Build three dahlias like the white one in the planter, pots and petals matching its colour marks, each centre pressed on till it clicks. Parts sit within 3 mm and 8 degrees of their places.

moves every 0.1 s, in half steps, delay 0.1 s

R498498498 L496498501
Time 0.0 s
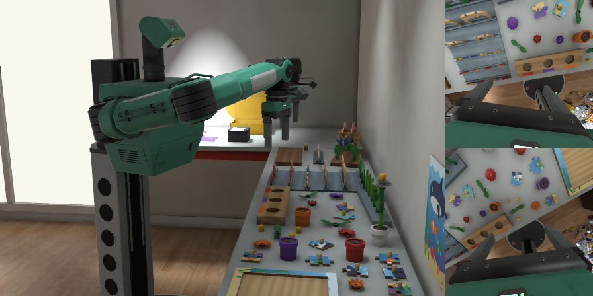C512 R541583641499600500449500414110e483539569 L563585744499600500448500414110e532549829

R503500506
R512500514500504500494
R526512526500506500500 L498498500
R539528538500510500485
R546550545500512500500
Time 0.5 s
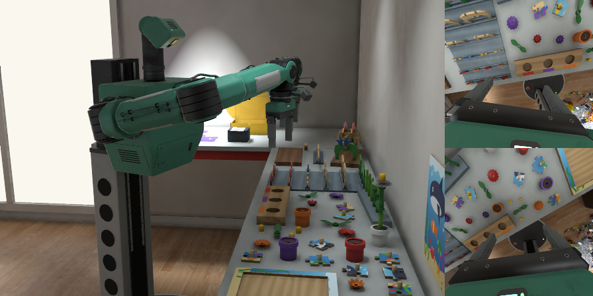C512 R546585645499600500447499415094e487539572 L563585744499600500448500414110e532549829

R548566547500514498491
R545578543500514498500
R541586540502516498500
R536592535502516498500
R531594531500516498500
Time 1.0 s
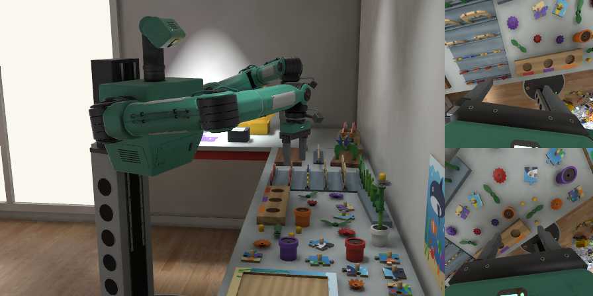C512 R559607658499600500435500424080e499551585 L563585744499600500448500414110e532549829

R524598526500514498500
R520598521500514498500
R512592514502514500500
R508582509502512500500
R503566504500510498500
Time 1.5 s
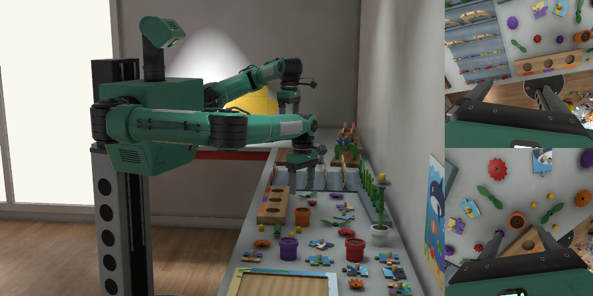C512 R564632663499600500426500433080e504564592 L563585744499600500448500414110e532549829

R500548502500508498500
R498530500
R498518500500502500500
R498508498500502500500
R498502498
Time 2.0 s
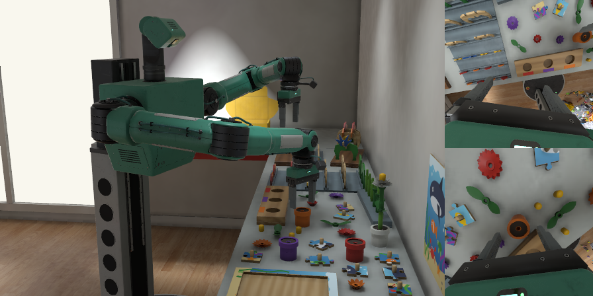C512 R564640663499600500423500436080e504569593 L563585744499600500448500414110e532549829

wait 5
R496496499
hold
hold
R496500501
R496512501
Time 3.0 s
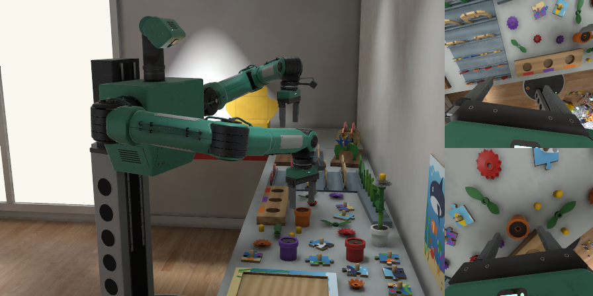C512 R564640663500600500423500436080e504569593 L563585744499600500448500414110e532549829

R498526500
R498532500
R498530500500500498500
R498522500
R498514498
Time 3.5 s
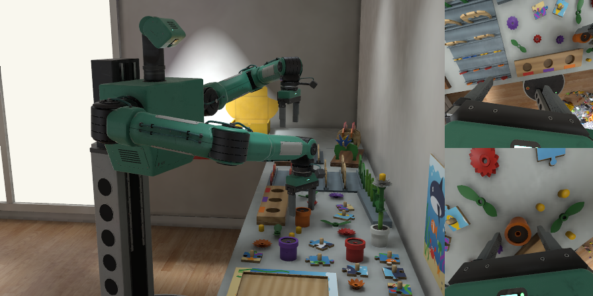C512 R564647663500600500423500436080e504573594 L563585744499600500448500414110e532549829

R498508498
R498504498
hold
R498498500
R498498500500500500460
R498498500500500500460
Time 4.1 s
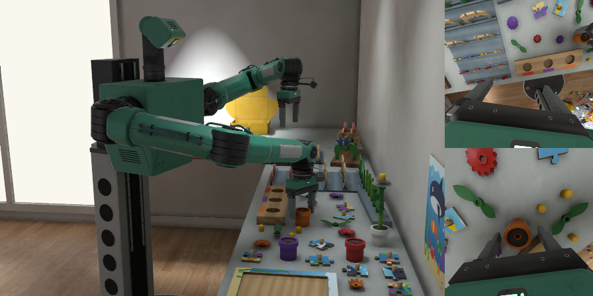C512 R564649663500600500423500436080e504574594 L563585744499600500448500414110e532549829

R498498498500500500460
R498498498500500500460
R498498498500500500490
R498498500500500500490
R498492500500500500490
R496480501
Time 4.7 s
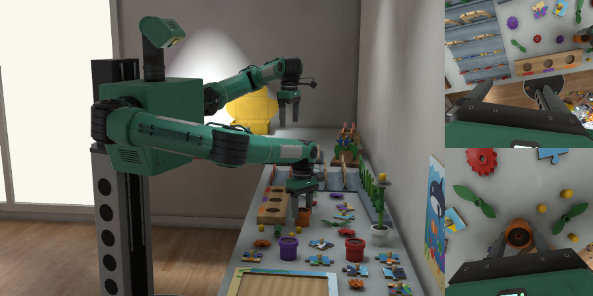C512 R564649663500600500423500436054e504574594 L563585744499600500448500414110e532549829

R494460503500496498500
R489440506500490500500
R476428514500486500500
R460428527500484500500
R444442539500484500500e502462500
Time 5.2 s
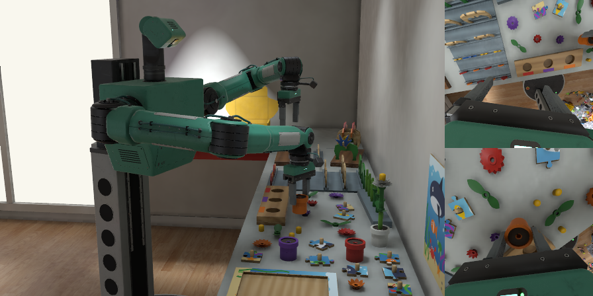C512 R560634666500600500429500429054e504565592 L563585744499600500448500414110e532549829

R429464550500482500500
R427488550500482500500
R434508545500486502500
R452520532500488502500
R467524521500492500500
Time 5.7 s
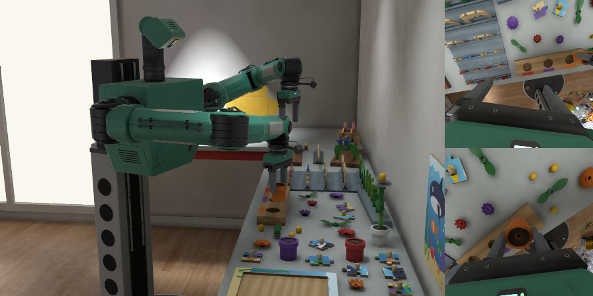C512 R543632678500600500440500420054e505563594 L563585744499600500448500414110e532549829

R482520513500494500500
R489514506
R494510501500498500500
hold
hold
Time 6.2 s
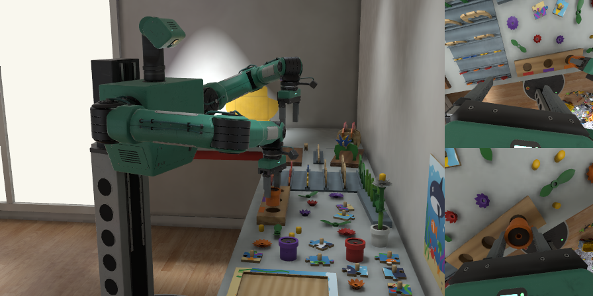C512 R541636679500600500442500418054e505565595 L563585744499600500448500414110e532549829

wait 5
R498508500
R498518500
R498522500
R498518500
R496518501
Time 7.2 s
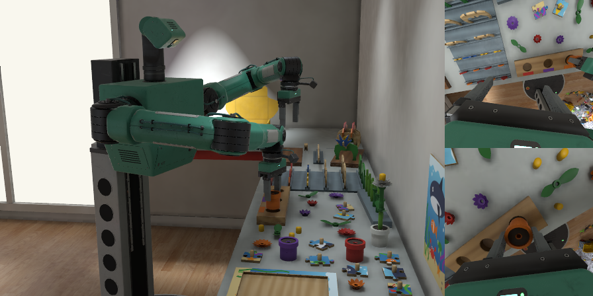C512 R541639679500600500442499418054e506567595 L563585744499600500448500414110e532549829

R496520501
R498520500
R498518498
R498512498
R498506498
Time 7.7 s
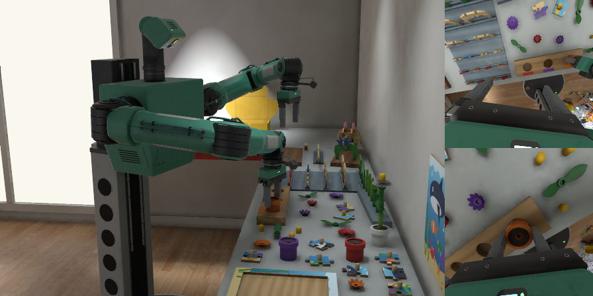C512 R541645680500600500442500418054e506570596 L563585744499600500448500414110e532549829

R498502500
hold
hold
hold
R498498498502500500526
hold
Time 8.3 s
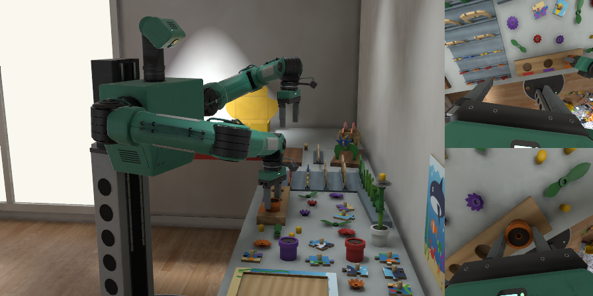C512 R541646680500600500442500418054e505571596 L563585744499600500448500414110e532549829

hold
hold
R498490500
R496476501
R497460496
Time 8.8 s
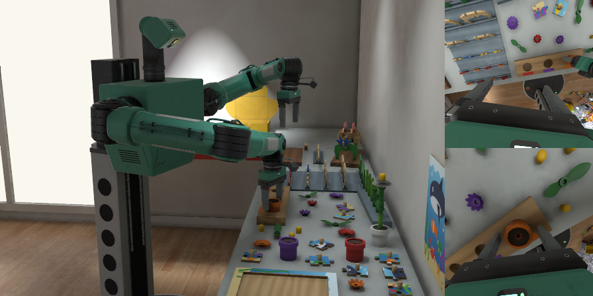C512 R541645680500600500442500418080e505570595 L563586744499600500448500414110e532549829

R497450492500504500500
R500446474498512500500
R499448445500520500500
R501454417500526500500
R502464396500530500500
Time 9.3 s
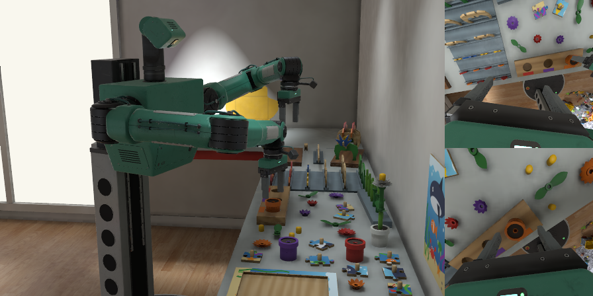C512 R541632672500600500434500425080e501562586 L563586744499600500448500414110e532549829

R502474388500532500500
R502482386500532500500
R502488386500532500500
R502494386500532500500
R502500384498532500500
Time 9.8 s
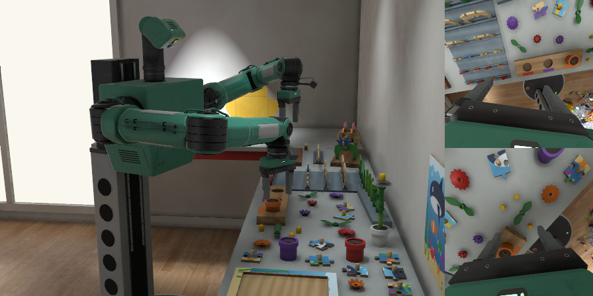C512 R543627646500600501417500444080e489560570 L563585744499600500448500414110e532549829

R502504384498532500500e441496447
R502510386500532500500e444498454
R502516388500532500500
R501524394500532500500
R503530404500530498500
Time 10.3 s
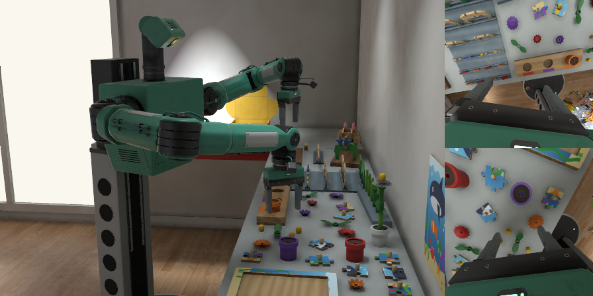C512 R544630616500600500404500471080e473560556 L563586744499600500448500414110e532550829

R500534427498524500500
R500534451498516500500
R500528476500510500500
R498520488500508498500
R497510496
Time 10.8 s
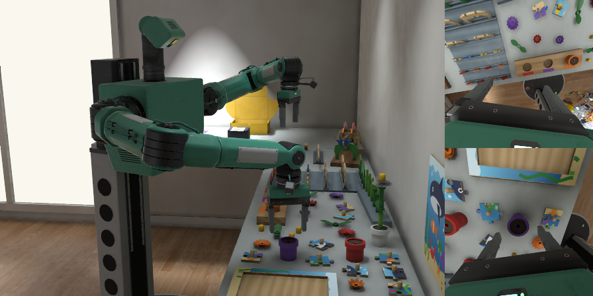C512 R545639599500600500400500491080e466565552 L563585744499600500448500414110e532550829

hold
hold
hold
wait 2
R498512500
R500528502
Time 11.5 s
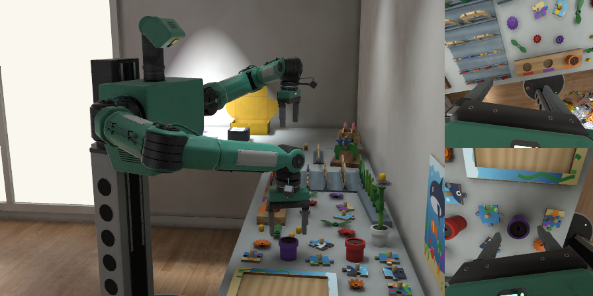C512 R545640599500600500400500492080e466565552 L563585744499600500448500414110e532549829

R500536500
R498534500
R498526498
R498518500500500500500
R498508500
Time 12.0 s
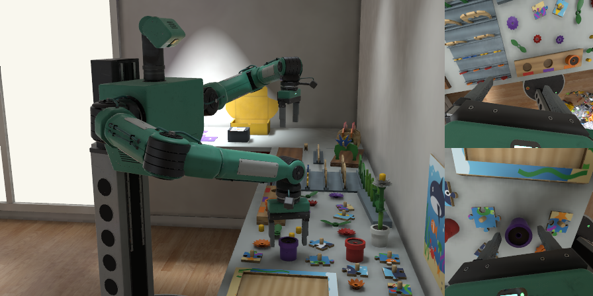C512 R545648599500600500400500492080e467570553 L563585744499600500448500414110e532549829

R498504500
hold
hold
R498498500500500500460
R498498500500500500460
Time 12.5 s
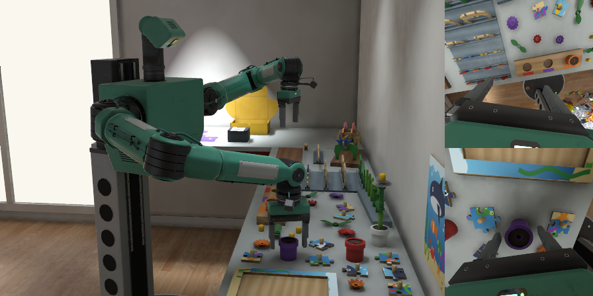C512 R545649599500600500400500492068e467570553 L563585744499600500448500414110e532549829

R498498500500500500460
R498498498500500500490
R498496498500500500490
R496484501500500500490
R494468501
R482446501500496500500
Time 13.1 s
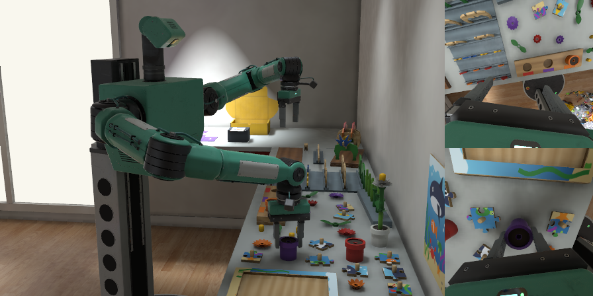C512 R545648599500600500400500492053e467570553 L563585744499600500448500414110e532549829

R466432501500494500500
R444426503500494500500
R426430506502492500500e447460472 Le500492498
R412438506502492500500
R402448508500492502500
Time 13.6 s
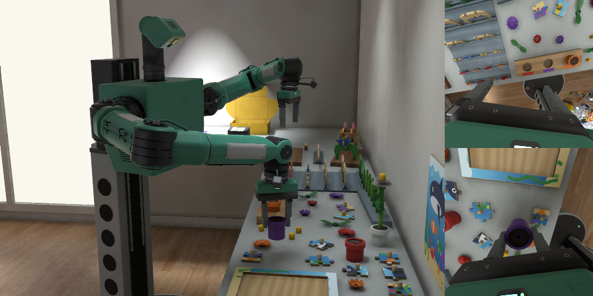C512 R535632600500600500401500487053e459561548 L563585744499600500448500414110e532549829

R398458508500492502500
R396468509500492502500
R394480507500492502500
R396490509500492500500e422490482
R410502506500492500500e433500486
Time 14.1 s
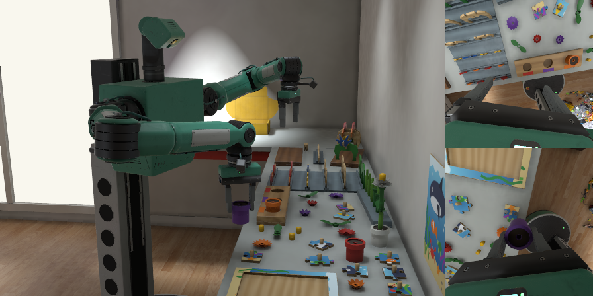C512 R509622602500600500402500480053e439557541 L563585744499600500448500414110e532549829

R428514505500494502500e448508490
R456522503500496502500
R478522502
R490512502
hold
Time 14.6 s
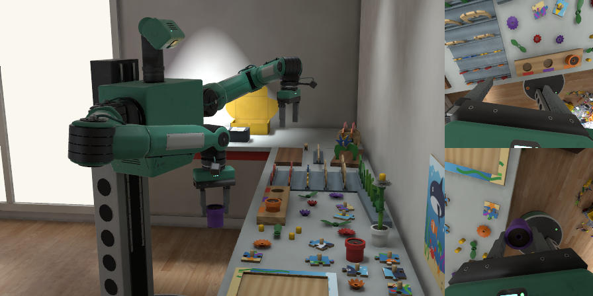C512 R493626603500600500403500475053e427558539 L563585744499600500448500414110e532549829

hold
hold
B500502503
B499507512
B498515526
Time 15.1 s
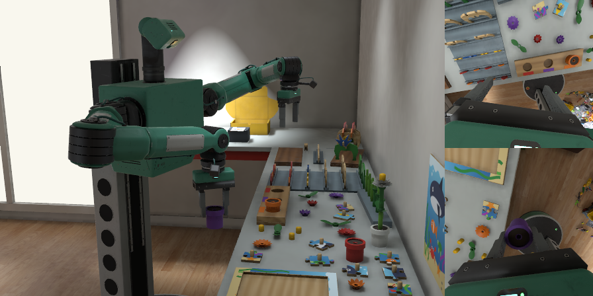C512 R495626604500600500404500474053e430558540 L563585746499600501450500414110e531549831

B497524539
B497532551
B495538561
B494542569
B493545575
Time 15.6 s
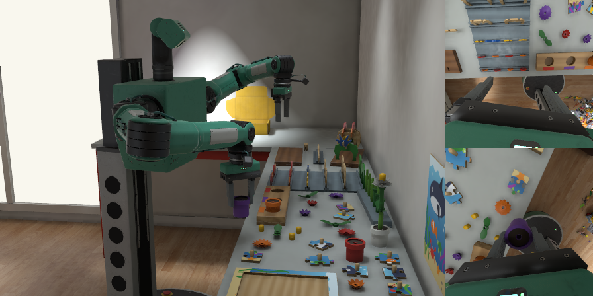C512 R515626630500600500409500458053e457558552 L559585781499600500465500406110e516549855

B493546578
B493546577
B493545575
B494542570
B495537563
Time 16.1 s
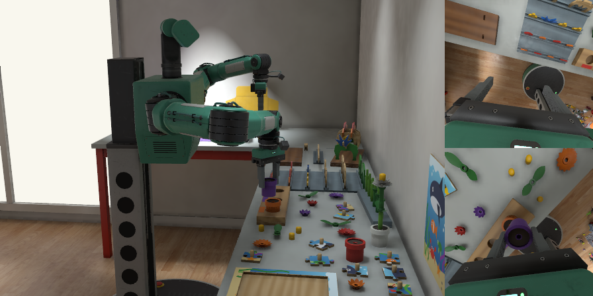C512 R540626684500600500426499433053e512558595 L537586840499600500494499400110e470550901

B496532553
B497525541
B498517528
B499508514
hold
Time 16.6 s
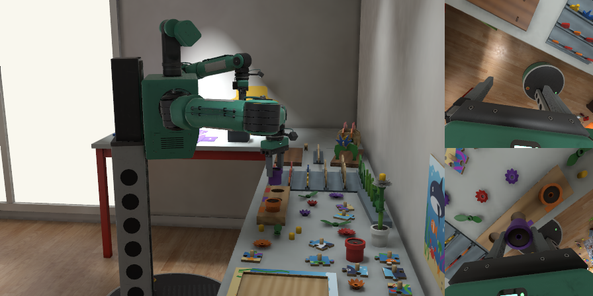C512 R546626709500600500435499424053e529558618 L522586864499600499507499400110e447549915

hold
hold
hold
R498514500
R499530496
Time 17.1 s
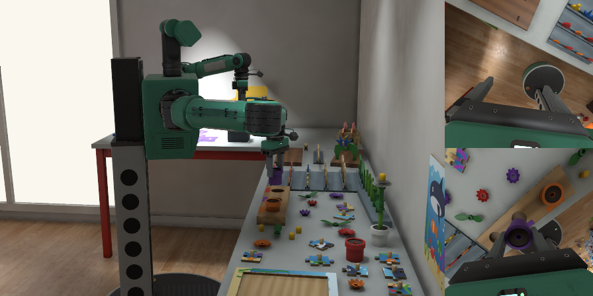C512 R546626708500600500435500424053e529558618 L522585863499600500507500400110e448549915

R499540496
R500538498
R498530498
R498518498
hold
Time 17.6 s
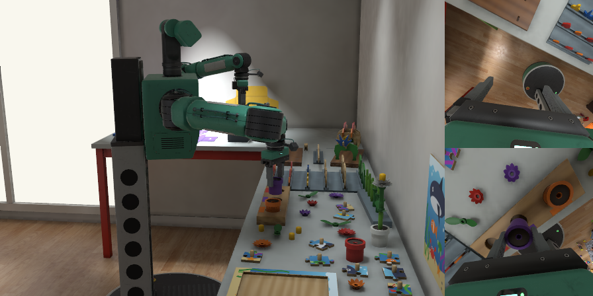C512 R546636708500600500435500424053e530563618 L522585863499600500507500400110e448549915

hold
hold
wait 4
R500510498
R498520498
R498524498
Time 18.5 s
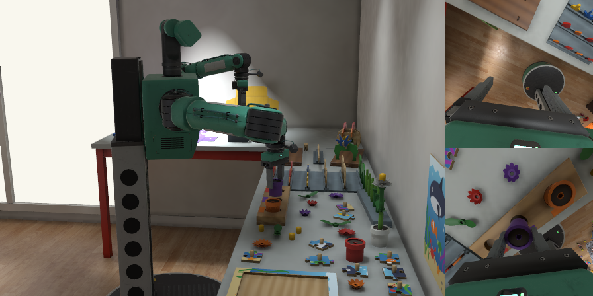C512 R546637708500600500435500424053e530564618 L522585863499600500507500400110e448549915

R498522498
R498520498
R498520498
R498520500
R498520500
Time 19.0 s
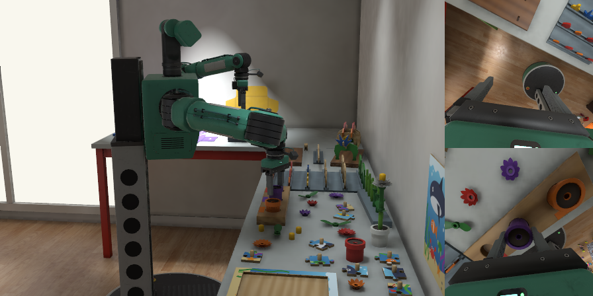C512 R546644708500600500435500424053e530567619 L522585863499600500507500400110e448549915

R498512500
R498508500
hold
hold
R498500498500500500527
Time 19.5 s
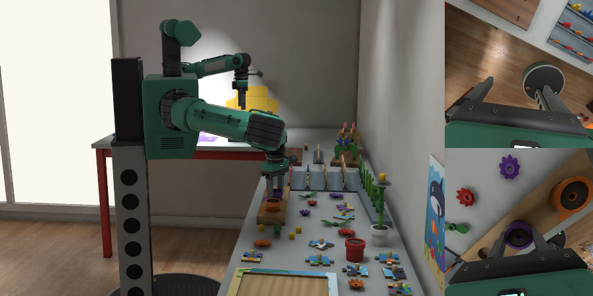C512 R546646708500600500435500424053e530568619 L522585863499600500507500400110e448549915

hold
hold
hold
R500496500e502494500
R500484500e502486500
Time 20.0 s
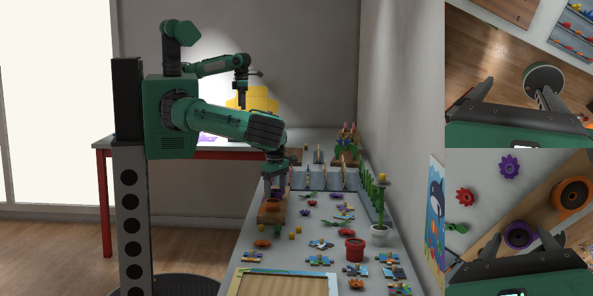C512 R546646708500600500435500424080e530568619 L522585863499600500507500400110e448549915

R498470498
R497460496500502500500
R501454492500506500500
R508452476500516500500
R515454455500526500500
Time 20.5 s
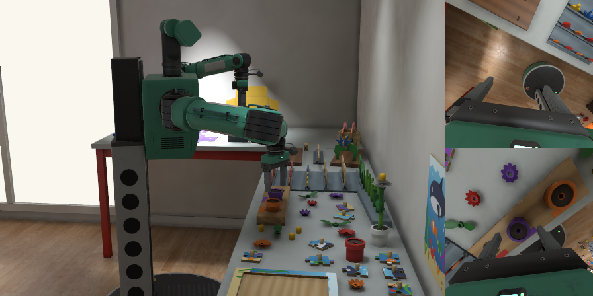C512 R546637707500600500433500426080e529564618 L522585863499600500507500400110e448549915

R522460438500532500500
R527464427500534500500
R528470421500536500500
R529472418500538500500e439490463
R529478418500538500500e442492467
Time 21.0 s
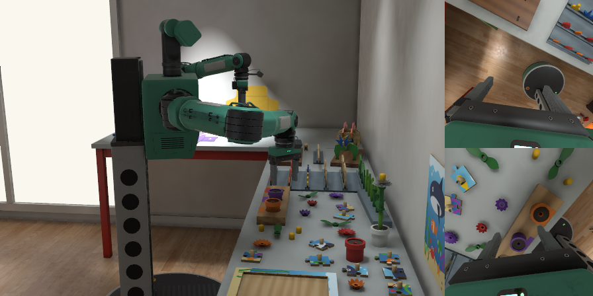C512 R553628690500600500414500449080e515561607 L522585863499600500507500400110e448549915

R531480418500536500500e445496470
R531484418500536500500e452498477
R529484418500536500500
R529486416500538500500
R529488416498538500500
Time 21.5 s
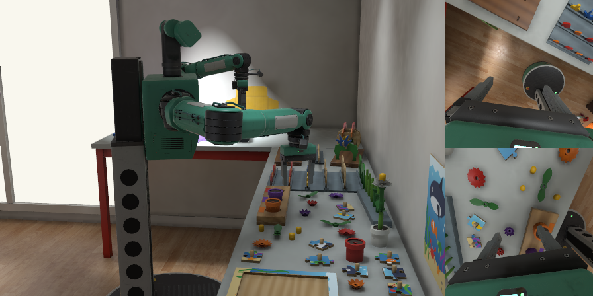C512 R562623668499600501402499481080e501560600 L522585863499600500507500400110e448549915

R531490418498536498500
R531492418500536498500
R531496416500536500500
R531496416500538500500
R531498418498536498500
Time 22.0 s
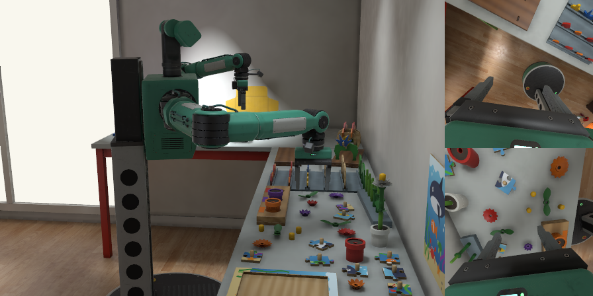C512 R571622646499600501401499514080e493561596 L522585863499600500507500400110e448549915

R529500418498536498500
R529502418500536500500
R531504418500538500500
R531506418498538500500e509496505
R529510418498536498500e511494504
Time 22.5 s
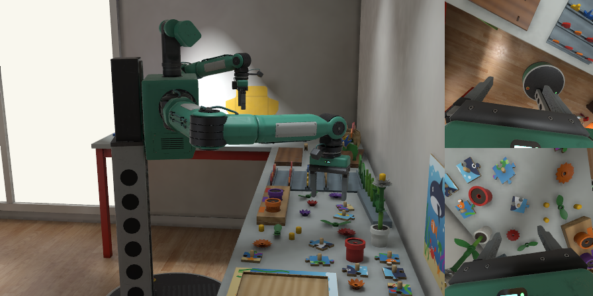C512 R581623623499600500413499550080e492562596 L522585863499600500507500400110e448549915

R529514418500536498500
R530518420500536498500
R530526424500536500500
R527534429498536500500
R521540440498534500500
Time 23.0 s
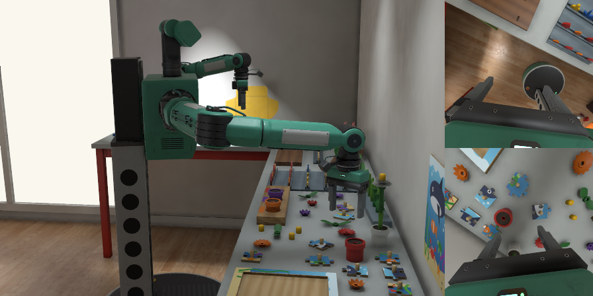C512 R589629602499600501434499575080e497562598 L522585863499600500507500400110e448549915

R517544455498528498500
R510540472500522498500
R504530487500516498500
R499520496500510498500
R498512500498506500500
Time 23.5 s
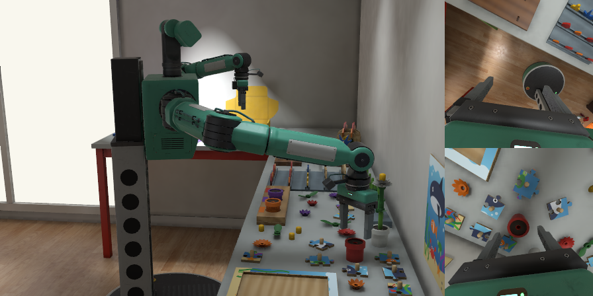C512 R592639595500600500450500586080e500564599 L522585863499600500507500400110e448549915

R498504500
hold
hold
hold
R498498500
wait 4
R499498504
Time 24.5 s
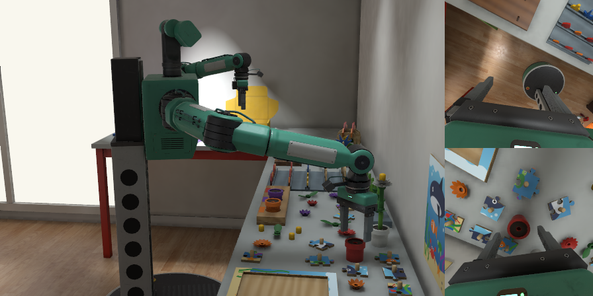C512 R592640595499600500451500587080e501565599 L522585863499600500507500400110e448549915

hold
hold
hold
R498512500
R500526500502500498500
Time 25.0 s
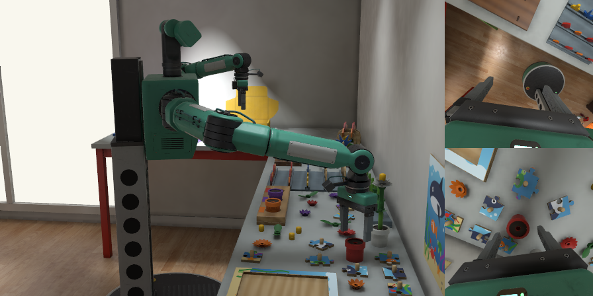C512 R592641595499600500451500587080e501565600 L522585863499600500507500400110e448549915

R500534500
R500532500
R498524500
R498514502
R498508502
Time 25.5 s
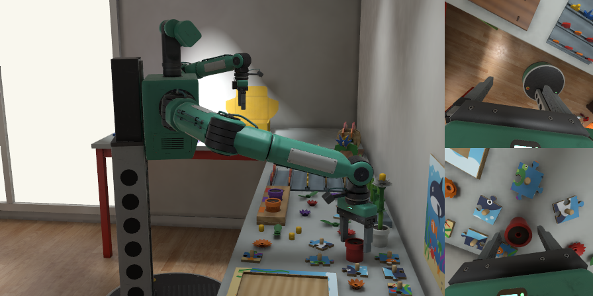C512 R592648595500600500451500587080e502567600 L522585863499600500507500400110e448549915

R498504502
R498500500
hold
R498498500500500500460
R498498500500500500460
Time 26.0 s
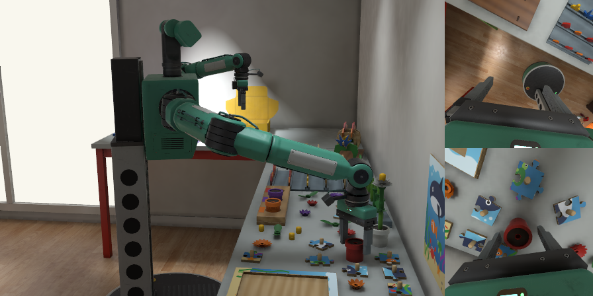C512 R592649595500600500451500587070e502567600 L522585863499600500507500400110e448549915

R498498500500500500460
R498496500500500500460
R498496500500500500490
R498498500500500500490
R498490500500500500490
R498474502
R498452502e495482497
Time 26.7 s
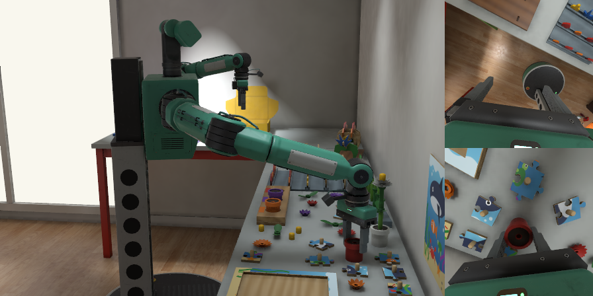C512 R592648595500600501451499587053e502567600 L522585863499600500507500400110e448549915

R498432500
R495426509500496500500
R490434528500488500500
R484446553498480500500
R476456581500474500500
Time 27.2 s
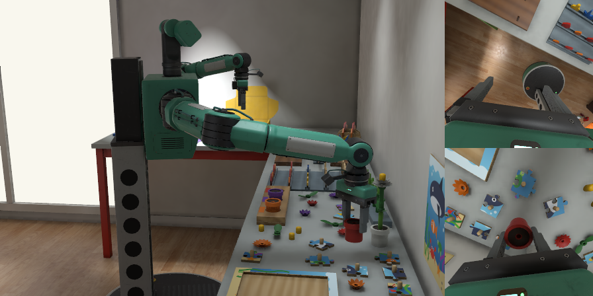C512 R591632599500600500446500584053e498562598 L522585863499600500507500400110e448549915

R471464600500468500500
R468470606500466500500
R467478609500466502500
R467484609502466502500
R469488610502466502500e509492505
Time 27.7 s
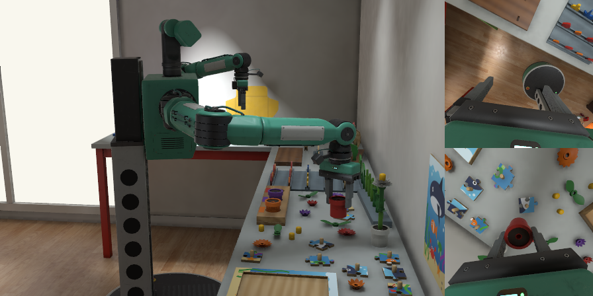C512 R583625625500600499424500565053e494562597 L522585863499600500507500400110e448549915

R467490611502466500500e515490506
R467490611500468500500e526492510
R467494611500468500500e532494513
R469494610500466502500
R467496611502466502500
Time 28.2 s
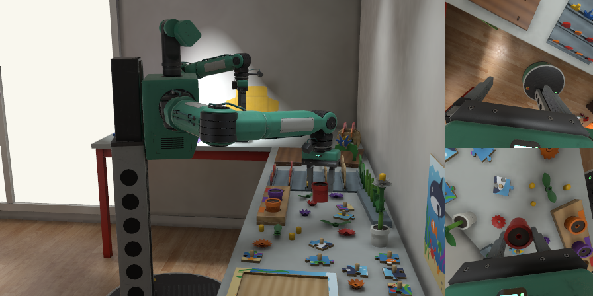C512 R575623654500600499408500539053e501560599 L522585863499600500507500400110e448549915

R467498611502466500500
R467500611502466500500
R469500610500466500500e564492534
R469502610500468500500e569486542
R469504608500468500500
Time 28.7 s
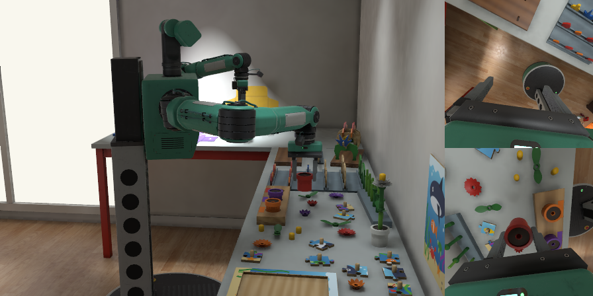C512 R567623680500600500401500512053e512559605 L522585863499600500507500400110e448549915

R466506607500466502500
R467508609502466500500
R467512609502466500500
R469514608502466500500
R468518606500468500500e576502583
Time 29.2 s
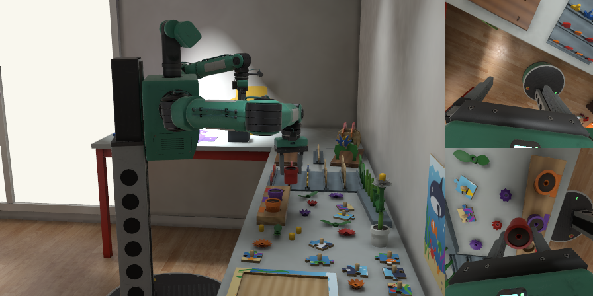C512 R558625711500600500402499479053e536558624 L522585863499600500507500400110e448549915

R469524600500470500500e570506584
R474528589500472500500e560512584
R479528570502476500500
R483530547502482500500
R492522526502488500500
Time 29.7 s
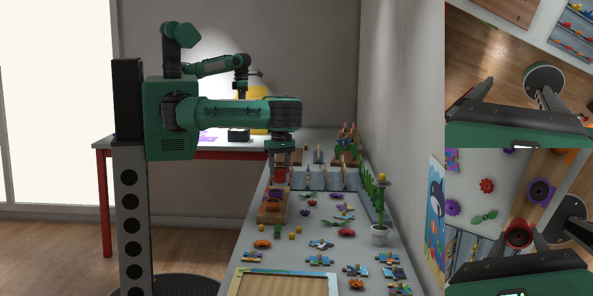C512 R552632733499600499410499457053e548560641 L522586864499600500507500400110e447550915

R495518509500492500500
R498510502
hold
hold
hold
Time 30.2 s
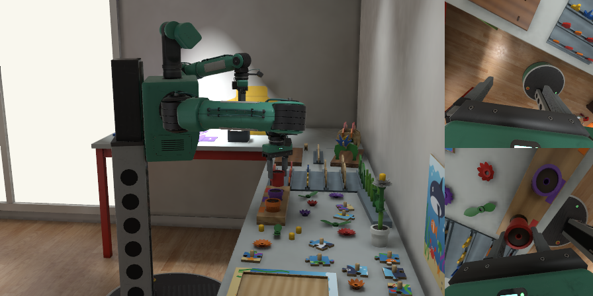C512 R551636736500600500413499451053e551563645 L522585864499600500507500400110e447549915

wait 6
R497500496
hold
hold
hold
R498508498
R498518500
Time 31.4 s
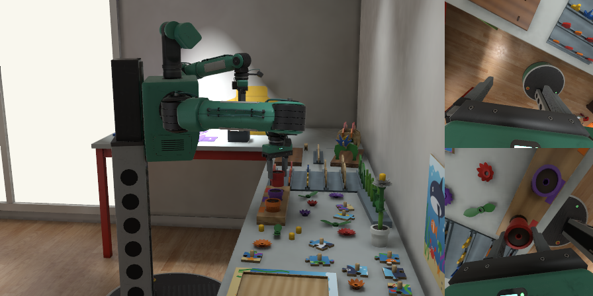C512 R551637736500600500413499451053e551563645 L522585864499600500507500400110e447549915

R498524500
R498522498
R497520496
R498520498
R498520498
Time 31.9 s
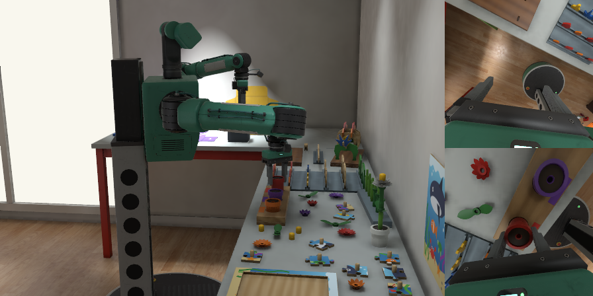C512 R550642736500600500413499451053e551566645 L522585864499600500507500400110e447549915

R498518498
R498512498
R498508498
hold
hold
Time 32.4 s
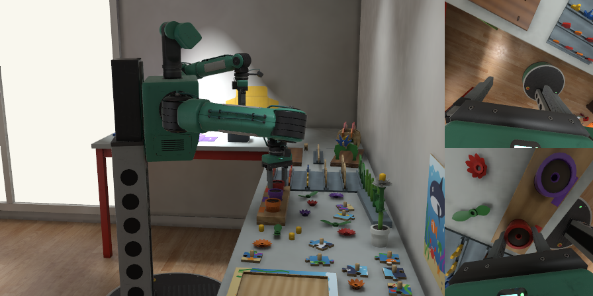C512 R550646736500600500413500451053e551569646 L522585864499600500507500400110e447549915

R498500498502500502527
hold
R498500498500500500500
hold
R500496500
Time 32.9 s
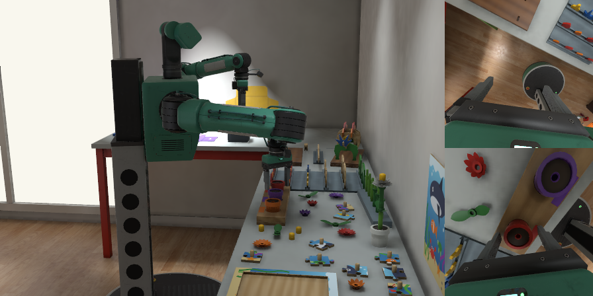C512 R550646736499600500413499451080e551569646 L522585864499600500507500400110e447549915

R500484498
R500470498
R500456498
R506444499500498500496
R528434498500496500500
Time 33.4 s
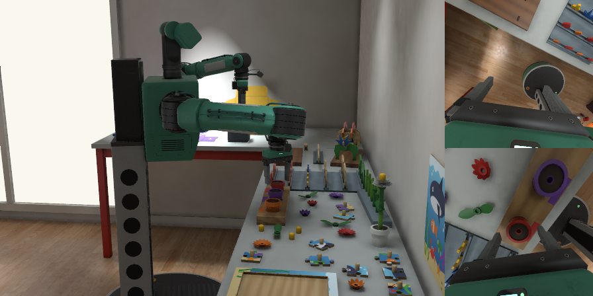C512 R551638736499600500413499450077e551565645 L522585864499600500507500400110e447549915

R550430498500496500484e497456496
R573436498500494500500
R589444498500494500484
R599454498500494500500
R603462496500494500491
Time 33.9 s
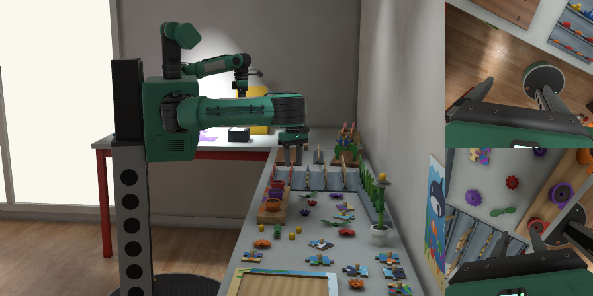C512 R571623736499600500416499446045e551557646 L522585864499600500507500400110e447549915

R605470497500494500500
R607476497500494498500
R607482497502494498500e516494536
R607486497
R609490497500496498500
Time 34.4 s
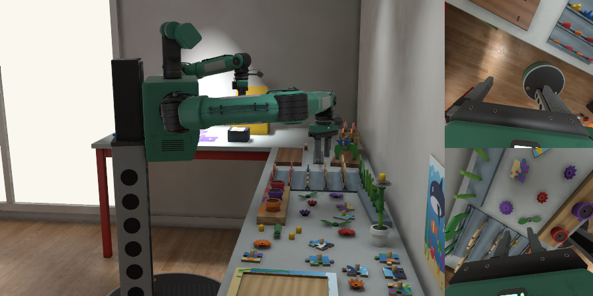C512 R597617736499600500418499442036e554556652 L522585864499600500507500400110e447549915

R609498497500494498500
R609504499500494498500
R605510497500494498500
R595520497500494498500
R579526498500496498500
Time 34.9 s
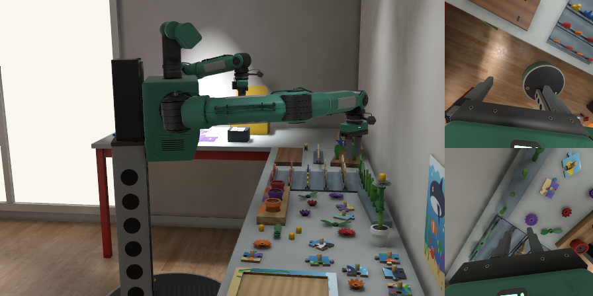C512 R628619736499600500422499438036e560559672 L522585864499600500507500400110e447549915

R554530497500496498500
R532530499
R514524498
R504516499
R500508498
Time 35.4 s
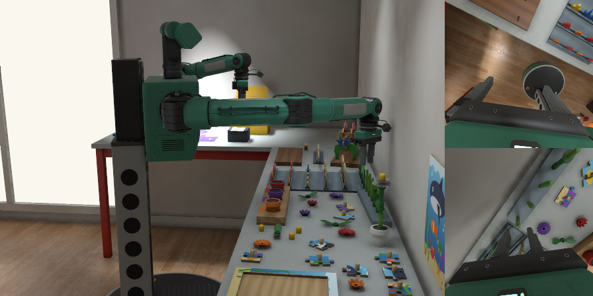C512 R636625737499600500423499436036e562563681 L522585863499600500507500400110e447549915

hold
hold
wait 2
R498502498500494500500
R500504498500488500500
R500508498500484500500
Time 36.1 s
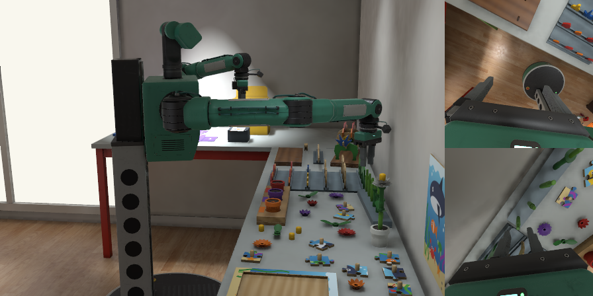C512 R637626737500600500424500435036e562564681 L522585864499600500507500400110e447549915

R500508498500480498500
R500512498500482498500
R499518496500486500500
R499536496
R500554498
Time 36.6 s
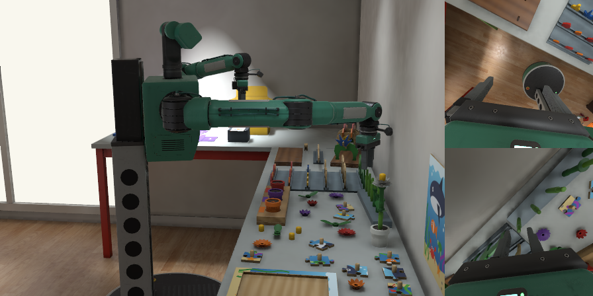C512 R637630736500600500435500424036e562567682 L522585864499600500507500400110e447549915

R498554498
R498542498
R498526498
R496516499
R498508498
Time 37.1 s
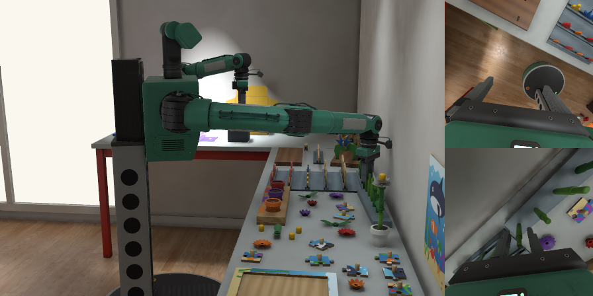C512 R637641736500600500435499424036e562572683 L522585864499600500507500400110e447549915

R498504498
hold
R498500498502500500464
hold
hold
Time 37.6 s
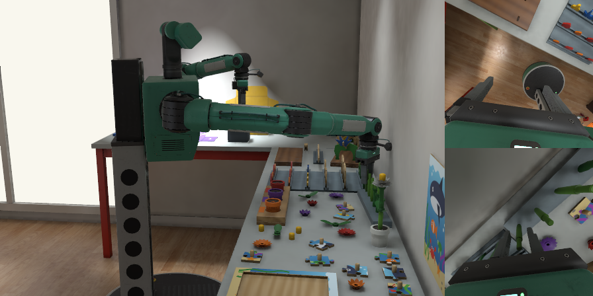C512 R637643736500600500435500424026e562573683 L522585864499600500507500400110e447549915

hold
R498494498
R498482498
R496468499500498500500
R492454499500494500500
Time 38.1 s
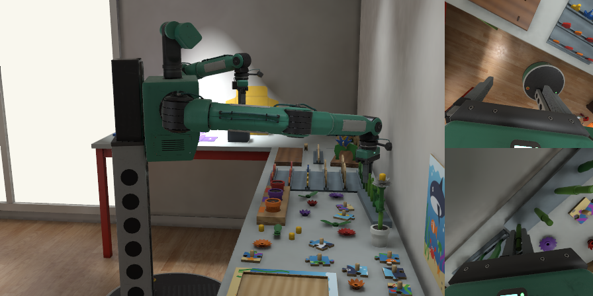C512 R637642736500600500435500424012e562572683 L522585864499600500507500400110e447549915

R482444499500490500500
R459434496500486500500
R435430496500480500500
R415436497500476500500e485454432
R403448499500474502500e484464436
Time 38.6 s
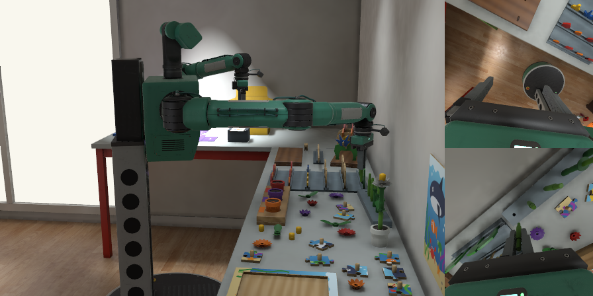C512 R627626736500600500446500416012e560561669 L522585863499600500507500400110e447550915

R396458498500474502500e482472440
R394466499500474502500e481478444
R392472497500476502500e479484447
R392476497500476502500
R391482499500474502500
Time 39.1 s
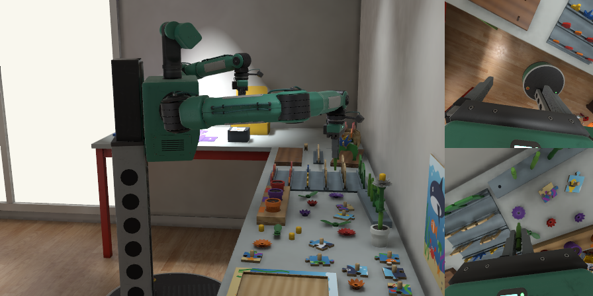C512 R600616736500600500466500406012e554555653 L522585864499600500507500400110e447549915

R391486499500474502500
R389494500500474502500
R389498500500474502500
R391504499500476502500e488496478
R394510499500476500500
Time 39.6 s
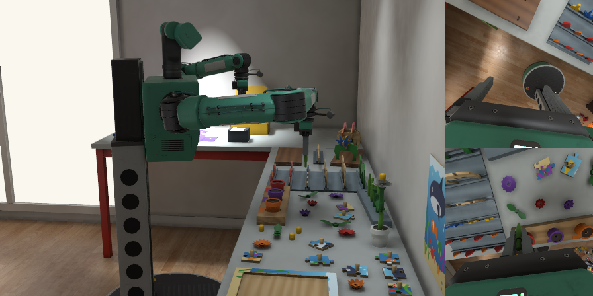C512 R572614736500600500488500401012e550554645 L522585863499600500507500400110e447549915

R405520499500478500500
R419526499500480502500
R445528499500484502500
R467528497500490502500
R484522499500494500500
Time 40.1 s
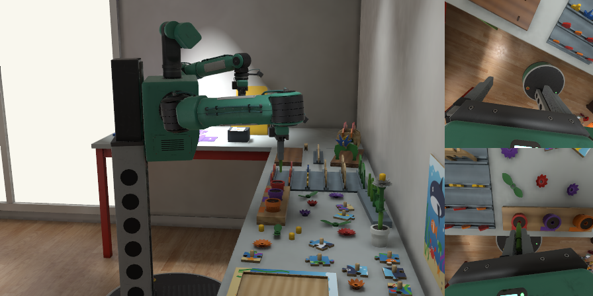C512 R552620736499600500506500400012e549557643 L522585864499600500507500400110e447549915

R494516499500496500500
hold
hold
R498498498
hold
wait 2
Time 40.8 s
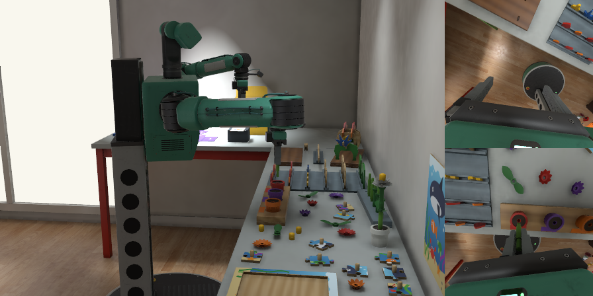C512 R551623736499600500508500400012e549558643 L522585864499600500507500400110e447549915

hold
R498508498
R495518497
R495524497
R498522498
R498520498
R500518498
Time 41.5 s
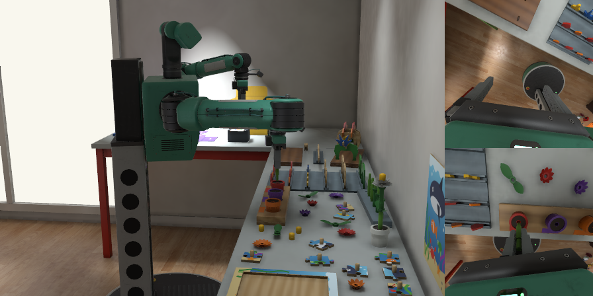C512 R550627736499600500508500400012e550561643 L522585863499600500507500400110e447549915

R500520498
R498522498
R498522498e502506502
R498516498
R498510498
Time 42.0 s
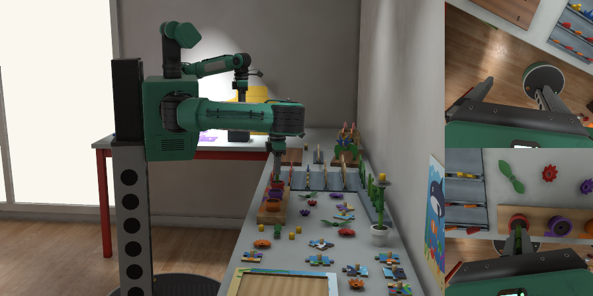C512 R550633736499600500508500400012e550563644 L522585864499600500507500400110e447549915

R498508498
hold
hold
hold
R498498498500500500524
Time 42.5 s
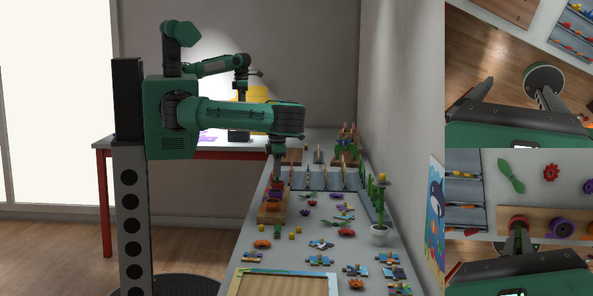C512 R550635736499600500508500400012e550564644 L522585864499600500507500400110e448549915

hold
hold
hold
R500492498
R500478498
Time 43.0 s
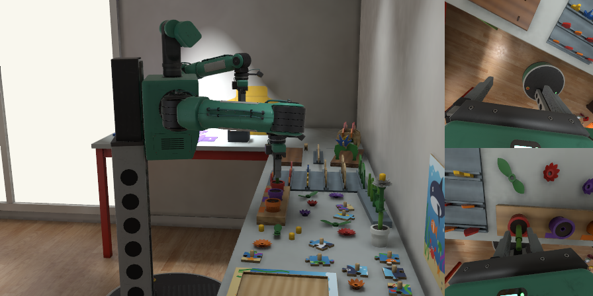C512 R550635736499600500508500400036e550564644 L522585864499600500507500400110e448549915

R498462498
R498450498
R498444498
R500444498
R512444496500506500500
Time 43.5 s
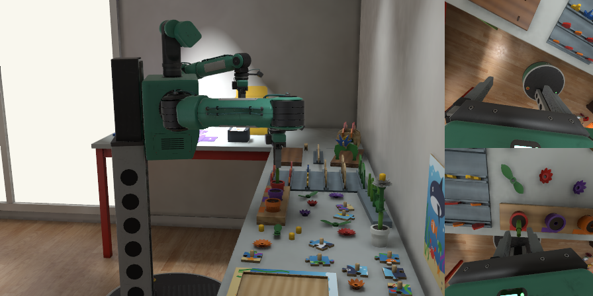C512 R551622736499600500508500400036e549558643 L522585864499600500507500400110e448549915

R535444492500514500500
R563450486500522500500
R586460482500526500500e495478495
R600470480500528500500
R606480479500530500500
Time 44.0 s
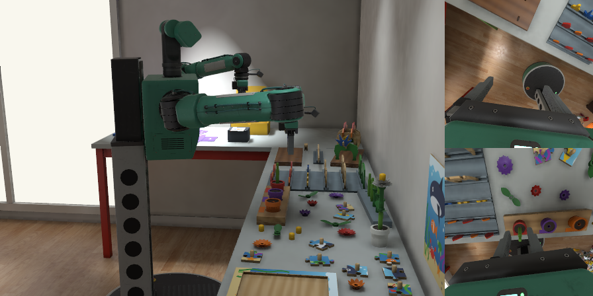C512 R568611733499600500489500401036e548552642 L522585863499600500507500400110e448549915

R608488479500530498500
R608494479500530498500
R608500479500530498500
R610504478500530498500e515504528
R610510476500530498500e518504536
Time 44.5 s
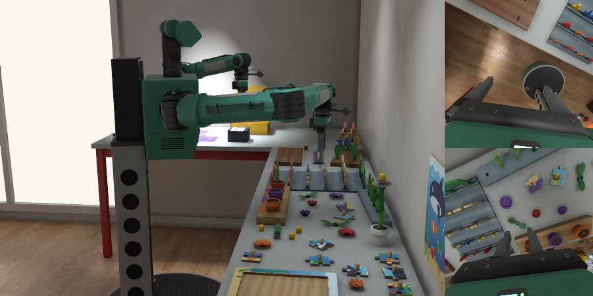C512 R597610728499600500462499407036e551553647 L522585863499600500507500400110e448549915

R608514479500530498500e521508543
R606520479500530498500
R606528479500530498500
R596536481500528498500
R583544485500524498500
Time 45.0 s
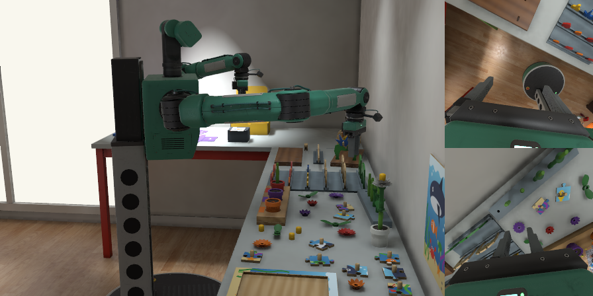C512 R625616723499600500439499421036e557557660 L522585864499600500507500400110e448550915

R561544488500520498500
R537540492500516498500
R517532495500510498500
R506522497500506498500
R500514498
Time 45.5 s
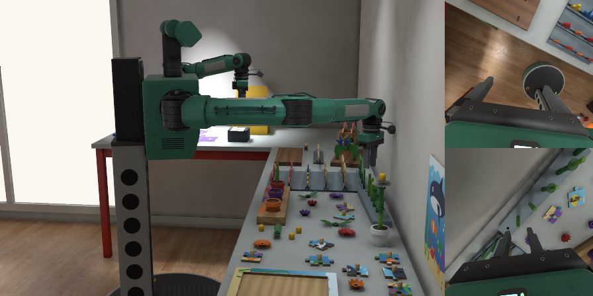C512 R635625721499600500429499429036e559562667 L522585863499600500507500400110e448550915

hold
hold
hold
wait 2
R500512498
R502530500
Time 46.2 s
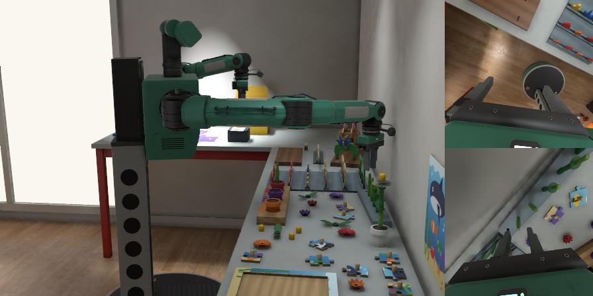C512 R635626721500600500429500429036e559562667 L522585864499600500507500400110e448550915

R500550500
R498558498
R497554496
R497542496
R498526498
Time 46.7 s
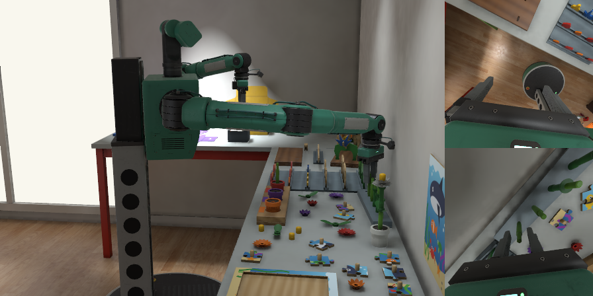C512 R636640722499600500429500429036e559570669 L522585863499600500507500400110e448550915

R498516498
R498508498
R498504498
hold
R498500498502500498464
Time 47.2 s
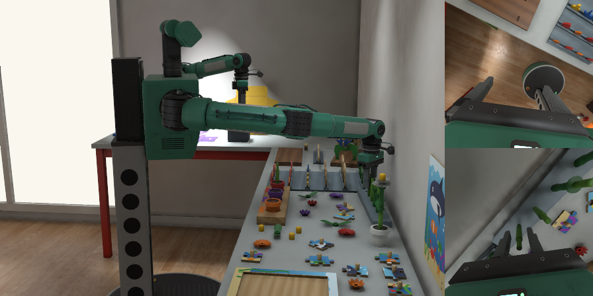C512 R636643722500600500429500429036e559571670 L522585863499600500507500400110e448550915

hold
hold
hold
R498490498
R498476498
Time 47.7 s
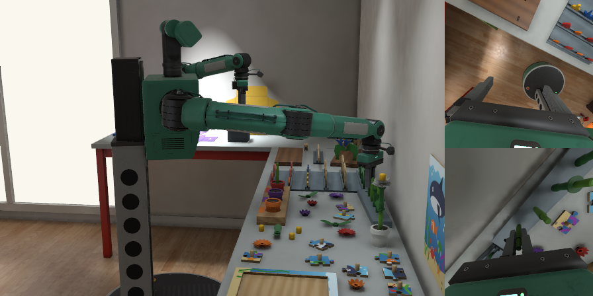C512 R635642722500600500429501429012e559571669 L522585864499600500507500400110e448550915

R495458497500498500500
R487444496500494500500
R467434493500488500500
R442430491500482500500
R419434487500476502500
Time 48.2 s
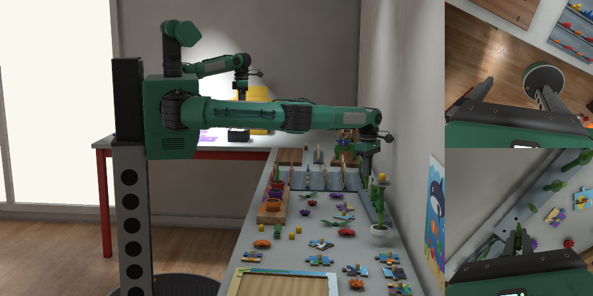C512 R629628721501600500435501424012e557563660 L522586864499600500507500400110e448550915

R404442485500474502500e470460428
R398452482500476502500e466468426
R392462483500476502500e465478431
R390470483500476502500
R390476481500474502500
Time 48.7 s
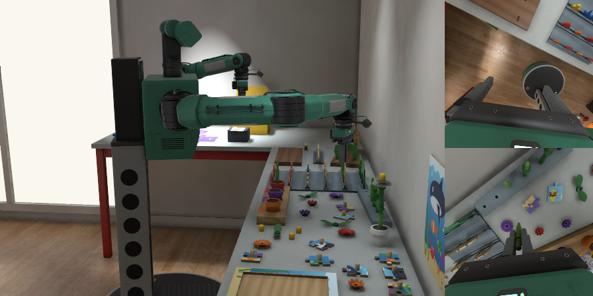C512 R603617717501600500454501411012e548556641 L522585863499600500507500400110e447550915

R388480482500474502500
R388484484500474502500
R386490484500476502500
R388494482500476502500e460492454
R386500482500474502500
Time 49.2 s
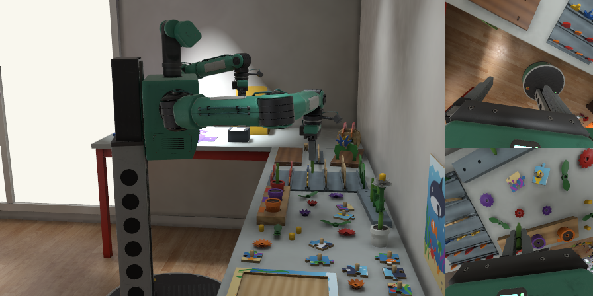C512 R574613712500600501475501403012e537554626 L522585863499600500507500400110e448549915

R386508482498474502500
R394516483498476502500
R406524485500480502500
R427530489500484502500
R452532493500486500500
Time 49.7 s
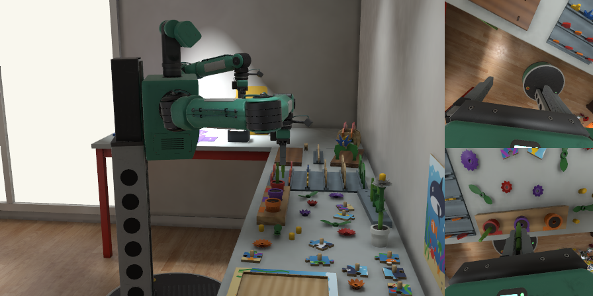C512 R551617708499600500493500400012e530556618 L522585863499600500507500400110e448549915

R475528496500490500500
R488520498
R494512499500498500500
hold
hold
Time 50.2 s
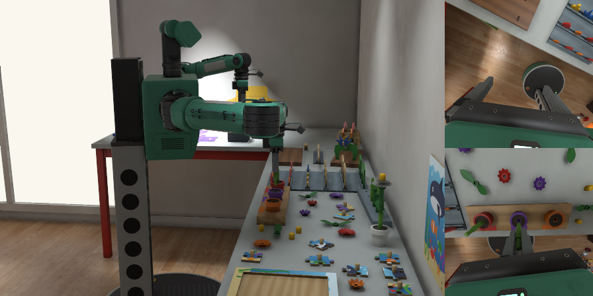C512 R546623708499600500499500400012e528560617 L522585863499600500507500400110e448549915

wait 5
R498508498e503498504
R496520499
R496524501
R498522498
R500518498
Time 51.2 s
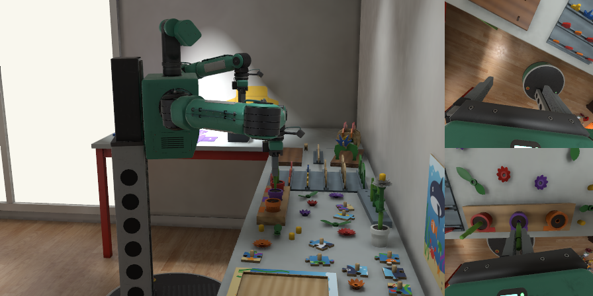C512 R546627708499600500499500400012e528561617 L522586863499600500507500400110e448549915

R498518498
R498520500
R498522500
R498520498
R500516498
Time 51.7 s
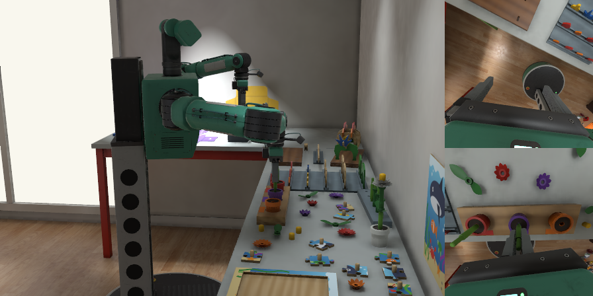C512 R546632708499600500499500400012e529563617 L522585863499600500507500400110e448549915

R498512498
R498508500
hold
hold
hold
R500498498502500500524
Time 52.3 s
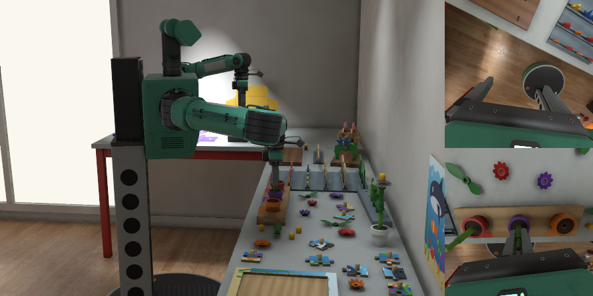C512 R546635708499600500499500400012e529565617 L522585863499600500507500400110e448549915

hold
hold
hold
R498492500
R498478498
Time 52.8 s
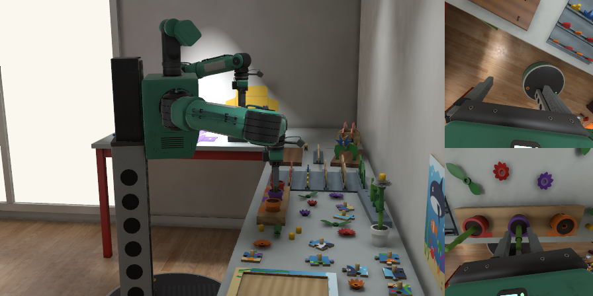C512 R546634708499600501499501400036e529565617 L522585863499600500507500400110e448549915

R498464498
R498452498
R498446500e501470504
R498444500
R509442503500504500500
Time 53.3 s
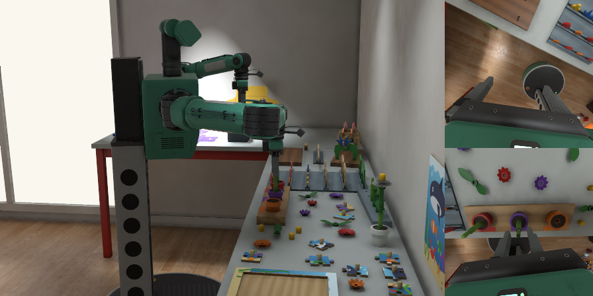C512 R546622708500600501499501400036e528558616 L522585863499600500507500400110e448549915

R530442509500514500500
R554446520500522500500
R577452528500526500500
R593462534500528500500e547480553
R599472537500528500500e547478555
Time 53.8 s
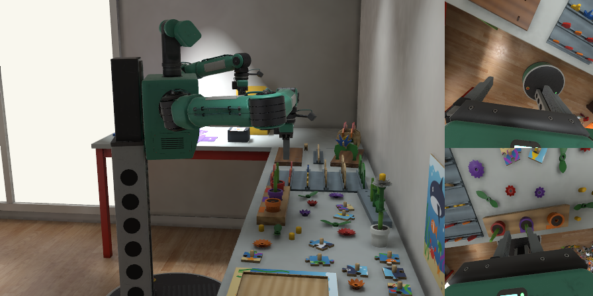C512 R559610713499600501483500401036e533554621 L522585863499600500507500400110e448549915

R599482537500528500500
R601488536500528500500
R601496536500528498500
R603500536500528498500
R601508535500530498500
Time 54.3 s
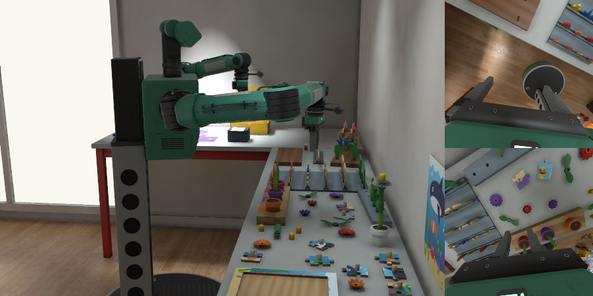C512 R589607724499600500456499410036e547551641 L522585863499600500507500400110e448549915

R599516535500528498500e540508573
R588524530500526498500e533508566
R571530525502522498500
R547534515502516498500
R523532506500512498500
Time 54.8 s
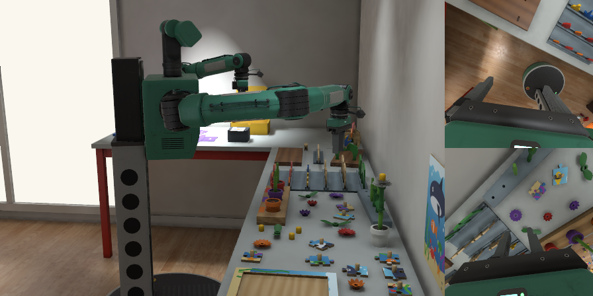C512 R609612732499600500439500421036e554553654 L522586864499600500507500400110e448549915

R508522501
hold
hold
hold
B499496500
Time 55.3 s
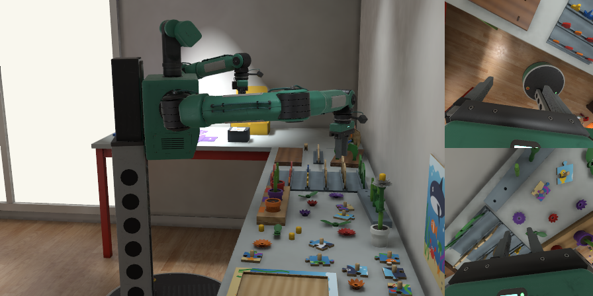C512 R611616732500600500436500423036e556555657 L522585863499600500507500400110e448549915

B496485500
B493470500
B489456501
B487447501
B486445500
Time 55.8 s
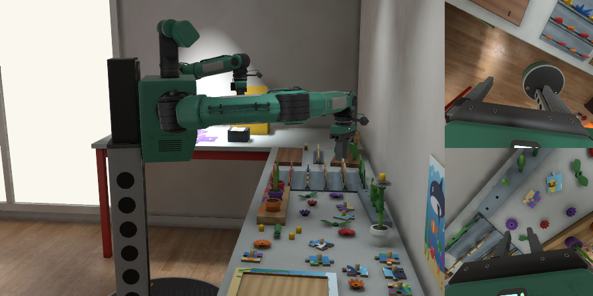C512 R609616718500600500436500423036e554555645 L520586850499600500507500400110e446548904

B488450500
B490460500
B494474500
B497489500
hold
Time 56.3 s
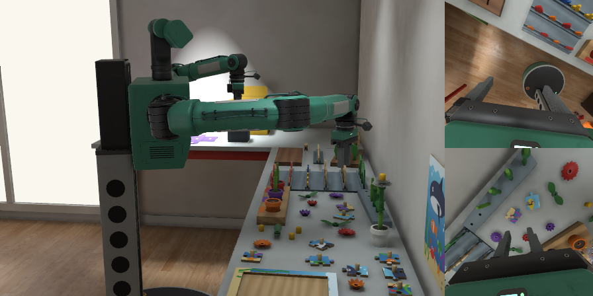C512 R605616696500600500436500423036e550555622 L516585827499600500507500400110e441549880

hold
hold
hold
R499498496
R511496502
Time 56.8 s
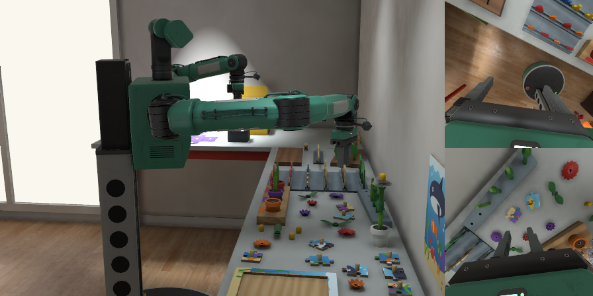C512 R605616697500600500436500423036e550555622 L516585828499600500507500400110e441550880

R524492508
R545492513
R564494518
R581504524
R587512527
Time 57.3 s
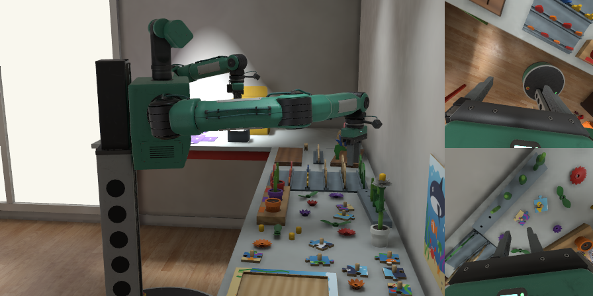C512 R616615701499600500436500423036e553556630 L516585828499600500507500400110e441549880

R576526522500502498500
R559534517
R536536508
R519530503
R506522499
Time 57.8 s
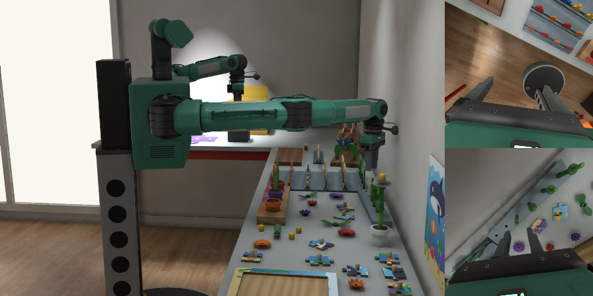C512 R633624706500600500435500424036e556562653 L516585829499600500507500400110e441549880

R502514498
hold
hold
hold
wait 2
R498512498
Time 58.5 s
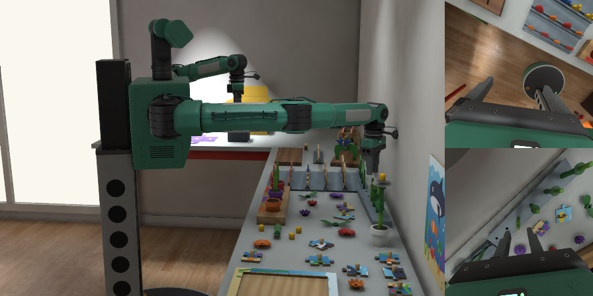C512 R633626707500600500435500424036e556563653 L516585828499600500507500400110e441549880

R498530500
R498550500
R498558500
R496554499
R498542498502500500500
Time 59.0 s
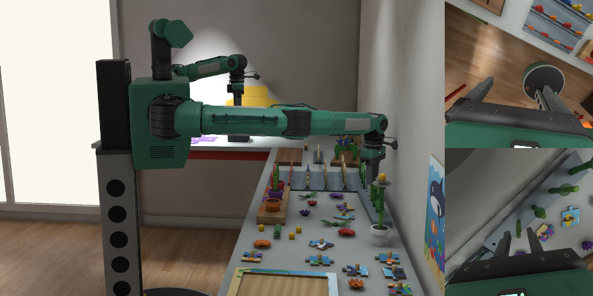C512 R633638707500600500435500424036e556570655 L516585829499600500507500400110e441549880

R497526496
R498516498
R498508498
hold
R497500496
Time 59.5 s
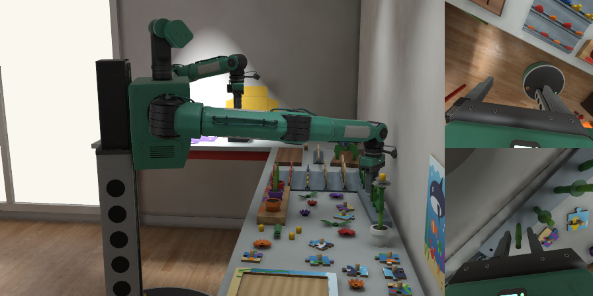C512 R633642707500600501435501424036e556572655 L516585828499600500507500400110e441549880

R497498496500500500464
hold
hold
hold
R498496498
R498484498
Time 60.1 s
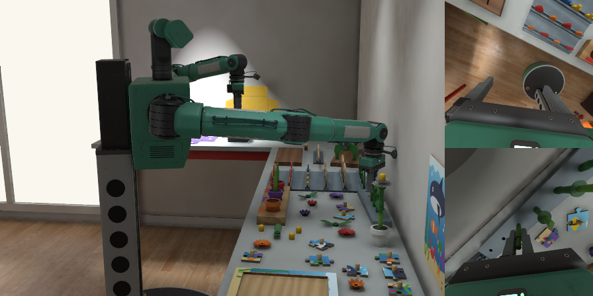C512 R633643707500600501435500424012e556572655 L516585828499600500507500400110e441549880

R496470499
R491454495500496500500
R481442493500492500500
R459434486500486500500
R438432480500482500500
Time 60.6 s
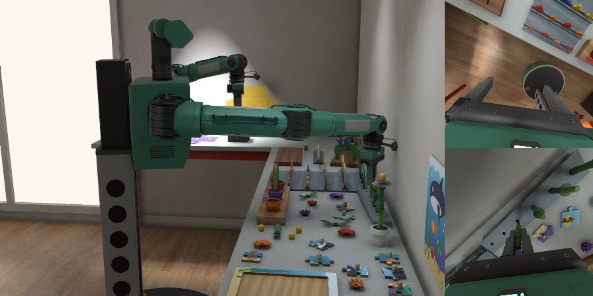C512 R632634706500600500438500422012e556568651 L516585829499600500507500400110e441549880

R419438474500478500500
R406448472500478502500
R402458471500478502500e476470415
R400466469500478502500e473472419
R398470468500476502500
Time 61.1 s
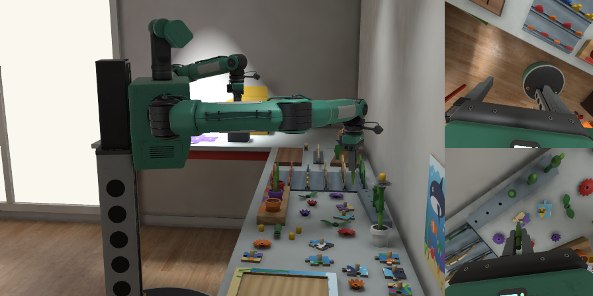C512 R609619699501600500455500411012e550556623 L516585828499600500507500400110e441550880

R396476468500476502500
R396482468500478502500
R396484468500478502500
R396488468500478502500
R394492468500476502500
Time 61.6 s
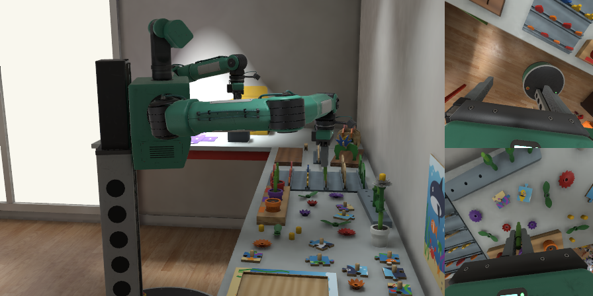C512 R582614691500600501474501403012e541554605 L516585828499600500507500400110e441550880

R394498468500476502500e463494445
R394500468500478502500
R396508468500478502500
R398514468500478502500
R408522472500480502500
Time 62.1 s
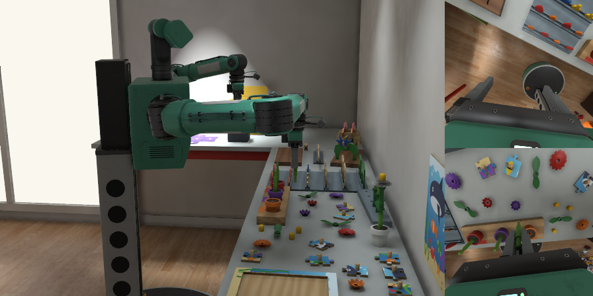C512 R555614683500600501494501400012e531554591 L516585828499600500507500400110e441549880

R426528477498482500500
R449530484498486500500
R470528491500490502500
R485520494
R491514497500496500500e500500500
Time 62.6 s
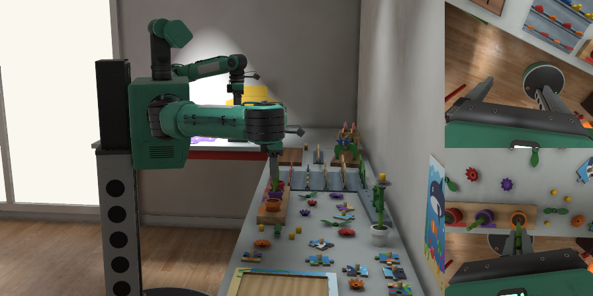C512 R541621679498600500507501400012e528558586 L516585828499600500507500400110e441549880

R496508499
R498502500
hold
hold
hold
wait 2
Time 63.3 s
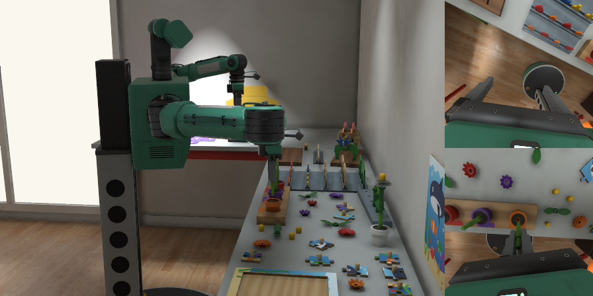C512 R540623679499600500508500400012e528558587 L516585828499600500507500400110e441549880

hold
hold
hold
R498498500
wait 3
R500510498
R498520500
R498524500
R498522500
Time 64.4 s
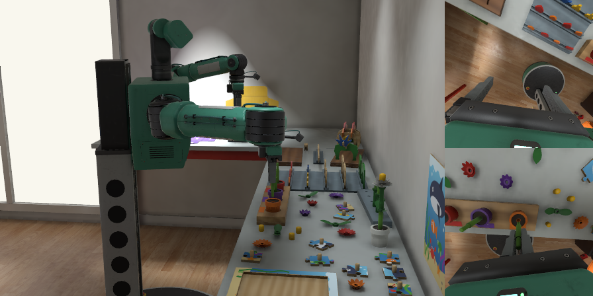C512 R540625679499600500508500400012e529560587 L516585828499600500507500400110e441549880

R498520498
R498518498
R500520498
R500522498
R498520498
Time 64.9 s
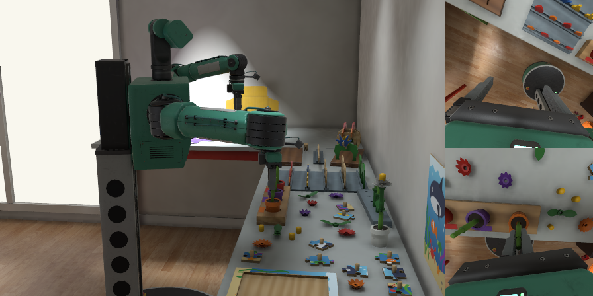C512 R540630679499600500508500400012e529562587 L516585828499600500507500400110e441549880

R498516498
R498512500
R498506500
R498502498
hold
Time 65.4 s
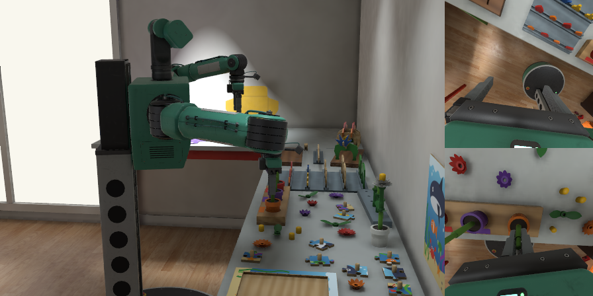C512 R540634679499600500508500400012e529564588 L516585828499600500507500400110e441549880

hold
R498500498500500500524
hold
hold
hold
R498490500
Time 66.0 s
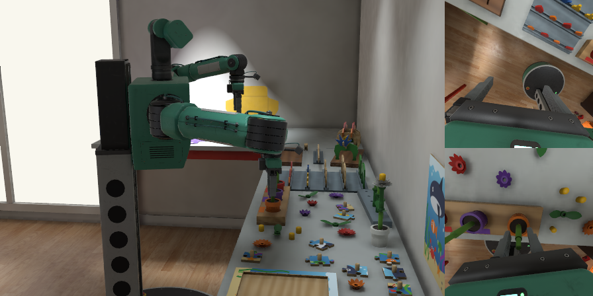C512 R540635679499600500508501400036e529564588 L516585828499600500507500400110e441549880

R498476500
R500462498
R500450498
R498446498e498470500
R498446498500502500500e498470500
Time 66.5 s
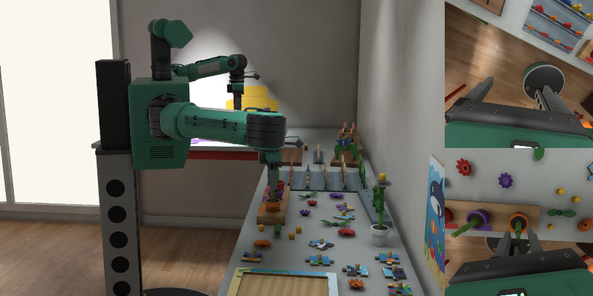C512 R540626679499600500508501400036e528559587 L516585828499600500507500400110e441549880

R499456496500508500500e495478497
R500470490500516500500e491486491
R499482480500524500500
R499488470500532500500
R498494462500536500500
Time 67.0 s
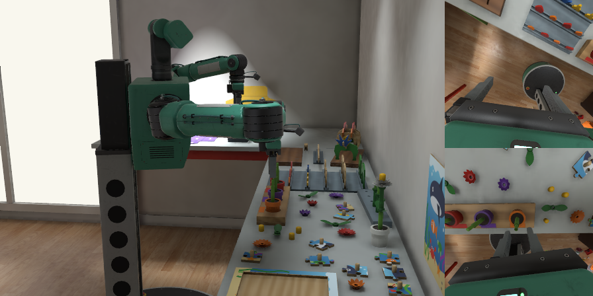C512 R541618677499600500498500400036e526556585 L516586828499600500507500400110e441549880

R498500460500538500500
R500506462500538500500
R500510462500538500500
R500512464500538500500
R498514464500538500500
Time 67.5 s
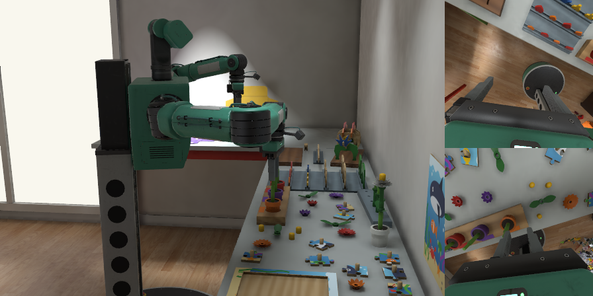C512 R541619667499600501461500408036e516558576 L516585828499600500507500400110e441549880

R498516464500538500500
R499518466500538498500e468504477
R499518466500538498500
R499518468500538500500
R499522470500538500500
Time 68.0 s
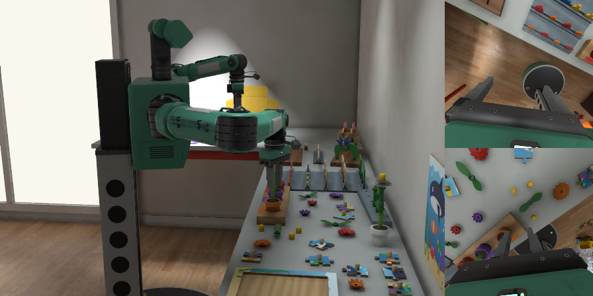C512 R541624658500600501432500427036e507560570 L516585828499600500507500400110e441549880

R499524470500538500500
R499524470500538500500
R500524472500538500500
R500528474500538500500
R500528476500538500500
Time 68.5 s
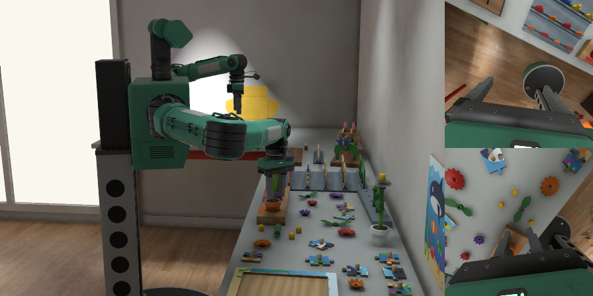C512 R541630650499600501411500455036e500563567 L516585828499600500507500400110e441549880

R498530478500538500500
R499532480500538498500
R499534482500538500500e491504495
R499534484500538500500
R498532490500536500500
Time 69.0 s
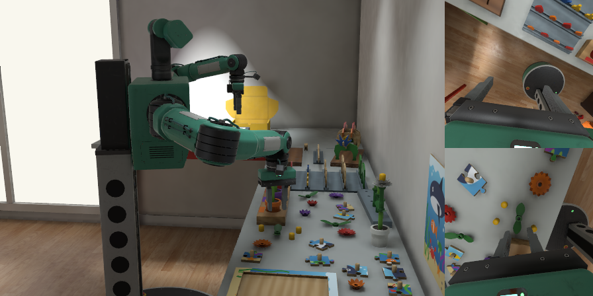C512 R542639645499600501401499488036e497565565 L516585828499600500507500400110e441549880

R497530492500532500500
R499526494500526500500
R499518496500520498500
R498512500500514498500
R498506500500508500500
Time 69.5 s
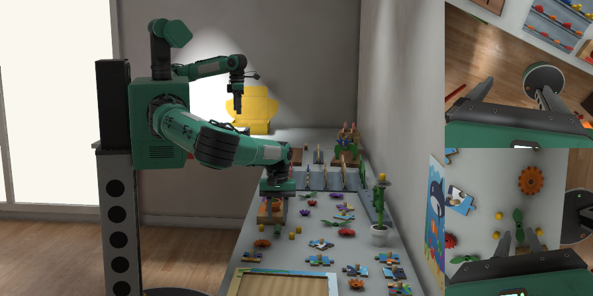C512 R541646644500600501401500513036e497567565 L516585828499600500507500400110e441549880

R498502500500504500500
hold
hold
hold
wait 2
R500514498
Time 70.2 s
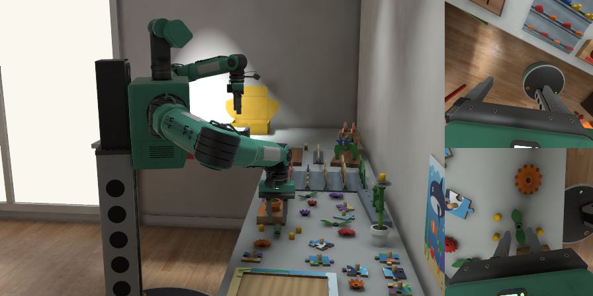C512 R541647644500600501401500516036e497568565 L516585828499600500507500400110e441549880

R500528498500502500500
R498536500
R500534500
R498526500
R498516500
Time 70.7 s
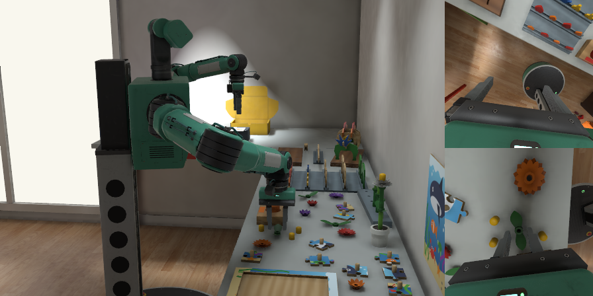C512 R542654644500600501401500516036e499570566 L516585828499600500507500400110e441549880

R498508500
R498504498
R498502498
hold
hold
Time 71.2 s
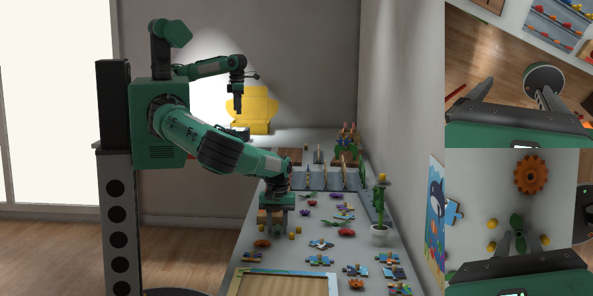C512 R541656644500600501401500516036e499571566 L516585828499600500507500400110e441549880

R500498500500500500464
hold
hold
hold
R498496500
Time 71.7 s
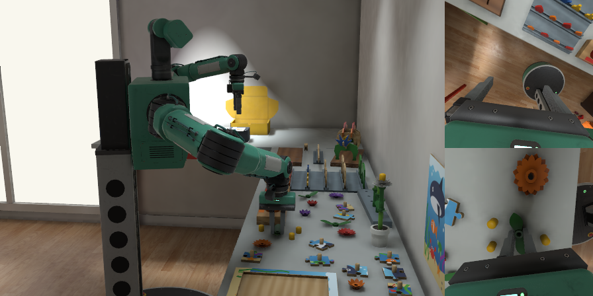C512 R542656644500600501401500516019e499571566 L516585828499600500507500400110e441549880

R498486500
R498470500
R497446507e497478496
R496426515
R494410527
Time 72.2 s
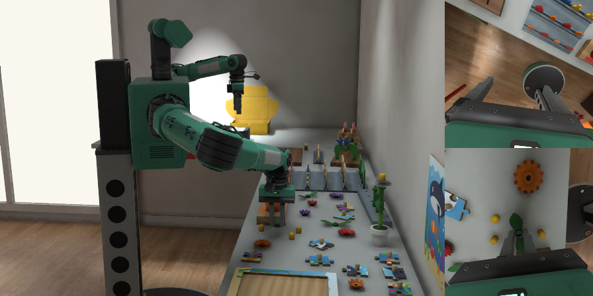C512 R541646645500600501401500516019e498567566 L516585828499600500507500400110e441549880

R490406538
R488408553
R488414563
R485420571e565464538
R486430575
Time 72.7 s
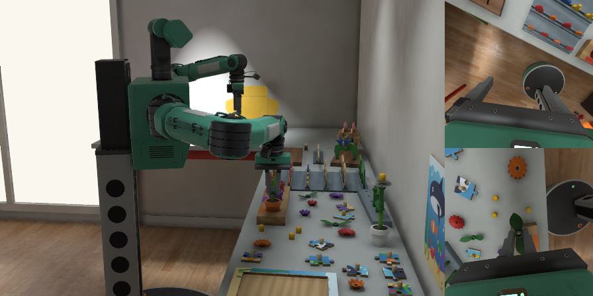C512 R539623659500600500401500516019e509560571 L516585828499600500507500400110e441549880

R486444575
R485460569
R488480555
R492496538
R495506519
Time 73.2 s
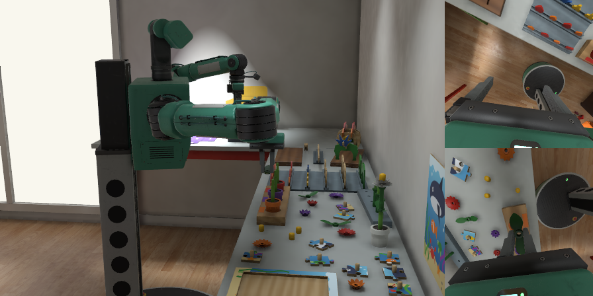C512 R536614674500600500401500516019e522555581 L516585829499600500507500400110e441549880

R495510507
hold
R498502500
hold
hold
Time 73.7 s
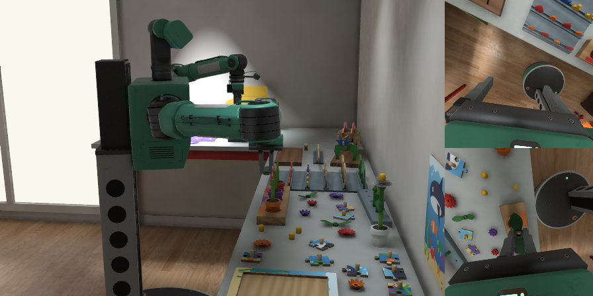C512 R536616676500600500401500516019e525556584 L516585828499600500507500400110e441549880

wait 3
R509500503
R519502507
R524506510
R524510510
R515514508
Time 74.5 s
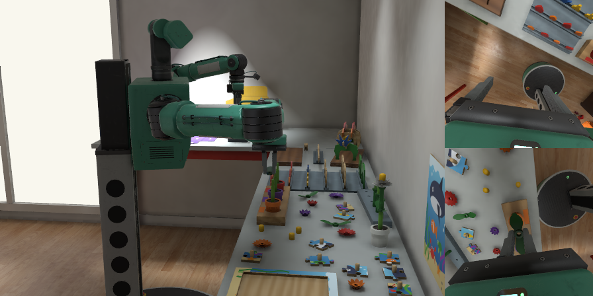C512 R540617678499600500401499516019e527557586 L516585828499600500507500400110e441549880

R505518503
R500518498
R497518496
R498520498
R498524500e505506503
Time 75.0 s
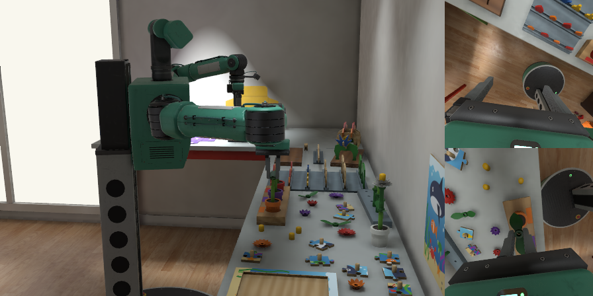C512 R541622679500600500401500516019e528559587 L516585828499600500507500400110e441549880

R500522500
R498518498
R498512498
R498504498
R498502498
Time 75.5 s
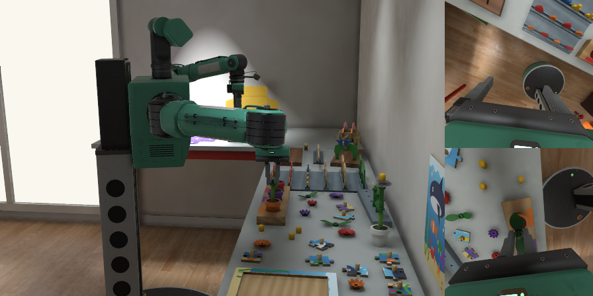C512 R541627679500600500401500516019e529561587 L516586828499600500507500400110e442549880

hold
hold
R500500498500500500517
hold
hold
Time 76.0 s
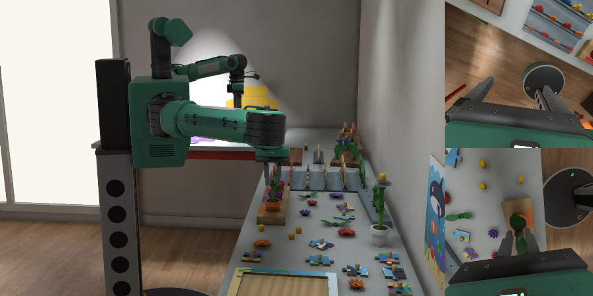C512 R541627679500600500401500516036e529561587 L516585828499600500507500400110e442549880

hold
R498490500
R498478500
R498466498
R500460498500504500500
R505462495500510500500
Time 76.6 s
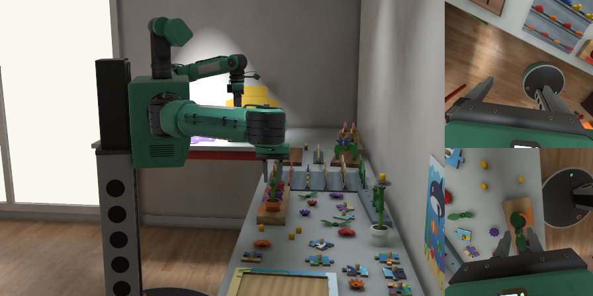C512 R541622679500600500401500517036e528558587 L516585828499600500507500400110e442549880

R517468491500518500500
R528476485500526500500
R540484483500532500500
R545492481500536500500
R549500480500536500500
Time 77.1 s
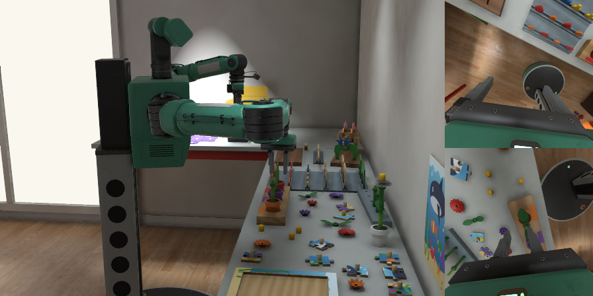C512 R547616677500600500406500534036e527556586 L516585828499600500507500400110e442549880

R549504478500536500500e498498498
R549508478500536498500
R549510478500536498500
R547512480500536498500
R547516480500536500500
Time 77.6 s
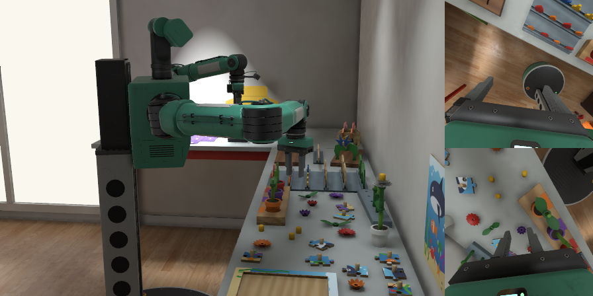C512 R562618671500600500424500566036e526557585 L516585828499600500507500400110e441549880

R545518481500536500500
R545520481500536498500
R544520481500536498500
R542524481500536500500
R542526483500536500500
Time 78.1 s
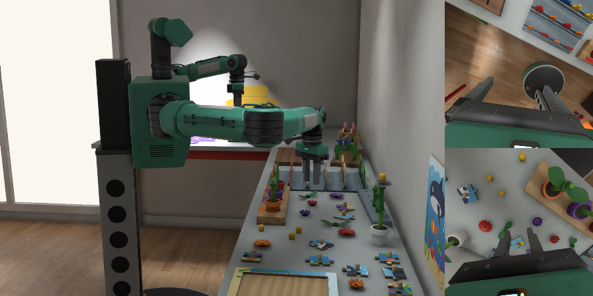C512 R574623666499600500450500587036e528560586 L516585828499600500507500400110e441549880

R542530483500536498500e509508509
R538532484500536498500e510508511
R536534484500536498500e512512510
R534538486502536500500e510518511
R530540487502536500500
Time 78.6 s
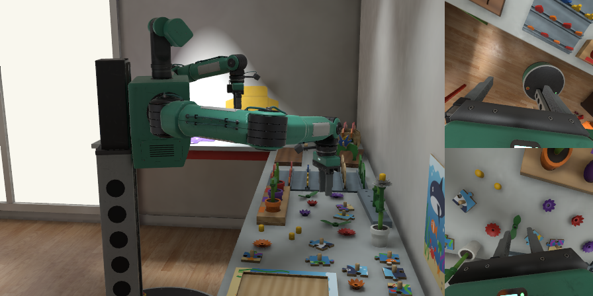C512 R585632663500600499481500598036e530563589 L516585828499600500507500400110e442549880

R524544488500536500500
R519542491500534498500
R513540494500532498500
R507534495500524498500
R504524497500518500500
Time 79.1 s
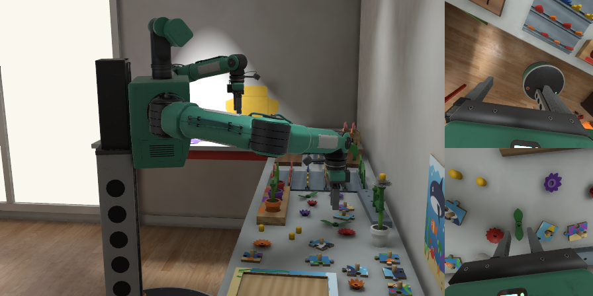C512 R591642661500600500510500600036e532567591 L516585828499600500507500400110e442549880

R500516498500512500500
R500508498500508500500
R500504498
hold
hold
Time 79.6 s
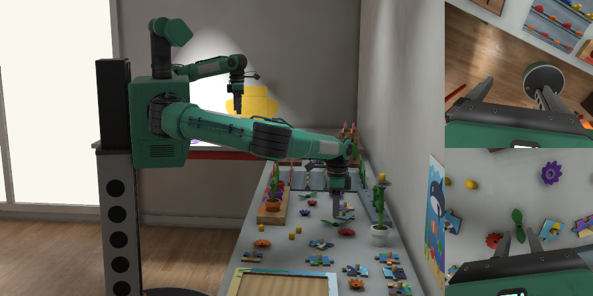C512 R591647660499600500520500598036e532569592 L516585828499600500507500400110e441549880

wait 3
R498512498
R498528498
R498536498
R500534500
R498526500
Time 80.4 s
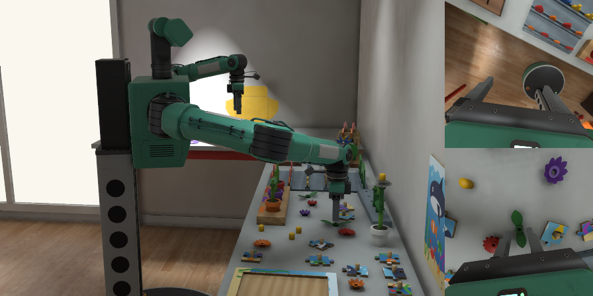C512 R591653660499600500520500598036e533572592 L516585828499600500507500400110e441549880

R498516500
R498508498
R500504498
hold
hold
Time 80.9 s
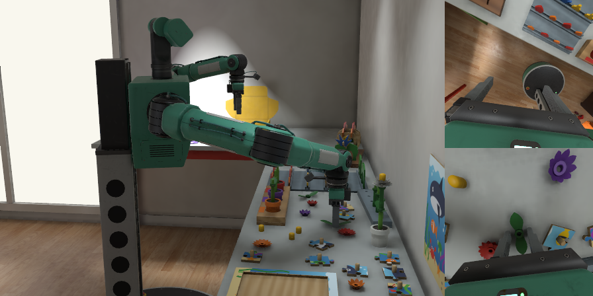C512 R591656660499600500520500598036e533574593 L516585828499600500507500400110e442549880

R498498500500500500464
hold
hold
hold
R498496498
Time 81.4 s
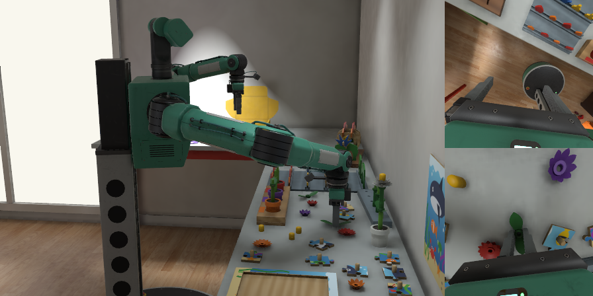C512 R591656660499600500520500598019e533574593 L516585828499600500507500400110e441549880

R498486498
R498474500500496498500
R496462503500486498500
R493454505500476500500e499474496
R487448510500470502500
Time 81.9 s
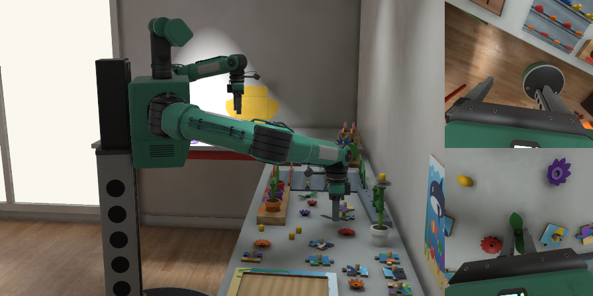C512 R591649661500600500511500599019e532570592 L516585828499600500507500400110e442549880

R486444512500466500500
R480444517500464500500
R477446522500464500500
R474448526500464500500
R472452529500462502500
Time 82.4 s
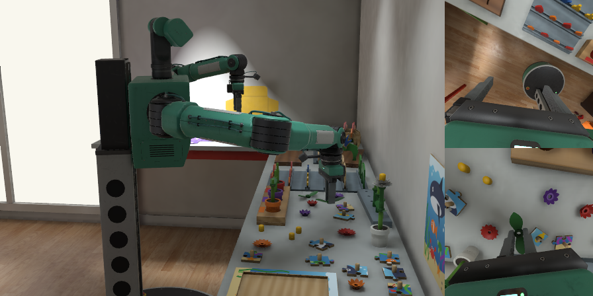C512 R587637665500600500482500598019e532565591 L516585828499600500507500400110e442549880

R471454531500462502500
R469456531500464500500
R465458534500464500500
R465460534500464500500
R465464536500464500500e510482513
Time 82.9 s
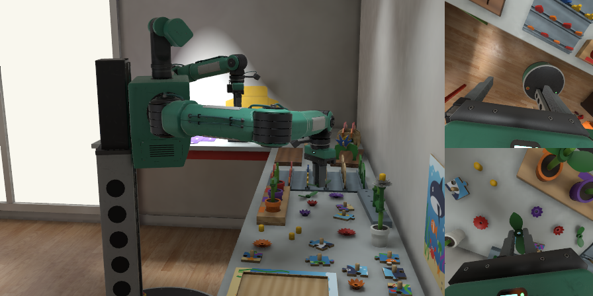C512 R579625674500600500450500587019e533560592 L516585828499600500507500400110e442549880

R464466538500464500500e513480518
R462468539500464502500e513484516
R462472539500464502500e513488516
R462472541502464500500
R460476541500464500500
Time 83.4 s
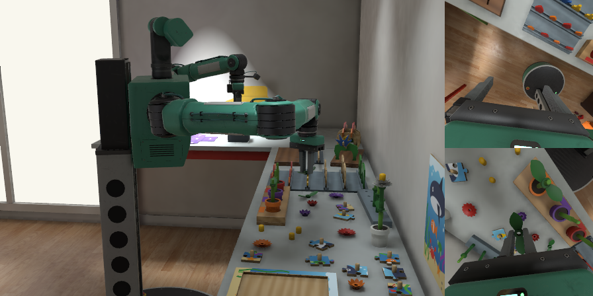C512 R569617684500600500425500566019e536556596 L516585828499600500507500400110e442549880

R460478541500464500500
R458482541500464500500
R458486543500464500500
R458490543500464502500
R463498536500468502500
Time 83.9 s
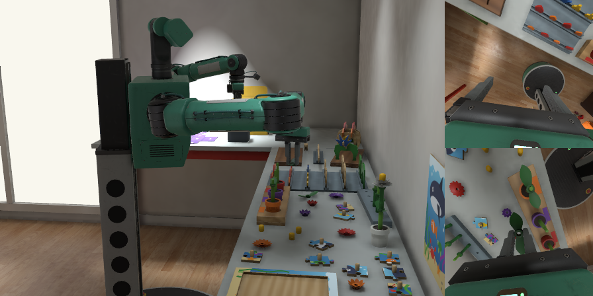C512 R559613695500600499407500538019e540554603 L516585828499600500507500400110e442549880

R468506529502472500500
R477512520502478500500
R486514512500486500500
R493512505500492500500
R496508501500494500500
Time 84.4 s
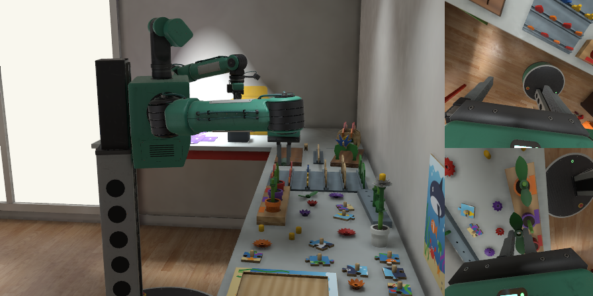C512 R553615702500600500402500518019e544555609 L516585828499600500507500400110e442549880

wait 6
R498500498
hold
hold
hold
R489500508
R480500515e509496517
R475502522e511496518
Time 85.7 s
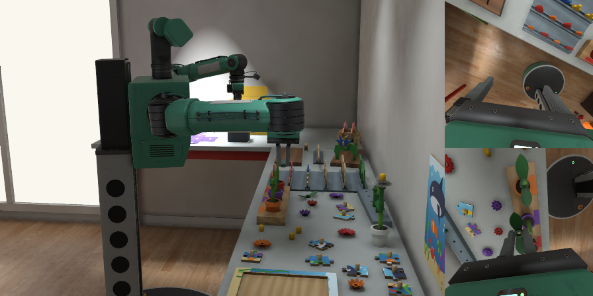C512 R551616703500600500401500516019e545555611 L516585828499600500507500400110e442549880

R473504523e511500518
R477512518e509504521
R483516511
R491518506
R496518501
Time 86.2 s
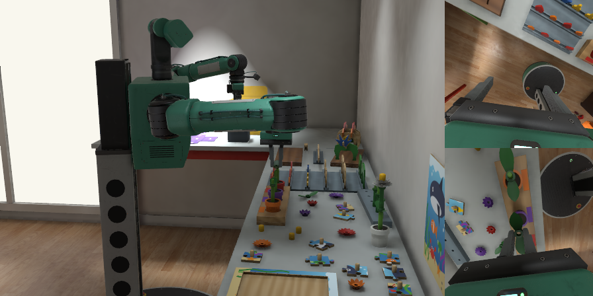C512 R546619708500600500401500516019e547556615 L516585829499600500507500400110e441549880

R498522498
R498524498
R498522498
R498520498
R500514498
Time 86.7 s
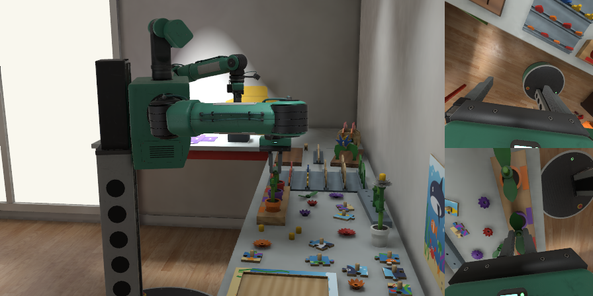C512 R546625708499600500401499516019e548559615 L516585828499600500507500400110e441549880

R500508498
hold
R498500498
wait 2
R498500498502500500517
hold
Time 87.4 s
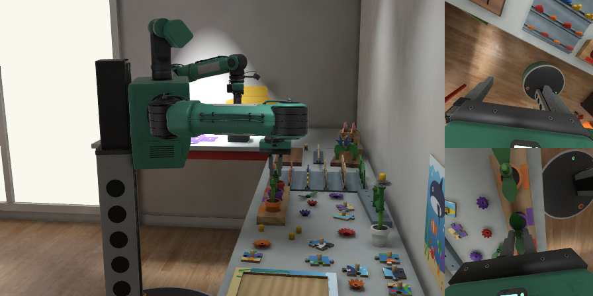C512 R546627708500600500401500516019e548560615 L516585828499600500507500400110e441549880

R497500496500500500500
hold
hold
hold
R500490498
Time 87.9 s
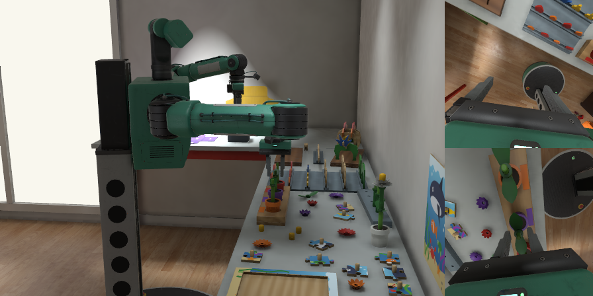C512 R546627708499600500401500516036e547560615 L516585829499600500507500400110e441549880

R500476498
R500464500
R500456502500504500500
R512460510500510500500
R530470526500518500500
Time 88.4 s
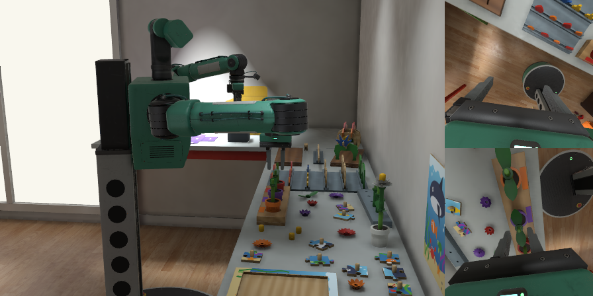C512 R547619709500600500402500519036e548556616 L516585828499600500507500400110e441549880

R549486541500526500500
R561502551500534500500
R568518556500538500500
R568528556500538498500
R565538552502536498500
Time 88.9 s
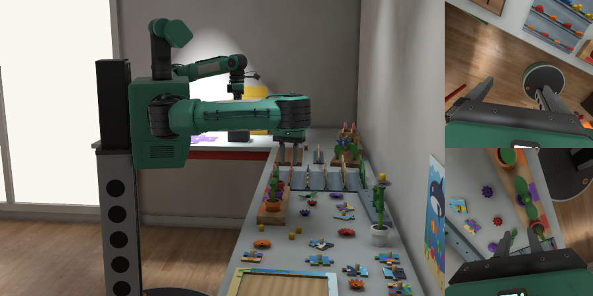C512 R561620721499600499410499544036e552557627 L516586829499600500507500400110e441549880

R561546551502536498500
R556556548502538498500e514530561
R551564542500538498500e511530559
R542568536500534498500
R530566526502530498500
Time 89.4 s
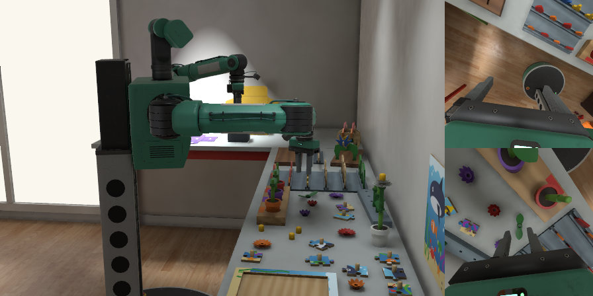C512 R577634734500600499430500571036e556563643 L516586829499600500507500400110e441549880

R519556515502526498500
R509544505502520500500
R502530502500512500500
R500518500500508498500
R500510498
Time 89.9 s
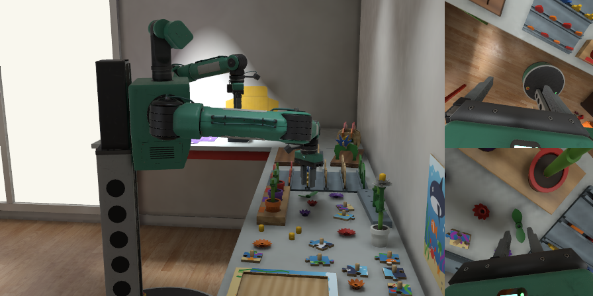C512 R580646737500600500445500583036e556572649 L516585828499600500507500400110e441549880

hold
hold
R498498498 L498498498
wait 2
R500512498
R500526500
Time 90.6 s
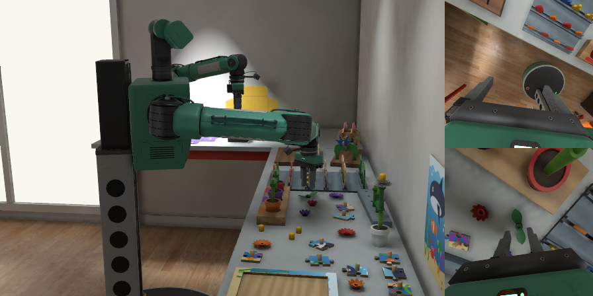C512 R580647737500600500445501583036e556572649 L516585829499600500507500400110e441549880

R498536500
R498534498
R497526496
R500514498
R500508500
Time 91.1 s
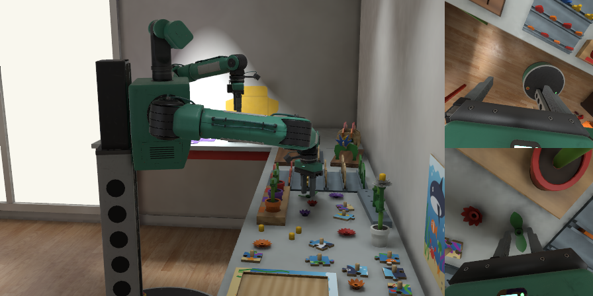C512 R581655737500600500445501583036e556577650 L516585829499600500507500400110e441549880

R498506498
R498502498
hold
R498498498500500502464
R498498498
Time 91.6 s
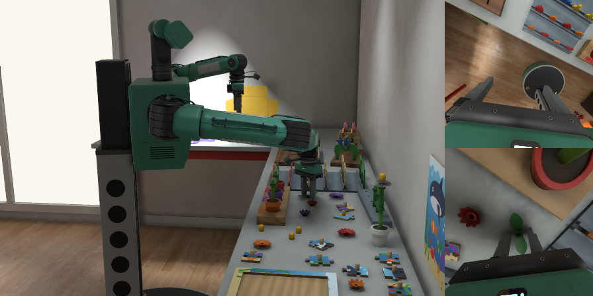C512 R581657737500600500445500583034e555577650 L516585829499600500507500400110e441549880

hold
hold
R498496498
R498484498
R498470498502496498500
R496456499502486498500
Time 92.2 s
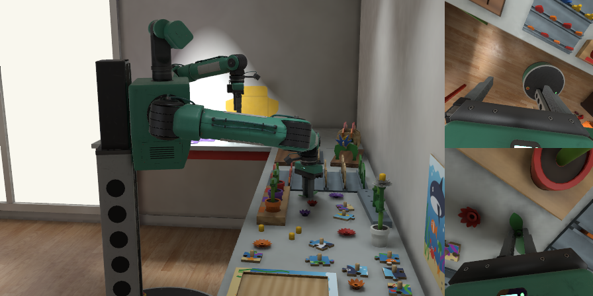C512 R581656737499600500445500583019e556577650 L516586829499600500507500400110e441549880

R493446497500476500500
R489436496498468500500
R483430495500464500500
R477426496500464500500
R473428494500464502500
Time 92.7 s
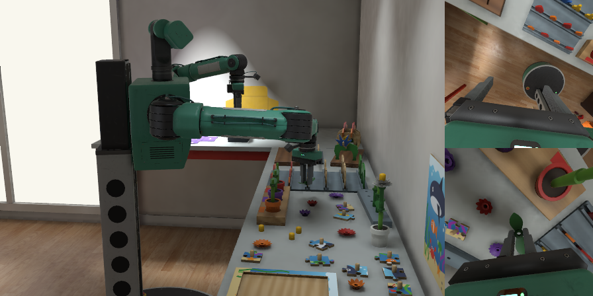C512 R578640737500600500425500567019e556567647 L516586829499600500507500400110e441549880

R469432495500462502500
R467434493500462500500
R461436494500464500500
R457440495500464500500
R454450493498466500500
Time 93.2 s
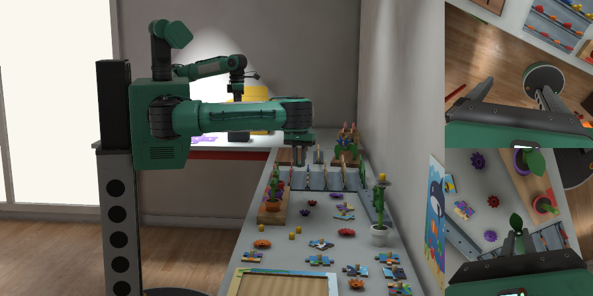C512 R569622736500600500408500538019e555558643 L516585829499600500507500400110e441549880

R458460493500472500500
R465474494500478502500
R473488494500484502500
R483500497500490500500e500494500
R491504497
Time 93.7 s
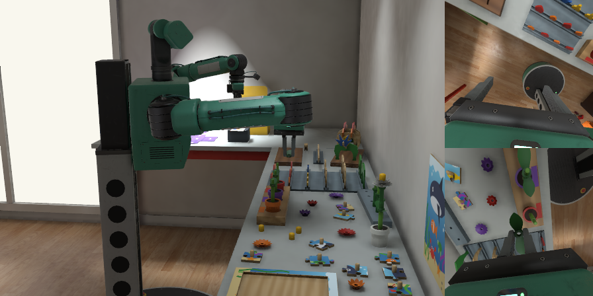C512 R561615734499600500402500518019e555555641 L516585829499600500507500400110e441549880

R496504499500498500500
hold
hold
hold
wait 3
R488498500
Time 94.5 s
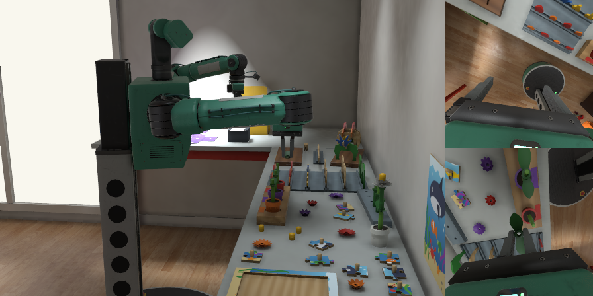C512 R560616734500600500401500516019e555555641 L516585829499600500507500400110e441549880

R478500502
R468502503
R466504501
R468506501
R472508502
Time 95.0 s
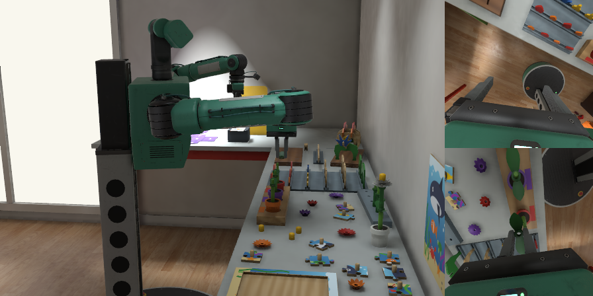C512 R554617735500600500401500516019e555555642 L516585829499600500507500400110e441549880

R482514501
R492518499
R498518498
R498516498
R498518498
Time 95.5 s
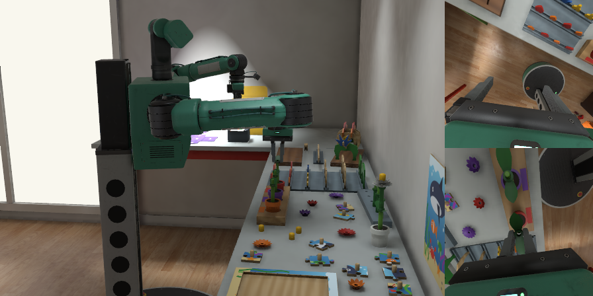C512 R551622736499600500401499516019e555557643 L516585829499600500507500400110e441549880

R498522498
R498522498
R500516498
R500510498
R498506498
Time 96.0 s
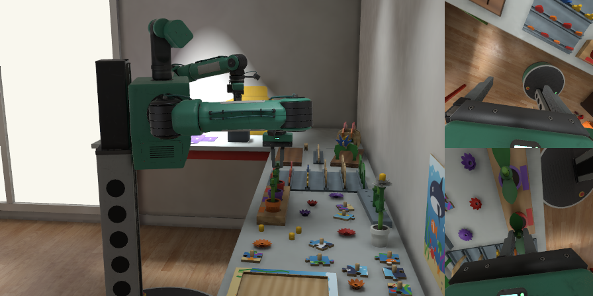C512 R551627736499600500401500516019e556560643 L516585829499600500507500400110e441549880

hold
hold
hold
R500498498500500500517
hold
hold
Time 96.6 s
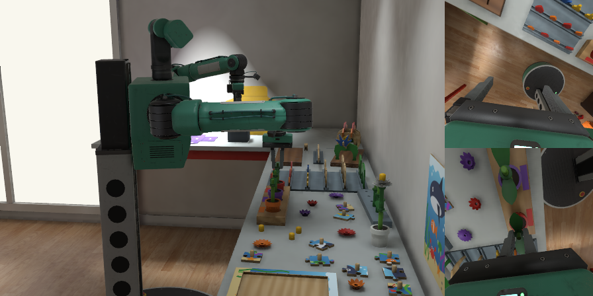C512 R551627736499600500401499516025e556561643 L516585829499600500507500400110e441549880

hold
R498492498
R498478498
R499464496
R501454494500496500500
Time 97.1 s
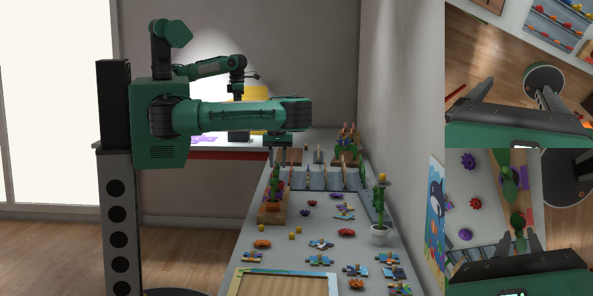C512 R551625736499600500401499516036e556560643 L516586829499600500507500400110e441549880

R512450484500492500500
R529450467498484500500
R548456448496478501500
R565464435496474499500
R573472427496474499497
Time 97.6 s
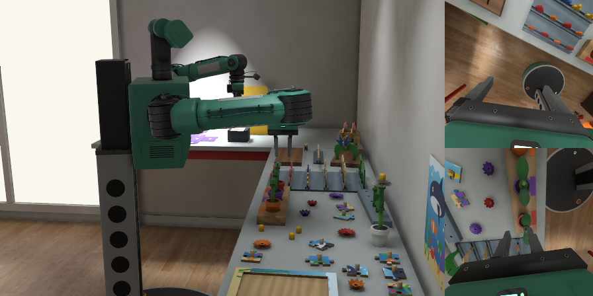C512 R557614730499600498400499506036e554554637 L516586829499600500507500400110e441549880

R575478423496472501500
R574484421496472501500
R577488423496472499500e485494456
R576492421495472497500e486494462
R576496421496472499500e486498464
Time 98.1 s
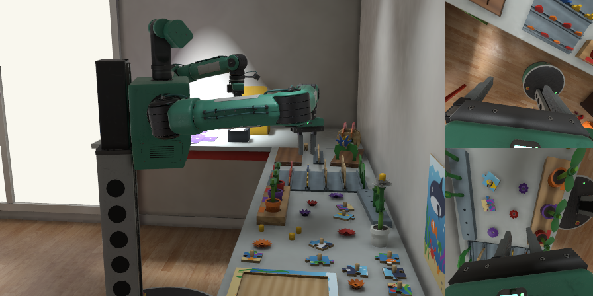C512 R579608709501600495402499478033e549552622 L516585829499600500507500400110e441549880

R577500423496472499500
R577502423495470497500
R577504423495470497500
R577506423496472499500
R577510423498472498500
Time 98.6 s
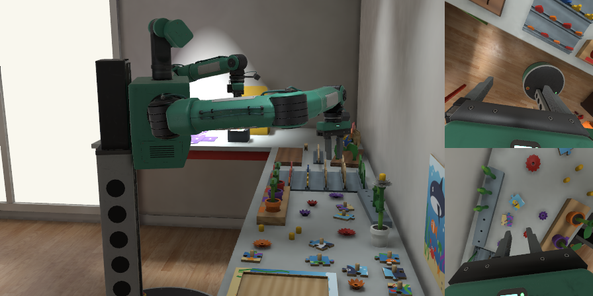C512 R600609689504600492411499454033e547553615 L516585828499600500507500400110e441550880

R577514425497472496500
R575520425495472495500
R573524425495472497500
R568530430497474496500
R558536442497476496500
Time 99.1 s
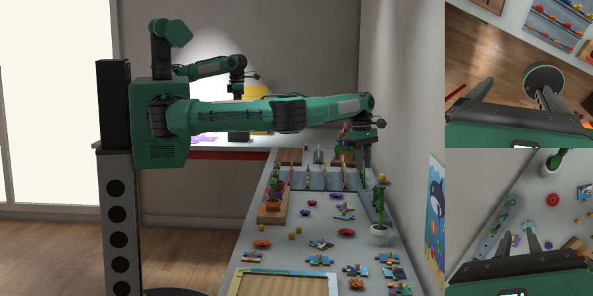C512 R621614670507599490426499433033e546557613 L516585829499600500507500400110e441550880

R542538457497480496500
R526534474497486496500
R512526486500490498500
R505516495500494498500
R499510496
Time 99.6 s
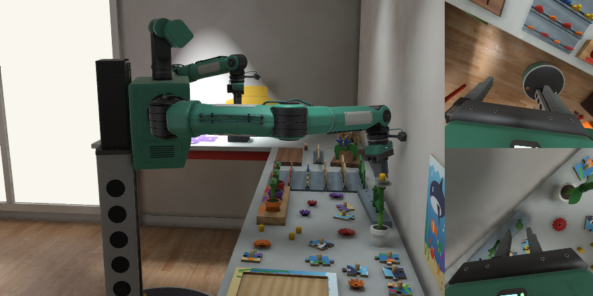C512 R629623662511599491436500423033e547561614 L516585828499600500507500400110e441550880

R498504498
hold
hold
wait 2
R498502498500494500500
R498504498500488500500
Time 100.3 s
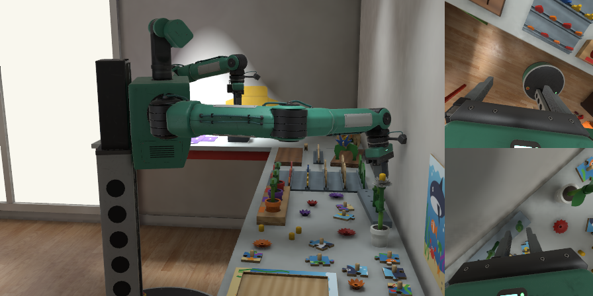C512 R630624662511599490437500423033e547561613 L516585828499600500507500400110e441550880

R498508498500482500500
R498508498502480500500
R496512499502482500500
R496516499500486500500
R498526500
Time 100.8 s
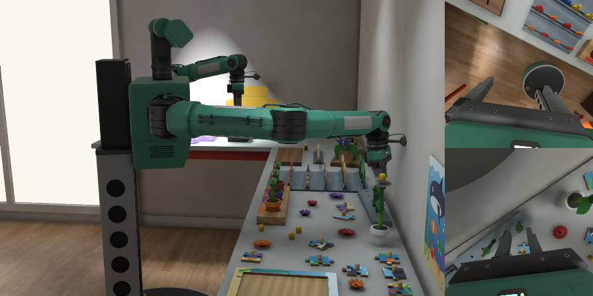C512 R629627662512599493449500414033e546563612 L516585828499600500507500400110e441550880

R498532500
R498528498
R498516498
R498506498
R498504498
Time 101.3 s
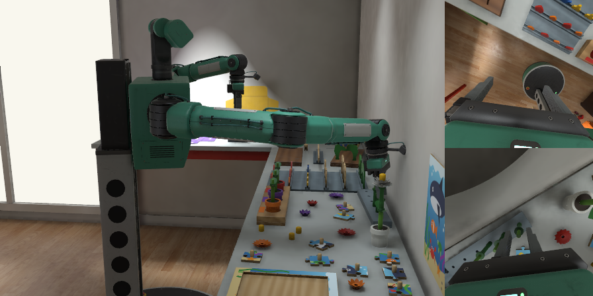C512 R629633662512599493451500413033e546566613 L516585828499600500507500400110e441550880

hold
R500500498500500500467
hold
hold
hold
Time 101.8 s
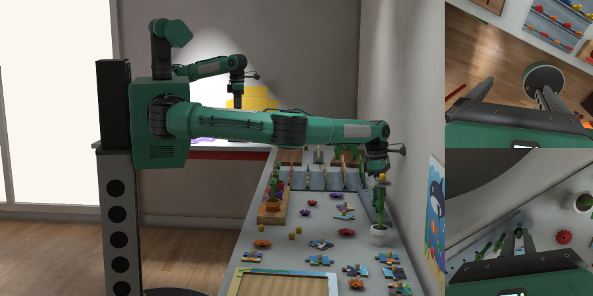C512 R629634662512599493451500413008e546566613 L516585828499600500507500400110e441550880

hold
hold
R498490498
R498476498
R494456501500496500500
R484436503500490500500
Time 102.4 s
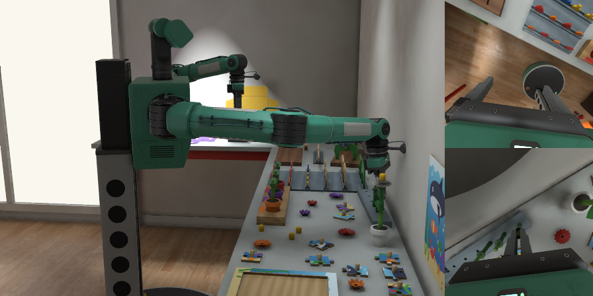C512 R629630662512599493452500412007e546564612 L516585828499600500507500400110e441550880

R468420505500484500500
R449414508502480500500e480456467
R429414511500476500500
R415422516500476500500
R408432519500476502500
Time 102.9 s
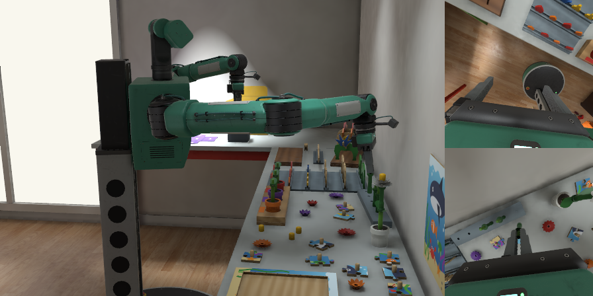C512 R615609665515599495469500405007e540554602 L516585828499600500507500400110e441550880

R402440520500476502500
R398448520500476502500
R394454519500476502500
R392460519500476502500
R390466522500476502500e474482474
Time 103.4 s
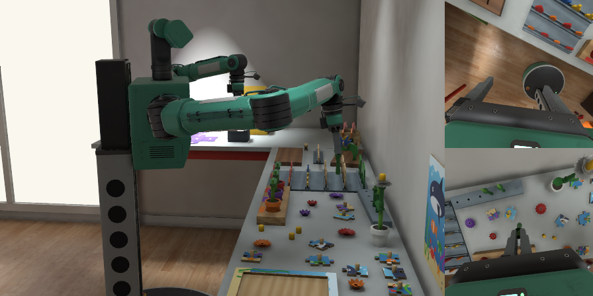C512 R591597669515599498488500401007e533550593 L516585828499600500507500400110e441549880

R388472522500476502500e474482476
R386476522500476502500e476486477
R386482522500476502500e481492483
R386490524500476502500e486494486
R390502522500476502500e488496490
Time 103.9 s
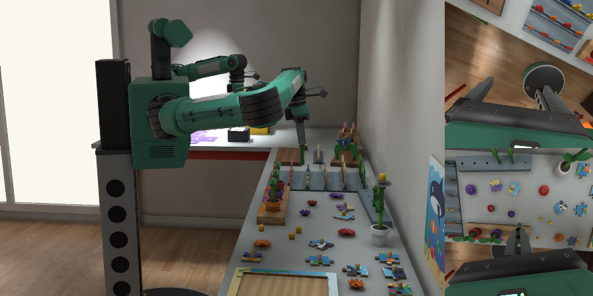C512 R563590675515599501510500400007e526546587 L516585828499600500507500400110e441549880

R400510520500478502500
R420520517500482502500
R447526511500488502500
R470526505502492502500
R486520500
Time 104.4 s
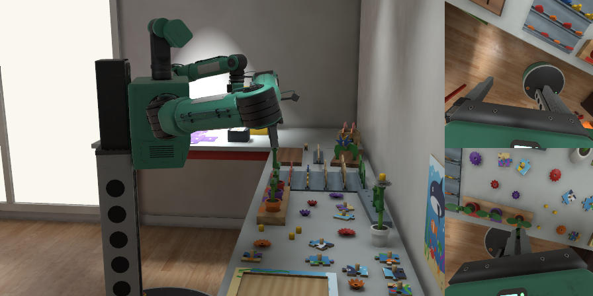C512 R542595679513599504526500403007e524547585 L516586829499600500507500400110e441549880

R494512499500498500500
R496506501
hold
hold
hold
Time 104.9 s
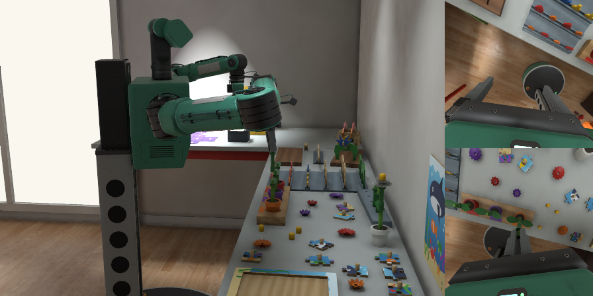C512 R541597679513599504527500404007e524548585 L516585828499600500507500400110e441549880

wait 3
R498510498
R498522498
R498528498
R498526498
R500522498
R500520498
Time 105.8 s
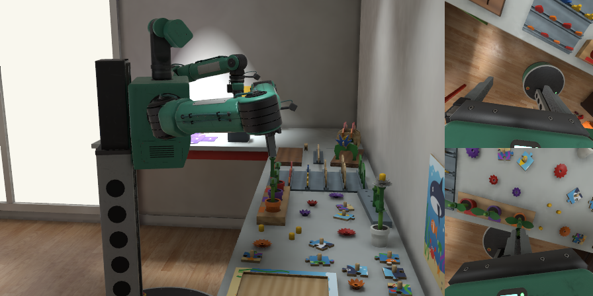C512 R541602679513599504527500404007e525550585 L516585828499600500507500400110e441549880

R498518498
R498518498
R498512498e500500500
R498508498
hold
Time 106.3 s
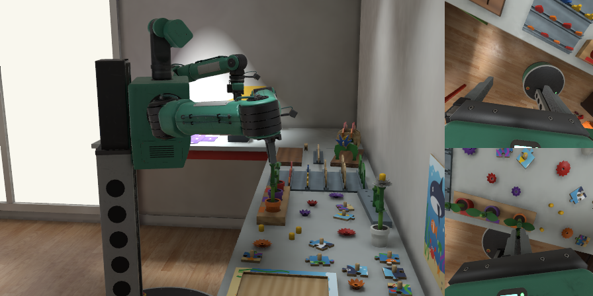C512 R541607679513599504527500404007e525552584 L516585828499600500507500400110e441549880

hold
hold
R498500498500500500525
hold
hold
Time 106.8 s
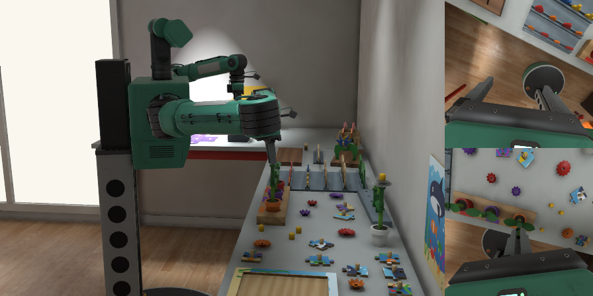C512 R541608679513599504527500404018e525552584 L516585828499600500507500400110e441549880

hold
R500496500
R500484500
R498470498
R500458498
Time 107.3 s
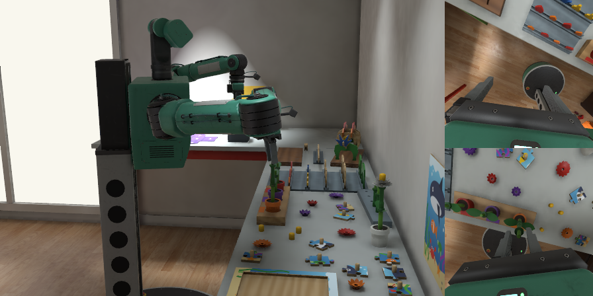C512 R541605679513599504527500404032e525551584 L516585828499600500507500400110e441549880

R508452497500504500500
R532450497500510500500
R556456497500518500500
R583466497500522500500e515484518
R599478496500524500500e520486523
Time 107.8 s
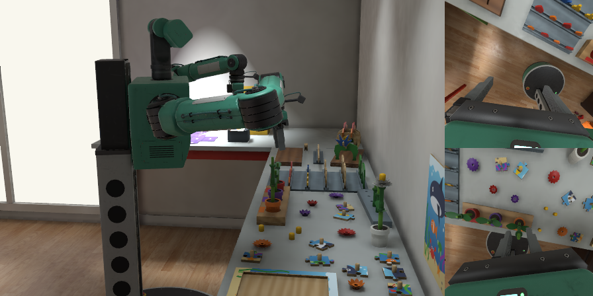C512 R550594679513599502518500402032e525547586 L516585828499600500507500400110e441549880

R605490495500526500500
R606498493500526498500
R608506493500526498500
R607512495500526498500
R607518495500526498500
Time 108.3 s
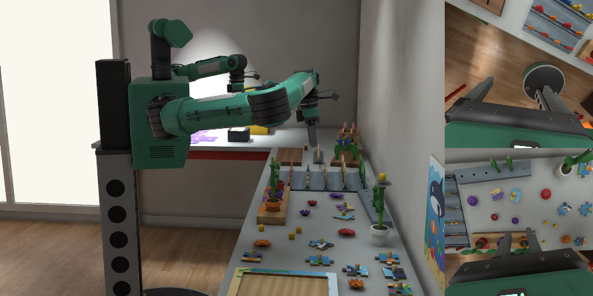C512 R578593678513599499495500400032e532546593 L516585828499600500507500400110e441549880

R607522495502528498500e533504543
R604526493502528498500
R602530494500526498500
R601540496500526498500
R599546496500526498500
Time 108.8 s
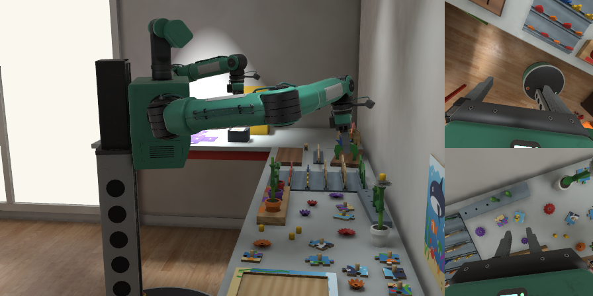C512 R606600677513599496471500404032e540548604 L516585828499600500507500400110e441549880

R592554495499526496500
R584562495499524496500
R568566495500522498500
R550566496500520498500
R528556498500516498500
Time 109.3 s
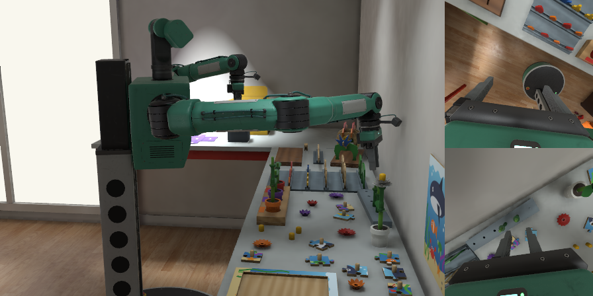C512 R629617677512599492449499414032e550558621 L516586829499600500507500400110e441550880

R512542498500512498500
R504526497
R500516498500504498500
hold
R498502498
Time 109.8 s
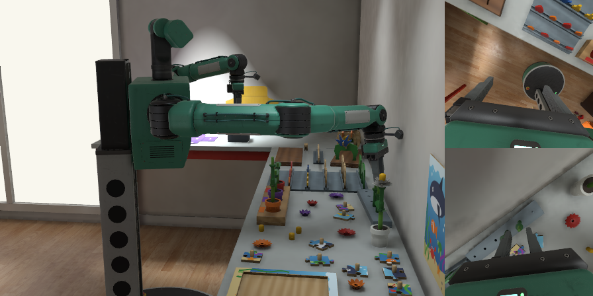C512 R631624677512599491444500417032e551561623 L516585828499600500507500400110e441550880

hold
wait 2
R498514498
R498528498
R498538498
R498534498
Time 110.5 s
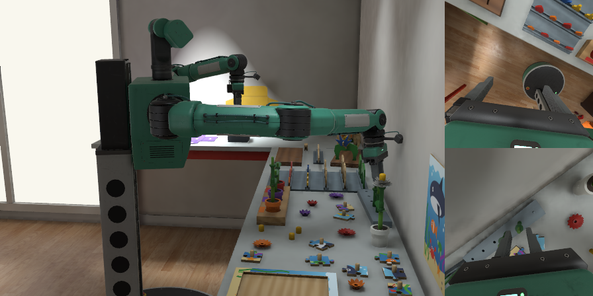C512 R631628677512599491444500417032e551563624 L516585829499600500507500400110e441550880

R498528498
R498516498
R498508498
R498504498
hold
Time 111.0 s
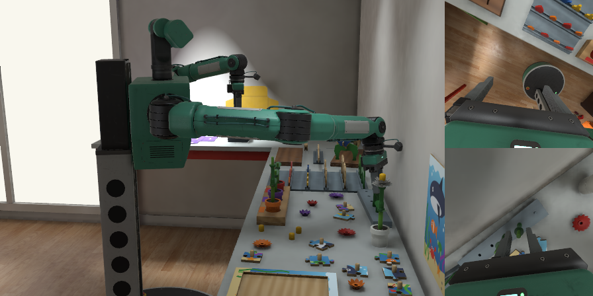C512 R631634677512599491444500417032e551566624 L516585829499600500507500400110e441550880

R500500498500500500468
hold
hold
hold
R498496498
R498482498
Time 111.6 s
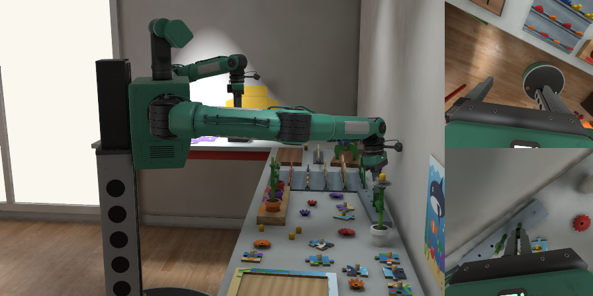C512 R631634677512599491444500417007e551566624 L516585829499600500507500400110e441550880

R496466499
R490444502502494500500
R479428505502488500500
R459416513500482500500
R440412520500478500500
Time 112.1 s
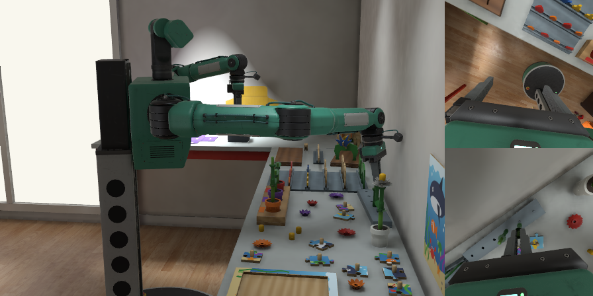C512 R628622678513599493449500414007e549559620 L516585829499600500507500400110e441550880

R425416526500476502500e483456468
R416426530500476502500e483456472
R408436533500476502500
R402446534500476502500
R400452534500476502500
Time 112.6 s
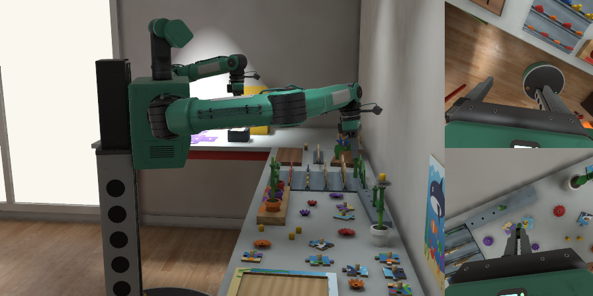C512 R608602685514599495468500405007e544549611 L516586829499600500507500400110e441550880

R397458537500476502500
R395464537500476502500
R393468539500476500500
R393474539500476500500
R391478538500476502500e497478505
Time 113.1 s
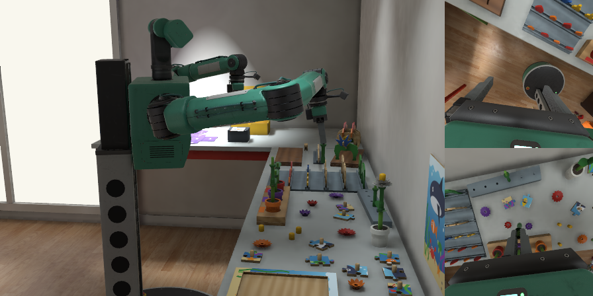C512 R581593695515599498490500401007e542544608 L516585829499600500507500400110e441549880

R391486538500476502500
R391494540500476502500
R399506538500478502500
R412516532500480502500
R437524522500484502500
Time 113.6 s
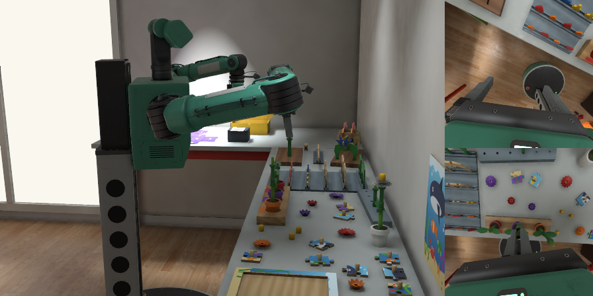C512 R554591705515599501511499401007e543541612 L516585829499600500507500400110e441549880

R459528513500488502500
R479524505
R490516502502496500500
R496508499
hold
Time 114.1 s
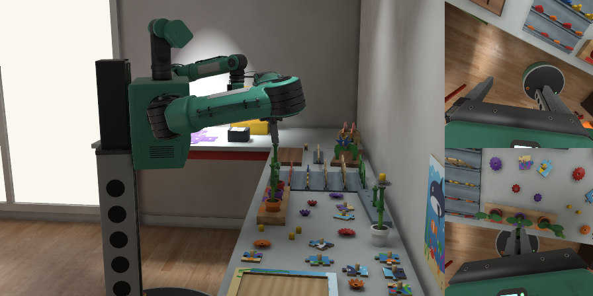C512 R546597708514599502518500402007e544543613 L516585829499600500507500400110e441549880

hold
hold
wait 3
R500510498
R500522500
R498528500
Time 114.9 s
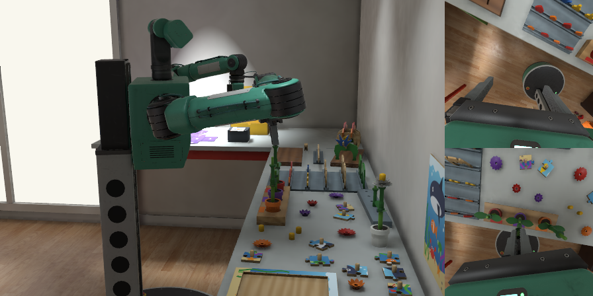C512 R546600708514599503519500402007e545545613 L516585829499600500507500400110e441549880

R498524498e502508502
R498522498
R498520498
R498518498
R497518496
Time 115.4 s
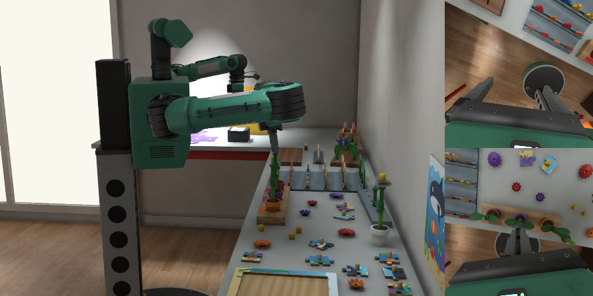C512 R546606708514599503519500402007e545548613 L516586829499600500507500400110e441549880

R497514496
R498508498
hold
hold
hold
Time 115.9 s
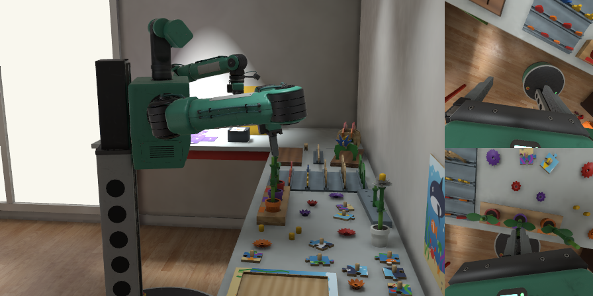C512 R546608708514599503519500402007e545549613 L516585829499600500507500400110e441549880

hold
R500500498500500500525
hold
hold
hold
R498490498
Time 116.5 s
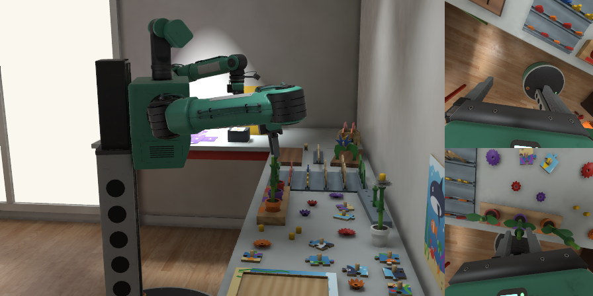C512 R546608708514599503519500402032e546549613 L516585829499600500507500400110e441549880

R498478498
R500464498
R501454496500502500500
R515450494500506500500
R539452490500514500500
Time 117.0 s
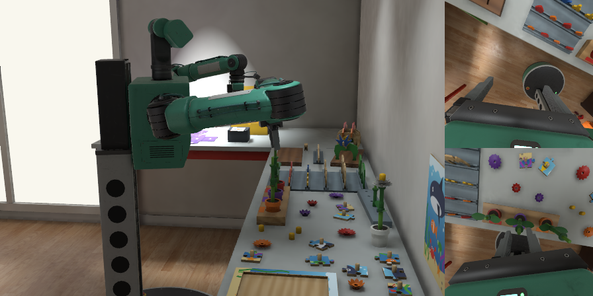C512 R548599707514599502517500401032e545545613 L516585829499600500507500400110e441549880

R567460485500520500500
R588472480500524500500e495490495
R600484478500526500500e498492498
R603494475500526498500
R604504477500526498500
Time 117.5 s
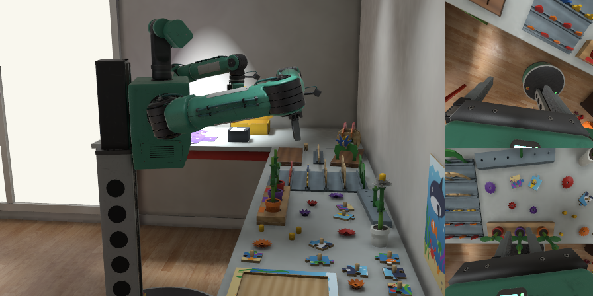C512 R571593703514599499496500400032e544542612 L516585829499600500507500400110e441549880

R604510477500526498500
R604514477500526498500
R602518478500526498500
R600524478500526498500
R600530478500526498500
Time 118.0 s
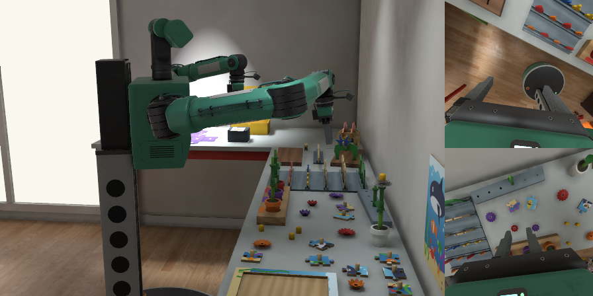C512 R596596699513599496474500403032e546545616 L516585829499600500507500400110e441549880

R598536478500526498500
R596542479500526498500
R590550482500526498500
R586558482500526498500
R574564484500526498500
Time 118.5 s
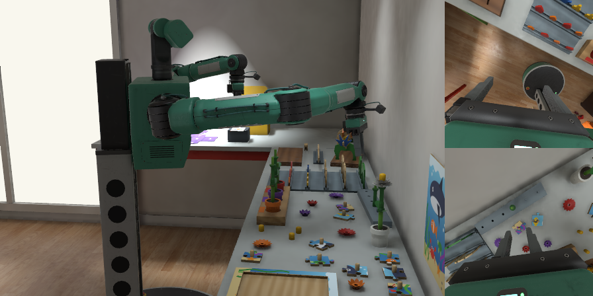C512 R623609693512599492450499413032e552553629 L516585829499600500507500400110e441549880

R555566487500522498500
R535560492500518498500
R519546495502512498500
R506532497502508498500
R500520498500504498500
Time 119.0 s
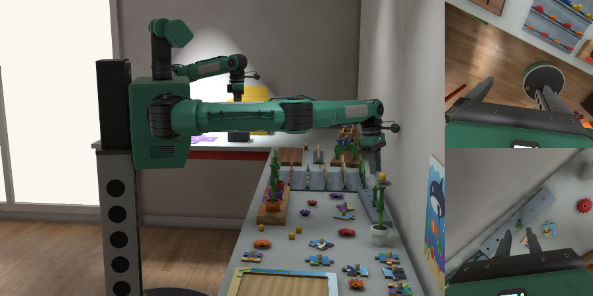C512 R632622691511599491438500421032e554560636 L516586829499600500507500400110e441550880

R498512498
R498504500500502500500
hold
hold
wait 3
R499514496
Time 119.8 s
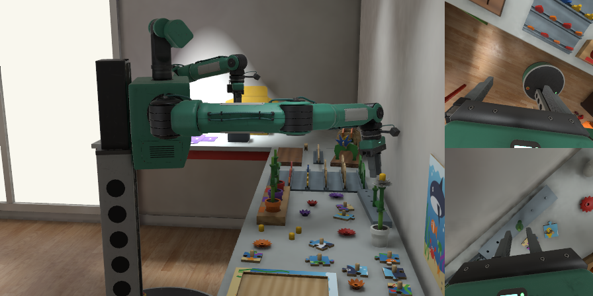C512 R632624692511599490437500423032e555562637 L516585829499600500507500400110e441549880

R499528496
R498538498
R498534498
R498528498
R498516498
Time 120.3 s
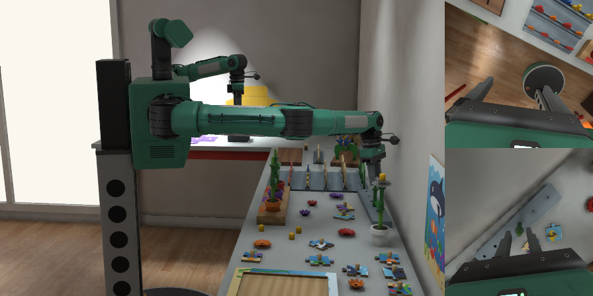C512 R633632691511599490437500423032e555566637 L516585829499600500507500400110e441549880

R498508498
R498504498
hold
hold
R498498498500500500468
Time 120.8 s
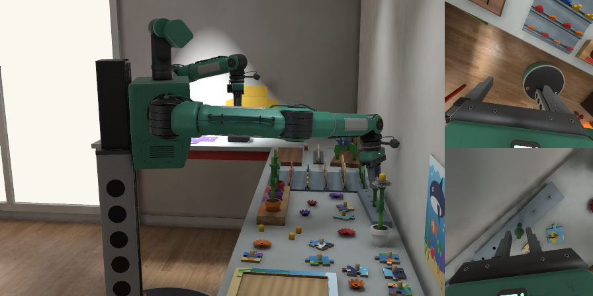C512 R633634691511599490437500423032e555567638 L516585829499600500507500400110e441550880

hold
hold
hold
R498496498
R498484498
R496470499500498500500
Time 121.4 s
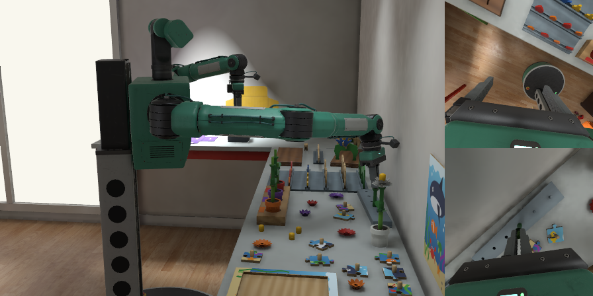C512 R633634692511599490437500422007e555566638 L516585829499600500507500400110e441549880

R492450501500492500500e499470496 Le500490498
R485436506500486500500
R468420515500480500500
R451416524502474500500
R438418530500472500500
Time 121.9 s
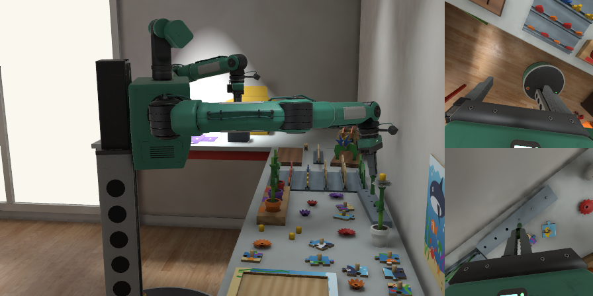C512 R628618694513599492446500416007e553556633 L516585829499600500507500400110e441549880

R429428536500472500500
R422438543500470502500
R418444544500470502500
R412452544500470502500
R410456547500472500500
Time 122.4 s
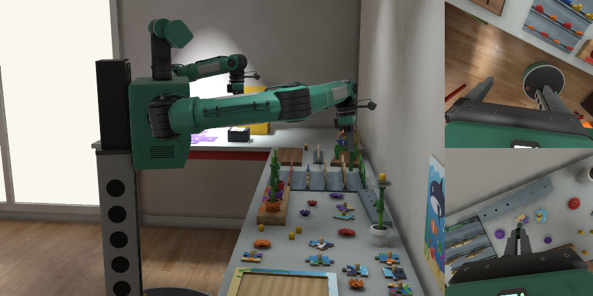C512 R611603703514599495468500405007e551549628 L516585829499600500507500400110e441549880

R410462547500472500500
R409466549500470502500
R407470549500470502500
R405474550500470502500e501478516
R405480550500472500500
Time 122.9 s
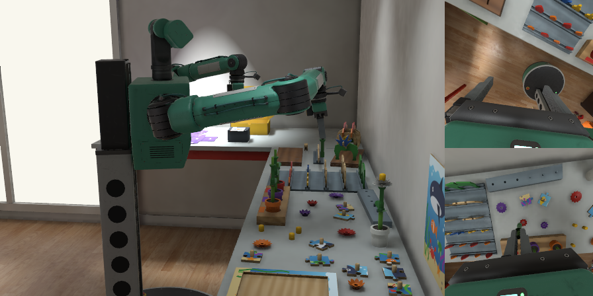C512 R587593716515599499494499400007e550544628 L516585829499600500507500400110e441549880

R405486552500472500500
R405492552500470502500
R407498549500470502500
R416508544502474502500
R429518536502478500500
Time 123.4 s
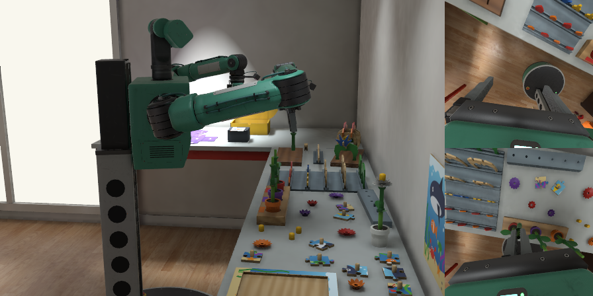C512 R563590729514599502521499402007e551540635 L516586829499600500507500400110e441549880

R449524524500484500500
R470524513500488500500
R485520505500492502500
R494516499
R498508498500498500500
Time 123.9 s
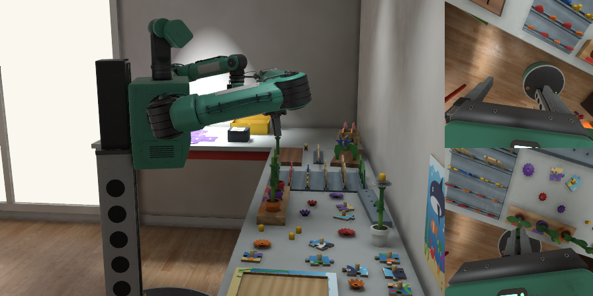C512 R551596736513599505535500406007e553542640 L516586829499600500507500400110e441549880

hold
hold
hold
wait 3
R500510498
R500522500
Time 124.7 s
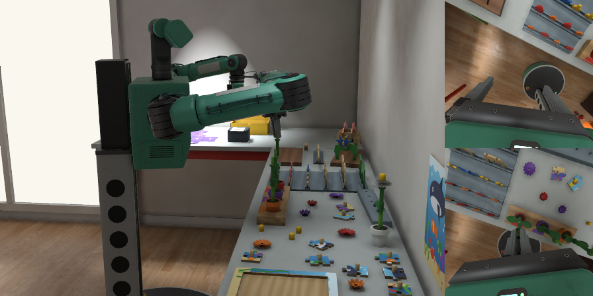C512 R551598736513599505535500407007e553543640 L516585829499600500507500400110e441549880

R500528500
R498526498
R497522496
R497518496
R498518498
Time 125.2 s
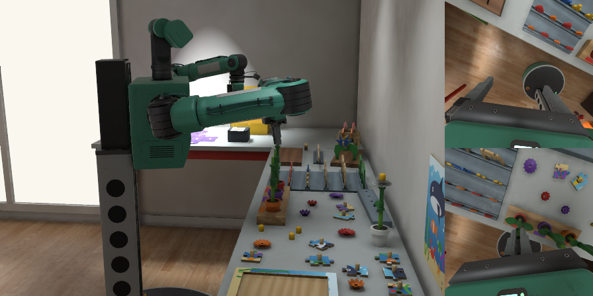C512 R551604736513599505535500406007e554547640 L516585829499600500507500400110e441549880

R498518498
R498514498
R498508498
hold
hold
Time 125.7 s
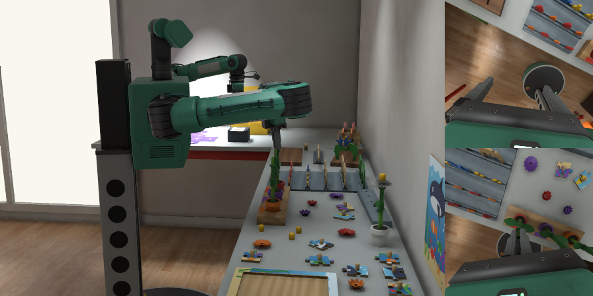C512 R551608736513599505535500407007e554549641 L516585829499600500507500400110e441549880

R500500498500500500525
hold
hold
hold
hold
hold
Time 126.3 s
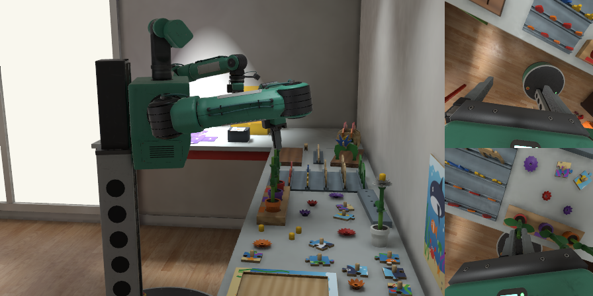C512 R551608736513599505535500406024e554549641 L516586829499600500507500400110e441549880

hold
hold
R497490496
R497478496e498484498
R499464496e496476499
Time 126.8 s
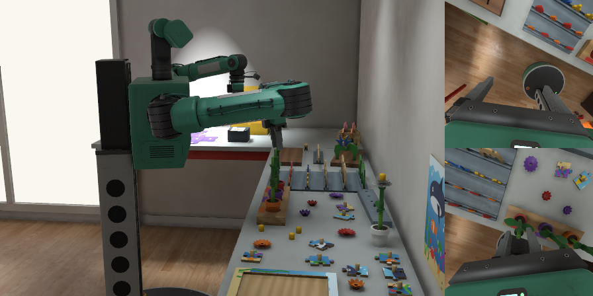C512 R551606736513599505535500407032e554548640 L516585829499600500507500400110e441549880

R499454496500502500500
R505452483500508502500
R516458459500518502500
R528468435500526502506
R535480417500530502500
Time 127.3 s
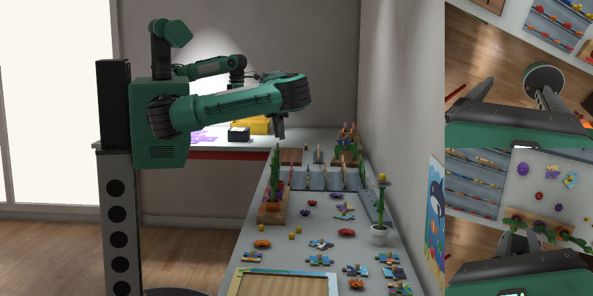C512 R555596728513599503525500403034e551542633 L516586829499600500507500400110e441549880

R540492407499532504514
R541502404499534504500
R539510405500534502512e472510427
R539514405500534502500e468508428
R540518407500534502509
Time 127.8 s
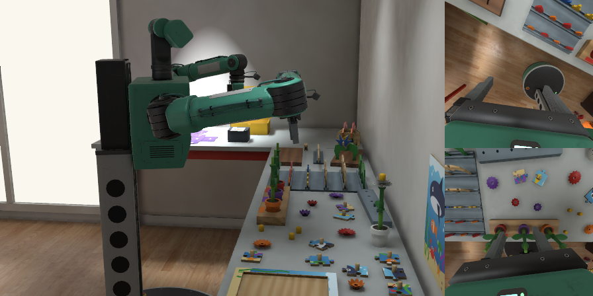C512 R566597704510599500495500400060e544544613 L516585829499600500507500400110e441549880

R540522409501532504500
R540526409501532504505
R538530409501534504500
R538532411500534502500
R539534413500534502500
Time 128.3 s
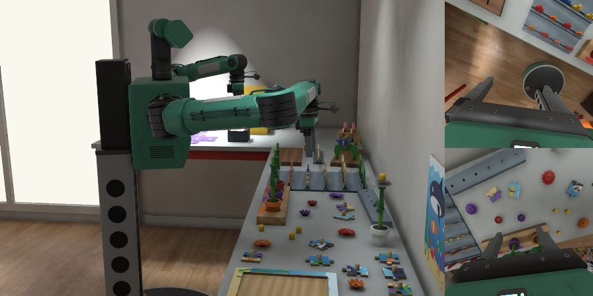C512 R577604681506600498465500406074e536551597 L516585828499600500507500400110e441549880

R537538413500532502500e472518462
R535542415500532502500e472518464
R535546417500534502500e475520470
R536552419502534502500
R532556424502534502500
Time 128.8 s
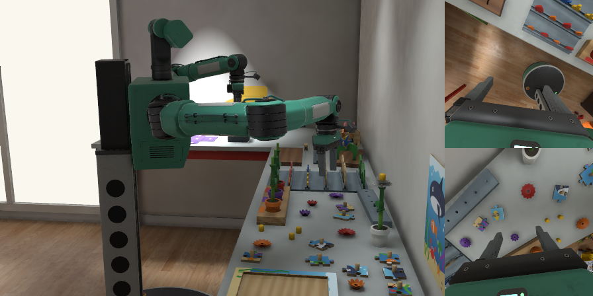C512 R587616660503600498438500421074e528556587 L516586828499600500507500400110e441549880

R531560428502532502500
R530568434502532502500
R527576439502532502500
R518576450502532502500
R513572466502528500500
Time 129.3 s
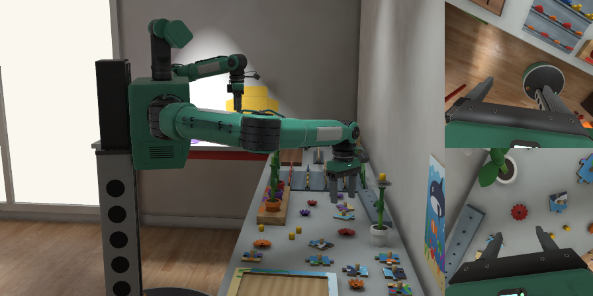C512 R595635643500600499418500443074e525565583 L516585828499600500507500400110e441549880

R509560478502522500500
R504546489502516500500e505514505
R501530496500512500500
R498520498
R498510500500504500500
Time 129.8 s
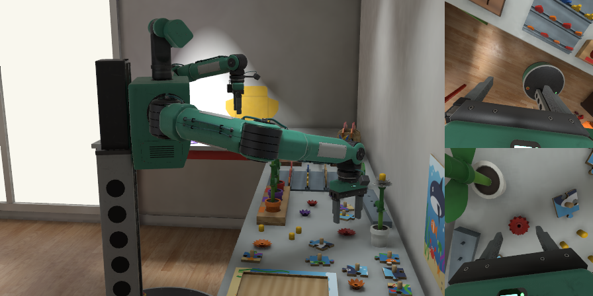C512 R596646640500600500411500455074e525568584 L516585828499600500507500400110e441549880

hold
R500498500
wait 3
R498512500
R498528500
R498536498
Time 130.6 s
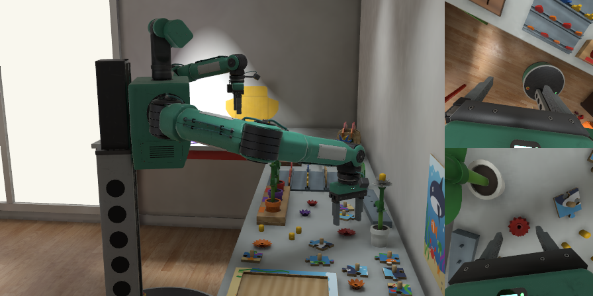C512 R596648640500600500410500456074e525569584 L516585828499600500507500400110e441549880

R498534498
R498526498
R498516500
R498508498
R498504498
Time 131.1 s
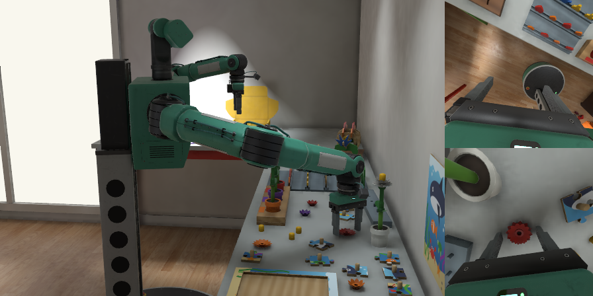C512 R596656640500600500410500456074e526572585 L516585828499600500507500400110e441549880

hold
R498500500500500500496
hold
R498498500500500500496
hold
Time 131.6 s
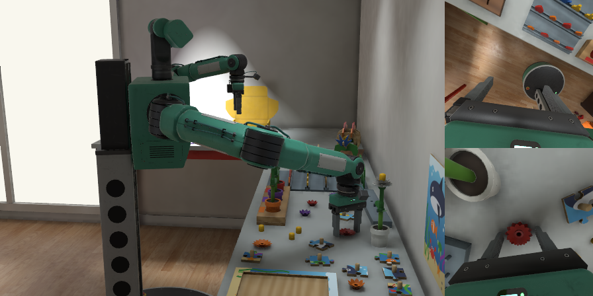C512 R596657640499600500410500456070e526573585 L516585828499600500507500400110e441549880

R498498498500500498496
hold
R500498500500500500496
R500498500
R498498500500500500496
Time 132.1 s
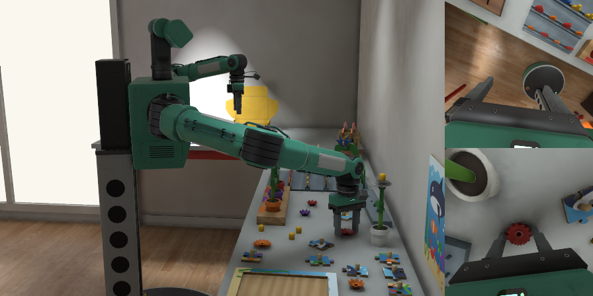C512 R596656640500600500410500456058e526573585 L516585828499600500507500400110e441549880

hold
R498496498
R498484500
R498466502502498500496
R495442509500492500500
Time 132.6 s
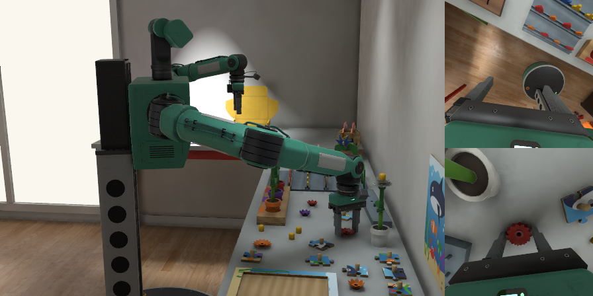C512 R596654641500600500410500456056e525572585 L516585828499600500507500400110e441549880

R490422516500488500500
R485406531500486500500e502462500 Le500494500
R476402542500484500500e507458503
R472406555500482500500
R467412562500482502500
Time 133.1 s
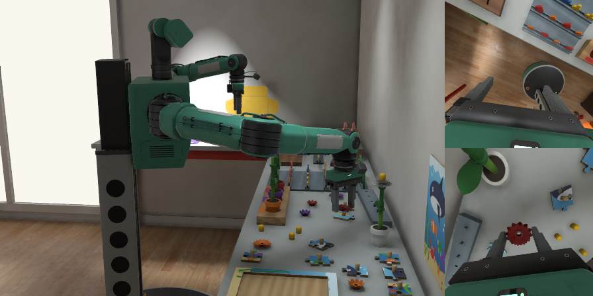C512 R592633648500600500416500445056e525562584 L516585828499600500507500400110e441549880

R466418568500484502500
R463422573500484500500
R462430577500482500500
R460432581500482500500
R459438586500484502500e533468541
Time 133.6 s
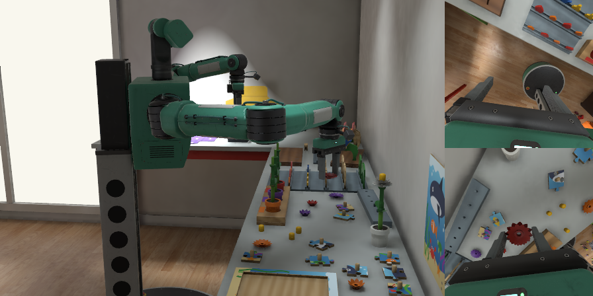C512 R584614664500600500425500434056e530556589 L516585828499600500507500400110e441549880

R457442586500484500500e534464547
R455448588500484500500
R455450588502484500500
R456454590502482502500
R454458592500482502500
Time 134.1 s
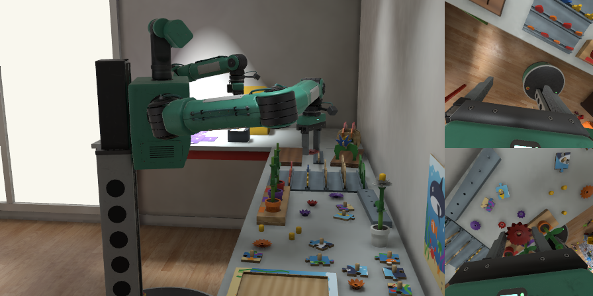C512 R573600687500600500435500424056e538548601 L516585829499600500507500400110e441549880

R452462595500482500500e536472575
R452466595500484500500e533470578
R453474597502484500500e531476582
R452482595502484500500e528480585
R455492588502484500500e525490581
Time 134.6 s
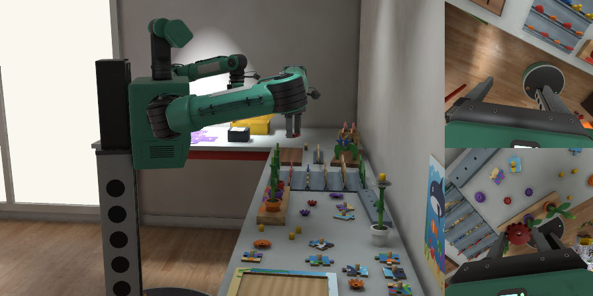C512 R560590715500600500450500414056e548540625 L516585829499600500507500400110e441549880

R461502575500486500500
R472514553500490500500
R481522533502494500500
R488520516502496500500
R494514503
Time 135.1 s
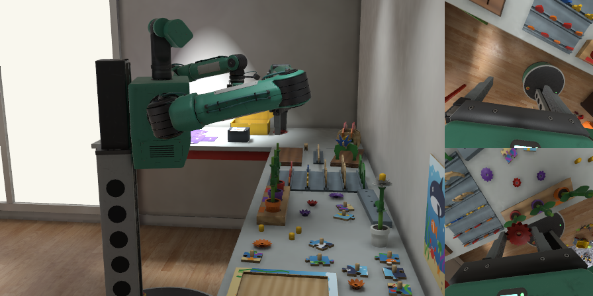C512 R553593731500600500458500409056e552541637 L516586829499600500507500400110e441549880

R498506498500498500500
hold
hold
hold
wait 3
R495502509
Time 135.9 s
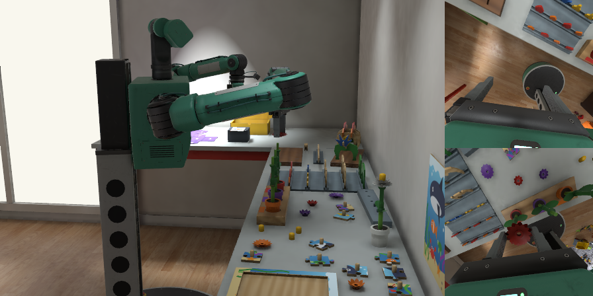C512 R552595731500600500459500409056e552541638 L516585829499600500507500400110e441549880

R493508519
R494516523
R495522519502502500500
R497524509
R498522500
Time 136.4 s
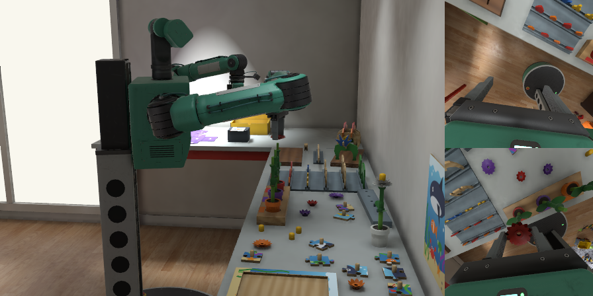C512 R551599736500600500458500409056e554544642 L516586829499600500507500400110e441549880

R497518496
R498518498
R498522498
R498524498
R498522498
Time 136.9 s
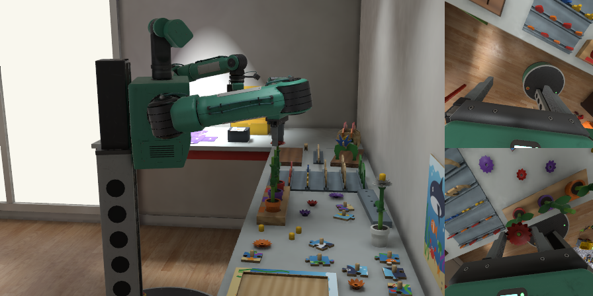C512 R551605736500600500458500409056e554547642 L516586829499600500507500400110e441549880

R498518498
R498512498
R497506496
hold
R500500498
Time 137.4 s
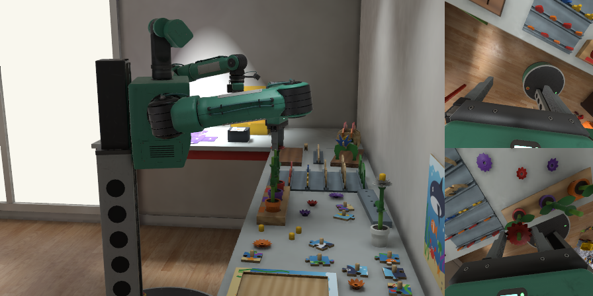C512 R551608736500600500458500409056e554549642 L516585829499600500507500400110e441549880

hold
hold
R498500498500500500518
hold
hold
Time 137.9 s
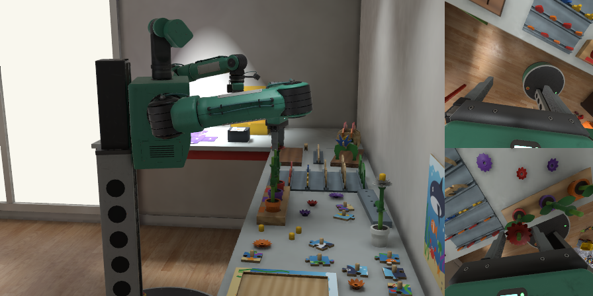C512 R551608736500600500458500409071e554549642 L516586829499600500507500400110e441549880

hold
R498494498
R498482498
R500468498
R502456498500502500500
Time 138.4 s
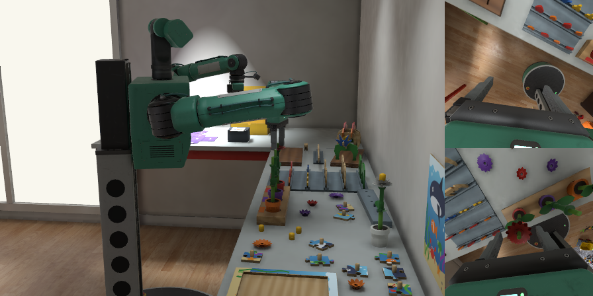C512 R551605736500600500458500409074e554547642 L516585829499600500507500400110e441549880

R508454497500506500500e494470501
R530462497500514500500
R554478497500522500500
R581502497500530500500
R596522495500536500500
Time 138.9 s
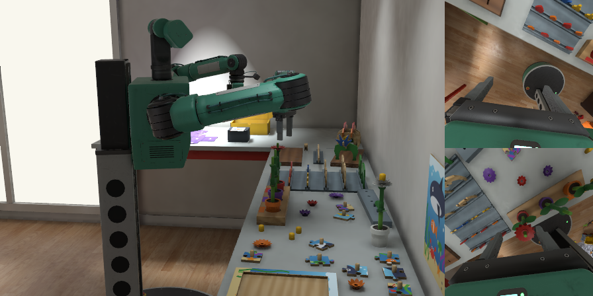C512 R562599736499600500445500417074e553543643 L516585829499600500507500400110e441549880

R602538494500538500500
R599548496500538498500
R593558497500538498500
R589564498500540498500
R583572497500540498500
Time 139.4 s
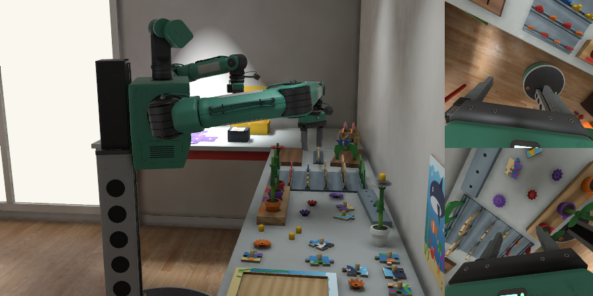C512 R588612736499600499419499441074e555552648 L516585829499600500507500400110e441549880

R576580496502538498500
R568588497502538498500
R559592499500538498500
R542590499500536498500
R528584500502532498500
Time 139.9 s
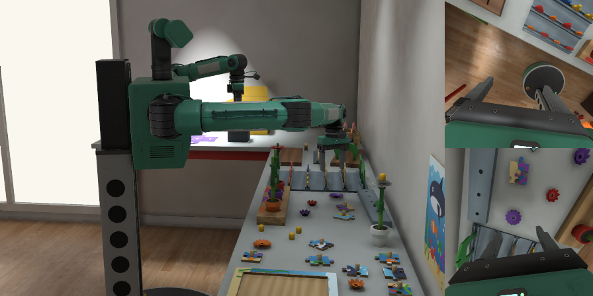C512 R605634736500600499404499471074e556565657 L516586829499600500507500400110e441549880

R516568497502526498500
R508550497500518498500
R502530498500510498500
R498518498500506500500
hold
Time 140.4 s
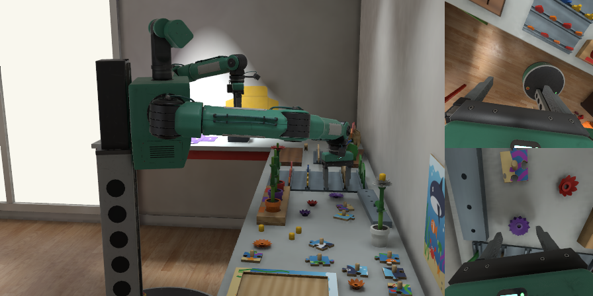C512 R608647735500600500401500486074e556572660 L516585829499600500507500400110e441549880

hold
hold
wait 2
R498512500
R498528500
R498536498502502500500
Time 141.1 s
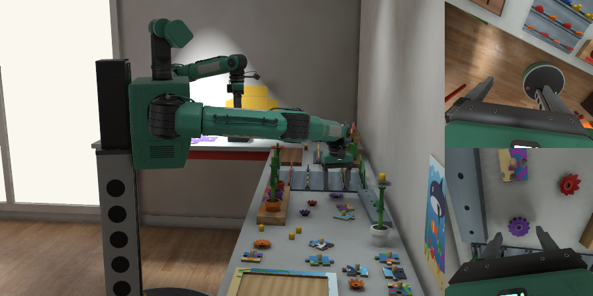C512 R608649736500600500401500486074e556572660 L516585829499600500507500400110e441549880

R498534498
R497526496
R498516498
R500508498
R498504498
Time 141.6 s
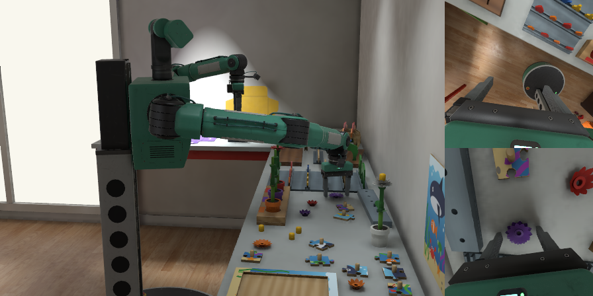C512 R608656736500600500401500487074e555577661 L516585829499600500507500400110e441549880

hold
R498498498500500500496
hold
R500498498500500500496
hold
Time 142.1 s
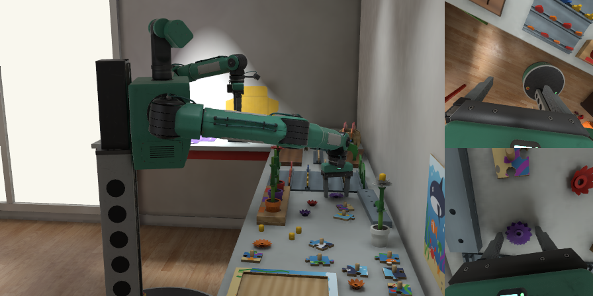C512 R608656736500600500401500487066e555577661 L516585829499600500507500400110e441549880

R498498498500500500496
hold
R498498498500500500496
hold
R498498498500500500496
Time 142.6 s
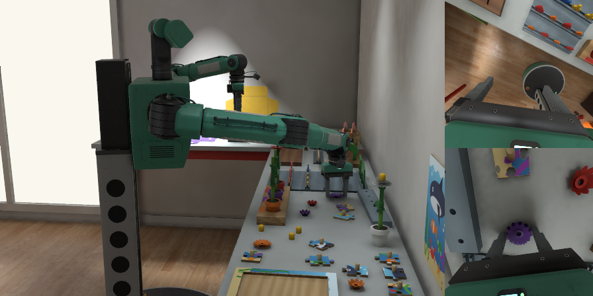C512 R608656736500600500401500487058e555577661 L516585829499600500507500400110e441549880

hold
R498498498500500500496
hold
R500494498
R499482496
R497466496500498498500
R491442495500492498500
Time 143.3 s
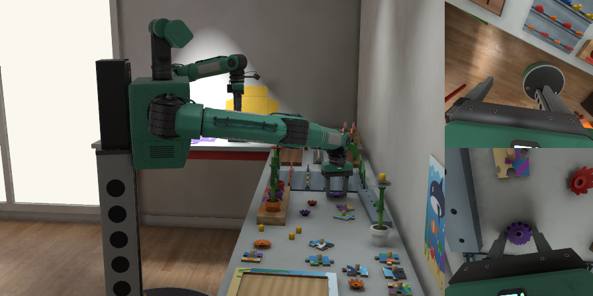C512 R608654736500600500401500487056e556576661 L516586829499600500507500400110e441549880

R485420492500488500500e505450481
R475404486500486500500
R465398481500484500500
R454398477500484502500
R447400474500484502500
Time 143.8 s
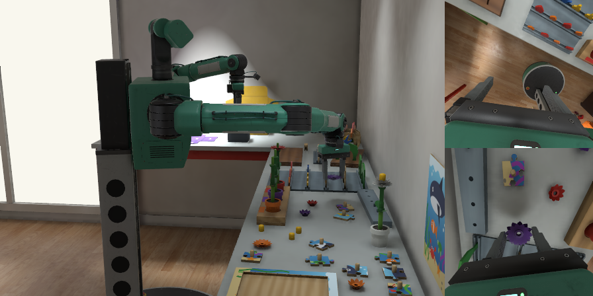C512 R602633733501600500403501475056e556561650 L516585829499600500507500400110e441549880

R441406471500484502500
R434412468500484502500
R430418465500484502500
R425422461500482500500
R421428460500482500500
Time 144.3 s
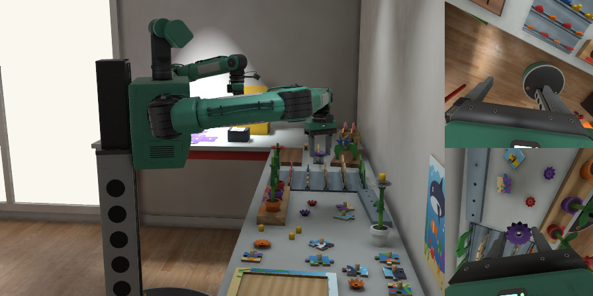C512 R588612726500600500407501463056e554551638 L516585829499600500507500400110e441549880

R416434459500484502500
R412440455498484502500e477466447
R412448455498484502500e476468449
R414458457500484502500e476476451
R421474462500486502500
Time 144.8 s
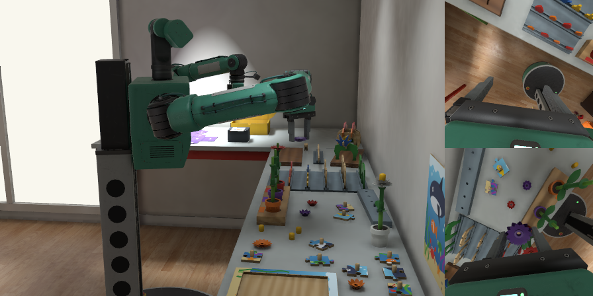C512 R566595715501600500414500449056e548541623 L516585829499600500507500400110e441549880

R440492469500490502500
R460506478500494502500
R478514489
R489514496500498500500
hold
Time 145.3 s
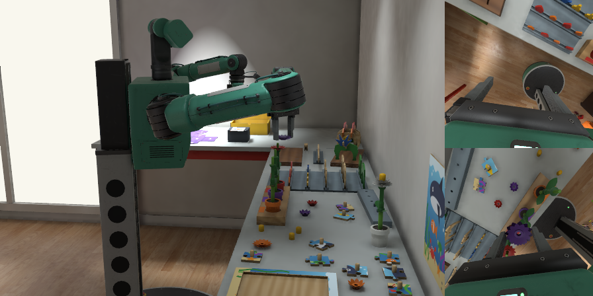C512 R553594708500600500418500442056e545541615 L516585829499600500507500400110e441549880

hold
hold
hold
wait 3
R485502496
R471506497
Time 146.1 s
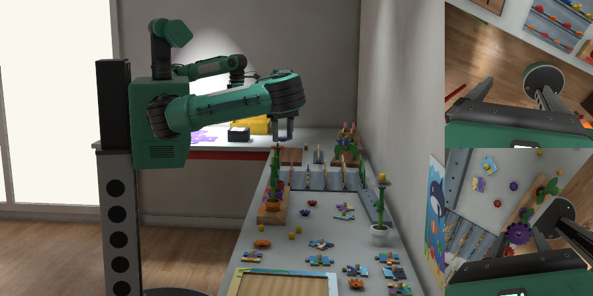C512 R552595708500600500419500442056e544541615 L516586829499600500507500400110e441549880

R467514497
R471520499
R482524499
R489524498
R496520499
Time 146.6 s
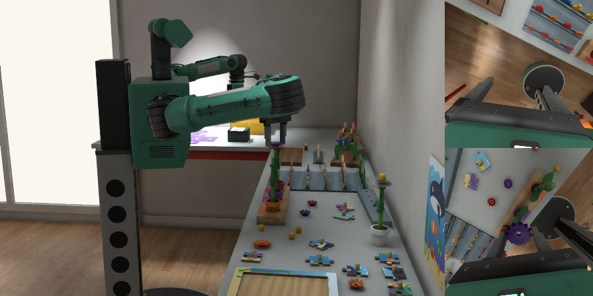C512 R546599708500600500419500442056e545542614 L516585829499600500507500400110e441549880

R498518498
R500522498
R498526498
R497524496
R498518498
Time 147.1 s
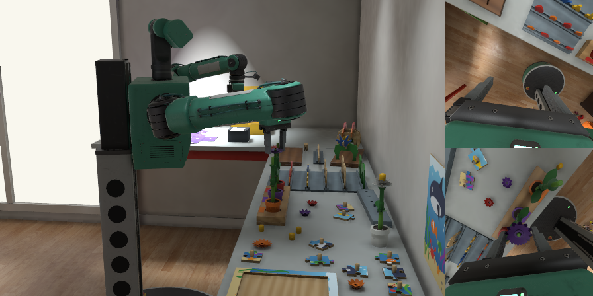C512 R546606708500600500419500442056e546547614 L516585829499600500507500400110e441549880

R498512498
R498508498
R500504498
hold
hold
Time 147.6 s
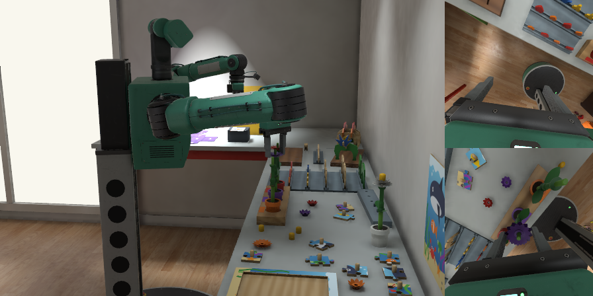C512 R546608708500600500419500442056e546548615 L516585829499600500507500400110e441549880

hold
R498500498500500500518
hold
hold
hold
R497490496e498490498
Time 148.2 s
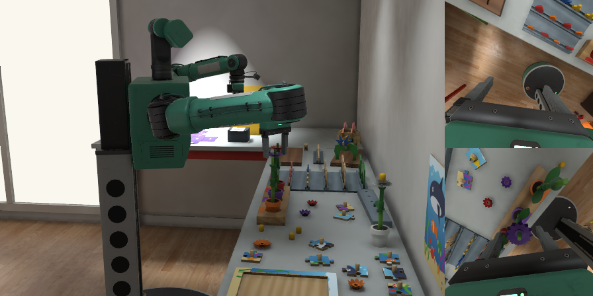C512 R546609708499600500419500442074e546548615 L516585829499600500507500400110e441549880

R497476496e496482501
R497460496
R497452494500502500500
R497450478500508500500
R494456450500514500500
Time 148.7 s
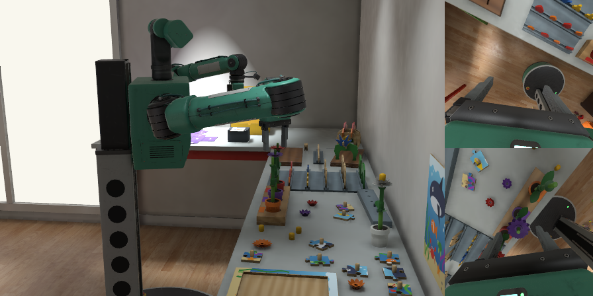C512 R546599706500600500417500444074e544542613 L516586829499600500507500400110e441549880

R491468420500520500500
R489484396500526500500e441500408
R488498386500528500500e429510400
R488508386500528500500e421518401
R488518388500528500500
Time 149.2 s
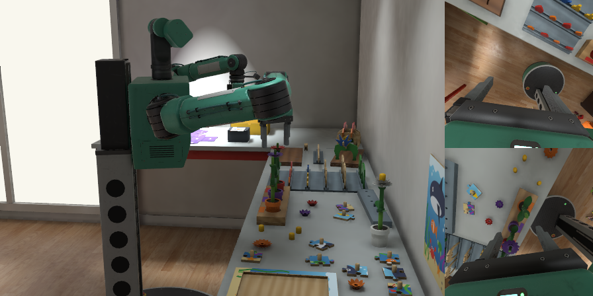C512 R544596681500600500407500463074e528544589 L516585828499600500507500400110e441549880

R489526390498528500500
R489532390498528500500
R489540392500528500500
R488546397500528500500
R488554401500528500500
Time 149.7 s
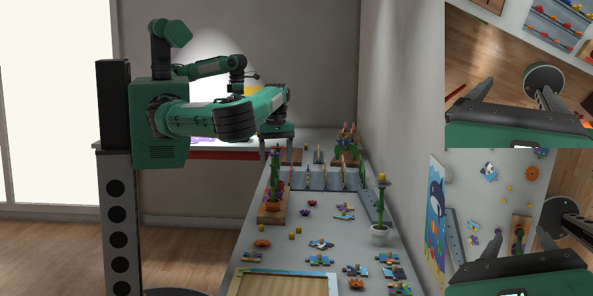C512 R542604656500600501401500486074e508552572 L516585828499600500507500400110e441549880

R489562409498528500500
R491574418498526500500
R492576435500524500500
R495572454500522500500
R496558474500516500500
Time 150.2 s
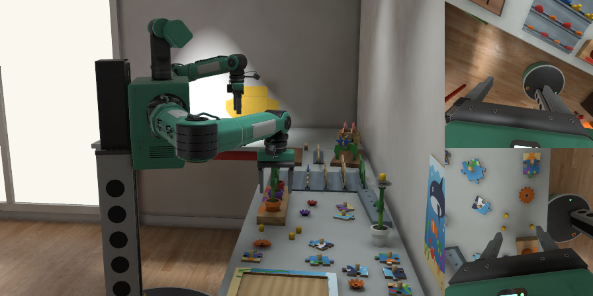C512 R540622635499600501400499509074e485562561 L516585828499600500507500400110e441549880

R498542490498512498500
R498524498
R498510500500502500500
hold
hold
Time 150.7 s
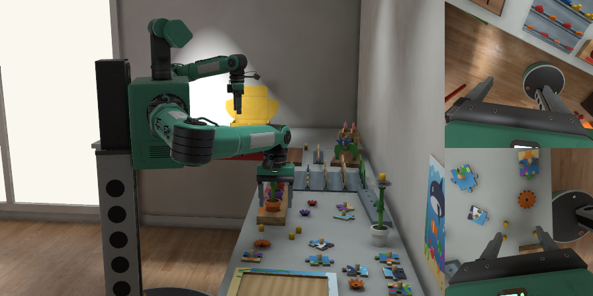C512 R539630633499600501401499517074e482564560 L516585828499600500507500400110e441549880

hold
hold
hold
R500498502
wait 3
B500500495
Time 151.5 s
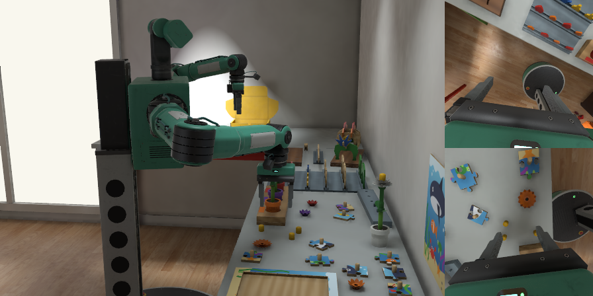C512 R540630633499600501401499517074e483564560 L516585828499600500507500400110e441549880

B500500481
R498498498 B500500464
B500500456
B500500461
B500500477
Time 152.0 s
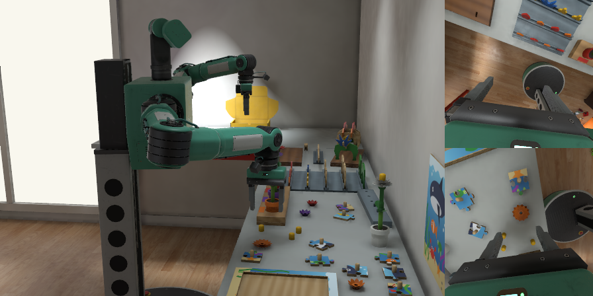C512 R529630622499600501404499528074e464564555 L528585818499600500496500400110e460549878

hold
hold
hold
hold
R498514498
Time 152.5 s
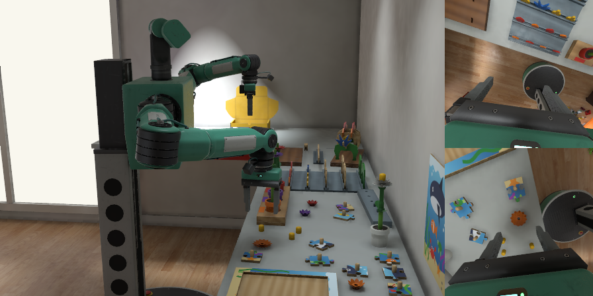C512 R528630621499600501404499529074e462564555 L529585817499600500495500400110e462549878

R498530500
R498548500
R500560500
R500556498
R498542498
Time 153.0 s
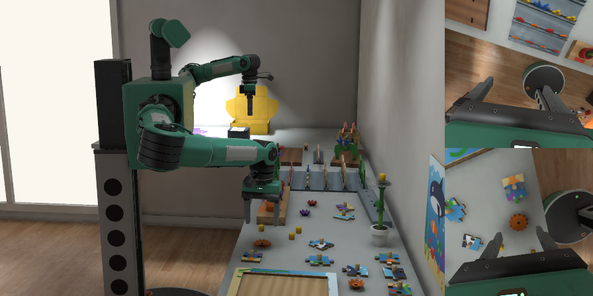C512 R528641621499600501404499529074e464565555 L529585817499600500495500400110e462549878

R498526500
R498516500
R498508500
R498502500
hold
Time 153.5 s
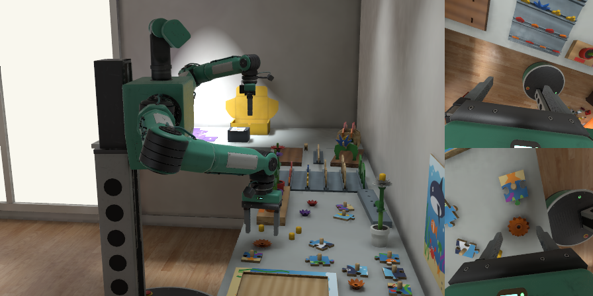C512 R528647621499600501404499529074e466567556 L529585817499600500495500400110e462549878

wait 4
R498498498
hold
hold
hold
R498514498500502500500
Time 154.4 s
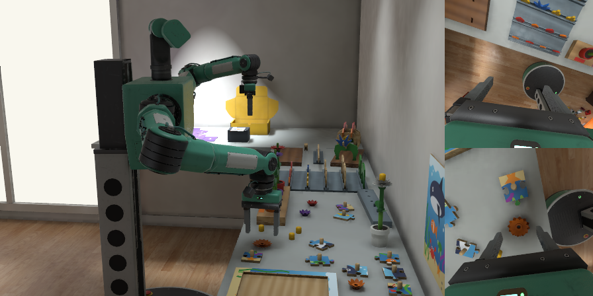C512 R528647620499600501404499529074e465567556 L529585817499600500495500400110e462549878

R498528498
R498536500
R500534500
R500526500
R498516500
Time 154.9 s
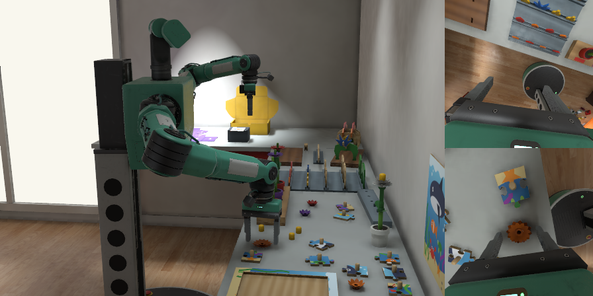C512 R528654620499600501405499530074e467568556 L529585817499600500495500400110e462549878

R498508500
R498504500
hold
hold
R500498500500500500496
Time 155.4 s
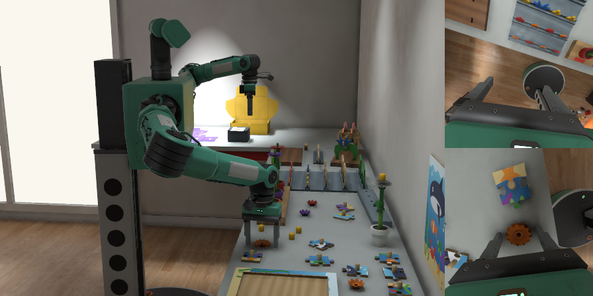C512 R528656620499600501405499530074e468569556 L529585817499600500495500400110e462549878

hold
hold
R498500498500500498496
hold
R498498500500500500496
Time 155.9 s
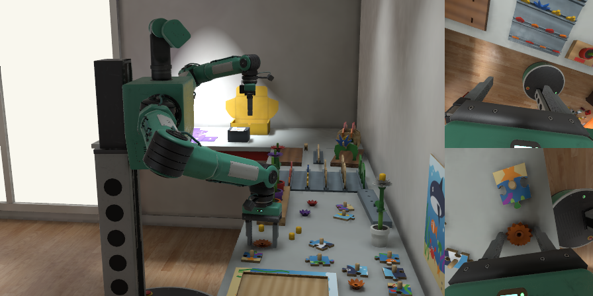C512 R528656620500600501405500530066e468569556 L529585817499600500495500400110e462549878

R498498500
R498498500500500500496
hold
R498498500500500500496
hold
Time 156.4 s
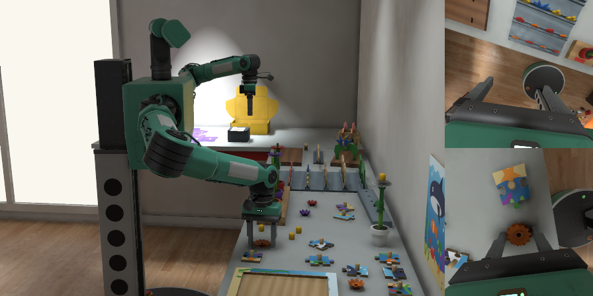C512 R528656620500600501405499530057e468569556 L529585817499600500495500400110e462549878

R500500500500500500496
R500498500
R498486500
R498470500
R499446506500496500500
R502426512500490500500
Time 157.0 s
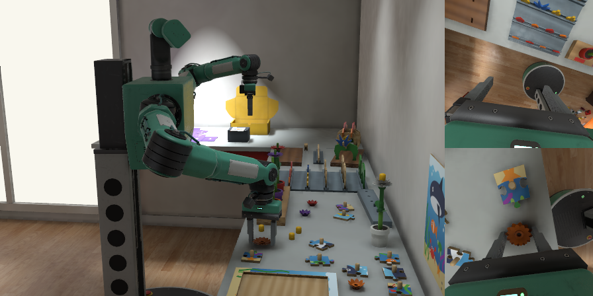C512 R528652620500600501405499530056e467568556 L529585817499600500495500400110e462549878

R503410522500488500500e506480499
R507404531500486500500e518476501
R511402543500486500500
R512406551500486500500
R513412557500486500500
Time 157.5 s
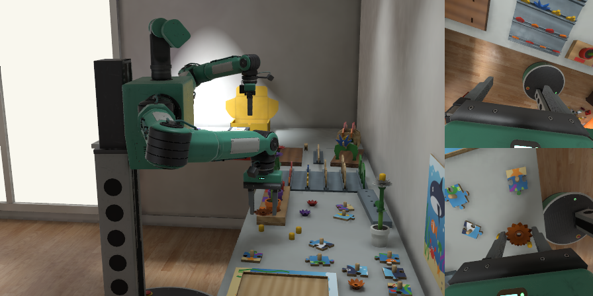C512 R530628628500600501402500518056e472563557 L529585817499600500495500400110e462549878

R516416562500486500500
R517420568500486502500e582466529
R518424574500486502500e584460533
R519430578500486500500e588460543
R521436582500488500500e589460549
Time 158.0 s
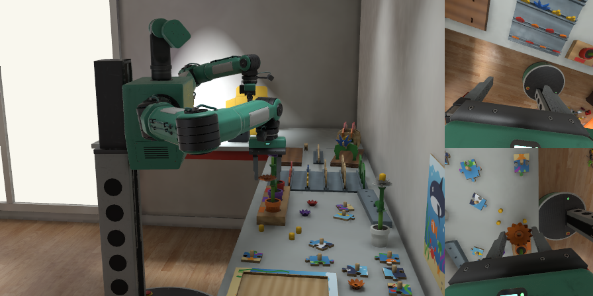C512 R535607646499600500400499505056e493554565 L530585817499600500495500400110e462549878

R522442584502488500500
R522448586502486500500
R519462582500486500500
R518476572500490500500
R513492555502494500500
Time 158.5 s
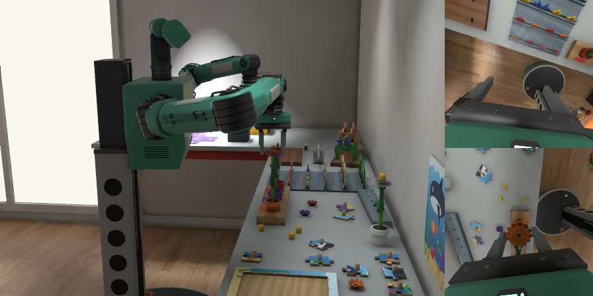C512 R541595667499600499400499494056e514546580 L530585817499600500495500400110e462549878

R508506535502494498500
R503512518
R501512506
hold
R498502498
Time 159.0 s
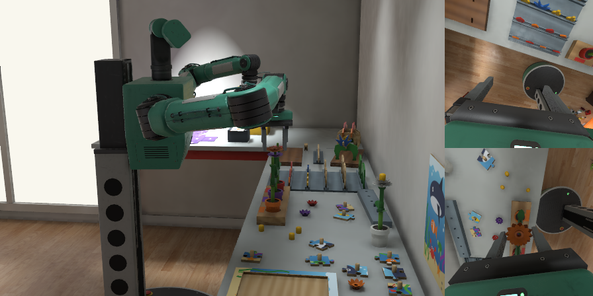C512 R543597674500600500400500491056e518546584 L529585817499600500495500400110e462549878

hold
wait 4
R495500509
R493504517e512494514
R493510519
R492516515
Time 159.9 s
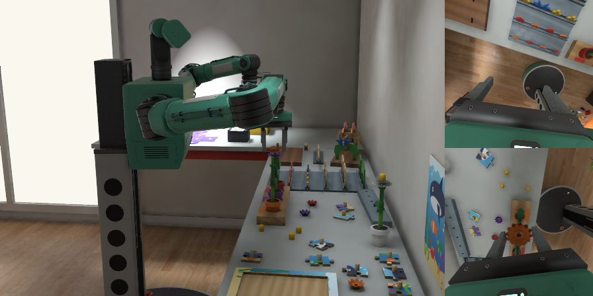C512 R542597676500600500400500491056e519546586 L529585817499600500495500400110e462549878

R495518509
R496518501
R498518498
R498518498
R498520498
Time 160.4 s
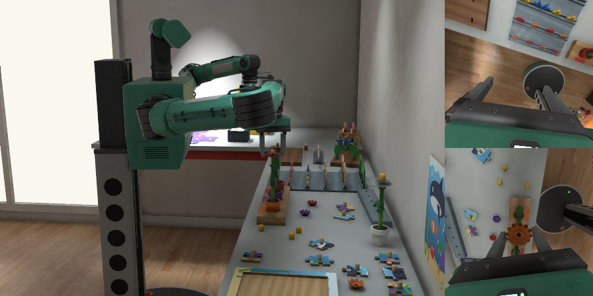C512 R541602679500600500400500491056e521548587 L529585817499600500495500400110e462549878

R498524498
R498522498
R498516498
R498510498
R498506498
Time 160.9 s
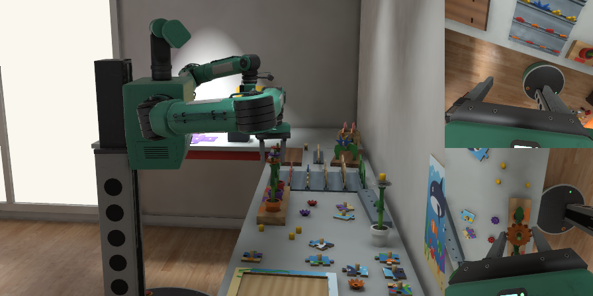C512 R541608679500600500400500491056e522551587 L530585817499600500495500400110e462549878

hold
hold
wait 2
R500500498
hold
R497502496
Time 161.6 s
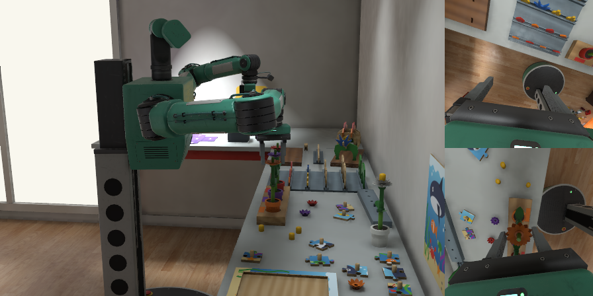C512 R541608679500600500400500491056e522551587 L529585817499600500495500400110e462549878

hold
hold
hold
R498500498500498500518
hold
R498502498500500500500
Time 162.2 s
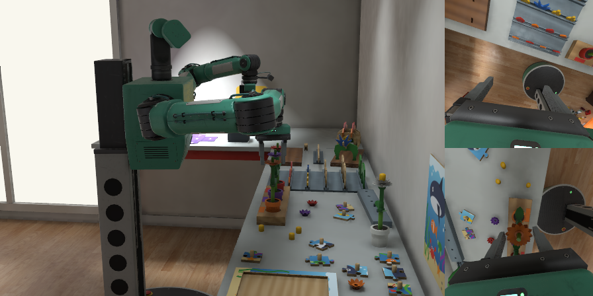C512 R541608678500600500401500490071e522551587 L529586817499600500495500400110e462549878

hold
R498490500
R498476500
R500462498
R499456494500502500500e494474499
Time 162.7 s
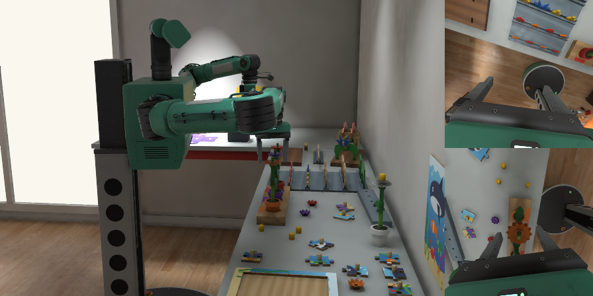C512 R541606679500600500400500490074e522550587 L530585817499600500495500400110e462549878

R503454479500504500500
R511458456500510500500
R521468430500514500500
R528480406500518500500
R530490396500520500496
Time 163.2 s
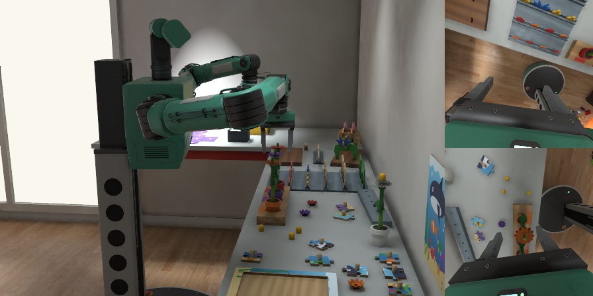C512 R546595665500600500400500500074e512547578 L529585817499600500495500400110e462549878

R531498392500520500500e433514448
R531504392500520500496e436514456
R532508394500520500500e439516459
R532512394498520500496
R532516394498520498500
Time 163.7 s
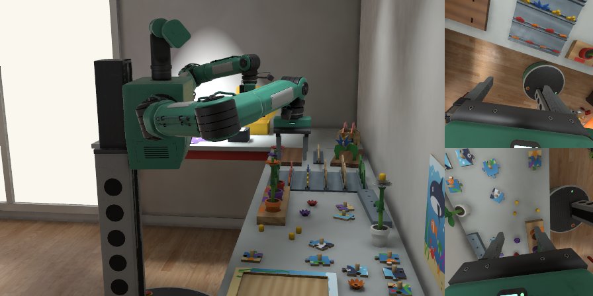C512 R554596640499600501401499516062e498550568 L529585817499600500495500400110e462549878

R530518396500520498497
R530520396500520500500
R530524396498520500500
R532528396498520498500e472508488
R532530398500520498500
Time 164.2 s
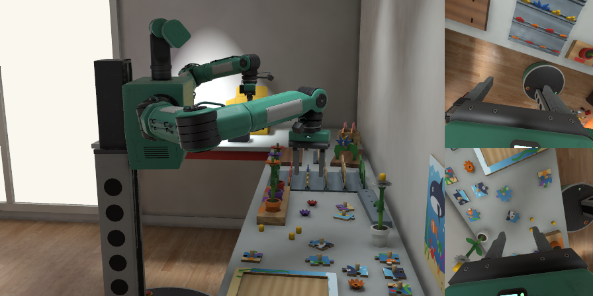C512 R564603610499600500407499536059e484556561 L529585817499600500495500400110e462549878

R531530400500520500500
R529534400500520500500
R529538402498520498500
R529542402498520498500
R529546404500520498500
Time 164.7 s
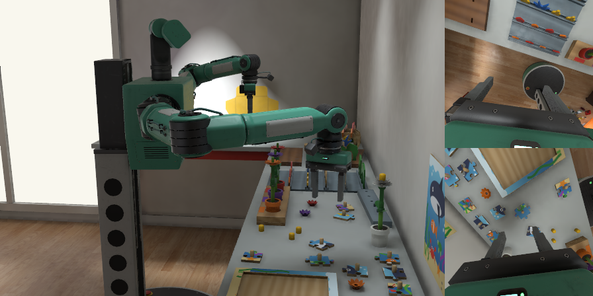C512 R572613584500600501415499552059e482559560 L529585817499600500495500400110e462549878

R530550406500520500500
R528554410498520500500e522508509
R527562417498520498500
R526570421500520498500
R520576434500518498500
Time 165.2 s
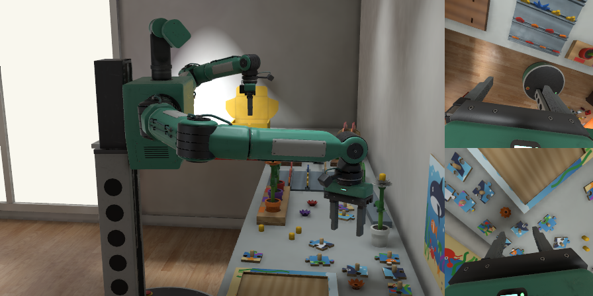C512 R580629560500600501426499567059e487563562 L529585817499600500495500400110e462549878

R516576449498516498500
R511566468498514500500
R506552485500510500500
R501534496500508498500
R500520500
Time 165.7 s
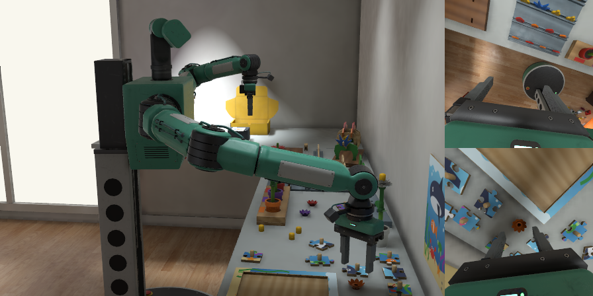C512 R583645552500600501434499575059e492569564 L530585817499600500495500400110e462549878

R498510500
R500504500
hold
hold
hold
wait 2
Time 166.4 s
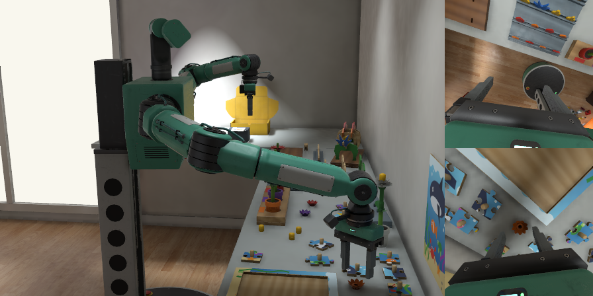C512 R583647552500600500434500576059e493569565 L529585817499600500495500400110e462549878

hold
R499496504
hold
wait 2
R498500500500496500496
R498504500500490500500
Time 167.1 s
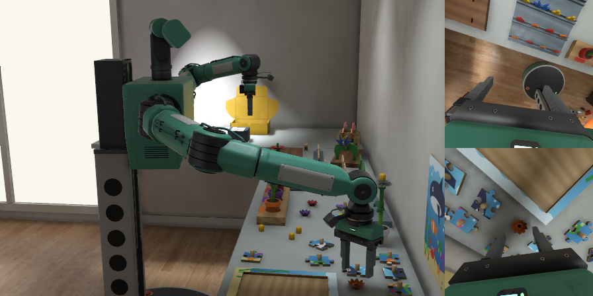C512 R583646552500600500434500575059e493569565 L529585817499600500495500400110e462549878

R498504500500484500500
R498504500500480500500
R498504502500478500500
R498504502500478500500
R498502502500478500500
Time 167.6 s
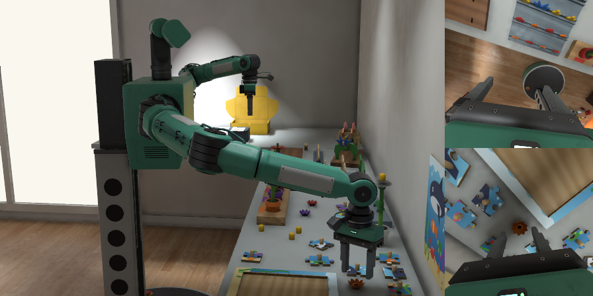C512 R583648553500600500423500564055e493570565 L529585817499600500495500400110e462549878

R498502500500478500500
R498502500500478500500
R498502500500478500500
R498502502500478500500
R498502502500476500500
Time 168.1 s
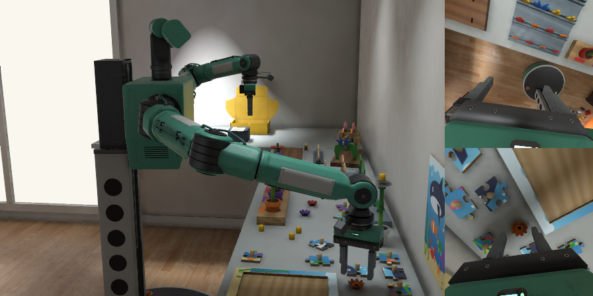C512 R583649553500600500412500547055e493571565 L529585817499600500495500400110e462549878

R498502502500476500500e505494503
R498502500500478500500
R498502500500478500500
R498504502500478500500
R498504502500478500500
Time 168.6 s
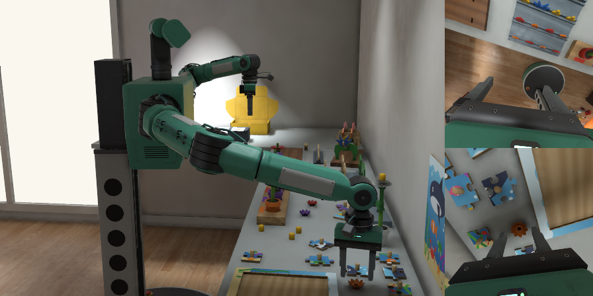C512 R583650553499600500404499527055e494570565 L529585817499600500495500400110e462549878

R498506500500480500500
R498512500500486500500
R498518500
R498516502500498498500
R498512500
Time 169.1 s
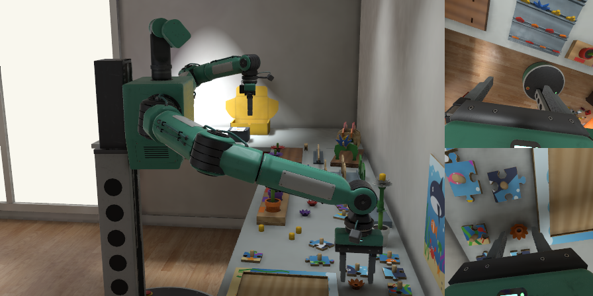C512 R583654553499600500401499515055e494572566 L529585817499600500495500400110e462549878

R498508500
R498504500
hold
hold
R498498500500500500496
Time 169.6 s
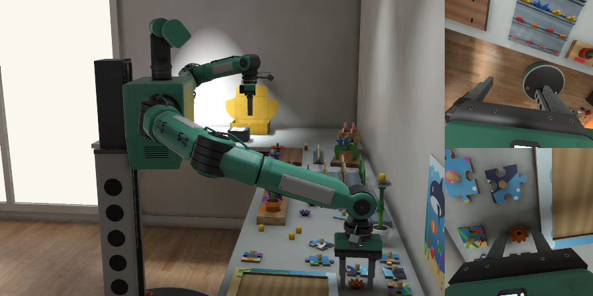C512 R583656553500600500401500515055e494572566 L530585817499600500495500400110e462549878

hold
R498498502500500500496
hold
R498498500500500500496
hold
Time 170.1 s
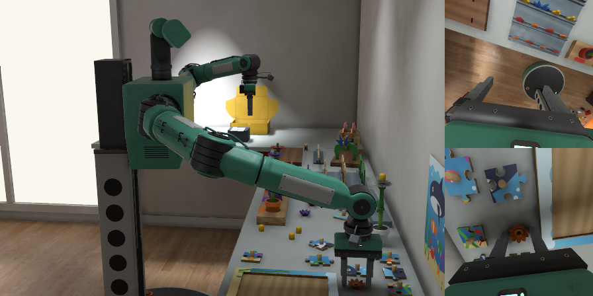C512 R583656553500600500401500515043e494572566 L529585817499600500495500400110e462549878

R498498500500500500496
hold
R498496500500500500496
hold
R498490500
R498476502500498500500
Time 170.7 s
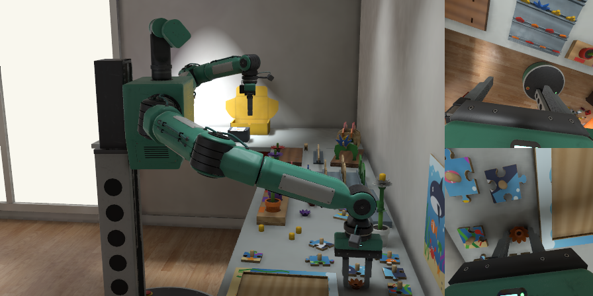C512 R583656553500600500401500515040e494572566 L529585817499600500495500400110e462549878

R497452509500492500500
R493430519500482500500
R489414534500474500500
R482406550500470500500
R478408564500468500500
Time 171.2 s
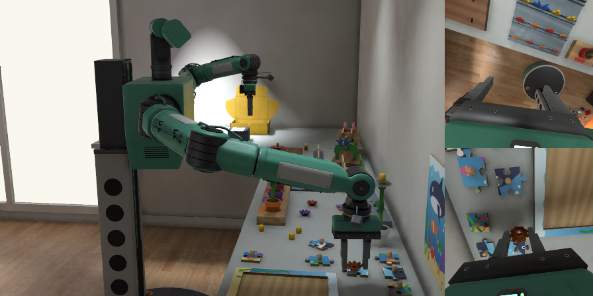C512 R581640558500600500400500501040e488566562 L529585817499600500495500400110e462549878

R475414573500468500500
R474422579500468502500
R473428585500468502500e487478496
R472434590502468502500e489476498
R470438594502468500500
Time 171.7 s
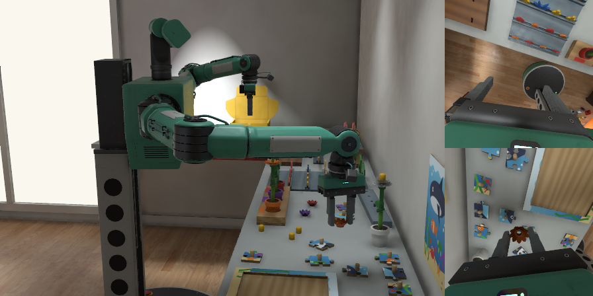C512 R575619578500600500404500472040e483560560 L530585817499600500495500400110e462549878

R469442596500468502500
R469446598500468502500
R469450600500466502500
R470452602502468500500
R468456602502468500500
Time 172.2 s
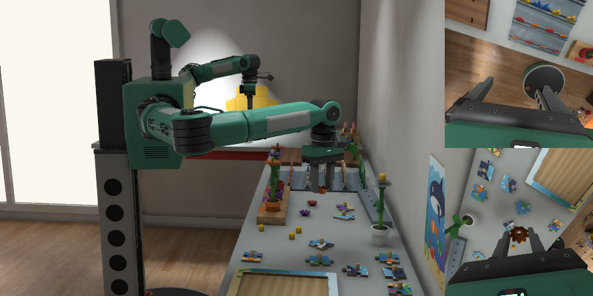C512 R567605603500600500417499445040e484557561 L529585817499600500495500400110e462549878

R466460603500468500500e529478514
R466462605500468502500
R466464605500468502500
R468468604502468502500
R466470605502468500500
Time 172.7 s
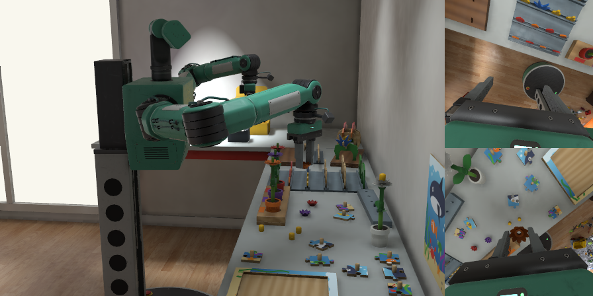C512 R559596627499600499434499425040e491553565 L529585817499600500495500400110e462549878

R466474605502468500500
R466478607500468500500e561474541
R466482607500468502500e564472546
R464486607500468500500e567478554
R466494603502468500500e564482557
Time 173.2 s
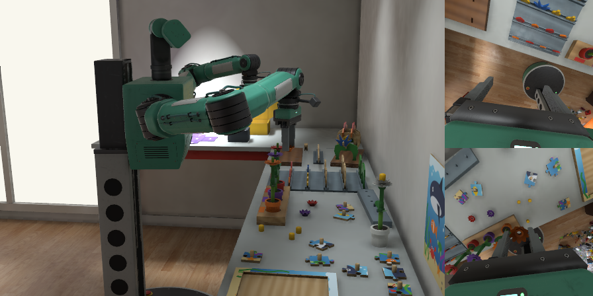C512 R550590658499600499461499408040e510546577 L529585817499600500495500400110e462549878

R470502594502472500500
R476508575502476502500
R482516550502482500500
R488520526500488500500
R492518511500494500500
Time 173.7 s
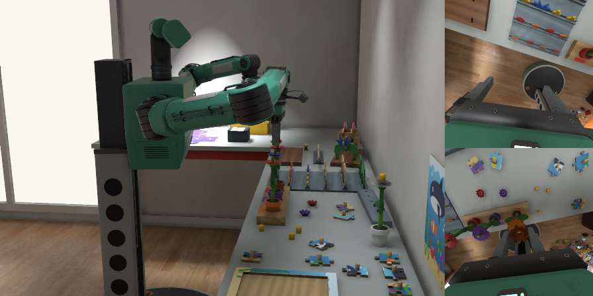C512 R543592677499600500482499402040e521544588 L530586817499600500495500400110e462549878

R497510505
R498504500
hold
hold
hold
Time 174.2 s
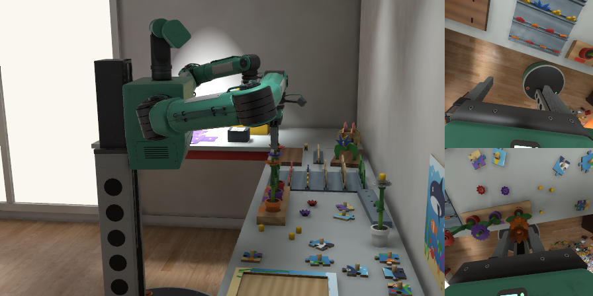C512 R543594679499600500483499401040e522545588 L529585817499600500495500400110e462549878

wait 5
R497500496
hold
R497500496500498500500
hold
hold
R492506501
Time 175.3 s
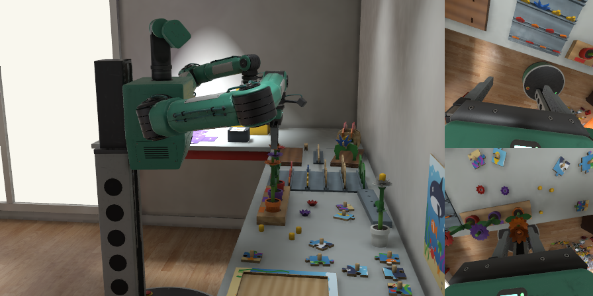C512 R543594678499600499484499401040e521545588 L529585817499600500495500400110e462549878

R486516502
R488522502
R492524501
R496522499
R498520498
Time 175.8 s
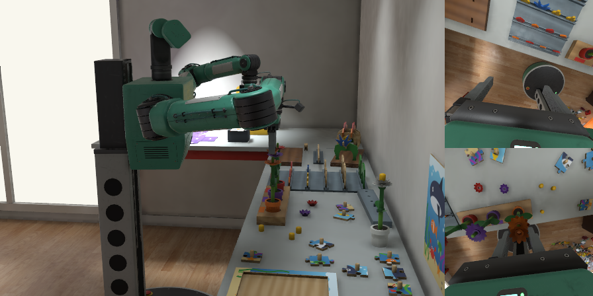C512 R541599679499600499484499401040e522548588 L530585817499600500495500400110e462549878

R498518498
R498518498
R498518498
R498516498e499502496
R498510498
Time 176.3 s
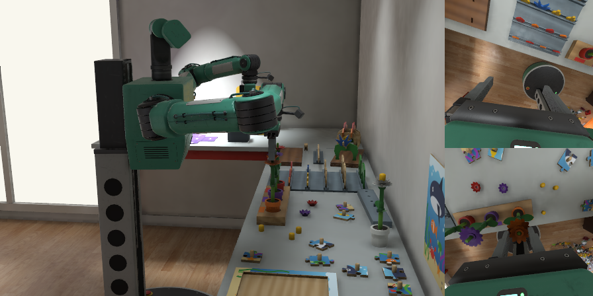C512 R541605679499600500484499401040e522550588 L530585817499600500495500400110e462549878

R498506498
hold
hold
hold
hold
R500498498502500500518
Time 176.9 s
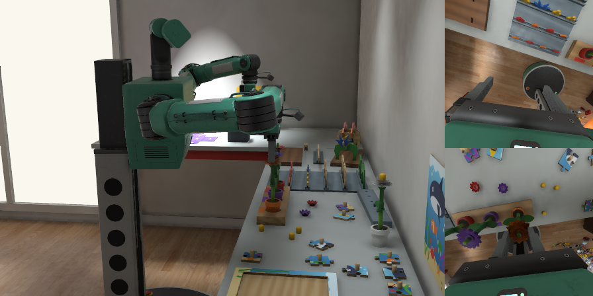C512 R541605679499600500484499401040e522550588 L529585817499600500495500400110e462549878

hold
R498500498500500500500
hold
R498492498
R498478498
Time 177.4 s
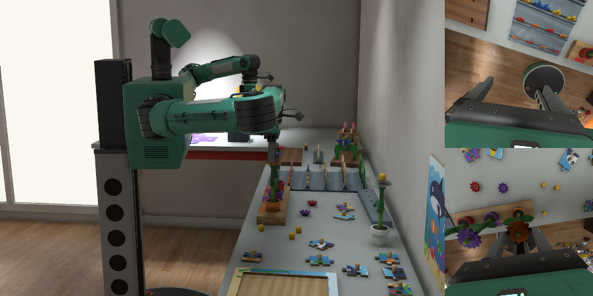C512 R541606679499600500484500401058e522550588 L530585817499600500495500400110e462549878

R502466500500502500500
R508462501500508500500
R525466504500516500500
R548474510500524498500
R565494514500530500500
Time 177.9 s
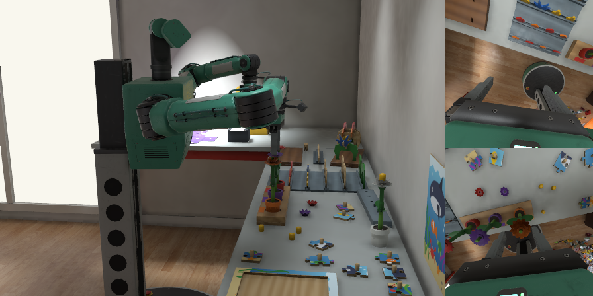C512 R545598680499600500476500403058e523547589 L529585817499600500495500400110e462549878

R571518515500534500500
R569542513500534500500e524514526
R558558511500534498500
R546570509500536498500
R536578508502536498500
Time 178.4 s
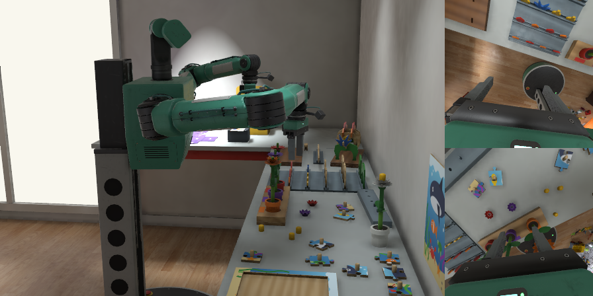C512 R563608684499600499445499416058e530551597 L530585817499600500495500400110e462549878

R527584504502536498500
R521586503500536498500
R516584501500536498500
R512584502502536500500
R506580501502532500500e505538507
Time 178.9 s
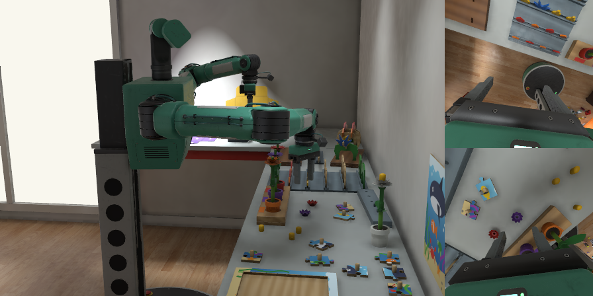C512 R569631686499600500421499439058e533563600 L530585817499600500495500400110e462549878

R504572499500528500500e506534509
R500556500500524498500e506526511
R500542498500518498500
R498526498500512500500
R498516498
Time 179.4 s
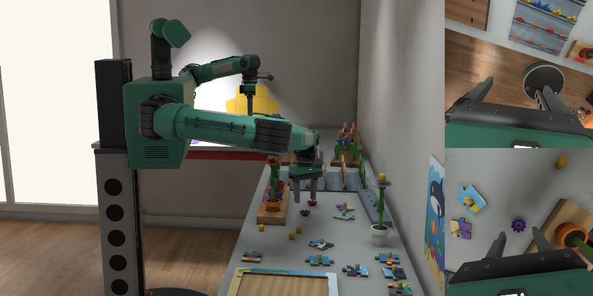C512 R570645686499600500411499455058e534569602 L529585817499600500495500400110e462549878

R498508498502504500500
hold
R500498498500500498500
hold
hold
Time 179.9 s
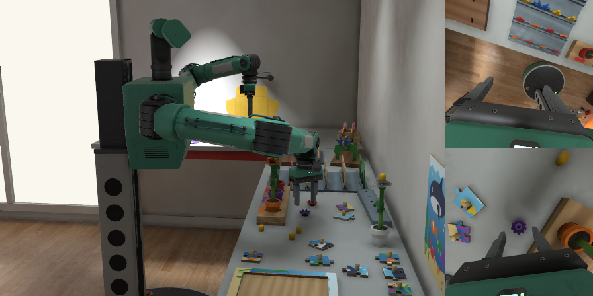C512 R570646686500600500410500457058e534570602 L529585817499600500495500400110e462549878

hold
R498514498
R498528498
R500536498
R500532500
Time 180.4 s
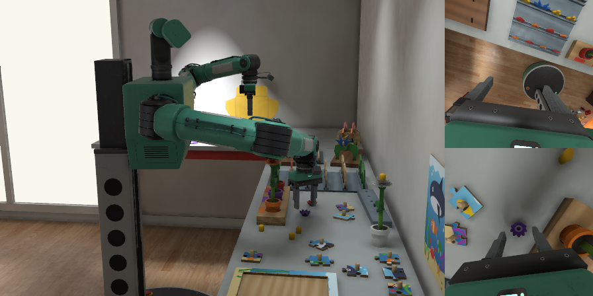C512 R570651686500600500410500457058e534572603 L530585817499600500495500400110e462549878

R498526500
R498516498
R498508498
R498504498
hold
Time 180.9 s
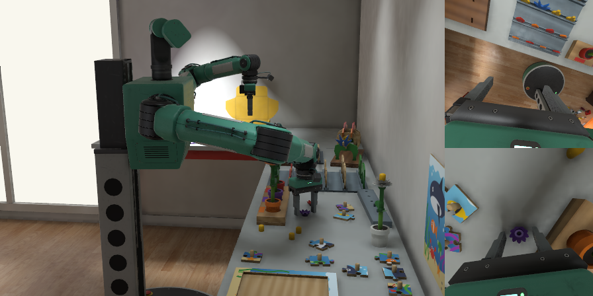C512 R570656686500600500410500457058e534574603 L529585817499600500495500400110e462549878

hold
R498498498500500500496
hold
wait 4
R500500498500500500496
hold
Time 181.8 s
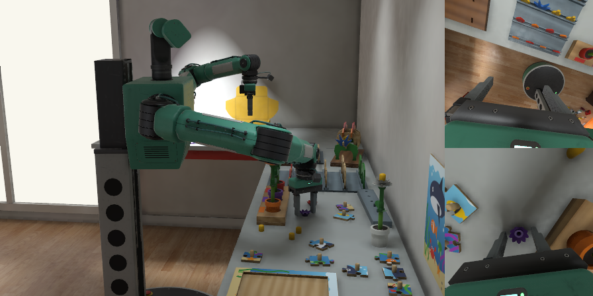C512 R570656686500600500410500457054e534575603 L530585817499600500495500400110e462549878

R498498500500500500496
R498498500
R498498498502500500496
hold
R498498498500500500496
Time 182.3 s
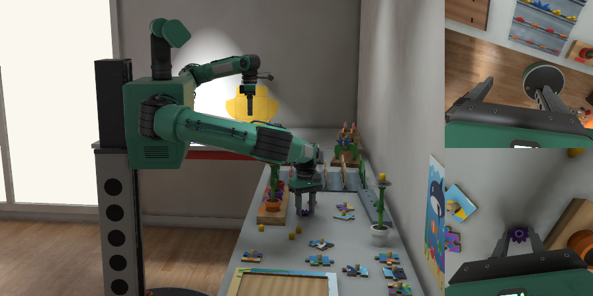C512 R570656686500600500410500457042e534575603 L530586817499600500495500400110e462549878

hold
R500498498500500500496
hold
R498490498
R498476500
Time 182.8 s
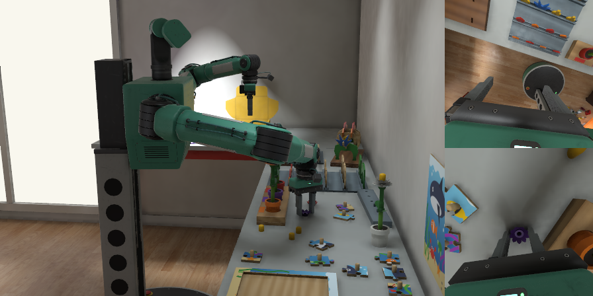C512 R570656686499600500410500457040e534574603 L530585817499600500495500400110e462549878

R496454501500496500500
R494428501500494500500
R493406505500492500500
R489394508500490500500
R482390513500488500500e502440502 Le500490498
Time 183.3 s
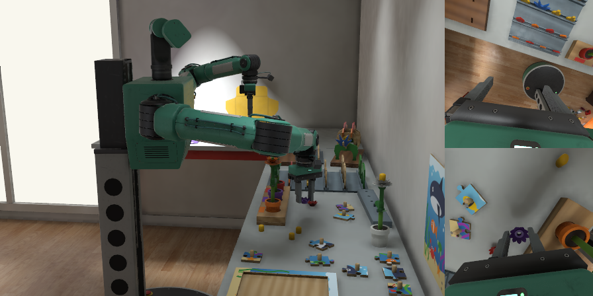C512 R569642687500600500412500453040e534568602 L530585817499600500495500400110e462549878

R477388518500488500500
R472390525500488500500
R466396528500488502500
R461400535500488502500
R454404540500488500500
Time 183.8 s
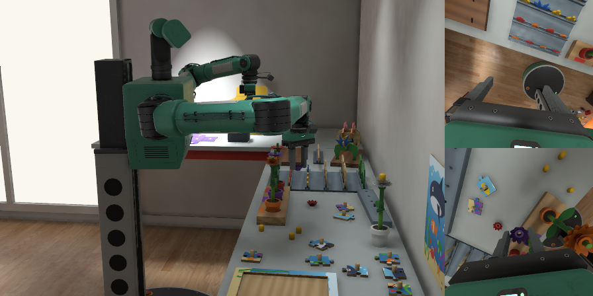C512 R563613692500600500417500444040e534553603 L529585817499600500495500400110e462549878

R450416544500490500500
R448430545500490500500e510454537
R452452542500492500500
R461474533500494500500
R473494521500496502500
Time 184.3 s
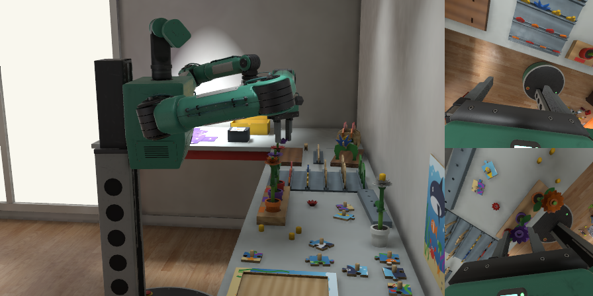C512 R550593704500600500423500436040e537541613 L529585817499600500495500400110e462549878

R485506510
R494508503
hold
R498500498
hold
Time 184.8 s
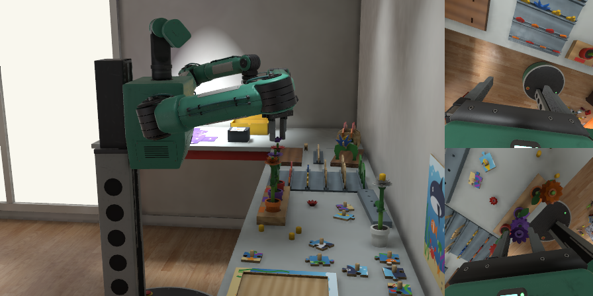C512 R548594707499600500424499435040e537541614 L529585817499600500495500400110e462549878

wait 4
R492508501
R488516504500498498500
R490524504
R494524501
R496522501
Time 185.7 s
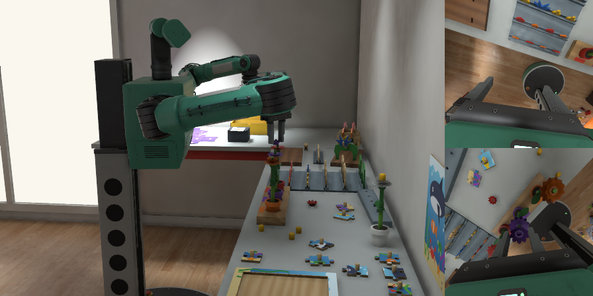C512 R547597707500600499424499434040e538543615 L529585817499600500495500400110e462549878

R498518498
R498518498
R498518498
R498518498
R498514498
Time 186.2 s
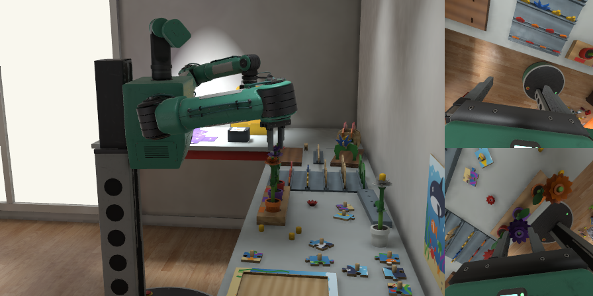C512 R546603708500600499425499434040e539546615 L529585817499600500495500400110e462549878

R498510498
R498506498
hold
hold
R498500498500500500518
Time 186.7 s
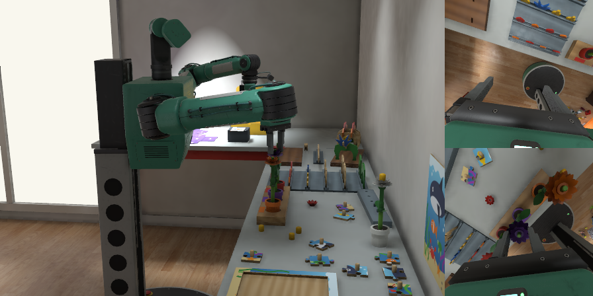C512 R546605708500600500425500434040e539547615 L529585817499600500495500400110e462549878

hold
hold
hold
R498496498
R498484498
R500470498
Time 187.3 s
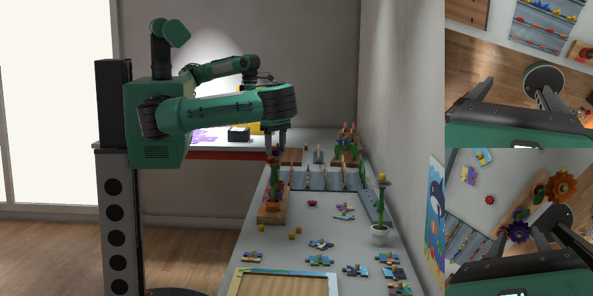C512 R546605708499600500425499434058e539547615 L529585817499600500495500400110e462549878

R508460499500504500500
R520458501500506500500
R547468505500510500500
R574484508502512500500e508494523
R588512508502514500500e513508528
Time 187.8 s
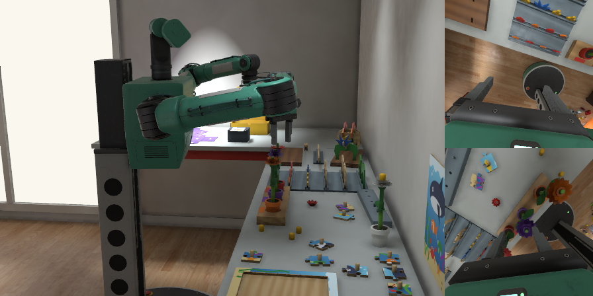C512 R554597709499600500421499439058e539543616 L529585817499600500495500400110e462549878

R588538508500516500500e515520528
R576564508500516498500e517536528
R564582506500516498500
R549594504500516498500
R537600502500516498500
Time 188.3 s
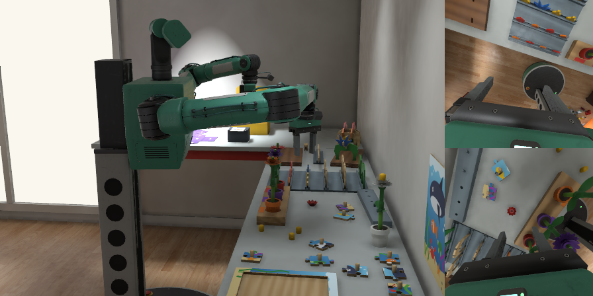C512 R575614711499600499412499452058e543552624 L530585817499600500495500400110e462549878

R525604502502516498500
R518604501502516500500
R510594500500516500500
R504582499500514498500
R502560500500510498500
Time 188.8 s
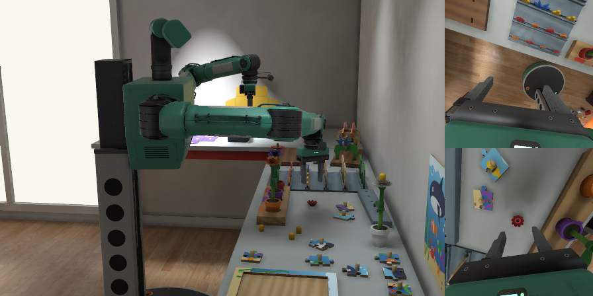C512 R580637712499600500407499464058e545564627 L530585817499600500495500400110e462549878

R500542498502506498500
R498526498502504500500
R498516498
R500506498
hold
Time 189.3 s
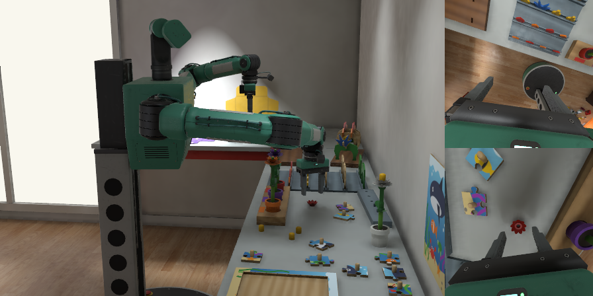C512 R580646712499600500405500468058e545570628 L529585817499600500495500400110e462549878

hold
hold
R498498498
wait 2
R498512498
R498528498500502500500
R498536498
R498532500
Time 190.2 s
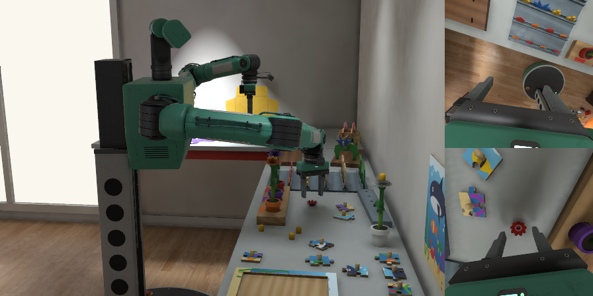C512 R580650712499600500405499468058e545573629 L529585817499600500495500400110e462549878

R498524500
R498516498
R500508498
R498504498
hold
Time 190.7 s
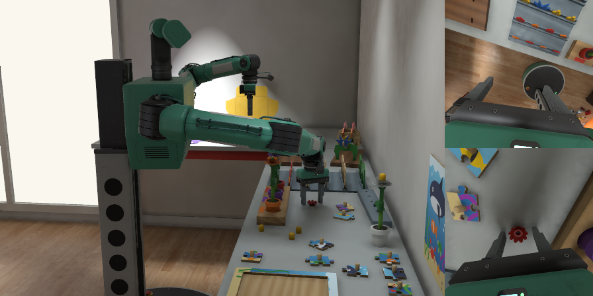C512 R580656712499600500405500468058e545576629 L529585817499600500495500400110e462549878

R498498498500500498496
hold
R498498498500500500500
R498498498500500500496
hold
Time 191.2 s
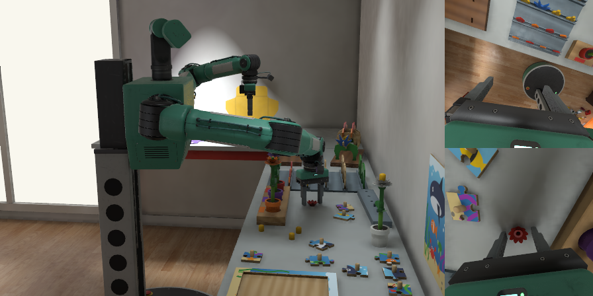C512 R580656712500600500405500468050e545576629 L529585817499600500495500400110e462549878

R500498498500500500496
hold
R498498498500500500496
hold
R498498498500500500496
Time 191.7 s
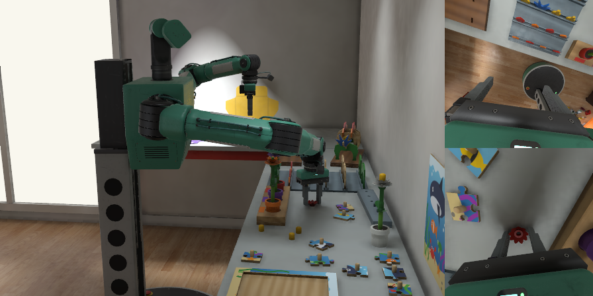C512 R580656712500600500405500468042e545575629 L530585817499600500495500400110e462549878

hold
R498498500500500500496
hold
hold
R500496498
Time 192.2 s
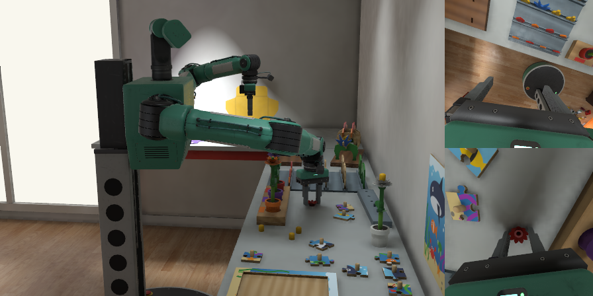C512 R580656712500600500405500468040e545575630 L529585817499600500495500400110e462549878

R500486498
R498470498
R494446501e501466494
R490424504
R485408508500498500500
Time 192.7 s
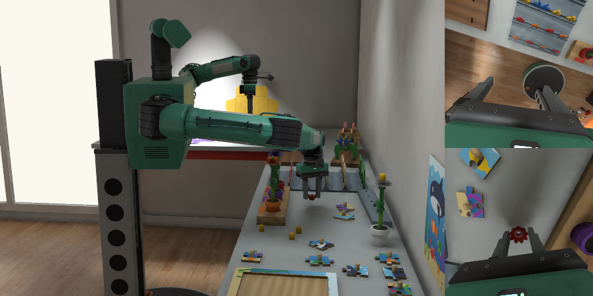C512 R580648713500600500405500469040e545572629 L530585817499600500495500400110e462549878

R480400513
R475398518500498500500
R469398521
R464402526500498500500
R458404529
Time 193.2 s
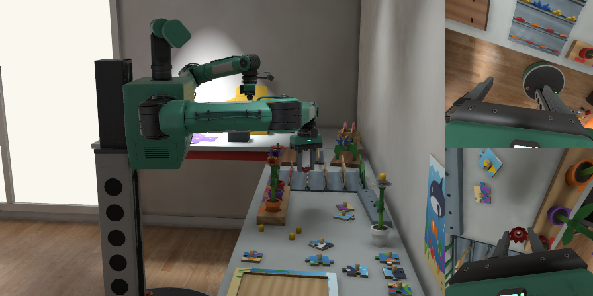C512 R574622717500600500406500467040e545558629 L529585817499600500495500400110e462549878

R455408534500498502500
R451412536
R447416539500498500500e499450533
R444420541e497448535
R444434541500498500500
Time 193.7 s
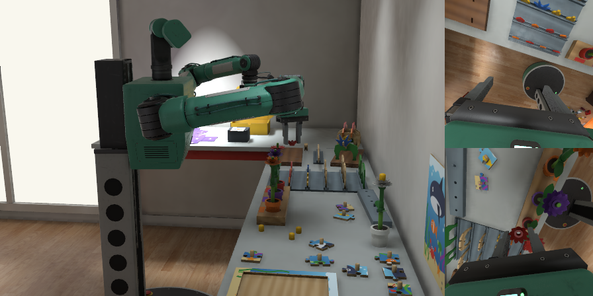C512 R562599727500600500406500465040e545545634 L530585817499600500495500400110e462548878

R449450537
R460470529
R469486521
R480502511
R491508506
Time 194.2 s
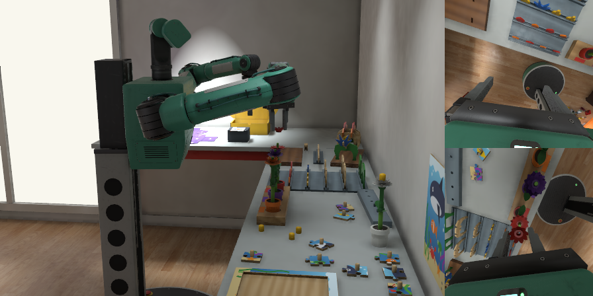C512 R551590735500600499406500465040e545538642 L529586817499600500495500400110e462548878

R496506501
hold
hold
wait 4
R500512498
R500526498
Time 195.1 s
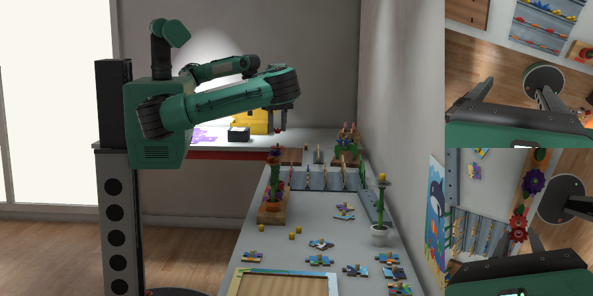C512 R551592736500600500406500465040e545538643 L529585817499600500495500400110e462548878

R498532498
R498530498
R498526498500502500500
R498522498
R498520498
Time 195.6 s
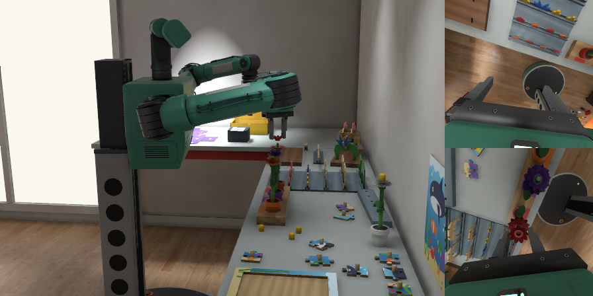C512 R551599736500600499406499466040e546542643 L529585817499600500495500400110e462548878

R498520498
R498518498
R498516498
R498512498
R498508498
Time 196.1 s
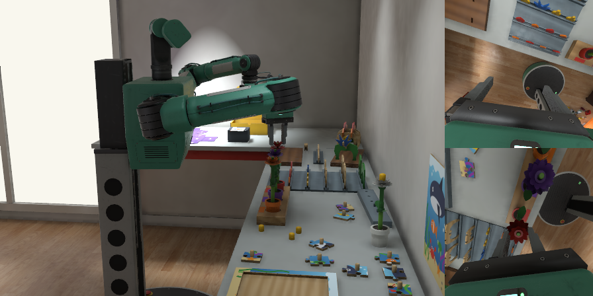C512 R551605736499600499406499466040e546546643 L529585817499600500495500400110e462548878

hold
hold
R499500496500500500518
hold
hold
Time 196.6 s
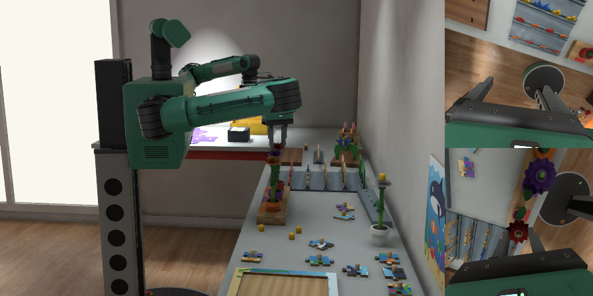C512 R551606736500600499406499466058e546546643 L529586817499600500495500400110e462548878

R498498498
R498494498
R498484498
R497468496
R498452488502504500500
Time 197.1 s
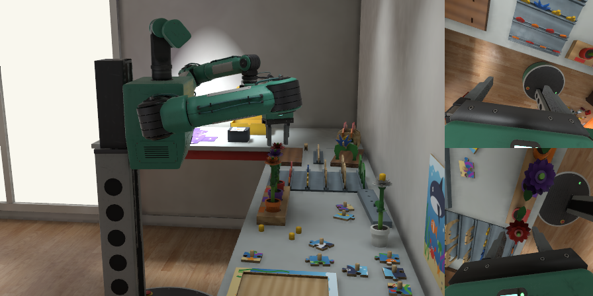C512 R551603735500600499406499466058e546544642 L530586817499600500495500400110e462548878

R498440476502508500500
R498438448500510500500
R498444421500514500496
R498462401500516500500e474482411
R499478391500516500496e466486402
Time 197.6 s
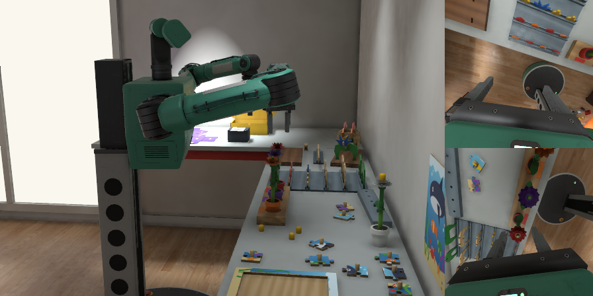C512 R551589721500600500403500476054e542538627 L529585817499600500495500400110e462548878

R498494389498516500500e464500400
R498502389498516500496e460510401
R498512389500516500500
R498518389500516500496
R497526391500516500500
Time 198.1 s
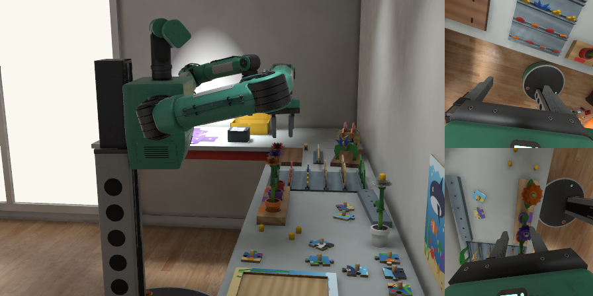C512 R551590695500600500401500489043e533539606 L530586817499600500495500400110e462549878

R499530393498516500496
R498536397498516500500e441528420
R498542399500516500500e438528429
R498548401500518500500e434532430
R498554401500516500500e436536439
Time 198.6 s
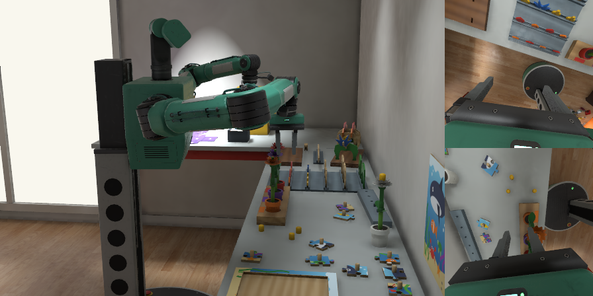C512 R552600668500600500400500504039e517547583 L530585817499600500495500400110e462549878

R499560407500516500500
R498564413500516500497
R497572419498516500500
R498578425498516500500
R499586433500516500500
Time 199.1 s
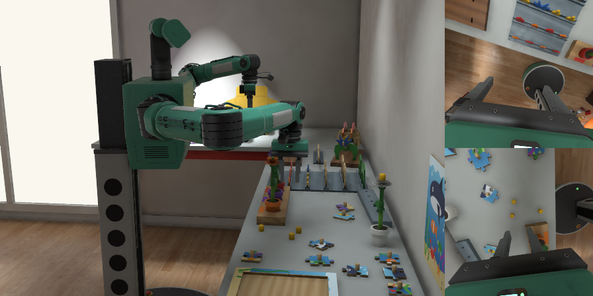C512 R552617645499600500402499518036e500557569 L529585817499600500495500400110e462549878

R499590443500516500500
R498588460500514498500e480524489
R498580474500514498500
R500560486500510498500
R499544494500506500500
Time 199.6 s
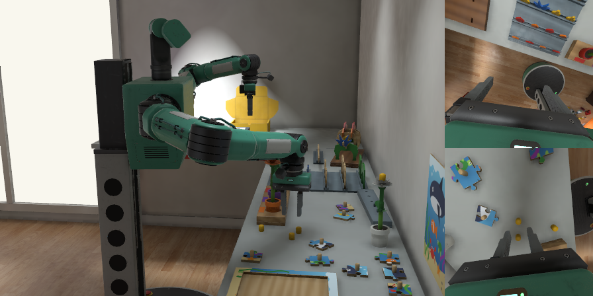C512 R552641633500600500405500532036e492566564 L529585817499600500495500400110e462549878

R500526498500504500500
R498516498
hold
R498502500
hold
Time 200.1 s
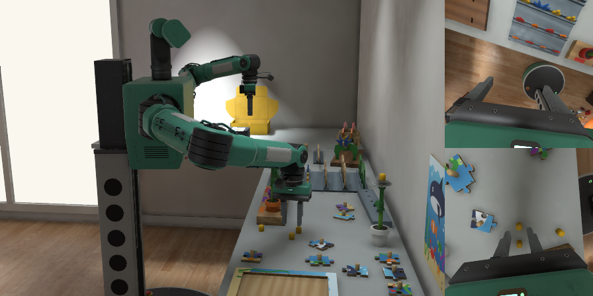C512 R552645633500600500406499534036e493567564 L529585817499600500495500400110e462549878

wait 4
R498498500
hold
hold
R498512500
R498526502
R498536500
R500534500
R498526500
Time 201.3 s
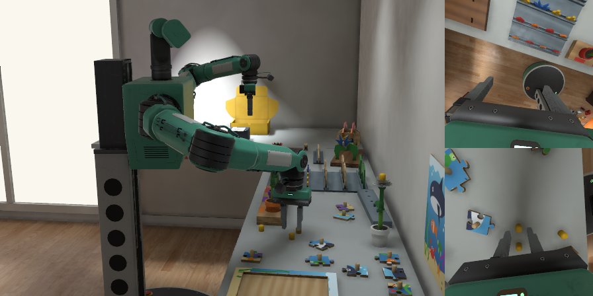C512 R552650634499600500406499533036e494569565 L529585817499600500495500400110e462549878

R498516500
R498508498
R498504500
hold
hold
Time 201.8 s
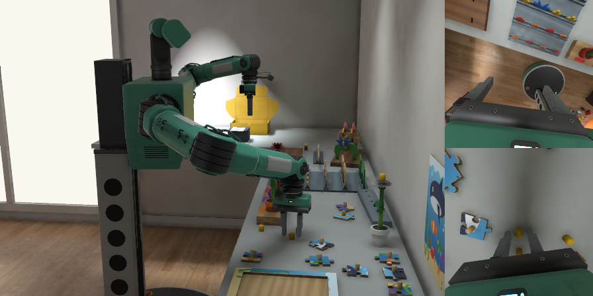C512 R552654634500600500406499533036e494571566 L529585817499600500495500400110e462549878

R500498498500502500464
hold
hold
hold
R498496500
R498486500500498500500
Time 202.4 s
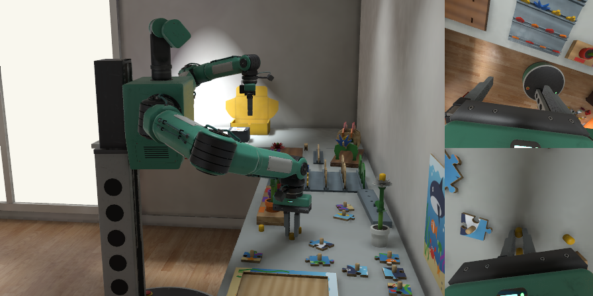C512 R552654634499600500406499534017e494571566 L529585817499600500495500400110e462549878

R498468502
R497444505500492500500
R496424511500486500500e500470498
R493408519500482500500e504460499
R491398530500482500500
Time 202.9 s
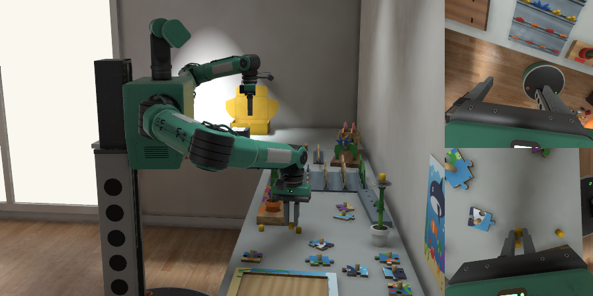C512 R551642635500600500404500527017e494565565 L529585817499600500495500400110e462549878

R488398540500480500500
R485402547500480500500
R485406555500480500500
R483410559500480500500
R482416568500480502500
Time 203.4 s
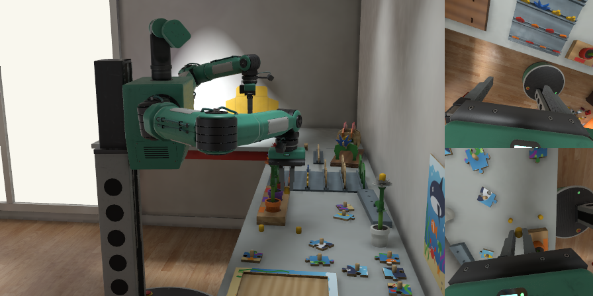C512 R548616647500600500400500510017e500556569 L529585817499600500495500400110e462548878

R481420572500480502500e550458536
R478426576500480500500e554454544
R478432578500480500500e555456550
R478446578500482500500e555464552
R481460572502484500500e549472551
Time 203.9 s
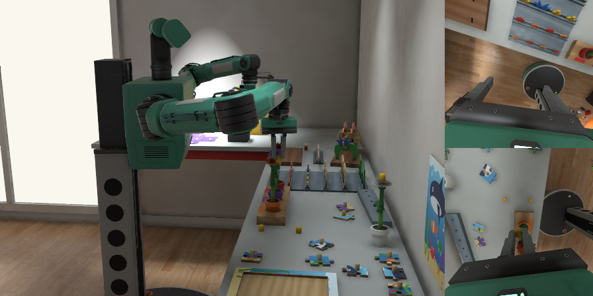C512 R543597666500600499400500491017e514545580 L529586817499600500495500400110e462549878

R485480555502488500500
R488496536500492500500
R493508519500494500500
R495510509
hold
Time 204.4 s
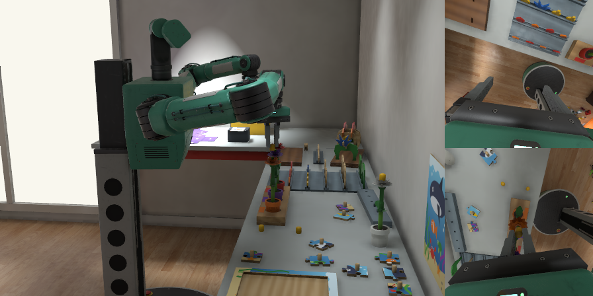C512 R541594678500600499402499483017e520543587 L530585817499600500495500400110e462549878

R498502498
hold
hold
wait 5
R497498496
hold
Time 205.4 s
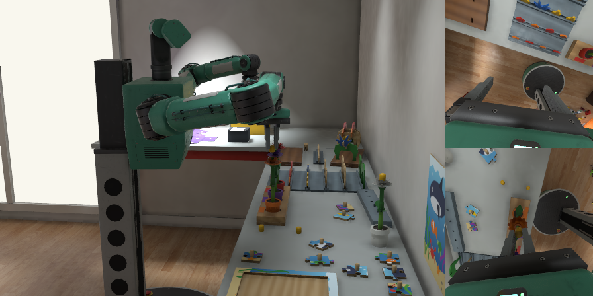C512 R541595678500600500402500483017e520543587 L529585817499600500495500400110e462549878

hold
hold
R503508504
R503518506
R503522504
R500522500
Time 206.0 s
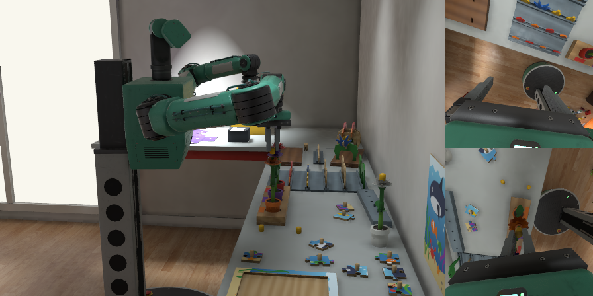C512 R541598679500600500402499483017e521545588 L530586817499600500495500400110e462549878

R498518498
R496516499
R498512500
R500508500
hold
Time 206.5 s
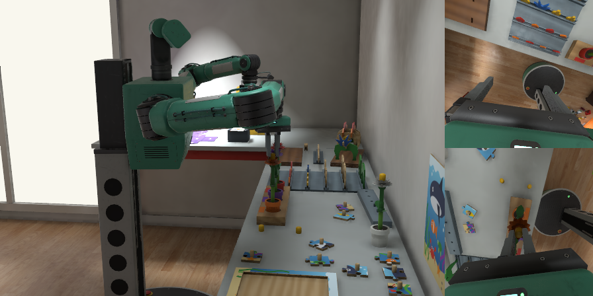C512 R541602679500600500402500483017e522547588 L529585817499600500495500400110e462549878

R498502498
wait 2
R498506498
R498508498
R498512498
R498512498
R498514498
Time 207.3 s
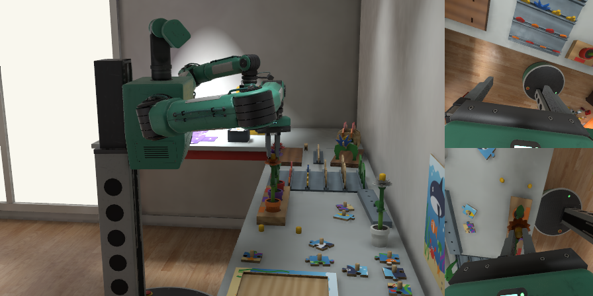C512 R541602679500600500402500483017e522547588 L529585817499600500495500400110e462549878

R498516498
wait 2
R499512496
R499506496
R497502496
R498496498
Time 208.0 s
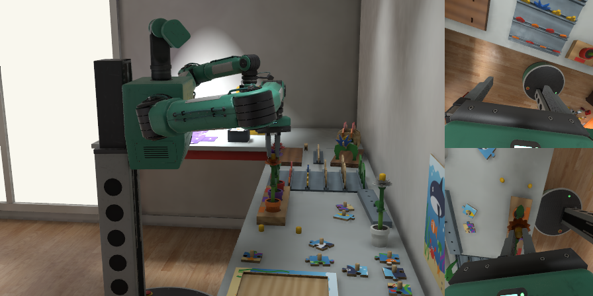C512 R542602679500600500402500483017e522547588 L529586817499600500495500400110e462548878

R496494499
R498492498
R498492498
R498492498
R498496498
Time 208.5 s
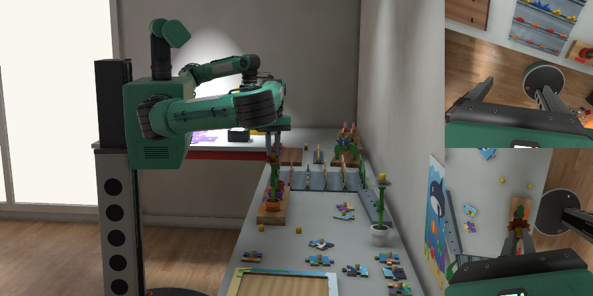C512 R541601679500600500402500483017e522547588 L529585817499600500495500400110e462549878

hold
hold
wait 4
R498502498
R498506498e500498500
R498508498
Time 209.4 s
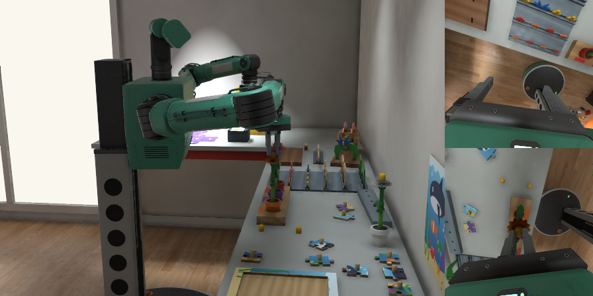C512 R541601679500600500402500483017e522547588 L530585817499600500495500400110e462549878

R498504498502500500520
hold
R498500498500500500500
hold
R498496498
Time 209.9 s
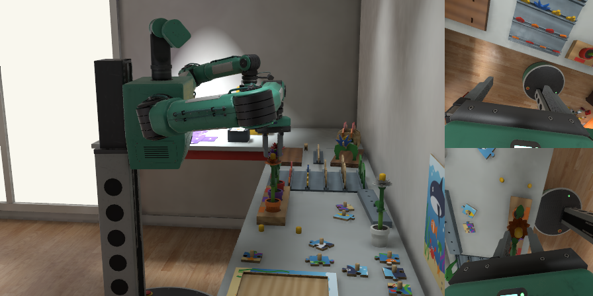C512 R541602679500600500402500483037e522547588 L529585817499600500495500400110e462549878

R498486498
R499474496
R503468491500502500500
R507472481500506500500
R516492463500510500500
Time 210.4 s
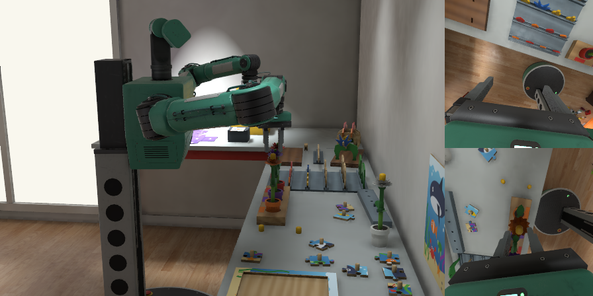C512 R542596678499600500401499485037e520545587 L529585817499600500495500400110e462549878

R525514443500514500500
R531538430500518500500
R535554428500522500500e461530458
R533566430500524500500
R532572434500524498500
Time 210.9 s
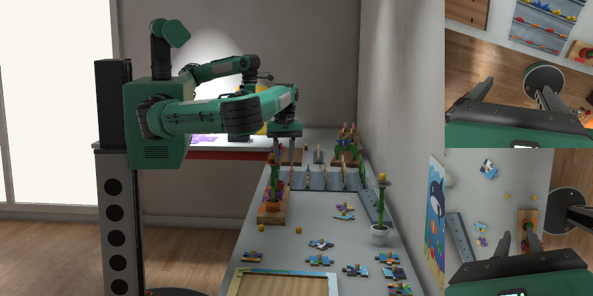C512 R551607661499600500400499502037e511551577 L529585817499600500495500400110e462549878

R529582439500524498500
R526586445500522498500
R521590454500522500500
R516592463500522500500e491534491
R512586474500522500500e500526498
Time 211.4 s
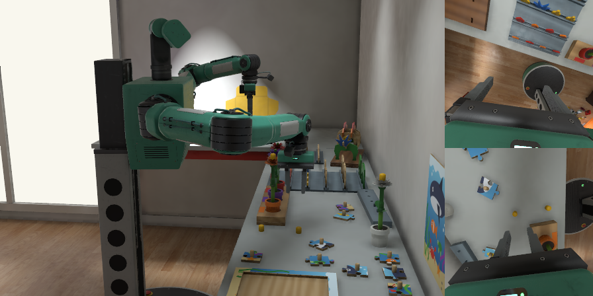C512 R558630648499600500402499522037e505562572 L530585817499600500495500400110e462549878

R507574483500518498500
R503556491500512498500
R499540496500510498500
R500524498
R498514500500504500500
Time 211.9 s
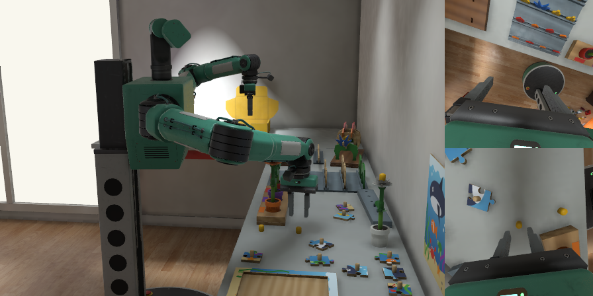C512 R559644646500600500406500533037e506567572 L529585817499600500495500400110e462549878

R498506500
hold
hold
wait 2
R500512498
R500528500
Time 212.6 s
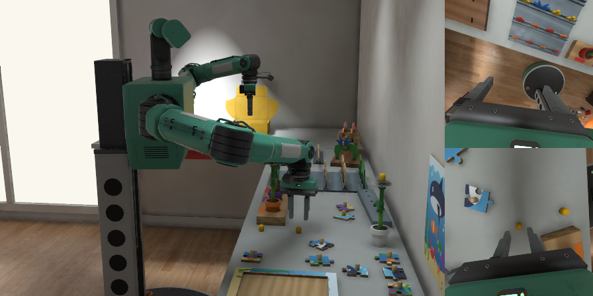C512 R559646646500600500406500534037e506568572 L529585817499600500495500400110e462549878

R498536500
R498534500
R498524498
R498516498
R498508500
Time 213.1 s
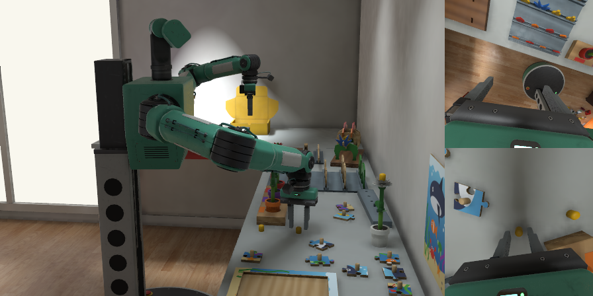C512 R559654646500600500406499534037e507571573 L530585817499600500495500400110e462549878

R500506500
hold
hold
R498498500500500500464
hold
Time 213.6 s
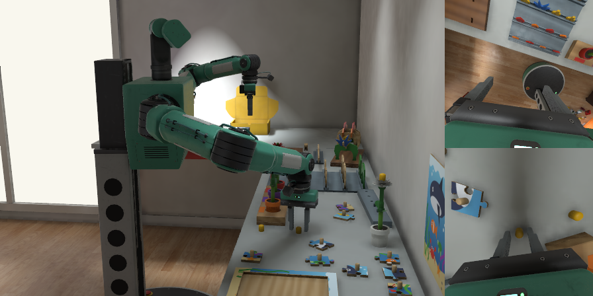C512 R559655646500600500406499534037e507572573 L530585817499600500495500400110e462549878

hold
hold
R498496498
R498484498
R498468500
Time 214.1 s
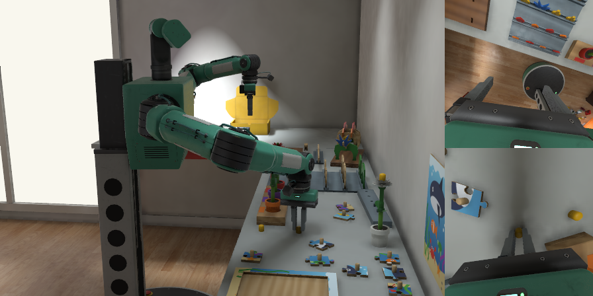C512 R559654646499600500406499534016e507571573 L530585817499600500495500400110e462549878

R498444500
R498424500500498500500
R496406503500494500500e497458496
R496398511500488500500
R493394521500484500500
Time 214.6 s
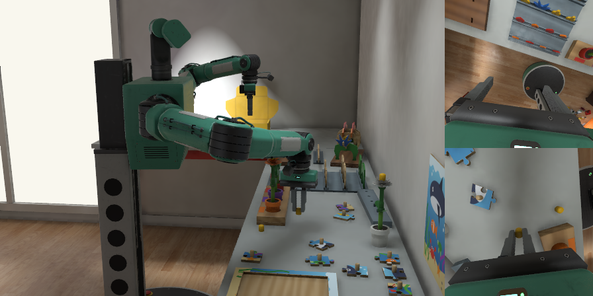C512 R559633647500600500405500530016e505563572 L529585817499600500495500400110e462549878

R491398534500482500500
R489402544500482500500
R487408555500482502500e533454529
R484416563500482502500e541454538
R481422572500482500500
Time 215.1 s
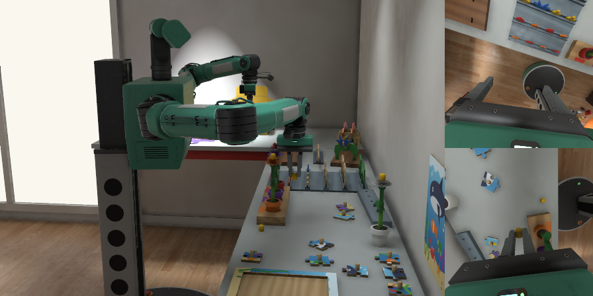C512 R557611657500600500401500516016e509554575 L529585817499600500495500400110e462549878

R480430580500482500500
R479438584500484500500
R478446591500484500500
R477456595500482500500
R477464599502482500500e553470577
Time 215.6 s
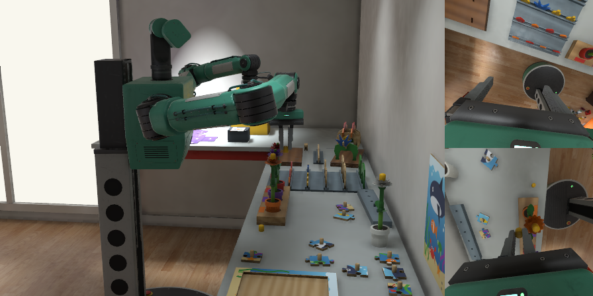C512 R551593682500600499400500498016e525543593 L529585817499600500495500400110e462549878

R475476597502482500500e549474581
R478490589502484500500e543480576
R480502578500486500500e539494569
R486512553500490500500e528504550
R491520532502494500500e517510530
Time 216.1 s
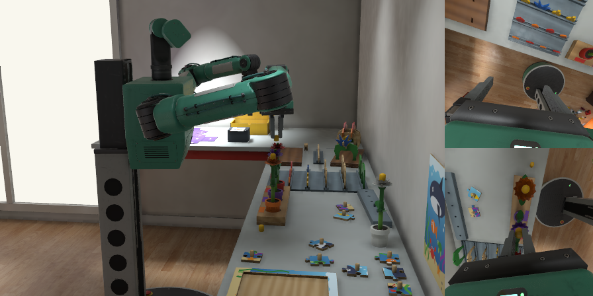C512 R546591703500600499401499485016e534538609 L529585817499600500495500400110e462548878

R494518513502496500500
R495514505
hold
hold
hold
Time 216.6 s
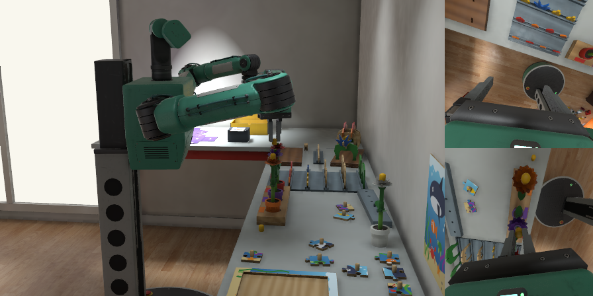C512 R545595706500600500401500483016e537540613 L529585817499600500495500400110e462548878

hold
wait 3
R503504504
R506512509
R503516508
R500518502
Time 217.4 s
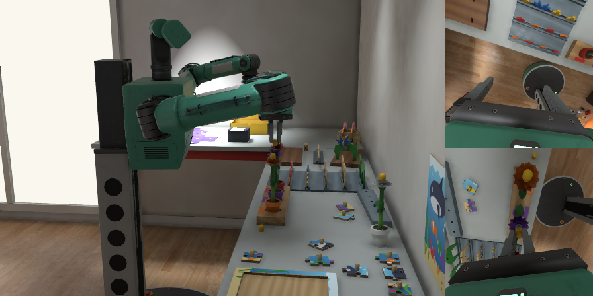C512 R546597708499600500401499483016e538541615 L530586817499600500495500400110e462548878

R498518498
R498516498
R498512498
R498510498
R498508498
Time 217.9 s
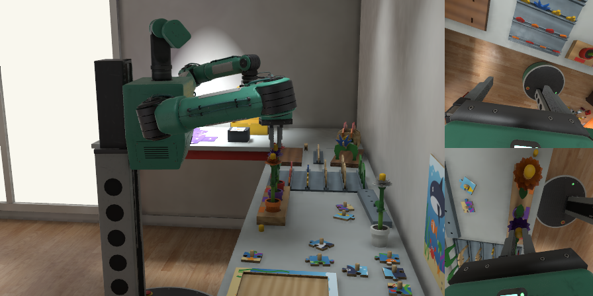C512 R546601708500600500401500483016e538544615 L529585817499600500495500400110e462548878

R498506498
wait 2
R498504498
R498508498
R497510496
R497512496
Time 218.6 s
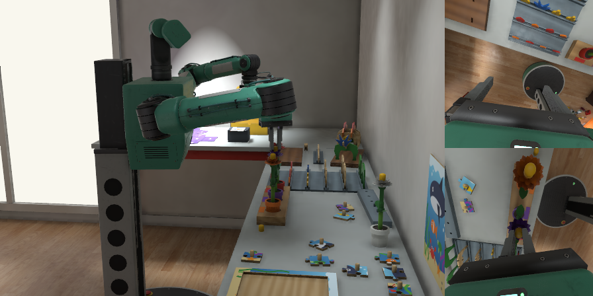C512 R546602708500600500401500483016e538544615 L529585817499600500495500400110e462548878

R499514496
hold
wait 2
R498510498
R497504496
R497500496
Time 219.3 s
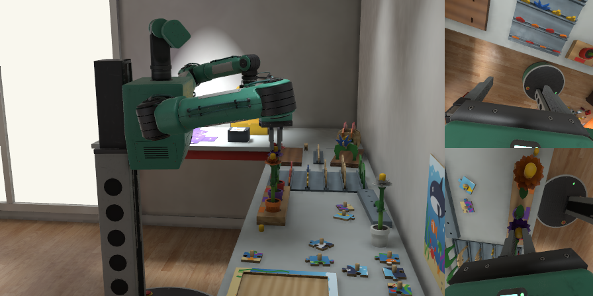C512 R546602708500600500401500483016e538544615 L529586817499600500495500400110e462548878

R497496496
R498492498
R498490498
R498490498
hold
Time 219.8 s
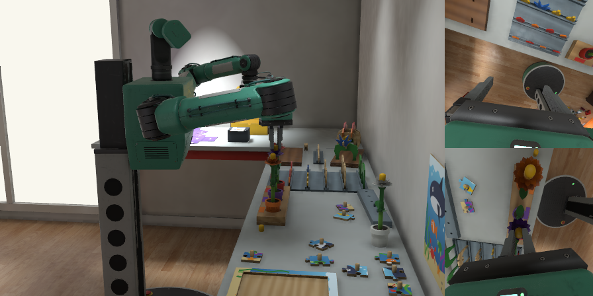C512 R546601707500600500401500483016e538544615 L529585817499600500495500400110e462548878

R498496498
hold
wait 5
R498502498
R498506498
R498508498
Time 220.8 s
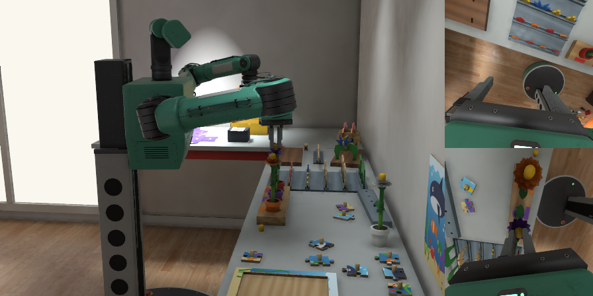C512 R546601707500600500401500483016e538544615 L529585817499600500495500400110e462548878

R498504498500500500520
hold
hold
hold
hold
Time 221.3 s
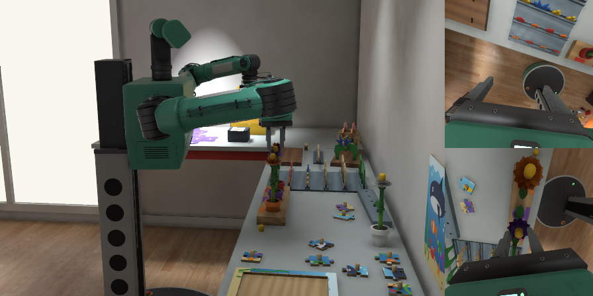C512 R546602707500600500401499483036e538544615 L529585817499600500495500400110e462548878

R498486498
R497472496
R494460489500504500500
R490456473500512500500
R483460446500522500500
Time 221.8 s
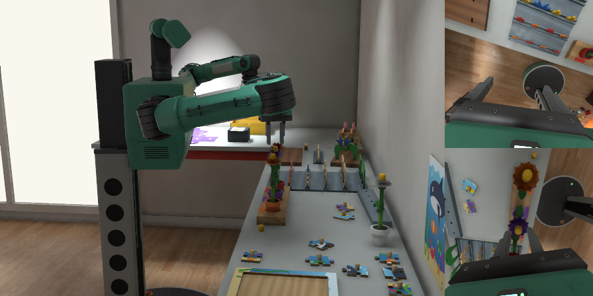C512 R546595705500600500401499487036e537541612 L530586817499600500495500400110e462549878

R475466421500528500500e456482426
R470482403500530500500e443488412
R467498398500532500500
R467518398500534500500
R468530402500534500500
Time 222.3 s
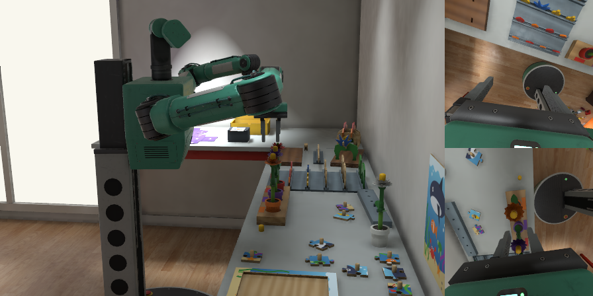C512 R539592682500600500401500514036e522540590 L529585817499600500495500400110e462549878

R471546407500534500500
R472558413500534500500
R475570423498534500500e436540439
R479580432498534500500e441540449
R481588444500532500500e449546460
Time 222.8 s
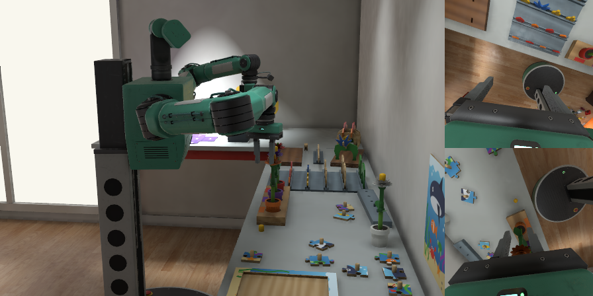C512 R532608661500600500410500544036e504551572 L529585817499600500495500400110e462549878

R485594454500532500500e458548468
R488598465500534500500e473544480
R490600473500534500500
R493592483500530500500
R496580488500524500500
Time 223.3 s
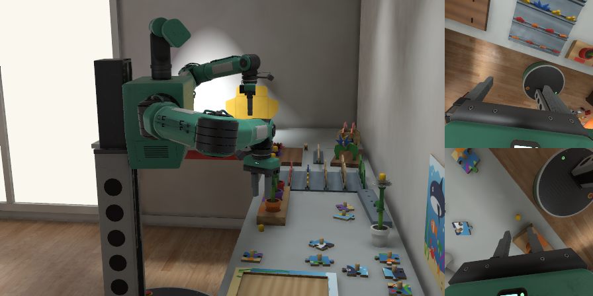C512 R530632652499600500425499567036e497560567 L529585817499600500495500400110e462548878

R497558494500518500500
R498542498500514498500
R498526498500508498500
R498514500500504500500
R498506500500502500500
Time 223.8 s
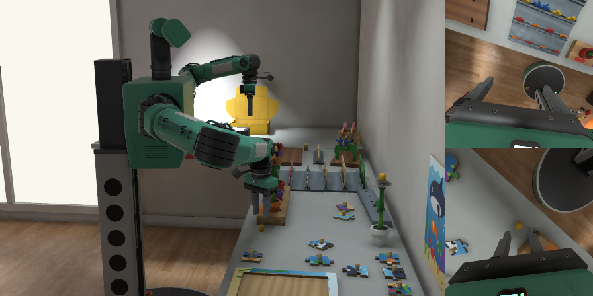C512 R529645651499600500435499576036e497568567 L529585817499600500495500400110e462549878

hold
hold
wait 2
R500512498
R500528500
R498536500e509508503
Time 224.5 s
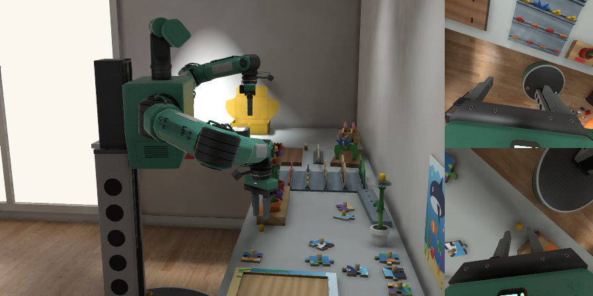C512 R529647651500600500435499576036e497569567 L529585817499600500495500400110e462548878

R498534498
R500524498
R498516500
R498510500
hold
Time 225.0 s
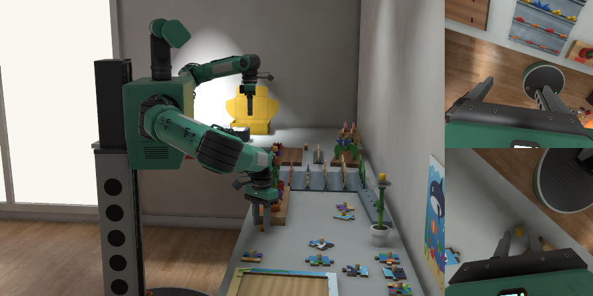C512 R529653652499600500435499576036e499571568 L529585817499600500495500400110e462548878

hold
R498500500500500500464
hold
hold
hold
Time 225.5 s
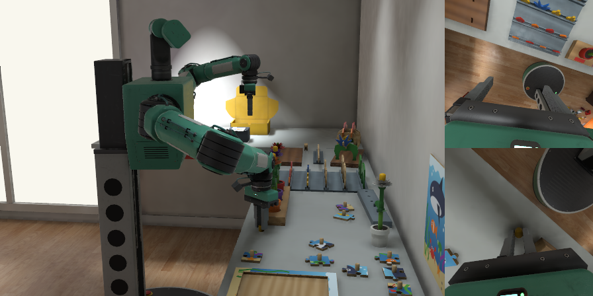C512 R529654652499600500435499576017e499571568 L529585817499600500495500400110e462548878

R498496498
R498484498
R500468498
R500444500
R498424500
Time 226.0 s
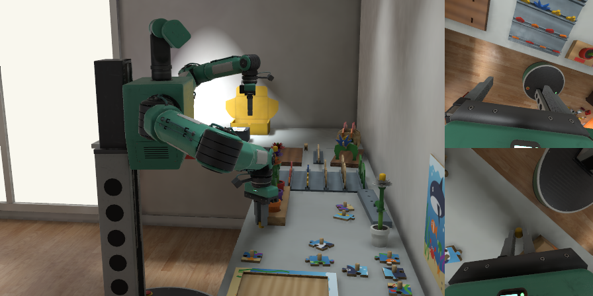C512 R529648652499600500435499576017e498569567 L529585817499600500495500400110e462548878

R499404504500498500500
R500396510500496500500e500454502
R503392518500494500500e514450510
R506394525500494500500e523450517
R508398535500494500500
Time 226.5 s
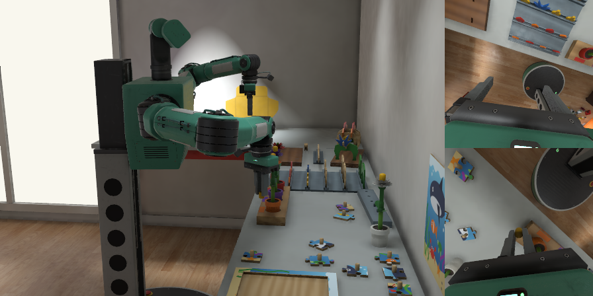C512 R530622655500600500433500574017e499557568 L529585817499600500495500400110e462548878

R509400543500494500500
R510404551500494502500
R513412559500494502500
R517418568500492500500e560444559
R518424576500492500500
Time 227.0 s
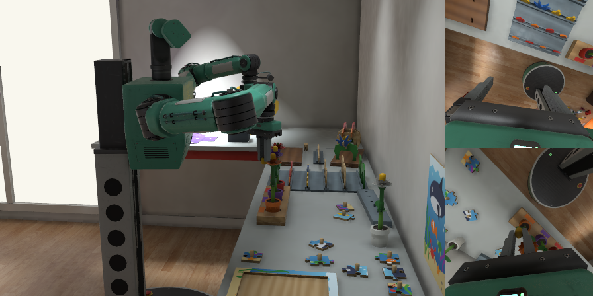C512 R534600667499600500429500570017e508548576 L529585817499600500495500400110e462548878

R519432582500494500500
R520440588500494500500
R521450592502494500500
R521456596502494498500
R524466597502494498500e550466595
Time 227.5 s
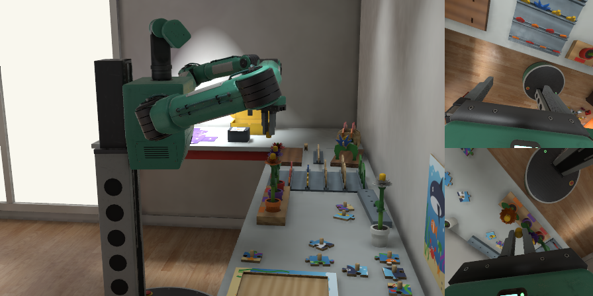C512 R539584690499600500425500566017e525535596 L530585817499600500495500400110e462548878

R524476599500494500500
R524486601500494500500
R523498604502494500500
R522514602502492498500
R523528596502492498500
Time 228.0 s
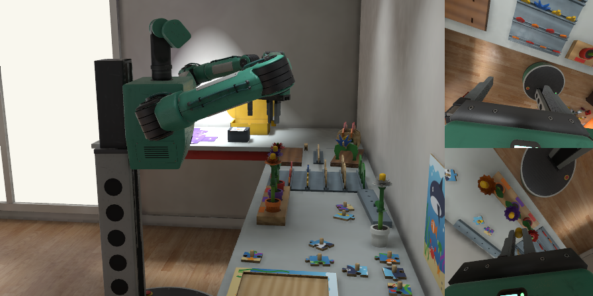C512 R547581720499600499421500561017e539529628 L530586817499600500495500400110e462548878

R519542578502494500500
R513552557502496500500
R507550531
R502540514502498498500
R501526504
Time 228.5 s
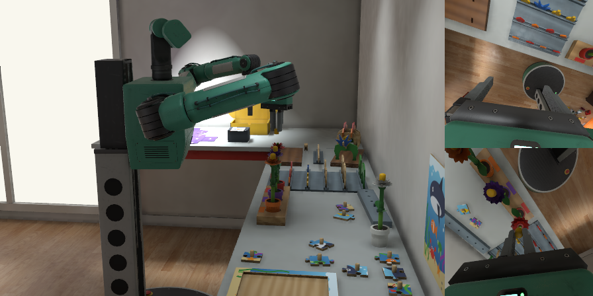C512 R550592734500600500419500558017e543534640 L530586817499600500495500400110e462548878

R498516500500498500500
hold
hold
hold
hold
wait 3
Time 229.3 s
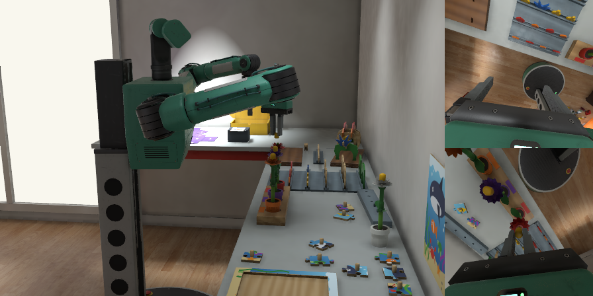C512 R550595734500600500418500557017e544537641 L529585817499600500495500400110e462548878

R503504504
R505512507
R503518508
R500518502
R498516498
R498516498
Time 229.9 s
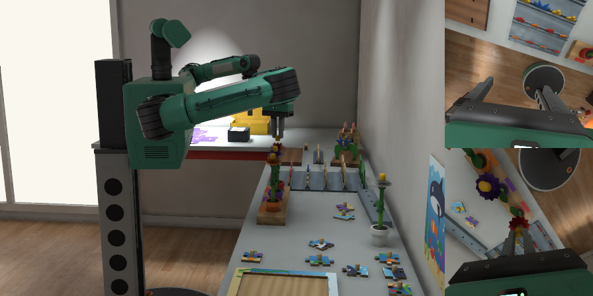C512 R551599736500600499418500557017e545539643 L530586817499600500495500400110e462548878

R498514498
R498510498
R498506498
R498504498
R498502498
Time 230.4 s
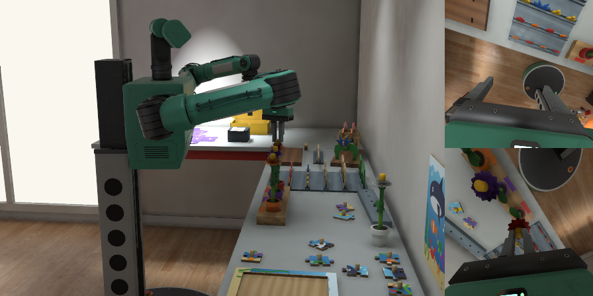C512 R551602736500600500418500557017e545540643 L529585817499600500495500400110e462548878

Re500498500
hold
hold
R498504498
R497508496
R497512496
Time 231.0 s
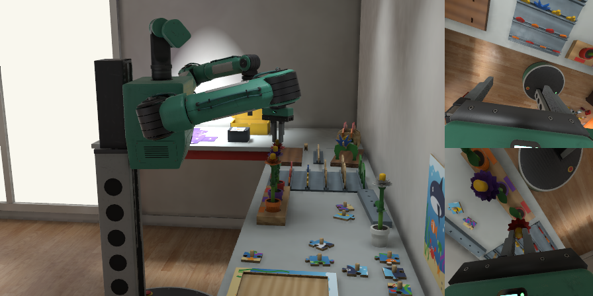C512 R551602736500600500418500557017e545540643 L529585817499600500495500400110e462548878

R497514496
R498514498
R498516498
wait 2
R499510496
R499506496
R497500496
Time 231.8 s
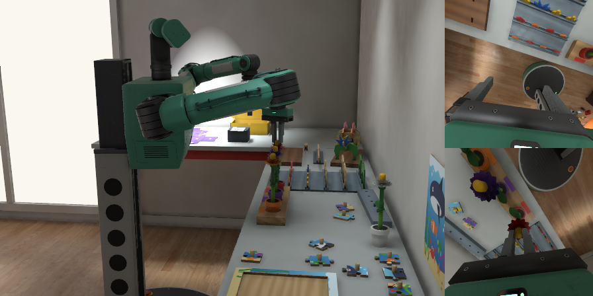C512 R551602736500600500418500557017e545540643 L529586817499600500495500400110e462548878

R498496498
R498494498
R498490498
hold
R498492498
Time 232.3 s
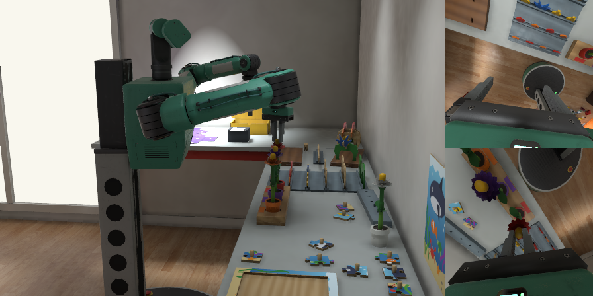C512 R551601736500600500418500557017e545539643 L529585817499600500495500400110e462548878

hold
hold
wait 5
R498504498
R498506498
R498506498
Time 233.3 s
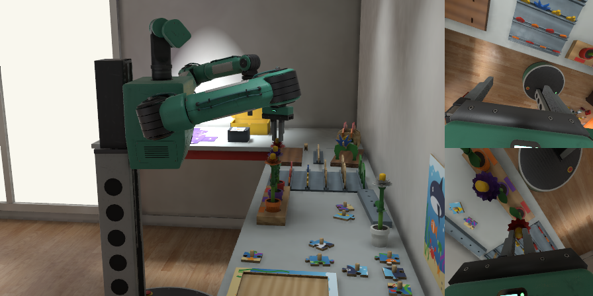C512 R551601736500600500418500557017e545539643 L529585817499600500495500400110e462548878

R497504496500500500520
hold
hold
hold
R498496498
R498482498
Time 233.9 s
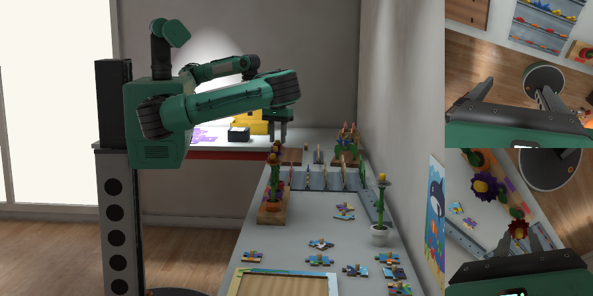C512 R551602735500600499418500557037e545540643 L529585817499600500495500400110e462548878

R498464498500500500528
R498440498
R498422498500500500540
R498416498500500500540
R498418498502500500525
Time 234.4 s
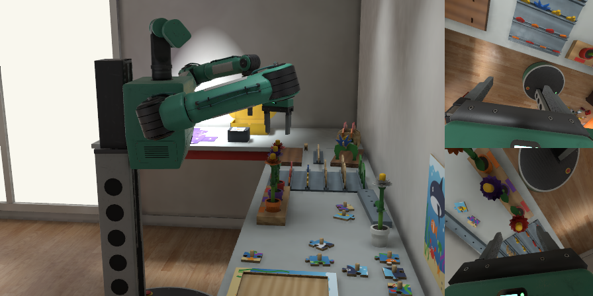C512 R551589736500600499418500557096e543532643 L529585817499600500495500400110e462548878

R498436498
R498456498
R498472498
R498482498
R498490498
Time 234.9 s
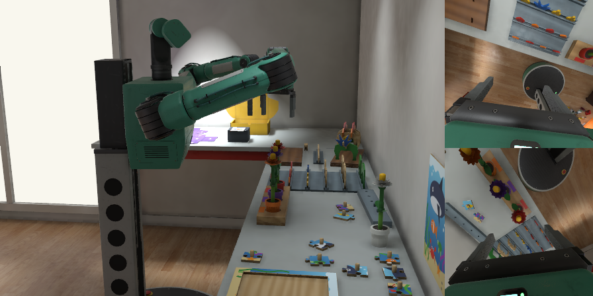C512 R551576736500600500418500557110e541527643 L529585817499600500495500400110e462548878

hold
hold
hold
hold
hold
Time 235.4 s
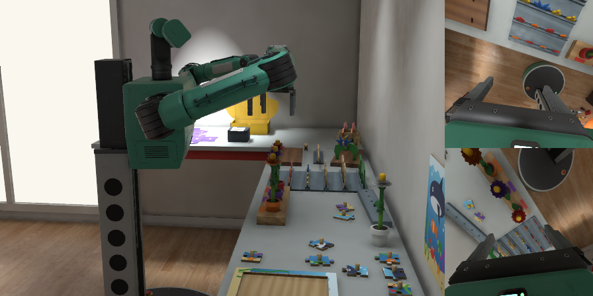C512 R551575736500600500418500557110e541527643 L529585817499600500495500400110e462548878

hold
hold
hold
hold
hold
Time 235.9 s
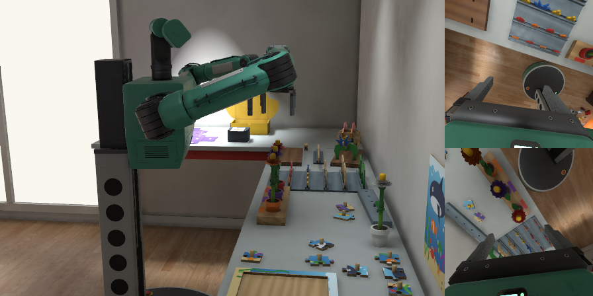C512 R551575736500600500418500557110e541527643 L529585817499600500495500400110e462548878

done
